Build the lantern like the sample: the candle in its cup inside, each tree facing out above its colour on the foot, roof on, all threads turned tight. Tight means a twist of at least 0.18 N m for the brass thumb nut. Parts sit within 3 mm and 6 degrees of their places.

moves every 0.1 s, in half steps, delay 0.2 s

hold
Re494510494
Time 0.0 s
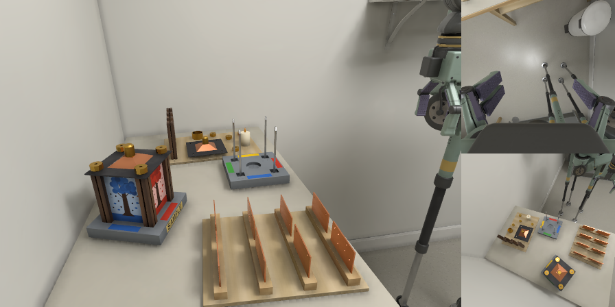C524 R604552396500600500509500600120e684528375

Re484522486
Re484522486
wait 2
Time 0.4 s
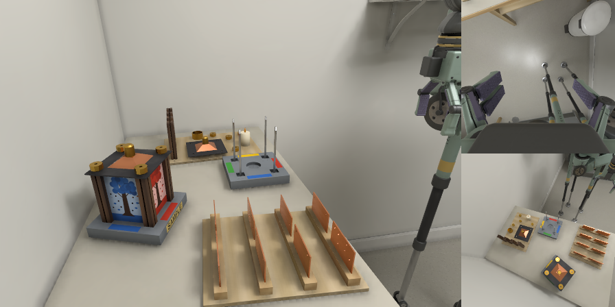C524 R604552396500600500509500600120e682531373

hold
B505502500
B514506500
B525511499
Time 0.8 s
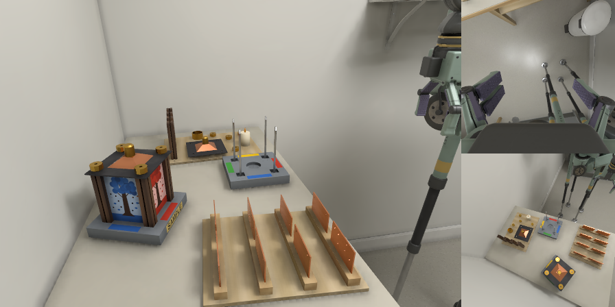C524 R604551396500600500509500600120e681531373

B536516499
B545520499
B551523499
B557526498
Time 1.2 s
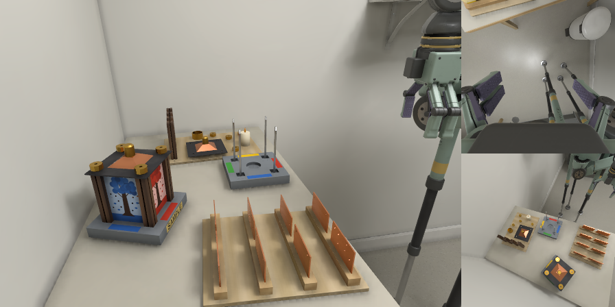C524 R589552391500600500510500600120e667531368

B560527498
B560527498
B561527498
B558525499
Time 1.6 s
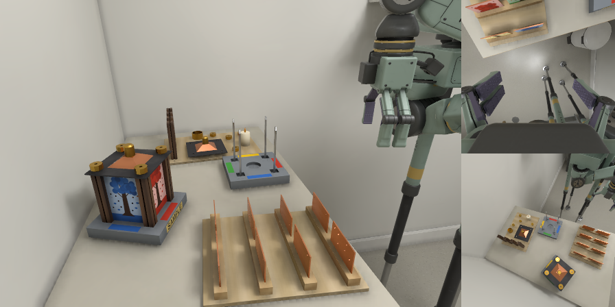C524 R563552383500600500510500599120e640531360

B551523499
B544520499
B534515499
B525511499
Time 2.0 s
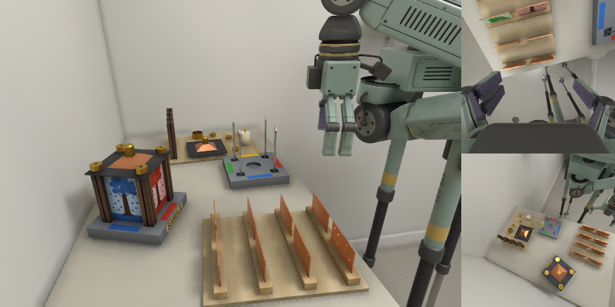C524 R539552375500600500511500599120e617531352

B515506499
hold
hold
hold
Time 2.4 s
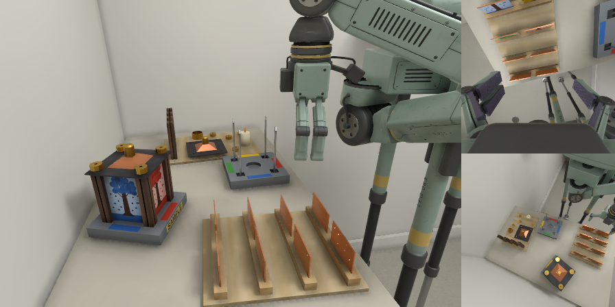C524 R531552373500600500511500599120e608531350

hold
hold
hold
hold
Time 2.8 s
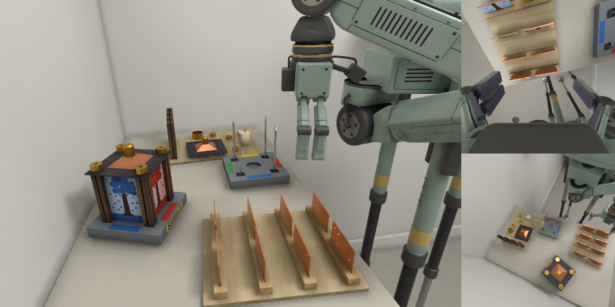C524 R532552374500600500511500599120e609531350

R490500515500500500460e498478508
R480498536500500500460e487466510
R466496567500500500460e453472500
R455498591500500500460e416486488
R448498611500500500460e389488488
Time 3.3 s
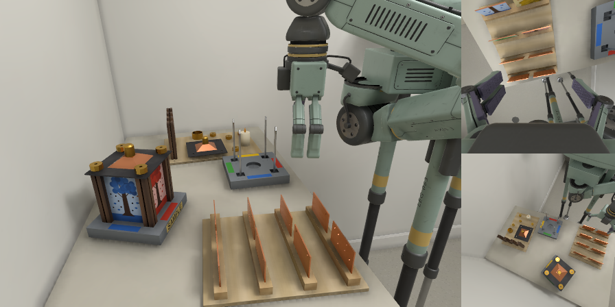C524 R528551381500600500511500599108e605526351

R447498621500500500460e379482497
R453500622501500502466e371490504
R457502622e363498513
R459504625503500501500e359500525
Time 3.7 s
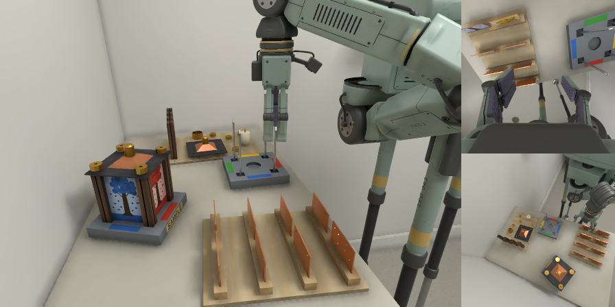C524 R518551403500600499511501599076e580523350

R463504628e366490542
R470506631e382476556
R475510628e400466566
R479512627e395480573
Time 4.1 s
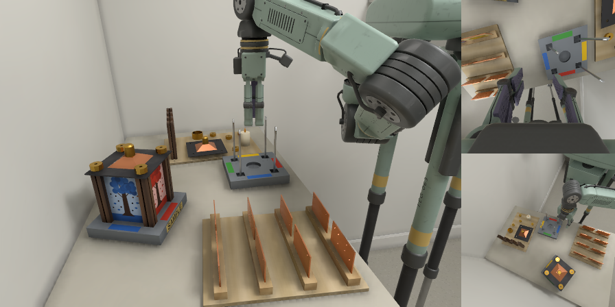C524 R509552433500600499511501599056e551520359

R483514630501498502500e387500580
R487520632e389506591
R492524629e397516596
R498528628503500501500e411512601
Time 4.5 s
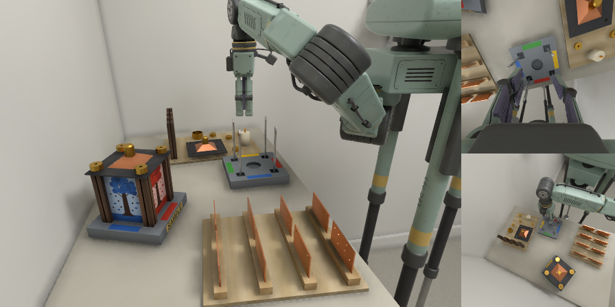C524 R506555457500600499510501600056e529517377

R502536626e416524605
R506548621e430524604
R508560612
R506568587e457534575
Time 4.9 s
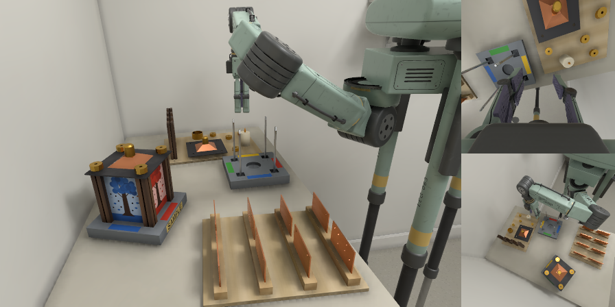C524 R506561484500600499510501600056e511521400

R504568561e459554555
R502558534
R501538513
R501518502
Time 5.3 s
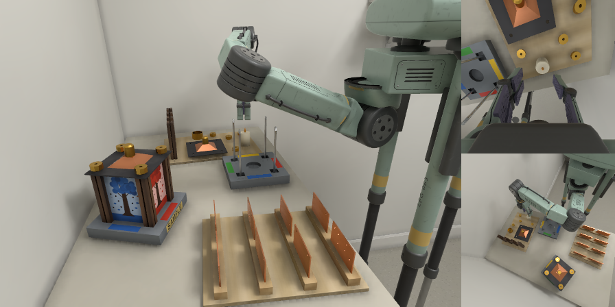C524 R508575501500600499510501600056e503529413

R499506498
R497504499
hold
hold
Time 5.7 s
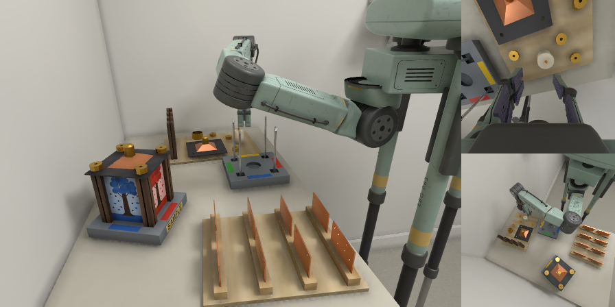C524 R508579502500600500510500600056e502530413

hold
R493490507
R483482515
R476486519
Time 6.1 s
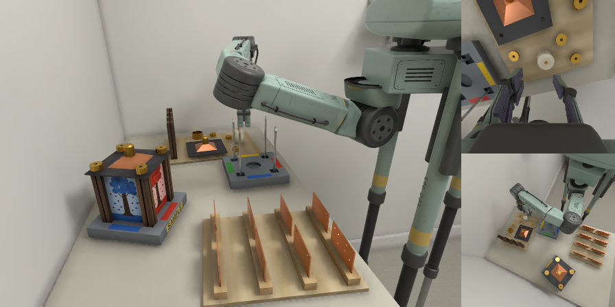C524 R507578502500600500510500600056e502530413

R473496521
R482508516
R494514509
R499512503
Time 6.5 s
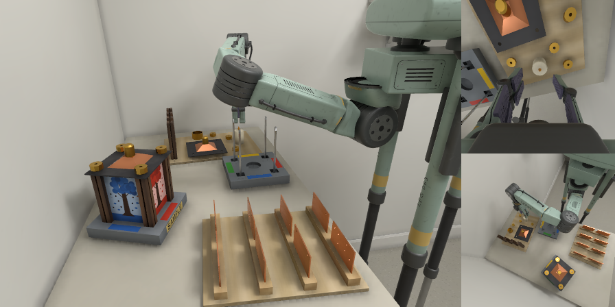C524 R503577506500600500510500600056e501530417

hold
R499502498
hold
hold
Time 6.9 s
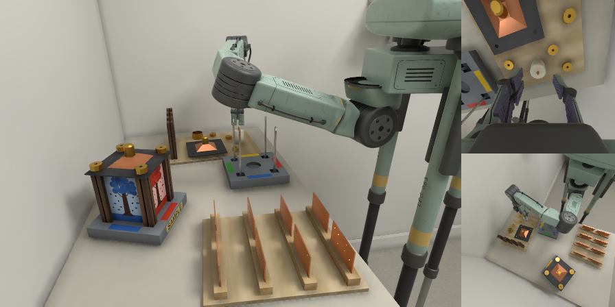C524 R503579507500600500510500600056e501531417

hold
R501518502
R501536502
R500550500e495518496
R500552500e495518496
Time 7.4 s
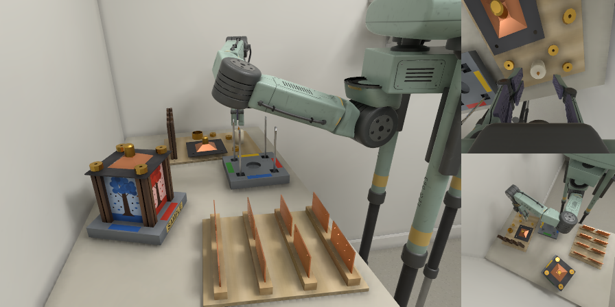C524 R503582507500600500510500600056e500533417

R500542500
R500526500
R500512500
hold
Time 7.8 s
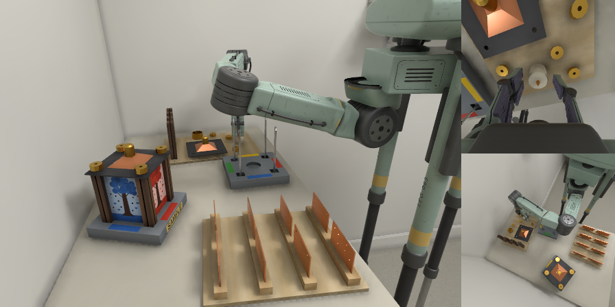C524 R503591507500600500510500600056e499536417

hold
R500500500500500500473
hold
hold
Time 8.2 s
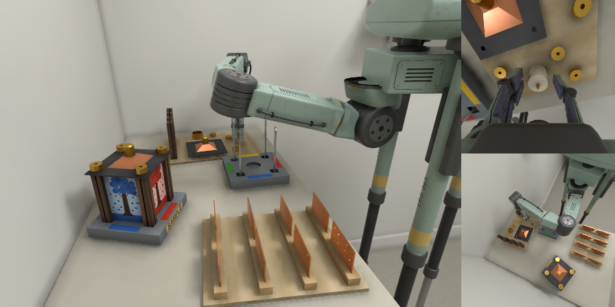C524 R503592507500600500510500600052e499537417

hold
hold
hold
hold
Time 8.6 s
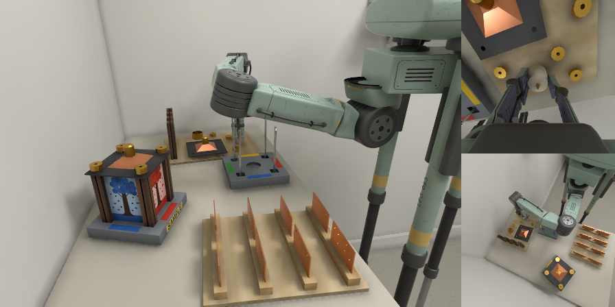C524 R503592507500600500510500600035e499537417

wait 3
R498486501
R490468503
R463450513
R437440524
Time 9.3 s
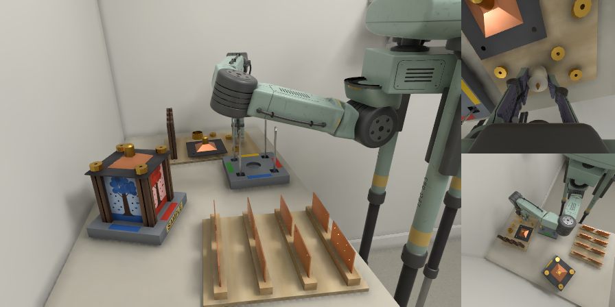C524 R502590507500600500510500600035e500535417

R413446534e500480547
R398458541e499484557
R389474542e497496565
R391488541e498506569
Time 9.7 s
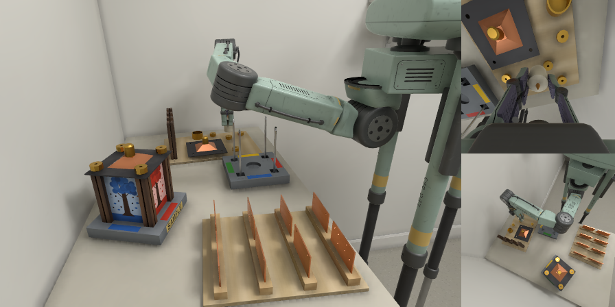C524 R485577514501600500510500600035e500532426

R405502537e498510567
R422510529e499512557
R449518520
R476518510
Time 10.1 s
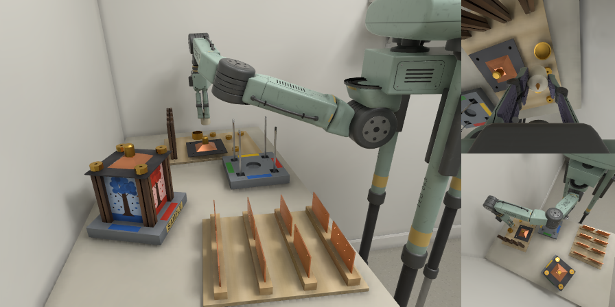C524 R465577521501600500510500600035e499534441

R489512505
R496506500
hold
hold
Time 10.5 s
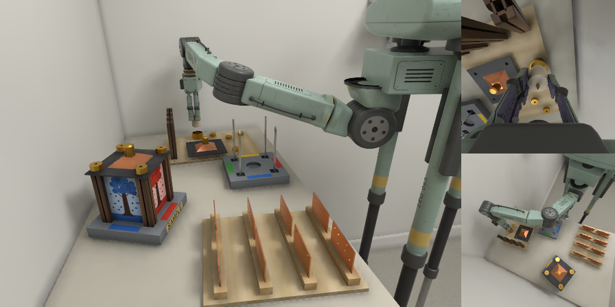C524 R461579523500600500510500600035e499536443

R500500500
hold
R500502500
R500514500
R500526500
R500528500
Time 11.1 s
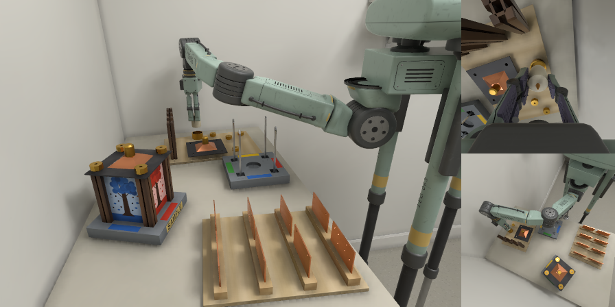C524 R461580523500600500510500600035e499536443

R500522500
R500518500
R500518500
R500518500
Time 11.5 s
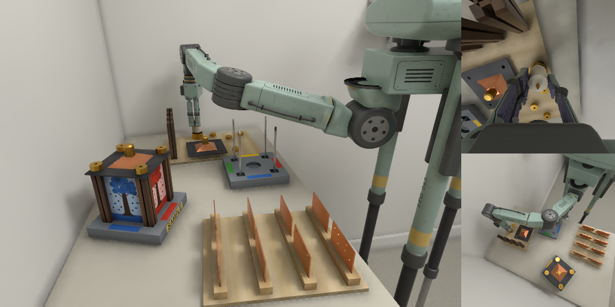C524 R461586523500600500510500600035e498539442

R500520500
R500518500
R500516500e499500498
R501510502
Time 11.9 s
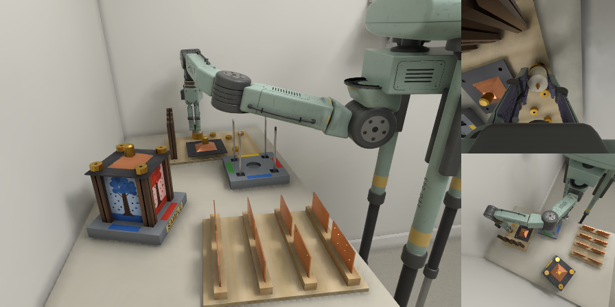C524 R461590523500600500510500600035e497541441

R500506500
hold
R500504500
hold
hold
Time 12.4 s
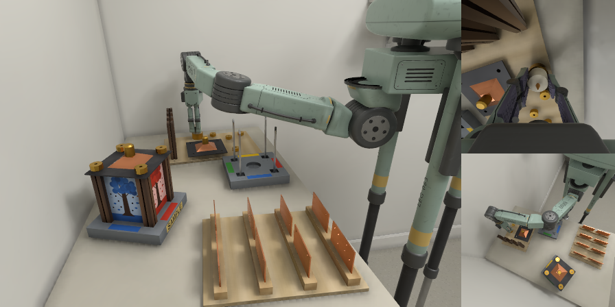C524 R461591523500600500510500600035e497541441

R500504500500500500523
hold
hold
hold
hold
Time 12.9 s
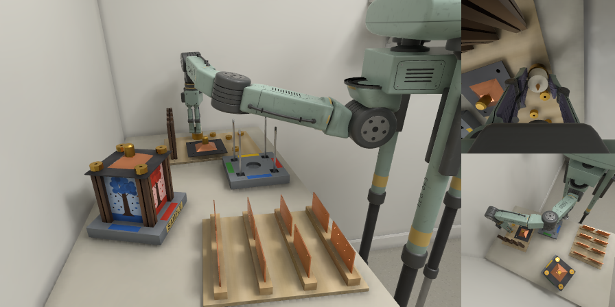C524 R461591523500600500510500600046e497541441

hold
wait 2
R500512500
R500522500
R500524500
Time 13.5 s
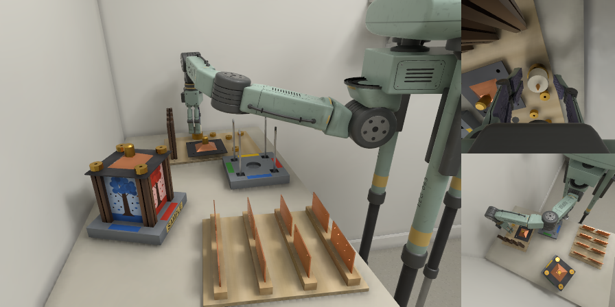C524 R461591523500600500510500600058e497542441

R500518500
hold
hold
R499500498500500500477
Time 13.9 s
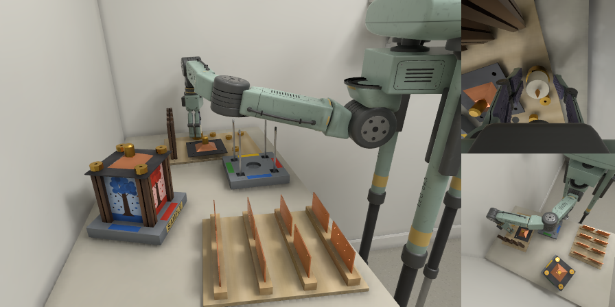C524 R461596523500600500510500600058e497544440

hold
hold
hold
hold
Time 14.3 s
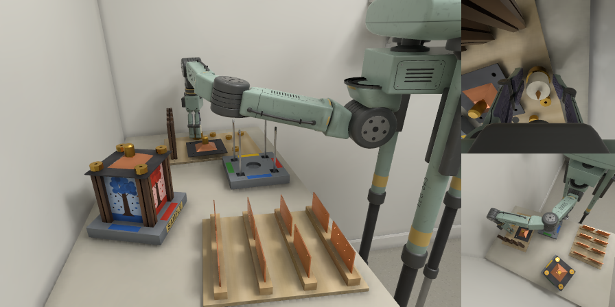C524 R461596523500600500510500600044e497544440

hold
hold
hold
R505482497
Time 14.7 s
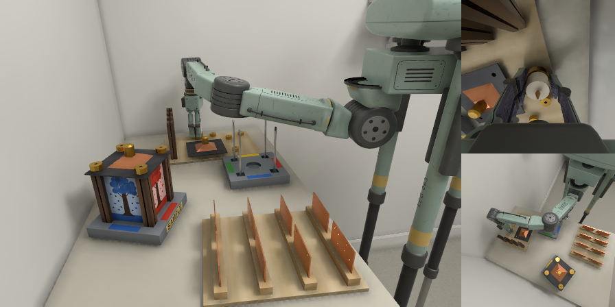C524 R461596523500600500510500600043e497544440

R515464493500498500500
R542442477500496500500e507462465
R569436456500494500500
R590442436499492498500
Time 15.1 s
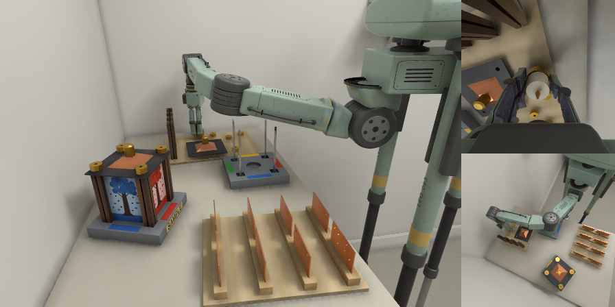C524 R467588519499600500508500600042e497540437

R599454424499490498500e515468406
R595468414499488498500e521472400
R593476406499488498500e528478396
R586486399500488496500e533488393
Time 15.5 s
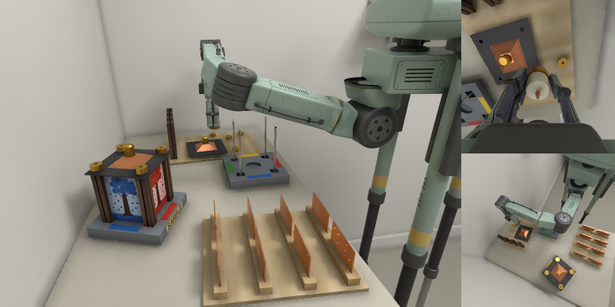C524 R485579505498600500501500600042e501532417

R581492390500488496500e540496389
R570496385498490497500e549502384
R561502381499490498500e558510387
R552510374499488498500e570520380
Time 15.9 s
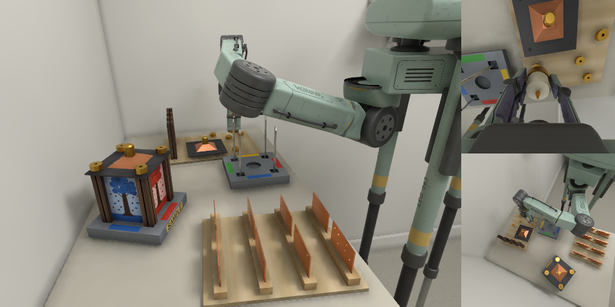C524 R501577482499600501493499600042e509531393

R543516375499488498500e576532386
R532524391498492497500e571538405
R522530409499494498500e569538421
R513528441499494498500e547530450
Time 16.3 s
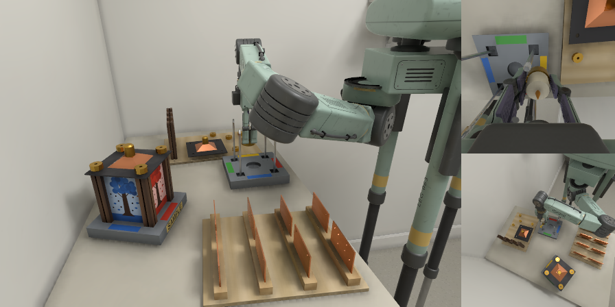C524 R511582455500600501485499599042e525537369

R506522471
R501514490
R500506496
hold
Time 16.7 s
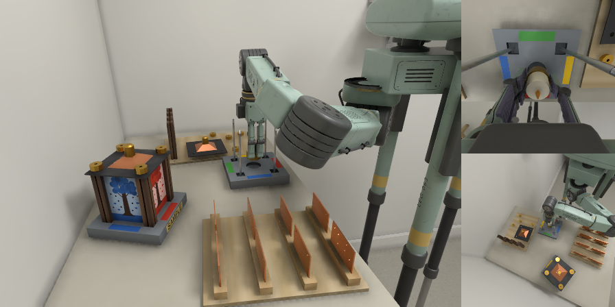C524 R513586449500600500483500598042e531542362

hold
hold
R500510500
R500518500
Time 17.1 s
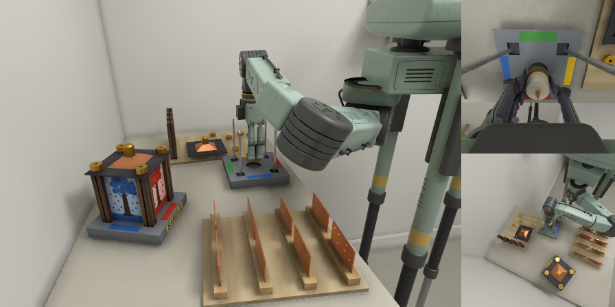C524 R513586448500600500483500598042e532542362

R500520500
R500516500
R500514500
R500512500
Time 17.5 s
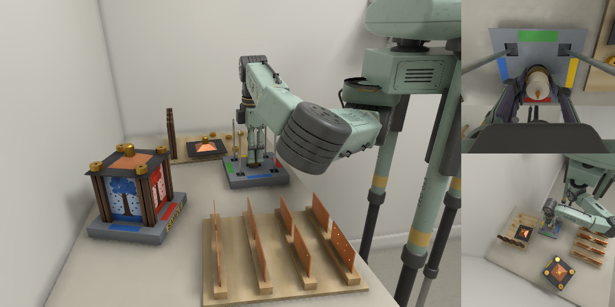C524 R513590448500600500483500599042e531544361

R500512500
R500512500
R500510500
R500508500
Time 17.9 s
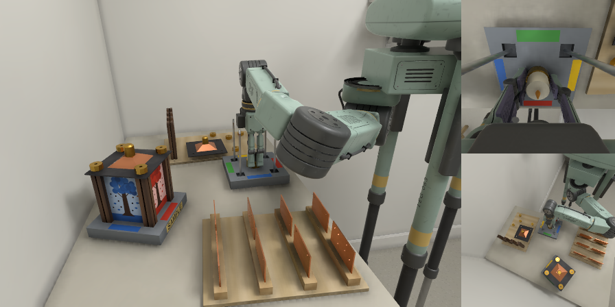C524 R513593448500600500483500598042e531546361

hold
hold
R500504500500500500513
hold
hold
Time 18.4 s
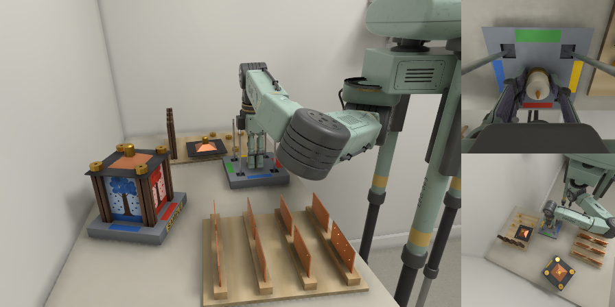C524 R513593448500600500483500598042e531546361

hold
R500498500
hold
hold
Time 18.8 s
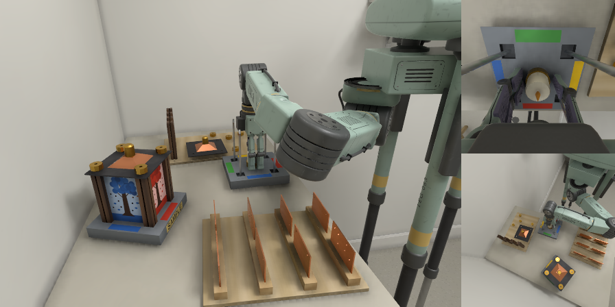C524 R513594448500600500483500598056e531547361

hold
R500482500
R500458500
R500422500e511444507
R498394501e525408510
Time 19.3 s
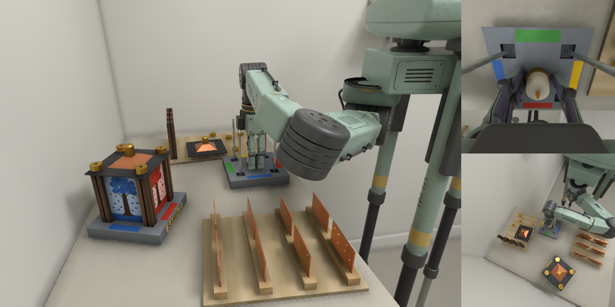C524 R513591448500600500483500598056e531545361

R493376504e520408518
R480380510e502432529
R445398522500500500500
R413420534500498500480
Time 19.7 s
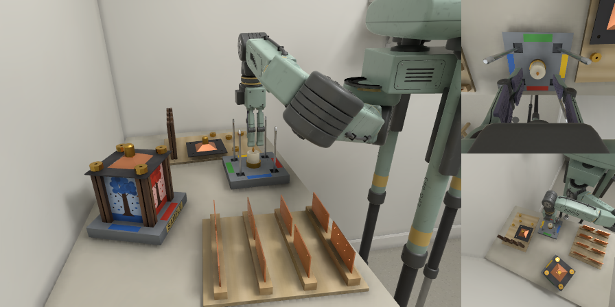C524 R512569449500600500483500598056e534528365

R392452545
R380474550500498500500e441480576
R376496550e440490579
R373508549499498503500e441500580
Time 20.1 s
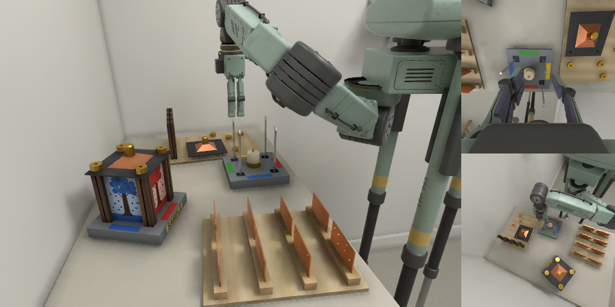C524 R493554457500600500482500598047e524521379

R373518549499498503500e441510583
R374526551499496503500e443518586
R384532547e450520584
R396536540e459522579
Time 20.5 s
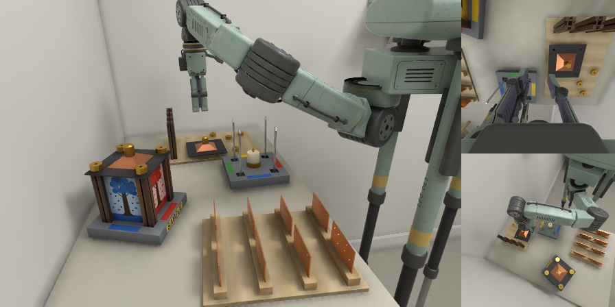C524 R467555467501600500480500598036e511523397

R424532530e472520557
R452528517e483516534
R476516507499498503500
hold
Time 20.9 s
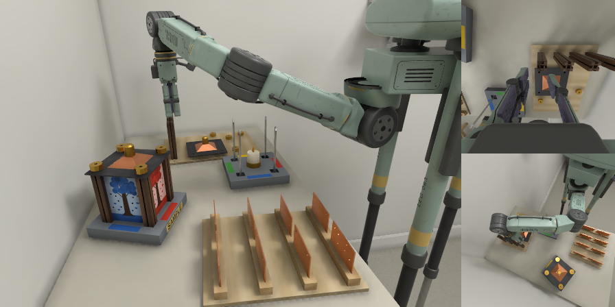C524 R448561475501600500479500598036e504526411

hold
hold
R500516500
R502532499
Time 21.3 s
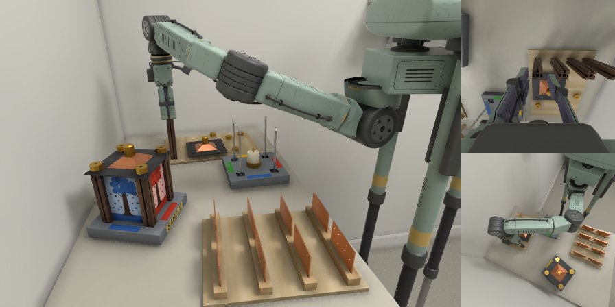C524 R446562475500600500478500598036e504527411

R501556497
R501570497
R500568500e496528482
R500556500e498520485
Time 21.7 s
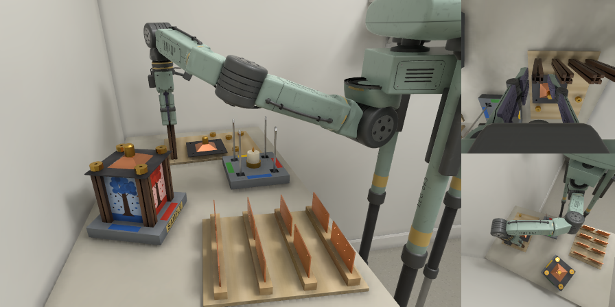C524 R446571475500600500478500598036e503532408

R501536502
R501522502
R500510500
hold
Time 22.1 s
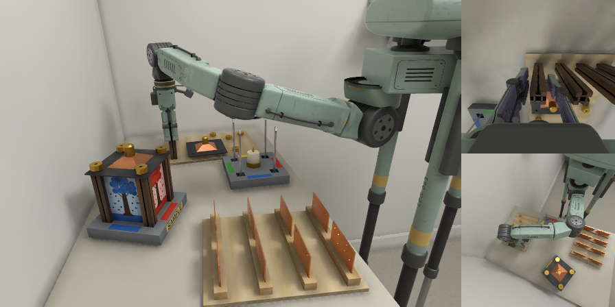C524 R446582475500600500478500598036e502536406

hold
R500500500500500500464
hold
hold
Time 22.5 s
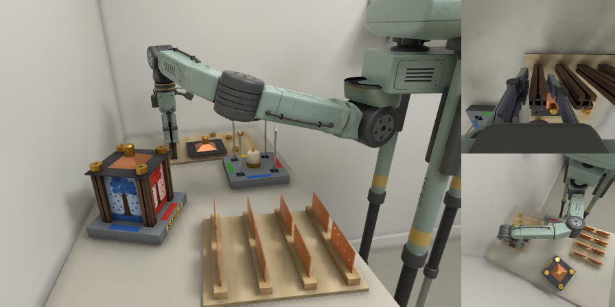C524 R446582475500600500478500598034e502536406

hold
hold
hold
hold
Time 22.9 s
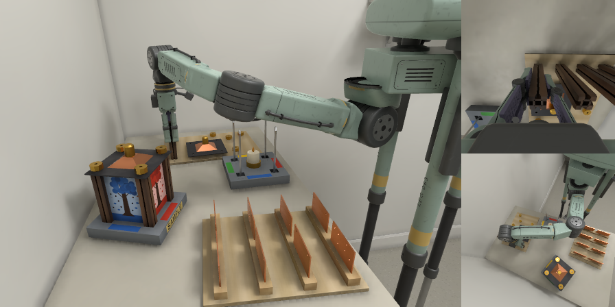C524 R446582475500600500478500598021e502536406

hold
hold
hold
R500484500
R500464500
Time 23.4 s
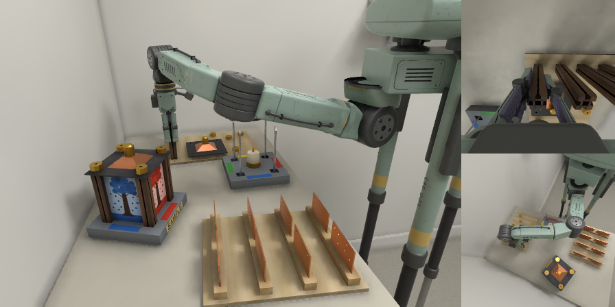C524 R446582475500600500478500598021e502536406

R503434501
R507410500e512456516
R529402494501500502500e522446498
R555402490e532450476
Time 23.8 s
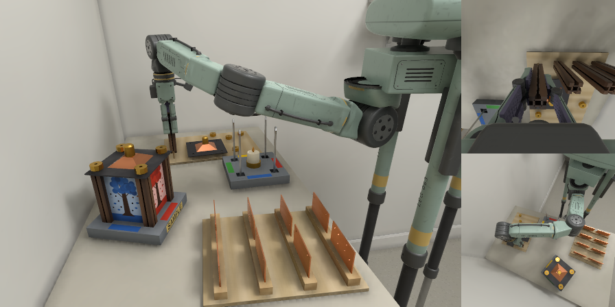C524 R447570475500600500479500598021e503530408

R581416486502502503500e536456459
R597428483e542460449
R610440480501502502500e545464442
R613448478501502502500e546470444
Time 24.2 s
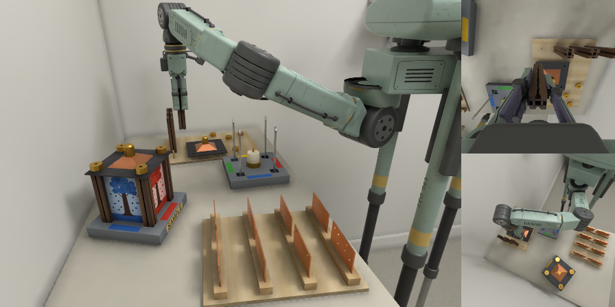C524 R462551472497600501479498598021e511520400

R614456480503502501500e547476446
R617462480503502501500e547480450
R621468480503502501500e549482449
R622474477503502501500e546486453
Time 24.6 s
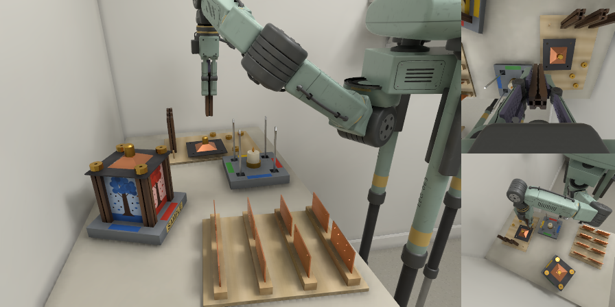C524 R487541468494600503481496598021e521514388

R620480478503502501500e546490456
R617488480503502501500
R603502481
R587512485502502499500
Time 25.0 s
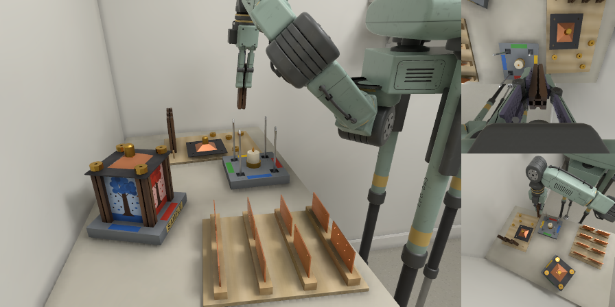C524 R515537463491599505483493598021e531512379

R553518491
R525518494
R508514498
R503506501500500500500
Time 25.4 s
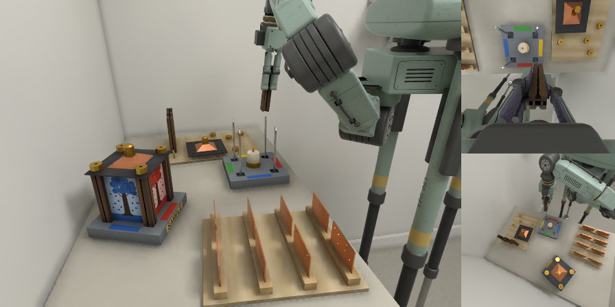C524 R525540461491599506483493598021e535514374

hold
hold
hold
R500510500
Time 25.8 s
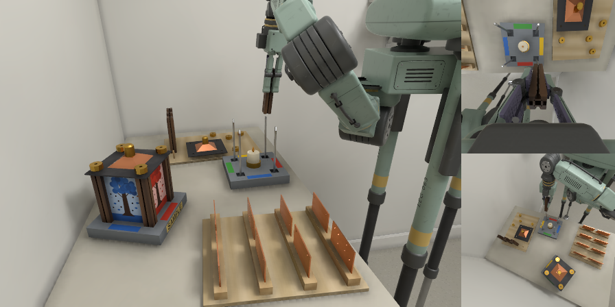C524 R525541461491599506483493598021e535514374

R500518500
R497518499
R497510499
R497504502
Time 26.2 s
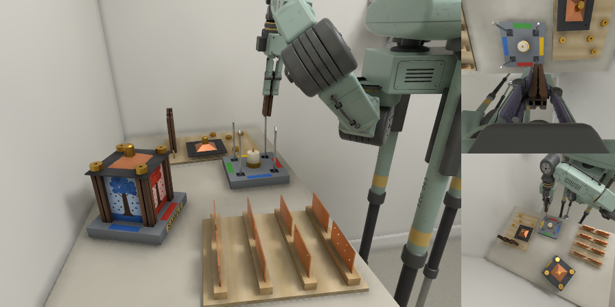C524 R525544461491599506483493598021e534515373

R494502506
R498506504
R503510498499500498500
R505512497
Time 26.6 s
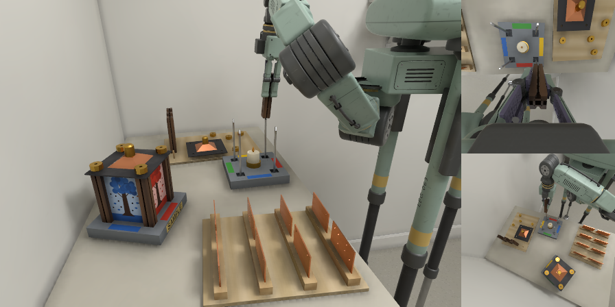C524 R524545462492600505483493598021e534515374

R503512498
R497508502498500497500
R491504505
R491504505497500495500
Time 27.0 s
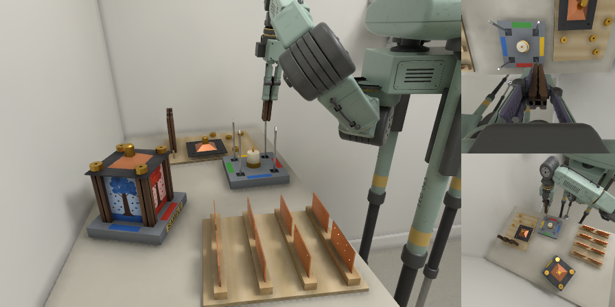C524 R524547462493600505483494598021e533516373

R497504502497500495500
hold
hold
R500500500
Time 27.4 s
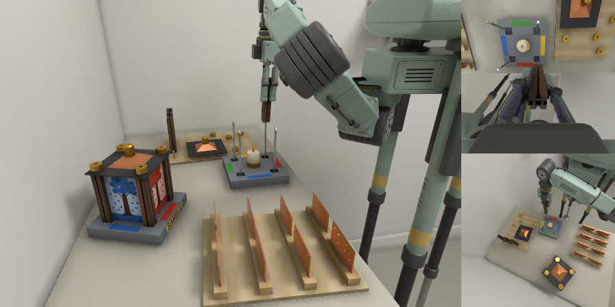C524 R523548462496600503483497599021e532515375

hold
R500504500499500498500
R498524501495500496500e498498504
R496550505493500493500e490504503
R496570505
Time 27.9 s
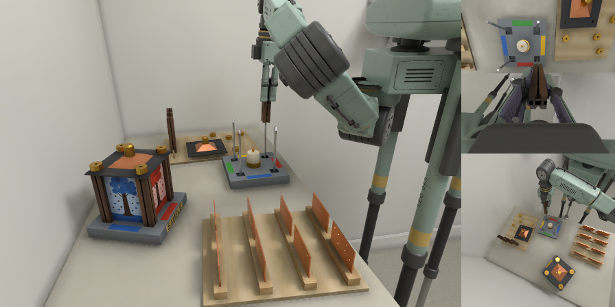C524 R523550462498600502483498599021e532515375

R498582501
R499582498e484540486
R500576500e469558491
R500562500e471552494
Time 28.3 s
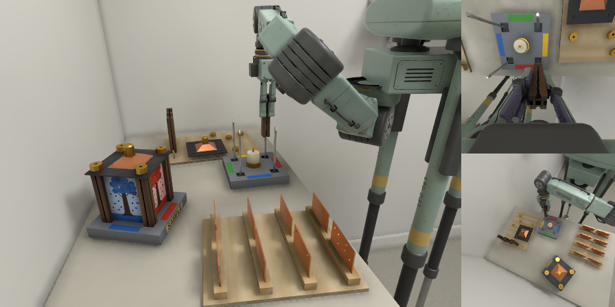C524 R523564463500600499483501599021e528521374

R500550500
R500534500
R500524500
R500518500
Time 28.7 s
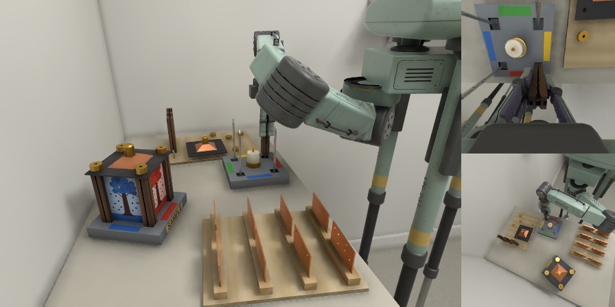C524 R523577463500600500483500599021e524529373

R500514500
R500508500
hold
hold
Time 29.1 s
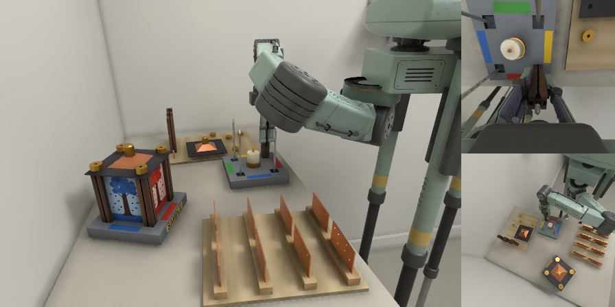C524 R523580463500600500483500599021e524530373

R500506500500500500515
hold
hold
hold
hold
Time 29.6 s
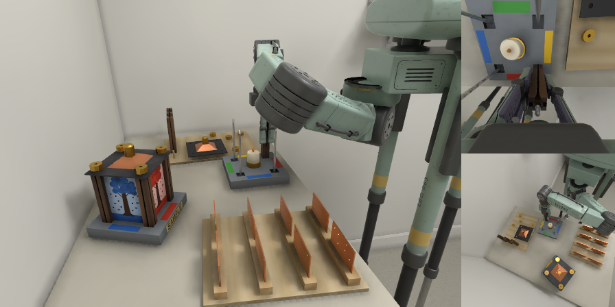C524 R523581463500600500483500599034e524530373

hold
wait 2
R500482500
R500458500
R500424500
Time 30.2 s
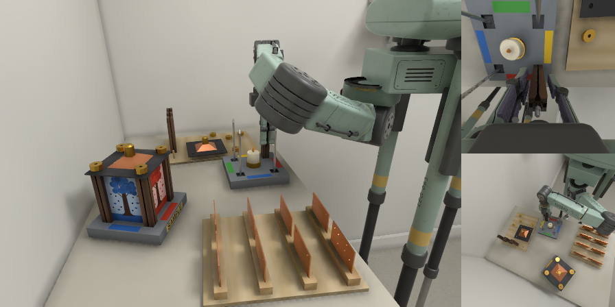C524 R523580463500600500483500599036e524530373

R500404500
R497406502
R489426505
R457452514
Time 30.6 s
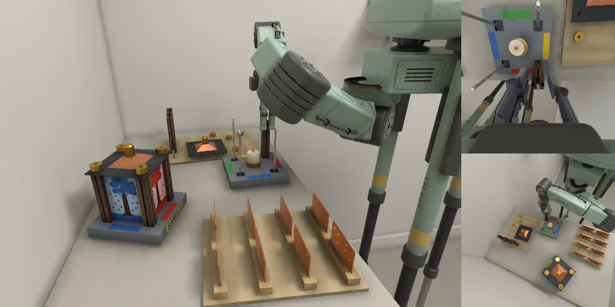C524 R523563463500600500483500599036e526523375

R421470525500498500500e480484536
R393484535e470488547
R380492541500498500500
R373500542
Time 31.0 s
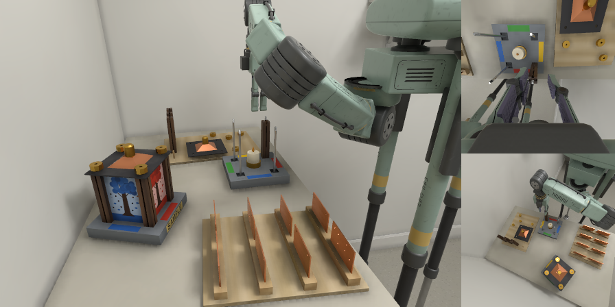C524 R511554466500600500482500598036e522520383

R369506542499498503500
R369510542e458506570
R372512543499498503500e463506574
R373516542500496504500e463512578
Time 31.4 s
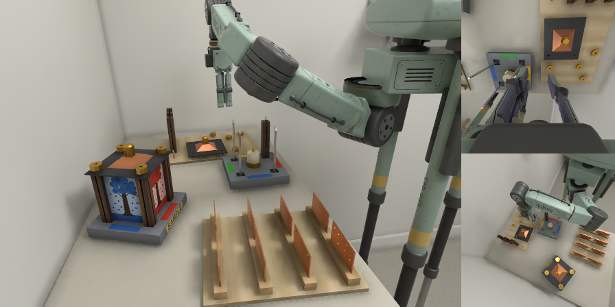C524 R484554475501600500481501598036e512521397

R373520542e464520583
R380526538e466522586
R394530534e474522584
R424530525e483520560
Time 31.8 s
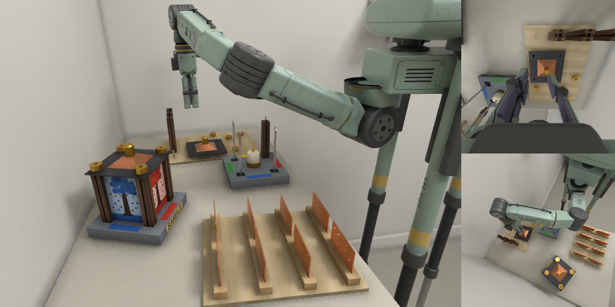C524 R455557485501600500479500598036e504525416

R456524515e490514534
R480514505501498502500
R494506501501498502500
hold
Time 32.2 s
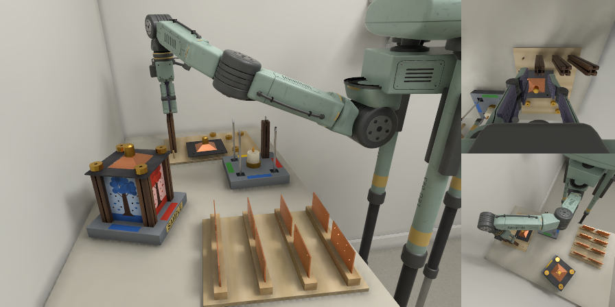C524 R444562489501600500479500598036e501528425

hold
R500514500
R500532500
R498556501
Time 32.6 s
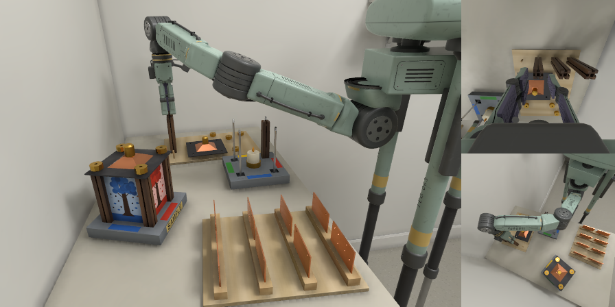C524 R444563489500600500479500598036e501529424

R498568501
R500570500e493528481
R500556500e497518483
R500536500
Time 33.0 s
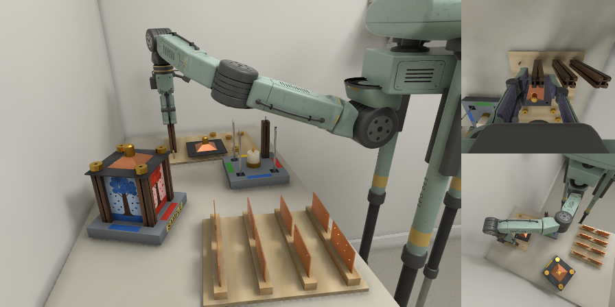C524 R443576489500600500479500598036e499535421

R500522500
hold
hold
R500498500
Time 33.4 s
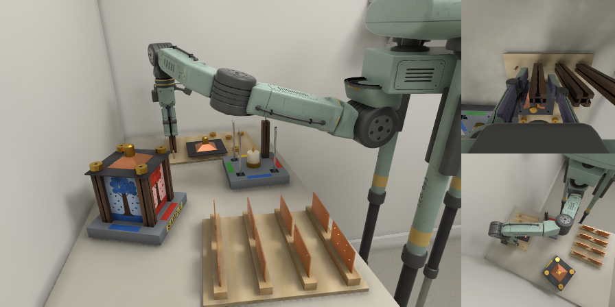C524 R443582489500600500479500598036e499537419

R500500500500500500464
hold
hold
hold
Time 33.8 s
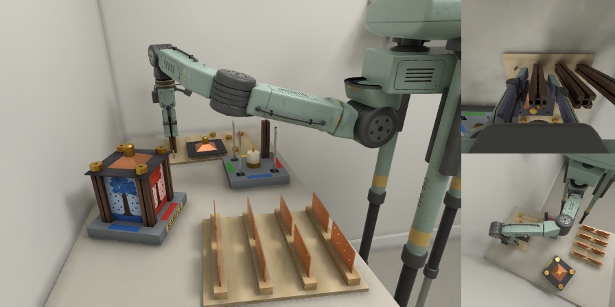C524 R443582489500600500479500598029e499537419

hold
hold
hold
hold
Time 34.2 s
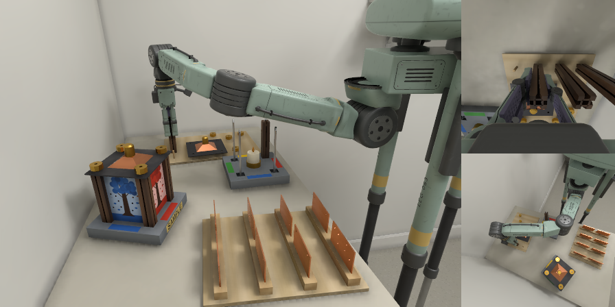C524 R443582489500600500479500598021e499537419

hold
hold
R500484500
R500466500
R502448499
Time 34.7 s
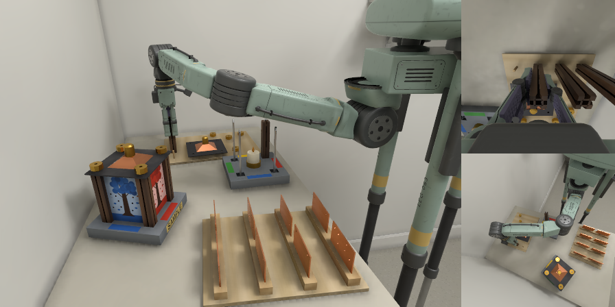C524 R443581489500600500479500598021e499537420

R507438496
R527432483501500502500e516462481
R552432470e525460449
R573432458502502503500e531460427
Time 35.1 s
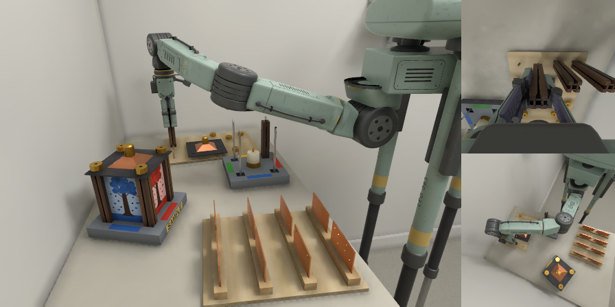C524 R444570489500600500479499598021e501531419

R586436452502502503500e537464419
R594440447501502502500e543468417
R598442445501502502500e547472420
R597448443503502501500e549476423
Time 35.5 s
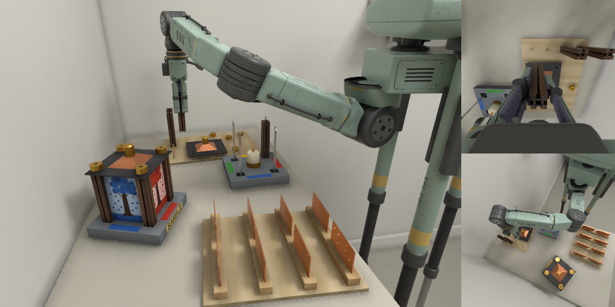C524 R460556480496600502480497598021e509523403

R595452444503502501500e551480427
R598454445503504501500e553484430
R596460446501504502500
R589470450501502502500
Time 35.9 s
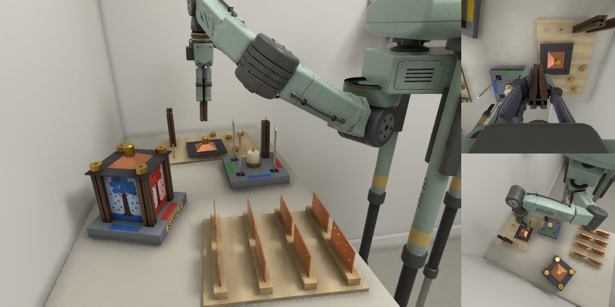C524 R483544466493600505482494598021e520518387

R571482459503500501500
R546496472
R526504484
R513506494499502498500
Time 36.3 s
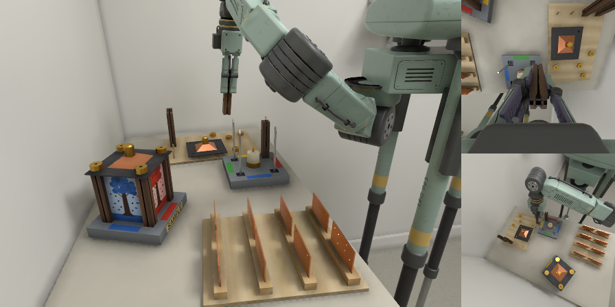C524 R498540458491599506483492598021e528518376

hold
R500502500500500500500
hold
R500500500
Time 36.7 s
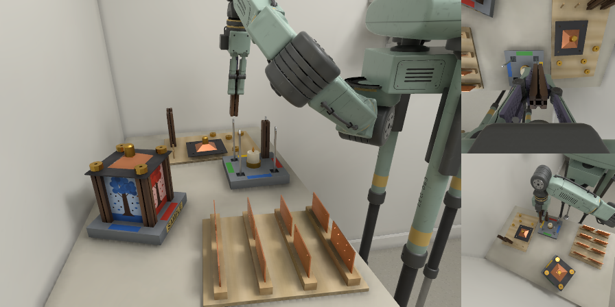C524 R500541457491599506483493598021e528519375

hold
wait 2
R500510500
R500518500503500501500
R500516500
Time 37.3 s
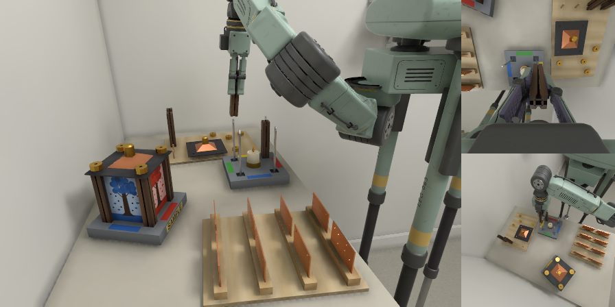C524 R500541457491599506483493598021e528520375

R500510500
R497504502
R493502504
R497506502499500498500
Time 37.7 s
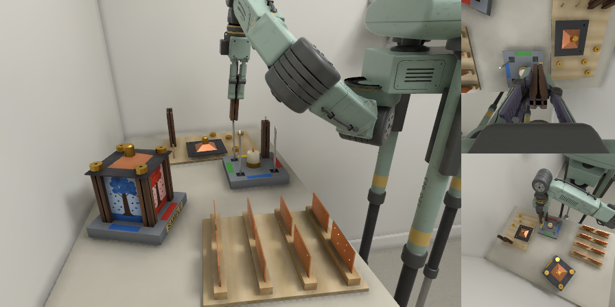C524 R500544457491599507483491598021e528521374

R503510498
R505512497
R503512498499500498500e505498497
R497508502
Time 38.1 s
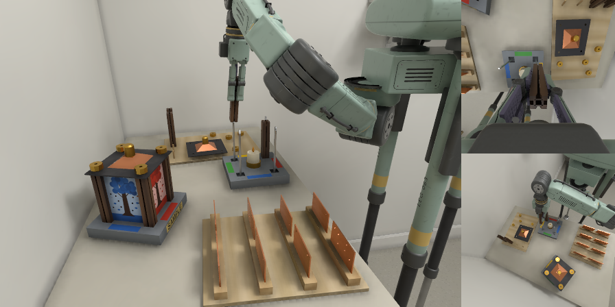C524 R500546457492599507483492598021e528522374

R491504505497500495500
R491504505497500495500
R495504503495500496500
R498504501
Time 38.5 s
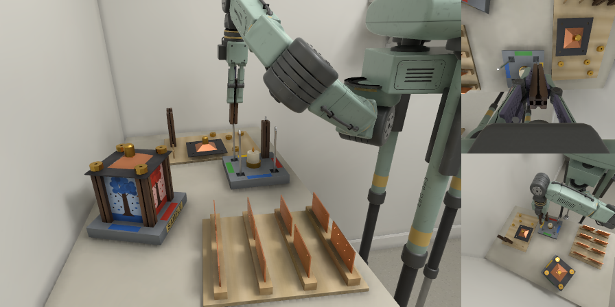C524 R499547458495600505483495598021e527521375

hold
hold
hold
R497524502497500495500
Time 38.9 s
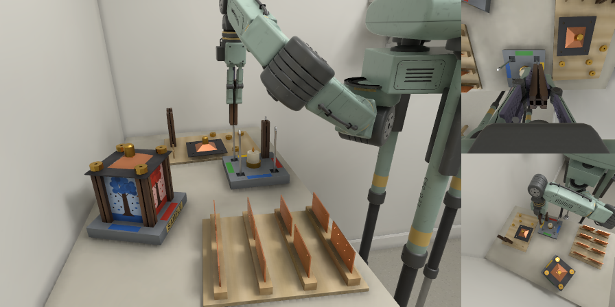C524 R499547458496600504483496598021e527521376

R495550503495500491500
R495574503
R498584501
R502582499e497534483
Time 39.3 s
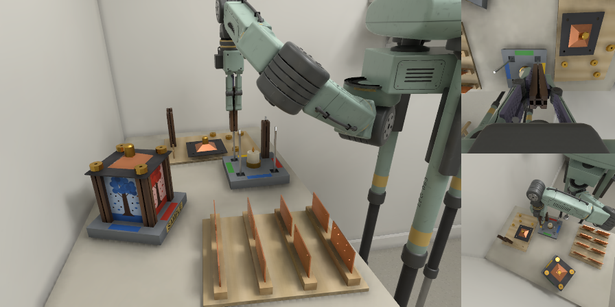C524 R498557458500600501483499599021e524525376

R500576500500500500500
R500562500
R500550500
R500534500
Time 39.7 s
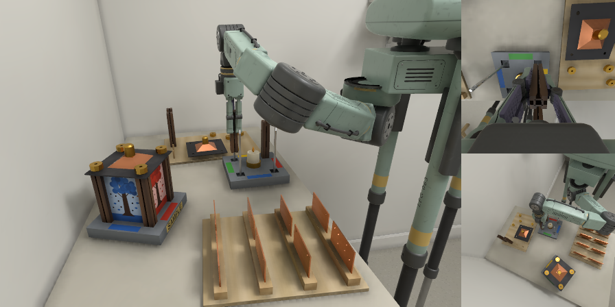C524 R498574458500600501483499599021e523532373

R500524500
R500516500
R500514500
R500510500
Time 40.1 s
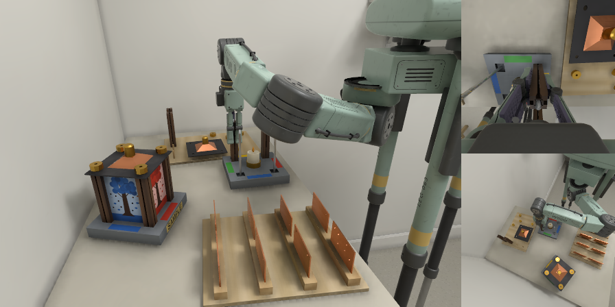C524 R498579458500600501483499599021e522535372

hold
hold
R500506500500500500515
hold
hold
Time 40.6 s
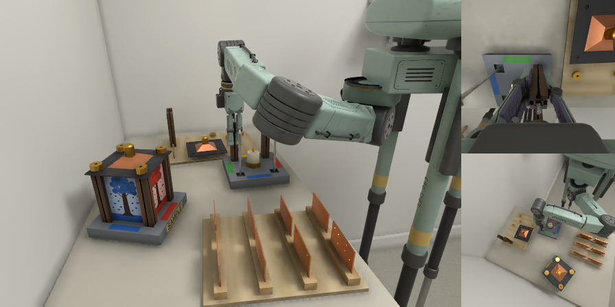C524 R498580458499600501483499599021e522535372

hold
hold
hold
hold
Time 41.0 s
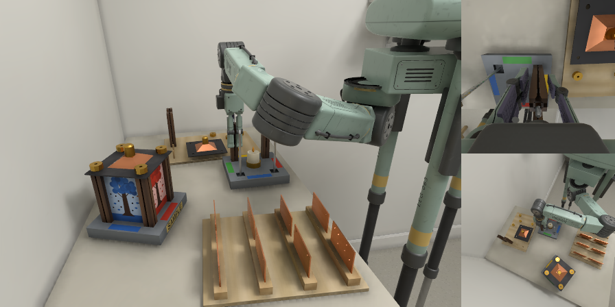C524 R498580458499600501483499599036e522536372

hold
hold
R500480500
R500456500e506476506
R500422500e509458511
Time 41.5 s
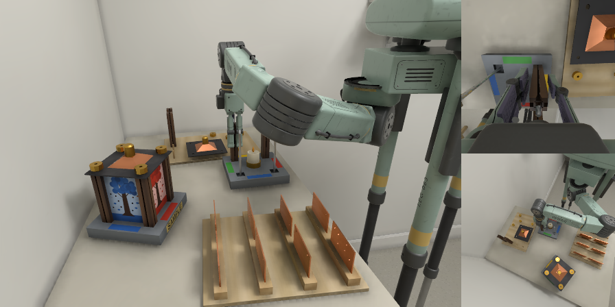C524 R498579458499600501483499599036e522535372

R498396501e507450519
R487388510e500448531
R473406521e489452544
R443430544e471458567
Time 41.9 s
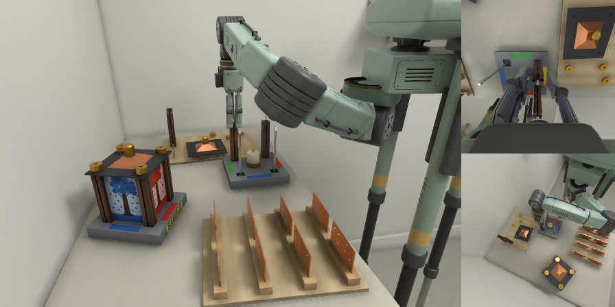C524 R497559459499600501483499599036e523525376

R414448566499498498500
R398474579
R393492582498498501500
R392508584499498503500e453502608
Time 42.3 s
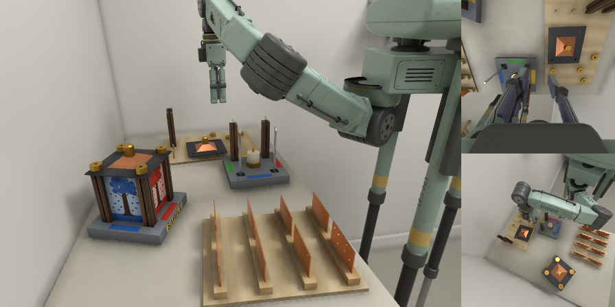C524 R481547471501600501482499598036e515519394

R390518585500496504500e459506614
R391528583e463516616
R396536580499498503500e468526620
R404546573499498503500e474532619
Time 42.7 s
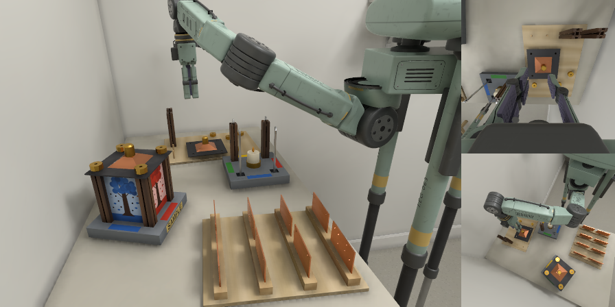C524 R459550489501600500480500598036e506520419

R417552564e486534607
R443550542
R470540523
R486524508
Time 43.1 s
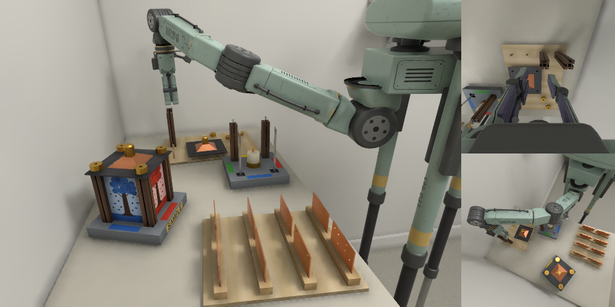C524 R442559502501600500479500598036e502527441

R496510500499498503500
hold
hold
R498514501
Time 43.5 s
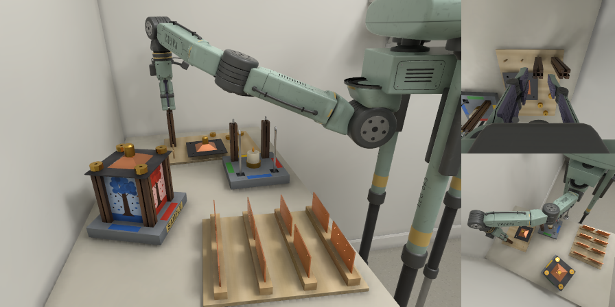C524 R441562503500600500479500598036e501528442

R498532501
R498556501
R501568502
R500568500e490526476
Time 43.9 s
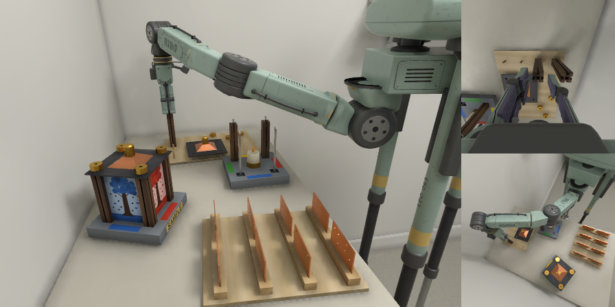C524 R440571503500600500479500598036e500531440

R500556500
R500536500
R500522500
R500510500
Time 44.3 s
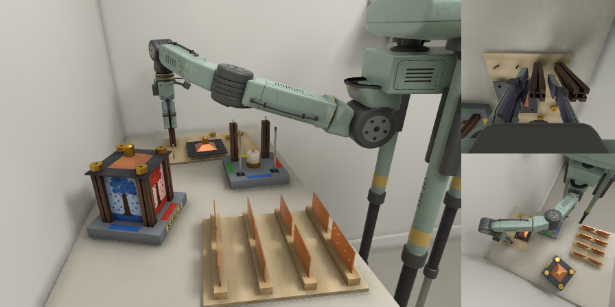C524 R440581503500600500479500598036e498537436

R500504500
hold
R500500500500500500464
hold
hold
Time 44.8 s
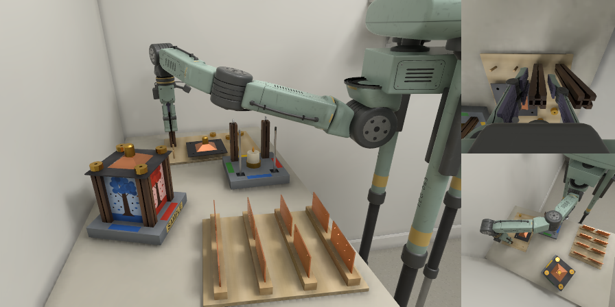C524 R440582503500600500479500598036e498537435

hold
hold
hold
hold
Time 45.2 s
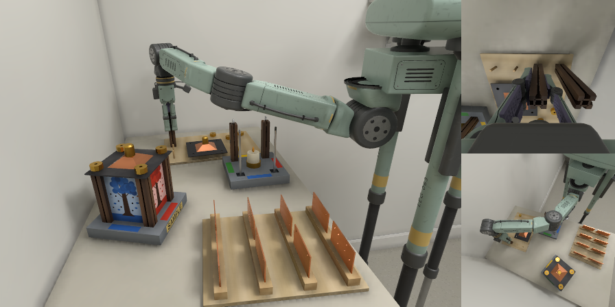C524 R440582503500600500479500598022e498537435

hold
hold
hold
R500484500
R500464500
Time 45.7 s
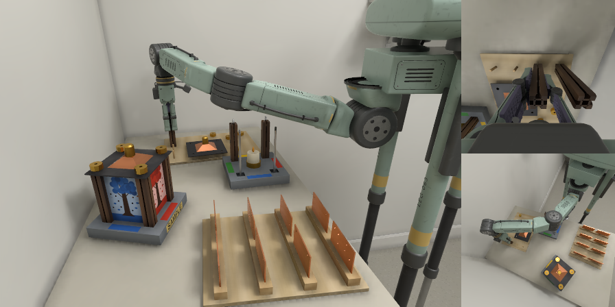C524 R440582503500600500479500598021e498537435

R502438499
R505424497e514462515
R518422480501500502500e514456484
R536430459e514458447
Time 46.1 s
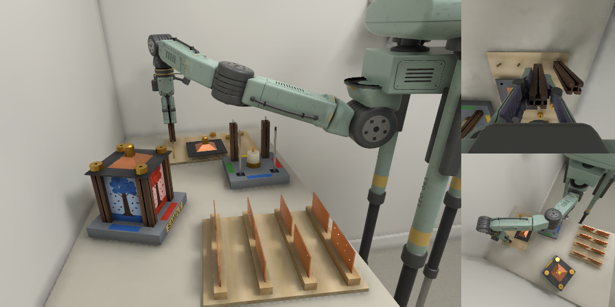C524 R441568502499600500479500598021e500532438

R557438435501502502500
R572444421501502502500
R576454414503502501500
R580460412503502501500e541474386
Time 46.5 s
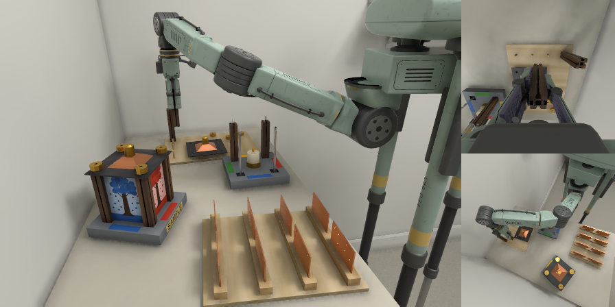C524 R452557491497600501480498598021e504524420

R580464412e548476394
R581466411500502500500e552484398
R581470411501502502500e556492400
R584472407e562498401
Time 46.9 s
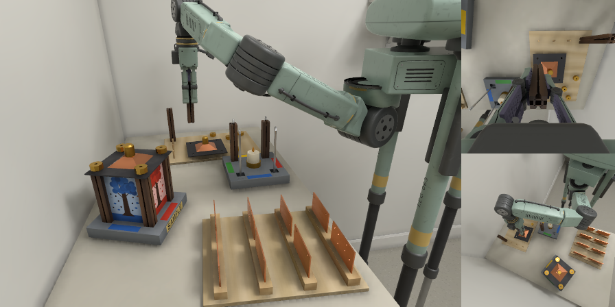C524 R470548470494600503481496598021e513519397

R585474406502502499500e567502406
R582476408503502501500
R581480411
R580482412500502500500
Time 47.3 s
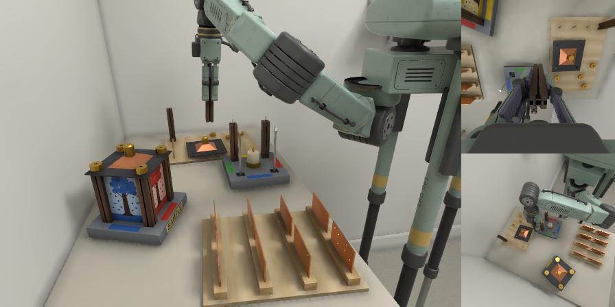C524 R486543452492600505482494598021e527520376

R572486421500502500500
R558492434e571510447
R540498454502500499500e566496462
R524502474e548492478
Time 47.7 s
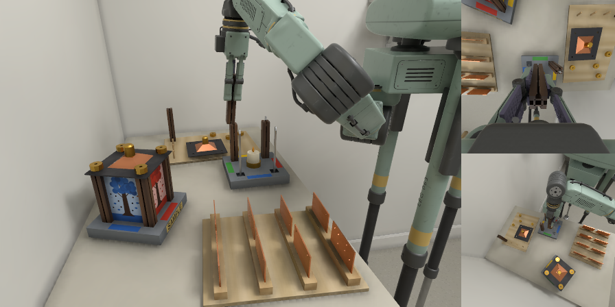C524 R501540436491599505483493598021e542523362

R512502488500500500500
R504502495
hold
hold
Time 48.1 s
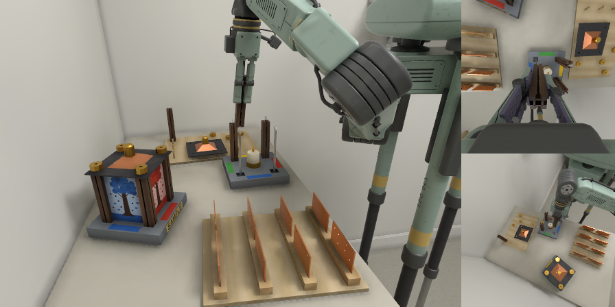C524 R504541432491599506483493598021e548523359

R500508500
R502516499502502499500
R502516499
R500512500
R495506503
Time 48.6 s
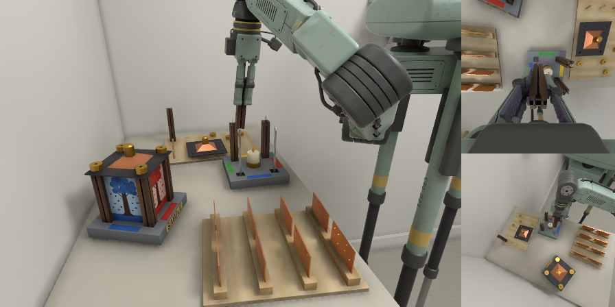C524 R505543432491599507484492598021e548525358

R493502504
R497506502
R503510498500498500500
R505512497
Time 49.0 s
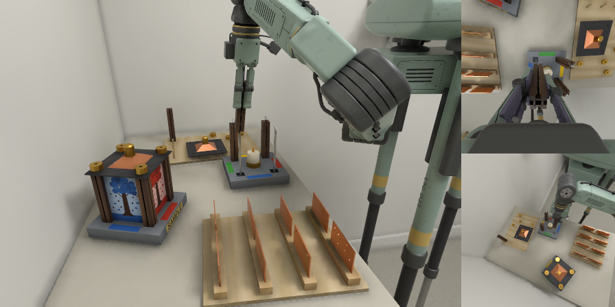C524 R504544433492599506484492598021e547525358

R503510498499500498500
R497508502498500497500
R490506506497500495500
R491504505495500496500
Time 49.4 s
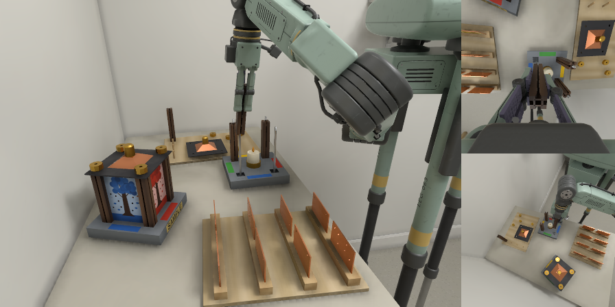C524 R504547432492600506483493598021e548526358

R497504502495500496500
R498502501498500497500
R500500500
hold
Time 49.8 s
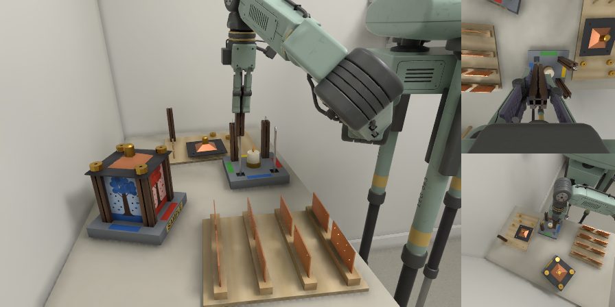C524 R503547433496600503483496598021e545524360

hold
R500500500
R500504500
R497526502498500497500
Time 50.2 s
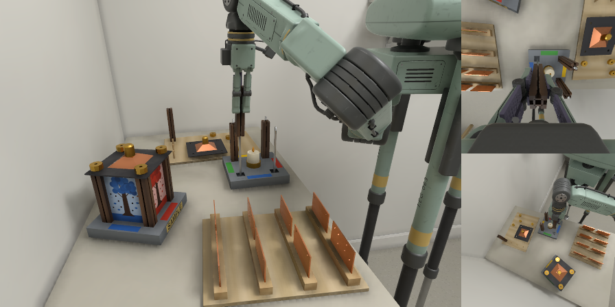C524 R503547433496600503483496598021e545524360

R495550503494500494500e489508502
R496572505496500493500e492518495
R499582503
R500584500
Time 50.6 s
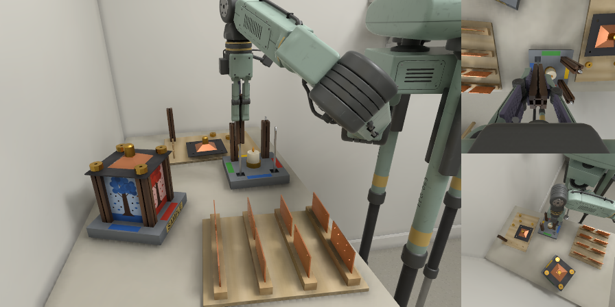C524 R502557434500600500483500599021e544527359

R500578500
R500566500
R500548500
R500532500
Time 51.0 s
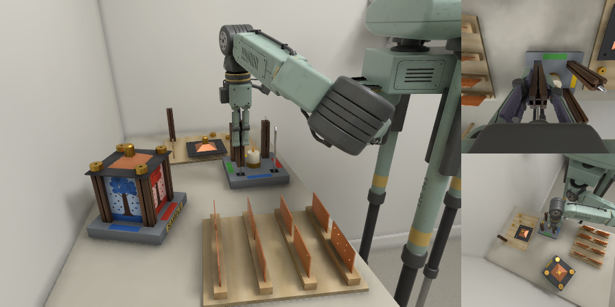C524 R502573434500600501483499599021e543535356

R500522500
R500518500
R500516500
R500508500
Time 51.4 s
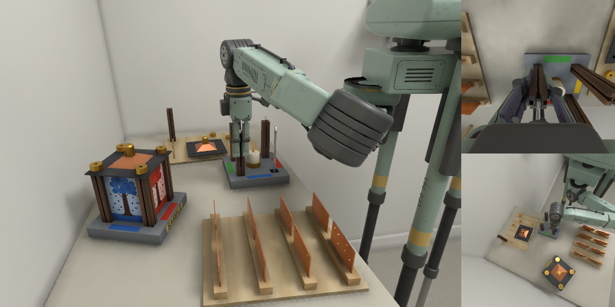C524 R502580434500600501483499599021e543538355

hold
hold
R500506500500500500515
Re503496501
hold
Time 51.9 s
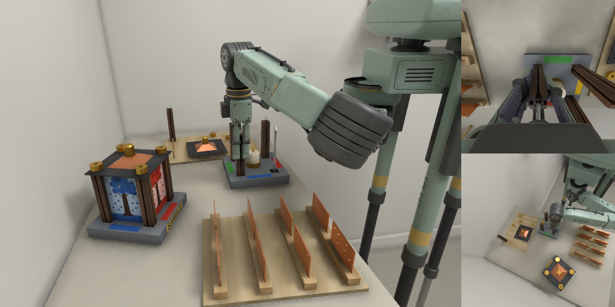C524 R502580434500600501483499599021e543539355

hold
hold
hold
hold
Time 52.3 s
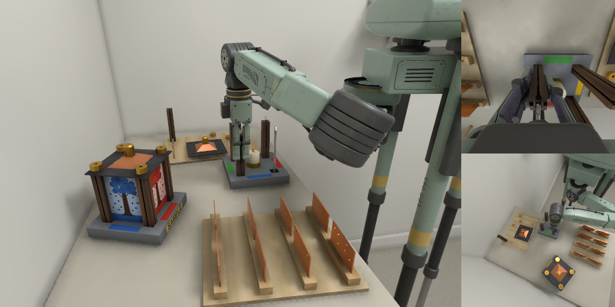C524 R502581434500600501483499599029e543538355

hold
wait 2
R500482500
R500460500
R500430500
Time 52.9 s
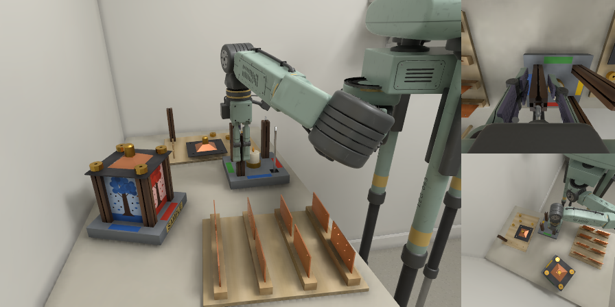C524 R502580434500600501483499599036e543538355

R500406500
R498402501500502500500e501448521
R494418509500506500500
R472438536498518501500
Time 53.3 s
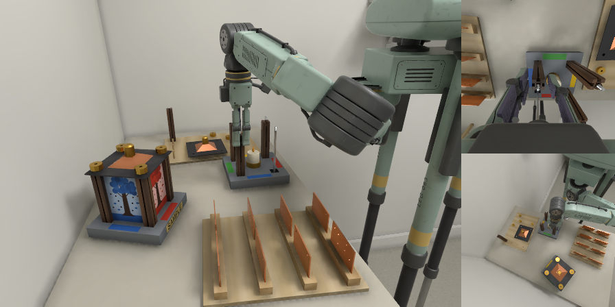C524 R502561434499600501483499599036e543529358

R450452563499532503500
R433468586499546503500
R424480595499552505500
R420488603500554507500e416494593
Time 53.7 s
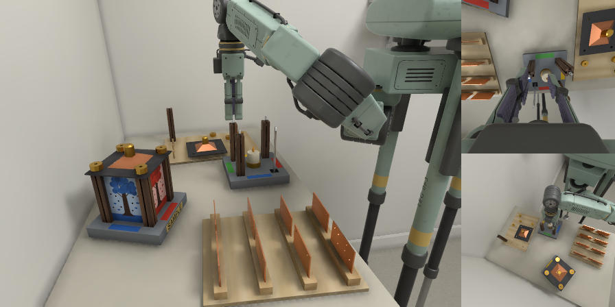C524 R495551443499600501500499600036e531524370

R421496602501552506500e427500591
R420500600503554505500e432506593
R419504601504554507500e439512596
R420510600502552508500e447514598
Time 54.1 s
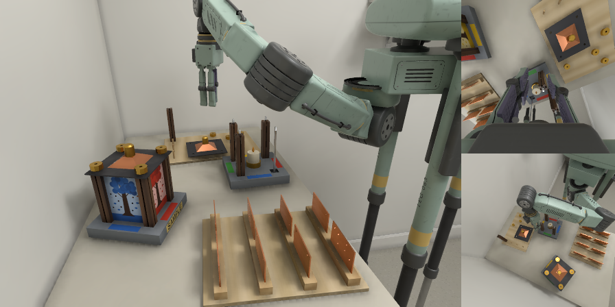C524 R478548465496600502539499592036e514523391

R420512600504552507500e454516601
R418514604504554507500e460516607
R420518600504554507500e468518609
R420522603506554506500e476518615
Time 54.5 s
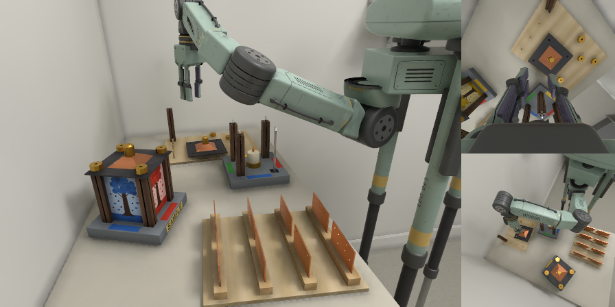C524 R462550486495600506571499571036e504526413

R420528600506552506500
R427534591505548504500
R437538578503542505500
R458536554503528505500
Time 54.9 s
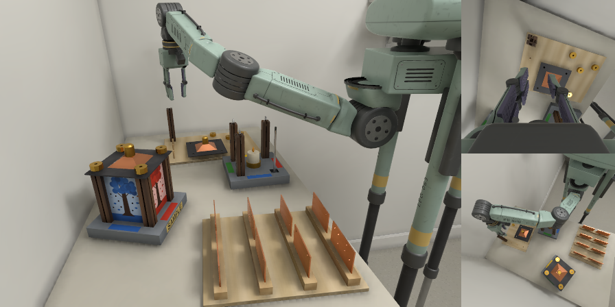C524 R445555507497599511592499538036e500530440

R475532529502516503500
R486520508
hold
hold
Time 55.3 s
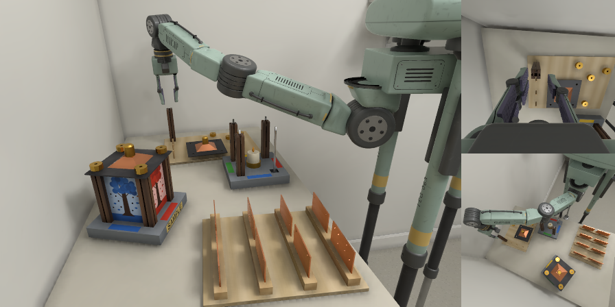C524 R438562517498599513598499521036e501533452

hold
R500514500
R500532500
R498556501
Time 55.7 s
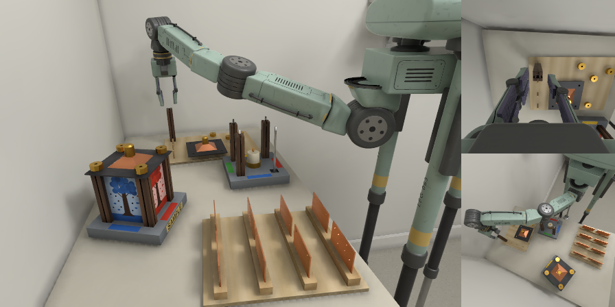C524 R438563517497599514598500521036e501534451

R497572499e487534463
R500570500
R500558500
R501540502
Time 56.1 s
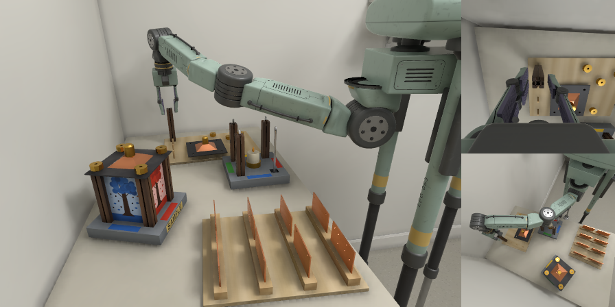C524 R437574517497599513598500521036e498540445

R499524498
R500510500501500502500
R500502500
hold
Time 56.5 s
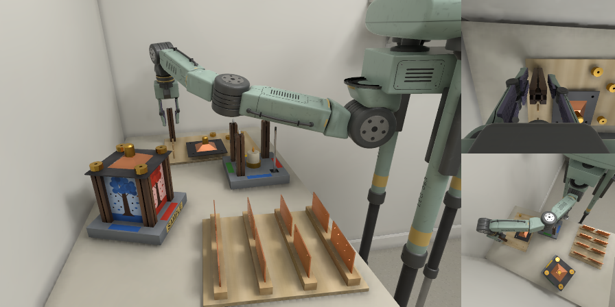C524 R437582517497599514598500521036e497544443

R500498500500500500464
R500500500
hold
hold
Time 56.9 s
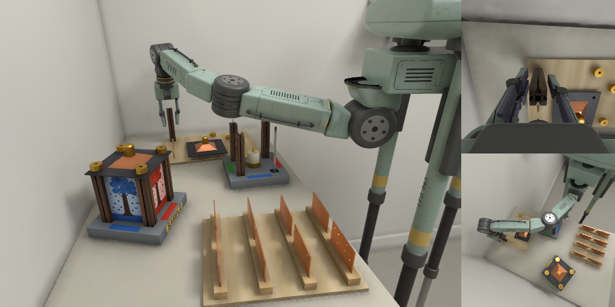C524 R437582517496599514598501521029e497544443

hold
hold
hold
hold
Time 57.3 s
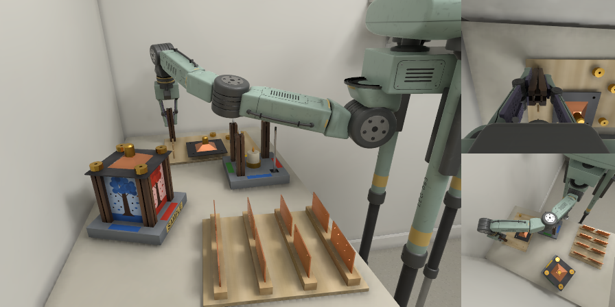C524 R437582517496599514598501521021e497544442

R500480500
R502458499
R503430498
R509412492
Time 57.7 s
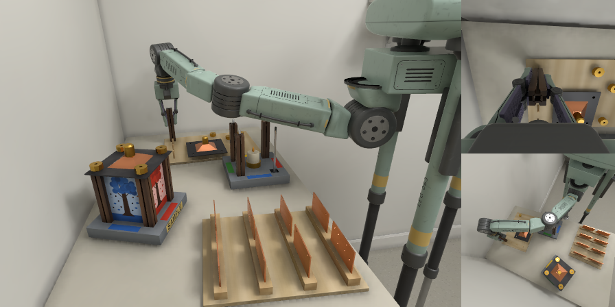C524 R437578517496599514598501521021e497542444

R532404471e512448474
R559412450501500502500e506454421
R577428430e506470391
R589440420503502501500e509476384
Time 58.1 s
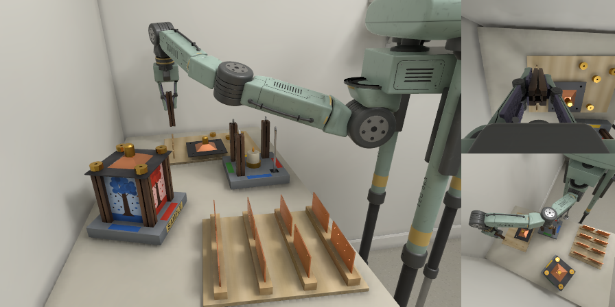C524 R444559511495599514598502521021e499532437

R594452417e518484384
R600456414500502500500e526488386
R600464414500502500500e530492395
R601468413502502499500e535496399
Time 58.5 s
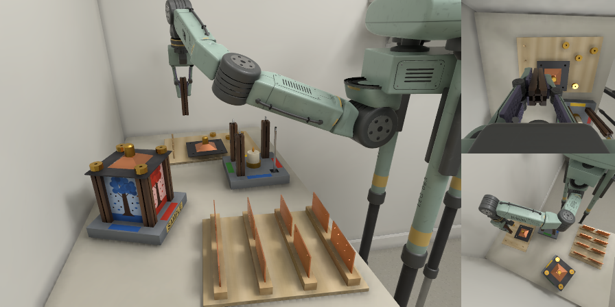C524 R461549496493599516598503521021e503528412

R601470413502502499500e539500403
R600474411500502500500e556486403
R601478413500502500500e571478401
R601480413502502499500e569492406
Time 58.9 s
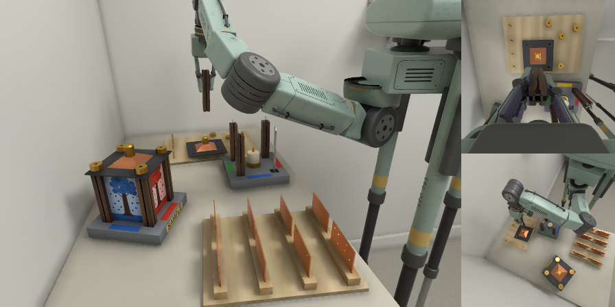C524 R485541475491598517598506519021e513527390

R604482409502502499500e576500409
R604486409502502499500e590498410
R605492410500502500500e592508413
R600496414500502500500e601510420
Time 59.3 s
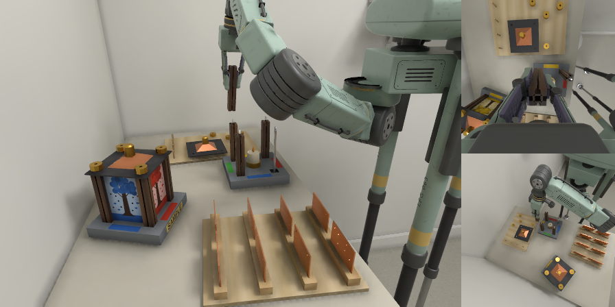C524 R507537456490598519598507518021e530525370

R590506422502502499500e599520428
R577512434502502499500e591522442
R551518457e571518459
R526520477e548508478
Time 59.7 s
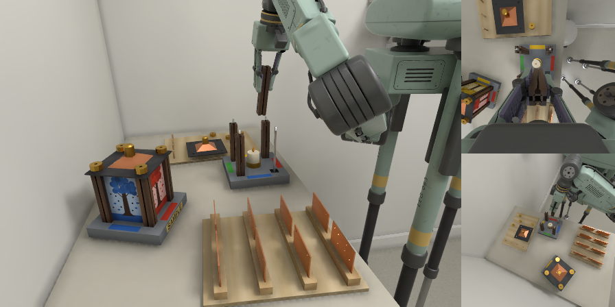C524 R524537441488597520598508517021e550529355

R511514491
R502506496
hold
hold
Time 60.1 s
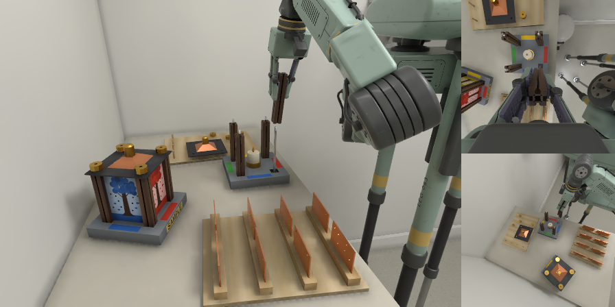C524 R529540437489597520598507517021e556531352

hold
R500508500501498502500
R503516501499498503500
R502514499
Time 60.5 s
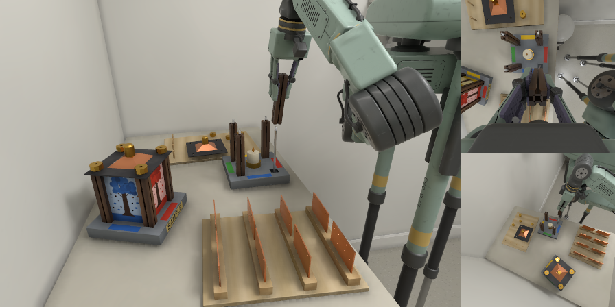C524 R529541437489597520598508517021e557531352

R500510500
R495506503
R493502504
R497504502
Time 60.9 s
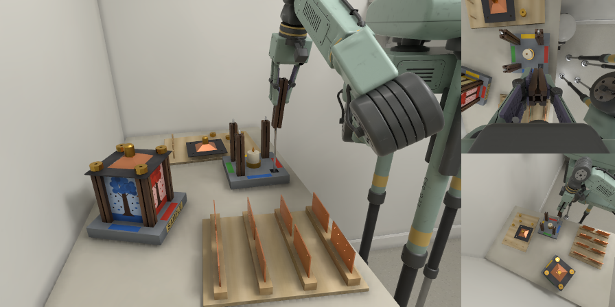C524 R529544437488597520598509518021e556532351

R503510498500500500500
R505514497499500498500
R503512498
R497508502498500497500
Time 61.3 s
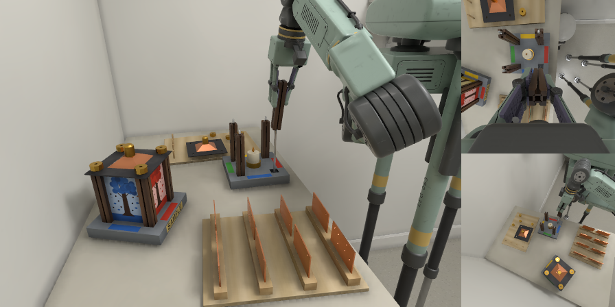C524 R529546437488597520598508518021e556533351

R491504505497500495500
R491504505497500495500
R497504502495500496500
R498504501
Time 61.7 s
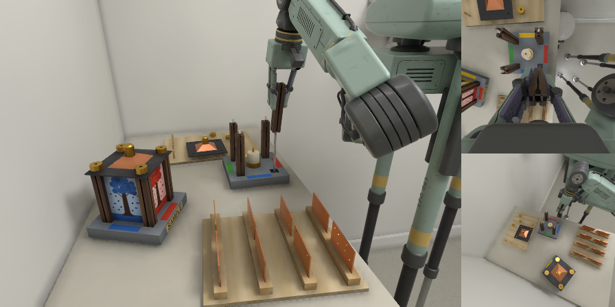C524 R528547438492598517598505517021e554532352

hold
R500500500500500500500
hold
R500504500
R497524502497500495500e500500500
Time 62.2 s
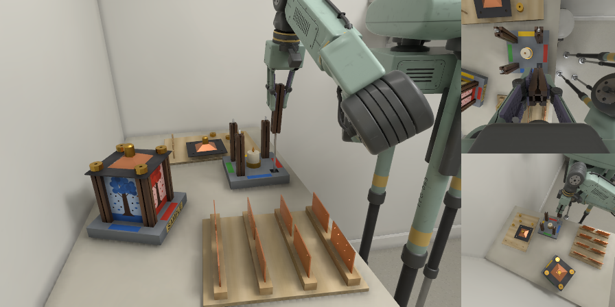C524 R528547438493598516598505517021e554532352

R495548503495500491500
R495570503
R499584503
R500586500e507546484
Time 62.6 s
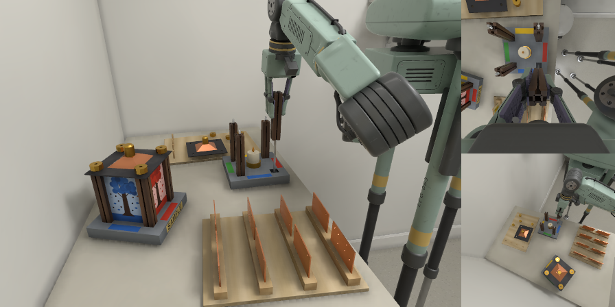C524 R527556438497599514598501517021e553535352

R500576500e511538487
R502562499
R502548499
R500532500
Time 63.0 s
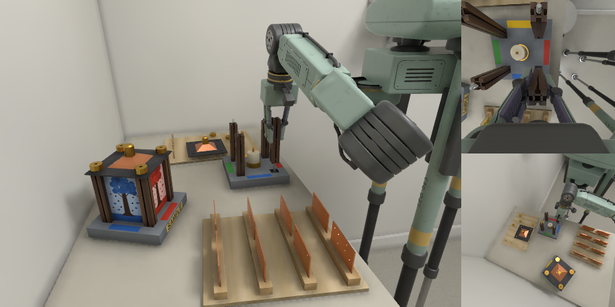C524 R527573438496599514598501517021e554544349

R500522500
R500518500
R500516500
R500508500
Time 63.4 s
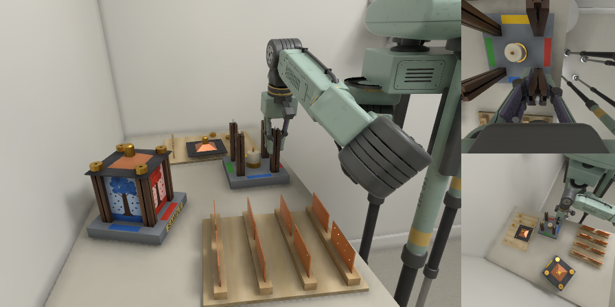C524 R527579438496599514598501517021e554548348

hold
hold
R500506500500500500515
hold
R500504500
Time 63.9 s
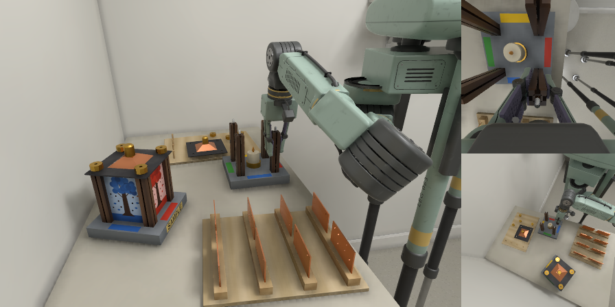C524 R527580438496599514598501517024e554548348

hold
hold
hold
hold
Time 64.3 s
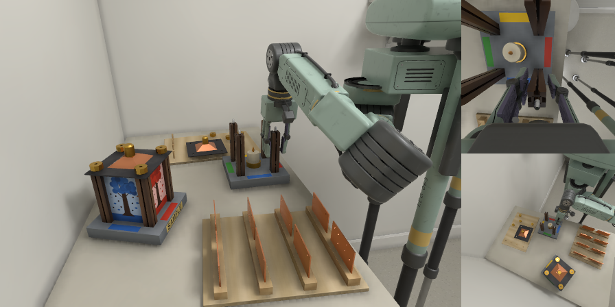C524 R527580438496599514598501517036e554549348

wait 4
R500486500
R500468500
R500440500e498462508
R500418500e500446512
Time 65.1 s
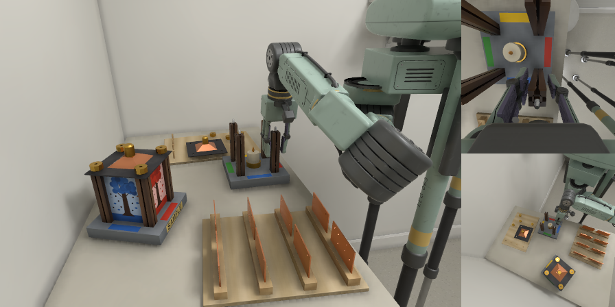C524 R527577438496599514598501517036e554547348

R500410500
R501416502
R500440500
R500466500
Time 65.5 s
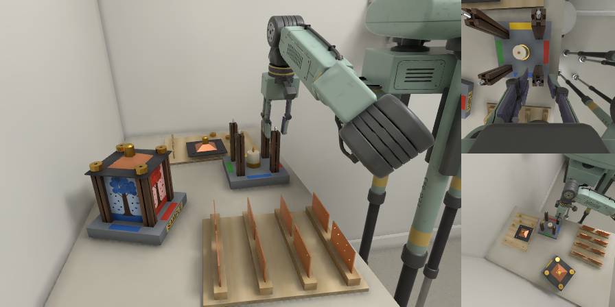C524 R527561438496599514598502517036e553536351

R500488500
hold
hold
B496498500
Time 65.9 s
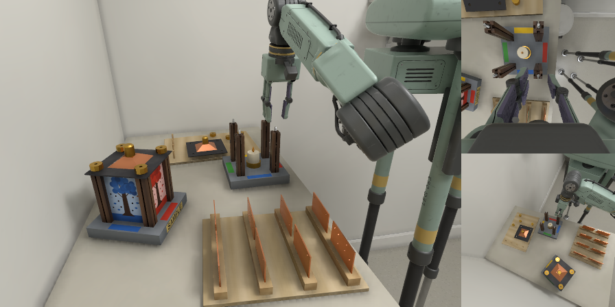C524 R527555438496599514598501517036e553534352

R500500500 B487493500
B474485499
B461478499
B452474499
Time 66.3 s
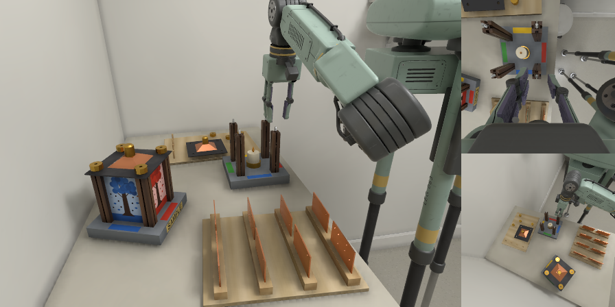C524 R530555440497599514598501517036e558534354

B449472499
B451473499
B457476499
B467482500
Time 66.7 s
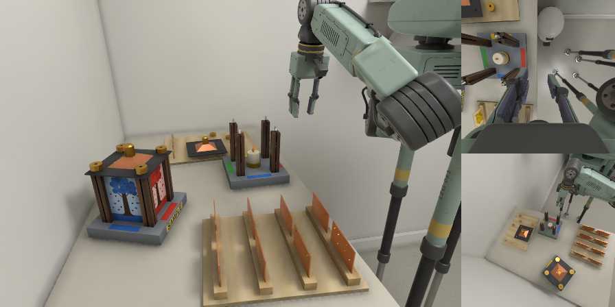C524 R555555450496599514599501517036e580534364

B479488500
hold
hold
hold
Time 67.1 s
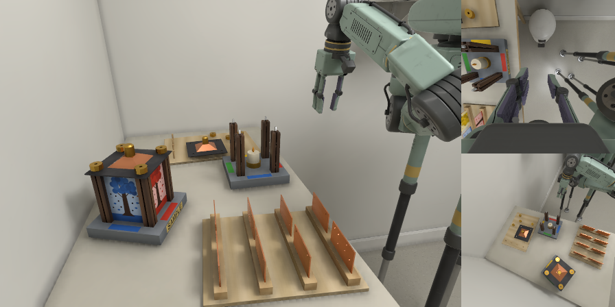C524 R566554455496599514599502517036e591534368

hold
hold
hold
R489502486e520496495
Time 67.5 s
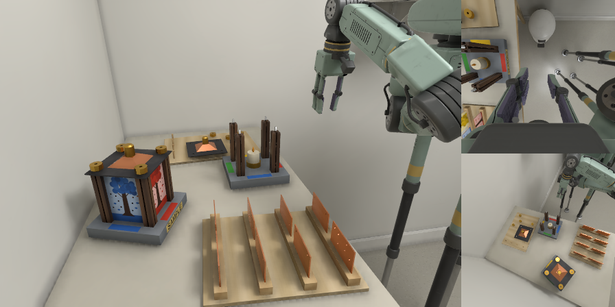C524 R565555455496599514599501517036e590534368

R476506468497500499486e536492490
R457510442497502499500e552498482
R442514420497502499500e568490484
R429518403495502499500e564490487
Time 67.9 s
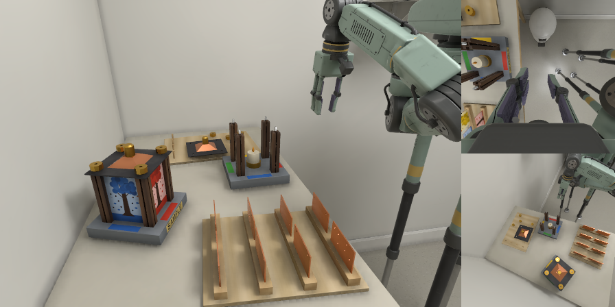C524 R560556448497599513599501516031e597533366

R422520395493502500500e552486494
R421522394493502500500e529498494
R421522394494502501500e518494499
R422524395494502501500e508490502
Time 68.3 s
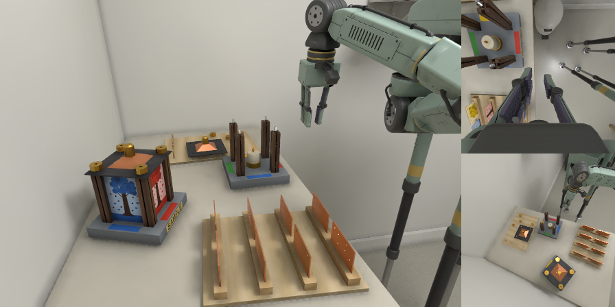C524 R547560430498599510599500515022e607532364

R423524397493502500500e494500501
R423526397493502500500e477514500
R424530399494504501500e469518500
R422532400492504502500e466518502
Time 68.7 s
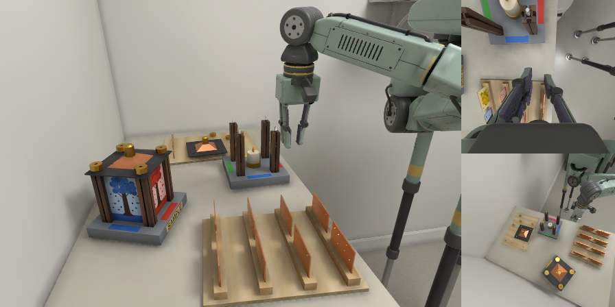C524 R528565405500600506599499513022e605533364

R424536401492502502500e460520503
R431540411494502501500e461520505
R440544422494502501500e465520505
R460540450
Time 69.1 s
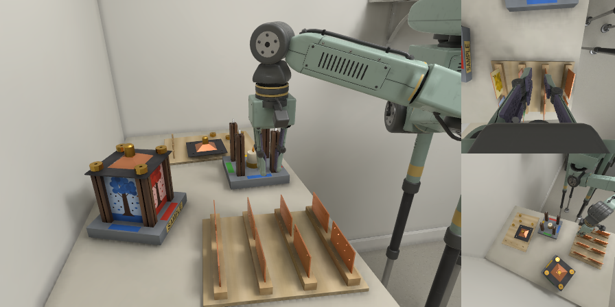C524 R513573384501600503599499511022e597537365

R476532472497500502500
R490518492
hold
R498500501498500501500
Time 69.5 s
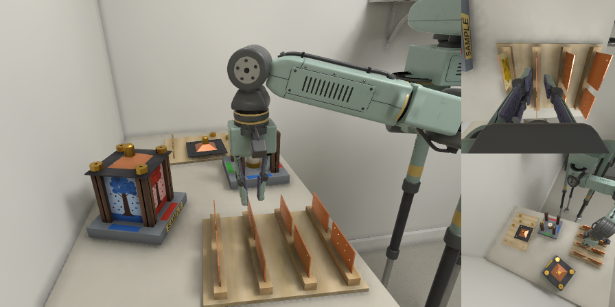C524 R507580376500600501599499511022e594540365

hold
hold
hold
R500512500
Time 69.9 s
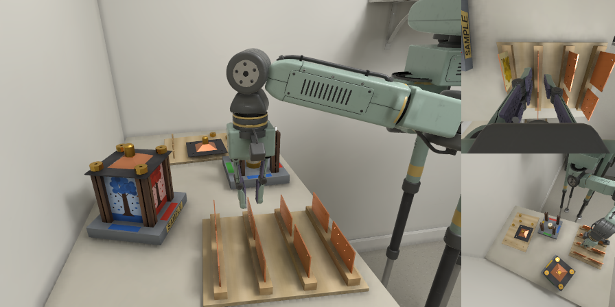C524 R507580377500600500599500510022e594540365

R502524499
R502536499
R500538500
R500530500e501510497
R500518500
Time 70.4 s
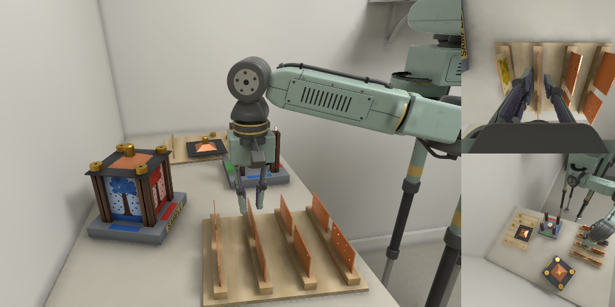C524 R507587376500600500599500511022e594544364

hold
hold
hold
R500500500500500500478
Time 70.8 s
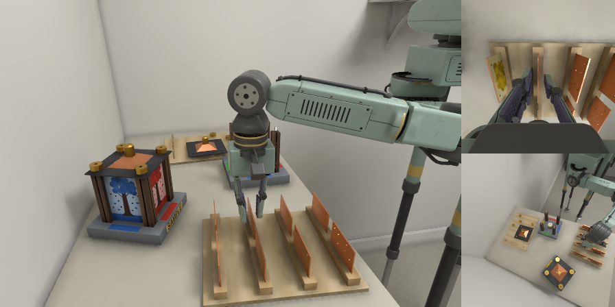C524 R507589376500600500599500510022e595545364

hold
hold
hold
hold
hold
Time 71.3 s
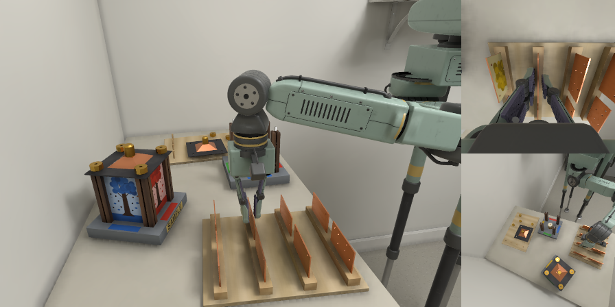C524 R507589376500600500599500510005e595545364

hold
hold
hold
hold
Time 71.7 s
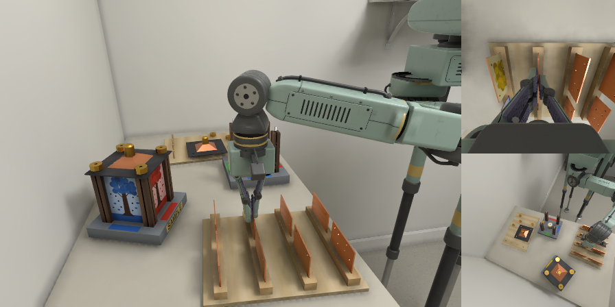C524 R507589376500600500599500510001e595545364

R500482500
R501464502
R501448509
R504440521e496466509
R512434551502498499500e497460511
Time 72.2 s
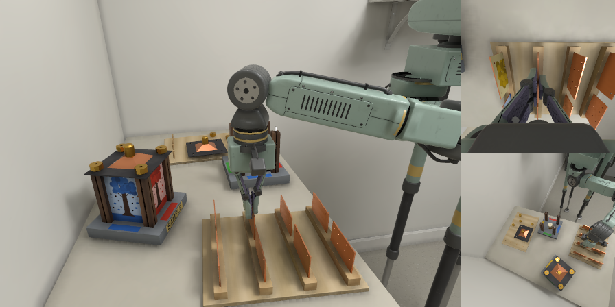C524 R507582377500600500599500511001e594542364

R521430581503498501500e500460512
R525434599504498500500e498464513
R526438608504498500500e493462516
R528440614504498500500e487466517
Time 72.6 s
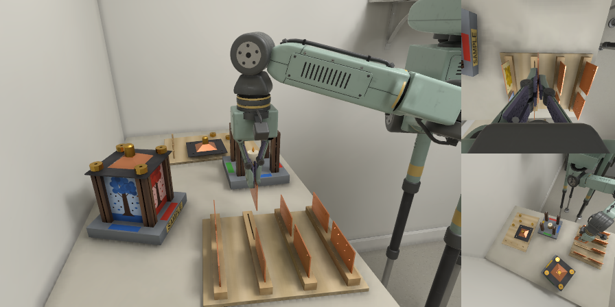C524 R510570389499600501599501511001e594534367

R529444613504496500500e486464520
R529448616506496499500e484460524
R529450616506496499500e479462527
R530454618507498500500e475464529
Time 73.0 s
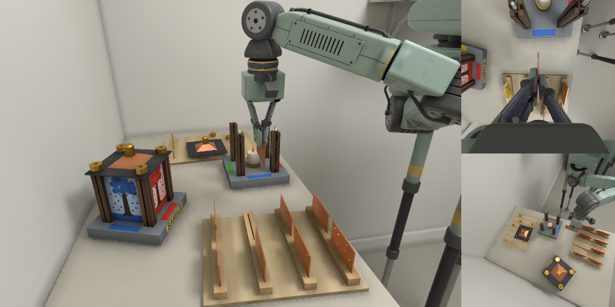C524 R517556416499600504599500514001e591525371

R528460614505498501500e475462532
R525468607504496500500e476464533
R522478590504496500500e467484527
R515492559e468508513
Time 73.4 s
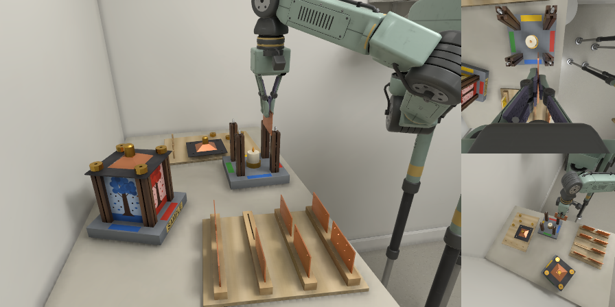C524 R522548438498600507599501516001e586517378

R508504533e474518504
R504506514
R501502506
hold
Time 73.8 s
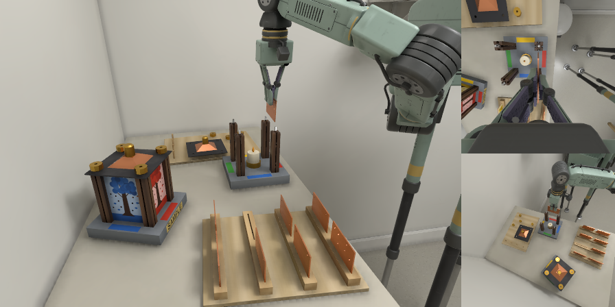C524 R525547449499600508599500517001e581519380

hold
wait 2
R498516501
R498530501
R499530503
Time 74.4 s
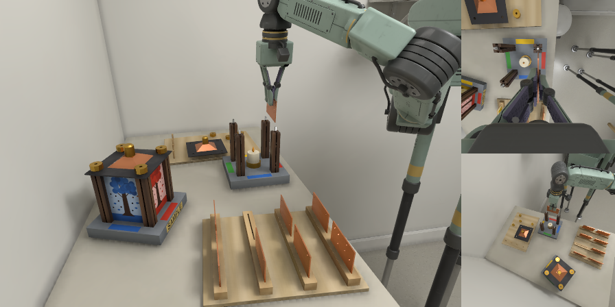C524 R525549449499600508599500517001e581519380

R499520503
R501512497
R501508495
R500508496497500499500
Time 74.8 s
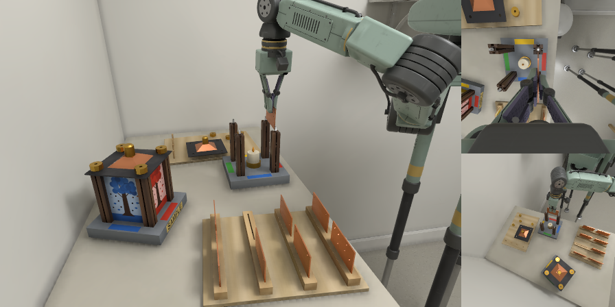C524 R525553450499600508599500517001e581522378

R500512500493500500500
R499512505489500497500
R500510507487500498500e490478518
hold
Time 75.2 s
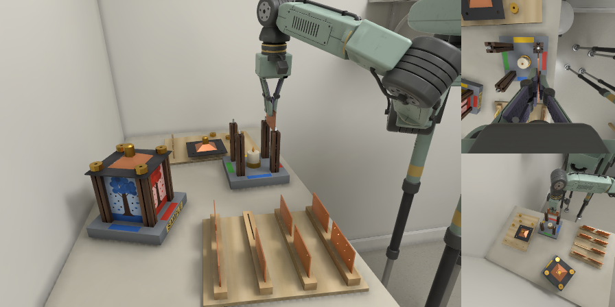C524 R525556449499600505599500517001e579521380

hold
R500500500500500500500
hold
hold
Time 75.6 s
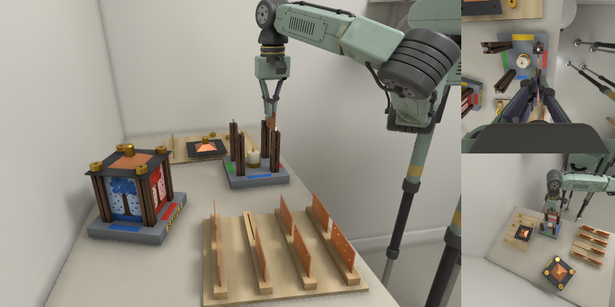C524 R525557450499600500599500517001e579519381

hold
R500522500
R501548502
R498568501e497526488
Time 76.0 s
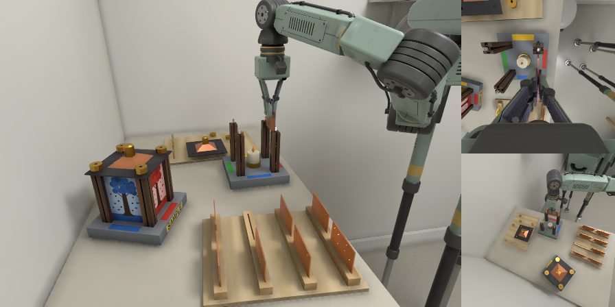C524 R525558450500600500599500517001e579520381

R500574500e497528488
R500574500e497528488
R500568500
R500554500
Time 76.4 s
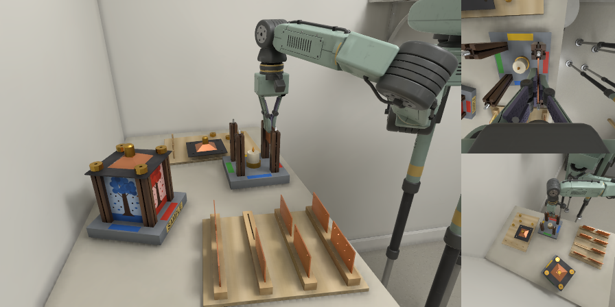C524 R525574450500600500599500517001e578526378

R500540500
R500528500
R500520500
R500510500
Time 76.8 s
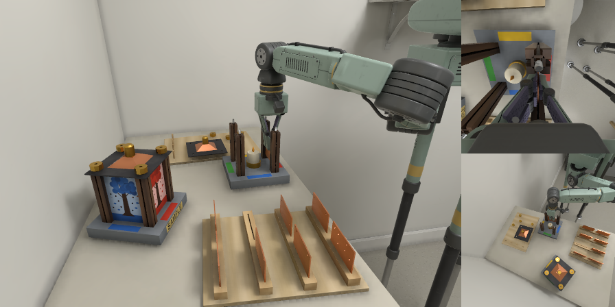C524 R525583450500600500599500517001e577531376

hold
hold
R500504500499500498510
hold
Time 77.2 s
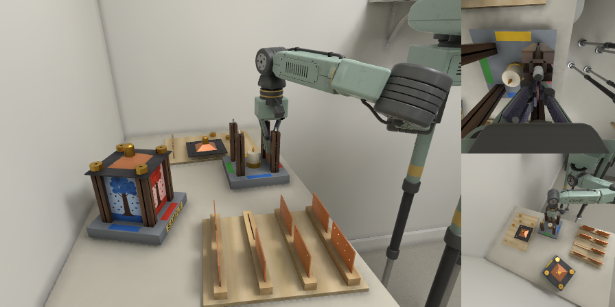C524 R525584450499600500599501517001e577531376

hold
hold
hold
hold
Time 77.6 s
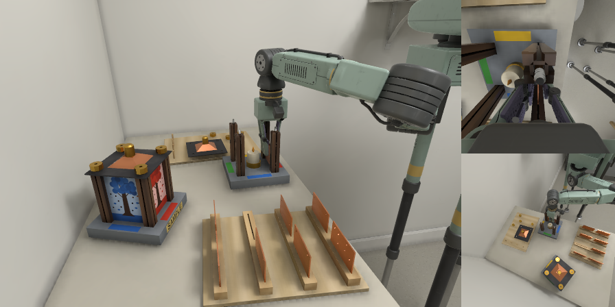C524 R525585450500600500599500517016e576532376

hold
hold
R500484500e505488501
R500464500e508480502
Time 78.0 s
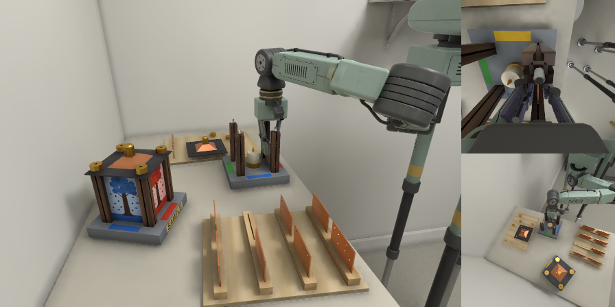C524 R525585450500600500599500517016e576531376

R500432500e508468509
R502408499e508462514
R501406497e508462514
R500418493e509468511
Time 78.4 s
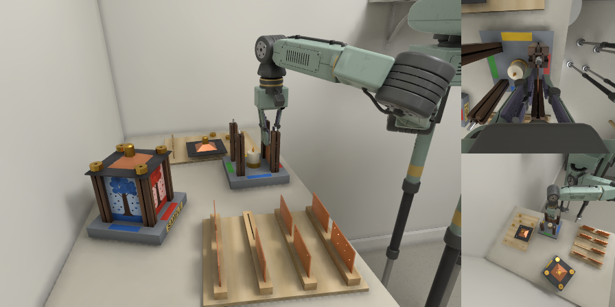C524 R525572450500600500599500517016e578525378

R500438465e523482495
R502458431500502500506e538502477
R503478402e552520462
R503494386500502500500e557530456
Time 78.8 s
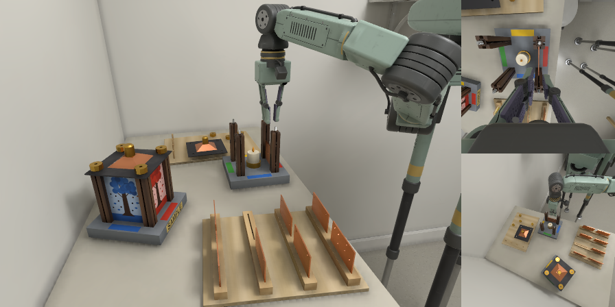C524 R525557440499600500599501516018e583521377

R505506378e558536457
R504512376499502498500e561530463
R504516376499504498500e570508473
R505520378e566506478
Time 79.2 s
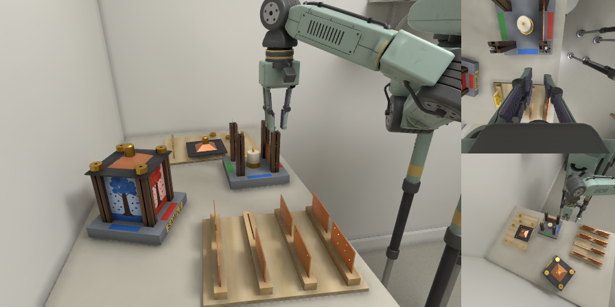C524 R526558414500600501599500515022e596528368

R505524378498502501500e560510482
R502528377498502501500e557502489
R502530377e546506491
R504530383498502501500e529524487
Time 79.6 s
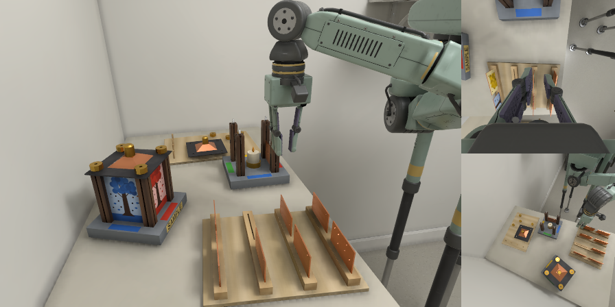C524 R527563391500600501599500513022e609530365

R505536382e524532485
R505542385499502498500e517526490
R503546397497504499500e517504497
R501550413e513502499
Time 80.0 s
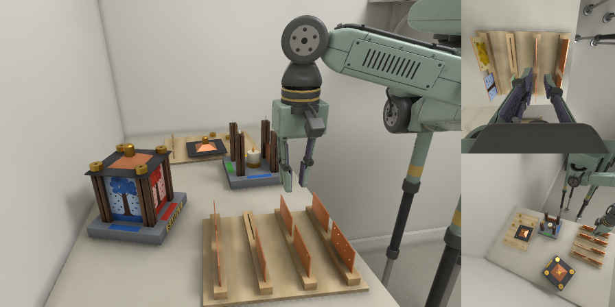C524 R528572363501600501599499511022e614535362

R501542441e510510497
R499532472e504514495
R498516492
hold
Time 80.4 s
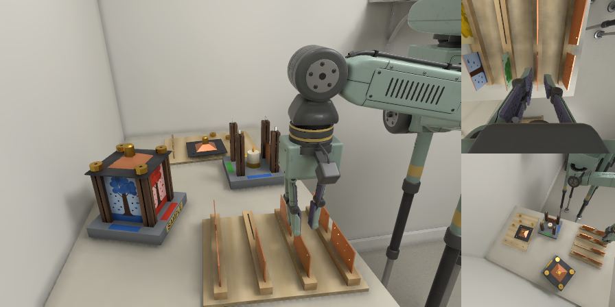C524 R528580352500600500599500510022e616537361

R498500501500500500500
hold
R500502500
R500512500
R501524502
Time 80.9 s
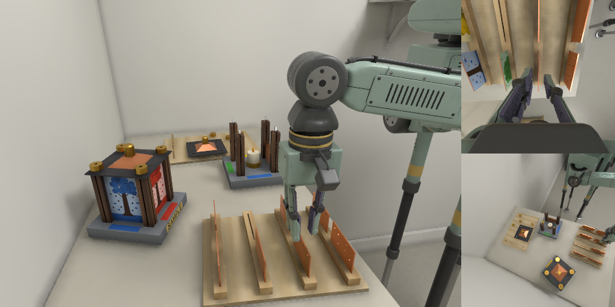C524 R528580352500600500599500510022e616537361

R499534503
R500538500
R500530500
R500520500
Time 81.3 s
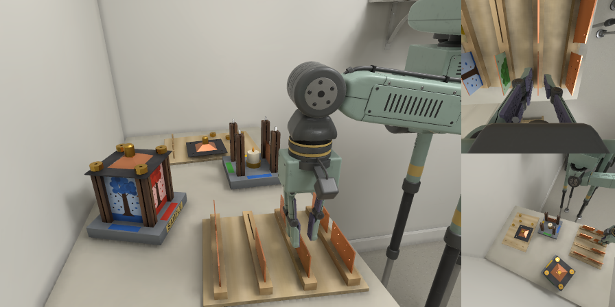C524 R528586352500600500599500510022e617541360

hold
hold
R500500500500500500478
hold
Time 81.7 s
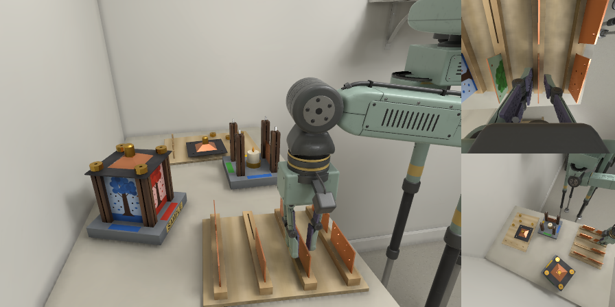C524 R528589352500600500599500510022e617542360

hold
hold
hold
hold
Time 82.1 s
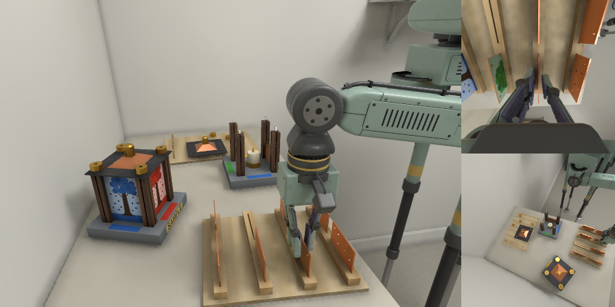C524 R528589352500600500599500510002e617542360

hold
hold
hold
hold
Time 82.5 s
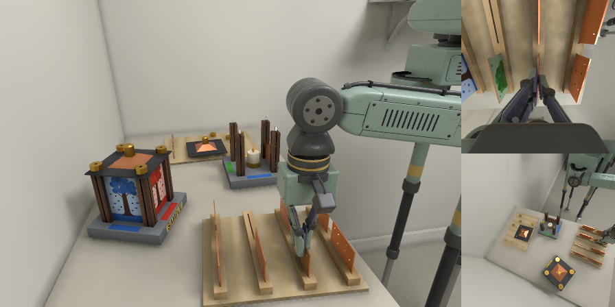C524 R528589352500600500599500510001e617542360

R500484500e502488503
R500464500e497474507
R500434500e495464510
R500414507e491458512
R498404532e490454515
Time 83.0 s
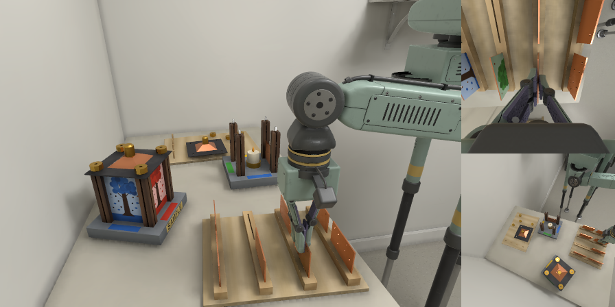C524 R528582352500600500599500510001e616538361

R498410562503500501500e489454516
R498424588503498501500e492458517
R497438603e489462516
R496450613504498500500e478478511
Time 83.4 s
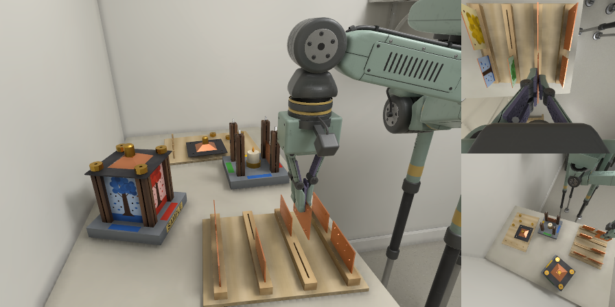C524 R528563364499600501599501511001e615528364

R495456618e469492507
R495462622504498500500e465494507
R495468622504496500500e460492511
R496472624504496500500e451498511
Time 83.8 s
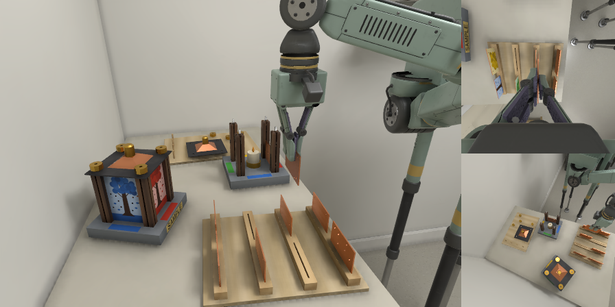C524 R527554385499600502599501512001e609524367

R496476624504498500500e443502514
R495478627504498500500e441492519
R495482627504498500500e438488526
R496486624505498501500e441484529
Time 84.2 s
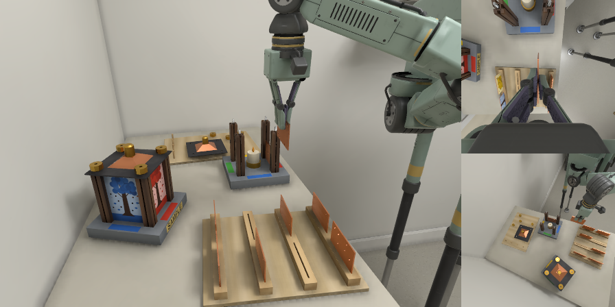C524 R526548412499600504599500514001e598523370

R495490622505496501500e445478536
R496496608e454476535
R497504591504498500500e463480532
R497510556
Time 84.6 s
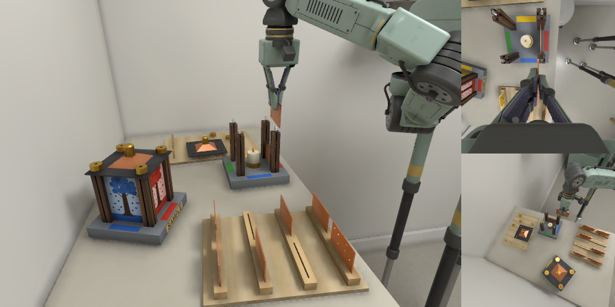C524 R526545441499600507599500516001e586518378

R497510530
R498508513
hold
hold
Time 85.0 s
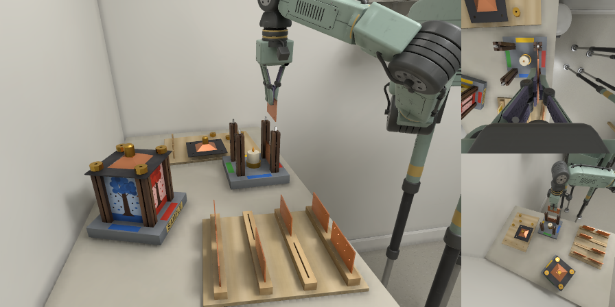C524 R525547449499600508599500517001e583517380

R500500500
hold
hold
R498516501
R499530503501500502500
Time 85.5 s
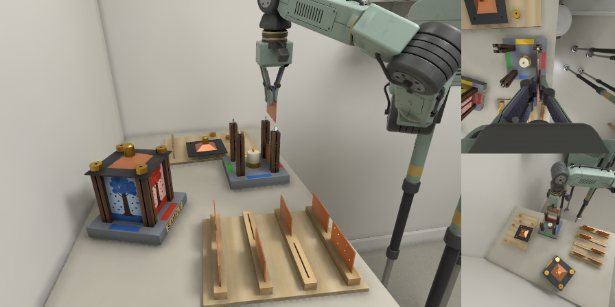C524 R525548449499600509599500517001e583517380

R500530504
R499520503
R499512498e503500498
R500508493
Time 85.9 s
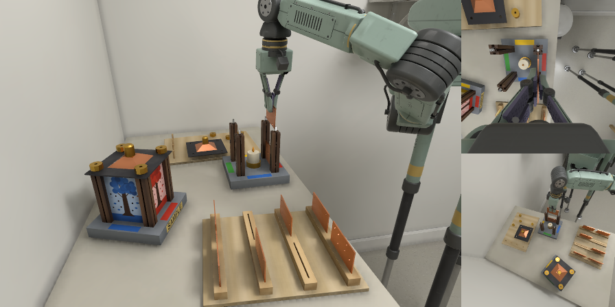C524 R525553450498600509599501517001e582520379

R502508496496498500500
R501512502492500498500
R500512507487500498500
R497510507487500498500e477498516
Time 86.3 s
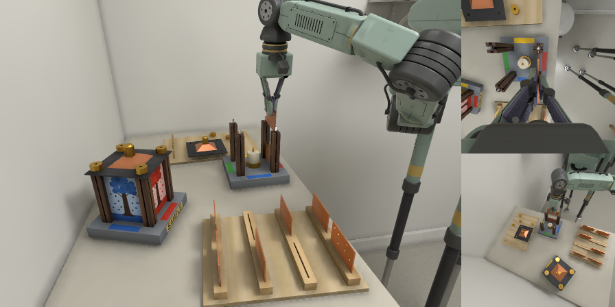C524 R525555449498600506599501517001e582519379

R499504505
hold
hold
hold
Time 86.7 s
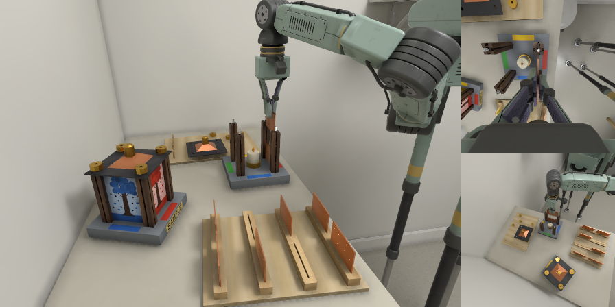C524 R525557450499600500599501517001e579519381

R500520500
R500540500
R500548500
R500544500
R500534500e500508496
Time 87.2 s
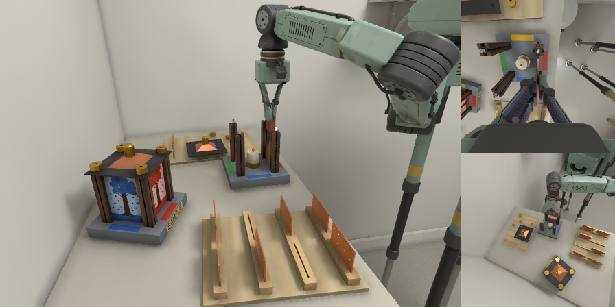C524 R525562450499600500599501517001e578522380

R500524500
R500514500
R500510500
hold
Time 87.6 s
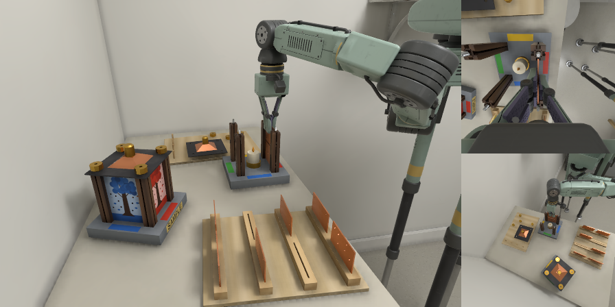C524 R525569451499600500599501517001e578524379

hold
R500504500500500500510
hold
hold
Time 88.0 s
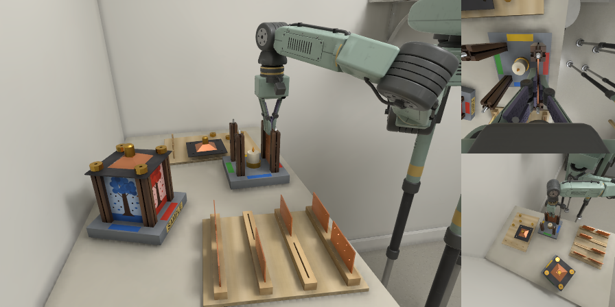C524 R525570451499600500599501517005e578524379

hold
hold
hold
hold
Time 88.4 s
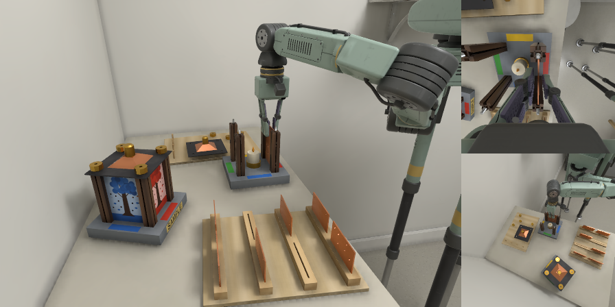C524 R525570451499600500599501517016e578524379

hold
hold
R500484500
R500466500
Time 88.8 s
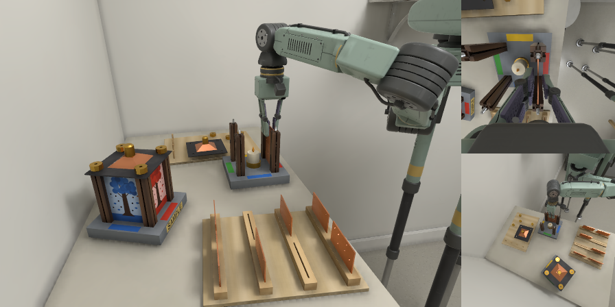C524 R525570451499600500599501517016e578524379

R501448497
R502436492e510474508
R509446464e526482493
R516466434499502498506e544500473
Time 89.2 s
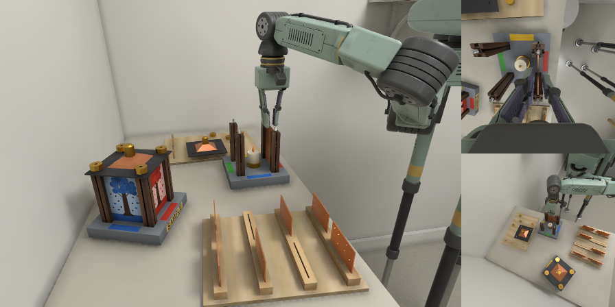C524 R525560450499600500599501517016e579521380

R521488403e560522456
R524500385500502500500e572536449
R528512380500502500500e576544449
R529518379499502498500e587528459
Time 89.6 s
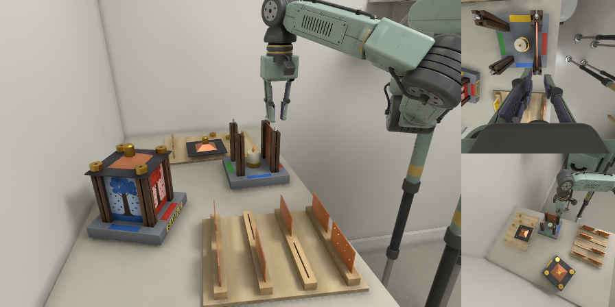C524 R529556431499600500599501516022e591524372

R528524380499502498500e593514469
R528526380499504498500e595504479
R528530380e589506485
R527530383e573520486
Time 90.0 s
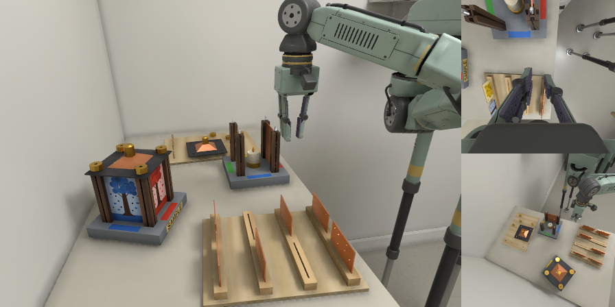C524 R536561403500600501599500514022e611529365

R527534383498502501500e570512492
R527536383e566508497
R527538383497502499500e553520496
R525542387499502498500e541528494
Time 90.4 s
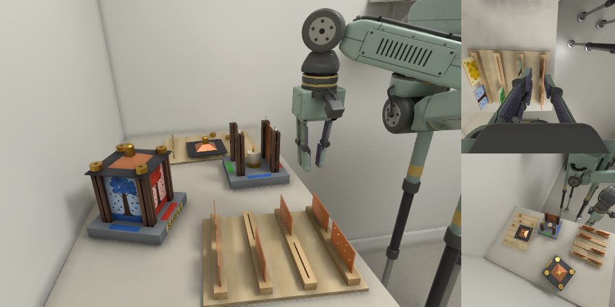C524 R541567380499600501599500512022e626531363

R522544398e536506501
R520542410498502501500e530502503
R513532441e519508500
R506526468
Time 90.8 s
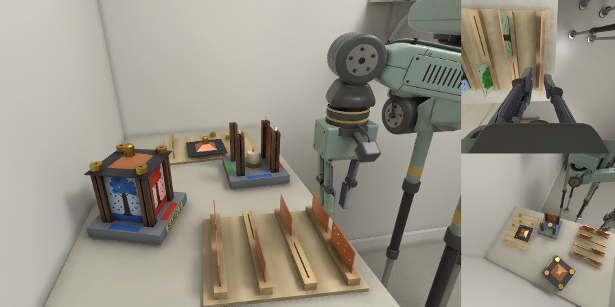C524 R546576358500600501599500511022e634535362

R502514487
hold
hold
hold
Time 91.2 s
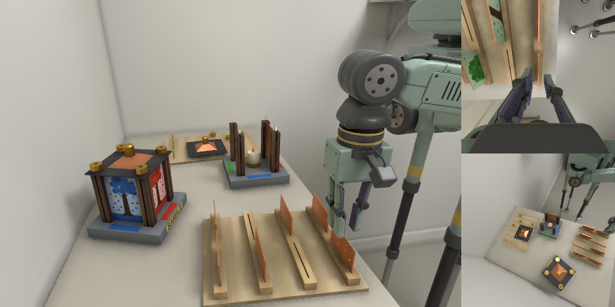C524 R547580354500600500599500511022e635537362

hold
hold
R498500501
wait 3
R501512502
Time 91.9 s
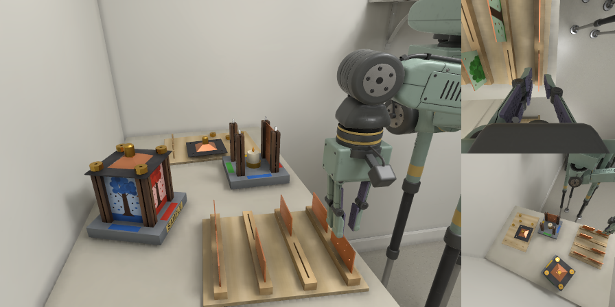C524 R547580354500600500599500511022e635537362

R501524502
R500534500
R500538500
R500532500e503510498
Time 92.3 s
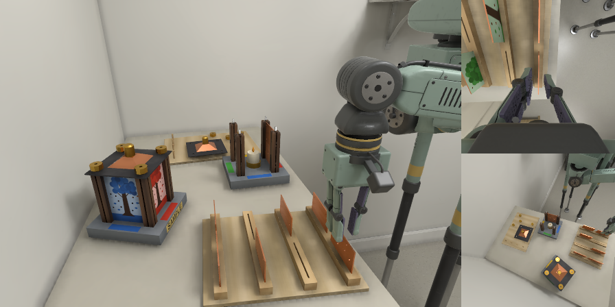C524 R547584354500600500599500511022e636539361

R500518500
R500508500500502500500
hold
hold
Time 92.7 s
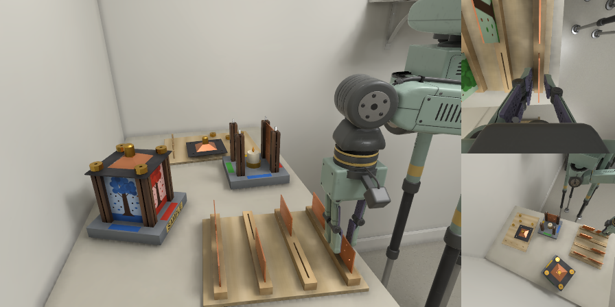C524 R547589354500600500600500510022e636541361

R500498500500500500478
hold
hold
hold
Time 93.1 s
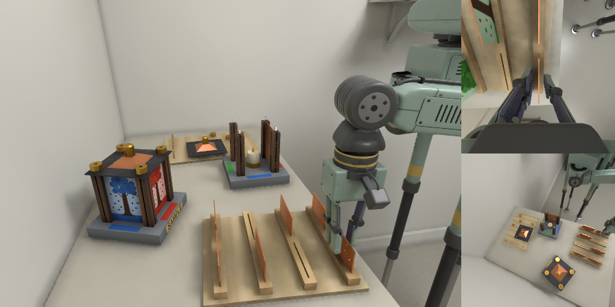C524 R547589354500600500600500510015e636541361

hold
hold
hold
hold
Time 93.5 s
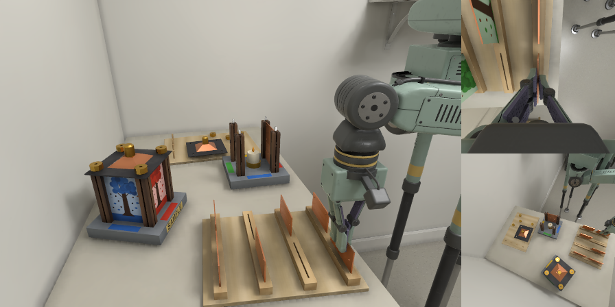C524 R547589354500600500599500510002e636541361

hold
hold
R500484500
R498464501500498500500
R490434511500494500500e484464508
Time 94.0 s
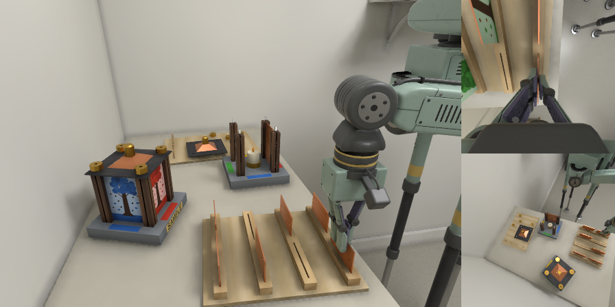C524 R547588354500600500599500510001e636540361

R479412527500488500500e472448512
R462406549500476500500e457440514
R450416568503466501500e447442516
R441428583503460501500e436458513
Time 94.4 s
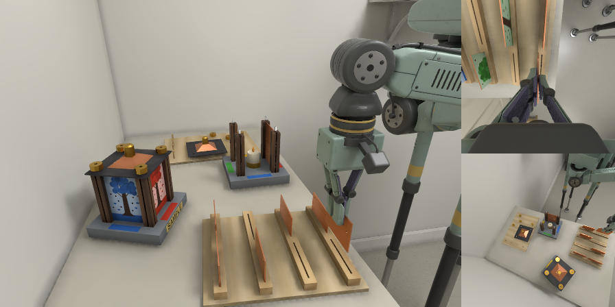C524 R542571360500600500598500520001e630531363

R440440590503456501500e428482509
R439446600503454501500e420494507
R443452603503452501500e418502508
R447458605504450502500e420500511
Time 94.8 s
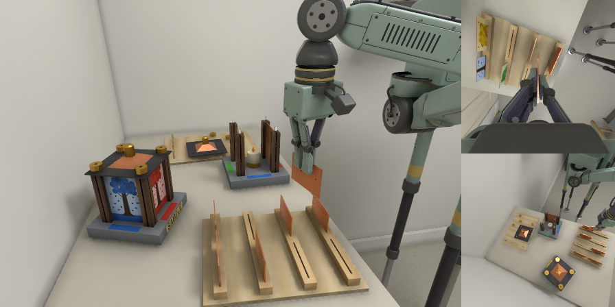C524 R530557379499600502587500549001e615525366

R452464606502450503500e424494518
R457466613502448503500e428486525
R460470616502448503500e427486530
R466474617504448502500e435478535
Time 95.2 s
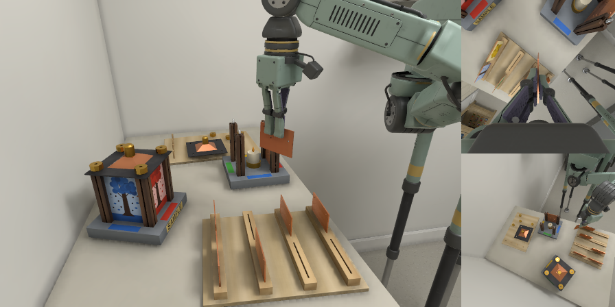C524 R519549402497600502563500577001e599523370

R471478621504448502500e432482539
R478482621502448503500e438476545
R483486623502448503500e450464552
R489490624502448503500e445472552
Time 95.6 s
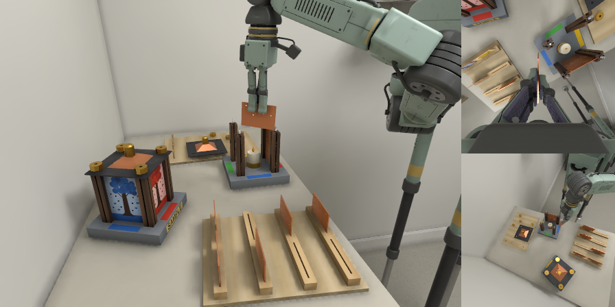C524 R513544428494600502530500595001e584519378

R493496619502450503500e441484553
R495506604501456502500e441500545
R500514584501464502500e453502538
R501518556501476502500
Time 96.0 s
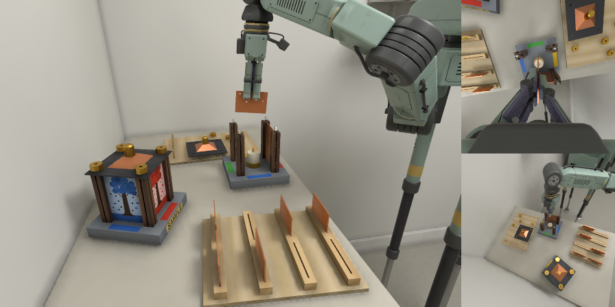C524 R511544455492600499491500600001e572514390

R501516525501488502500
R501510509
hold
R500502500
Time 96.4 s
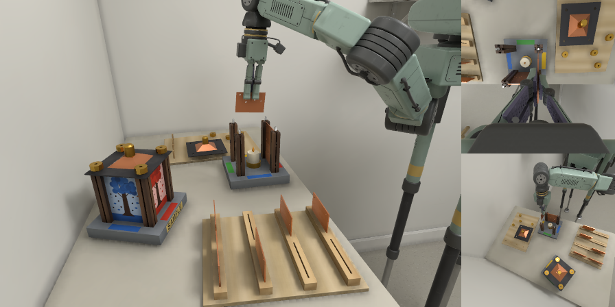C524 R512547461491600499483500599001e569514393

hold
hold
hold
R498516501
R497532499497500499500
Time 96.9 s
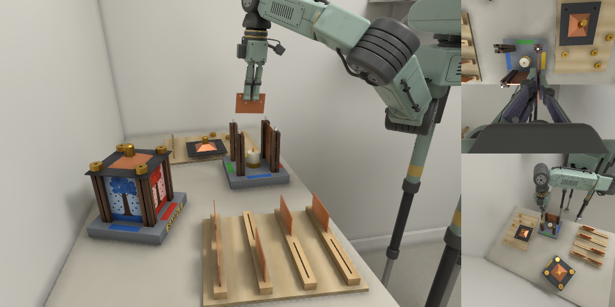C524 R512547461491600499483500599001e568515393

R497532499
R497522499
R503510501
R507506500
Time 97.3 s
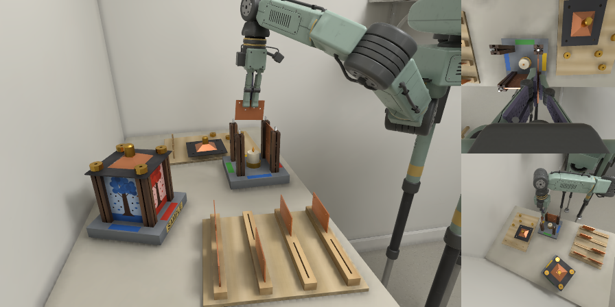C524 R511553461492600498483501599001e567517392

R504508500501500497500
R497512499502500492500
R493514500502500487500
R493512500502500487500
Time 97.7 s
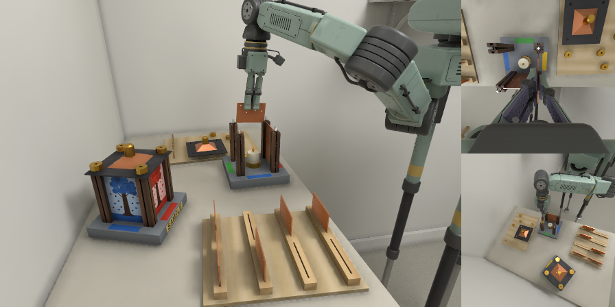C524 R512555461494600498483501599001e567518392

R496504500
hold
hold
hold
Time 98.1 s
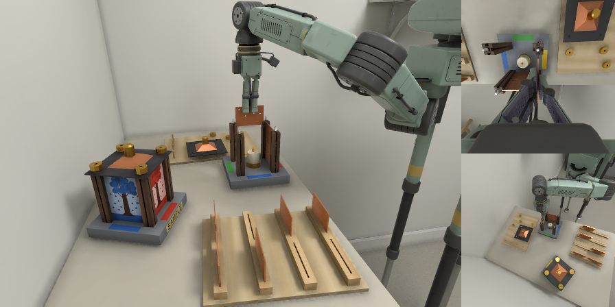C524 R511557461500600499483501599001e564520393

hold
R500524500e501506495
R500548500e500516488
R499568498502500499500e498526485
R500574500
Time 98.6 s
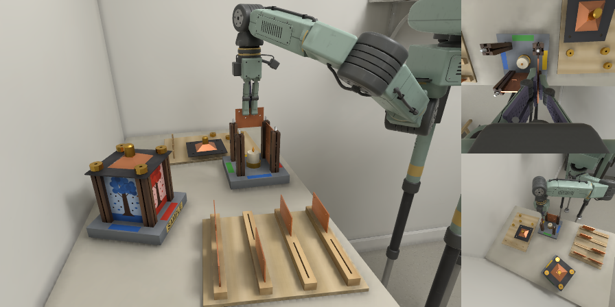C524 R510563461500600499483501599001e564521392

R500574500
R500570500
R500556500
R500542500e499512494
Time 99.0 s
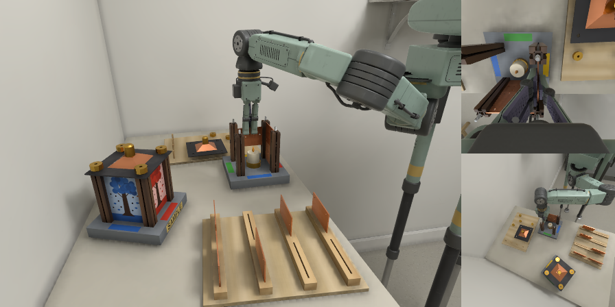C524 R510577461500600500483500599001e563529389

R500528500
R500520500
hold
R500502500
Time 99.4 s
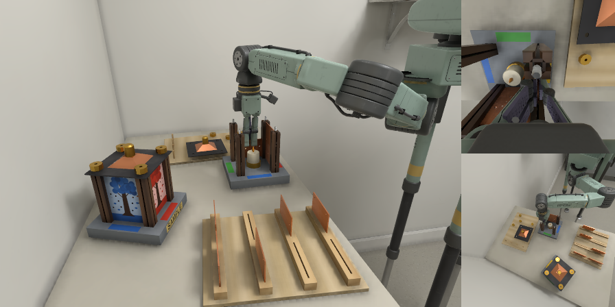C524 R510584461500600500483500599001e563531387

hold
hold
R500502500500500500510
hold
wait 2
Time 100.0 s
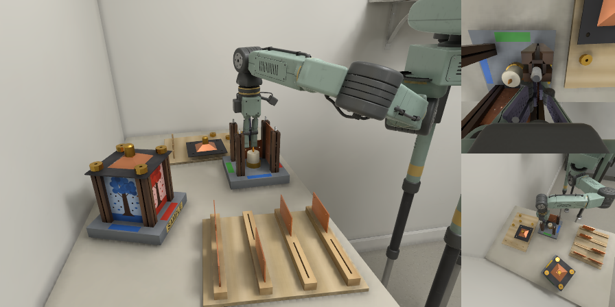C524 R510585461500600500483500599007e563531387

hold
hold
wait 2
R500482500
R500460500
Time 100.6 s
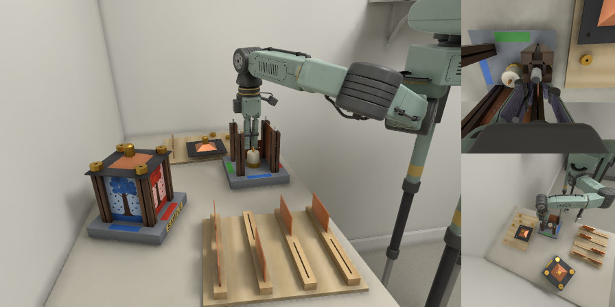C524 R510585461500600500483500599016e563531387

R501428497
R498402489500504500500e511458514
R491402466500520500500e516466504
R484418435499536498506e520486490
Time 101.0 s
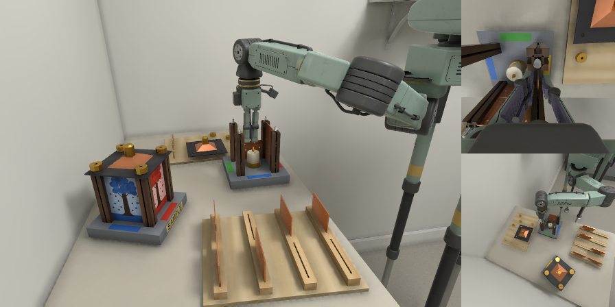C524 R510573460500600500484500599016e564526389

R474444403499552498500e522510475
R470468385500562500500e523526465
R468492374500568500500e524532462
R469506372500570500500e533516466
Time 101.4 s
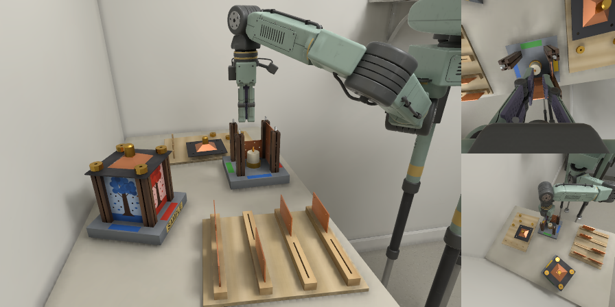C524 R505557441500600500519500598016e569526385

R468518370498572501500e532516469
R469524372498570501500e531508474
R468532374498568501500e522510479
R468536374498568501500e513520483
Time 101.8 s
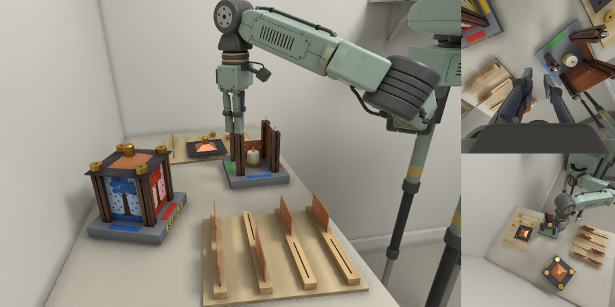C524 R499559418500600501560500580022e575530378

R468544379498566501500e501530486
R470550382498564501500e505516490
R473558390498560501500e500514493
R476558407498550501500e492524495
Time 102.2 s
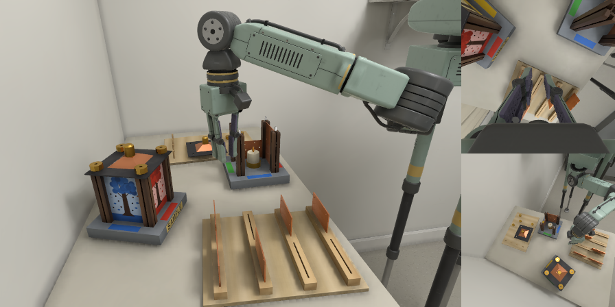C524 R492568389500600501593499537022e577534375

R481552439498534501500e492528495
R490540469498518501500
R498520489
R499508498498502501500
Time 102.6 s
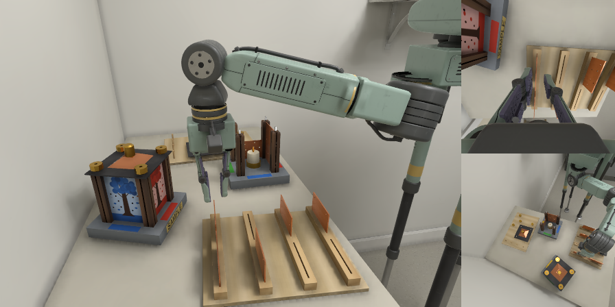C524 R488579375501600501599499511022e576539374

hold
hold
R499512498
R499524498
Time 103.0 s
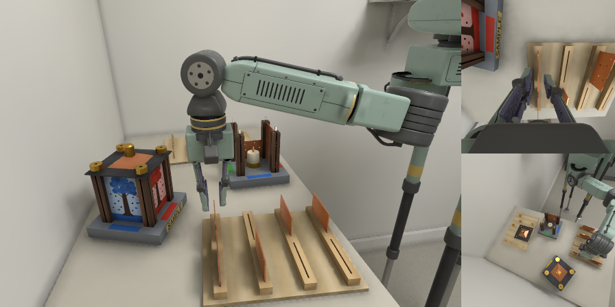C524 R488580375500600500599500510022e576540374

R500536500
R500538500
R500530500
R500518500
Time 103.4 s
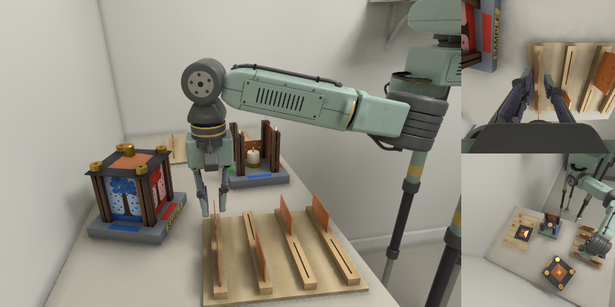C524 R488585374500600500599500510022e576544372

R500510500
hold
hold
R501498502500500500478
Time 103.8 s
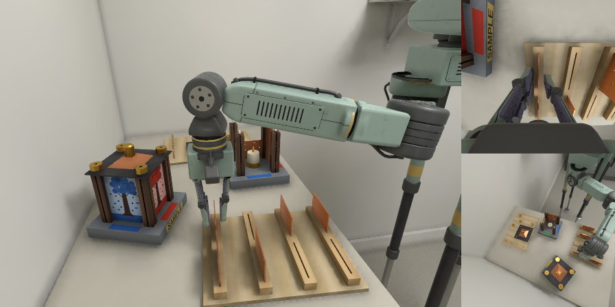C524 R488589374500600500599500510022e577545372

hold
hold
hold
hold
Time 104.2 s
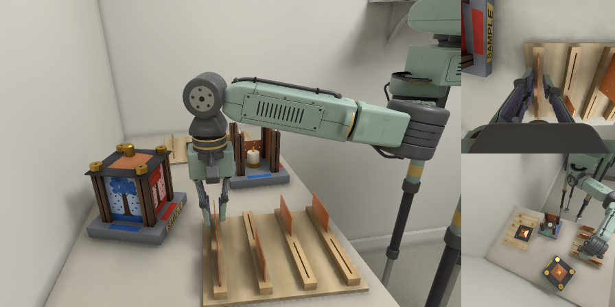C524 R488589374500600500599500510010e577545372

hold
hold
hold
hold
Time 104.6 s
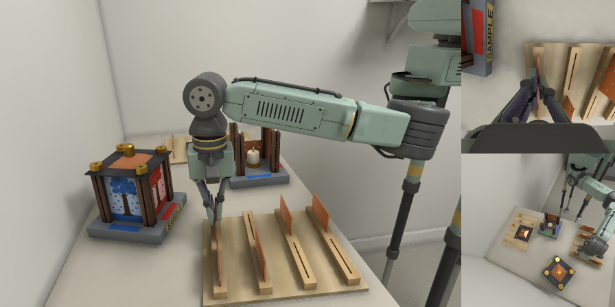C524 R488589374500600500599500510001e577545372

hold
R500484500e502484503
R500462500
R502426508500496500500
R505402523500488500500
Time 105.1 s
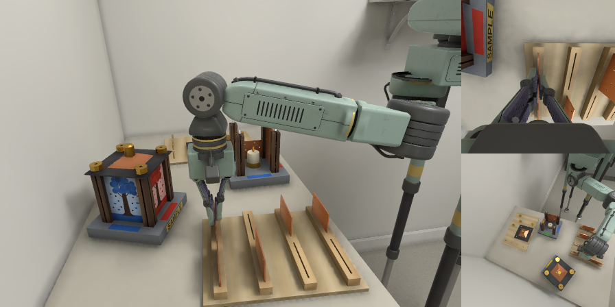C524 R488585374500600500599500510001e577542373

R513396548500474500500e500444519
R521404574503460501500e508444516
R527418594503450501500e511450514
R528432607503442501500e511456514
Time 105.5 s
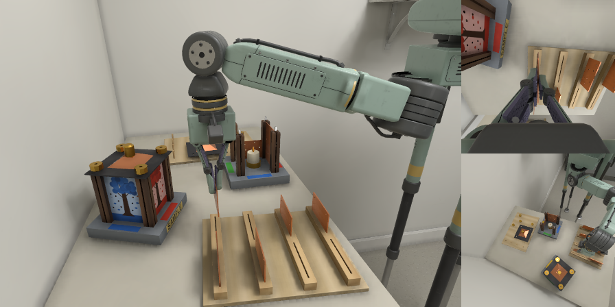C524 R490567382500600500597500524001e577532376

R529446613504438500500e511458514
R531454617505436501500e509458515
R532462618504436502500e509458518
R533468620504434502500e505460523
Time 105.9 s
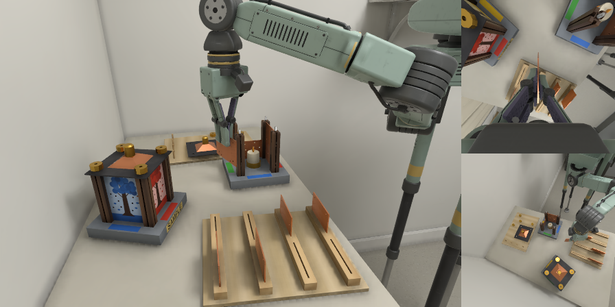C524 R496553405498600502578501562001e579522379

R533474623504432502500e490478522
R533480623504432502500e473496521
R532484626504432502500e465498526
R532490621502434503500e464492534
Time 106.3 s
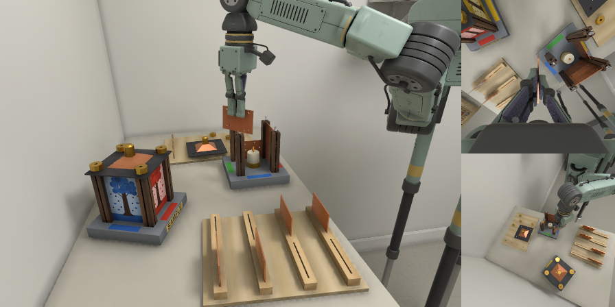C524 R503547430494600501540501592001e577517384

R529498609502440503500e463494535
R524504589502450503500e465500531
R514510557501468502500
R509512530503482501500
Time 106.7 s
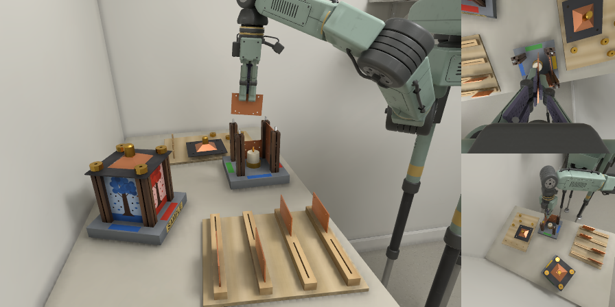C524 R510545454492600499495501600001e570515391

R504508514
R500504504500496500500
hold
R500500500500500500500
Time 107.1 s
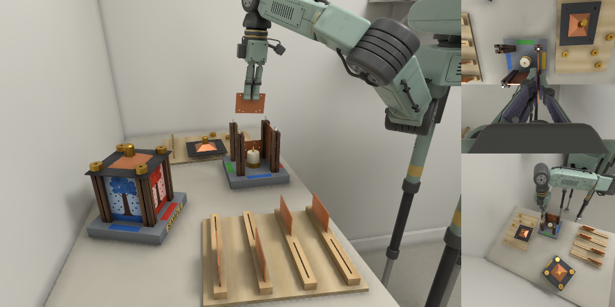C524 R512547461491600499483500599001e568515393

hold
hold
hold
hold
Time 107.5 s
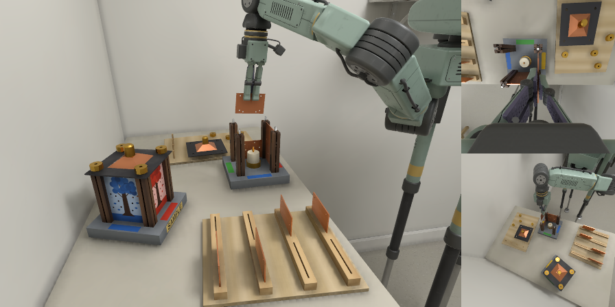C524 R512547461491600499483500599001e568515393

R500516500
R500532500
R497532499
R497520499
R503510501
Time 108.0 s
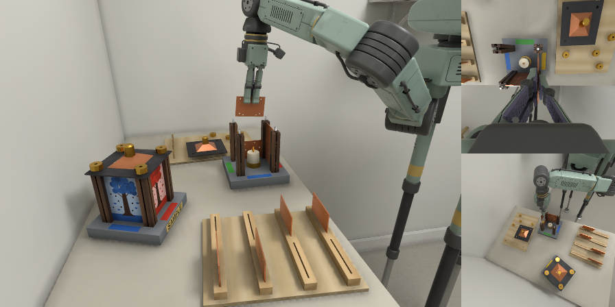C524 R512552461491600498483500599001e568517391

R507508500
R503508501501500497500
R497512499502500492500
R493514500502500487500
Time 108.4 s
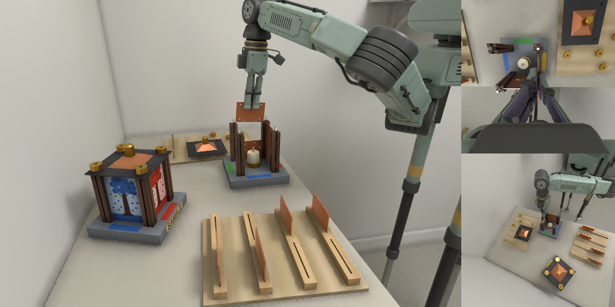C524 R512554461491600498483500599001e568518391

R493510500502500487500
R497504499
hold
hold
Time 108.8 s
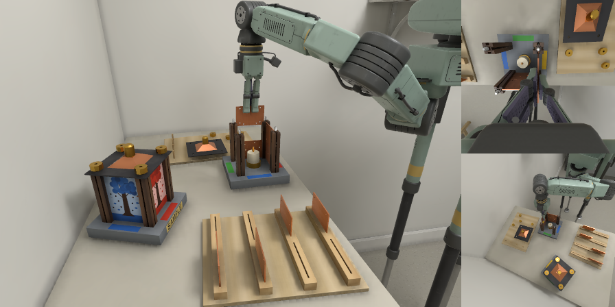C524 R511557461500600500483500599001e565520392

hold
R498520501e502502496
R497540499
R499548498
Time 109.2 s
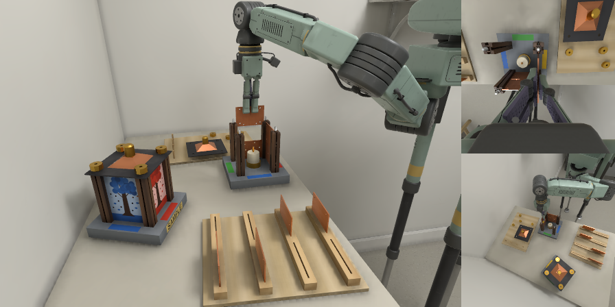C524 R511557461499600500483500599001e565521392

R500544500
R500534500
R502522499
R500514500
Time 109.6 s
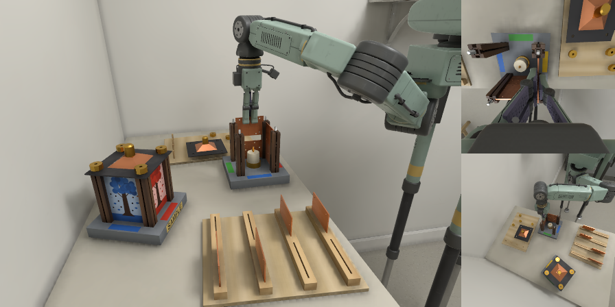C524 R511568461499600500483500599001e564525390

R500508500
R500504500
R500504500
hold
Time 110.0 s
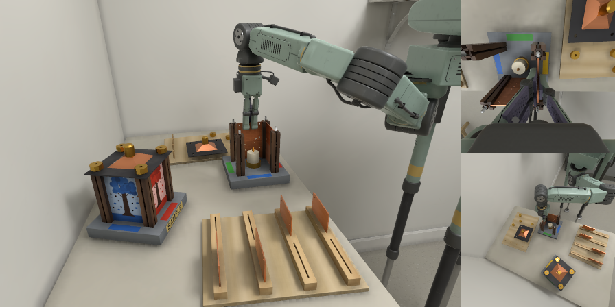C524 R511569461500600500483500599001e564526389

hold
R500504500500500500510
hold
hold
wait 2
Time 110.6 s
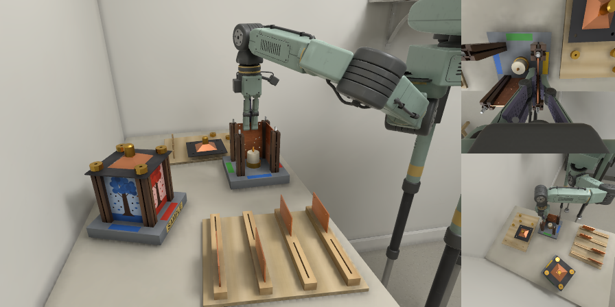C524 R511570461500600500483500599013e564526389

hold
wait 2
R500484500e505486504
R500468500
R502452499
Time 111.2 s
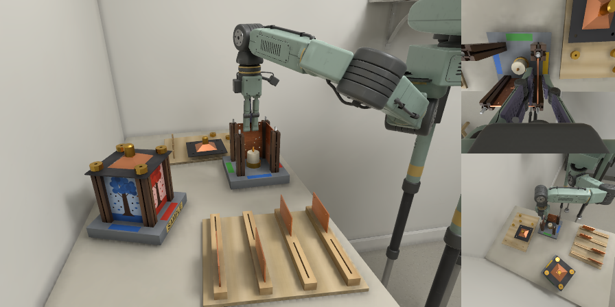C524 R511568461500600500483500599016e564525390

R501446495500496500500
R504458472500484500500
R511478444500472500506e540484473
R515498413500456500500e561490454
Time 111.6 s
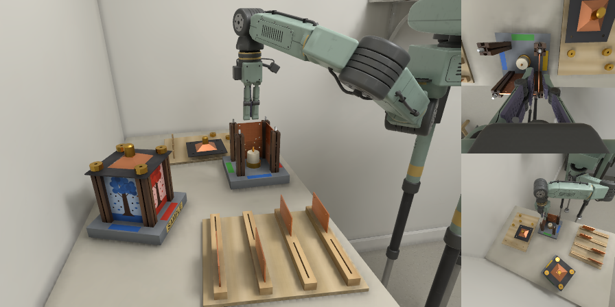C524 R511559458499600500478500598016e566521390

R519512393500444500500e573498444
R523522383499438498500e580506442
R523526380499438498500e581508448
R521530382500438500500e580510454
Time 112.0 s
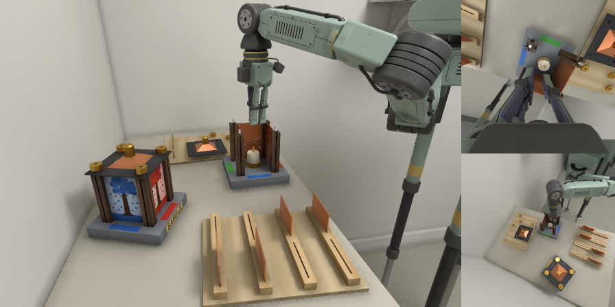C524 R516561434500600500438500579016e581520379

R521530384500440500500e565536453
R522532386500440500500e559542459
R521536384499440498500e564532466
R520536387499440498500e564516475
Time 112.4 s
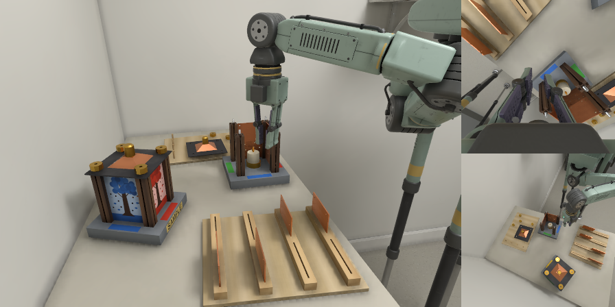C524 R520567412499600500413499549022e597527369

R520538387500440500500e561512481
R520540394500444500500e554512486
R517536408498452501500
R511528437497466499500
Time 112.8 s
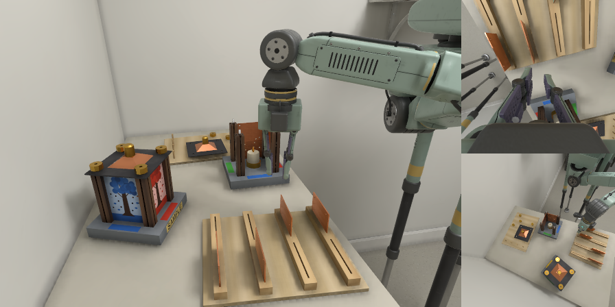C524 R524576385500600501400500503022e610530364

R506520464497482499500
R502510485500492500500
hold
hold
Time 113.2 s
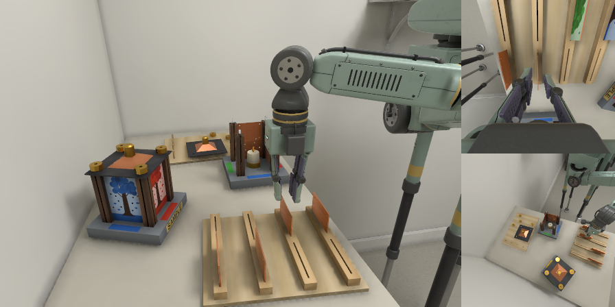C524 R526580378500600500401500490022e614532363

hold
R499512503
R501524502
R500536500
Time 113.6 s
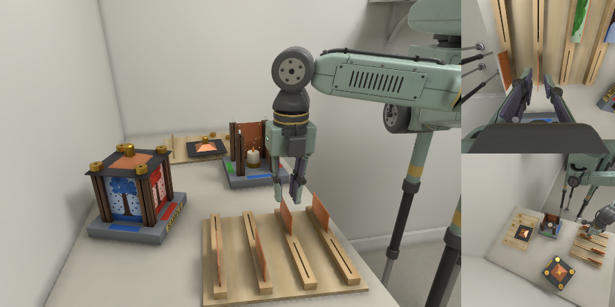C524 R526582379500600500401500490022e614533363

R500538500
R500530500e501508497
R500518500
R500508500
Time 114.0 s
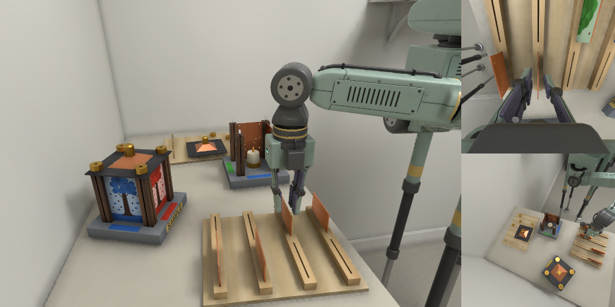C524 R525588378500600500401500490022e614536362

hold
hold
R500500500498500501478
hold
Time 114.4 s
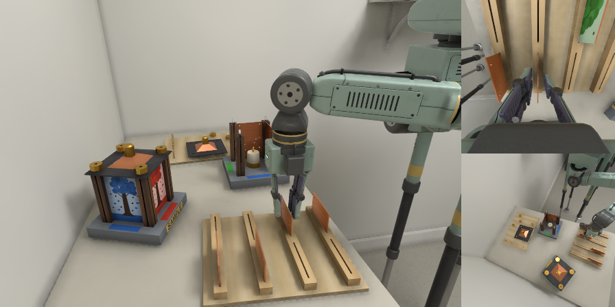C524 R525589378500600500401500490022e614536362

hold
hold
hold
hold
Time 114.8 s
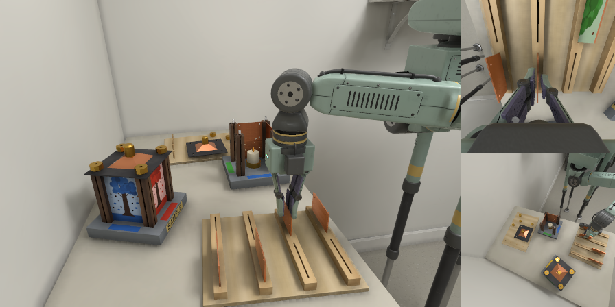C524 R525589378499600500401499490002e614536362

hold
hold
hold
hold
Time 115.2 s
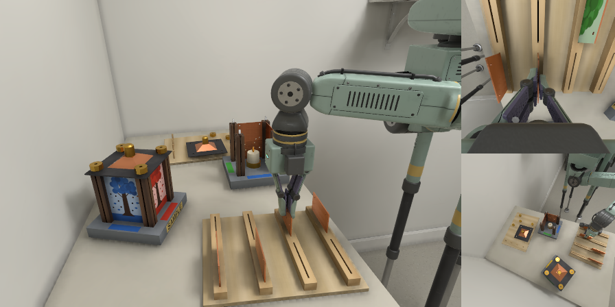C524 R526589378500600500401500490001e614536362

R500482500
R499458503500504500500
R496426512500516500500
R489402528500536500500e478456518
R480394552497566499500
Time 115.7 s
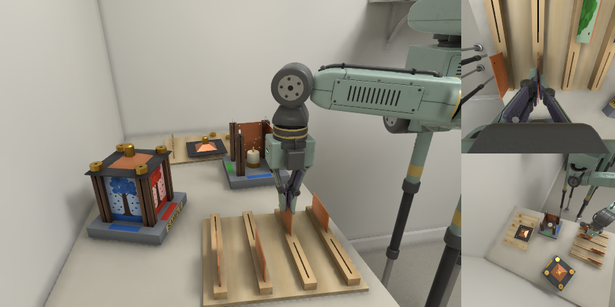C524 R525581379499600500400499494001e613533363

R474404572496594500500
R470424581497608499500e436488518
R468438585497614499500e431492521
R468450585497614502500e432498523
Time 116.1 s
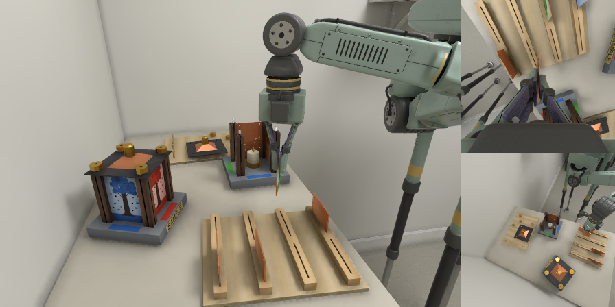C524 R521562391499600498411500545001e602527367

R466458586499616503500e432506523
R466466586499614503500e433504524
R466472586499616503500e444486532
R468476585502616503500e445490533
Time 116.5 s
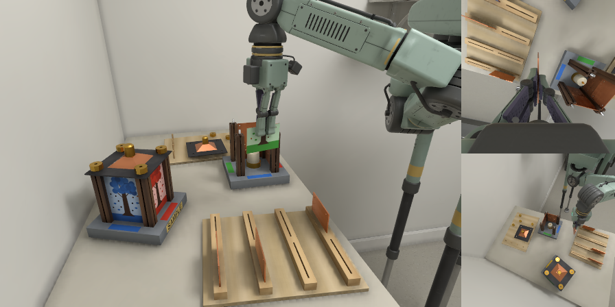C524 R513551412496600499486500599001e588527372

R467478588502618503500e433506536
R466484586502616503500e440500539
R468490585502612503500e444494543
R473494575504600502500e445506541
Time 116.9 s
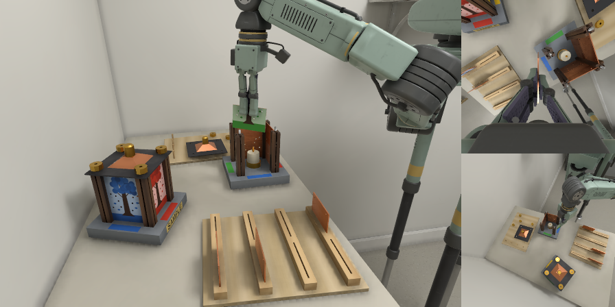C524 R507547428495600504557500582001e575525380

R477502563503586501500e446518535
R484510543503558501500e465514524
R491512524501532502500e490498511
R498508508501514502500e504490502
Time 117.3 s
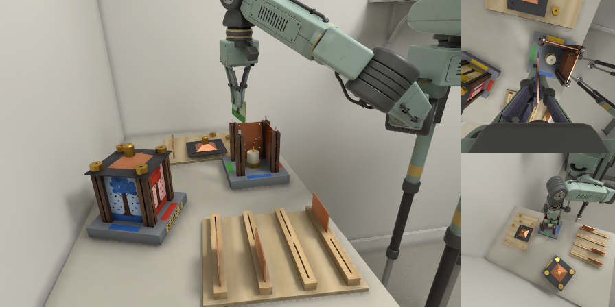C524 R501546443498600508596500527001e564527388

R499502503500506500500e507486500
R498500501500502500500e504492500
R500500500e503496501
hold
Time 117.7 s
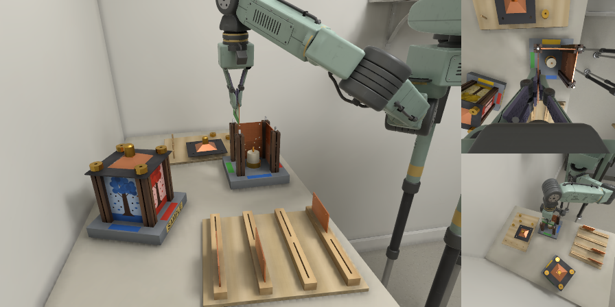C524 R501548445499600508599500517001e565525389

hold
hold
hold
R500516500
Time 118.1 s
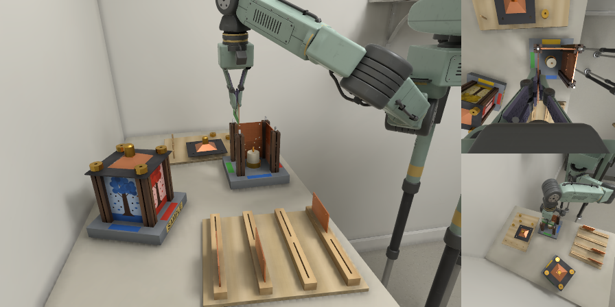C524 R501548445498600508599500517001e565525388

R499530503
R499530503
R499520503
R501512497
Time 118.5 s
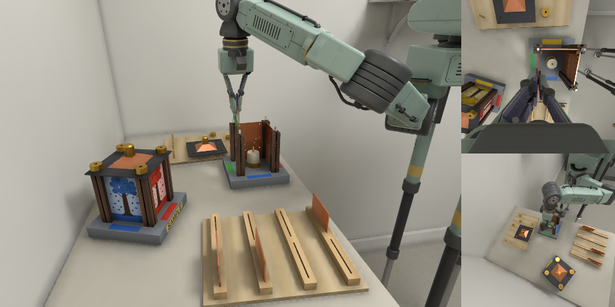C524 R501553446498600508599500517001e565528387

R501508495
R500508496497500499500
R500512500493500500500
R499512505489500497500
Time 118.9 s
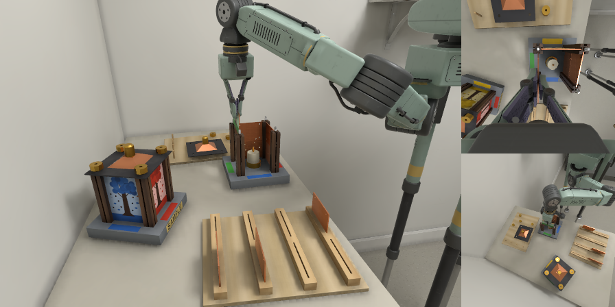C524 R501555445499600508599500517001e565529386

R500508507487500498500e492482517
R500504507
hold
R500500500500500500500
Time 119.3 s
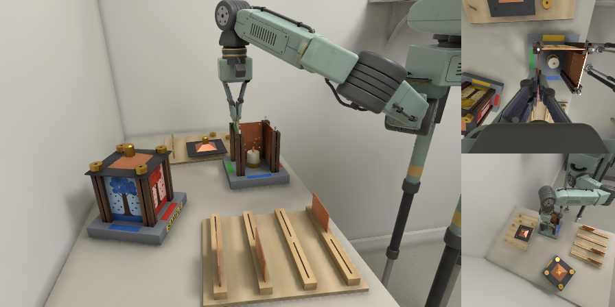C524 R501557446500600500599500517001e564527389

hold
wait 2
R500522500
R500548500
R500568500e500532484
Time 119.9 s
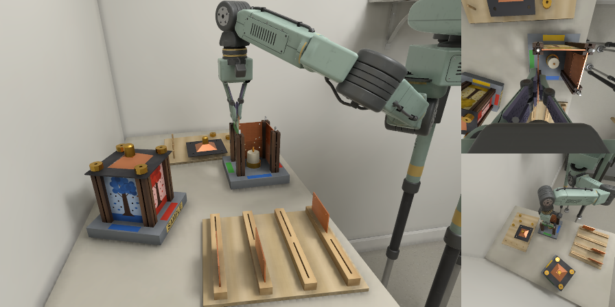C524 R500557446499600500599501517001e564528389

R500574500e501532483
R500574500e501536483
R500568500e501534486
R500558500e499526491
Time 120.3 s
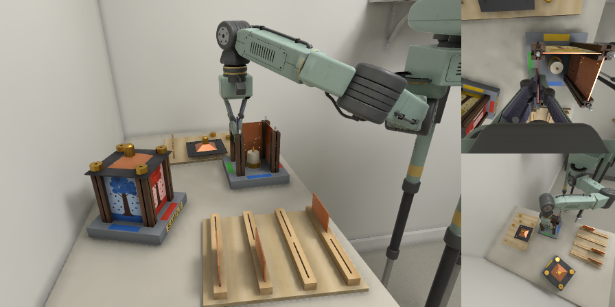C524 R501572446500600500599500517001e563535385

R500542500
R500528500
R500518500
R500510500
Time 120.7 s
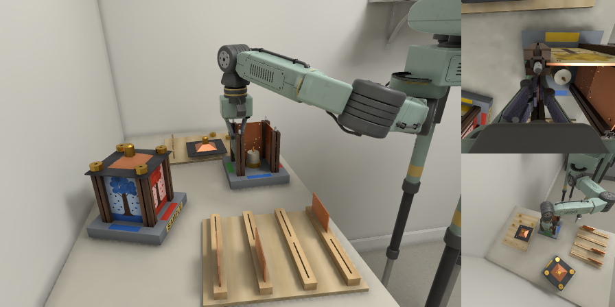C524 R500584446500600500599500517001e563540383

hold
hold
R500504500499500498510
hold
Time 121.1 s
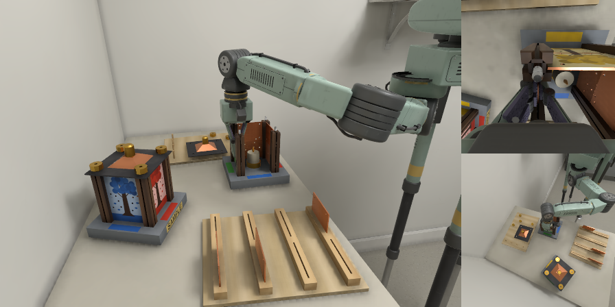C524 R500585446499600500599501517001e563540383

hold
hold
hold
hold
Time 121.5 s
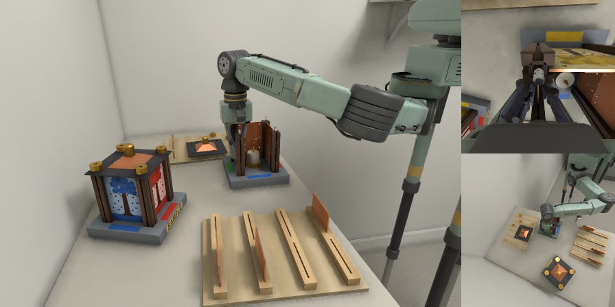C524 R500585446500600500599500517016e563540383

hold
hold
R500482500
R500460500
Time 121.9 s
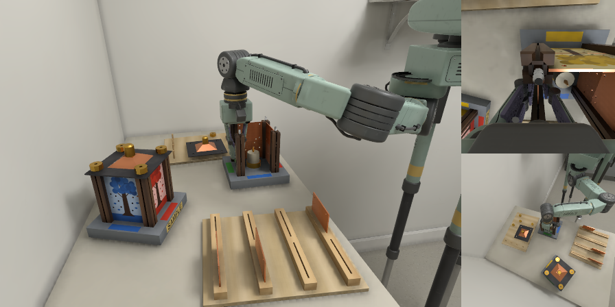C524 R500585446500600500599500517016e563540383

R500424500e503460512
R501398497e505450516
R503388489e508448516
R504400472500500500506e515454510
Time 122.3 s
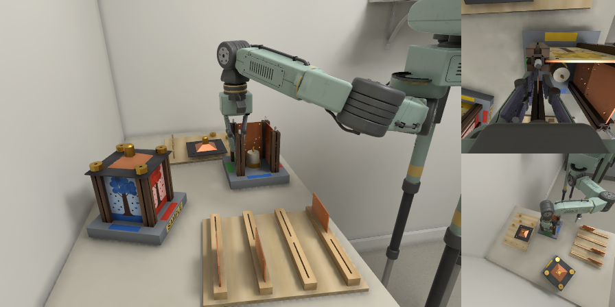C524 R500574446500600500599500517016e564533386

R505428436500502500500e529472490
R508452402e542488470
R512484381500502500500e550504455
R514504372500502500500e565496453
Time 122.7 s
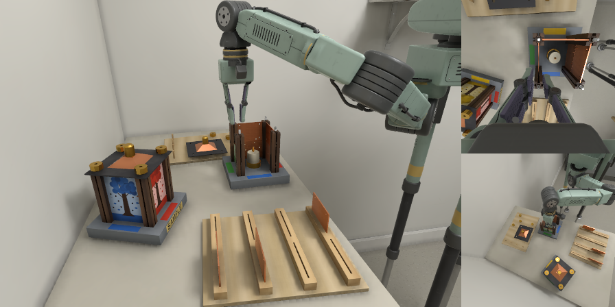C524 R502554433500600500599500516022e569527384

R513518368499502498500e569498456
R513526371499502498500e558514460
R513534371500504500500e549528461
R511538376e546524467
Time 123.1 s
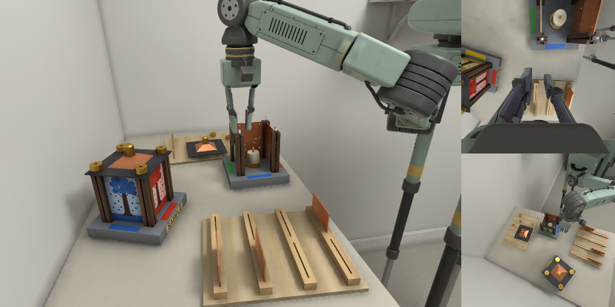C524 R504556409500600500599500515022e582528374

R512542378497502499500e549504477
R512546378497502499500e544506480
R513546380e532520480
R511550383498502501500e524530481
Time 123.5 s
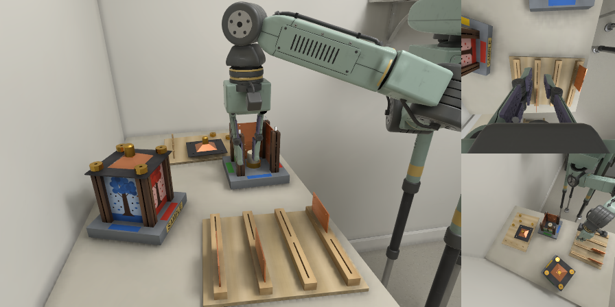C524 R507564382500600500599500513022e592531368

R511552391498504501500e516534483
R510548405e509528488
R507540430e506520491
R503526458
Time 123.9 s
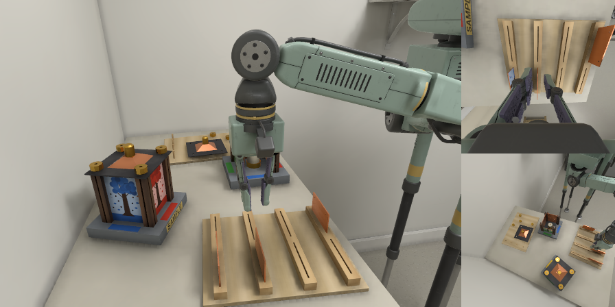C524 R509576356500600501599500510022e596538365

R501512483
hold
R498500501
hold
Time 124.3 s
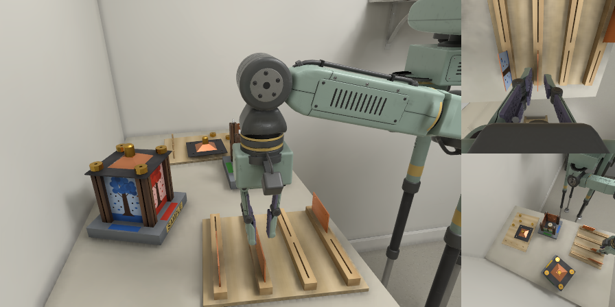C524 R510580350500600500599500510022e597540364

R498502501
R498512501
R498524501
R500534500
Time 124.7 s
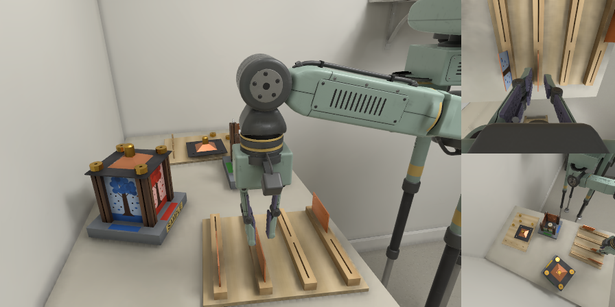C524 R509581350500600500599500510022e596541364

R500538500
R500530500
R500520500
R500508500
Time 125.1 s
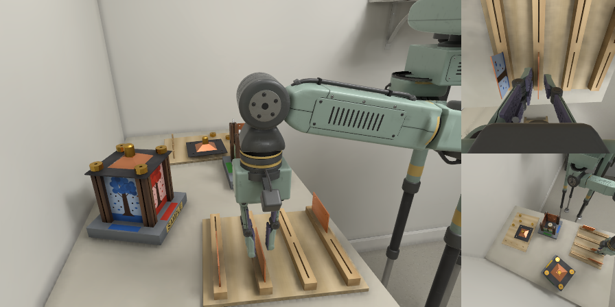C524 R509588350500600500599500510022e597545363

hold
hold
R500500500500502500478
hold
hold
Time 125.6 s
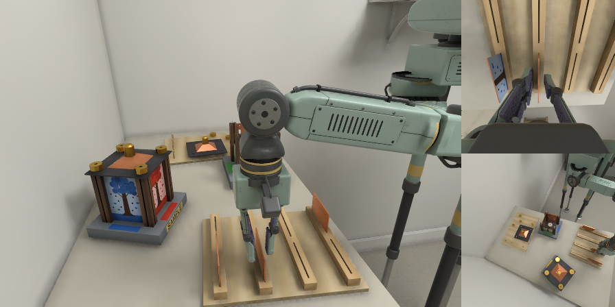C524 R509589350500600500600500510021e597545363

hold
hold
hold
hold
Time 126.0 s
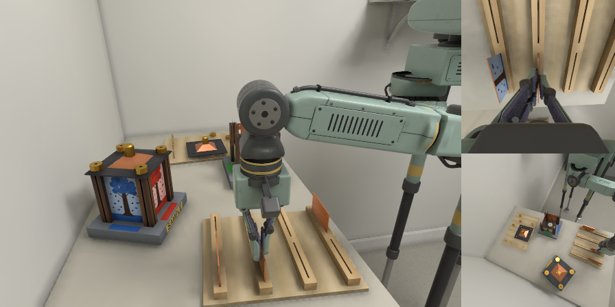C524 R510589350500600500600500510002e597545363

hold
hold
R500500500500500500500
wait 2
R500484500e498484504
R499464503500498500500
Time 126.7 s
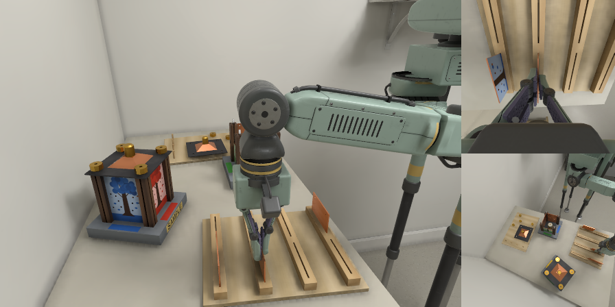C524 R510589350500600500599500510001e597545363

R499432514500488500500
R497410530500472500500
R495406557502448499500e486446520
R492414582503424501500e492442521
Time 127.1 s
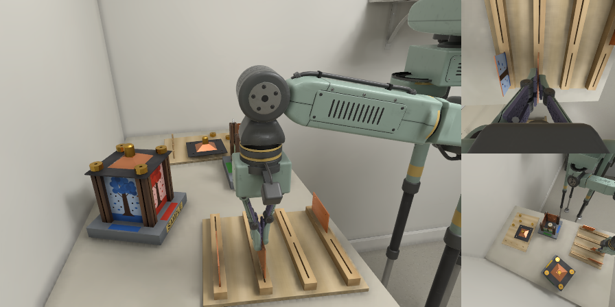C524 R509576353500600500598500520001e596539365

R489426601503406501500e493444523
R488440608503396501500e491450524
R488454608504396502500e493456523
R490462607502398503500e485474518
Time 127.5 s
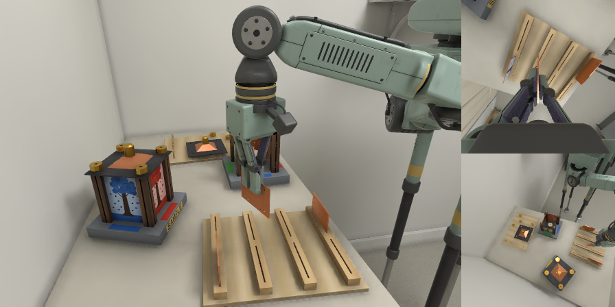C524 R508562370499600501573500568001e594527370

R490468607502398503500e477484516
R489472605502400503500e469488519
R489474605501400502500e465486524
R490478602501400502500e461482528
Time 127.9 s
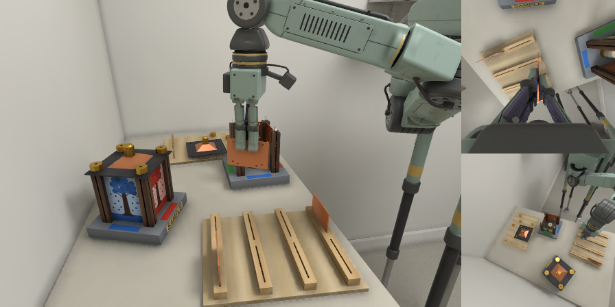C524 R505553396496600499498501600001e590522374

R488482603499398503500
R488482611499392503500
R490484611499392503500
R489486612499390503500e456460562
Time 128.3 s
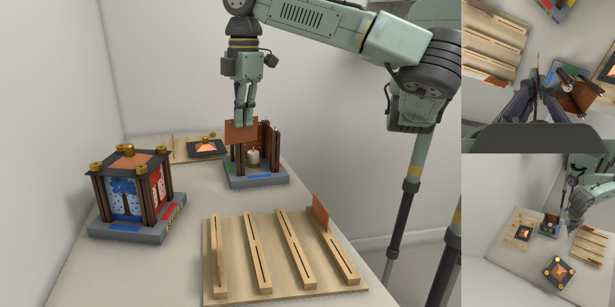C524 R503549415496600496438501578001e582515382

R489492605498396501500e448482557
R491496590498412501500e448498548
R495500569498432501500e455508534
R497502542498456501500e467516518
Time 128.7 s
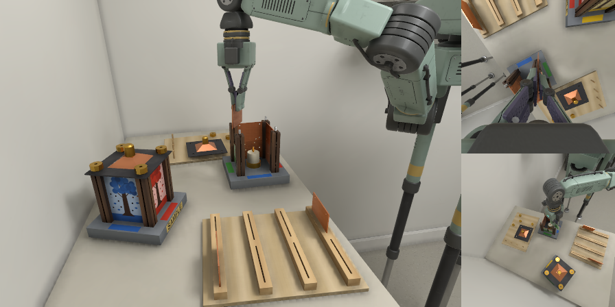C524 R501547441500600492400501506001e571510395

R498504524501474502500e476518507
R499504510500490500500e489512502
R499502503500496500500
hold
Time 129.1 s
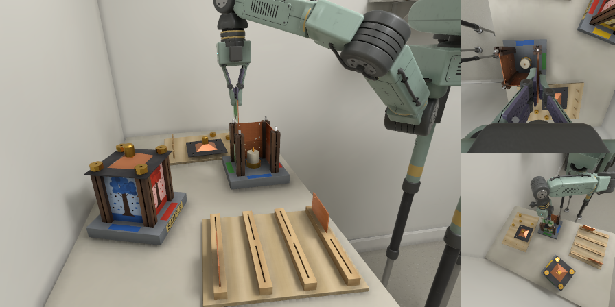C524 R500547447501600492401500484001e566513397

hold
hold
hold
R500514500
R501530497
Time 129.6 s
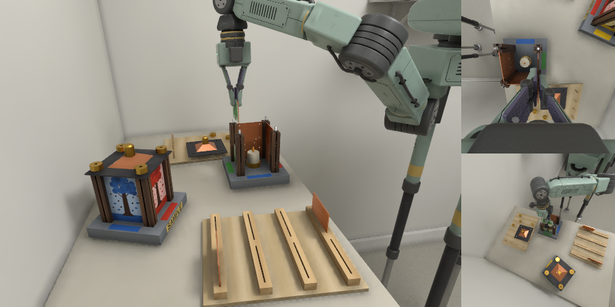C524 R500548447502600491401500483001e566513397

R500530496
R501520497502500499500
R501512502
R499508505
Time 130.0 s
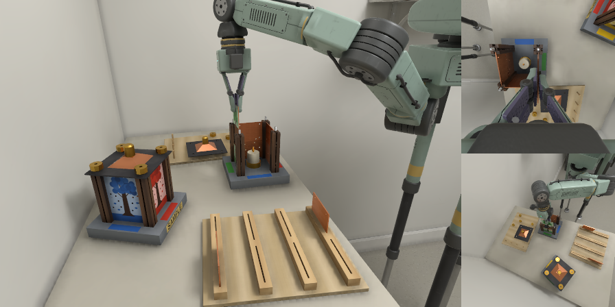C524 R500553447502600491401500483001e566515395

R499508503503500501500
R502512499507500500500
R501512495511500503500
R500510493513500502500
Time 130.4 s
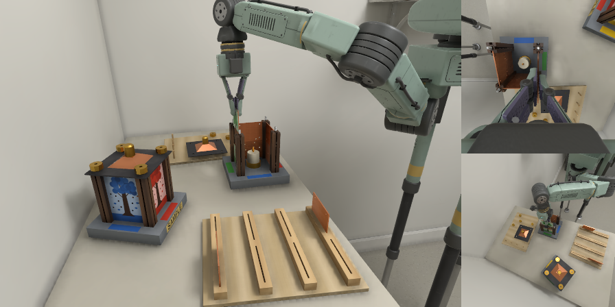C524 R500555447502600493401501483001e566517394

hold
R501502497503500501500
hold
hold
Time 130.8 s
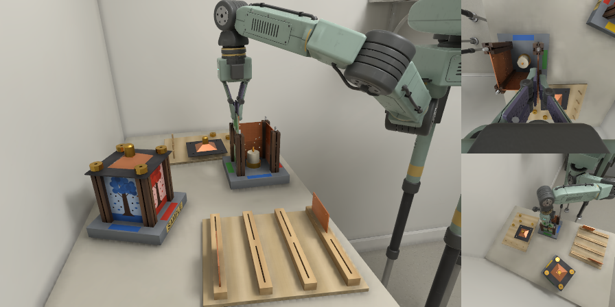C524 R500557446501600500401501483001e567519390

R500520500
R500540500e501512490
R500548500e502516487
R502542499e499514491
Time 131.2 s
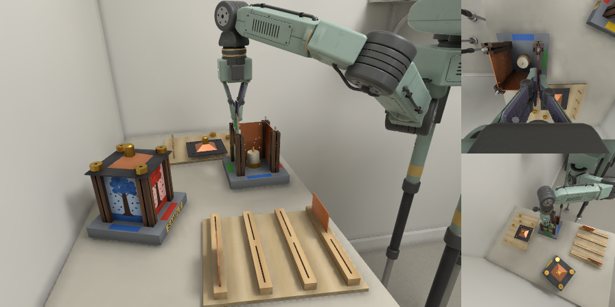C524 R500561446500600500401500483001e567521389

R502534499
R500522500
R500514500
R500510500
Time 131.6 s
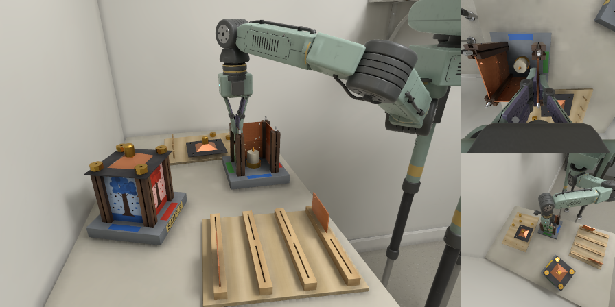C524 R501568446500600500401500483001e567524387

hold
hold
R500504500500500500510
hold
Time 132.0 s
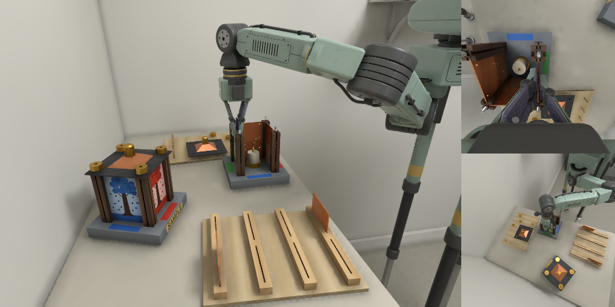C524 R501569446500600500401500483001e567524387

hold
hold
hold
hold
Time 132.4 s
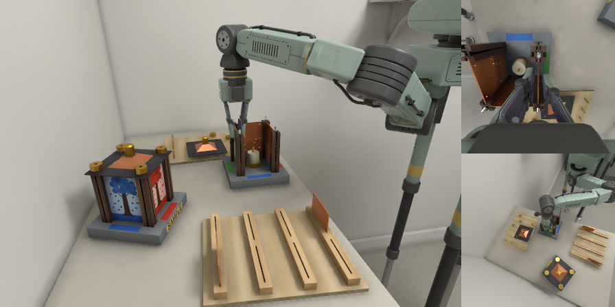C524 R501570446500600500401500483016e567525387

R500484500
R500466500
R499446498
R498438492
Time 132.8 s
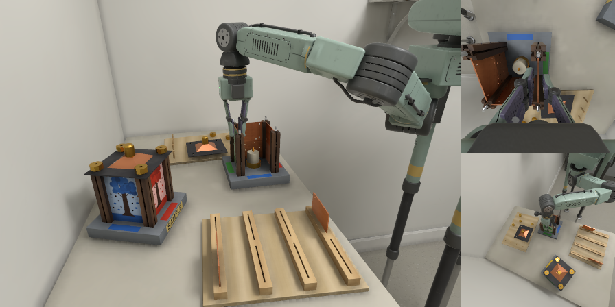C524 R501565446500600500401500483016e567523388

R498448466e515476502
R494466433499502498506
R490484403
R489502385500502500500
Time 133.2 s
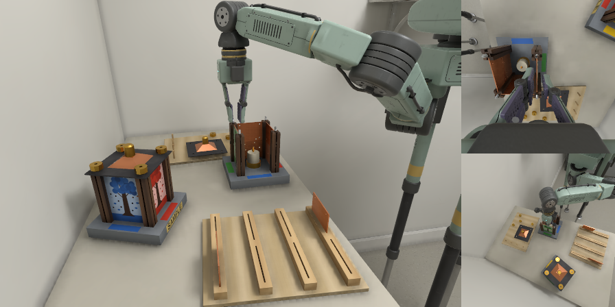C524 R500555436501600500401501484020e570519388

R489512378e535518462
R490518375500502500500e533518466
R489522378498504501500e526522470
R488528381e519524474
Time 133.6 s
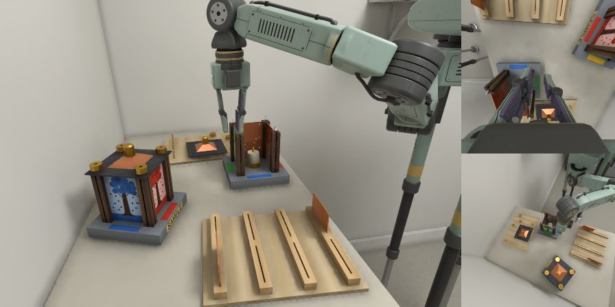C524 R497557413501600501401501485022e577523380

R487530379498502501500e517524478
R487532379500502500500e510524482
R488534383e502524487
R488536381498502501500e501524490
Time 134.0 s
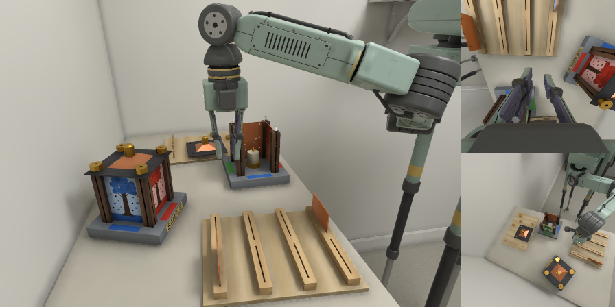C524 R494564385501600501401501487022e580529375

R489538385e496524493
R489540385498502501500e487524498
R489544394498504501500
R490542410
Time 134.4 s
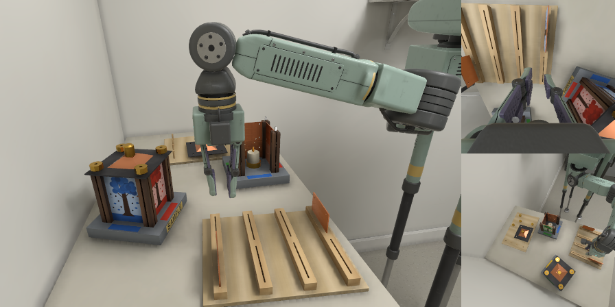C524 R492572363500600501401501488022e578534374

R491536440
R495526468
R497514488
hold
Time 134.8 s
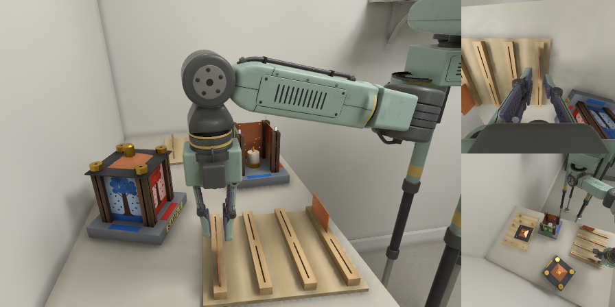C524 R491579349500600501401500490022e575539375

hold
hold
R498510501
R498524501
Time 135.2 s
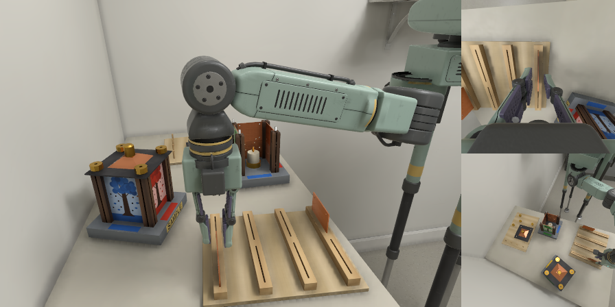C524 R491580348500600500401500490022e575539374

R500536500
R500538500
R500530500e506508494
R500518500
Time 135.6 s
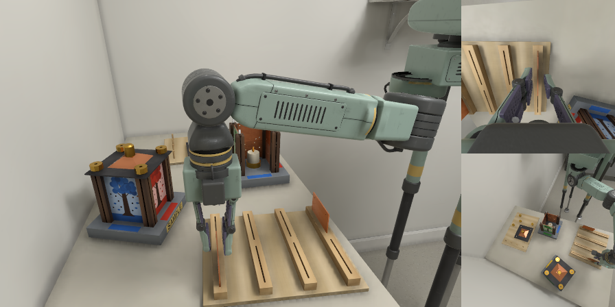C524 R491587348500600500401500490022e576543373

R500508500
hold
hold
R500500500500500500478
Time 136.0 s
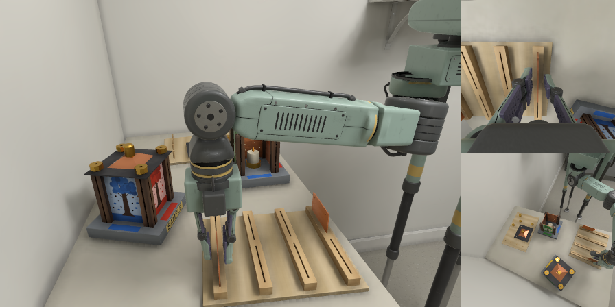C524 R491589348500600500401500490022e577543372

hold
hold
hold
hold
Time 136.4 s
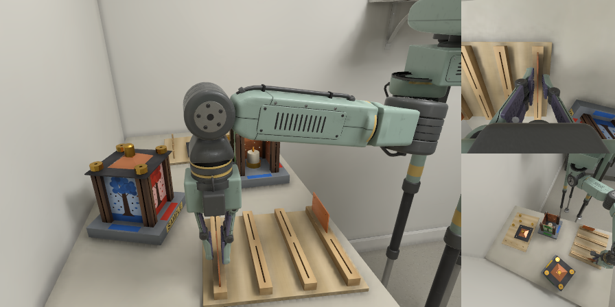C524 R491589348500600500401500490003e577543372

hold
hold
hold
hold
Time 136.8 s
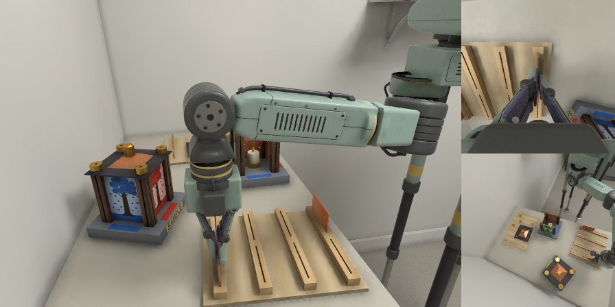C524 R491589348500600500401500490001e577543372

hold
R500482500
R499464503
R503442512498506501500
R507430524498512501500
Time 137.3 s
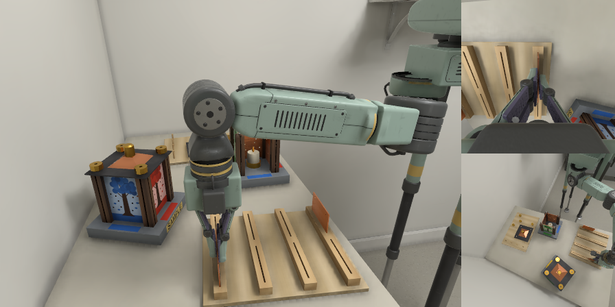C524 R491584349500600500401500490001e576542373

R517424555497528499500e522458501
R524428586499542498500e530460496
R530438603499550498500e538464493
R533446611500554500500
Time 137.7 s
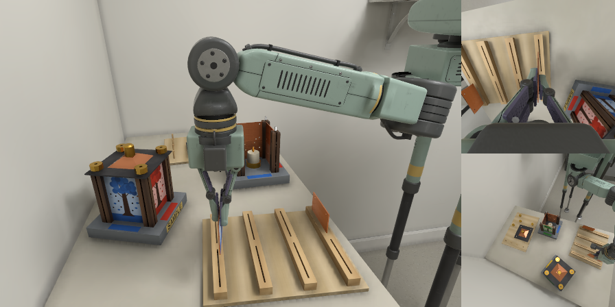C524 R494570360500600498400500509001e580534373

R535454615497556499500
R534456617497558499500e519478500
R533458620500560500500e510476505
R533462620500560500500
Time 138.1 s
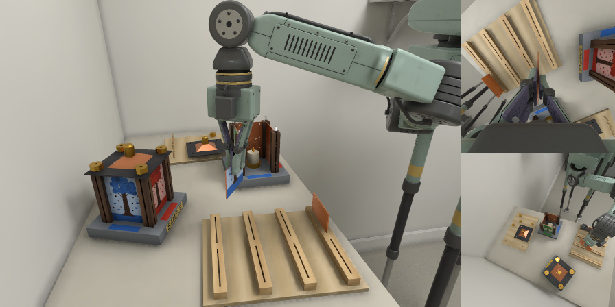C524 R501560383498600495412500548001e587528372

R533464620500560500500
R532468618500558500500e488488512
R533470623501560502500e482486516
R534472622499558503500e475488517
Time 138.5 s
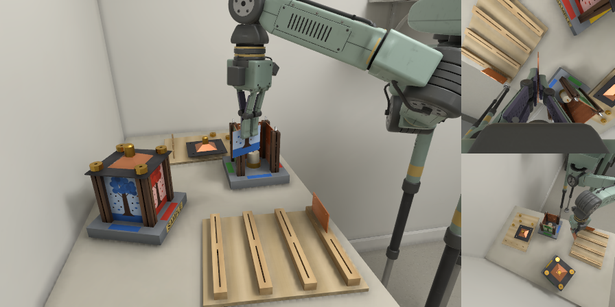C524 R509551412495600496445500583001e586525374

R530478606499552503500e472492519
R524486589500544500500e474496518
R517494562502530499500
R509498534502516499500
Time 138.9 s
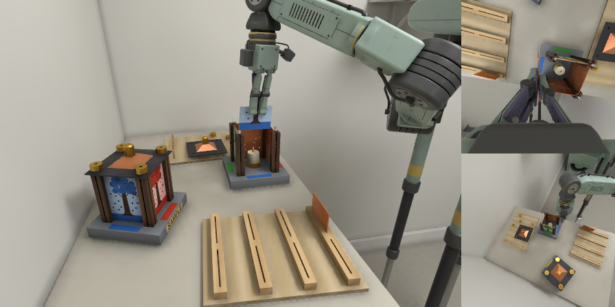C524 R515547433492600497477501597001e581523378

R505500516503510501500
R501500506
hold
hold
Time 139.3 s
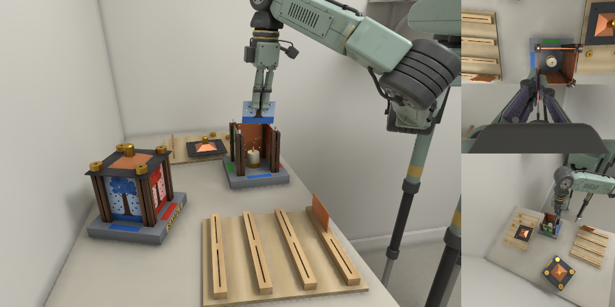C524 R516547436491600499483500599001e579523378

hold
R500500500
R500504500
R500516500
R499530498
R496530498
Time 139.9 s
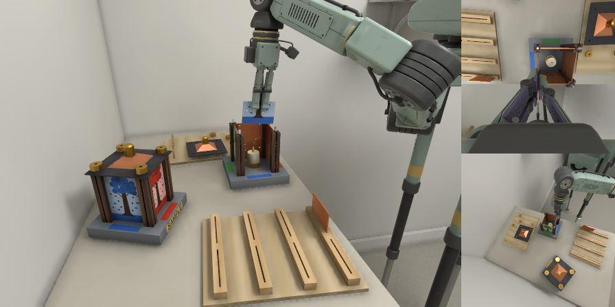C524 R516548436492600499483500599001e579524378

R497522499
R503512501
R505508501
R503508501500500496500
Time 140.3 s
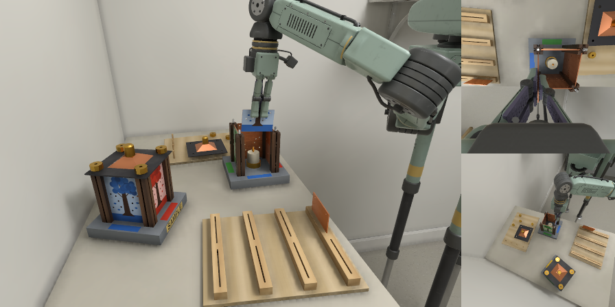C524 R516554436492600499483500599001e579527377

R497512499502500492500
R495512499503500489500
R495510499502500487500e486498508
R496504500
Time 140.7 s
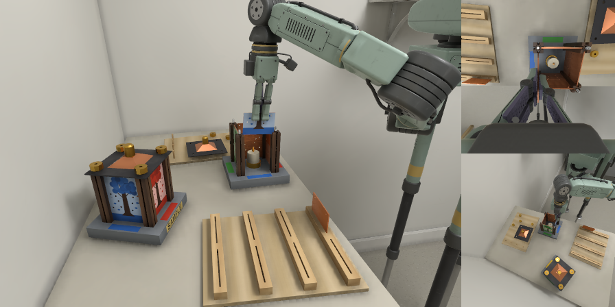C524 R516556436497600500483500599001e578528377

hold
hold
hold
hold
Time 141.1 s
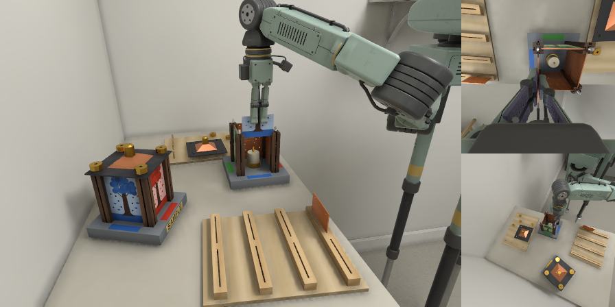C524 R515557436500600500483500599001e576528378

R500524500
R500550500
R499568498
R500574500e505530485
R500574500e514506489
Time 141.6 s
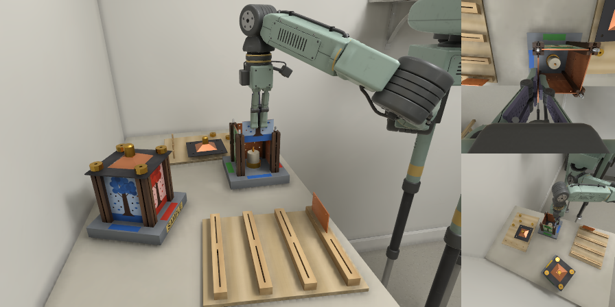C524 R515564436500600500483500599001e576533376

R500568500e515500491
R500554500e509508492
R500542500e503514493
R500528500
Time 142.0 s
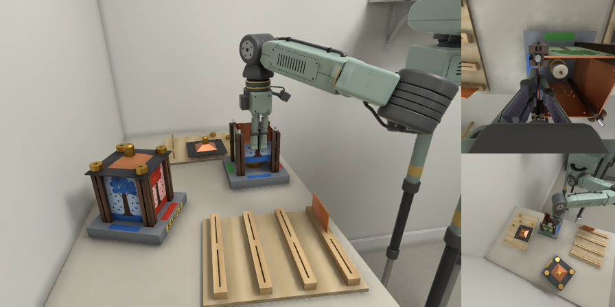C524 R515579436500600500483500599001e579535374

R500518500
R500510500
hold
hold
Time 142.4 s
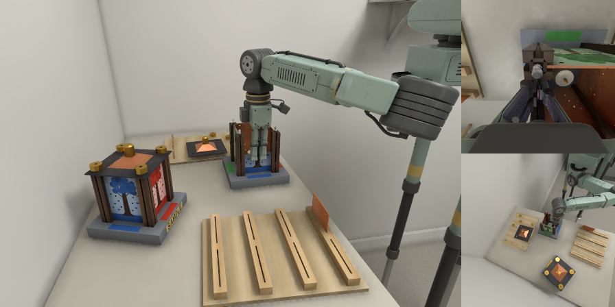C524 R515584436500600500483500599001e578536373

R502504499500500500510
hold
R500502500
hold
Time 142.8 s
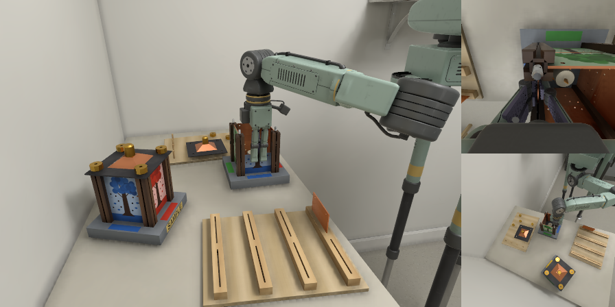C524 R515585436500600500483500599016e579537373

hold
hold
hold
R500484500
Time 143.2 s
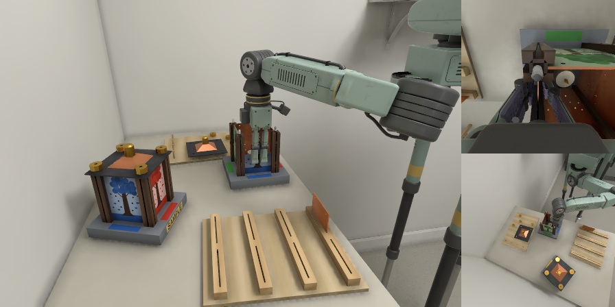C524 R515585436500600500483500599016e579537373

R500466500
R501450497
R503446493500494500500
R516460472500476500500e531474493
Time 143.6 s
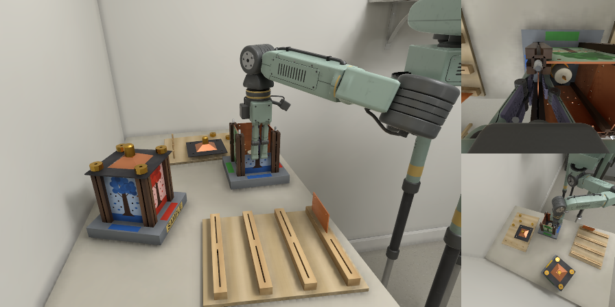C524 R515579436500600500483500599016e579534374

R529476445500456500506e559476478
R544488415500436500500e587484466
R554496397500420500500e605488464
R559502389502414499500e615488470
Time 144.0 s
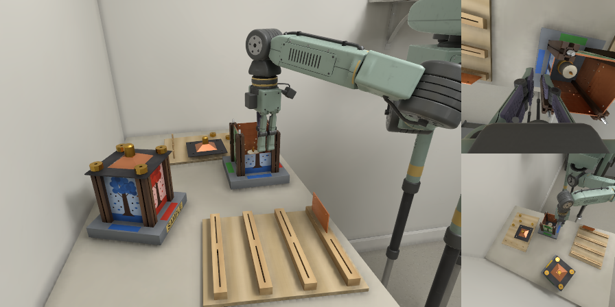C524 R521572425499600500454500589022e590530370

R560506386500412500500
R560510386499412498500
R558514392499416498500e600494495
R554520397499420498500e592494500
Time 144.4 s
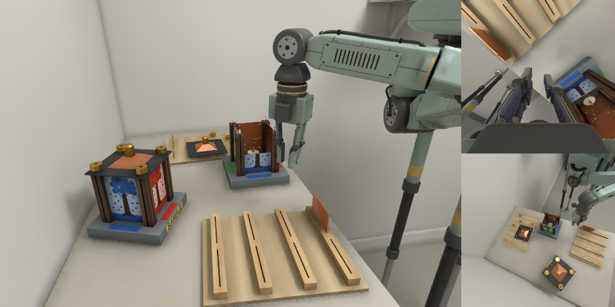C524 R533573401499600500410499543022e615528364

R548522410499428498500e577498503
R533524438500452500500e549502503
R517522466500474500500
R506514487497490499500
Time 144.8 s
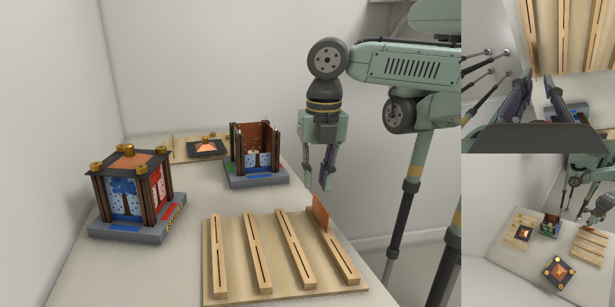C524 R544579381500600501400500492022e631528364

hold
R500500500500500500500
hold
R500502500
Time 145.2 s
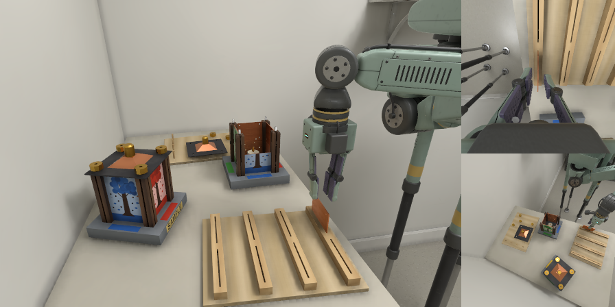C524 R544580380500600500401500490022e633528364

R500512500
R500524500
R500534500
R500538500
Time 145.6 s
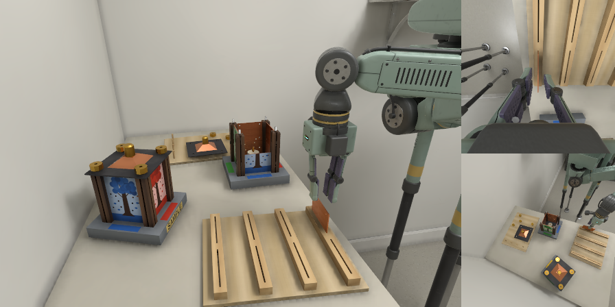C524 R544582380500600500401500490022e633530364

R501530502
R500518500
R500508500
hold
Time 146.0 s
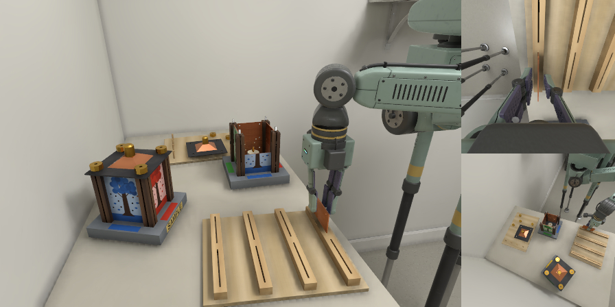C524 R544589380500600500401500490022e633533363

hold
R500500500500500500478
hold
hold
hold
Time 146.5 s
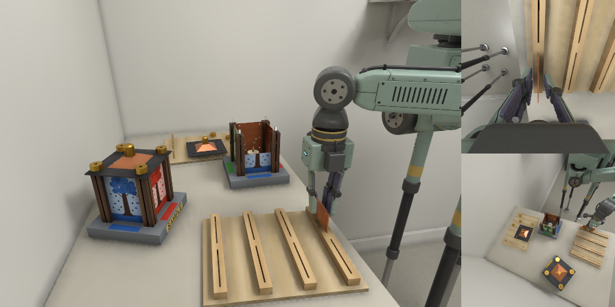C524 R544589380500600500401500490016e633533363

hold
hold
hold
hold
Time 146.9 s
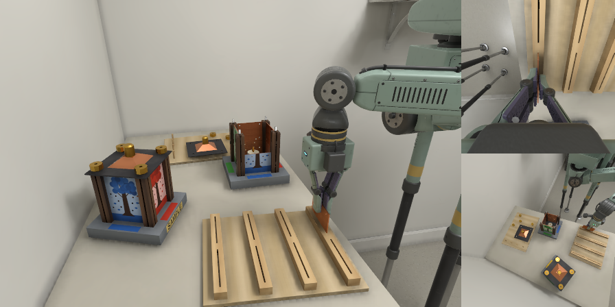C524 R544589380500600500401500490002e633533363

hold
hold
R500482500
R499462503e500478507
R495430510500506500500e491464512
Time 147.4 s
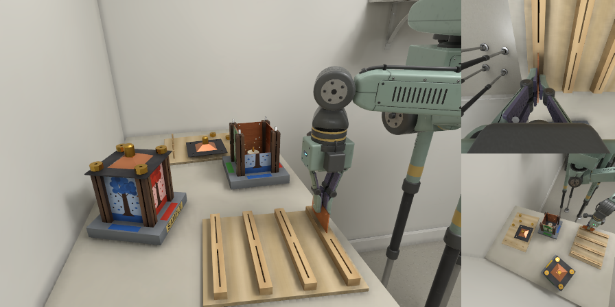C524 R544587380500600500401500490001e633533363

R489408521499516498500e478466511
R476402545497536499500e448490499
R463408570496556500500e426494498
R455422588496568500500e414482508
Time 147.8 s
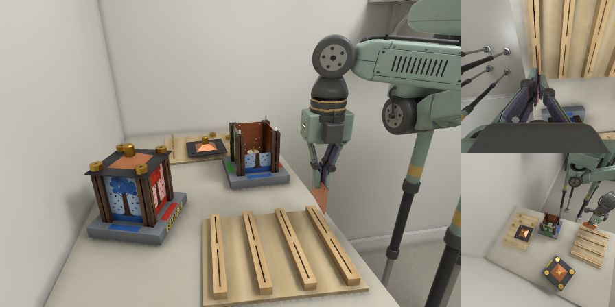C524 R541568387499600499400500509001e628527364

R452434597496576500500e409476516
R448444602497580502500e395494517
R443452607497584502500
R443462607498582504500
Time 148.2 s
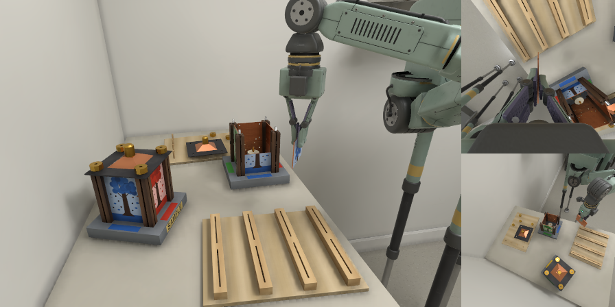C524 R532555406498600496416500555001e607524367

R445466606498582504500
R452474595498574504500e415496538
R459484579500560504500e432498534
R474494553502540503500e457502522
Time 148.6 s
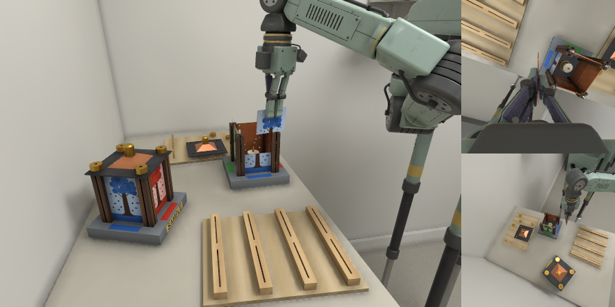C524 R520548428494600496462501592001e586523375

R484502531501524502500
R492504514501512502500
hold
R500500500500502500500
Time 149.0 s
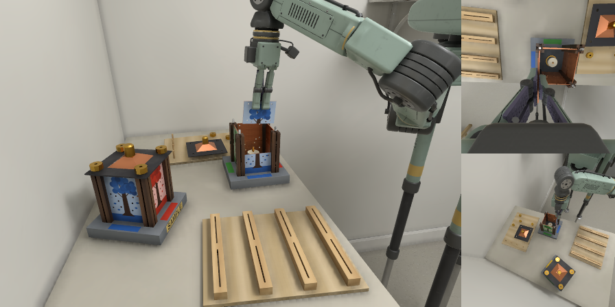C524 R516548436492600499483500599001e579524378

hold
hold
hold
hold
hold
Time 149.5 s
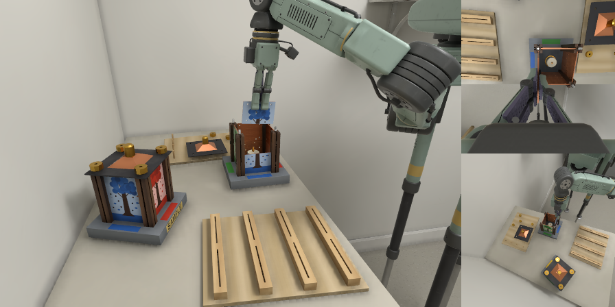C524 R516548436492600499483500599001e579524378

hold
R502500499
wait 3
R498516501
R498530501
R497530499
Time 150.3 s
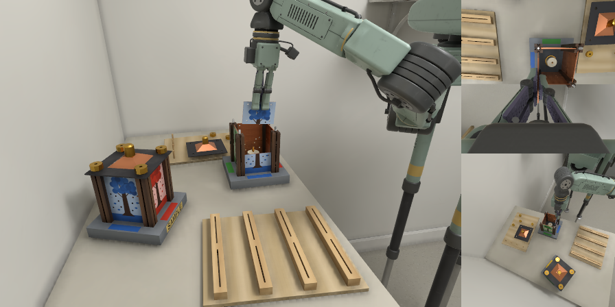C524 R516549436492600499483500599001e579525378

R497520499
R503512501
R507508500
R504508500501498497500
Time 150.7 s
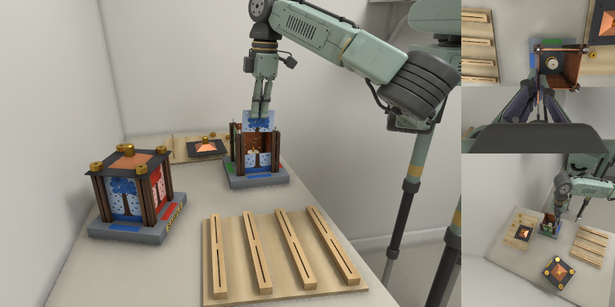C524 R516554436492600499483500599001e578528377

R497512499500498493500
R493512500503500489500
R493510500503500489500
R496506500502500492500
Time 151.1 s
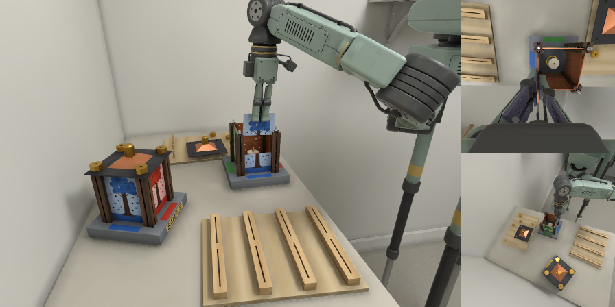C524 R516556436496600499482500598001e577529377

hold
hold
hold
R500518500e505502497
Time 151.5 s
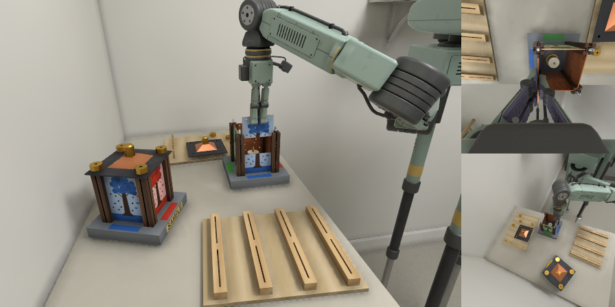C524 R515557436500600500483500598001e575530378

R500538500e506510491
R499546498e511504491
R500544500e516492492
R502534499e513494494
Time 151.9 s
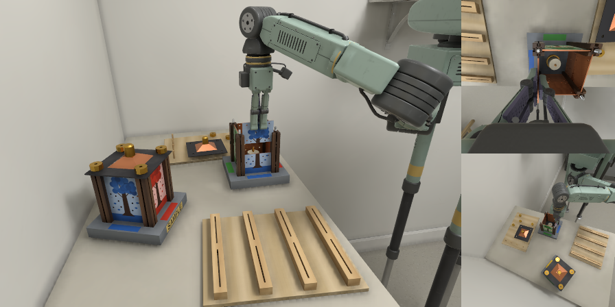C524 R515565436500600500482500598001e577530376

R500522500
R500514500
R500510500
hold
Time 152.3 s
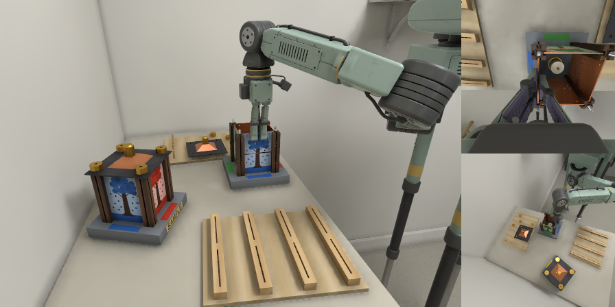C524 R515569436500600500483500598001e578531375

R500504500
hold
hold
R500504500500500500510
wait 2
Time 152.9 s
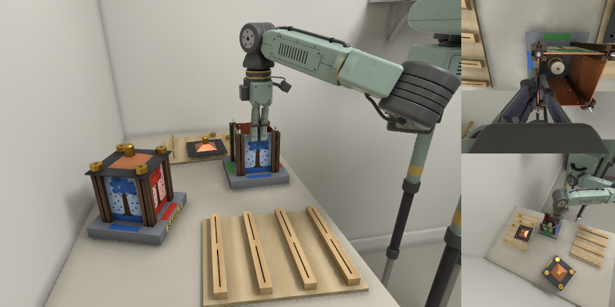C524 R515570436500600500483500598005e578531375

hold
hold
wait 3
R500482500
R500462500
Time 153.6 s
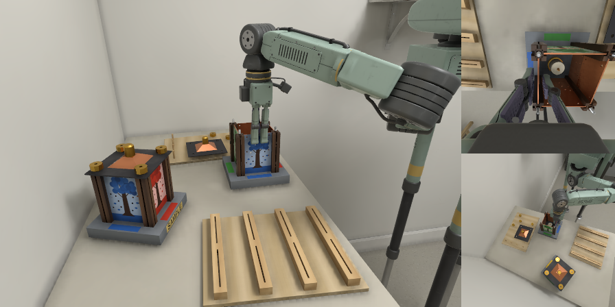C524 R515570436500600500482500598016e579531375

R498444504
R493442511e490466522
R471452537e468464540
R449466566500500500526e441470561
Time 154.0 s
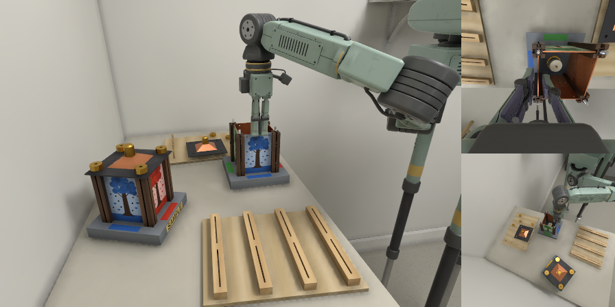C524 R514560437500600500482500598016e577526378

R429484590500498500500e421480578
R421498602e416488589
R418510608501498502500e417498595
R418520608501498502500e421506602
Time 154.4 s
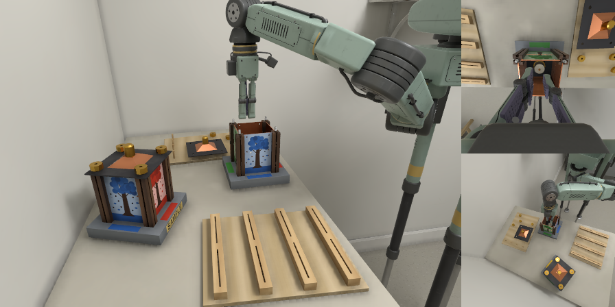C524 R503555451501600501482500598025e562521394

R417530607e429516602
R420540603501498502500e437524604
R424556598502496503500e444532600
R432572588e454540589
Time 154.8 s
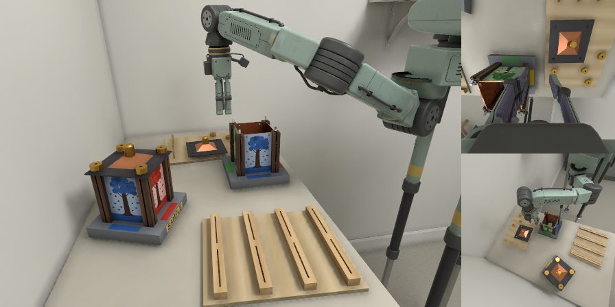C524 R484561477501600501480499598042e546524417

R447584567e462542565
R467584541
R483564518
R494544506
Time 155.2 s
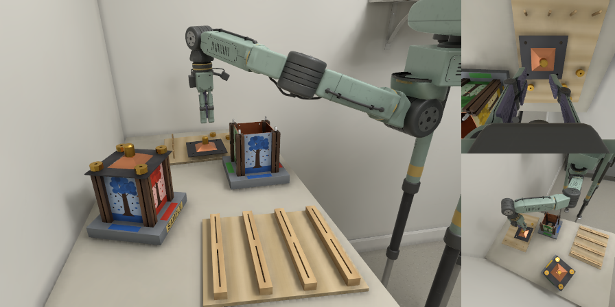C524 R473574491501600501479499598042e539533431

R499520498
R500508500
R500504500
hold
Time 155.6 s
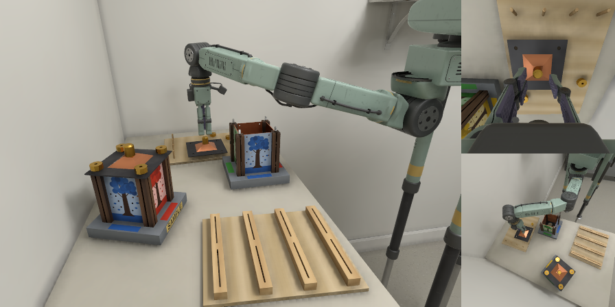C524 R472582492500600502479498598042e538536431

hold
hold
R500510500497500499500
R502524499
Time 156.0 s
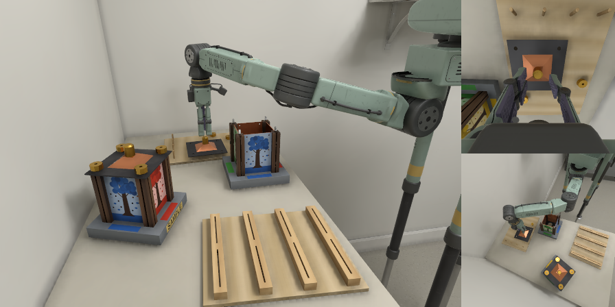C524 R472583492500600502479498598042e538536431

R502534499
R502536499499498498500
R500528500
R498518501500500500500
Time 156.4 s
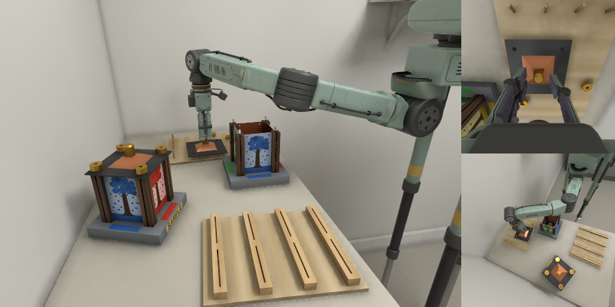C524 R472590492501600500478500598042e537539430

R500508500
hold
hold
R500500500500500500460
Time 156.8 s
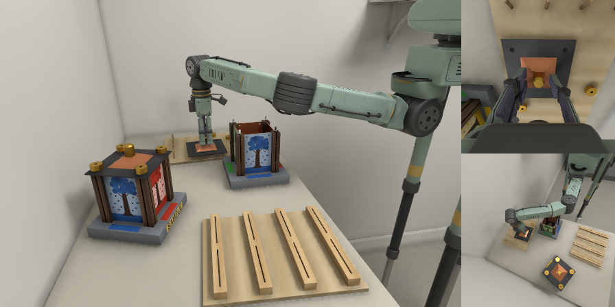C524 R472591492500600500478500598042e537540430

R500500500500500500460
R500500500500500500460
hold
hold
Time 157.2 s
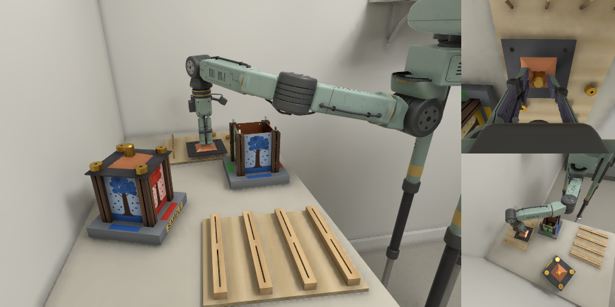C524 R472591492500600500478500598027e537540430

hold
hold
hold
hold
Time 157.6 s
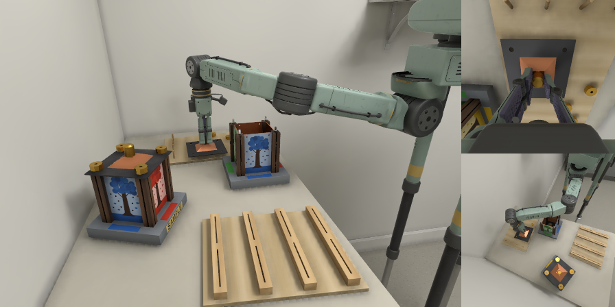C524 R472591492500600500478500598021e537540430

hold
R500484500e504486502
R500464500e503476510
R500432500e507466515
R503404498e510456517
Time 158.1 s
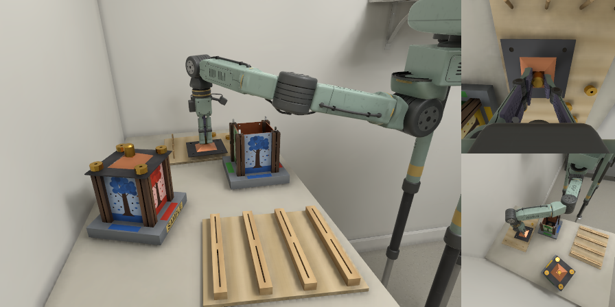C524 R472588492500600500478500598021e537538430

R513388487e516448507
R526388473e522448489
R542396453500502500500e531448462
R555410441e537452442
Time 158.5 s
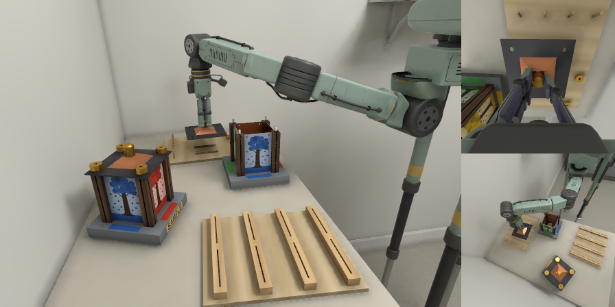C524 R474570490500600500479500598021e540528431

R567428429e545460424
R574440422499502498500e551466415
R577456415e557474409
R579466414499502498500e561482409
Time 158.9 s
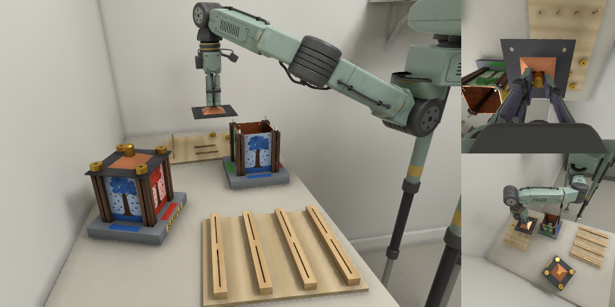C524 R486552477499600500480500598021e550519415

R580480412e566492408
R581492413501504497500e570502411
R569508425e561512423
R553520442e548516440
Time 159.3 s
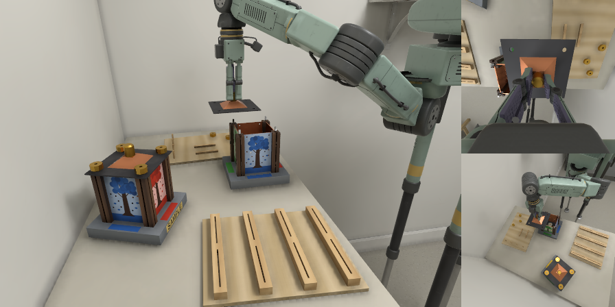C524 R503546459499600500481500598021e564517396

R531526467e528516462
R514524484e512512481
R504514495
hold
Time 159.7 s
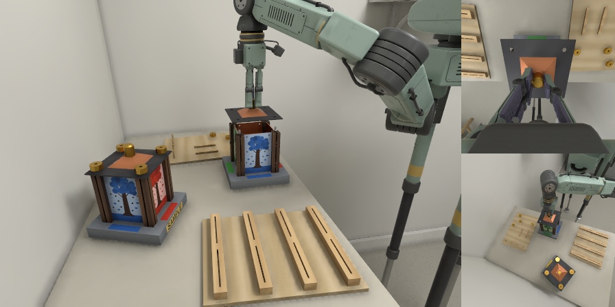C524 R513550448500600500482500598021e571520387

hold
R500500500
hold
hold
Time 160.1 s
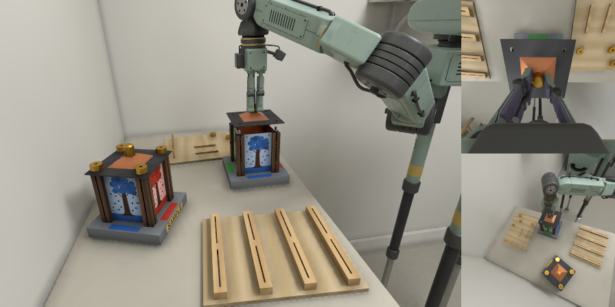C524 R513551448500600500482500598021e571520386

R500506500
R500512500
R500514500
R500510500
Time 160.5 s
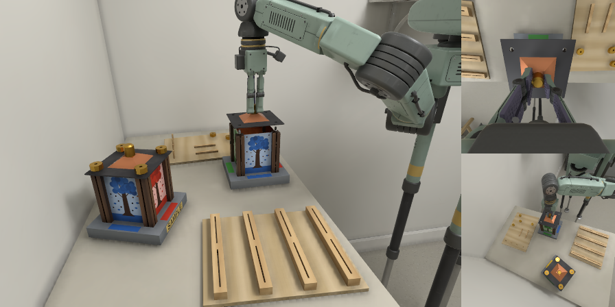C524 R513553448500600500482500598021e571521386

R500508500
R500508500
hold
hold
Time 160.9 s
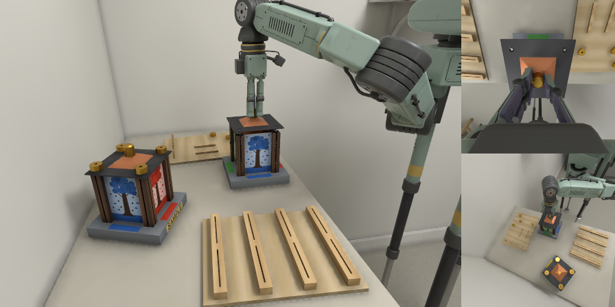C524 R513555448500600500482500598021e571522385

hold
R502504499
R502510499
R500512500
R500510500
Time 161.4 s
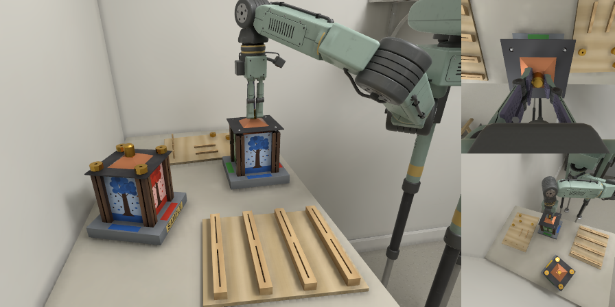C524 R513556448500600500482500598021e571523385

hold
hold
R500502500500502500517
hold
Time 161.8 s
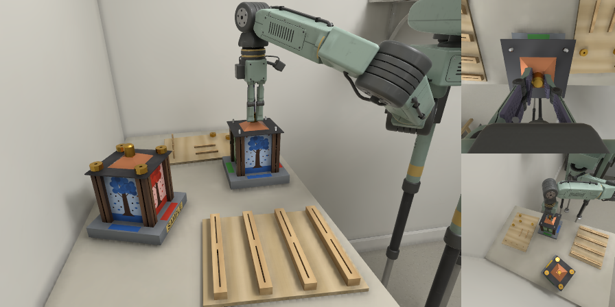C524 R513558448500600500482500598021e571524384

hold
hold
hold
hold
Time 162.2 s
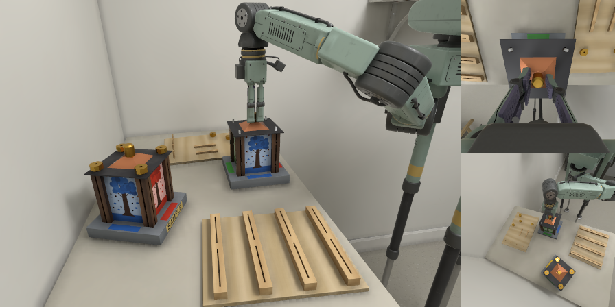C524 R513558448500600500483500599036e571524384

hold
hold
R500482500
R500464500
R499452503e504474514
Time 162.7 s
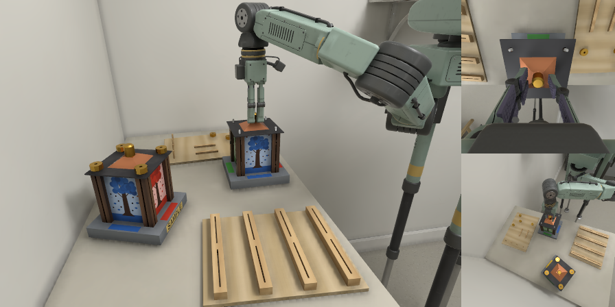C524 R513556448500600500483500599038e571523385

R496452509500502500500
R489470535500508500500
R480498564500516500504
R467526588500522500500e443506553
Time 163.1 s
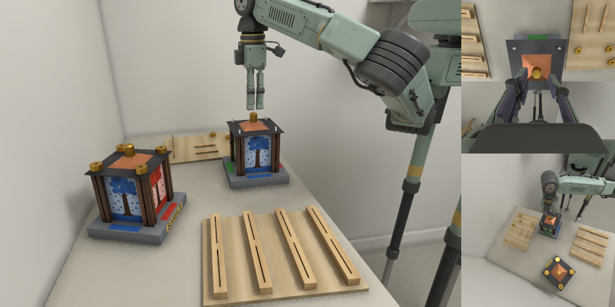C524 R512548451500600500486500599038e569519389

R462548603500526500500e435514563
R465568603498528501500e435526563
R468584594501526502500e442536554
R473600582501522502500e449546543
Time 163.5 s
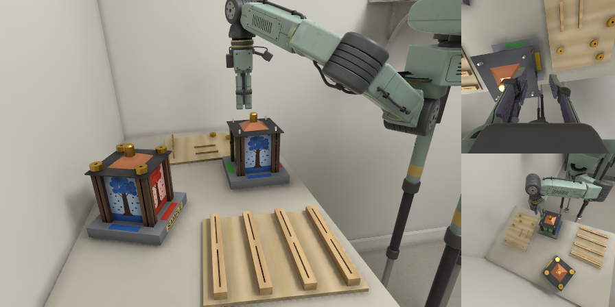C524 R505557471501600499504501600042e556522402

R476608564501516502500e459550532
R483614545501512502500e468554517
R491608527501508502500e479552504
R497580511e488538496
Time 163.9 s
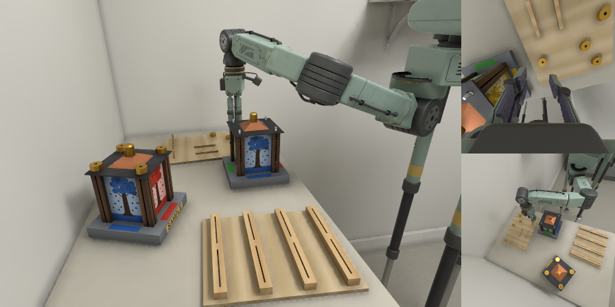C524 R500579486501600499517501599042e546532410

R499550503
R499524498
hold
hold
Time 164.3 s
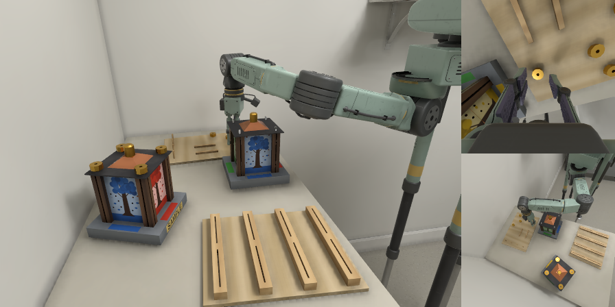C524 R499592487500600500518500598042e544538410

hold
R502514499
R503528498
R502530499
R500522500
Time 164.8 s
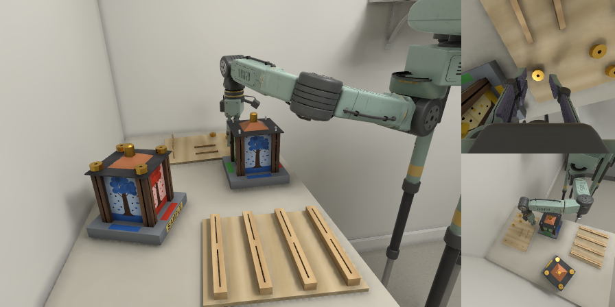C524 R500595487500600500518500598042e544539409

R500510500
hold
R500500500
R500500500500500500460
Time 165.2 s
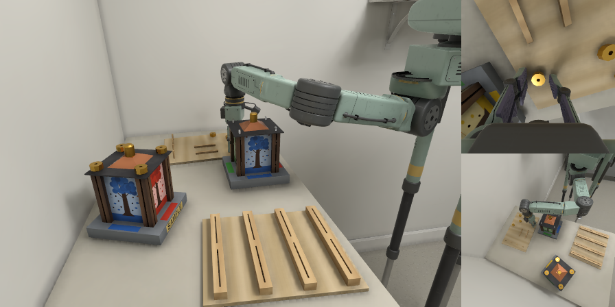C524 R500597487500600500518500598042e544541408

R500500500500500500460
R500500500500500500460
R500500500500500500462
hold
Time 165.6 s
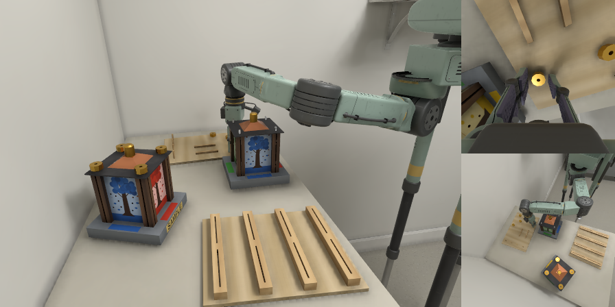C524 R500598487500600500518500598031e544541408

hold
hold
hold
hold
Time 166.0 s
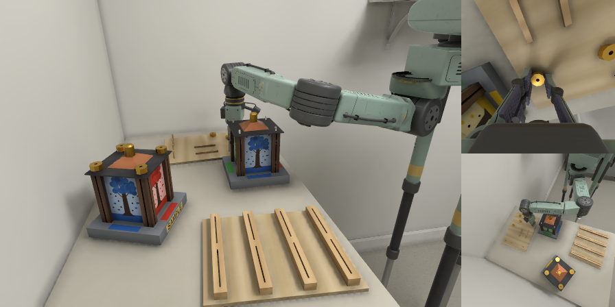C524 R500598487500600500518500598023e544541408

hold
R500486500
R500466500e505476504
R503436498
R507410493500502500500
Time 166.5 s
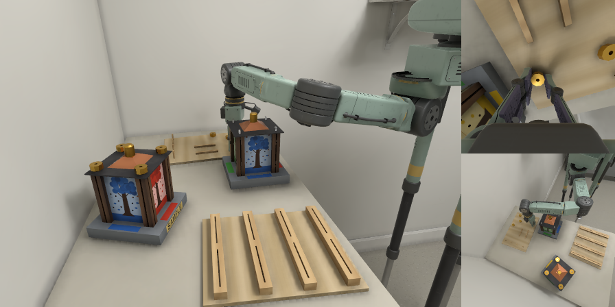C524 R500594487500600500518500598023e544539409

R517396482500506500500
R527392472499510498500e528450485
R541396459499514498500e537450473
R550406448500518500500e542462461
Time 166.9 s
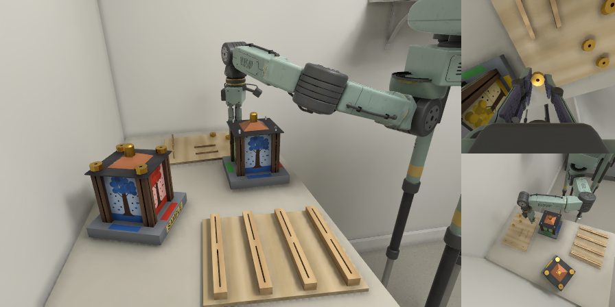C524 R503573483500600500522500598023e549530407

R559424439500522500500e547474450
R563436434499524498500
R562458436498522497500
R551480445499518498500
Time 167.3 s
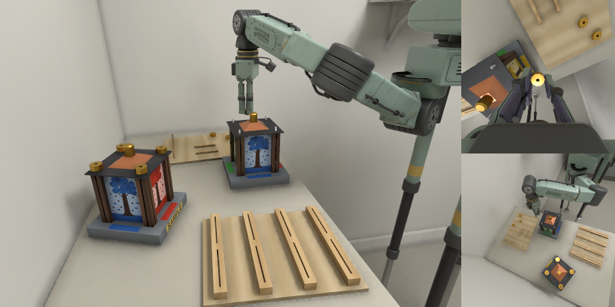C524 R513557473499600500535500594023e559524397

R534502463499514498500
R516512481
R506512494
R502506499
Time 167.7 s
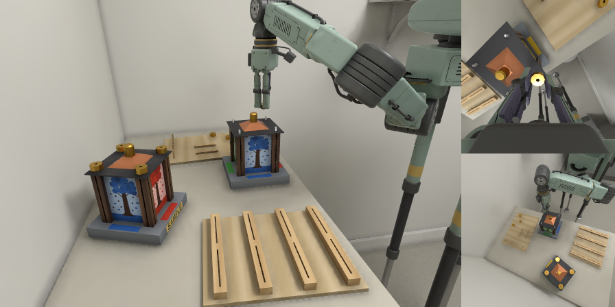C524 R523554463499600500546500589023e564526389

R502502499
hold
hold
hold
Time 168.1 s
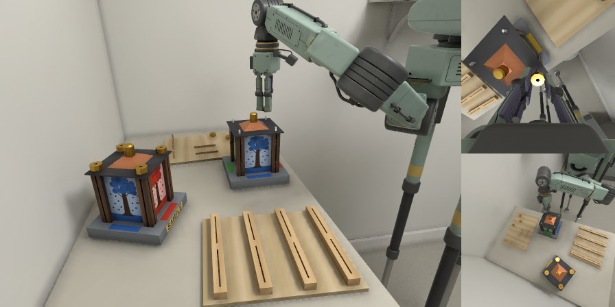C524 R523555463500600500546500589023e564526389

R498510501500502500500
R499520503e501504495
R501520502
R500512500500492500500
R500508500500454500500
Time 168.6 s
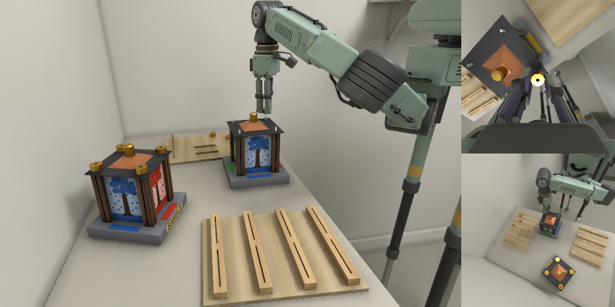C524 R523558463500600500547500588023e564527388

R500502500500412500500e526462501
R501498502500392500500
R499498503500388500500e515474502
R496500500501390502500e500498500
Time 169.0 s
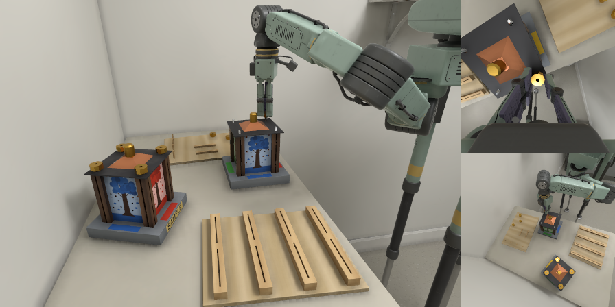C524 R523559463500600499505501600023e568521388

R496502498500388500500e503496498
R498502497500390500500e503500498
R501502497500388500500e500508496
R500504500501390502500e503500498
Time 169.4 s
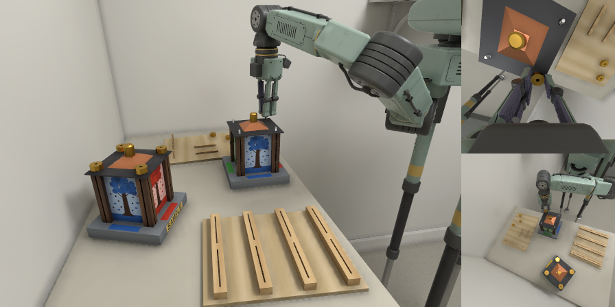C524 R523559463501600500430501572023e569520388

R500506500500398500500
R500506500500432500500
R500504500
R500504500500496500500
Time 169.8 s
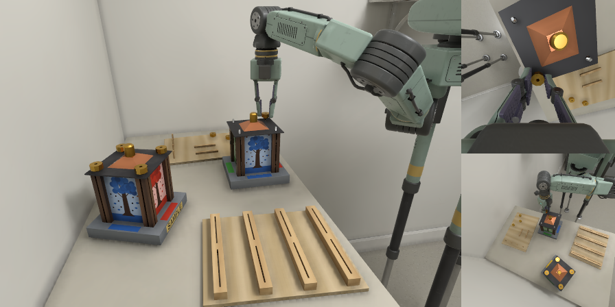C524 R523560463500600500400500504023e571517388

hold
hold
R500502500500550500500
R500502500500600500500e471546494
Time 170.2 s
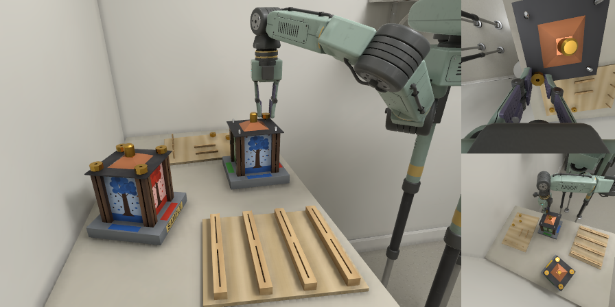C524 R523560463500600500400500499023e571517388

R500500500500618500500
R500500500500620500500
R500500500500622500500e483528499
R500500500500622500500e496508500
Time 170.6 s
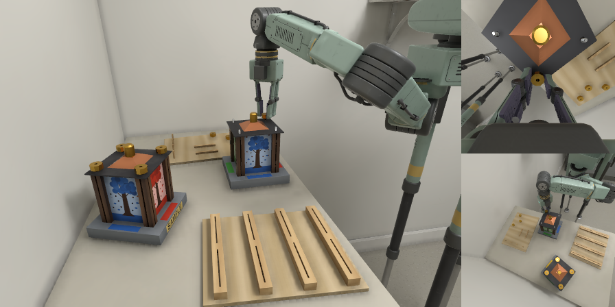C524 R523560463500600500429500570023e564528388

R502502499500620500500e499504498
R502502499500620500500e503498498
R502502499500620500500e506492499
R500502500500622500500e502500499
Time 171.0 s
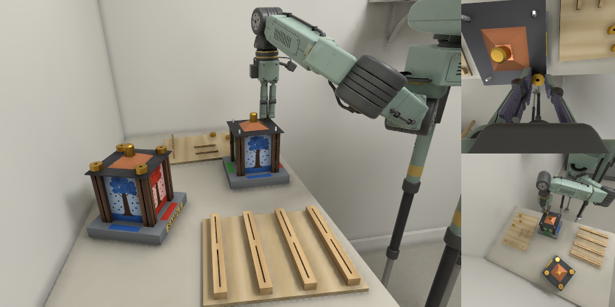C524 R523560463500600500510500600023e564529388

R499502498500620500500e500502500
R499502498500618500500e499504498
R499502498500622500500e499504498
R499502498500622500500e504494500
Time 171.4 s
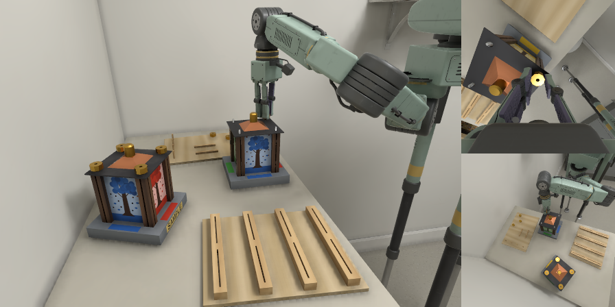C524 R523560463500600500583500556023e564529388

R499502498500622500500e500502500
R499502498500622500500e497506499
R499502498500620500500e502498499
R499502498500618500500e503496501
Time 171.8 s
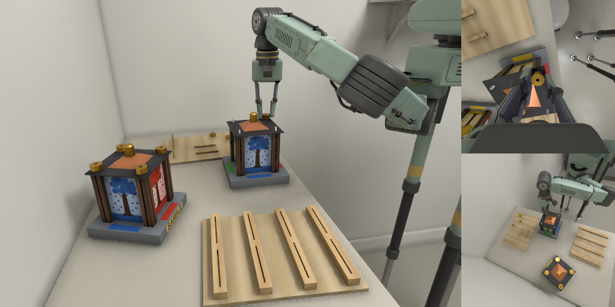C524 R523561462500600500595500469023e564529387

R499502498500620500500e499498503
R498502501500618500500e498500501
R498502501500620500500e497502502
R498502501500622500500e498500501
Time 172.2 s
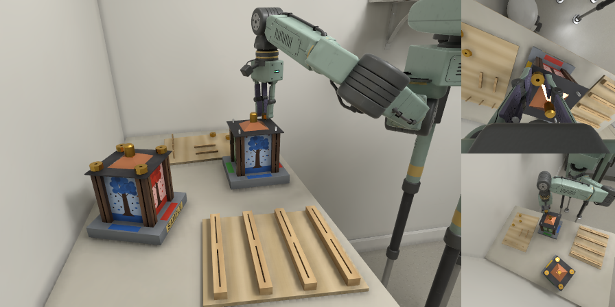C524 R523561462500600500538500407023e564529387

R498502501500622500500e498502501
R500502500500612500500e498502501
R500502500500570500500
R500502500500528500500
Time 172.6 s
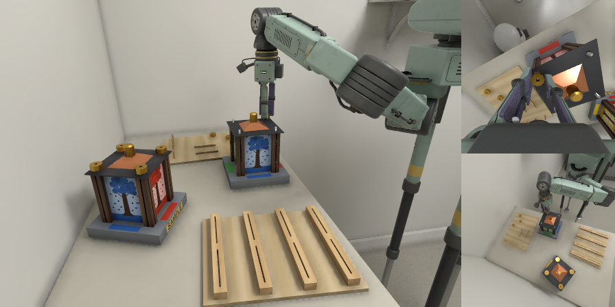C524 R523561462500600500448500415023e564529388

hold
hold
R500502500500498500510
hold
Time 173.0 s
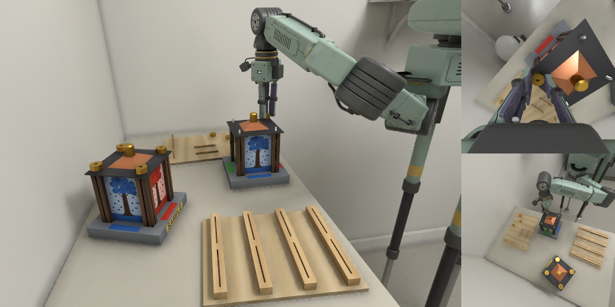C524 R523561462500600500443500418023e563530388

hold
hold
R500500500498492501500
R500500500500452500500e514474501
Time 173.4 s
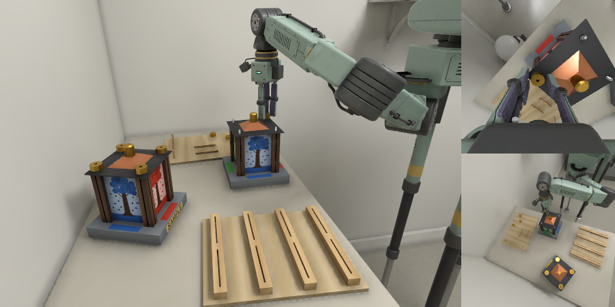C524 R523561463500600500444500417033e563530388

R501498502500408500500
R503498501500384500500e534444503
R500500500500382500500e522466501
R500500500500380500500e509488499
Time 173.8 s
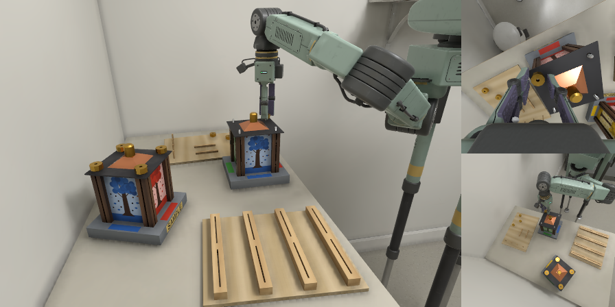C524 R523561463500600500506500400033e568523388

R500500500500380500500e503498498
R500500500500382500500e500502500
R500498500500382500500e503496501
R500500500500380500500e504492500
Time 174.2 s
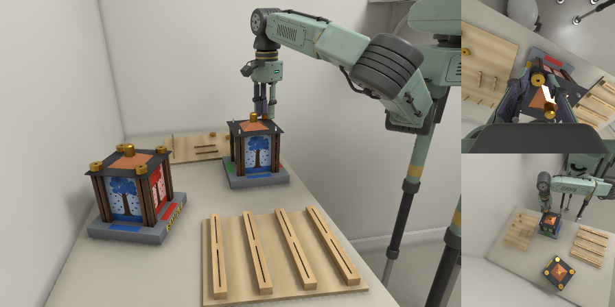C524 R523561462500600500574500433033e569521388

R500500500500380500500e500498500
R500500500500384500500e497504499
R500500500500380500500e501498502
R500500500500382500500e500500500
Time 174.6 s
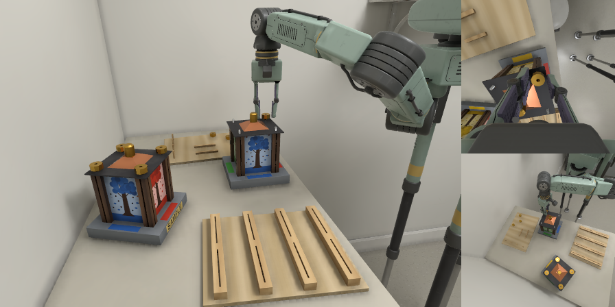C524 R523561463500600500597500524033e569520388

R500500500500380500500e497504499
R500500500500380500500e500500500
R500500500500380500500e501498502
R500500500500384500500e498504501
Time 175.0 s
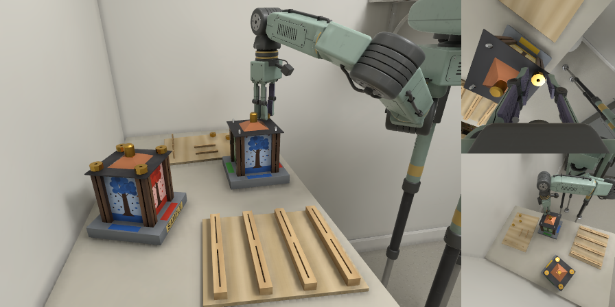C524 R523561463500600500552500585033e569520388

R500500500500384500500e498500501
R500500500500380500500e501496502
R500500500500382500500e498502501
R500500500500382500500e497504499
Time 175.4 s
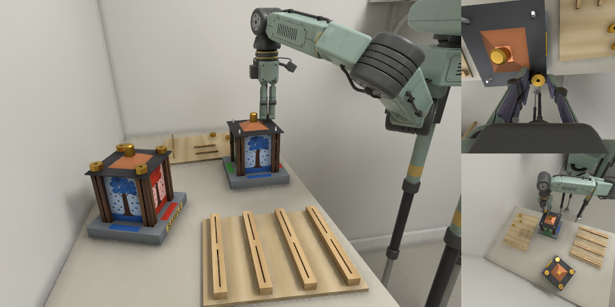C524 R523561463500600500458500591033e569520388

R500500500500382500500e500498500
R500500500500384500500e500500500
R500500500500390500467
R500500500500428500500
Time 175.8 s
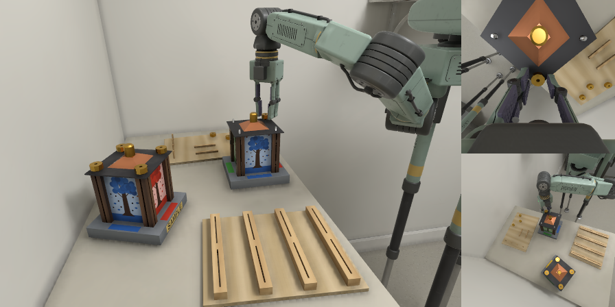C524 R523561463500600500404500527033e569520388

hold
R500500500500496500500
hold
hold
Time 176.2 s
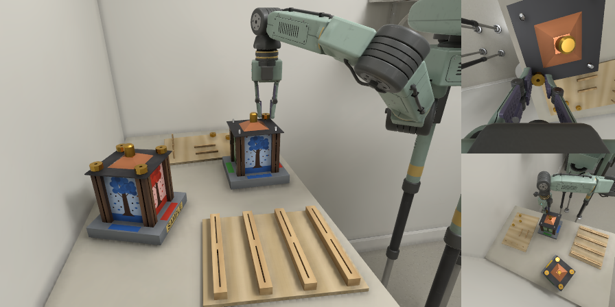C524 R523561463500600500400500506024e571518388

R500500500500508500500
R500500500500550500500
R500500500500594500500
R500500500500618500500
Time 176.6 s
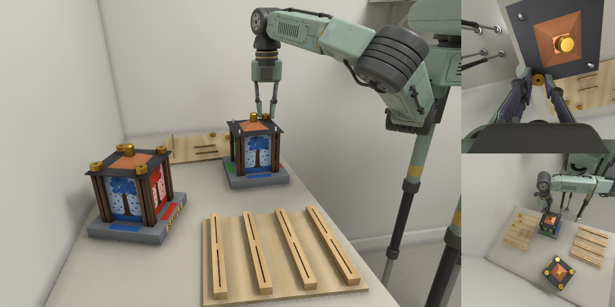C524 R523561463500600500402500521023e570520388

R500500500500622500500e471546499
R500500500500620500500e488520500
R500502500500622500500e502500499
R500502500500620500500e498504501
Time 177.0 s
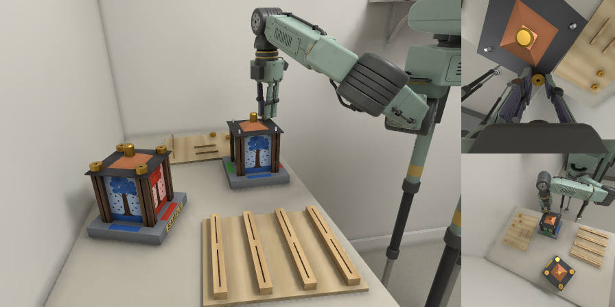C524 R523561463500600500453500588023e564529388

R500502500500620500500e497504499
R500502500499622498500e502496499
R500502500500618500500e503496501
R500502500500618500500e500502500
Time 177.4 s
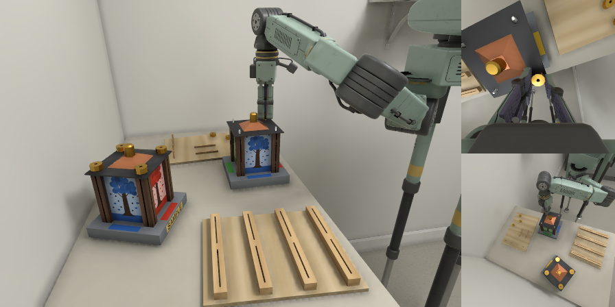C524 R523561463500600500540500592023e564529388

R500502500500622500500e500500500
R500502500500622500500e498502501
R500502500500620500500e500500500
R500502500500622500500e498502501
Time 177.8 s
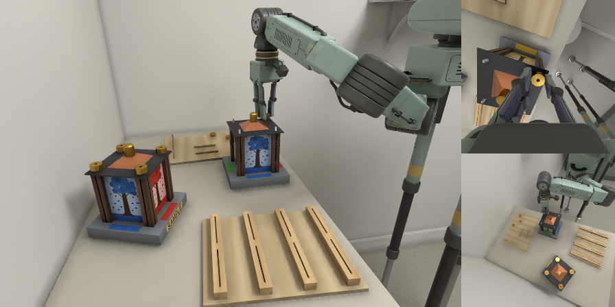C524 R523561463500600500596500529023e564529387

R500502500500620500500e497506499
R500502500500624500500e500500500
R500502500500620500500e503494501
R500502500500622500500e498502501
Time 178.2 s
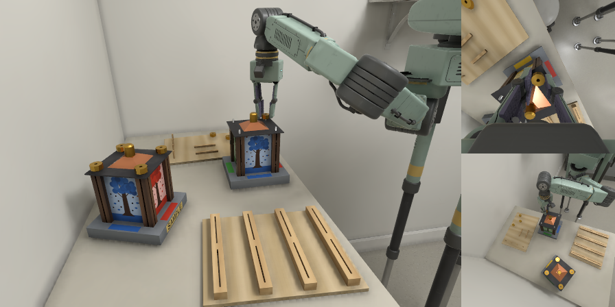C524 R523561463500600500583500444023e564529387

R500502500500620500500e498502501
R500502500500620500500e500500500
R500502500500622500500e498502501
R500502500500622500500e500500500
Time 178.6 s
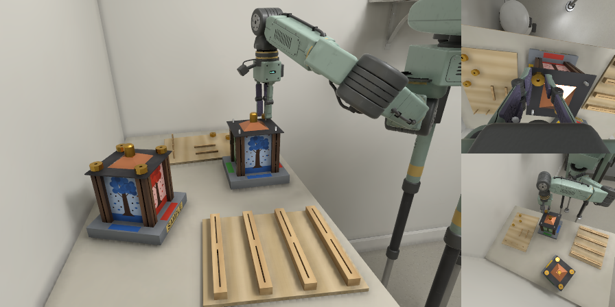C524 R523561463500600500508500400023e564529387

R500502500500614500500e496508500
R500502500500570500500
R500502500500528500500
hold
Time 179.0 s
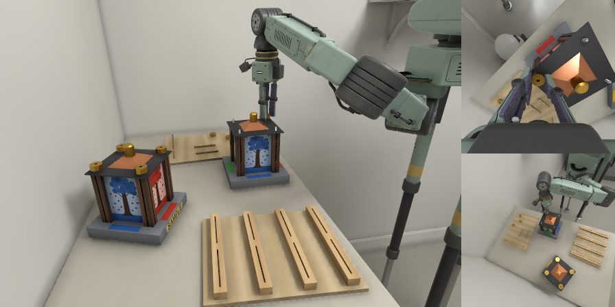C524 R523561463500600500438500421023e563531388

hold
R500502500500498500510
hold
hold
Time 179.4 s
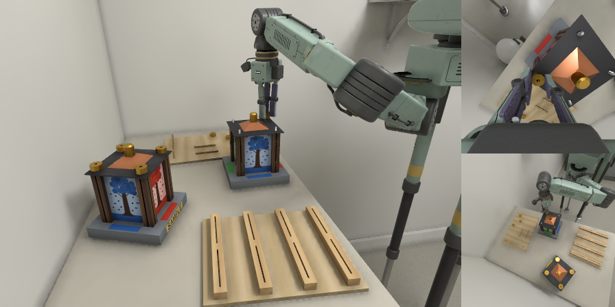C524 R523561463500600500437500423024e563531388

R500500500500500500500
R500498500500492500500
R500498500500450500500e513474502
R500500500500406500500e528454499
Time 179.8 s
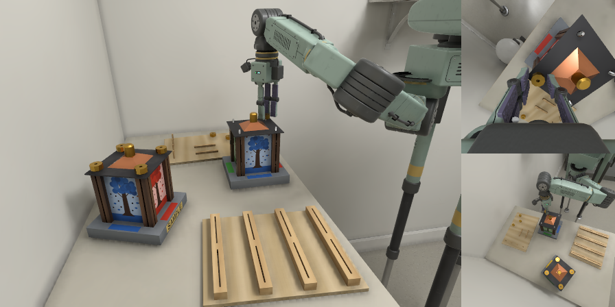C524 R523561463500600500442500419034e563531388

R500500500500386500500e535444500
R500500500500382500500e523462503
R500500500500378500500e513480502
R500500500500378500500e503496501
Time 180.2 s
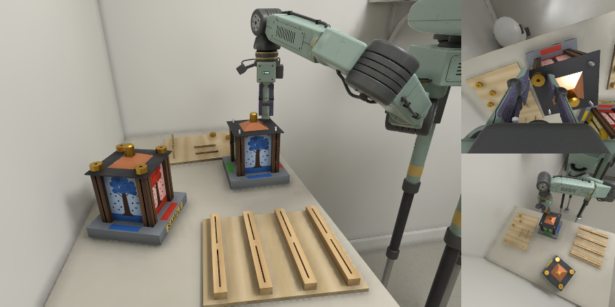C524 R523561463500600500510500400033e568521388

R500500500500380500500e497504499
R500500500500378500500e499502498
R500500500500380500500e503496501
R500500500500378500500e500502500
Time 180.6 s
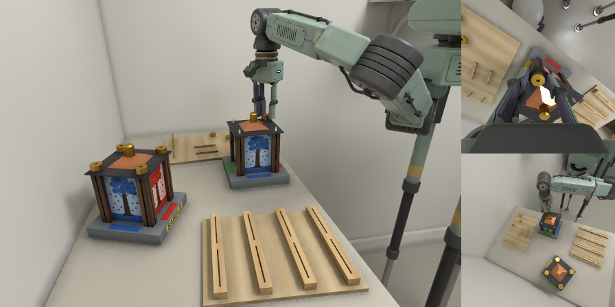C524 R523561463500600500583500445033e569521388

R500500500500378500500e497504499
R500500500500380500500e500498500
R500500500498380501500e498500501
R500500500500380500500e498504501
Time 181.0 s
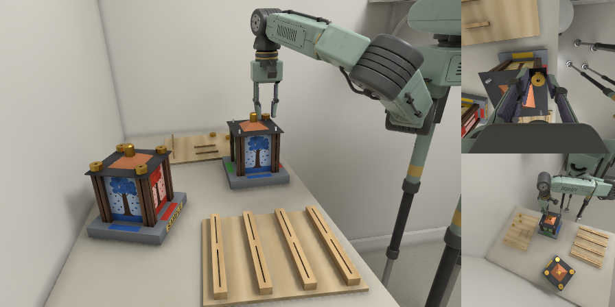C524 R523561463500600500595500531033e569521388

R500500500500380500500e501498502
R500500500500378500500e501498502
R500500500500378500500e497504499
R500500500500378500500e498500501
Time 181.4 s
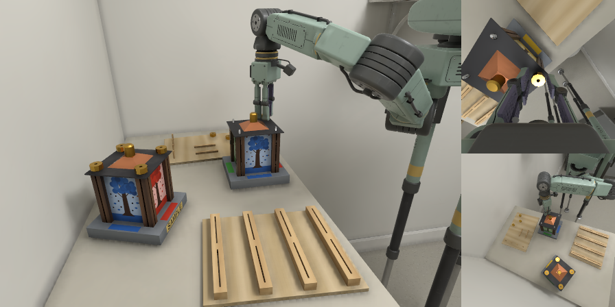C524 R523561463500600500526500597033e569521388

R500500500500382500500e503496501
R500500500500380500500e500500500
R500500500500378500500e497504499
R500500500500382500500e500498500
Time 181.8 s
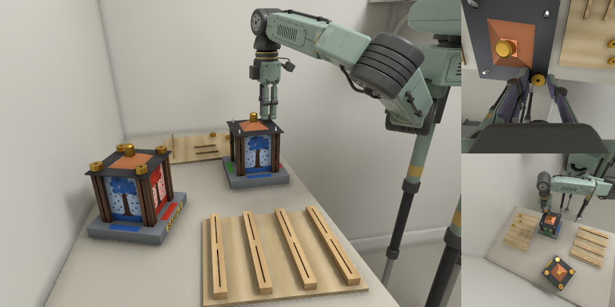C524 R523561463500600500450500587033e569521388

R500500500500380500500e500500500
R500500500500388500466
R500500500500430500500
hold
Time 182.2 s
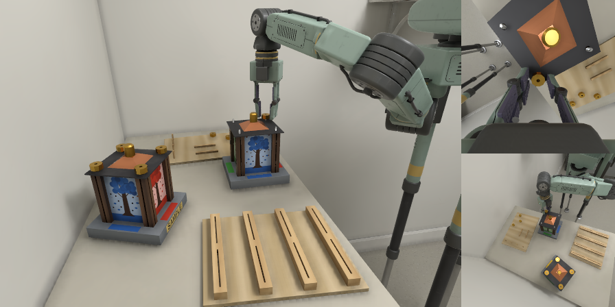C524 R523561463500600500402500519032e570520388

hold
R500500500500500500500
hold
R500500500500508500500
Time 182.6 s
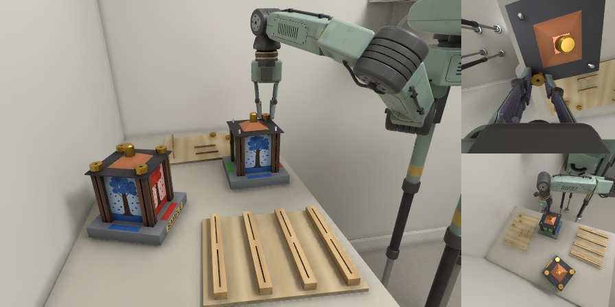C524 R523561463500600500400500508024e571518388

R500500500500550500500
R500500500500594500500
R500500500500618500500
R500500500500620500500e475546497
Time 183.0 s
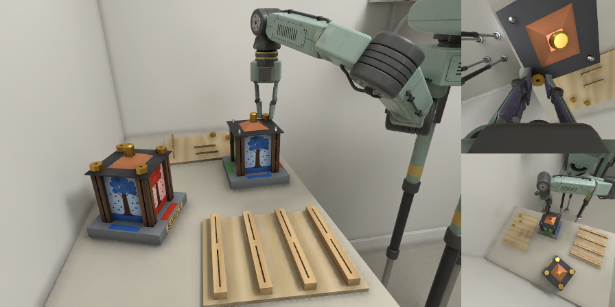C524 R523561463500600500409500542023e567524388

R500500500500620500500e488520500
R500500500500620500500e502498499
R500500500500620500500e504494500
R500500500500618500500e500502500
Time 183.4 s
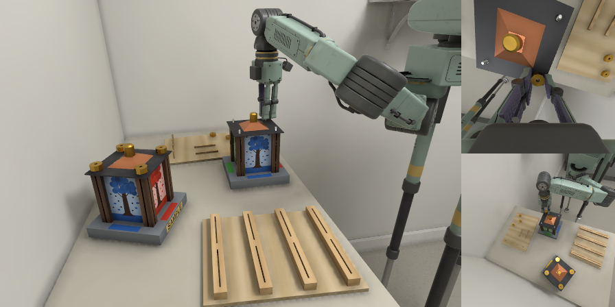C524 R523561463500600500485500599023e564529388

R499500498500622500500e500500500
R499500498500620500500e500500500
R499500498500620500500e500500500
R499500498500622500500e503494501
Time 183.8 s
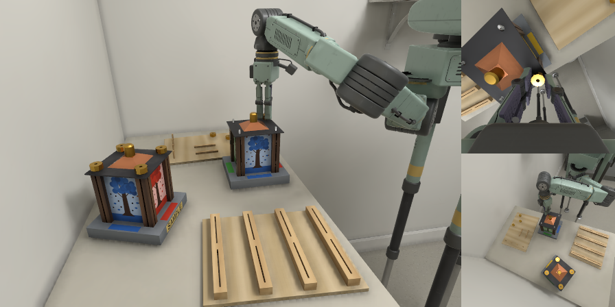C524 R523561463500600500558500581023e564529387

R500500500500618500500e498502501
R500500500500618500500e498502501
R500500500500620500500e503494501
R500500500500622500500e497504502
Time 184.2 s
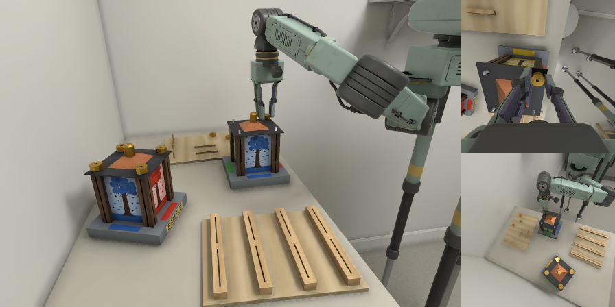C524 R523561463500600500600500506023e564529387

R500500500500622500500e497504502
R498500501500622500500e501496502
R498500501500620500500e500498500
R498500501500620500500e499496503
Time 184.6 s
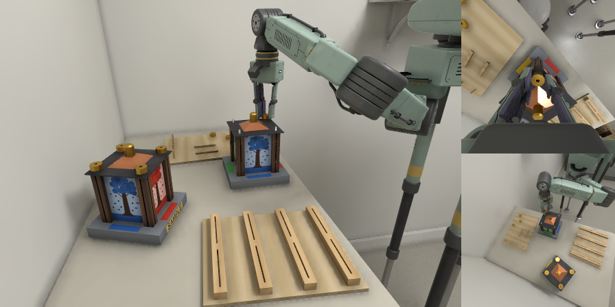C524 R523561463500600500567500426023e564529387

R500500500500622500500e498498504
R500500500500620500500e497504502
R500500500500624500500e500500500
R500500500500616500500e493506504
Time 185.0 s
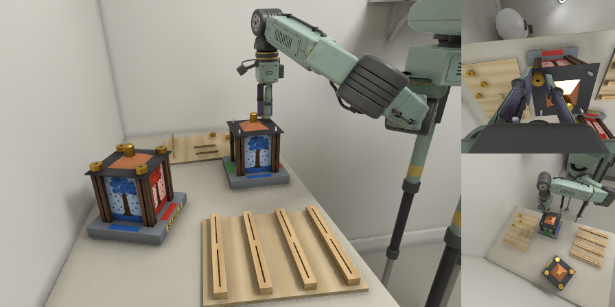C524 R523561462500600500486500401023e564530387

R500500500500572500500
R500500500500528500500
hold
hold
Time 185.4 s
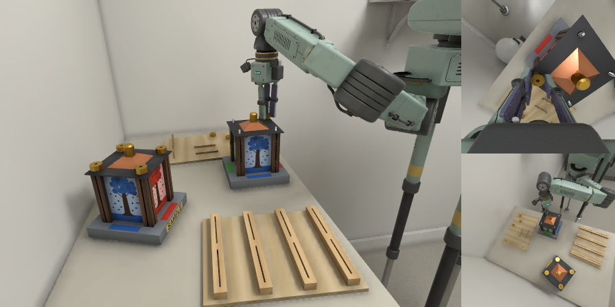C524 R523561463500600500436500423023e563531388

R500500500500500500510
hold
hold
hold
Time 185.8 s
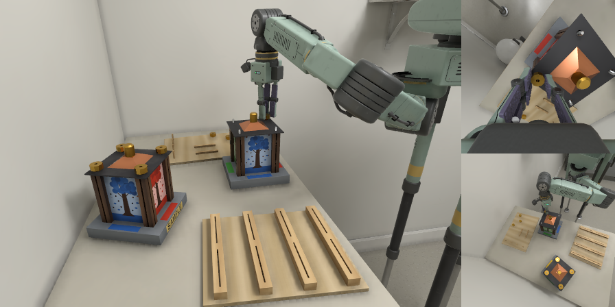C524 R523561462500600500436500423033e563531388

R501500502500492500500
R501500502500450500500e513474502
R500500500500406500500e528454499
R499500498500384500500e535446500
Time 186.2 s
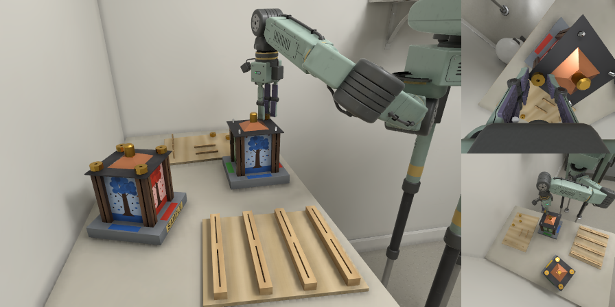C524 R523561463500600500448500415033e564529388

R500500500500378500500
R500500500500378500500e517474501
R500500500500380500500e502498499
R500500500500378500500e499502498
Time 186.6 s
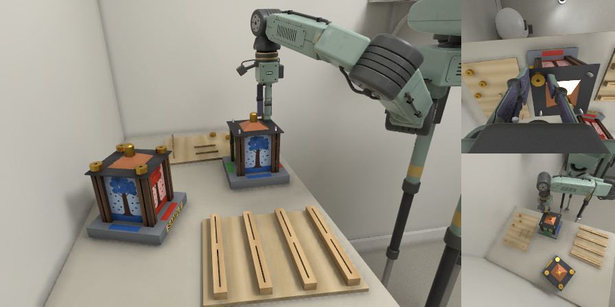C524 R523561463500600500541500409033e569520388

R500500500500378500500e502498499
R500500500500380500500e500500500
R500500500500378500500e497504499
R500500500500378500500e495508499
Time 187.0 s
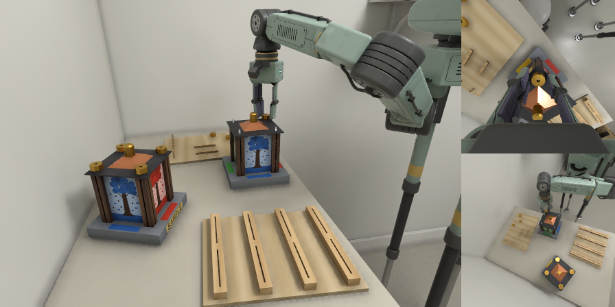C524 R523561463500600500597500475033e569520388

R500500500500380500500e500500500
R500500500500382500500e501498502
R500500500500378500500e497504499
R500500500500378500500e497502502
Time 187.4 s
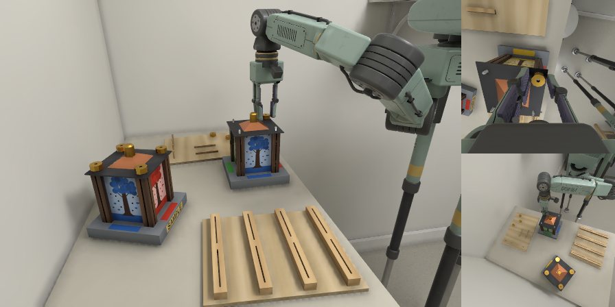C524 R523561463500600500587500549033e569521388

R500500500500380500500e498500501
R500500500500378500500e503496501
R500500500500380500500e500500500
R500500500500378500500e500502500
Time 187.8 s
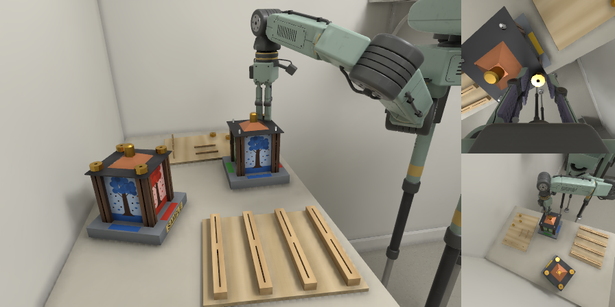C524 R523561463500600500504500600033e569521388

R500500500500382500500e496506500
R500500500500380500500e503494501
R500500500500380500500e503494501
R500500500500378500500e497504499
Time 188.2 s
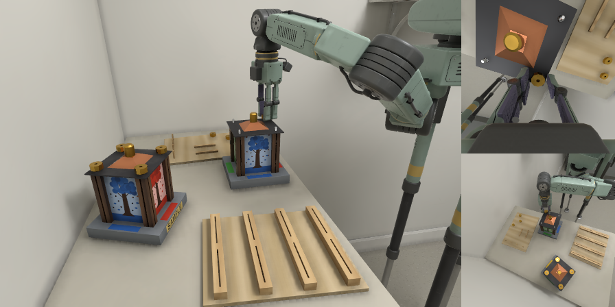C524 R523561463500600500434500575033e569521388

R500500500500390500467
R500500500500430500500
R502498499500472500500
hold
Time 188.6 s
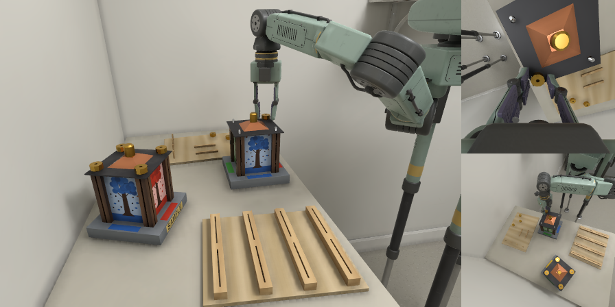C524 R523561463500600500400500509026e570519388

hold
hold
R502500499500510500500
R502500499500550500500
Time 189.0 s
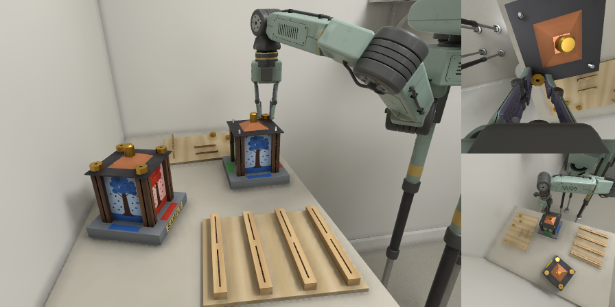C524 R523561463500600500400500507024e570518388

R502500499500596500500
R502500499500620500500
R502500499500622500500e476536503
R501500497500622500500e489518502
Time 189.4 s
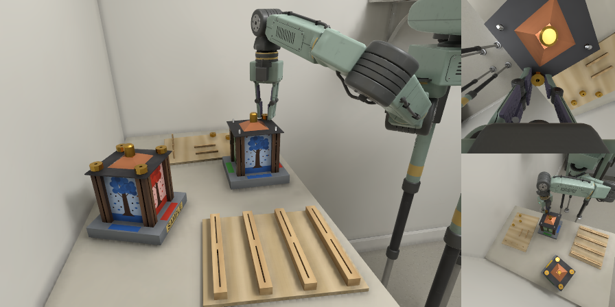C524 R523561463500600500428500569023e565527387

R499500498500620500500e498504501
R499500498500622500500e500500500
R499500498500620500500e498502501
R499500498500620500500e500500500
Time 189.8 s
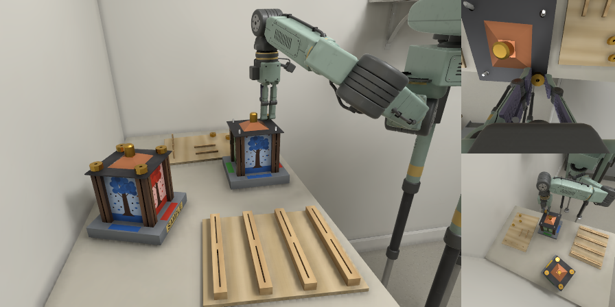C524 R523561463500600500497500600023e564529387

R499500498500620500500e500500500
R499500498500618500500e500500500
R499500498500622500500e504492500
R497500499500622500500e501502497
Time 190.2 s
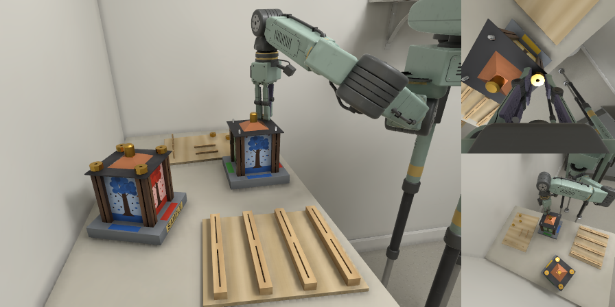C524 R523561463500600500575500566023e564529387

R497500499500622500500e497504499
R498500501500620500500e503494501
R498500501500622500500e499504498
R498500501500622500500e498502501
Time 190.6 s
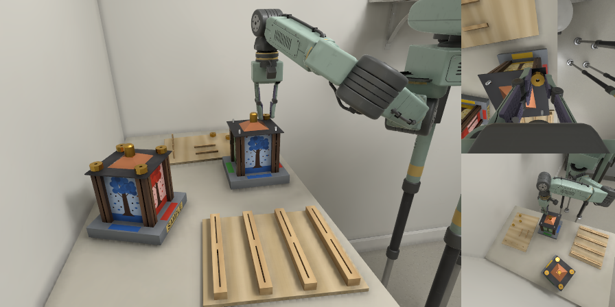C524 R523561462500600500599500483023e564529387

R498500501500620500500e502498499
R498500501500622500500e502498499
R498500501500622500500e502498499
R500500500500622500500e500500500
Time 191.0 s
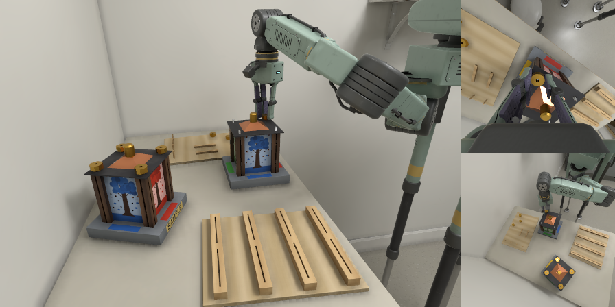C524 R523561462500600500539500408023e564529387

R501500502500620500500e498502501
R501500502500620500500e501496502
R501500502500612500500e494508501
R501500502500570500500
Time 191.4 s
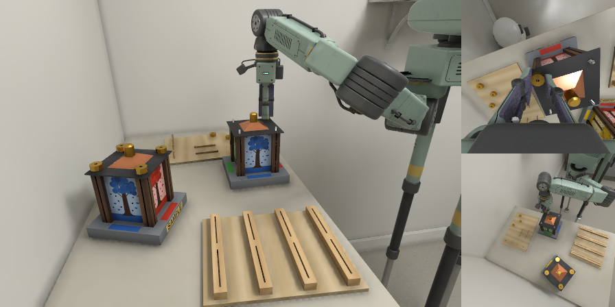C524 R523562462500600500463500407023e564529387

R501500502499530498500
hold
hold
R502500499500500500510
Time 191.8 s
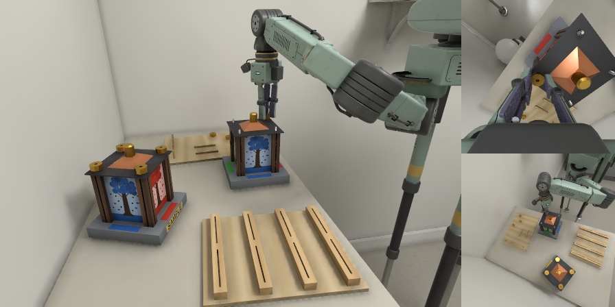C524 R523562463500600500436500423023e562531388

hold
hold
hold
R498502501500492500500
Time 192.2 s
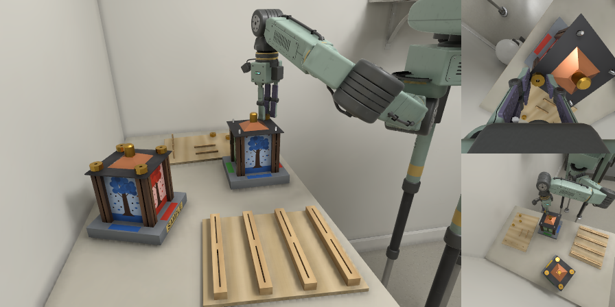C524 R523561462500600500435500424033e562531388

R500500500500450500500e515476498
R500500500500406500500e529452498
R500498500500384500500
R500500500501380502500
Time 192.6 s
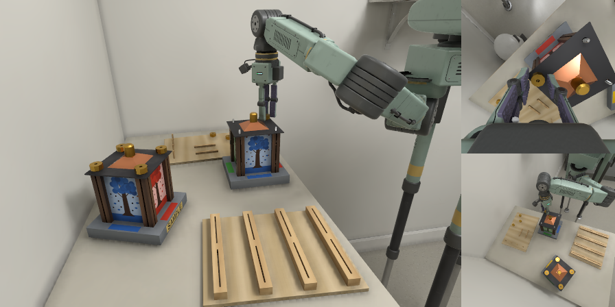C524 R523562462500600499466500406033e565526387

R500500500501382502500e519472500
R500500500500378500500e508492498
R500500500500380500500e500502500
R500500500500378500500e502500499
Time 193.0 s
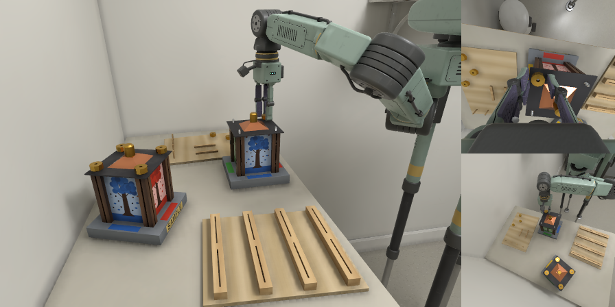C524 R523562463500600500560500420033e569520388

R500500500500378500500e500500500
R500500500500378500500e497502499
R500500500500380500500e495508499
R500500500500378500500e500500500
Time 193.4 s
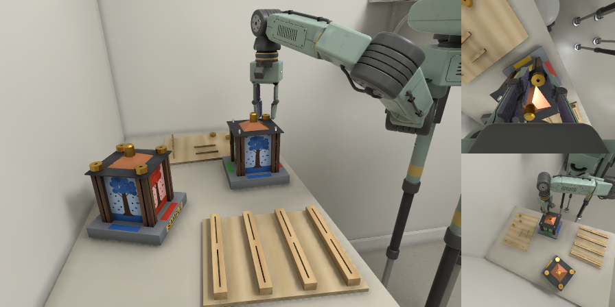C524 R523562463500600500599500485033e569521388

R500500500500378500500e502500499
R502500499500378500500e503496501
R500500500500380500500e500500500
R500500500500380500500e497504499
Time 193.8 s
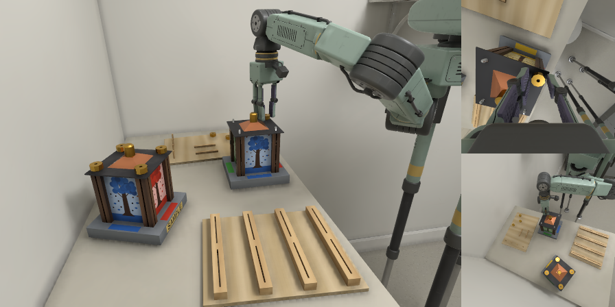C524 R523562463500600500574500568033e569521388

R500500500500376500500e500502500
R500500500500380500500e506494499
R500500500500380500500e500498500
R500500500500382500500e493510500
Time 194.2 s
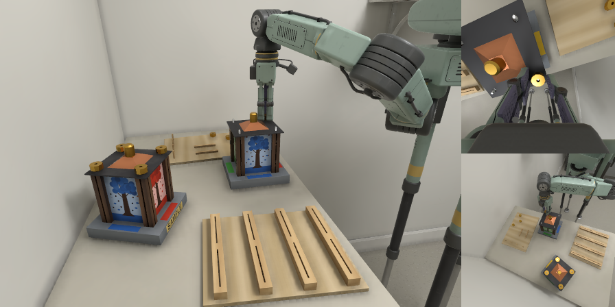C524 R523561463500600500483500599033e569520388

R500502500500380500500e500500500
R500500500500380500500e504494500
R500498500500378500500e500498500
R500500500500386500467e504496500
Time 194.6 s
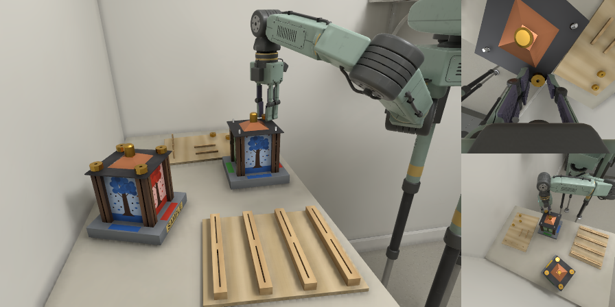C524 R523562463500600500413500549033e569520388

R500500500500428500500
R500500500
hold
hold
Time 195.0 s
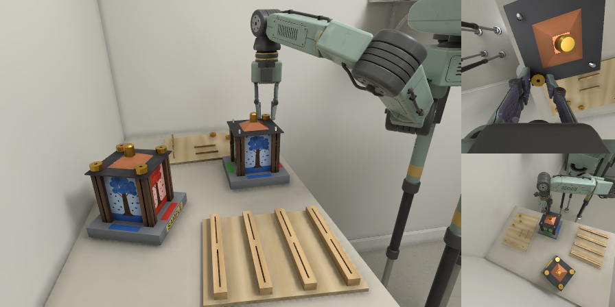C524 R523562463500600500400500508024e570519388

hold
R502500499500508500500
R502500499500548500500
R502500499500592500500
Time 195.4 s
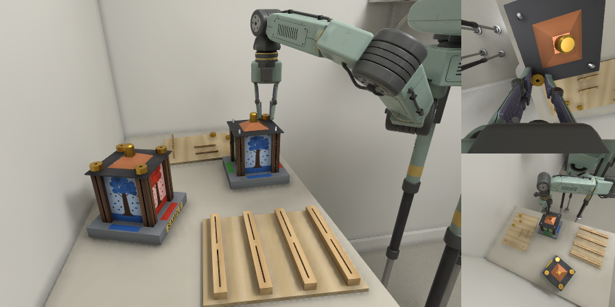C524 R523562463500600500401500510023e570519388

R502500499500612500500e468550498
R502500499500620500500e473540502
R502500499500620500500e488520500
R502500499500620500500e500500500
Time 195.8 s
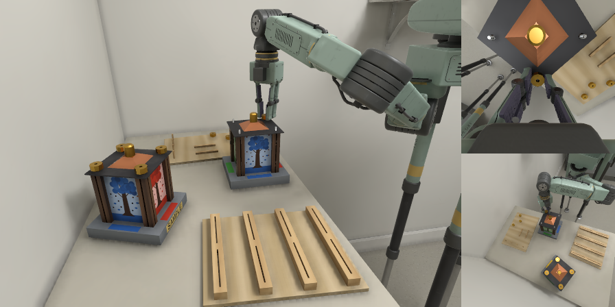C524 R523562463500600500443500582023e564529387

R502500499500616500500e500502500
R499502498500616500500e500502500
R499502498500616500500e498502501
R499502498500620500500e497502502
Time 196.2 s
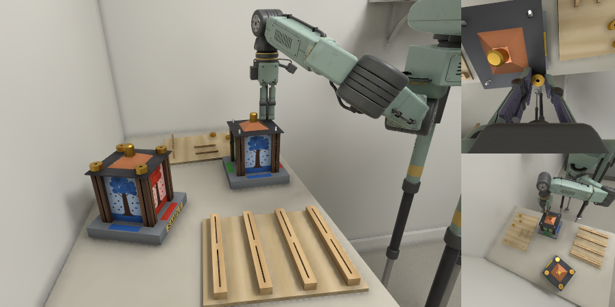C524 R523562463500600500525500597023e564529387

R499502498500618500500e502498499
R499502498500618500500e500500500
R499502498500616500500e498502501
R499502498500616500500e503494501
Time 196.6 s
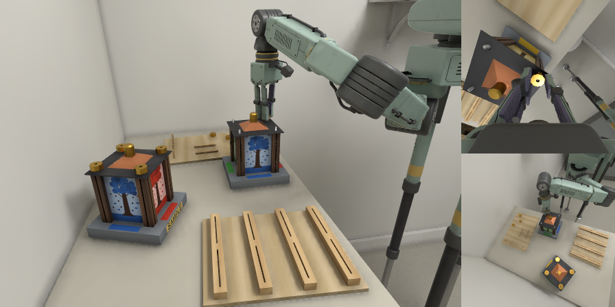C524 R523562463500600500585500553023e564529387

R497502499500616500500e498502501
R497502499500618500500e498502501
R498502501500618500500e503494501
R498502501500616500500e498502501
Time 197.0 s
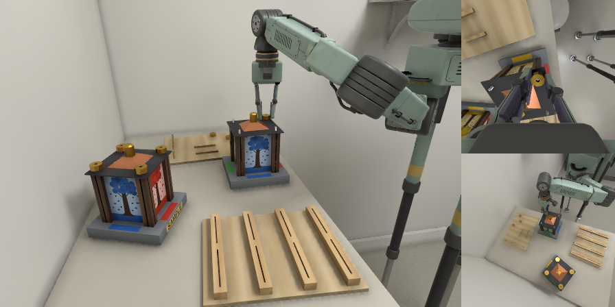C524 R523562463500600500592500460023e564530387

R498502501500618500500e498500501
R498502501500610500500e494510501
R498502501500570500500
hold
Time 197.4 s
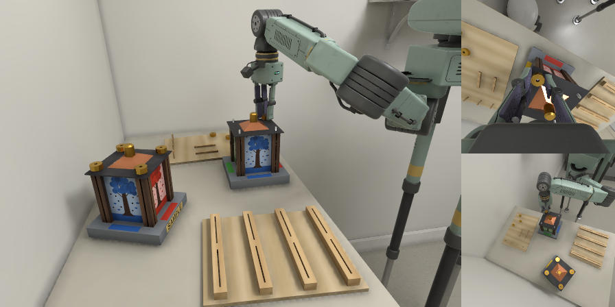C524 R523562462500600500541500409024e563530387

hold
hold
R503500501500538500500e508488498
R503500501500576500500e506490499
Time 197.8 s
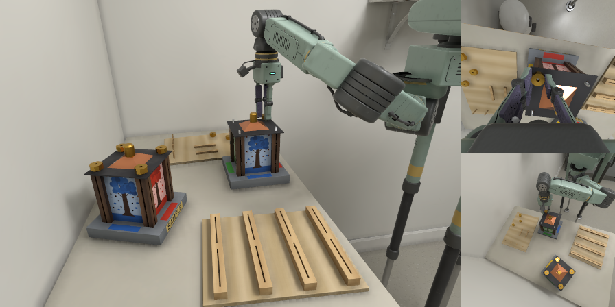C524 R523562463500600500528500404023e563531388

R503500501500592500500e504494500
R503500501499594498500e498502501
R502500499499596498500e500498500
R498500501502588499500e496508498
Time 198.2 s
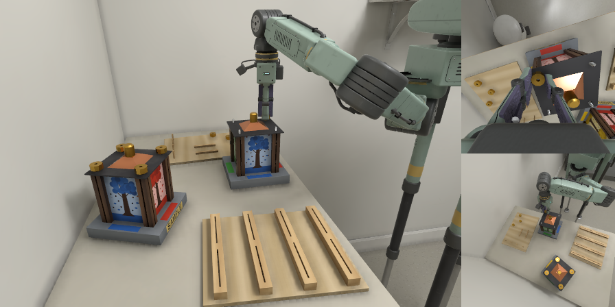C524 R523562462500600499472499404024e564530388

R501500502502556499500
hold
R502500499500504500500
hold
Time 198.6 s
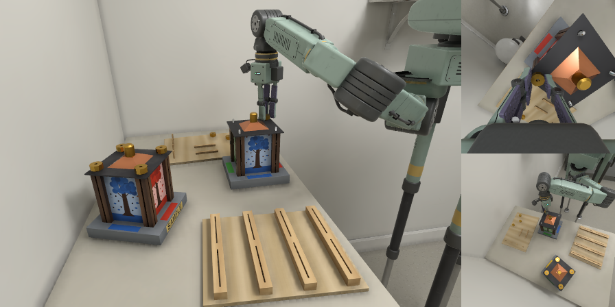C524 R523562463500600500436500423023e563531388

R502500499500502500510
hold
hold
R500500500
hold
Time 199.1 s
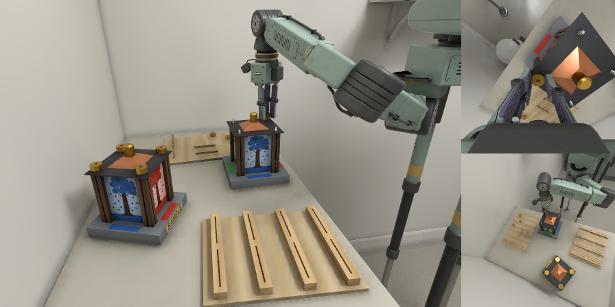C524 R523562463500600500435500424033e563531387

hold
R500482500500498500500
R498466504500496500500
R488456523500484500500e493464527
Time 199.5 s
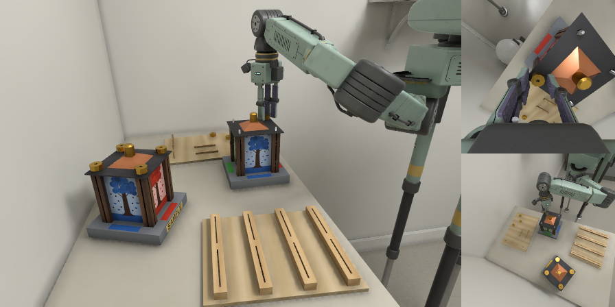C524 R523559463500600500436500423033e563531388

R476460545500468500509e484454547
R459486572500448500500e470456565
R447518593500434500500e459466579
R442544601500426500500e453480585
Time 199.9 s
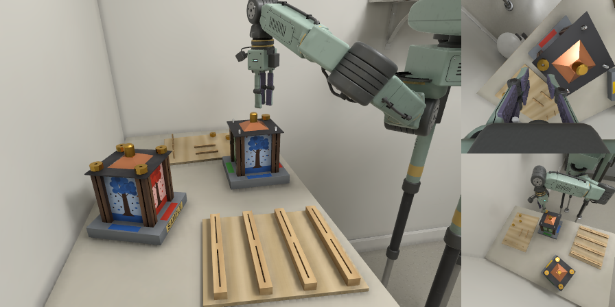C524 R516554474501600500461500408041e559522397

R444558600499426503500e443514584
R444568600499426503500e441532583
R445576599501428502500e449530585
R448580592501432502500e460526581
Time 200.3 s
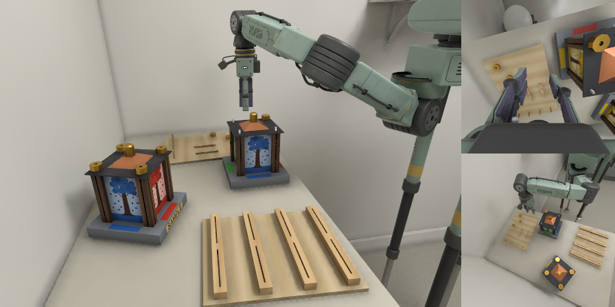C524 R506564493501600499507499400042e547523416

R452582586501438502500e465530577
R455588576502444503500e470534570
R464584564502454503500e476536557
R477566540501470502500e484530535
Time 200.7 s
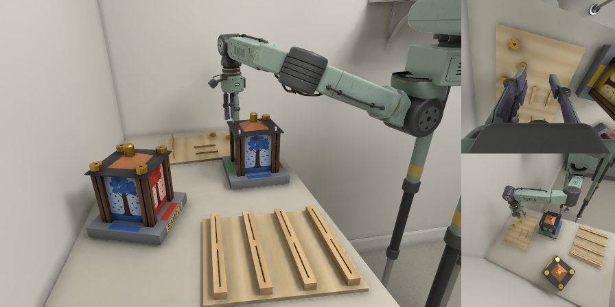C524 R495584513501600499555499416042e540529434

R489546521501484502500
R496524505501494502500
R501508502
hold
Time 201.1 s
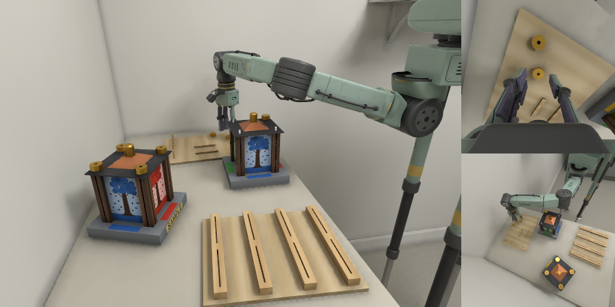C524 R492592517500600500564500423042e537534439

hold
R500514500
R502528499
R501530497
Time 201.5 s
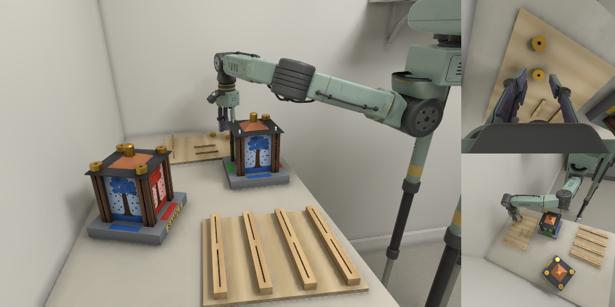C524 R493593517500600500564500423042e537534439

R499522498
R500512500
hold
hold
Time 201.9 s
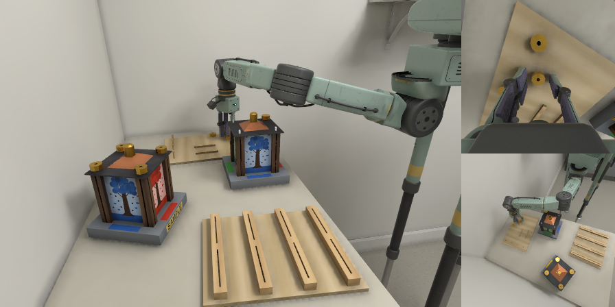C524 R493598517500600500564500423042e536537438

R500500500500500500460
R500500500500500500460
R500500500500500500460
R500500500500500500461
hold
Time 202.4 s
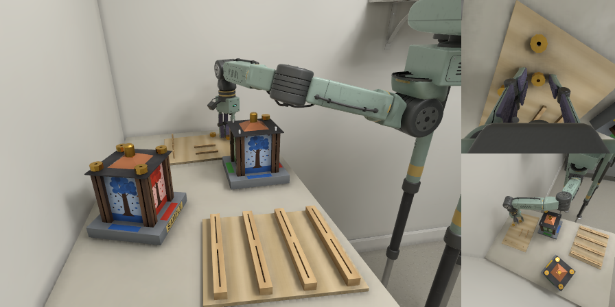C524 R493598517500600500564500423031e536537438

hold
hold
hold
hold
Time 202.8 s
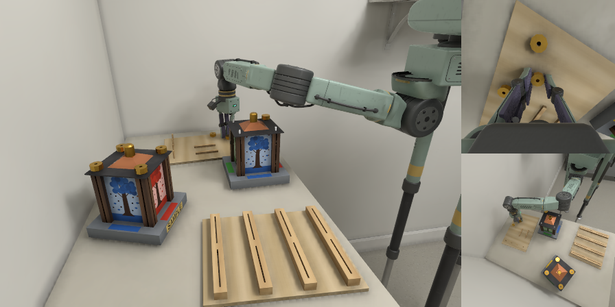C524 R493598517500600500564500423023e536537438

hold
R502484492500494500500
R502464480500486500500e510474485
R504438453500470500500
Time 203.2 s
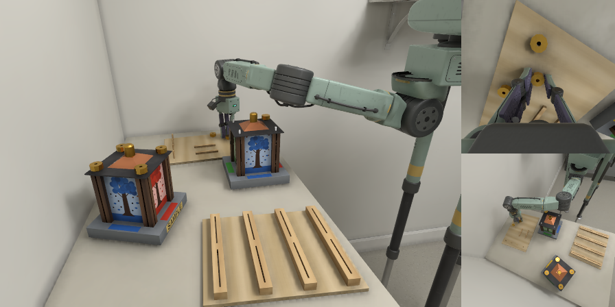C524 R493597517500600500565500424023e537536437

R506420426500452500500e522470440
R511414407500440500500e529472424
R509416396499432498500e539460422
R511416391499428498500e540468424
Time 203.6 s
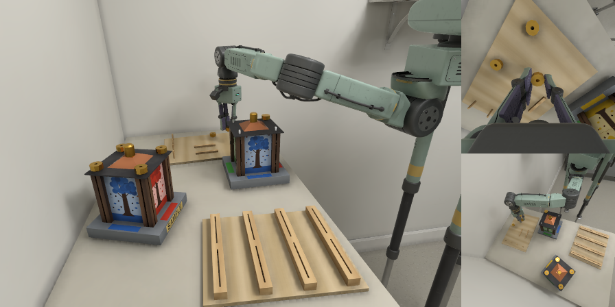C524 R494579500499600500589501454023e541529425

R512422392499428498500e541478428
R510428389499428498500e549472430
R510430386499426498500
R512440397499432498500e543486443
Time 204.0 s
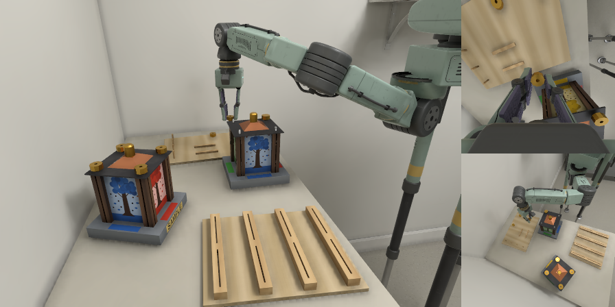C524 R496565479499600500600501499023e551522409

R510456409499440498500
R505480439499458498500
R503496463499476498500
R502502485500490500500
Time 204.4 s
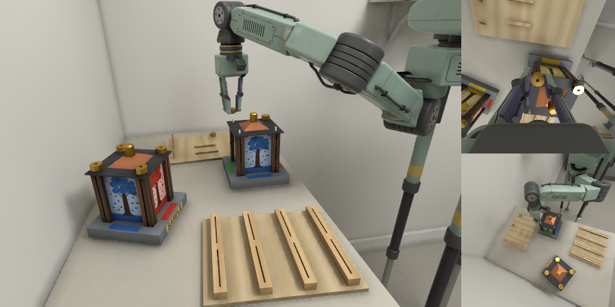C524 R498555460500600500591500540023e559520399

R500502493500494500500
hold
hold
hold
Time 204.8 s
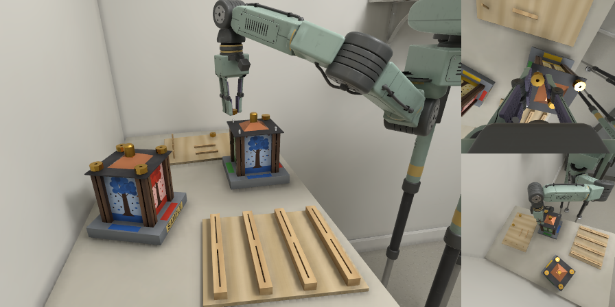C524 R498556458500600500589500545023e560520398

R501510502500456500500
R499520503500410500500e501506495
R498520501500390500500e502502496
R498514501500384500500e498508497
R503504501500382500500e501502497
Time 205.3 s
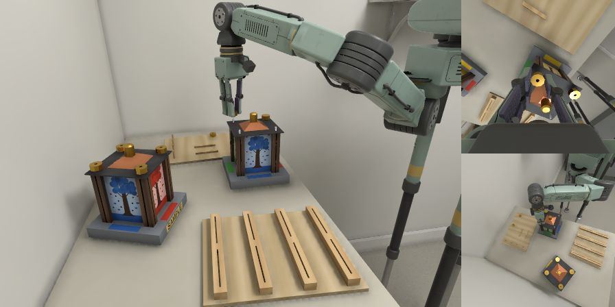C524 R498559459500600500555500584023e560520397

R503502501500384500500e499504498
R500500500500386500500
R497500502500384500500e497504502
R496500500500384500500
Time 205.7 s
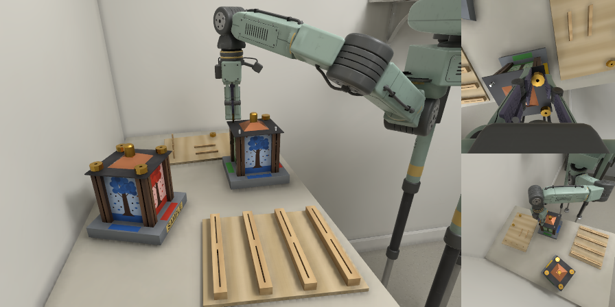C524 R498560459500600500483500599023e561520397

R496502498500386500500e497506499
R498500497501384502500
R501500497501386502500e501502495
R502502499500386500500
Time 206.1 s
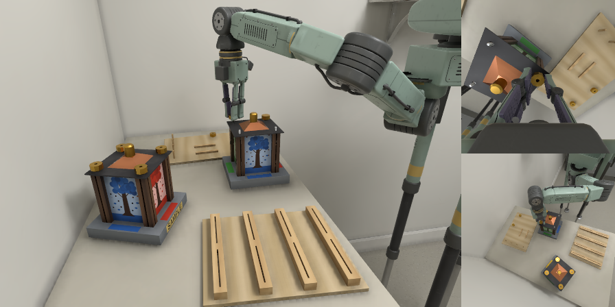C524 R498560458500600500409500542023e560520397

R500506500500392500500
R500508500500430500500
R500506500
R500504500500496500500
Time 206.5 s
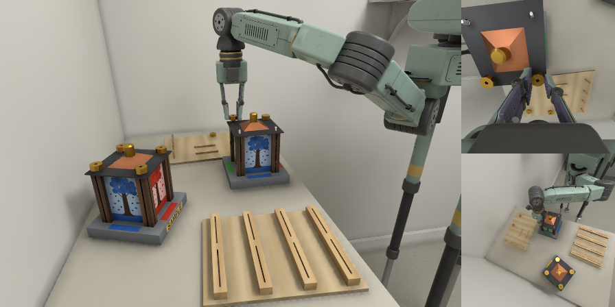C524 R498561458500600500404500473023e562518397

hold
hold
R500502500500546500500
R500502500500592500500e485528495
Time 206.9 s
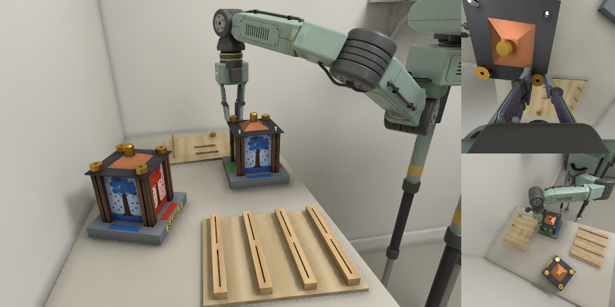C524 R498561458500600500404500471023e562518397

R500502500500614500500
R501502502500614500500e483530499
R501502502500612500500
R501502502500612500500
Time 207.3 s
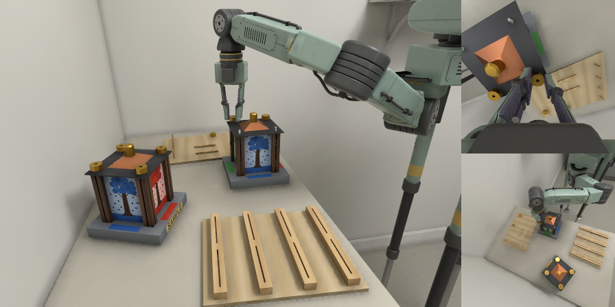C524 R498561458500600500410500543023e558525396

R500502500500614500500e484530500
R500502500500612500500e496508500
R500502500500612500500e500498500
R500502500500612500500
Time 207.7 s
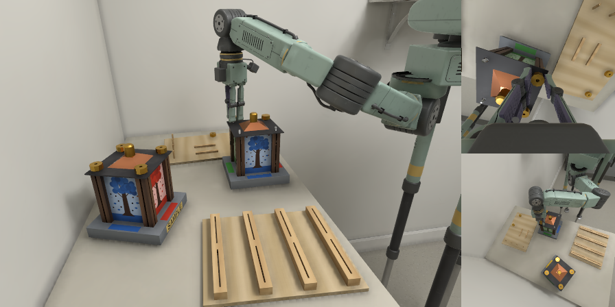C524 R498561459500600500471500596023e556530396

R500502500500616500500e502500499
R500502500500612500500e503496501
R500502500500612500500e504494500
R500502500500614500500e502498499
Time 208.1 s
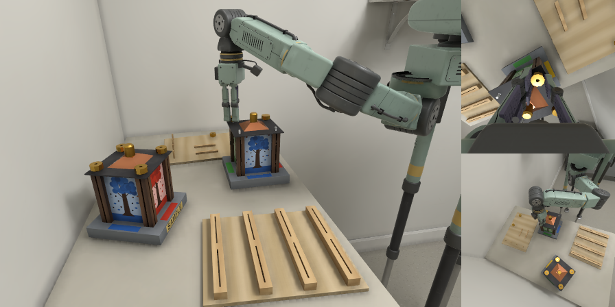C524 R498561458500600500559500581023e556530396

R500502500500612500500e496506500
R500502500500614500500e500498500
R500502500500612500500e502500499
R500502500500612500500e497506499
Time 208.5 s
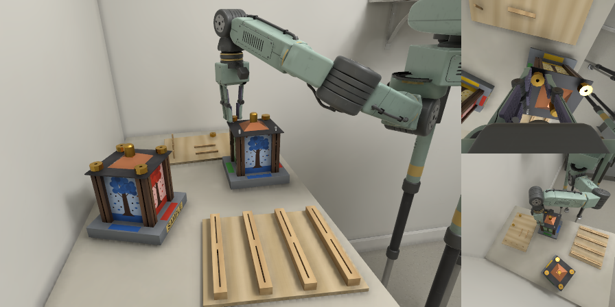C524 R499561458500600500598500521023e556530396

R500502500500612500500e500498500
R500502500500614500500e499504498
R500502500500614500500e503498498
R500502500500612500500e502500499
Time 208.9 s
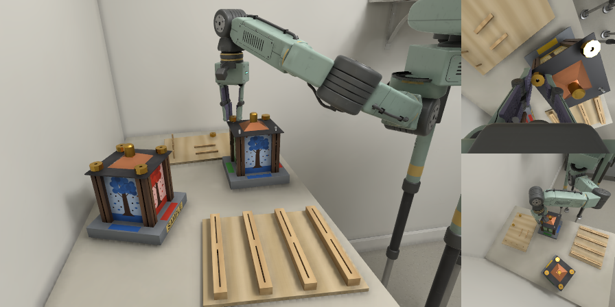C524 R498561458500600500582500442023e556530396

R500502500500612500500e497506499
R500502500500614500500e500500500
R500502500500610500500e498502501
R500502500500606500500
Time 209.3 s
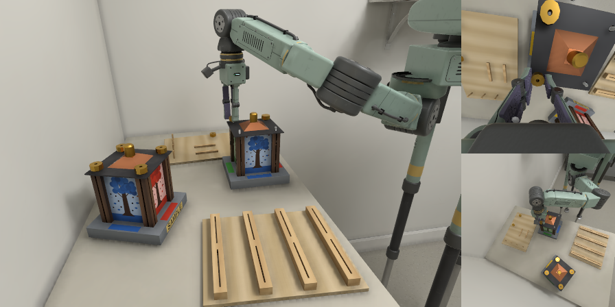C524 R498561458500600500513500401023e556530395

R500502500500566500500
R500502500500524500500
hold
hold
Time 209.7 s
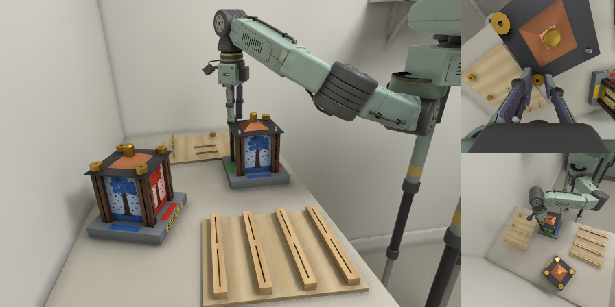C524 R498561458500600500463500407023e555533396

R500502500499498498510
Re503494501
hold
hold
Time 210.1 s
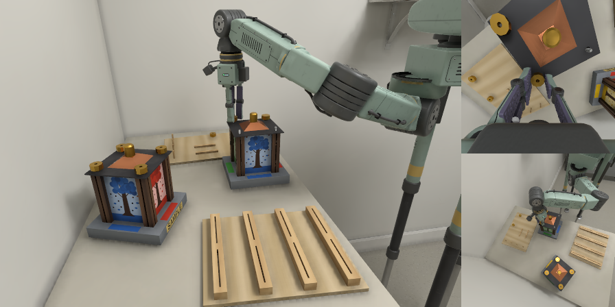C524 R498561458500600500464500407031e555533396

R500500500501492502500
R501498502500452500500
R501496502500408500500e512474500
R501498502500386500500
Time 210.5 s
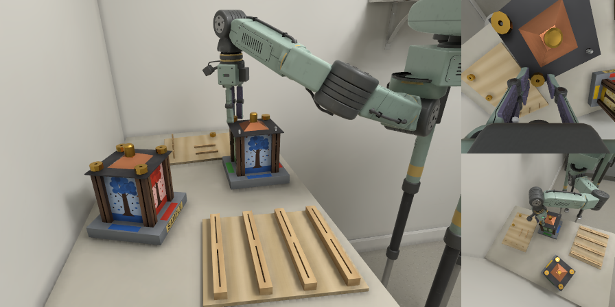C524 R498561458500600500486500401033e555532396

R500500500500380500500e516468500
R500500500500380500500e518462503
R499498498500380500500
R500500500500382500500
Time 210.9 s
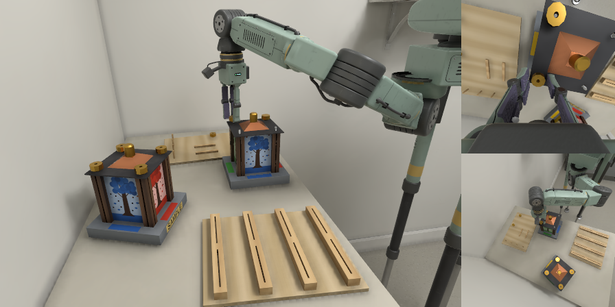C524 R498561458500600500559500419033e559524396

R500500500500382500500e507488500
R500500500500384500500
R500500500500380500500e502500499
R500500500500380500500
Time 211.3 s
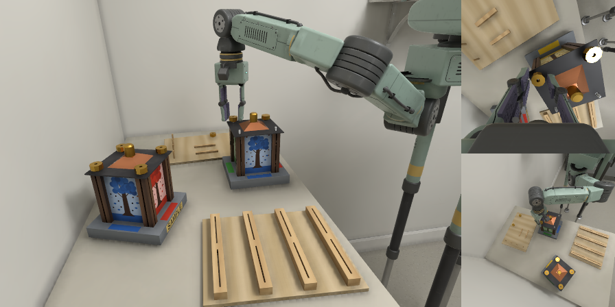C524 R498561458500600500600500504033e561521396

R500500500500382500500e497504499
R500500500500380500500
R500500500500382500500e497504499
R500500500500380500500
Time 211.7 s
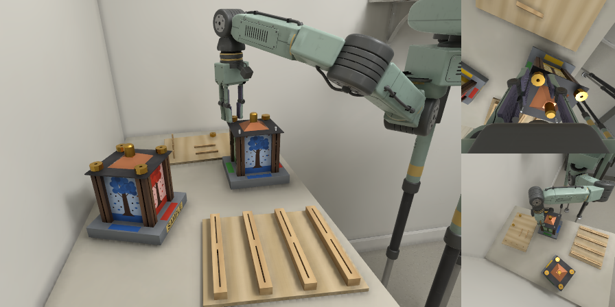C524 R498561458500600500570500571033e561521396

R500500500500380500500e498504501
R500500500500382500500e497506499
R500500500500382500500e497506499
R500500500500382500500e497500502
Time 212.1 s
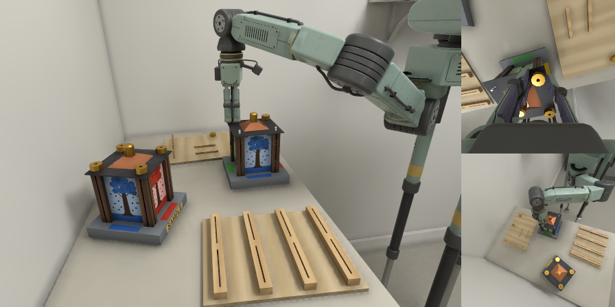C524 R498561458500600500479500598033e560521396

R500500500500382500500e500500500
R500500500500382500500e500500500
R500500500500382500500e500500500
R500500500500380500500
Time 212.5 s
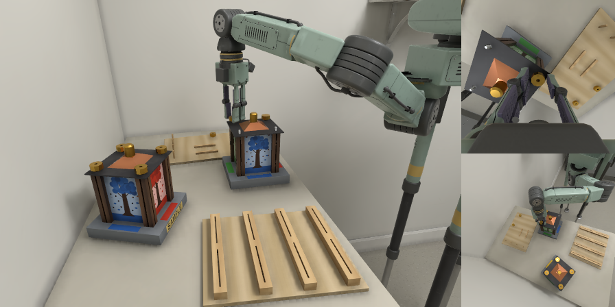C524 R498561458500600500412500547033e560521396

R500500500500390500467e502498499
R500500500500428500500
R500502500500474500500
R500500500
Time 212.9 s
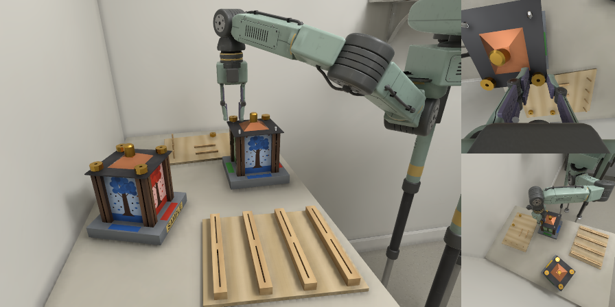C524 R498561458500600500401500485025e561521396

hold
hold
R500500500500508500500
R500500500500550500500
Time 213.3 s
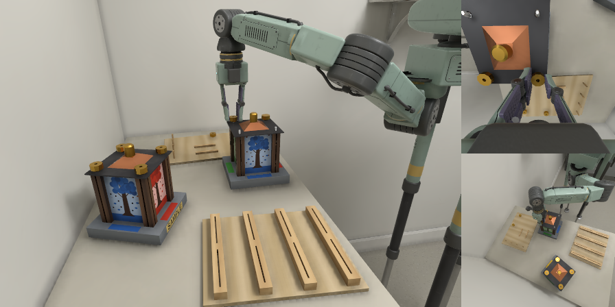C524 R498561458500600500401500484023e561521396

R500500500500594500500
R500500500500616500500
R500500500500622500500e483534499
R500500500500618500500
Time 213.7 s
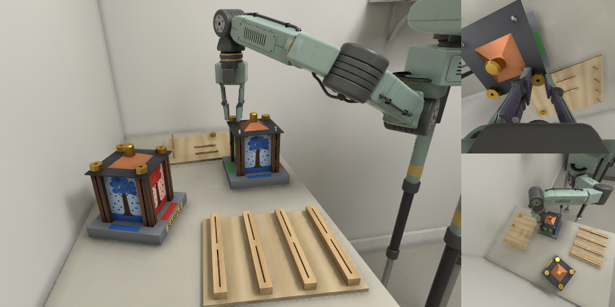C524 R498561458500600500414500551023e558527396

R500500500500618500500e496510500
R500500500500618500500e500498500
R500500500500622500500e500500500
R500500500500620500500e502498499
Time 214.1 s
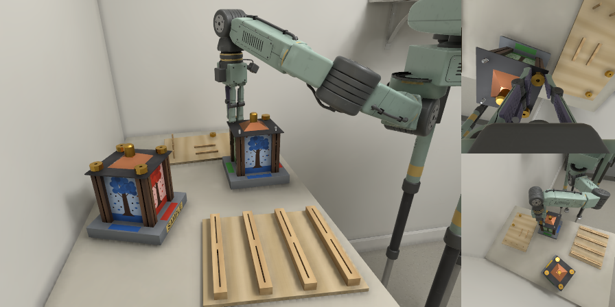C524 R498561458500600500484500599023e556530396

R500500500500620500500e498502501
R500500500500622500500e503494501
R500500500500618500500e500500500
R500500500500618500500e498502501
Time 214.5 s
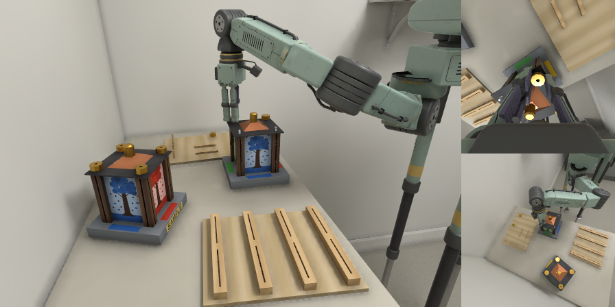C524 R498561458500600500558500582023e556530396

R500500500500620500500e500500500
R500500500500620500500e498502501
R500500500500620500500e503496498
R500500500500620500500e498502501
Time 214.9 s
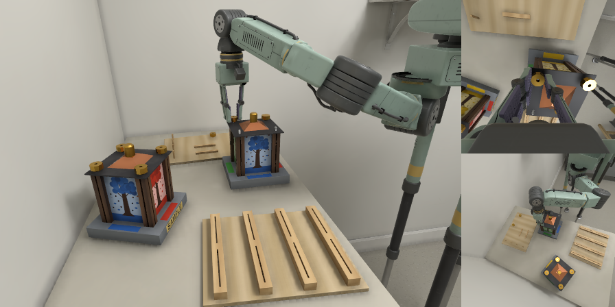C524 R498561458500600500600500497023e556530396

R500500500500622500500e503494501
R500500500500618500500e500500500
R500500500500620500500e496506500
R500500500500620500500e500500500
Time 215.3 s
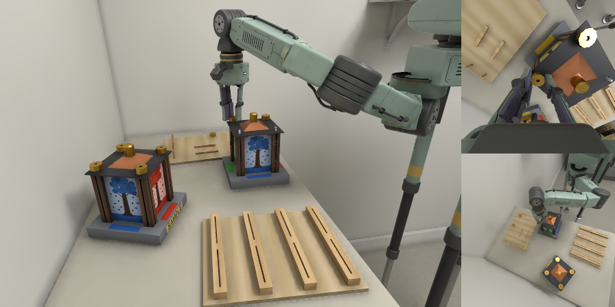C524 R498561458500600500569500428023e556530396

R500500500500620500500e498502501
R500500500500620500500e503494501
R500500500500612500500e500498500
R500500500500572500500
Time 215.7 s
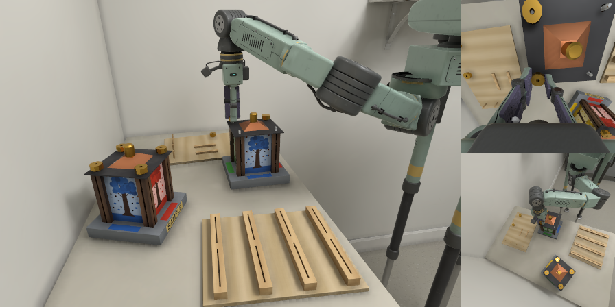C524 R498561458500600500488500401023e556530396

R500500500500528500500
hold
hold
R500500500500500500510
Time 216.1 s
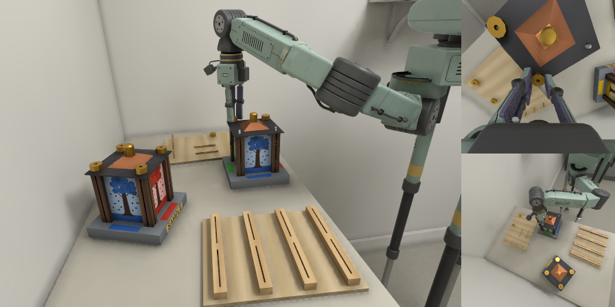C524 R498561458500600500457500410023e556531396

hold
hold
hold
hold
hold
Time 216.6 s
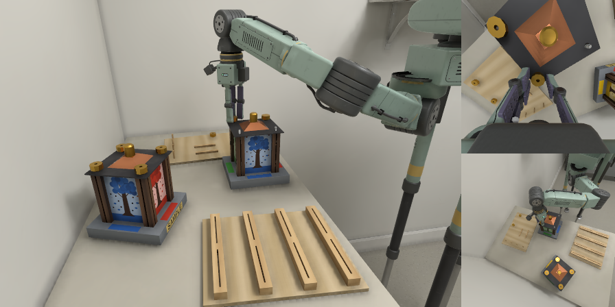C524 R498561458500600500457500410033e556531396

R500500500500474500500
R500500500500428500500e510478501
R500500500500392500500
R500498500500380500500e517466501
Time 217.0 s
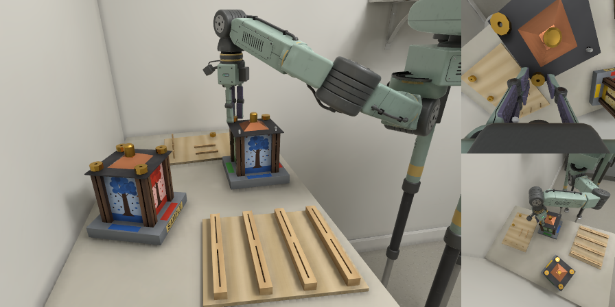C524 R498561458500600500479500402033e557529396

R500500500500382500500e518462503
R500500500500382500500
R500500500500378500500e508484502
R500500500500380500500
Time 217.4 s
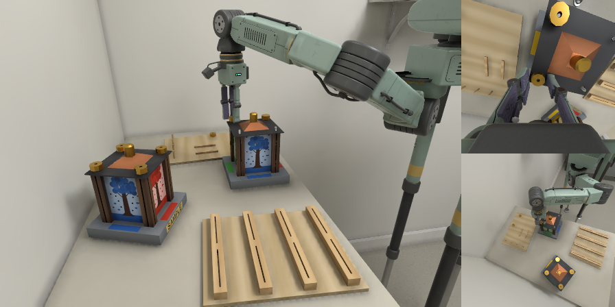C524 R498561458500600500571500429033e560522396

R500500500500380500500e499504498
R500500500500380500500
R500500500500380500500e499506498
R500500500500382500500
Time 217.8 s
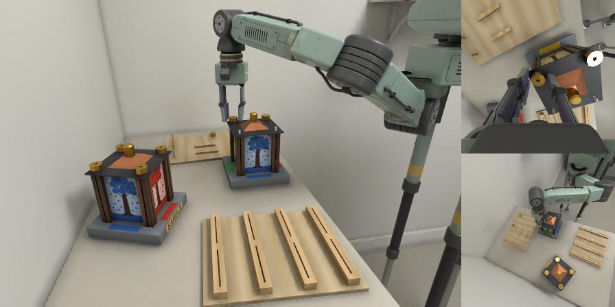C524 R498561458500600500599500510033e560521396

R501500502500380500500e499504498
R500500500500382500500
R500500500500378500500e499504498
R500500500500376500500
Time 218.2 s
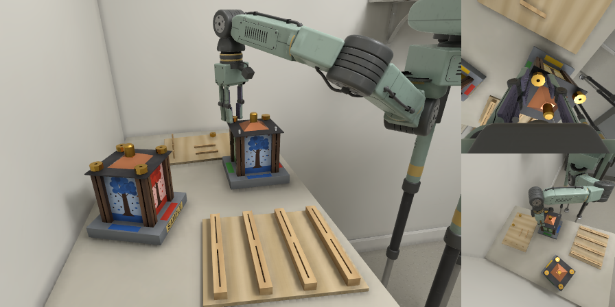C524 R498561458500600500555500584033e560521396

R500500500500382500500e498502501
R500500500500382500500
R500500500500378500500e497504499
R500500500500378500500
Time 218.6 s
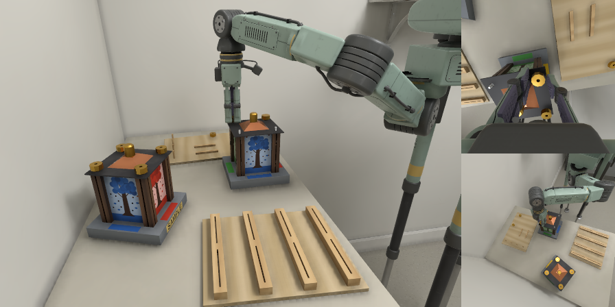C524 R498561458500600500471500596033e561521396

R500500500500378500500e497504499
R500500500500382500500e497506499
R500500500500380500500e497506499
R500500500500380500500
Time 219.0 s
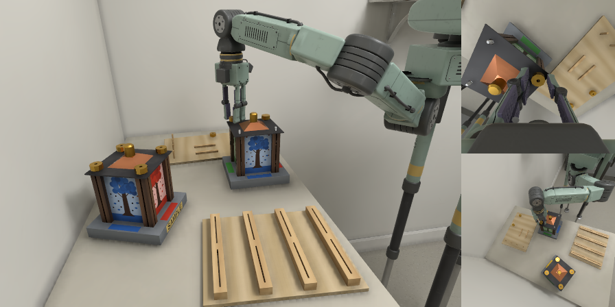C524 R498561458500600500407500537033e560521396

R500500500500408500467
R500500500500456500500
hold
hold
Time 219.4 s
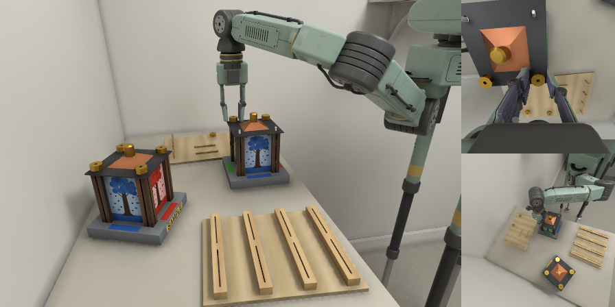C524 R498561458500600500401500484025e561519397

hold
R500500500500500500500
hold
hold
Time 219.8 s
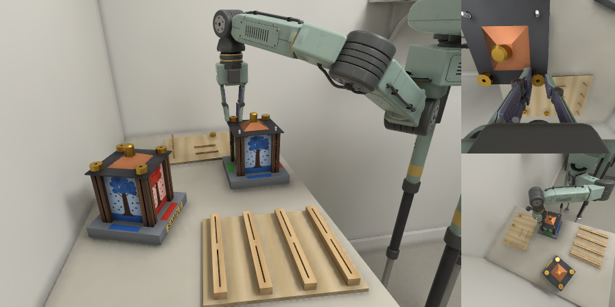C524 R498561458500600500401500484023e561519397

R500500500500526500500
R500500500500574500500e491520496
R500500500500608500500
R500500500500616500500e484532496
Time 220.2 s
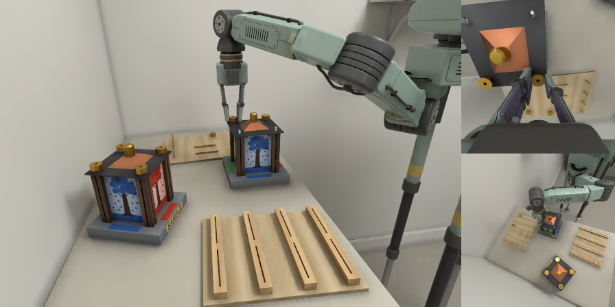C524 R498561458500600500400500509023e560521396

R500500500500618500500
R500500500500620500500e485532498
R500500500500622500500
R500500500500622500500e497508499
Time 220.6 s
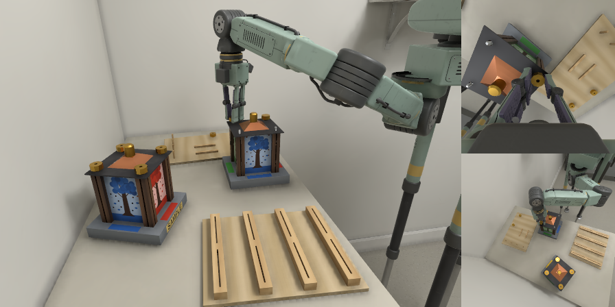C524 R498561458500600500442500582023e557528396

R500500500500620500500e502498499
R500500500500620500500e500500500
R500500500500622500500e502500499
R500500500500618500500e498504501
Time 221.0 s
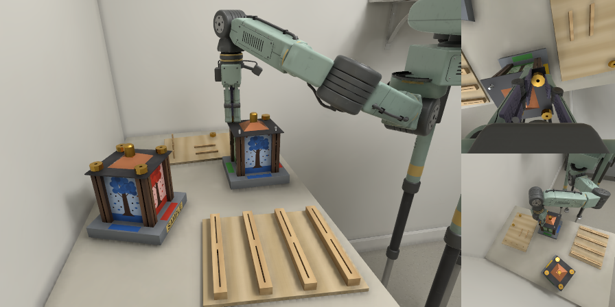C524 R498561458500600500528500596023e556530396

R500500500500620500500e501494502
R500500500500622500500e500500500
R500500500500620500500e503494501
R500500500500620500500e500500500
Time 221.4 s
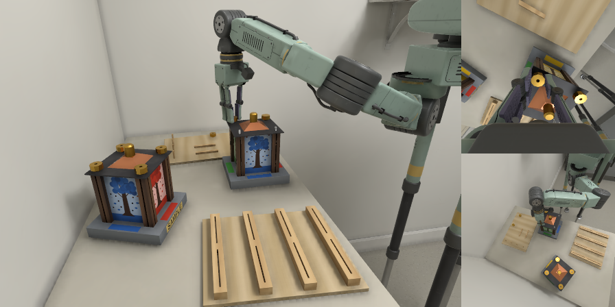C524 R498561458500600500592500539023e556530396

R500500500500622500500e496506500
R500500500500620500500e500500500
R500500500500618500500e498502501
R500500500500620500500e503494501
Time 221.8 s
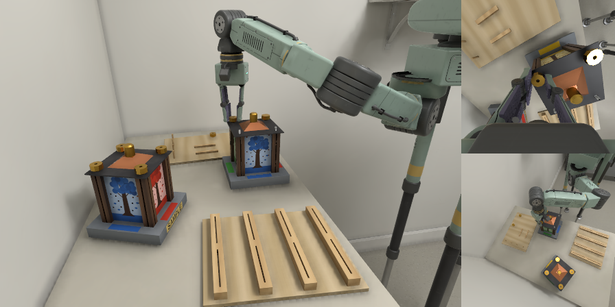C524 R498561458500600500589500454023e556530395

R500500500500620500500e498500501
R500500500500620500500e497504502
R500500500500622500500e498500501
R500500500500620500500e496508500
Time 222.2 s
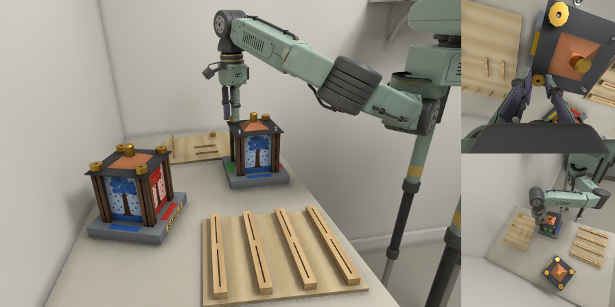C524 R498561458500600500521500402023e556531395

R500500500500596500500
R500500500500548500500
hold
hold
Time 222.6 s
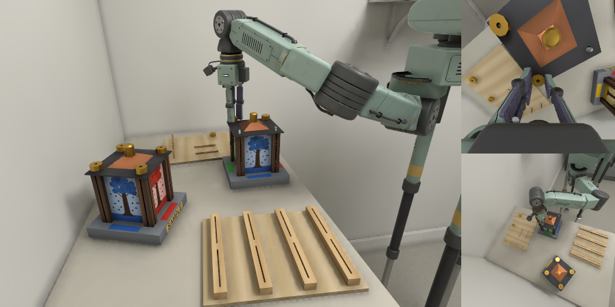C524 R498561458500600500457500410023e555533396

R500500500500500500510
hold
hold
hold
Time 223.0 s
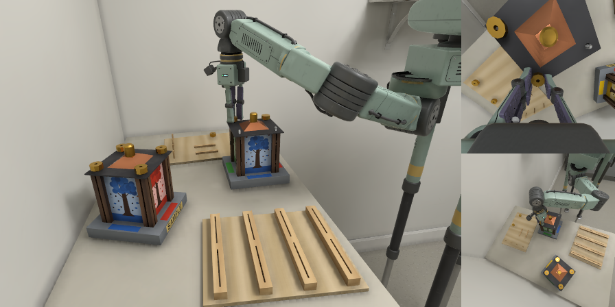C524 R498561458500600500457500410027e555533396

R500500500500492500500e503490501
R500500500500450500500e507482500
R500500500500406500500e512474500
R500500500500386500500
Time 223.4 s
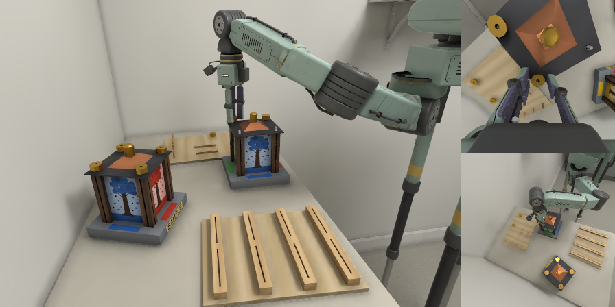C524 R498561458500600500480500402033e556531396

R500500500500382500500e515468502
R500500500500382500500
R500498500500380500500e519462505
R500500500500380500500e514472503
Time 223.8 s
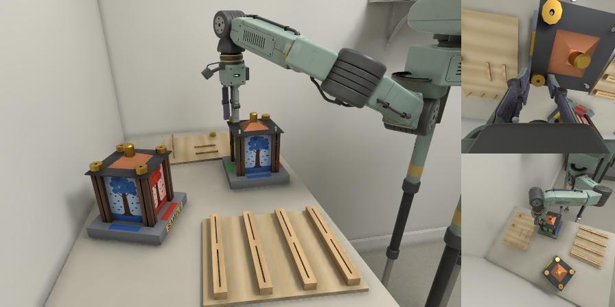C524 R498562458500600500554500416033e559525396

R500500500500378500500e505490501
R500500500500378500500e500500500
R500500500500380500500e500500500
R500500500500380500500e500500500
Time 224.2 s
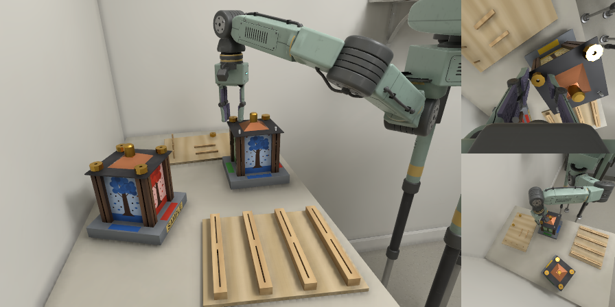C524 R498562458500600500600500500033e560521396

R500500500500382500500e500500500
R500500500500380500500e500500500
R500500500500378500500e500500500
R500500500500378500500e500500500
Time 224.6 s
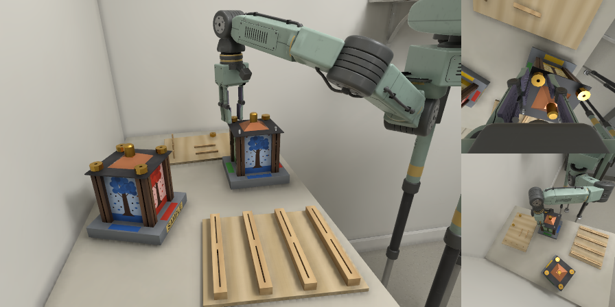C524 R498562458500600500564500577033e560521396

R500500500500380500500e500500500
R500500500500382500500e500500500
R500500500500380500500e500498500
R500500500500380500500e496504500
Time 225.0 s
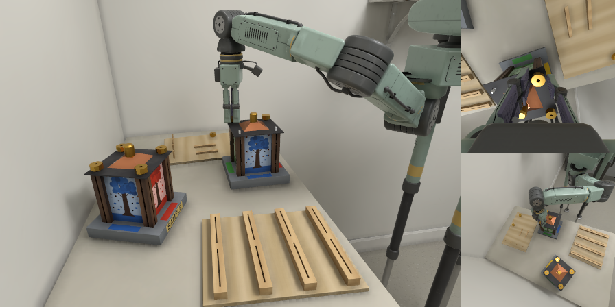C524 R498562458500600500492500600033e561521396

R500500500500380500500
R500500500500378500500e497504499
R500500500500380500500
R500500500500382500500e501498502
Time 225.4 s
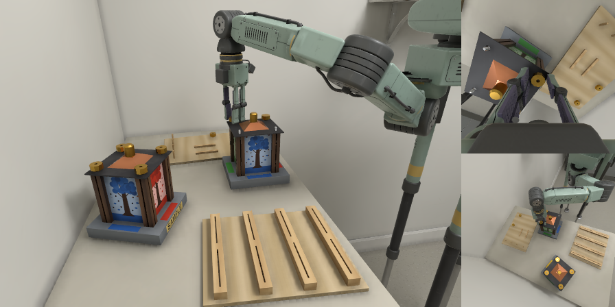C524 R498561458500600500412500548033e560521396

R500500500500386500467e500500500
R500500500500426500500
hold
hold
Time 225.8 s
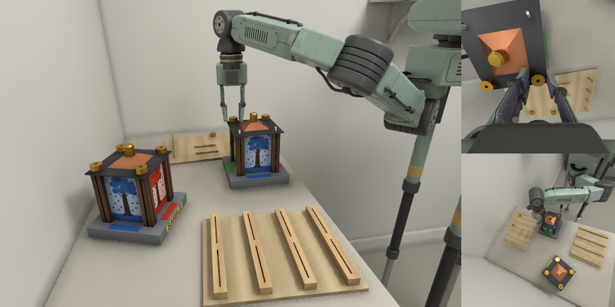C524 R498562458500600500401500485024e561521396

R501500502500500500500
hold
R501500502500508500500
R500500500500550500500
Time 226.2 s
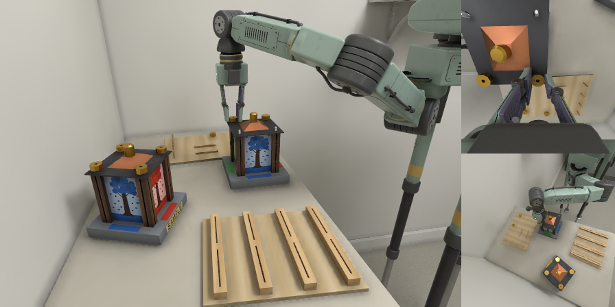C524 R498562458500600500401500485023e561521396

R502500499500594500500
R502500499500616500500e484534496
R503500501500620500500
R502500499500620500500e486530499
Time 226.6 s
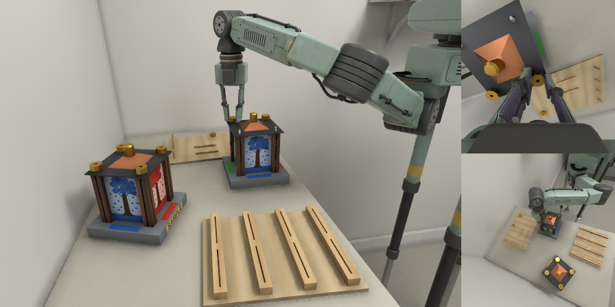C524 R498562458500600500409500541023e558526396

R502500499500622500500e489518502
R502500499500622500500e498502501
R502500499500620500500e497506499
R502500499500620500500e502496499
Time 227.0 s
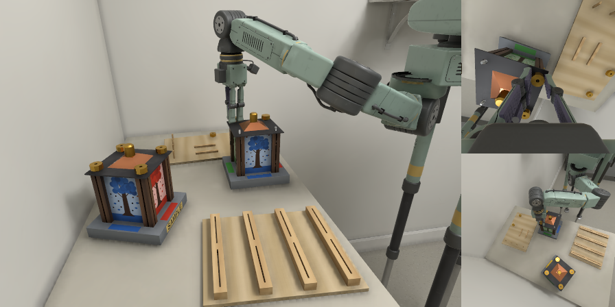C524 R498562459500600500484500599023e556530396

R500500500500620500500e500500500
R499500498500622500500e503494501
R499500498500620500500e500500500
R499500498500620500500e496508500
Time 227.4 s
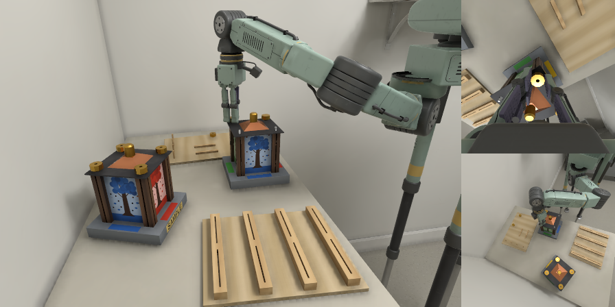C524 R498562459500600500567500574023e556530395

R499500498500620500500e500498500
R499500498500622500500e498502501
R499500498500618500500e501494502
R498500501500620500500e499498503
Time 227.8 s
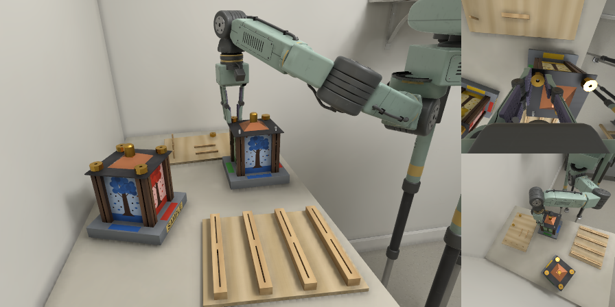C524 R498562458500600500600500507023e556530395

R498500501500622500500e497504502
R498500501500620500500e500500500
R498500501500618500500e498502501
R498500501500620500500e503494501
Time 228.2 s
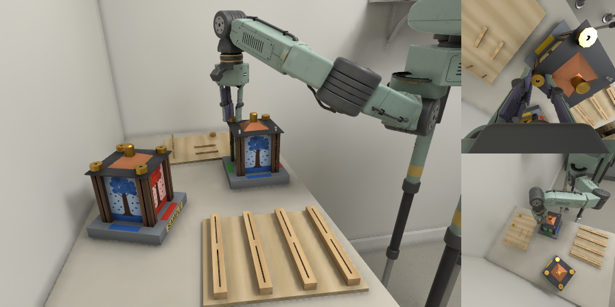C524 R498562458500600500568500427023e556530395

R498500501500622500500e500500500
R498500501500620500500e496510500
R498500501500612500500e502500499
R501500502500572500500
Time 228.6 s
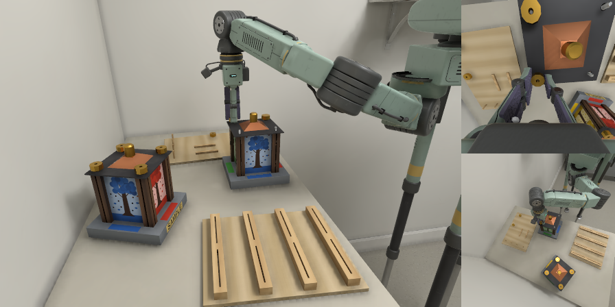C524 R498562458500600500487500401023e556531396

R501500502500526500500
hold
hold
R501500502500500500510
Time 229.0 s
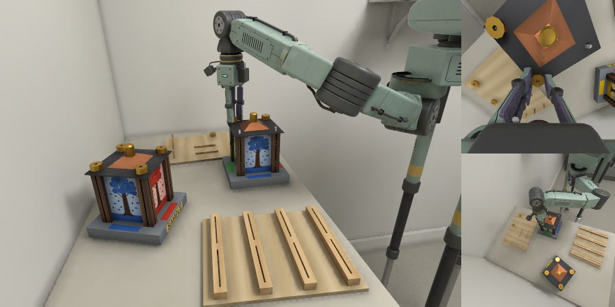C524 R498562458500600500456500410023e556531396

hold
hold
hold
R499500498500492500500e504492500
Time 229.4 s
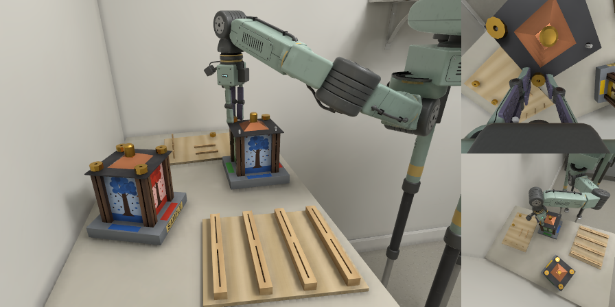C524 R498562459500600500456500410033e556531396

R499500498500450500500e509482499
R500500500500406500500e514472501
R501500502500386500500
R500500500500378500500e517468501
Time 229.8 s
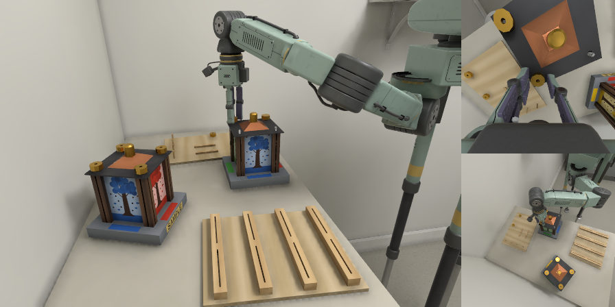C524 R498562458500600500489500401033e557527396

R500500500500376500500e519460505
R500498500500378500500e510482501
R500498500500378500500
R500502500500380500500e499504498
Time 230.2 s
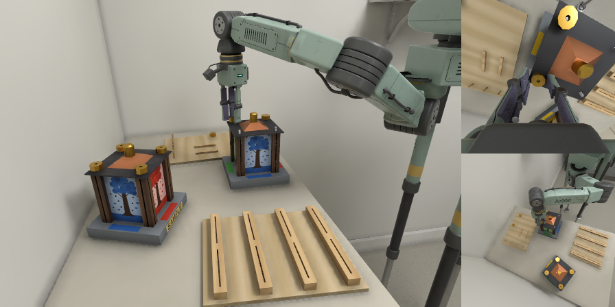C524 R498562458500600500578500437033e560521396

R500500500500380500500
R500500500500382500500e497504499
R499500498500380500500
R500502500500380500500e497502502
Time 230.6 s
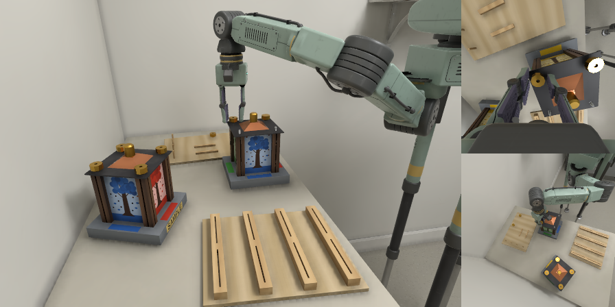C524 R498562458500600500598500521033e560521396

R500500500500378500500
R500500500500378500500e496506500
R500498500500378500500
R500500500500380500500e497506499
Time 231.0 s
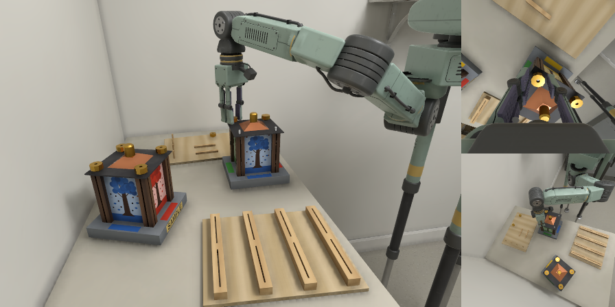C524 R498562458500600500555500583033e561521396

R500500500500380500500
R500500500500378500500e497504499
R500498500500380500500
R502502503500382500500e497504499
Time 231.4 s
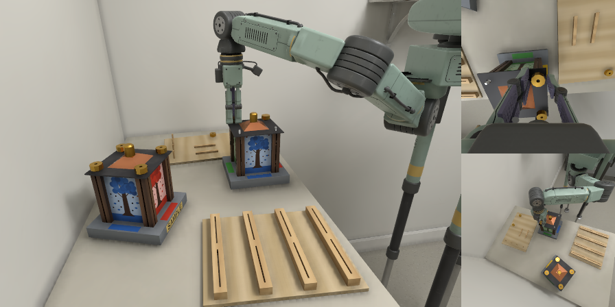C524 R498562458500600500460500592033e560521396

R500500500500378500500
R500502500500380500500e499504498
R499500498500378500500
R500500500500390500467
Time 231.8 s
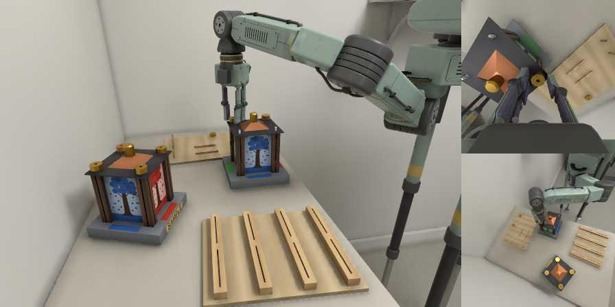C524 R498562458500600500404500527033e560521396

R500498500500428500500
R501500502500474500500
hold
hold
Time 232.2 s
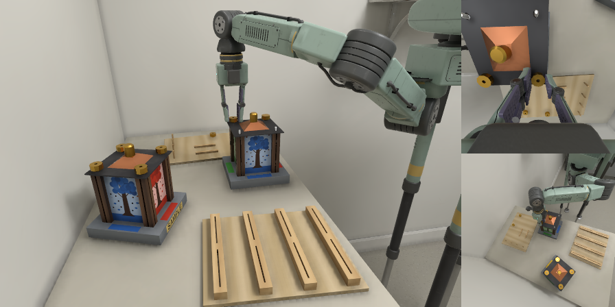C524 R498562458500600500401500484024e562519397

hold
R502502499500508500500
R503502501500548500500e495512496
R503502501500592500500
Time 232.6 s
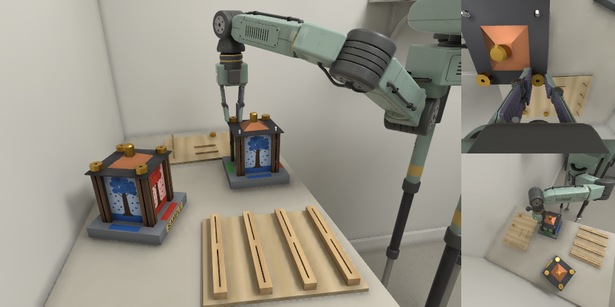C524 R498562458500600500401500489023e562519397

R501502502500614500500e484536493
R502502499500620500500
R502502499500620500500e484534496
R502502499500620500500
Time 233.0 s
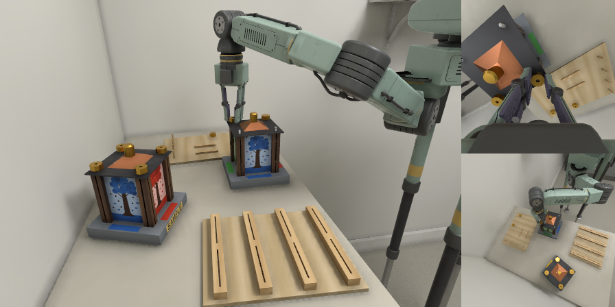C524 R498562458500600500417500556023e558525396

R502502499499620498500e486530499
R502502499499618498500e496510500
R502502499499620498500e500500500
R499502498499620498500e498502501
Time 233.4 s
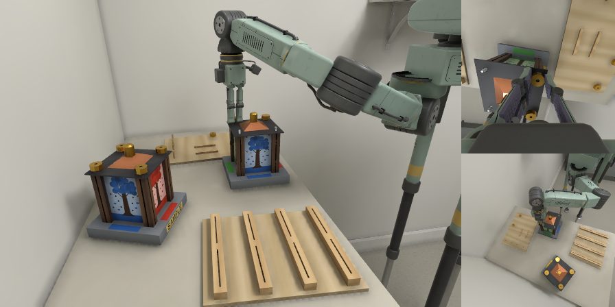C524 R498562459500600500500500600023e556530395

R499502498499616498500e501496502
R499502498500616500500e498504501
R499502498500618500500e502500499
R499502498500616500500e500500500
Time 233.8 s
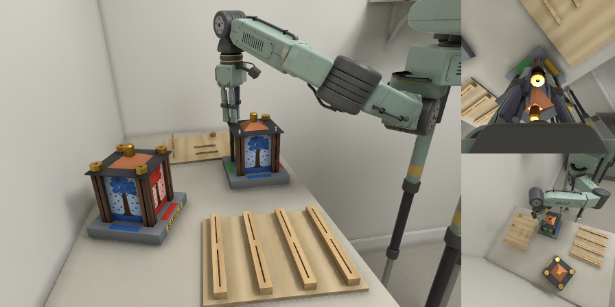C524 R498562459500600500569500572023e556530396

R499502498500618500500e497506499
R499502498500618500500e500500500
R498502501500618500500e500502500
R498502501500618500500e503494501
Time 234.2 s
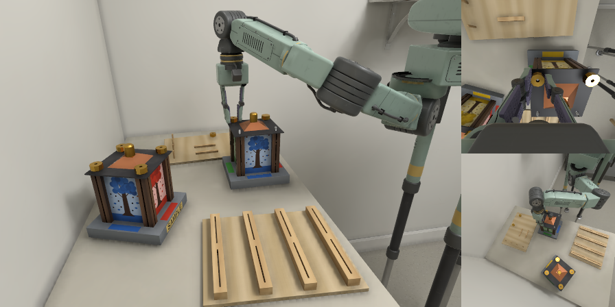C524 R499562458500600500600500496023e556530395

R498502501500616500500e500500500
R498502501500610500500
R498502501500570500500e493514500
R501502502500526500500
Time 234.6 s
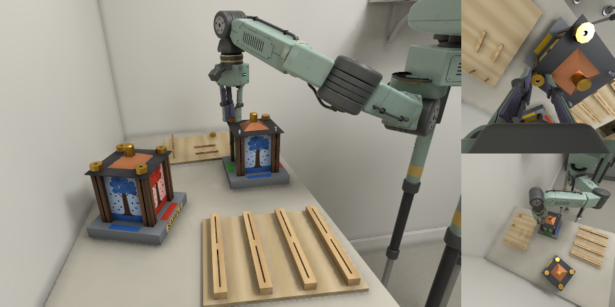C524 R498562458500600500564500423024e555531396

R501502502500506500500
hold
R501502502502508499500
R501502502502538499500e507484500
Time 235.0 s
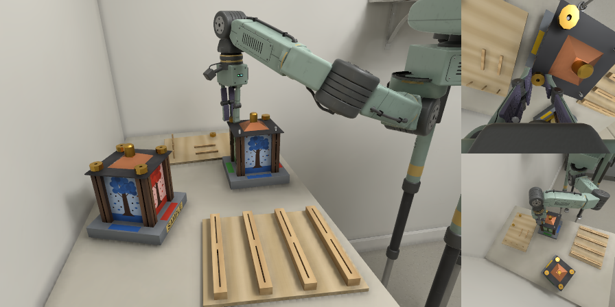C524 R498562458500600500554500416023e555532396

R501502502500572500500
R501500502500590500500e497504502
R503500501499594498500e503494501
R503500501500596500500e503492501
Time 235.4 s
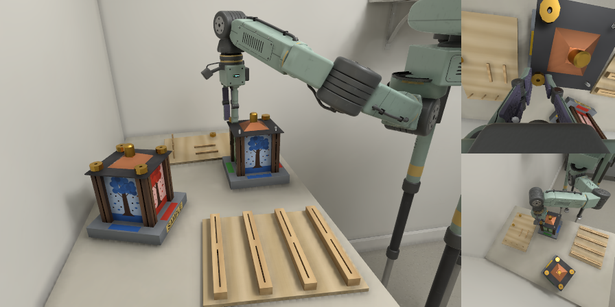C524 R498562458500600500515500401024e556531396

R500500500500590500500
R499500503500556500500
R501500502500522500500
hold
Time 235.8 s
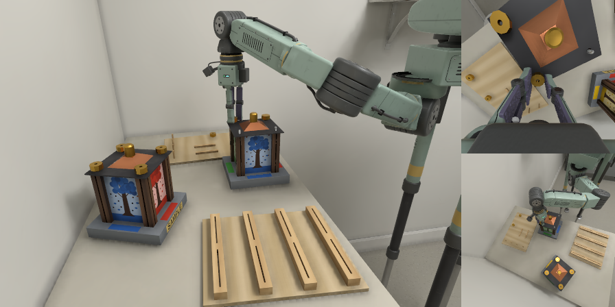C524 R498562458500600499459499409024e555532396

hold
R501500502502500499510
hold
hold
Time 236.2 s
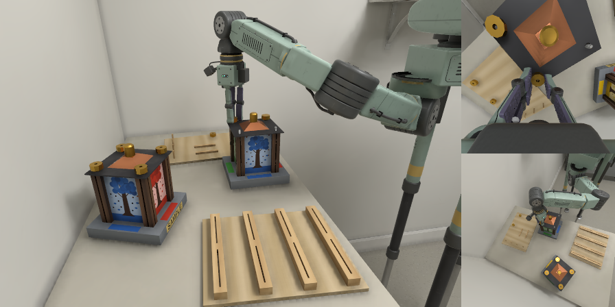C524 R498562458500600500457500410024e555532396

R500500500
hold
hold
R500486500
R501470502500498500500e502478511
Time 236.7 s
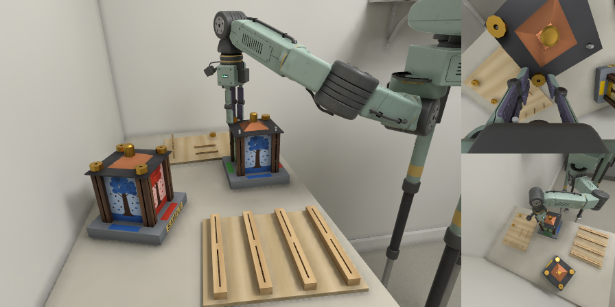C524 R498562458500600500457500410033e555532396

R503458520500490500500e497466523
R504456542500478500509
R505476574500462500500
R508504598500446500500e475476560
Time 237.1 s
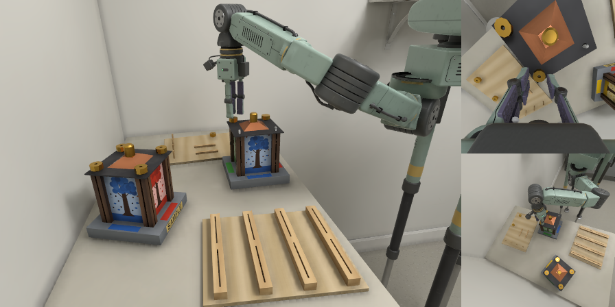C524 R499554463500600500465500406033e555527400

R509528611498440501500e473482563
R508540610500440500500e473490563
R509552611500438500500e471496564
R508558605500440500500e473502563
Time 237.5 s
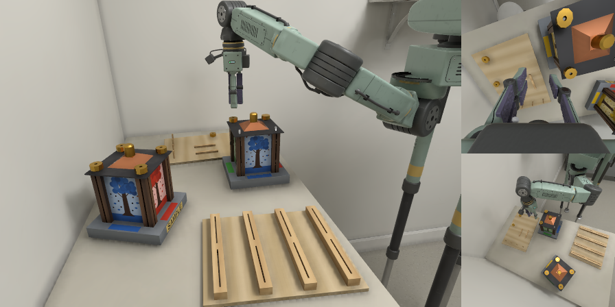C524 R500557482500600499500499400042e549523413

R509564603501444502500e473508563
R509568600503446501500e474514565
R509574600503446501500e466538567
R508576594501448502500e466550567
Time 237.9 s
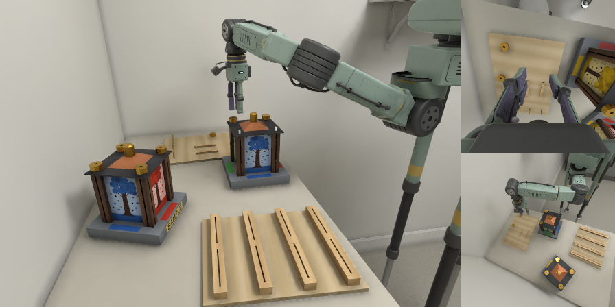C524 R503571507500600499546499411042e543524428

R506578583501454502500e474544561
R506572567501462502500e482532551
R503556540502476499500e490522530
R500536516503490501500e495512510
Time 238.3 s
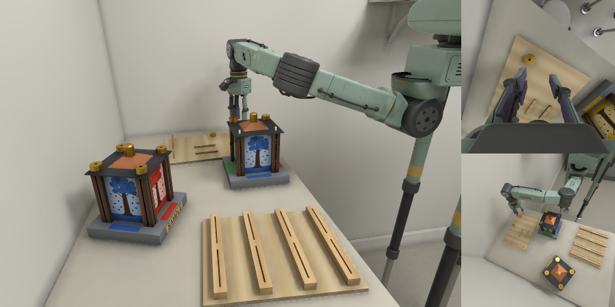C524 R504586523500600499571499429042e537533441

R499518505501496502500e497508499
hold
hold
hold
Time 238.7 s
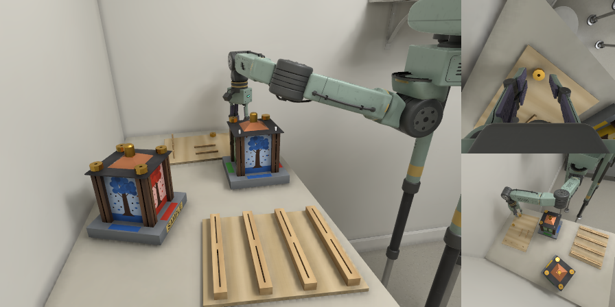C524 R504592527500600500576500435042e536535443

R501510497
R502524496
R502528496
R502520499
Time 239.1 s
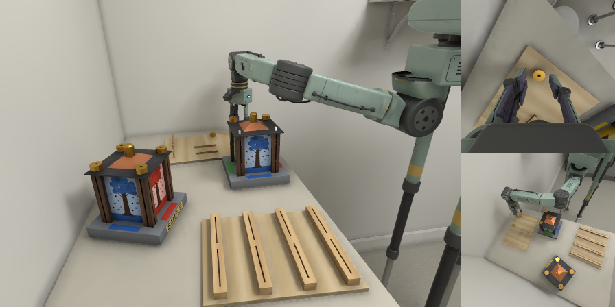C524 R504594527500600500576500435042e536536442

R500510500
hold
hold
R500500500500500500460
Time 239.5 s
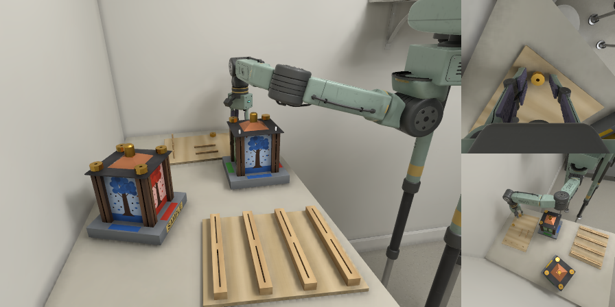C524 R505598527500600500576500435042e536538442

R500500500500500500460
R500500500500500500460
R500500500500500500462
hold
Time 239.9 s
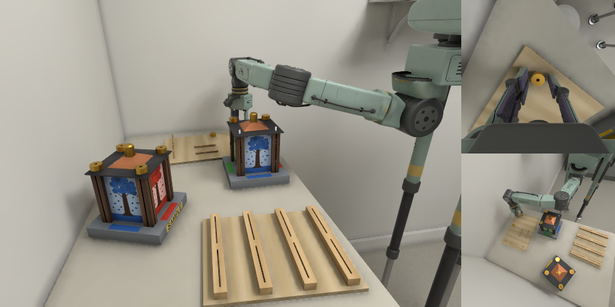C524 R505598527500600500576500435026e536538442

hold
hold
hold
hold
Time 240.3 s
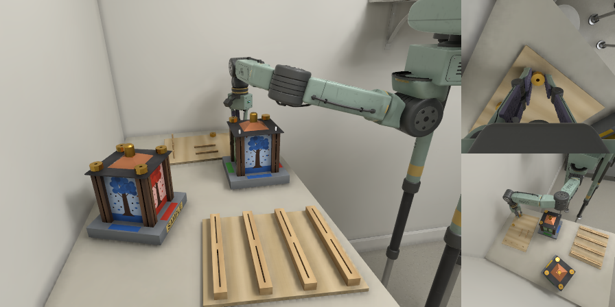C524 R505598527500600500576500435023e536538442

hold
R501482495500498500500
R500464484500494500500
R498438459500482500500e516464465
R498422431500472500500e524452443
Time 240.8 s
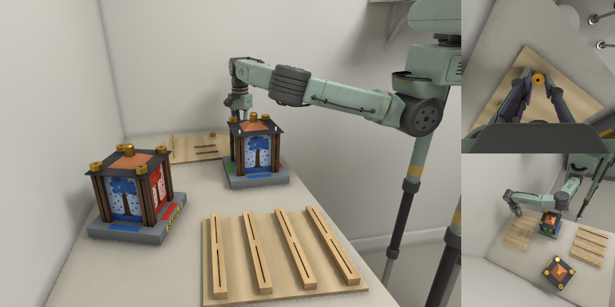C524 R505594525500600500577500437023e536536440

R500416411502464499500e531452427
R500420400501458497500e527476421
R498426393499456498500e528486422
R496430390497456499500e537476426
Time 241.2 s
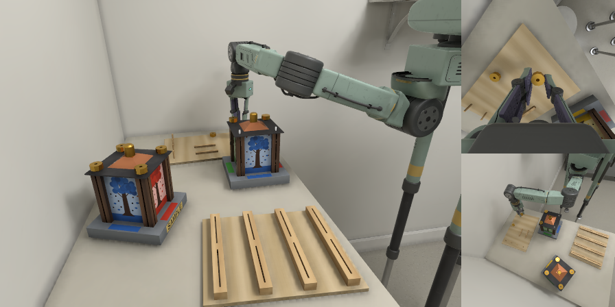C524 R504577508499600501591501458023e542528426

R499432386497454499500e547466427
R499434383499452498500e553464430
R498440384499452498500e555468433
R496442378499450498500e558470437
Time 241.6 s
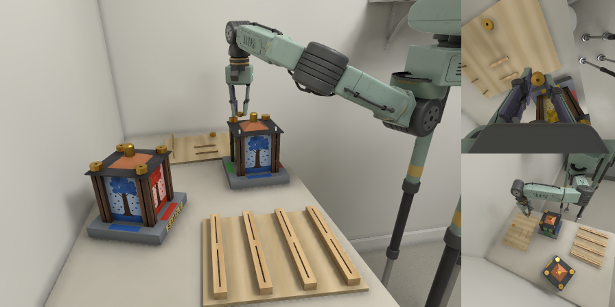C524 R504562484499600500600501490023e551522409

R496446378499450498500e558474441
R497454376499450498500e560478445
R497466376499450498500e559484450
R498478377500450500500e556488454
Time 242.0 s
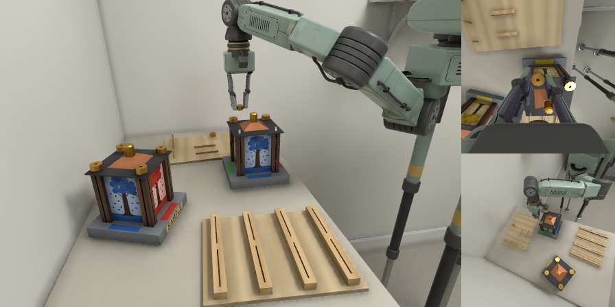C524 R503552461500600500597500523023e564516396

R499502395498456501500
R500524423497466499500
R499534456497480499500
R497528483
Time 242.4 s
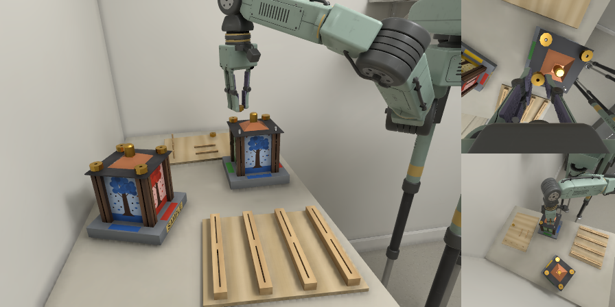C524 R503551436500600500583500556023e574516387

R500518496
R500508500500500500500
R500502500
hold
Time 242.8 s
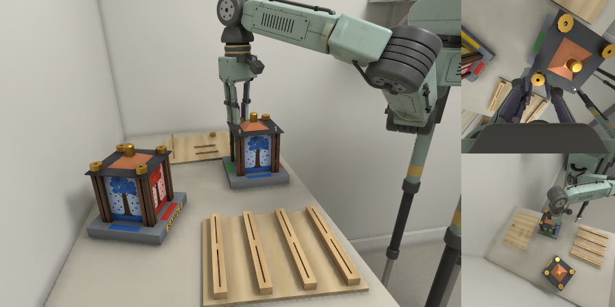C524 R503555433500600499581500559023e575518385

hold
R501510502500454500500e497510495
R499520503500408500500e499510494
R499520503500390500500e499510494
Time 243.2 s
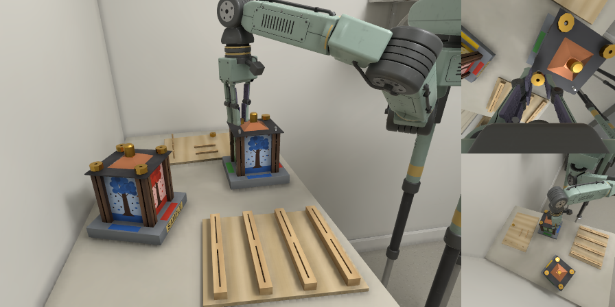C524 R503556434500600500566500575023e574519385

R500514500500384500500e501504497
R501506502500386500500e501504497
R501502502500386500500e499506498
R499500503500384500500e500502500
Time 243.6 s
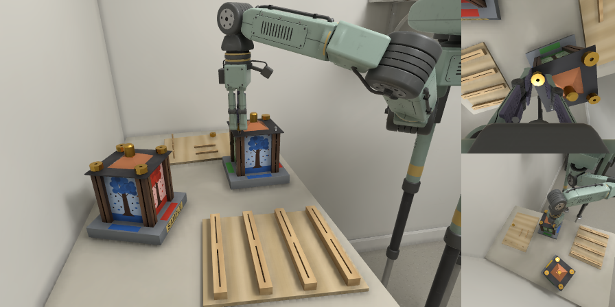C524 R503559434501600500499500600023e574520384

R497500502500384500500e498500501
R496500500500382500500e500498500
R496500498500382500500e498508497
R498500497501386502500
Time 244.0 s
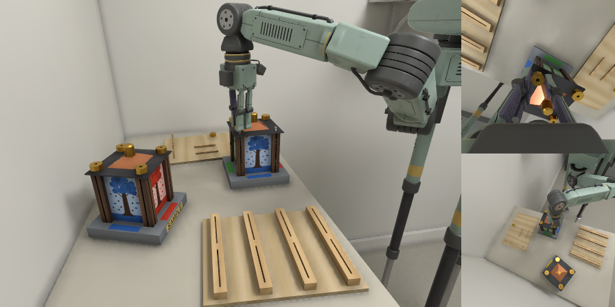C524 R502559434501600500417500556023e574520384

R501500497501384502500e504502495
R502502499500386500500
R500506500500394500500
R498508501500432500500
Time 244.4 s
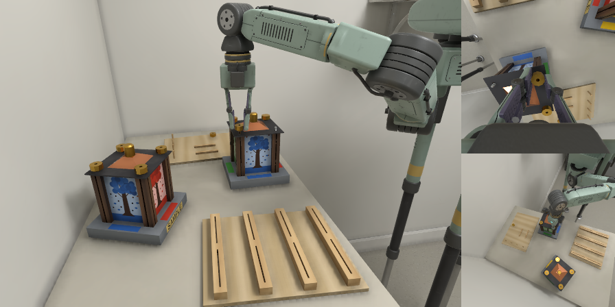C524 R502559434500600501401500486023e575520383

R500506500500474500500
R500504500
hold
R500502500500500500500
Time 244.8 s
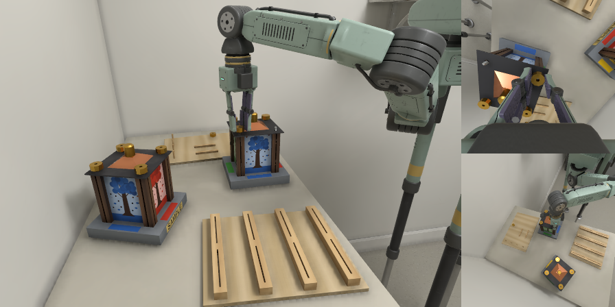C524 R502560434500600501410500456023e576518384

hold
R500502500500508500500
R500502500500546500500
R500500500498588501500
R500500500498608501500e482534494
R500500500500612500500
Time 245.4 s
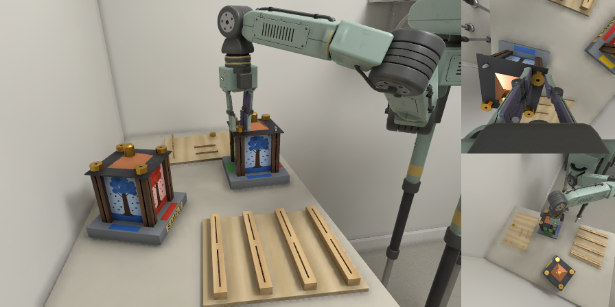C524 R502560434500600501403500477023e574522383

R500500500500612500500e484532496
R500500500500610500500
R500500500500610500500e489522497
R500500500500612500500e499502498
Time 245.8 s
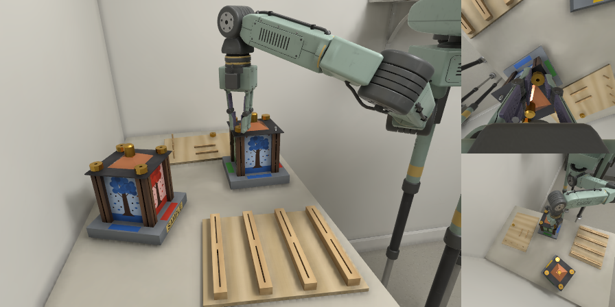C524 R503560434500600500417500556023e570529382

R500500500500614500500e499504498
R500500500500614500500e503494501
R499500498500612500500e502500499
R499500498500614500500e502500499
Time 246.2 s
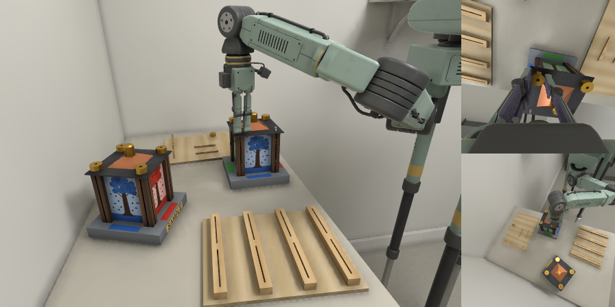C524 R503561434500600500485500599023e570530382

R499500498500610500500e502500499
R499500498500610500500e502502499
R499500498500612500500e503496501
R499500498500612500500e499504498
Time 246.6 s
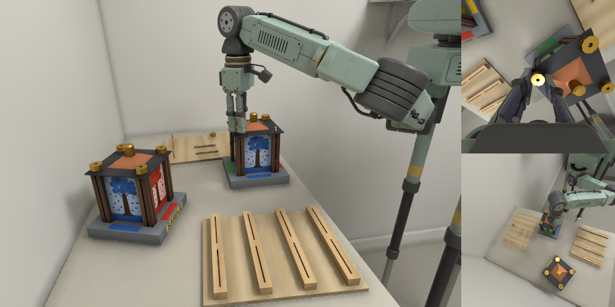C524 R503561434500600500570500571023e570530382

R499500498500612500500e502498499
R499502498500614500500e500500500
R499502498500612500500e503496501
R499502498500612500500e500498500
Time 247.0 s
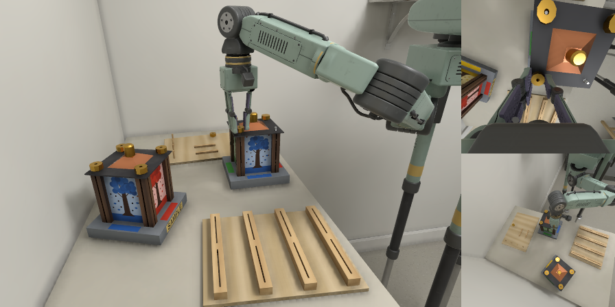C524 R503561434500600500600500497023e570530382

R499502498500612500500e497504499
R497502499500610500500e500500500
R498502501500612500500e498502501
R498502501500614500500e503494501
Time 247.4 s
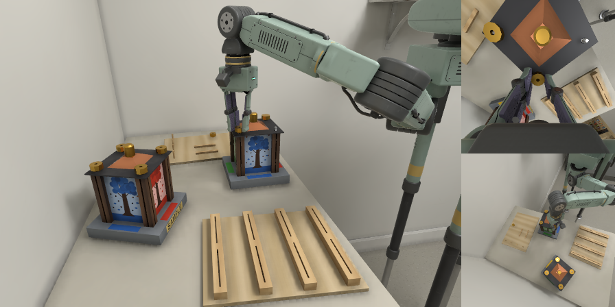C524 R503561434500600500573500432023e570530382

R498502501500614500500e500500500
R500502500500606500500
R500502500500568500500
R500502500500524500500
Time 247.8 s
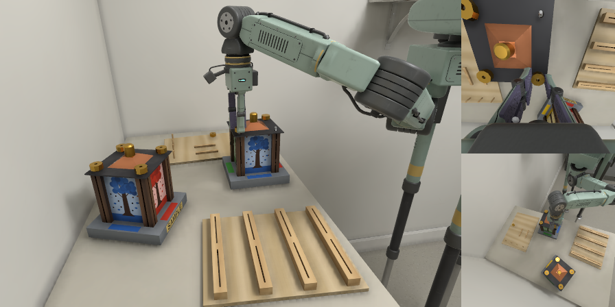C524 R502561434500600500500500400023e569531382

Re503494501
hold
hold
R499502498500500500510
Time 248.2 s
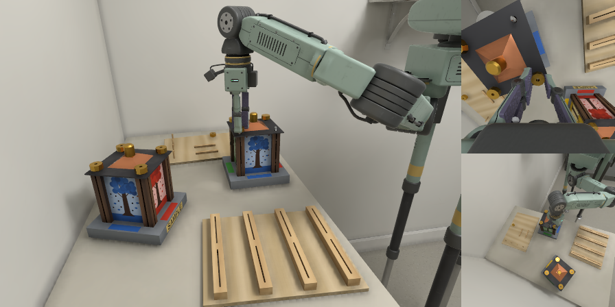C524 R502561434500600500480500402023e569531382

hold
hold
hold
R501498502500492500500
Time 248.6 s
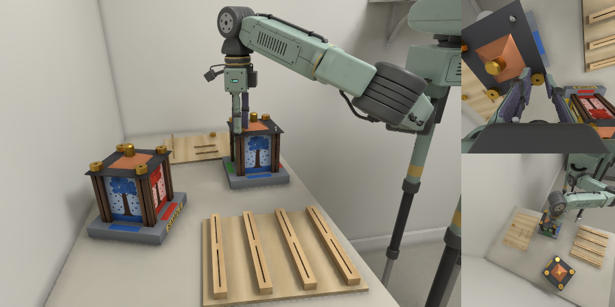C524 R502561433500600500480500402032e569532382

R501498502500450500500
R501500502500408500500e513474502
R500500500500386500500e518464503
R500498500500382500500e519462505
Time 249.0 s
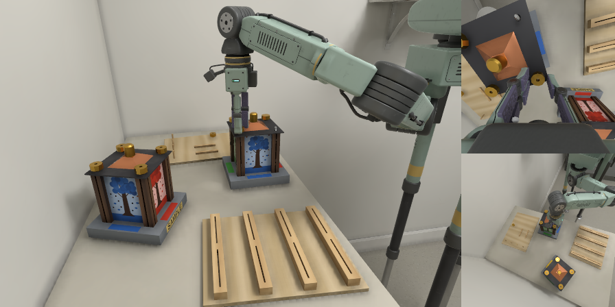C524 R502561434500600500515500401033e570529382

R500500500500382500500e519464507
R500500500500382500500
R500500500500380500500e508486502
R500498500500382500500e503496501
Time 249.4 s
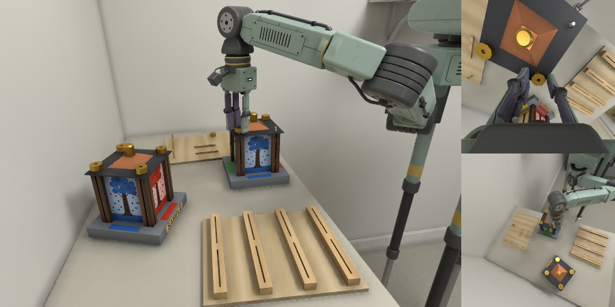C524 R502561434500600500579500439033e574522383

R500500500500380500500e499502498
R500500500500380500500
R500500500500382500500e502500499
R500500500500382500500
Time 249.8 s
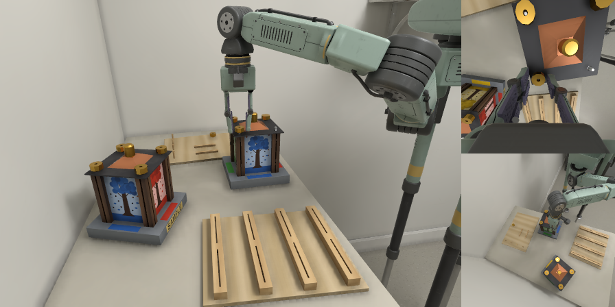C524 R502561434500600500598500522033e574520383

R500500500500380500500e500502500
R500500500500380500500e496508498
R500500500500382500500e499504498
R500500500500382500500e500500500
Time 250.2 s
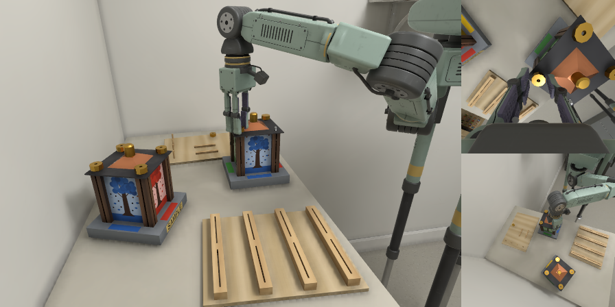C524 R503561434500600500546500589033e574521383

R500500500500382500500e503496501
R500500500500380500500e497504499
R500500500500382500500
R500500500500382500500e499502498
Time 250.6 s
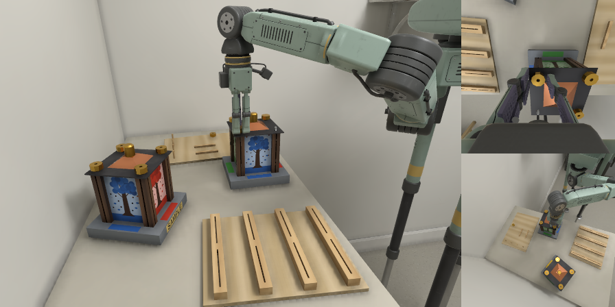C524 R503561434500600500452500588033e574521383

R500500500500382500500e500500500
R500502500500382500500e496508498
R500500500500384500500
R500500500500392500467
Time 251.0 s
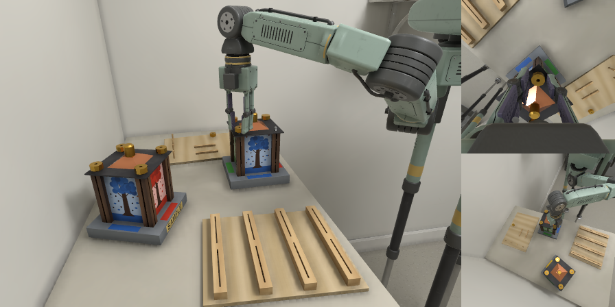C524 R503561434500600500402500519033e574521383

R500500500500430500500
R500500500500472500500
hold
R500500500500500500500
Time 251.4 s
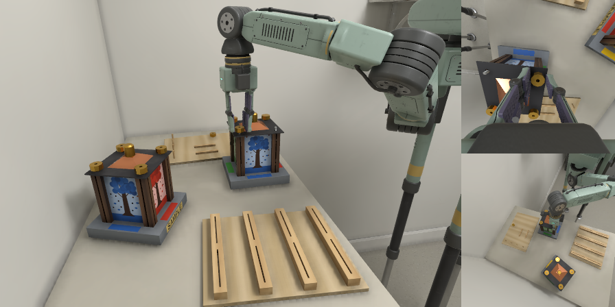C524 R502561434500600500405500468024e576518384

hold
R500500500500508500500
R500500500500550500500e493512497
R500500500500594500500
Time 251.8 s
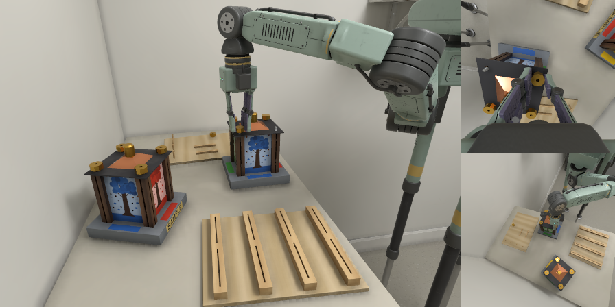C524 R502561434500600500405500468023e575519384

R500500500500616500500e482538490
R500500500500620500500
R500500500500622500500e482536494
R500500500500620500500
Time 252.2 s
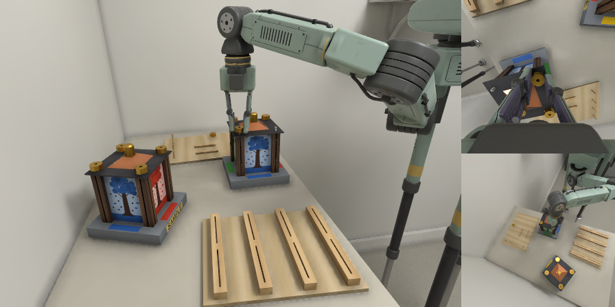C524 R502561434500600500406500534023e572526382

R500500500500622500500e495512499
R499500498500620500500e500500500
R499500498500620500500e502500499
R499500498500618500500e500500500
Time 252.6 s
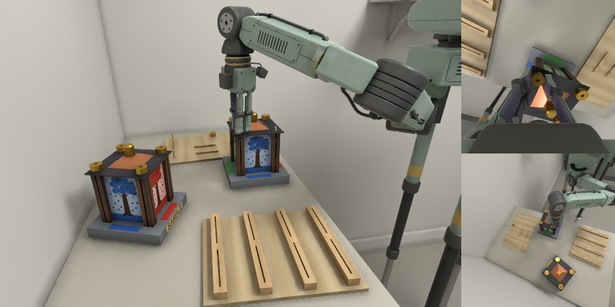C524 R503561434500600500479500598023e570529382

R499500498500618500500e497506499
R499500498500622500500e502498499
R499500498500622500500e500500500
R499500498500620500500e504494500
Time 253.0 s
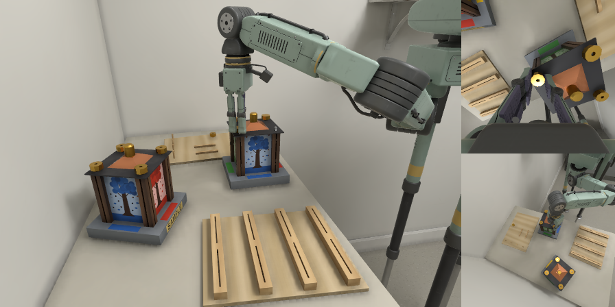C524 R503561434500600500562500579023e570530382

R499500498500620500500e500502500
R499500498500618500500e503496501
R499500498500622500500e498502501
R497500499500622500500e500498500
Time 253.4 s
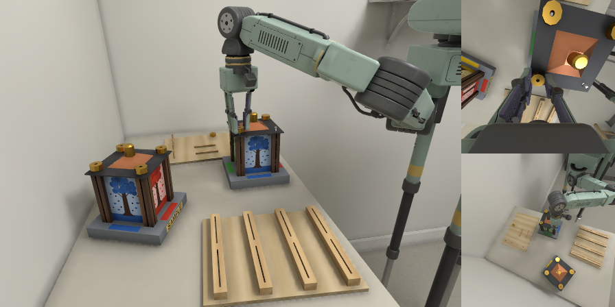C524 R503561434500600500599500514023e570530382

R497500499500622500500e500500500
R498500501500618500500e503494501
R498500501500620500500e500500500
R500500500500620500500e499504498
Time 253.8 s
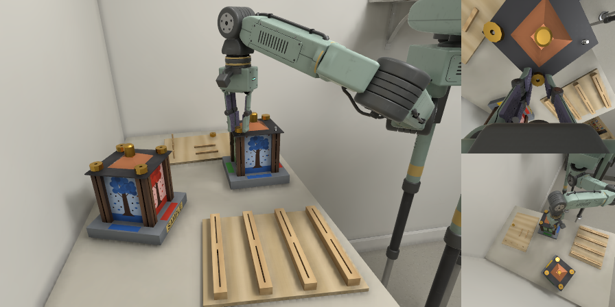C524 R503561434500600500565500424023e570530382

R500500500500620500500e500500500
R500500500500612500500e497506499
R500500500500570500500
R500500500500526500500
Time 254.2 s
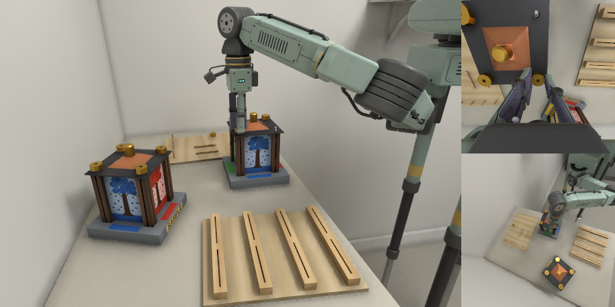C524 R503561434500600500493500400023e570530382

hold
hold
R500500500500500500510
hold
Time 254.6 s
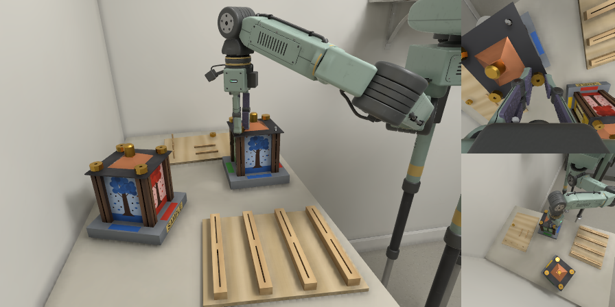C524 R503561434500600500472500404023e569531381

hold
hold
R500500500500490500500
R500500500500450500500e508482502
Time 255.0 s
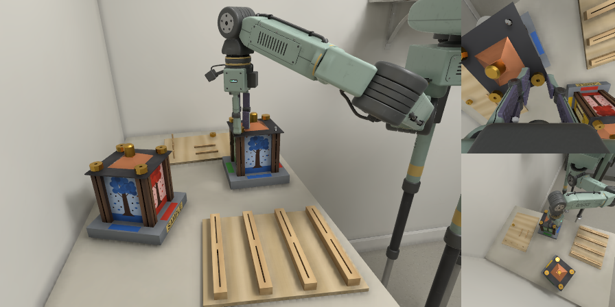C524 R503561434500600500472500404033e569531381

R500500500500406500500e516466504
R500500500500384500500
R500500500500380500500e518466506
R500500500500380500500e520462506
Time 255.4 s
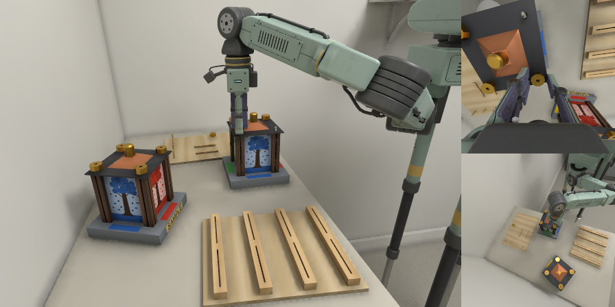C524 R503561434500600500518500402033e572526382

R500498500500378500500e512476504
R500498500501378502500
R500500500500382500500e499504498
R500500500500380500500
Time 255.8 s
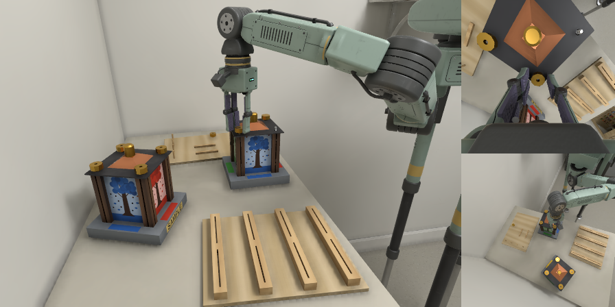C524 R503561434500600500588500452033e574521383

R498502501500380500500e497504499
R500500500500378500500
R500500500500382500500e499506498
R500500500500382500500
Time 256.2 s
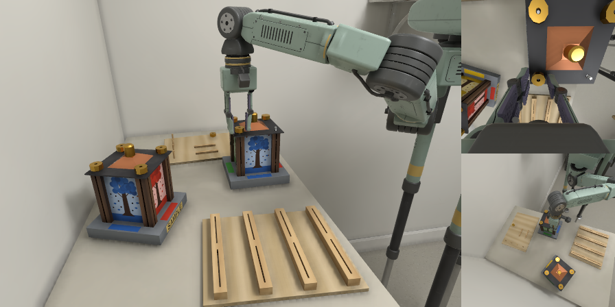C524 R502561434500600500592500538033e574521383

R500500500500380500500e500502500
R500498500500378500500
R500500500500378500500e499502498
R500500500500378500500e496506498
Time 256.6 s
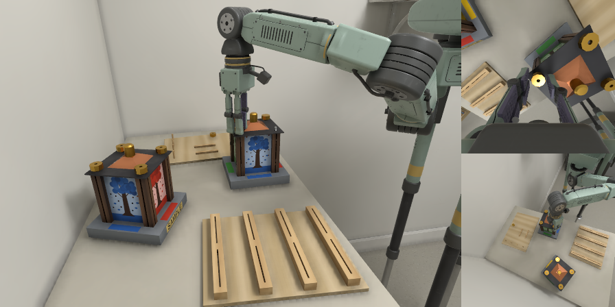C524 R503561434500600500530500595033e575520383

R500502500500382500500e499504498
R500500500500380500500e497506499
R500500500500380500500
R500500500500380500500e500500500
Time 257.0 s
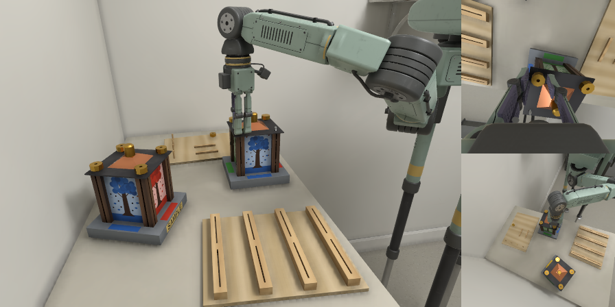C524 R503561434500600500445500583033e574521383

R500500500500380500500e500498500
R500500500500378500500e496508498
R500500500500388500467
R500500500500428500500
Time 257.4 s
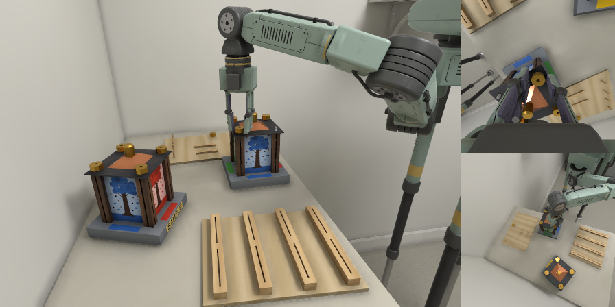C524 R502561434500600500401500510033e574521383

R500498500500472500500
R500500500500496500500
hold
hold
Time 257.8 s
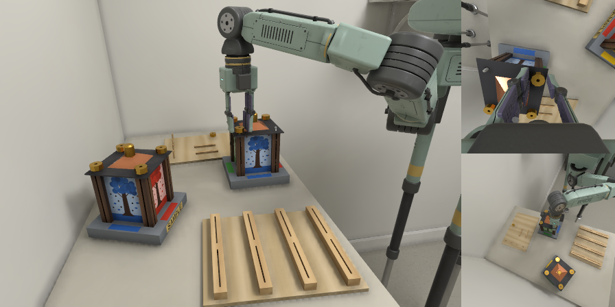C524 R503561434500600500405500468033e575520383

hold
hold
hold
hold
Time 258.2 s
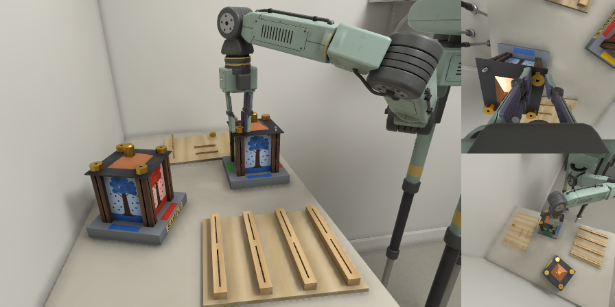C524 R502561434500600500405500468024e575520383

R500500500500508500500
R500500500500548500500
R500500500500594500500e486530492
R500500500500616500500
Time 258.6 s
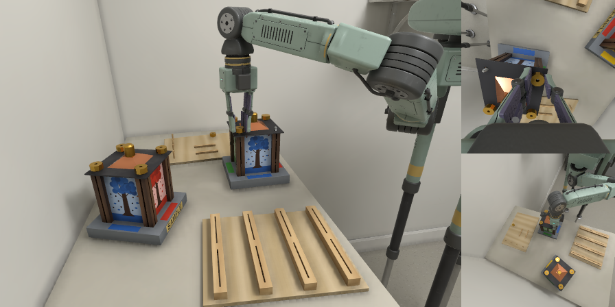C524 R502561434500600500404500474023e574522383

R500500500500618500500e482536494
R502500499500620500500
R502500499500622500500e496510498
R502500499500622500500e500500500
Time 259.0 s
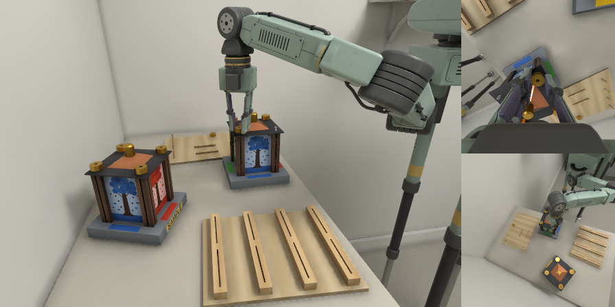C524 R502561434500600500415500553023e570530382

R500500500500620500500e500500500
R499500498500620500500e500502500
R499500498500618500500e499506498
R499500498500620500500e500498500
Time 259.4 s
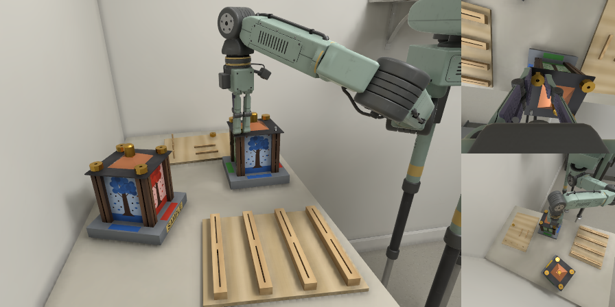C524 R503561434500600500489500599023e570530382

R499500498500622500500e503494501
R499500498500620500500e503494501
R499500498500618500500e497506499
R499500498500620500500e500498500
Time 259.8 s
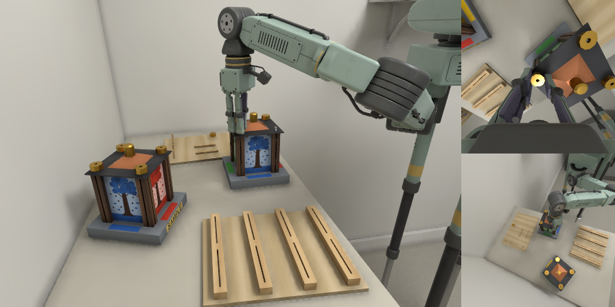C524 R503561434500600500570500572023e570530382

R497500499500622500500e498504501
R497500499500622500500e501496502
R497500499500622500500e498500501
R497500499500620500500e503494501
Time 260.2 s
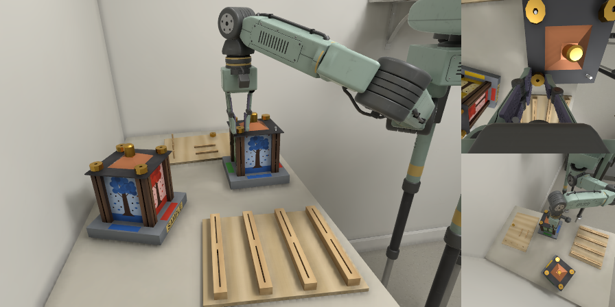C524 R503561434500600500600500492023e570530382

R497500499500622500500e498500501
R498500501500620500500e498500501
R498500501500618500500e500500500
R498500501500620500500e494510501
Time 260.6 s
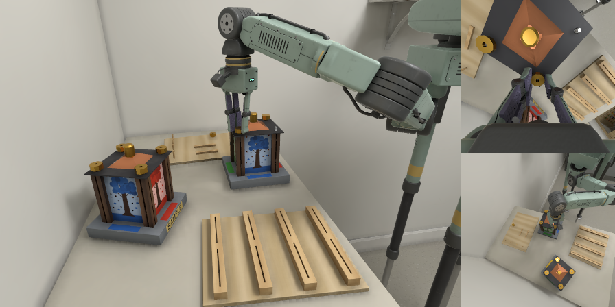C524 R503561434500600500547500412023e570530381

R498500501500614500500
R498500501500572500500e491514501
hold
hold
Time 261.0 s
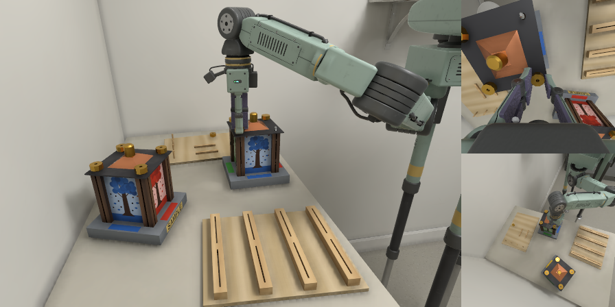C524 R503561434500600500475500403023e568533382

hold
R500500500500500500510
hold
hold
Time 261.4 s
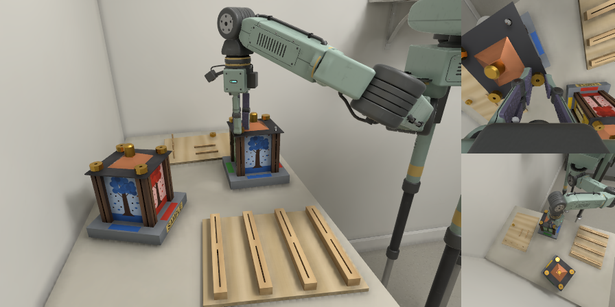C524 R502561434500600500473500404025e569533382

hold
R500500500500472500500
R500500500500426500500e510480501
R500500500500392500500
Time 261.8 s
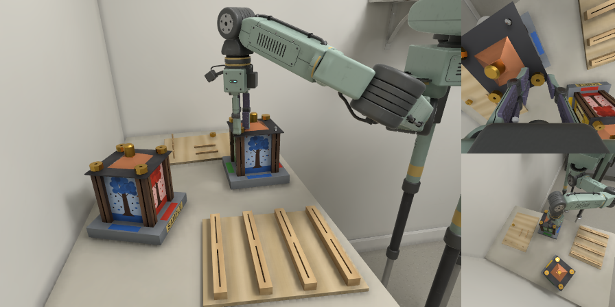C524 R502561434500600500474500403033e569532382

R500500500500384500500e515470502
R500500500500382500500e519464505
R500500500500378500500e520460506
R500500500500378500500
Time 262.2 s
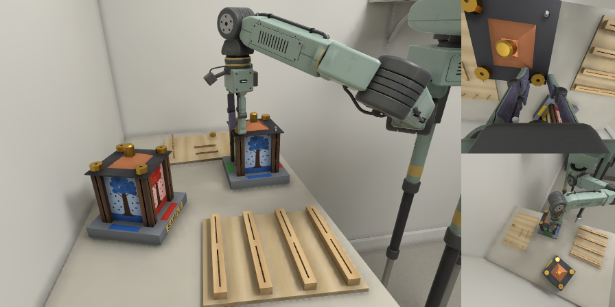C524 R502561434500600500548500412033e572526382

R500500500500380500500e507484503
R500500500500380500500e504492502
R500500500500382500500e500502500
R500500500500378500500
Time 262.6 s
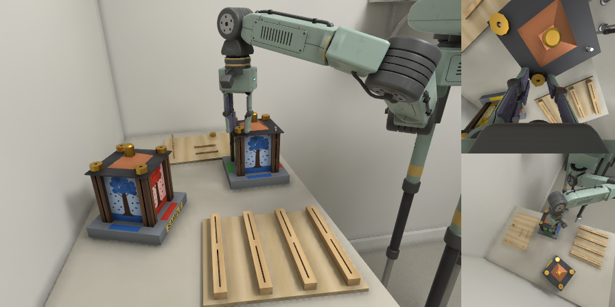C524 R502561434500600500598500483033e574521383

R500500500500380500500e499502498
R500500500500380500500
R500500500500378500500e500500500
R500500500500380500500e497506499
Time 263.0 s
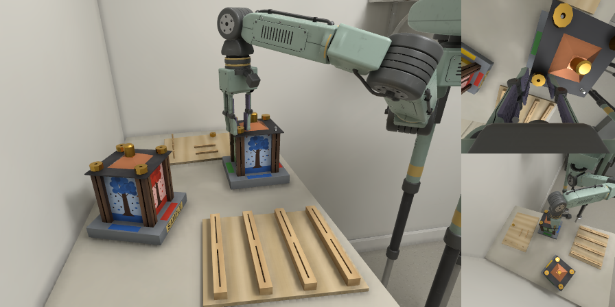C524 R502561434500600500568500574033e575521383

R500500500500382500500e497504499
R500500500500382500500e498498501
R500500500500382500500e501496502
R500500500500380500500e497504499
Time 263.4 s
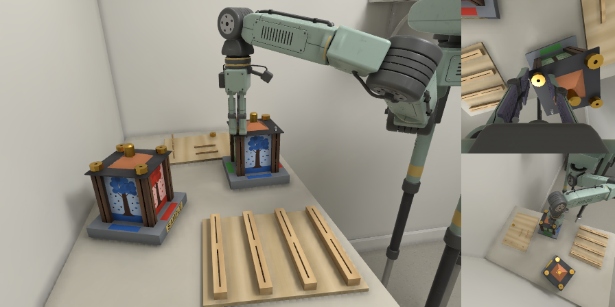C524 R502561434500600500497500600033e574521383

R500500500500382500500
R500500500500382500500e497504499
R500500500500380500500
R500500500500378500500e497506499
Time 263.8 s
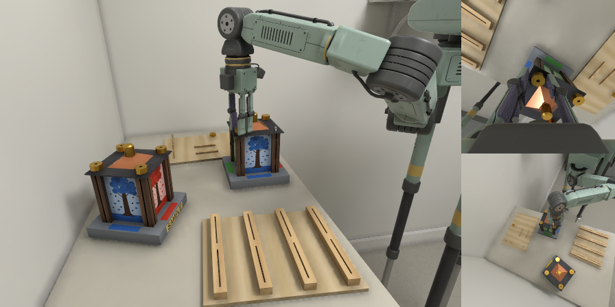C524 R503561434500600500415500553033e574521383

R500500500500380500500
R500500500500406500467
R500500500500454500500
hold
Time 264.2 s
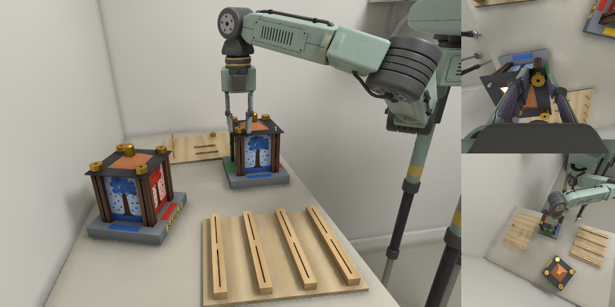C524 R502561434500600500402500479033e575520384

R500500500
hold
R500500500500500500500
hold
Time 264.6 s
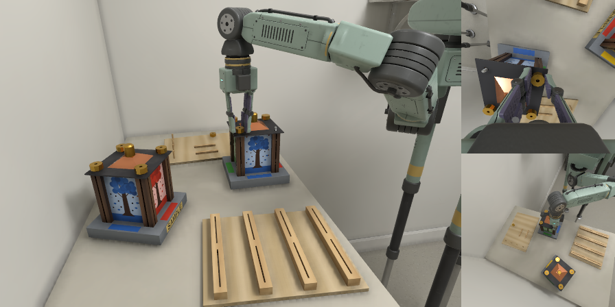C524 R502561434500600500405500468024e575519384

hold
R500500500500526500500
R500500500500574500500e489522493
R500500500500608500500
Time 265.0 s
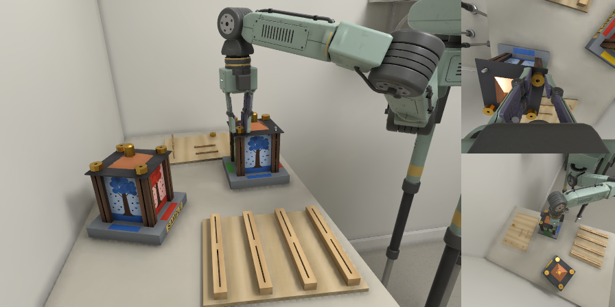C524 R502561434500600500403500475023e575520383

R500500500500618500500e481536493
R500500500500622500500
R500500500500620500500e484534496
R500500500500620500500e493514500
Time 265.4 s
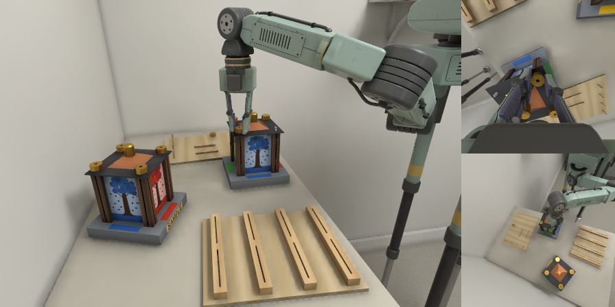C524 R502561434500600500416500555023e571528382

R500500500500620500500e498502501
R499500498500622500500e497506499
R499500498500618500500e500500500
R499500498500622500500e500500500
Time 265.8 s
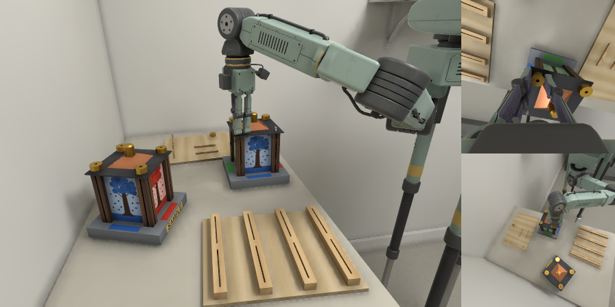C524 R503561434500600500478500598023e570530382

R499500498500620500500e503494501
R499500498500622500500e497504499
R499500498500622500500e503496501
R499500498500620500500e500502500
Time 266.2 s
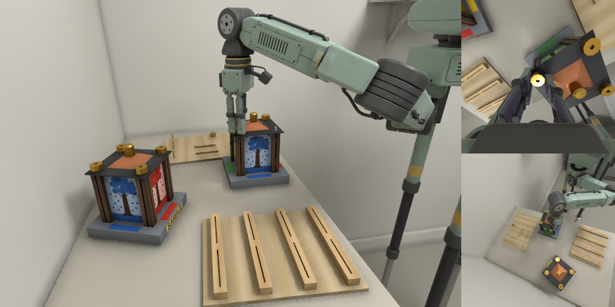C524 R503561434500600500562500578023e570530381

R499500498500620500500e500498500
R497500499500620500500e500500500
R497500499500620500500e503494501
R497500499500622500500e500500500
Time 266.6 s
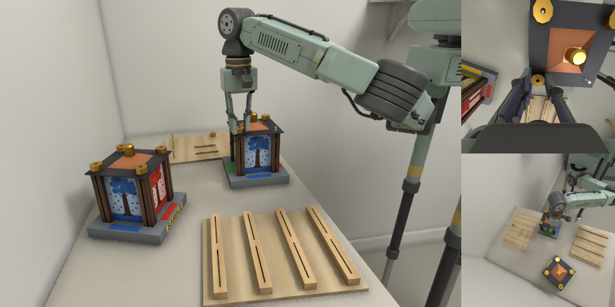C524 R503562434500600500600500491023e570530381

R497500499500620500500e498502501
R498500501500620500500e501496502
R498500501500620500500e497506499
R498500501500620500500e500498500
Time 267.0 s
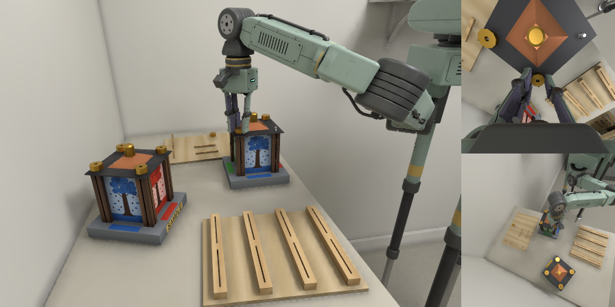C524 R503562434500600500556500417023e570530381

R498500501500620500500e497506499
R498500501500594500500
R500500500500548500500
hold
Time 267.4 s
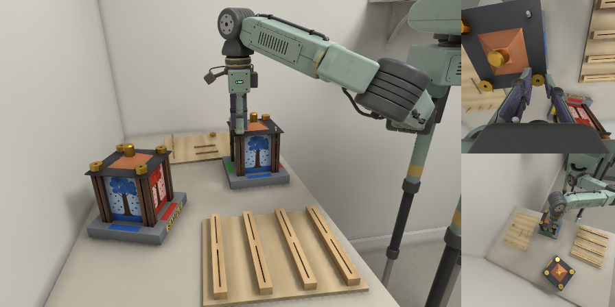C524 R503562434500600500484500401023e569532381

hold
R500500500500500500510
hold
hold
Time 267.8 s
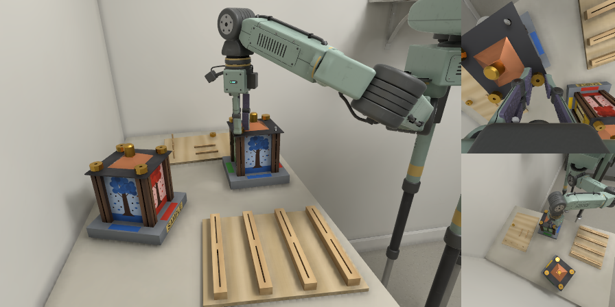C524 R503562434500600500472500404023e569533381

hold
R500500500500492500500e504492500
R500500500500450500500e510480501
R500500500500406500500e515470502
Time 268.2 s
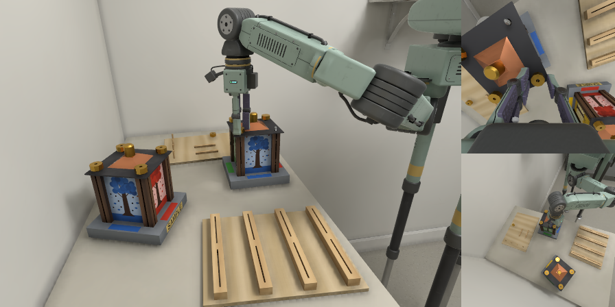C524 R502562434500600500473500404033e569532381

R500500500500386500500
R498500501500380500500e518466506
R498500501500378500500e520460506
R500498500500380500500
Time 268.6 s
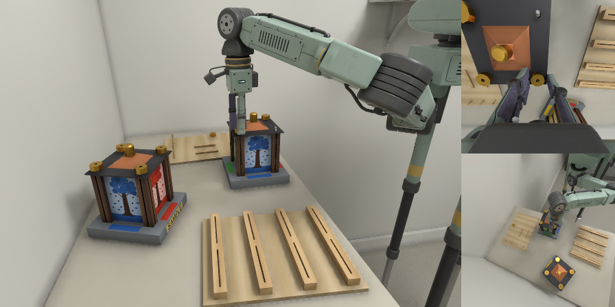C524 R503562434500600500538500408033e572525382

R500500500500380500500e508488502
R500502500500380500500e504496500
R500500500500382500500e502502499
R500498500500378500500e499504498
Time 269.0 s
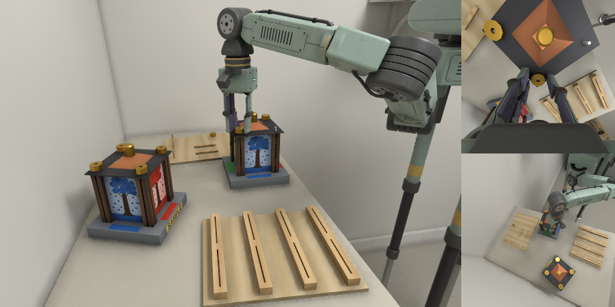C524 R502562434500600500596500471033e574521383

R500500500500378500500e500502500
R500500500500380500500e500500500
R500500500500382500500e501496502
R500500500500380500500e497504499
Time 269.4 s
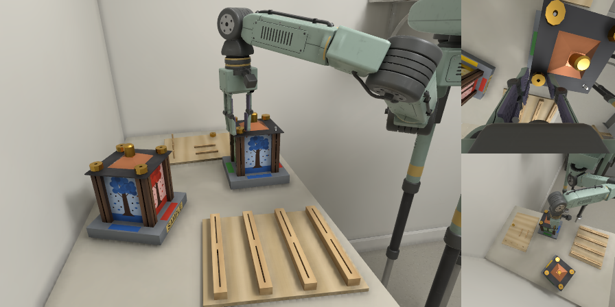C524 R502562434500600500576500565033e574521383

R500500500500378500500
R500500500500380500500e497502499
R500500500500382500500
R500502500500382500500e497504499
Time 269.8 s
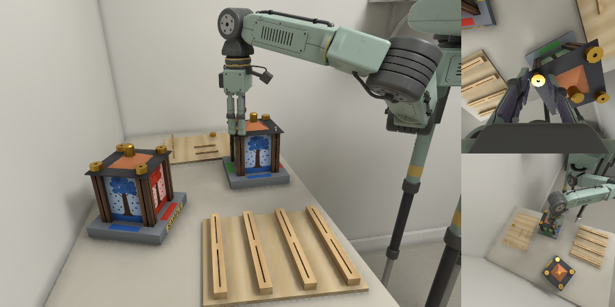C524 R502562434500600500508500600033e574521383

R500500500500380500500
R500500500500380500500e497504499
R500500500500380500500e496508498
R500500500500380500500e497504499
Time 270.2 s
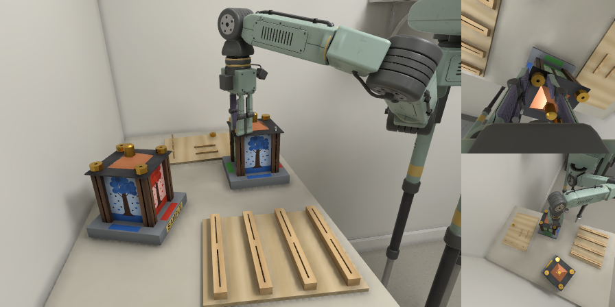C524 R502562434500600500428500570033e575521383

R500500500500378500500e501498502
R500500500500388500467e500500500
R500500500500428500500
R498500501500474500500
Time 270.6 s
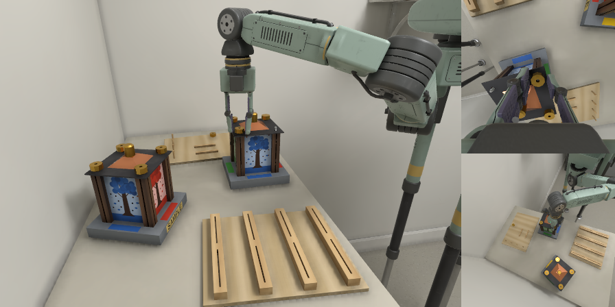C524 R503562433500600500402500479032e574521383

hold
hold
hold
R500500500501508502500
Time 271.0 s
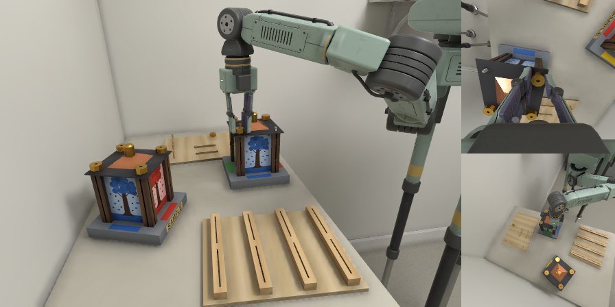C524 R503562434500600500405500468024e574521383

R500500500501548502500
R500500500500592500500
R500500500500612500500e482534494
R500500500500614500500
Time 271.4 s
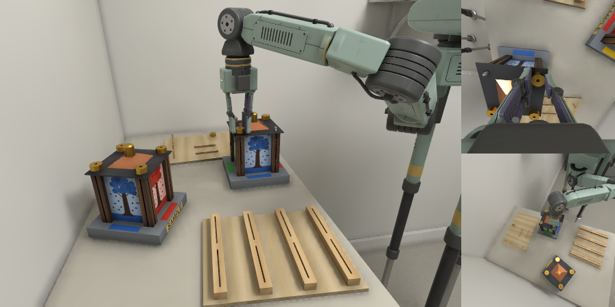C524 R503562434500600500400500502023e572525382

R500500500500618500500e485530498
R500500500500616500500e497508499
R500502500500616500500e498500501
R500502500500616500500e500498500
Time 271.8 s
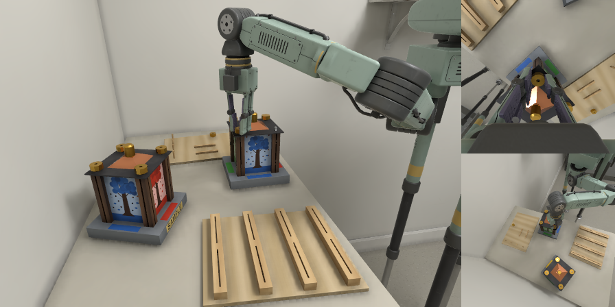C524 R503562434500600500428500570023e570530382

R500502500500620500500e500500500
R500502500500616500500e497504499
R500502500500618500500e500500500
R500502500500616500500e497504499
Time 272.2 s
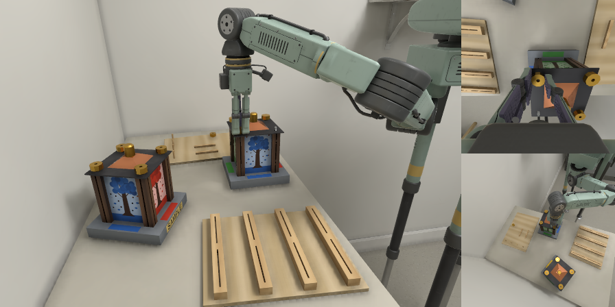C524 R503562434500600500506500600023e570530381

R500502500500616500500e501496502
R500502500500618500500e498502501
R500502500500616500500e500500500
R500502500500616500500e500500500
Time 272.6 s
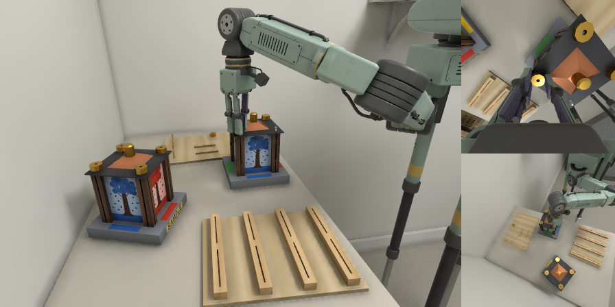C524 R503562434500600500580500560023e570530381

R500502500500616500500e500500500
R499502498500618500500e500500500
R499502498500618500500e497504499
R499502498500612500500e503494501
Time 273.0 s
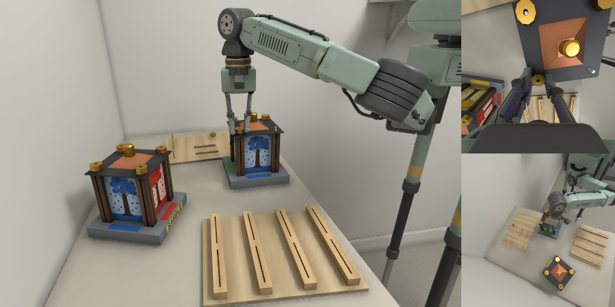C524 R503562434500600500595500470023e570530381

R500502500500572500500
hold
hold
hold
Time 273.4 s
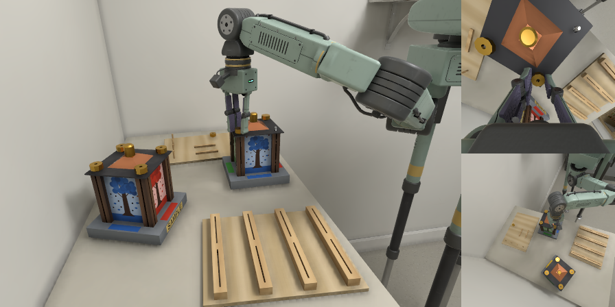C524 R503562434500600500568500426023e570530381

R500502500500502500510
hold
hold
hold
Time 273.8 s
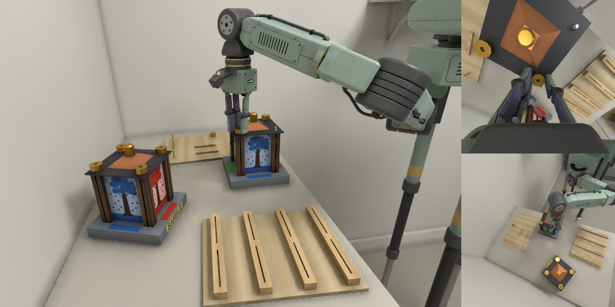C524 R503562434500600500567500426033e570530381

R500498500
hold
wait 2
R500482500
R499462503e498476513
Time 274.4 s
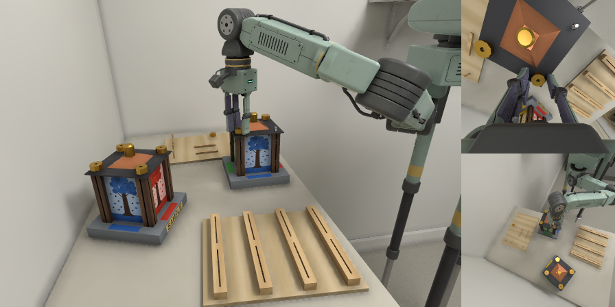C524 R503562434500600500567500426034e570530381

R495448519500496500500e490468525
R488448542500492500508e477464540
R476468580500484500500e458468558
R468494609498478501500e445478571
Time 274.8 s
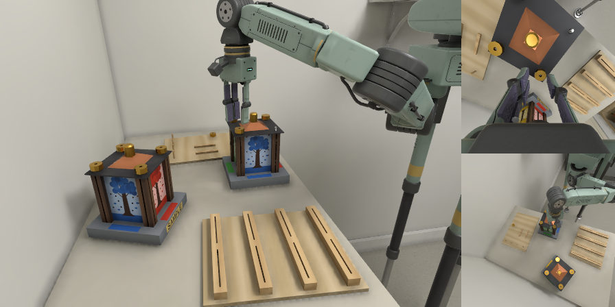C524 R501551440500600500570500429038e568524386

R463518623498476501500e439490577
R464530625500474500500e439496581
R464540622500474500500e442504582
R464548622501474502500e446512584
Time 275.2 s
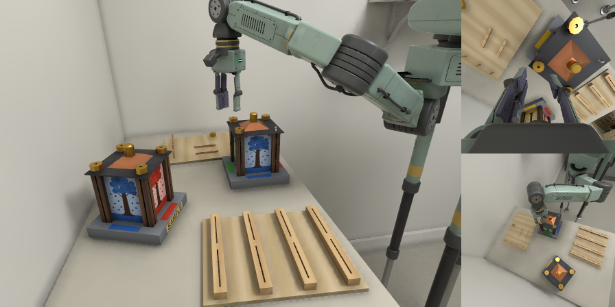C524 R493555466501600500582499442042e556521403

R464554622501474502500e450518587
R465556620501476502500e454522589
R464560618501476502500e457526594
R466564617501476502500e463530600
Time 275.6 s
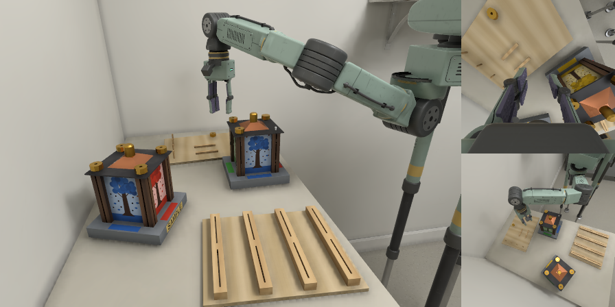C524 R487565488501600499590499456042e544524422

R467568611501476502500
R468570609501478502500
R470574600501480502500
R475574586501482502500
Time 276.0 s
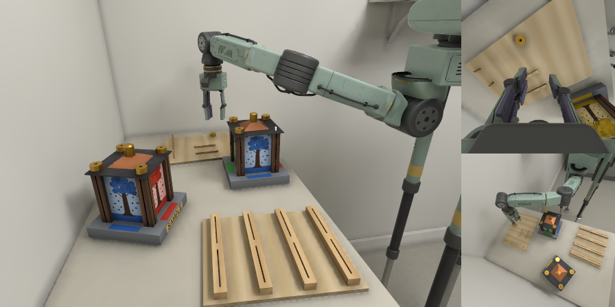C524 R480578513501600499596499473042e537532445

R482562555501488502500e496530554
R489544528501494502500
R495522508
R498508501
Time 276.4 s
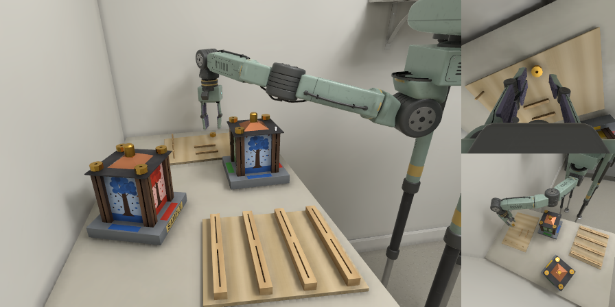C524 R476592526501600500598499482042e536539459

R499502498501500502500
hold
hold
R500514500
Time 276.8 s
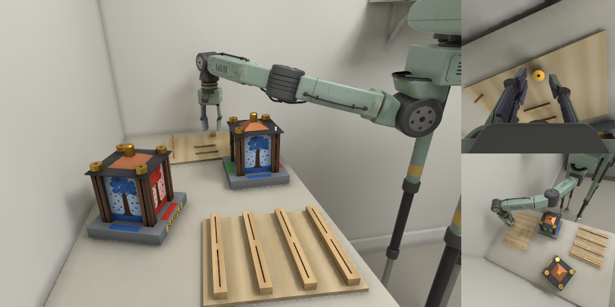C524 R476592526500600500598500482042e536539458

R502526499
R501528497
R501522497
R500512500
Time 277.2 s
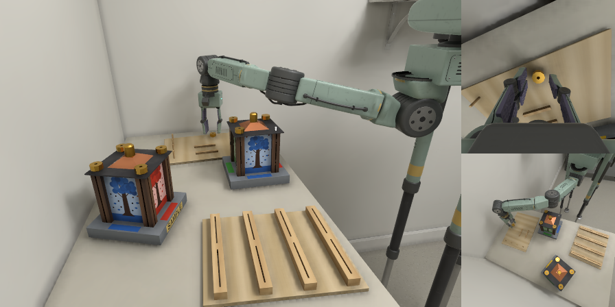C524 R476596526500600500598500482042e535541457

hold
hold
R500500500500500500460
R500500500500500500460
R500500500500500500460
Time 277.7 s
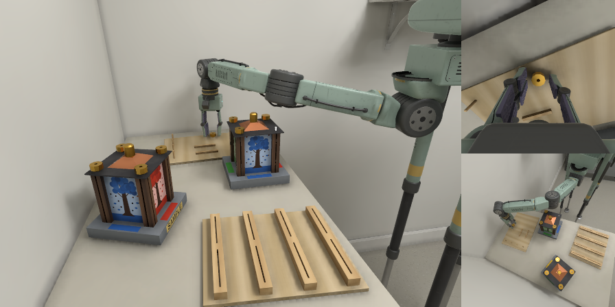C524 R476598526500600500598500482041e535542457

hold
hold
hold
hold
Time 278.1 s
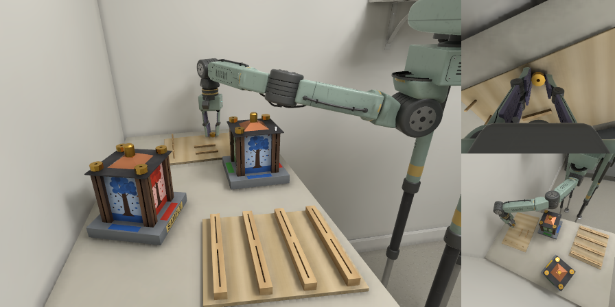C524 R476598526500600500598500482024e535542457

hold
hold
hold
R502484496
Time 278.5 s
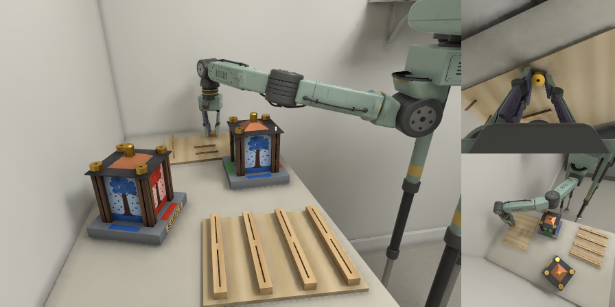C524 R476598526500600500598500482023e535542457

R505464490500498500500
R516438472500494500500e508462467
R529420452500490500500e512448443
R540414431500486500500e517444420
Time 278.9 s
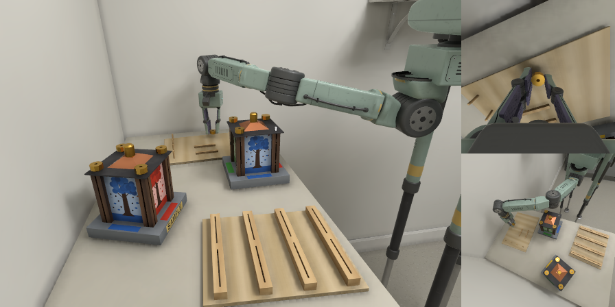C524 R478591523500600500599500484023e536538454

R548416417499484498500e524444408
R551422410501482497500e531448404
R554428408501482497500e538452404
R557436405499482498500e536474405
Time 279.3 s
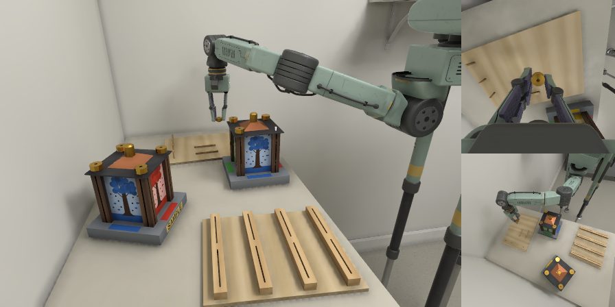C524 R487573507499600500600501495023e541526434

R557440405499480498500e535486408
R556444400498480497500e545482409
R558446399500480496500e556476412
R560452398501480497500e566476413
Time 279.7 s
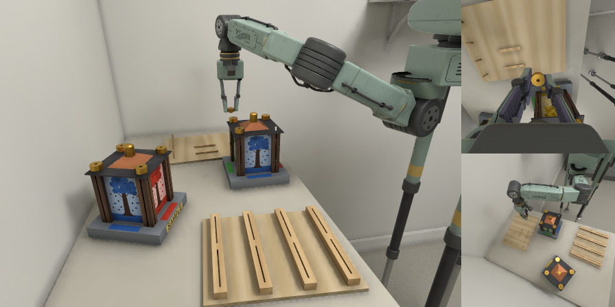C524 R499560486499600500600501509023e549521414

R562454394499478498500e574478413
R561460393499478498500e577484418
R562468394499478498500e580490423
R564480390499478498500e586500422
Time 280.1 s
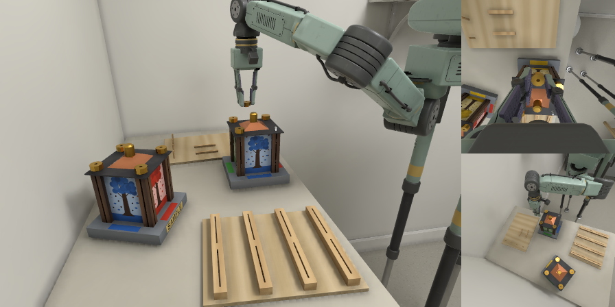C524 R513550462499600500596501526023e564516395

R562492394499480498500e585508427
R549514412499482498500e571518440
R538532435501486497500e555524452
R523536460
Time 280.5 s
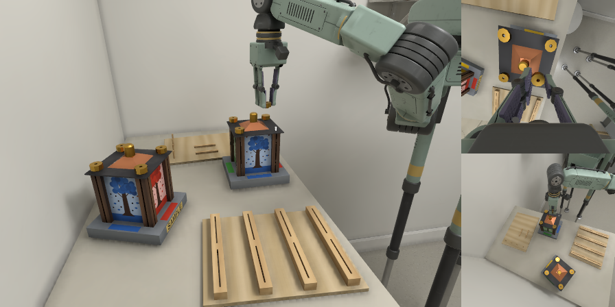C524 R524549443499600500592501539023e582518380

R508528483499498498500
R502518496
R500506500
hold
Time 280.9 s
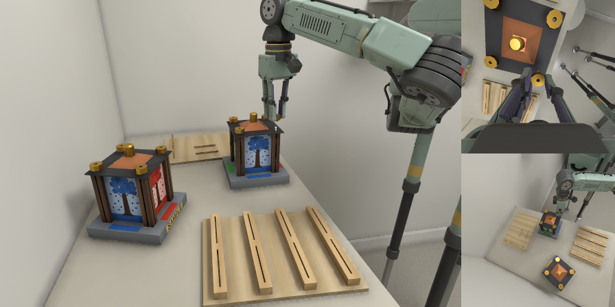C524 R527555438500600500591500542023e586522375

hold
R500510500500454500500
R500520500500408500500e513490499
R500518500500388500500e505502497
R500514500500384500500e501504497
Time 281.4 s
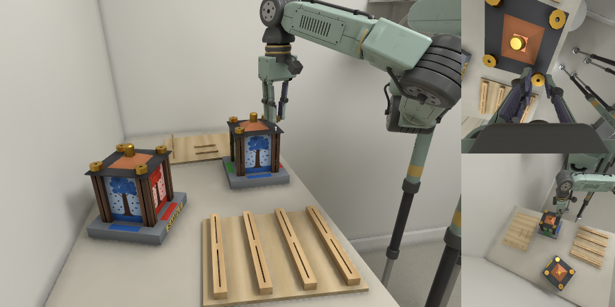C524 R527557438500600499573500568023e588520375

R500506500500386500500e503498498
R503502501500386500500e502500499
R501500502500386500500e500502500
R497500502500384500500e501496502
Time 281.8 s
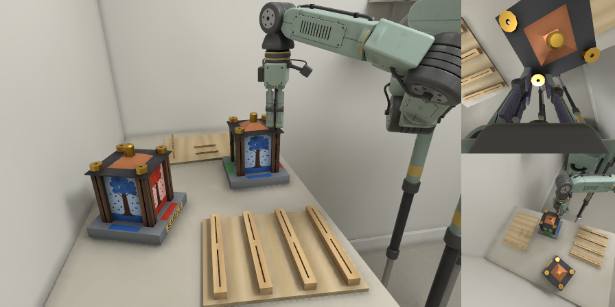C524 R527559438500600500508500600023e588521375

R496500500500382500500e498498501
R497500499500386500500e499502498
R499500498500382500500e503500498
R501502497500384500500e505500497
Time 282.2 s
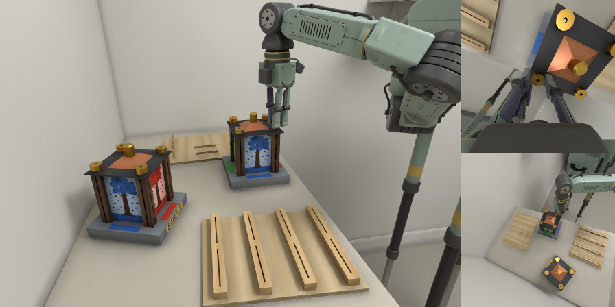C524 R527559438501600500430501572023e588520375

R501504497501384502500e502504496
R500506500500392500500e507494500
R498508501500430500500
R500506500
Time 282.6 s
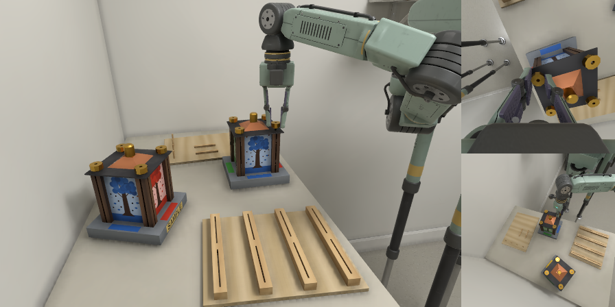C524 R527560438500600501400500496023e589520375

R500504500
hold
hold
R500502500500546500500
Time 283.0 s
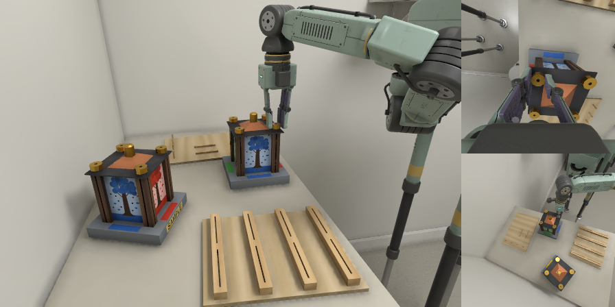C524 R527561438501600501403501475023e589519375

R500502500498592501500
R500502500501612502500
R500502500501614502500e479538492
R500502500500614500500e489518497
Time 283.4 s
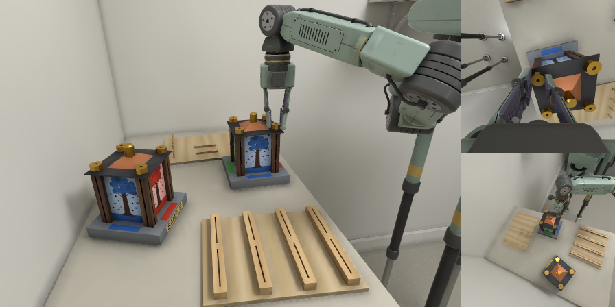C524 R527561438500600500403500526023e584527374

R500502500500614500500e497504499
R500502500500612500500e504496500
R500502500500614500500e502502499
R500502500500610500500e502502499
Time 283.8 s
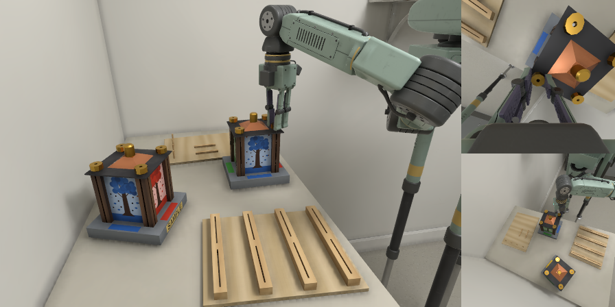C524 R527561438500600500455500589023e583528374

R500502500500612500500e497506499
R500502500500612500500e499504498
R500502500500614500500e504494500
R500502500500612500500e502502496
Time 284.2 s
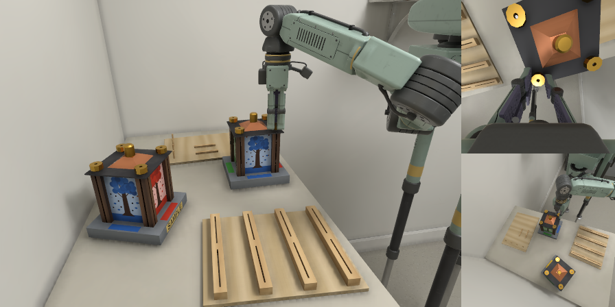C524 R527561438500600500534500594023e583529374

R500502500500610500500e499506498
R500502500502612499500e504496500
R500502500502610499500e502500499
R500502500500610500500e497504499
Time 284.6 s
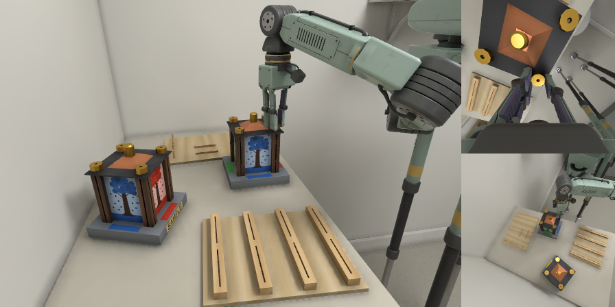C524 R527561438500600500592500538023e584529373

R500502500500614500500e497504499
R500502500500612500500e500500500
R500502500500610500500e500500500
R499502498500610500500e500500500
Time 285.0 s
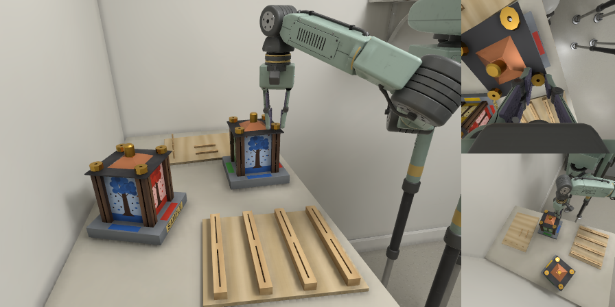C524 R527561438500600500591500458023e583529373

R499502498500612500500e496506500
R500502500500612500500e498502501
R500502500500612500500e503496501
R500502500500612500500e499504498
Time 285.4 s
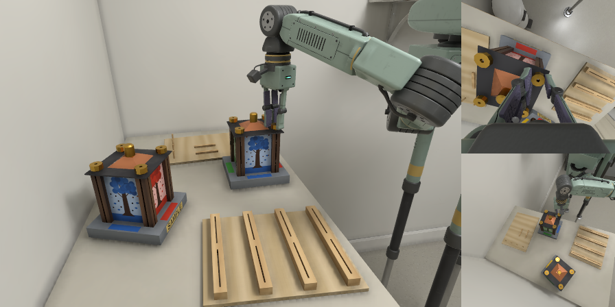C524 R527561438500600500532500405023e583529373

R499502498500606500500e485524498
R499502498500566500500
R500502500500524500500
hold
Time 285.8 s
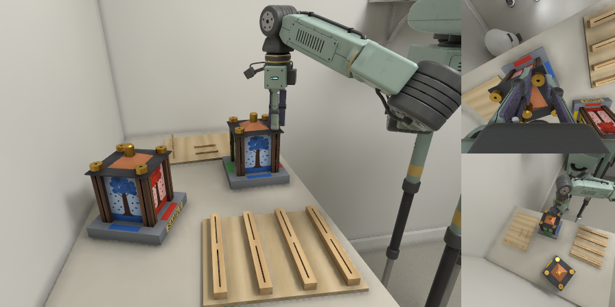C524 R527561438500600500464500407023e581532373

hold
R499502498500498500510
hold
hold
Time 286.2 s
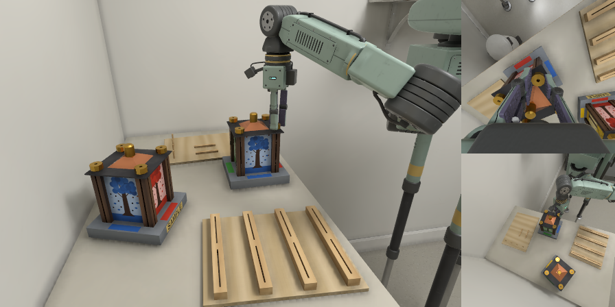C524 R527561438500600500462500407025e581532373

hold
R501500502500492500500
R501498502500452500500e515474502
R500498500500408500500e529452506
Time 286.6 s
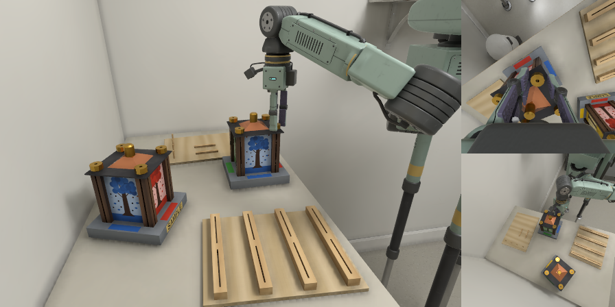C524 R527561438500600500464500407034e581533373

R500498500500386500500e536444509
R500498500500382500500e535444511
R500500500500384500500e520470506
R500500500500382500500e502498499
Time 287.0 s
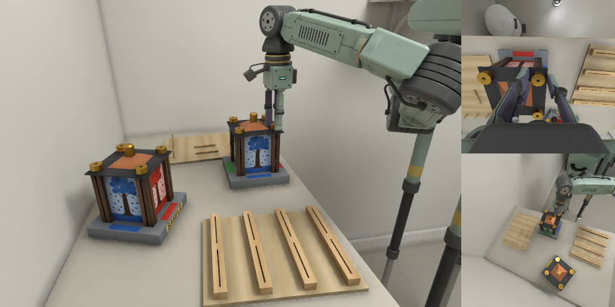C524 R527561438500600500538500408033e588522375

R499500498500382500500e498506497
R499500498500380500500e503496501
R500500500500382500500e503498501
R501500502500382500500e500502500
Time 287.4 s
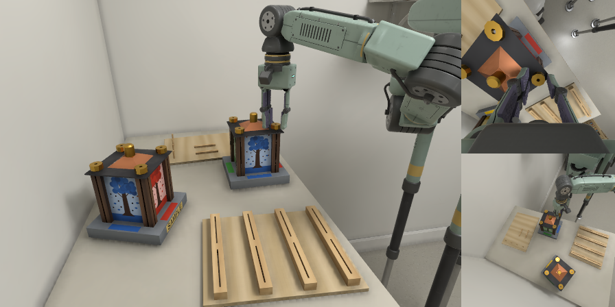C524 R527561438500600500598500481033e588521375

R500500500500382500500e503496501
R500500500500382500500e500498500
R500500500500382500500e496506498
R500500500500384500500e495508499
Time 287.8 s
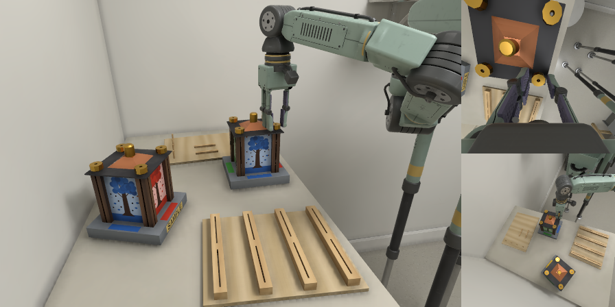C524 R527561438500600500584500554033e589520375

R500500500500382500500e501496502
R500500500500380500500e504494502
R500500500500380500500e500500500
R500500500500384500500e495508499
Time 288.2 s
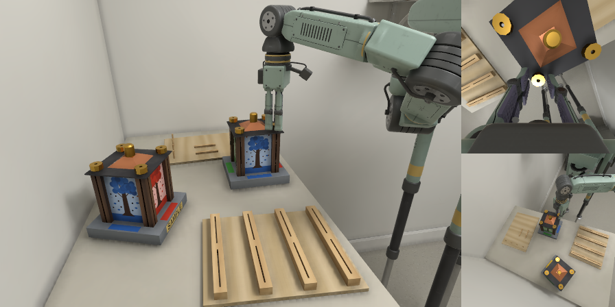C524 R527561438500600500513500599033e589520375

R500500500500380500500e499502498
R500500500500384500500e500500500
R500500500500382500500e500502500
R500500500500380500500e503498501
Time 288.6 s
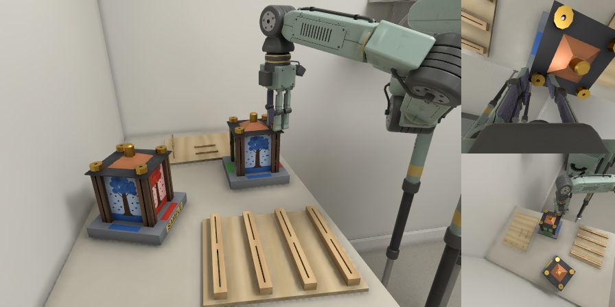C524 R527561438500600500426500567033e588521375

R500500500500382500500e504492502
R500500500500390500466e499502498
R500500500500430500500e493512497
hold
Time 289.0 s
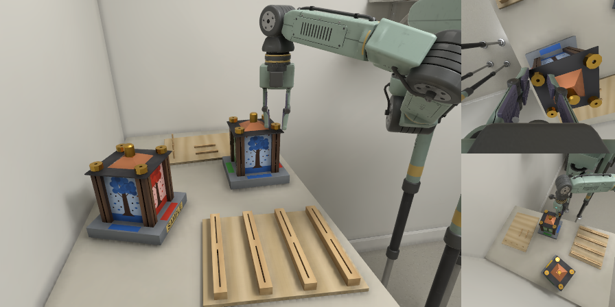C524 R527561438500600500400500492030e588520375

R500500500500496500500
hold
hold
R500500500500510500500
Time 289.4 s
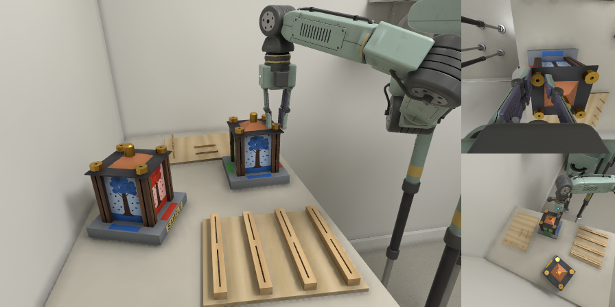C524 R527561438500600500401500487023e588522375

R500500500500550500500
R500500500500594500500
R500500500500616500500e474542492
R500500500500618500500e488522496
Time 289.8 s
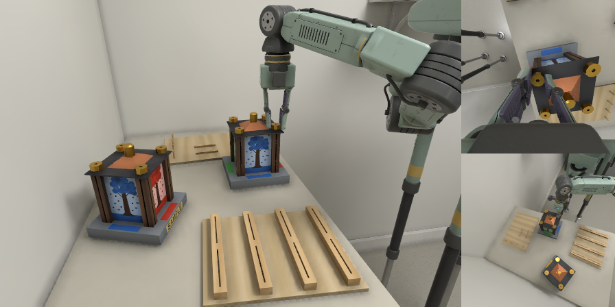C524 R527561438500600500406500533023e584527374

R500500500500618500500e498500501
R502500499500622500500e504494500
R501500497500622500500e502500499
R499500498500620500500e500502500
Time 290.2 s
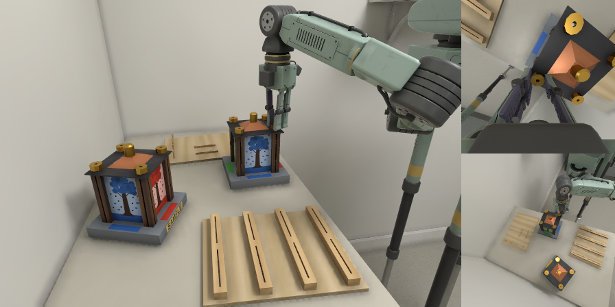C524 R527561438500600500466500594023e583529373

R499500498500620500500e503496501
R499500498500622500500e500498500
R499500498500620500500e497504499
R499500498500618500500e501498502
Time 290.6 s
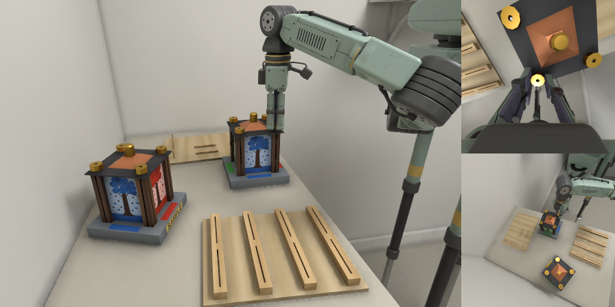C524 R527561438500600500542500591023e583529373

R499500498500620500500e503496501
R499500498500622500500e499504498
R499500498500620500500e500500500
R497500499500622500500e503496501
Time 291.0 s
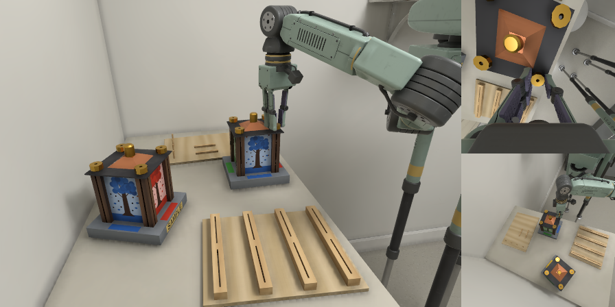C524 R527561438500600500596500526023e583530373

R497500499500620500500e498500501
R497502499500622500500e498500501
R497502499500620500500e503494501
R497502499500620500500e500500500
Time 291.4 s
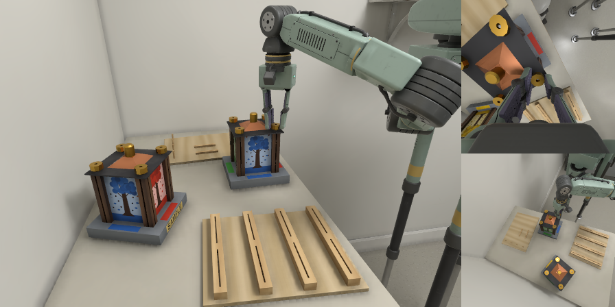C524 R527561438500600500574500433023e583529373

R498502501500620500500e497504499
R498502501500622500500e500498500
R498502501500620500500e492514498
R498502501500612500500e495510499
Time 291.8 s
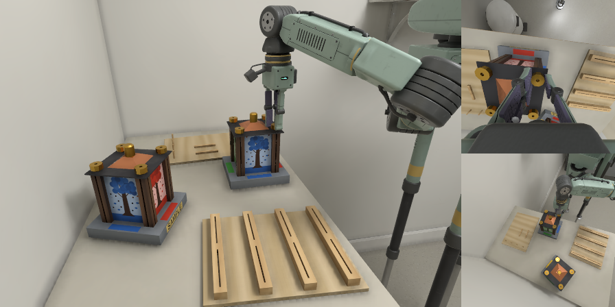C524 R527561438500600500506500400023e583529373

R498502501500572500500e503496501
R500502500500528500500
hold
hold
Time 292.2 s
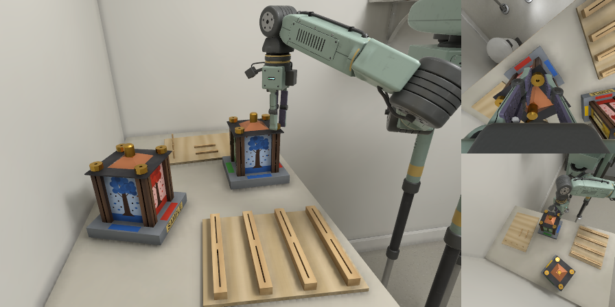C524 R527561438500600500454500411023e583530373

R500502500500500500510
hold
hold
hold
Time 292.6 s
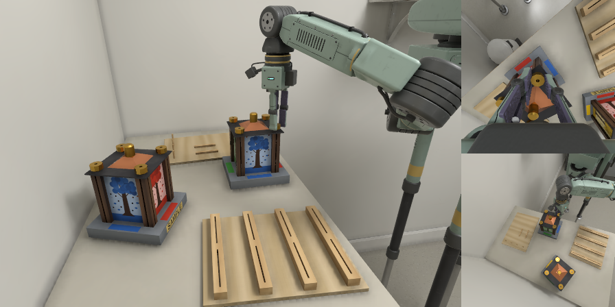C524 R527561438500600500453500412030e583530373

R500498500500490500500
R500498500500450500500e516472504
R500500500500406500500e530452507
R500500500500384500500
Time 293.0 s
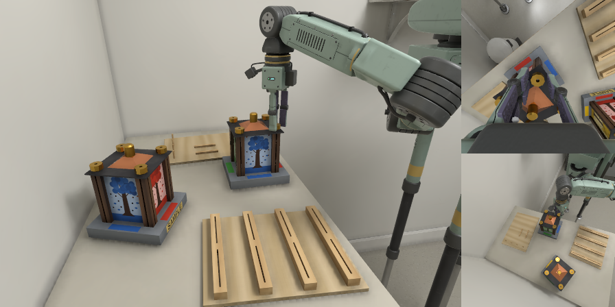C524 R527561438500600500467500406033e584528374

R500500500500378500500e520468506
R500500500500378500500e507490503
R500500500500380500500e503496501
R500500500500378500500e502500499
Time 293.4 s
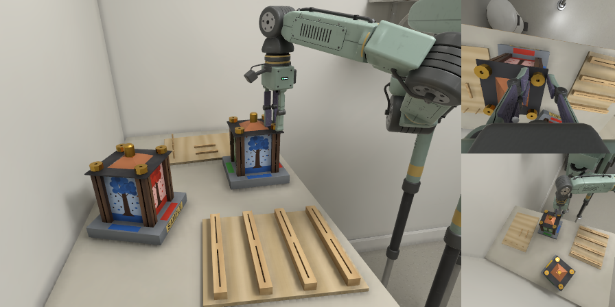C524 R527561438500600500551500414033e588521375

R500498500500380500500e499502498
R500500500500378500500e497506499
R500500500500380500500e501498502
R500500500500380500500e501498502
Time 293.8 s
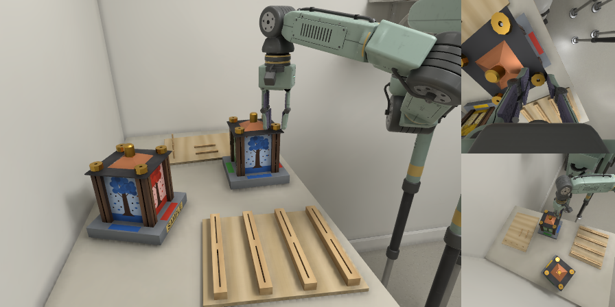C524 R527561438500600500599500486033e589521375

R500500500500378500500e497502499
R500500500500380500500e495506499
R500500500500382500500e501496502
R500500500500380500500e501496502
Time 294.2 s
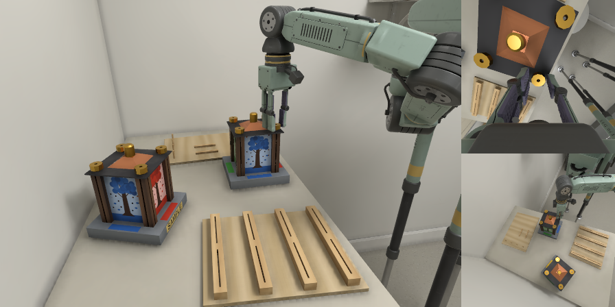C524 R527561438500600500573500568033e588521375

R500500500500376500500e498500501
R500500500500380500500e496506500
R500500500500382500500e501498502
R500500500500380500500e501496502
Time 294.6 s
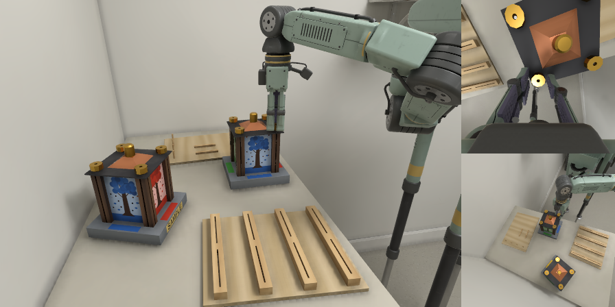C524 R527561438500600500494500600033e588521375

R500500500500380500500e499502498
R500500500502378499500e496506498
R500500500500380500500e502498499
R500500500500380500500e503498501
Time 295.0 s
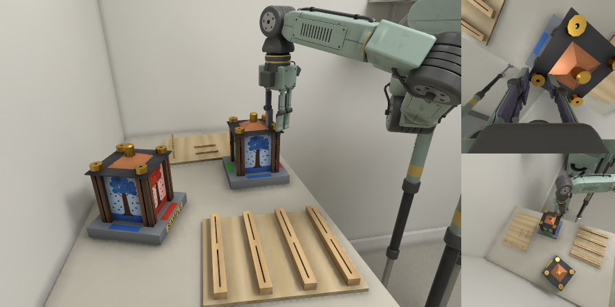C524 R527561438500600500413500549033e588521375

R500500500500386500467e497506499
R500500500500426500500
hold
R500500500500496500500
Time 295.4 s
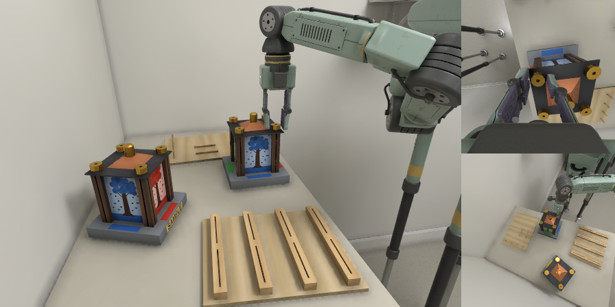C524 R527561438500600500401500486025e588521375

hold
hold
R500500500500508500500
R500500500500550500500
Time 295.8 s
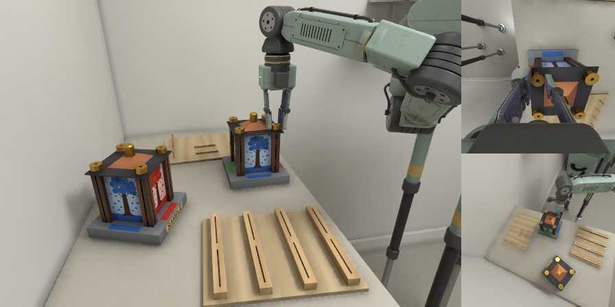C524 R527561438500600500401500486023e588521375

R500500500500594500500
R500500500500616500500e471546492
R500500500500620500500e484526496
R502500499500622500500e497506499
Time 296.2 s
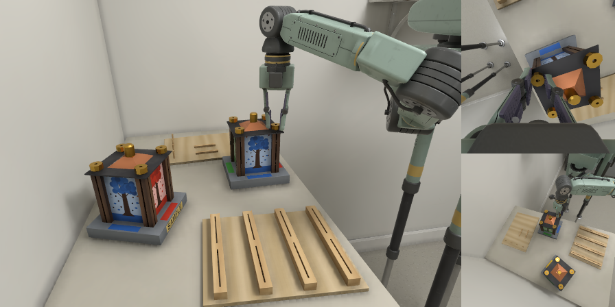C524 R527561438500600500409500540023e584528374

R502500499500622500500e504496500
R502500499500620500500e500500500
R499500498500620500500e498500501
R499500498500622500500e503496501
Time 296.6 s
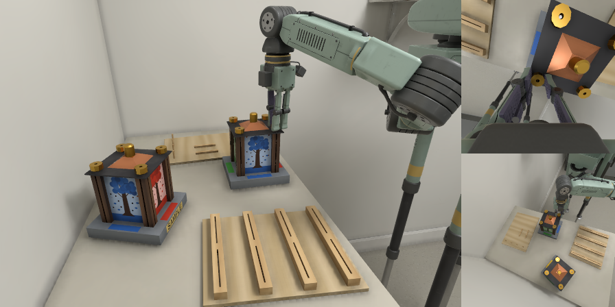C524 R527561438500600500485500599023e583529373

R499500498500622500500e502500499
R499500498500620500500e499504498
R499500498500620500500e501496502
R499500498500620500500e503496501
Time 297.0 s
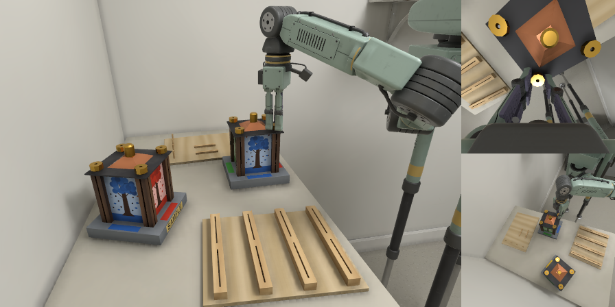C524 R527561438500600500567500574023e583529373

R499500498500620500500e501504497
R499500498500622500500e500500500
R497500499500620500500e503494501
R497500499500620500500e500500500
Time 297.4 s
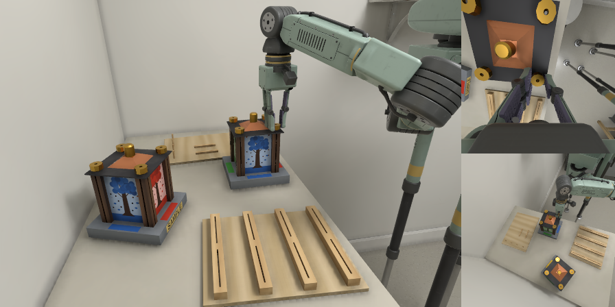C524 R527561438500600500600500506023e583529373

R497500499500620500500e498500501
R497500499500620500500e503496501
R497500499500620500500e500498500
R498500501500622500500e497502499
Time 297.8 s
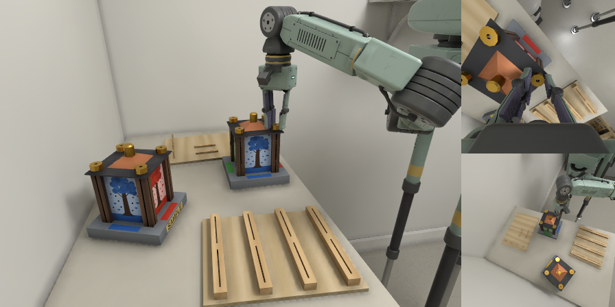C524 R527561438500600500568500427023e584529373

R498500501500622500500e502498499
R498500501500620500500e493510500
R498500501500612500500e496506500
R498500501500574500500e503496501
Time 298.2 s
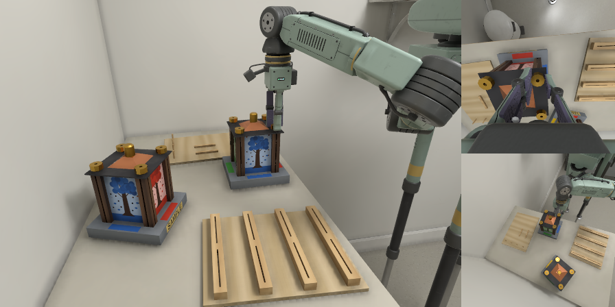C524 R527561438500600500487500401023e583530373

hold
hold
R500500500500500500500
R500500500500500500510
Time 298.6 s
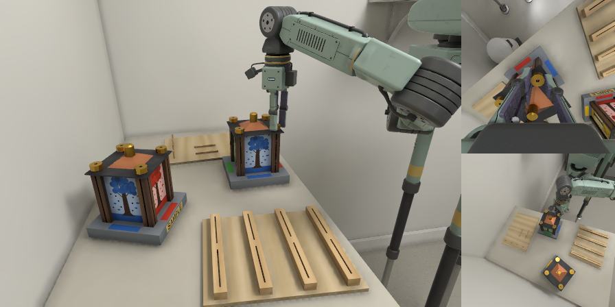C524 R527561438500600500455500410023e583529373

hold
hold
hold
R500500500500492500500
R500500500500452500500e515476502
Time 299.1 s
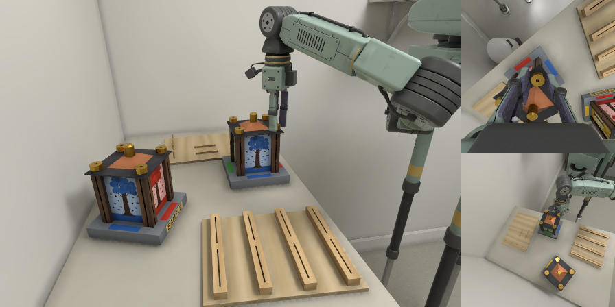C524 R527561438500600500455500411033e583529373

R500500500500406500500e530452507
R501500502500384500500
R500500500500380500500e520470506
R500500500500380500500e505492501
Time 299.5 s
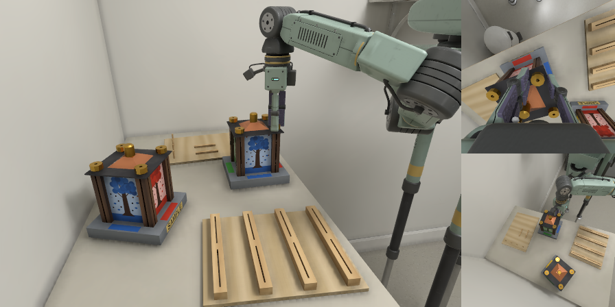C524 R527561438500600500500500400033e588522375

R499500498500378500500e498506497
R500500500500378500500e500500500
R500500500500378500500e501498502
R500500500500380500500e500500500
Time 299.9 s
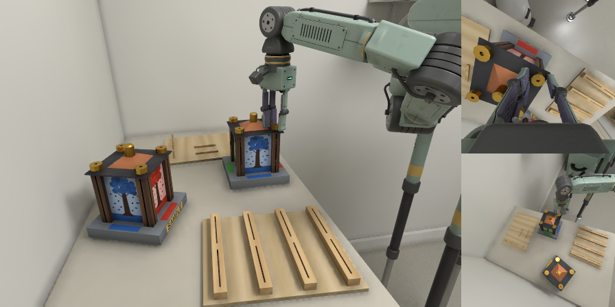C524 R527561438500600500577500436033e588521375

R500500500500380500500e496508498
R500500500500380500500e500500500
R500500500500378500500e501498502
R500500500500380500500e498500501
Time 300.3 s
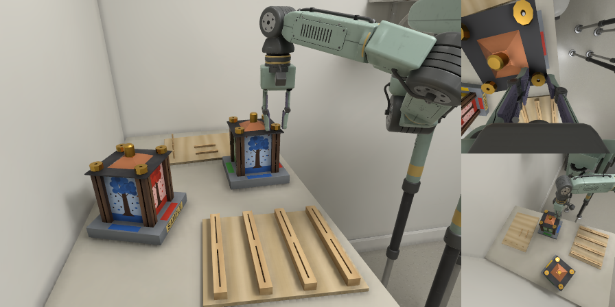C524 R527561438500600500598500520033e588521375

R500500500500380500500e501496502
R500500500500380500500e500498500
R500500500500380500500e497502499
R500500500500380500500e496506498
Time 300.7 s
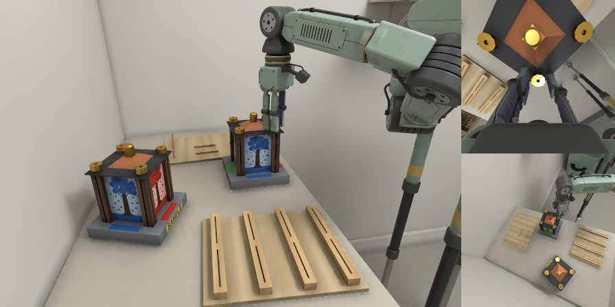C524 R527561438500600500537500593033e589520375

R500500500500378500500e501498502
R500500500500378500500e503498501
R500500500500378500500e499502498
R500500500502378499500e496506498
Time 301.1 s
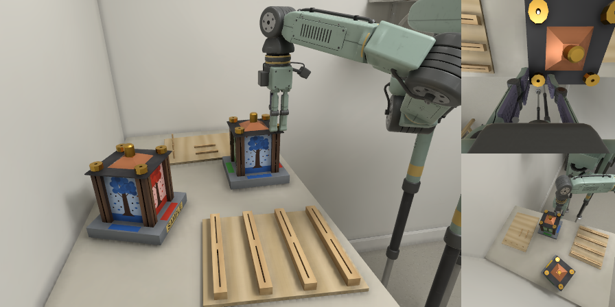C524 R527561438500600500452500588033e589520375

R500500500500380500500e502500499
R500500500500380500500e505494501
R500500500500386500467e499504498
R499500498500430500500
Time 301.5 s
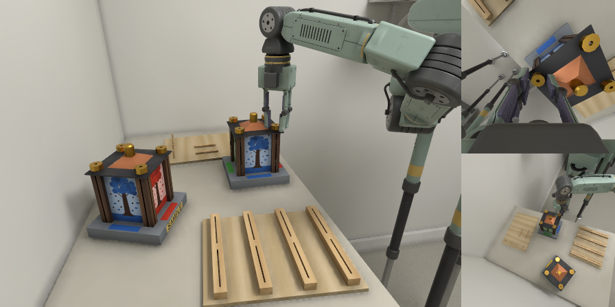C524 R527561438500600500404500528033e589520375

R499500498500474500500e496508498
R500500500
hold
hold
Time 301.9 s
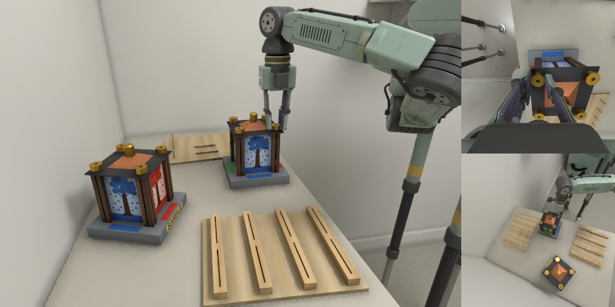C524 R527561438500600500401500486024e588522375

R500500500500508500500
R500500500500550500500
R500500500500594500500
R500500500500618500500e475540494
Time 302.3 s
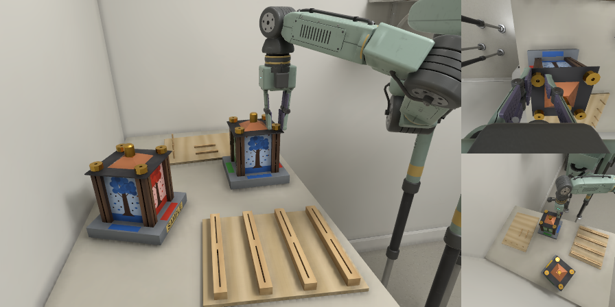C524 R527561438500600500400500491024e587524374

R500500500500622500500e487520498
R500500500500620500500e499502498
R500500500500618500500e503494501
R500500500500622500500e500500500
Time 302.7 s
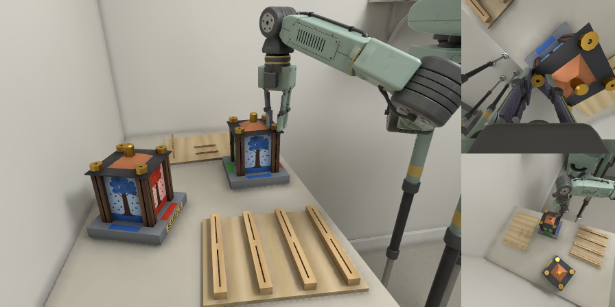C524 R527562438500600500427500569023e583530373

R500500500500622500500e500502500
R500500500500622500500e503496501
R499500498500622500500e502500499
R499500498500620500500e499504498
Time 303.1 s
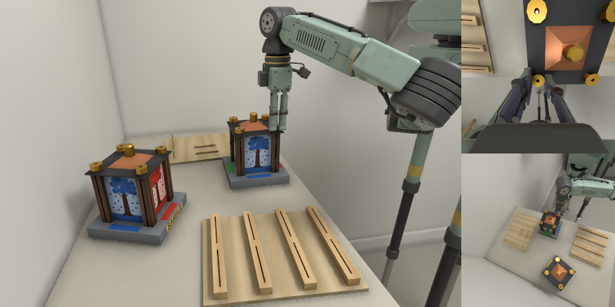C524 R527562438500600500507500600023e583529373

R499500498500620500500e502498499
R499500498500620500500e503496501
R499500498500620500500e499504498
R499500498500620500500e502500499
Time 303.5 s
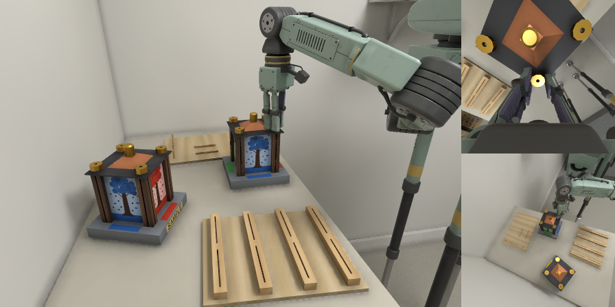C524 R527562438500600500588500547023e583529373

R499500498500618500500e504496500
R499500498500618500500e500502500
R499500498500620500500e499502498
R497500499500618500500e501494502
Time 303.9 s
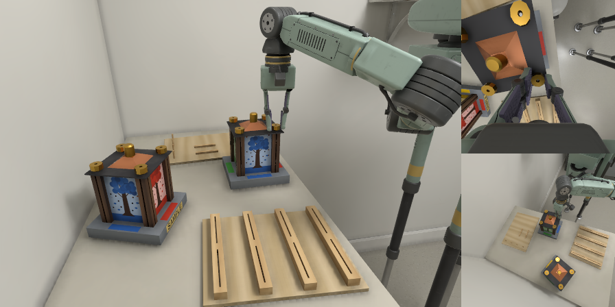C524 R527562438500600500596500472023e583529373

R497500499500620500500e500498500
R498500501500620500500e497504499
R500500500500622500500e502500499
R500500500500620500500e495512499
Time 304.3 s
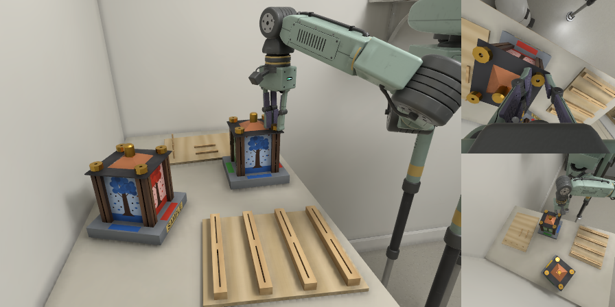C524 R527562438500600500539500408023e583529373

R500500500500616500500e497506499
R500500500500572500500e504494500
R500500500500526500500
hold
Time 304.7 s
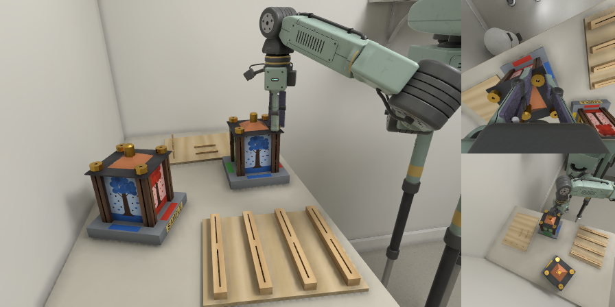C524 R527562438500600500457500410023e583530373

hold
R500500500500500500510
hold
hold
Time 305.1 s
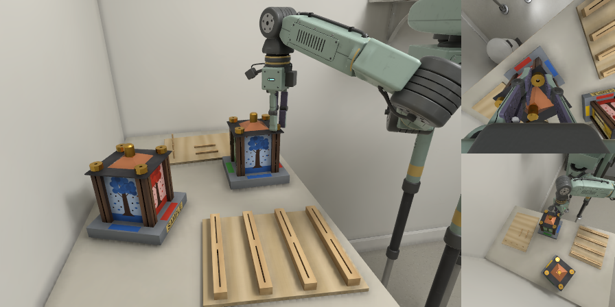C524 R527562438500600500455500411023e583529373

hold
R500500500500490500500
R500500500500450500500e515476502
R500500500500406500500e530452507
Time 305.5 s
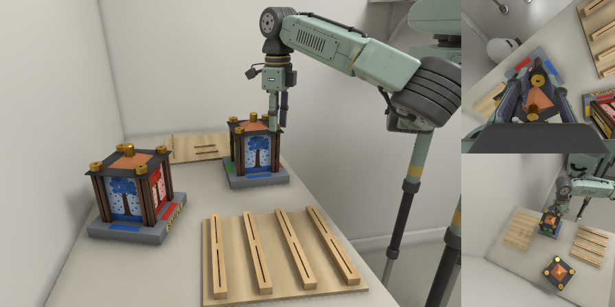C524 R527562438500600500455500411033e583529373

R500500500500386500500
R500500500500380500500e519472505
R500500500500378500500e504498500
R496502498500380500500e498508497
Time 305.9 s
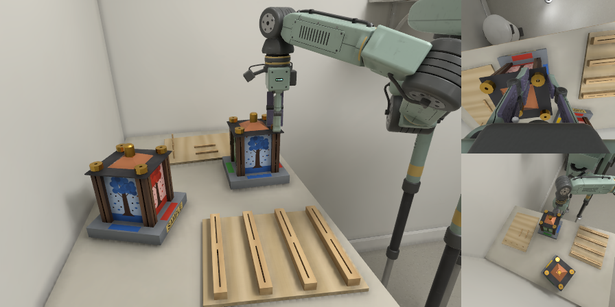C524 R528561438500600500532500405034e588521375

R497500499500380500500e503496501
R500498500500380500500e503494501
R502500499500380500500e500502500
R500502500500380500500e496508498
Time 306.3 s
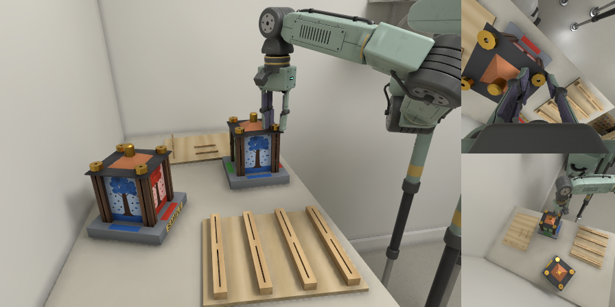C524 R527562438500600500594500465033e589521375

R500500500500380500500e500500500
R499500498500380500500e501498502
R500502500499378498500e498500501
R500500500499380498500e501496502
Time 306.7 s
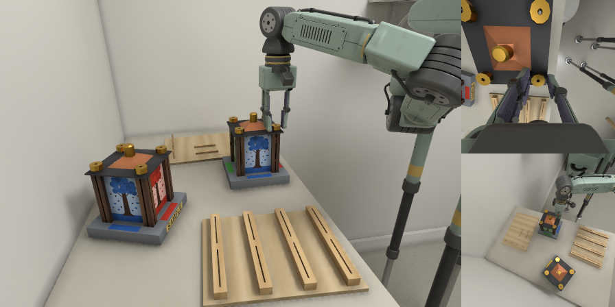C524 R527562438500600500591500541033e589521375

R500500500500380500500e500498500
R500500500500378500500e499504498
R500500500500378500500e496506498
R500500500500380500500e501498502
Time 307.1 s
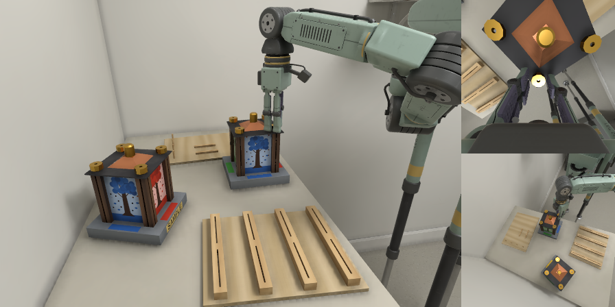C524 R527562438500600500526500596033e588521375

R500500500500380500500e504492502
R500500500500380500500e500500500
R500500500500380500500e496508498
R500500500500378500500e499504498
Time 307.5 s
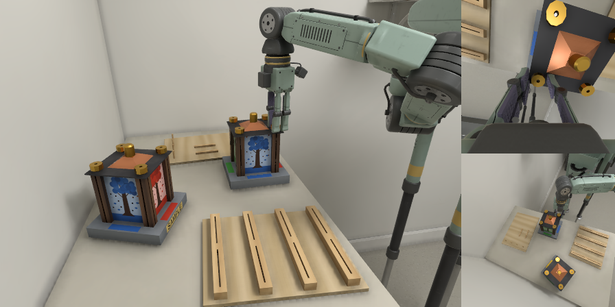C524 R527562438500600500442500582033e589520375

R500500500500380500500e503496501
R500500500500386500467e497502499
R500500500500428500500e495508499
R500500500500476500500
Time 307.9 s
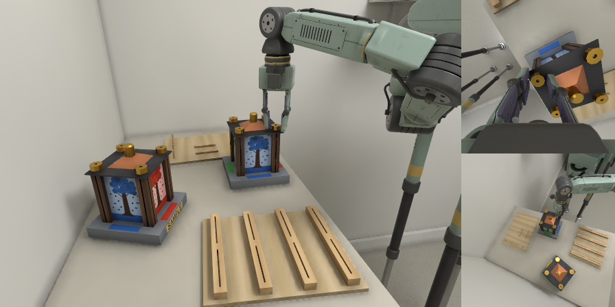C524 R527562438500600500400500506033e588521375

R500500500500496500500
hold
hold
hold
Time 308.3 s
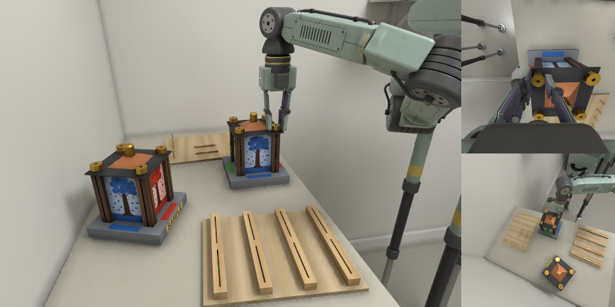C524 R527562438500600500401500485024e588522375

hold
R500500500500508500500
R500500500500548500500
R500500500500592500500
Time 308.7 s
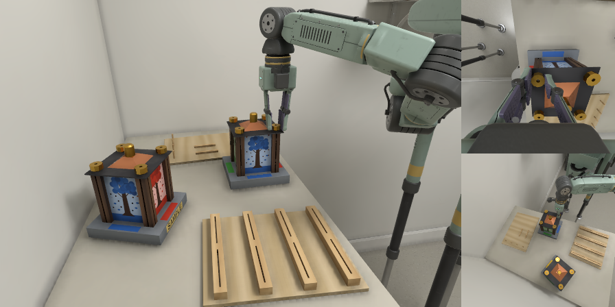C524 R527562438500600500401500486023e588522374

R500500500500612500500e474540495
R500500500500614500500e487518498
R500500500500618500500e498500501
R500500500500616500500e503494501
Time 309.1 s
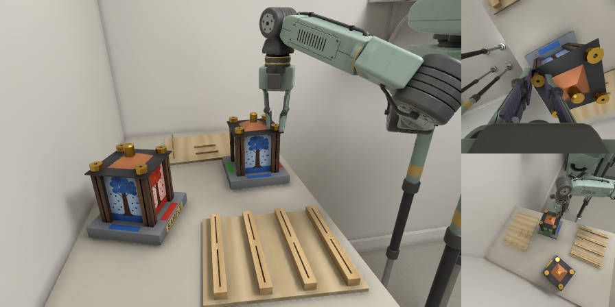C524 R527562438500600500413500549023e583529373

R500500500500618500500e500500500
R500500500500618500500e500500500
R500500500500616500500e500502500
R500500500500616500500e497506499
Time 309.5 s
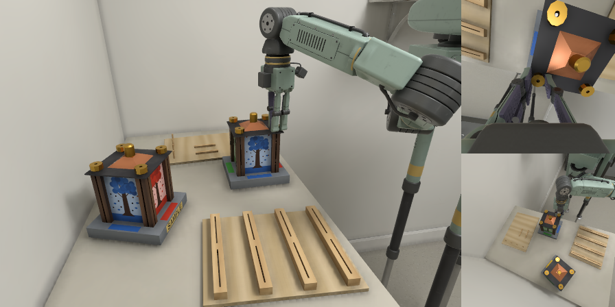C524 R527562438500600500482500598023e583529373

R500500500500616500500e500500500
R500500500500616500500e504494500
R499500498500616500500e500500500
R499500498500618500500e500502500
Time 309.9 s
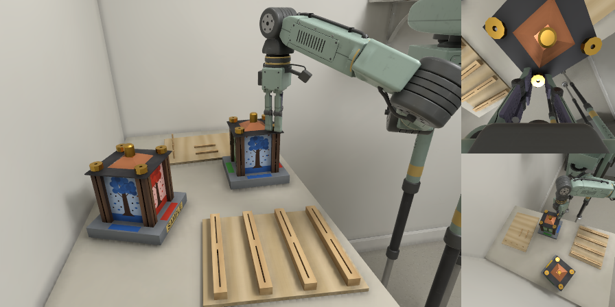C524 R527562438500600500562500579023e583529373

R499500498500616500500e503496501
R499500498500616500500e497504499
R499500498499620498500e496504500
R499500498500618500500e500500500
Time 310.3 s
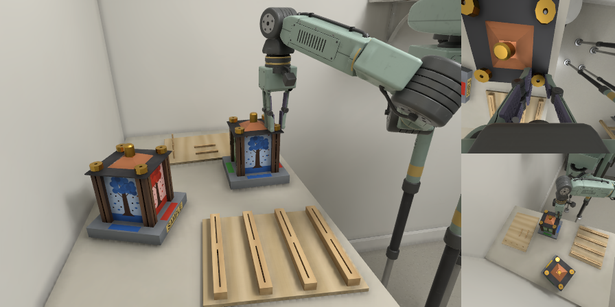C524 R527562438500600500600500505023e583529373

R499500498500616500500e500500500
R499500498500610500500e503494501
R497500499500572500500
R498500501500528500500
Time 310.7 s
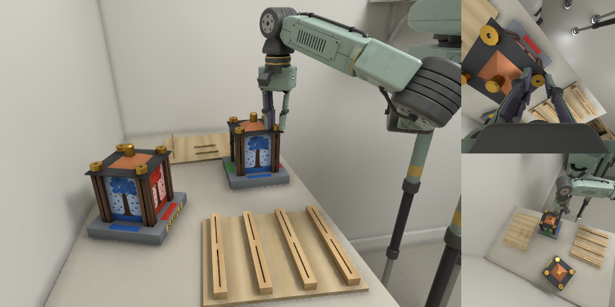C524 R527562438501600500563500422024e584529373

hold
hold
R498500501501540502500e502500499
R498500501501576502500e502500499
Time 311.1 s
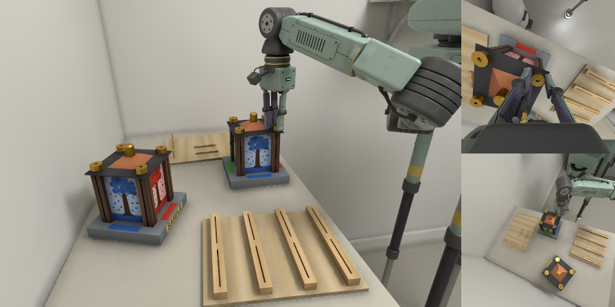C524 R527562438501600500553500415023e583529373

R501500502500590500500e499504498
R502500499500594500500e500502500
R503502501500594500500e492516498
R500502500499588498500e496504500
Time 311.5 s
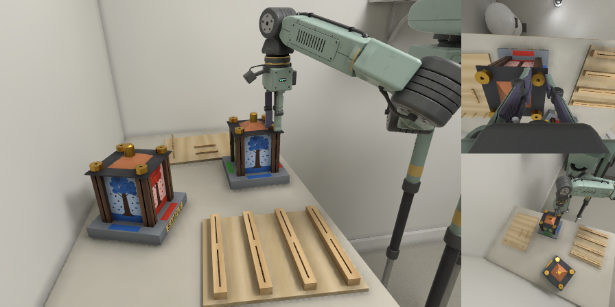C524 R527562438500600500505500400024e583529373

R498502501500556500500e503494501
R500500500500522500500
hold
hold
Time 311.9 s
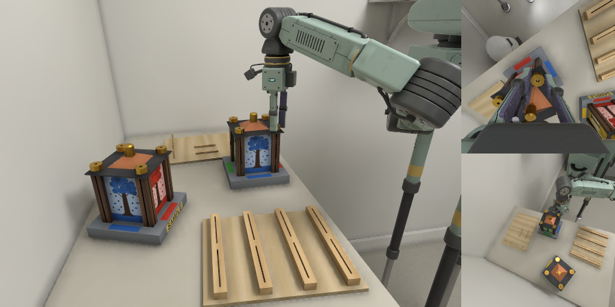C524 R527562438500600500457500410023e583530373

R500500500500500500510
hold
hold
hold
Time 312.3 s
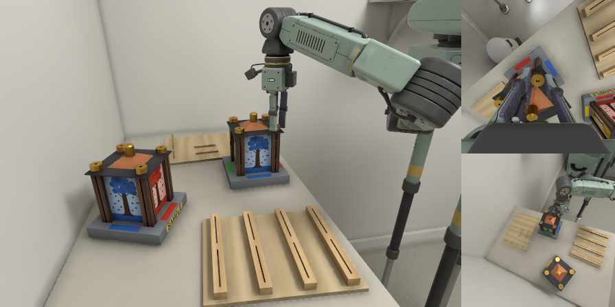C524 R527562438500600500456500410026e583530373

hold
hold
R500488500
R503472498e505484504
R516454481e522480498
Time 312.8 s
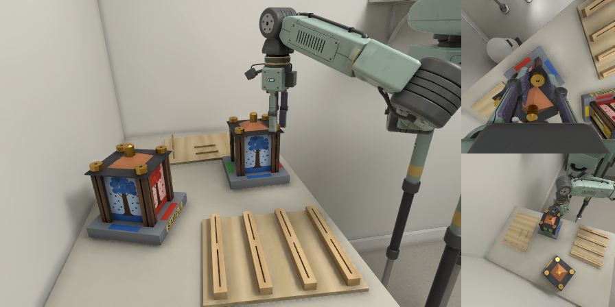C524 R527562438500600500456500410033e583529373

R532444460500500500537e539484488
R549448438e560496475
R562462425e572510468
R563482422e575520466
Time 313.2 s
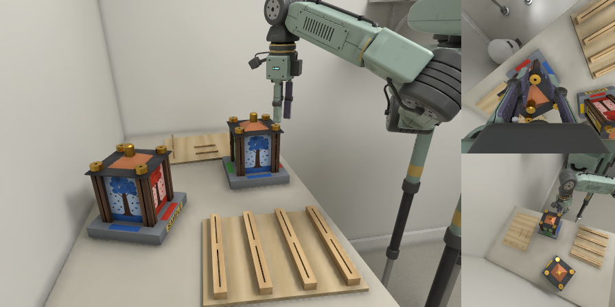C524 R533550430500600500456500410038e591526371

R555498433e572518472
R536512455e558508483
R517518478e537502492
R506514491e515498498
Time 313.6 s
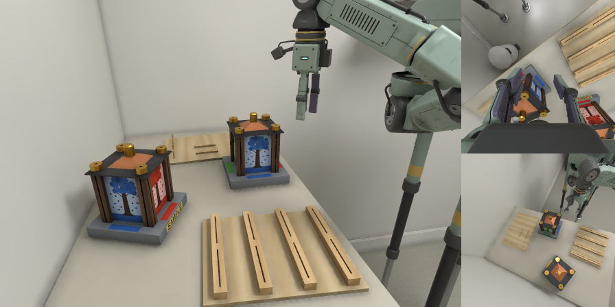C524 R544549416499600501456500410070e606530365

Re504498500
hold
hold
hold
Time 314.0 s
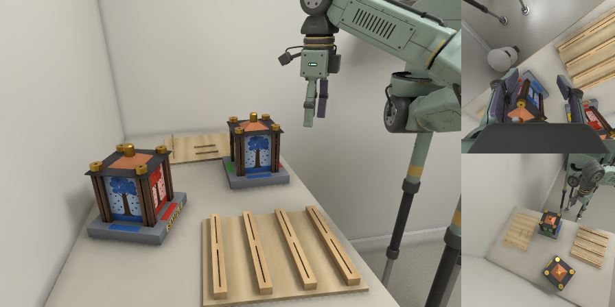C524 R545551415500600500456500410070e608530364

hold
hold
hold
hold
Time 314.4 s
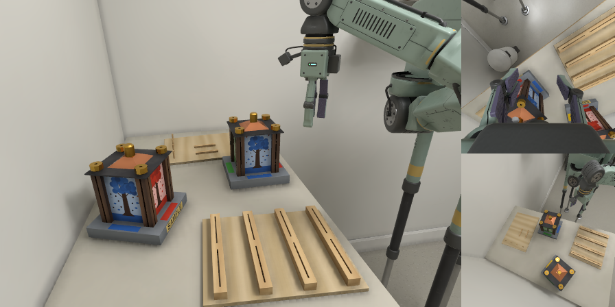C524 R545551415500600500456500410070e608530364

hold
hold
hold
hold
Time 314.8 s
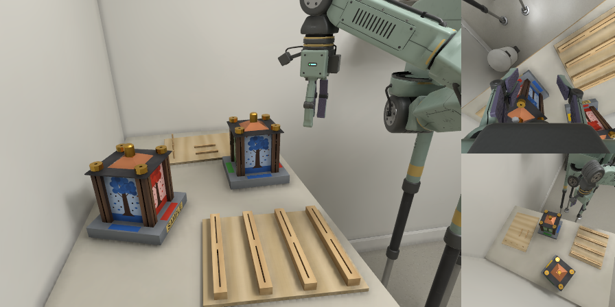C524 R545551415500600500456500410070e608530364

done
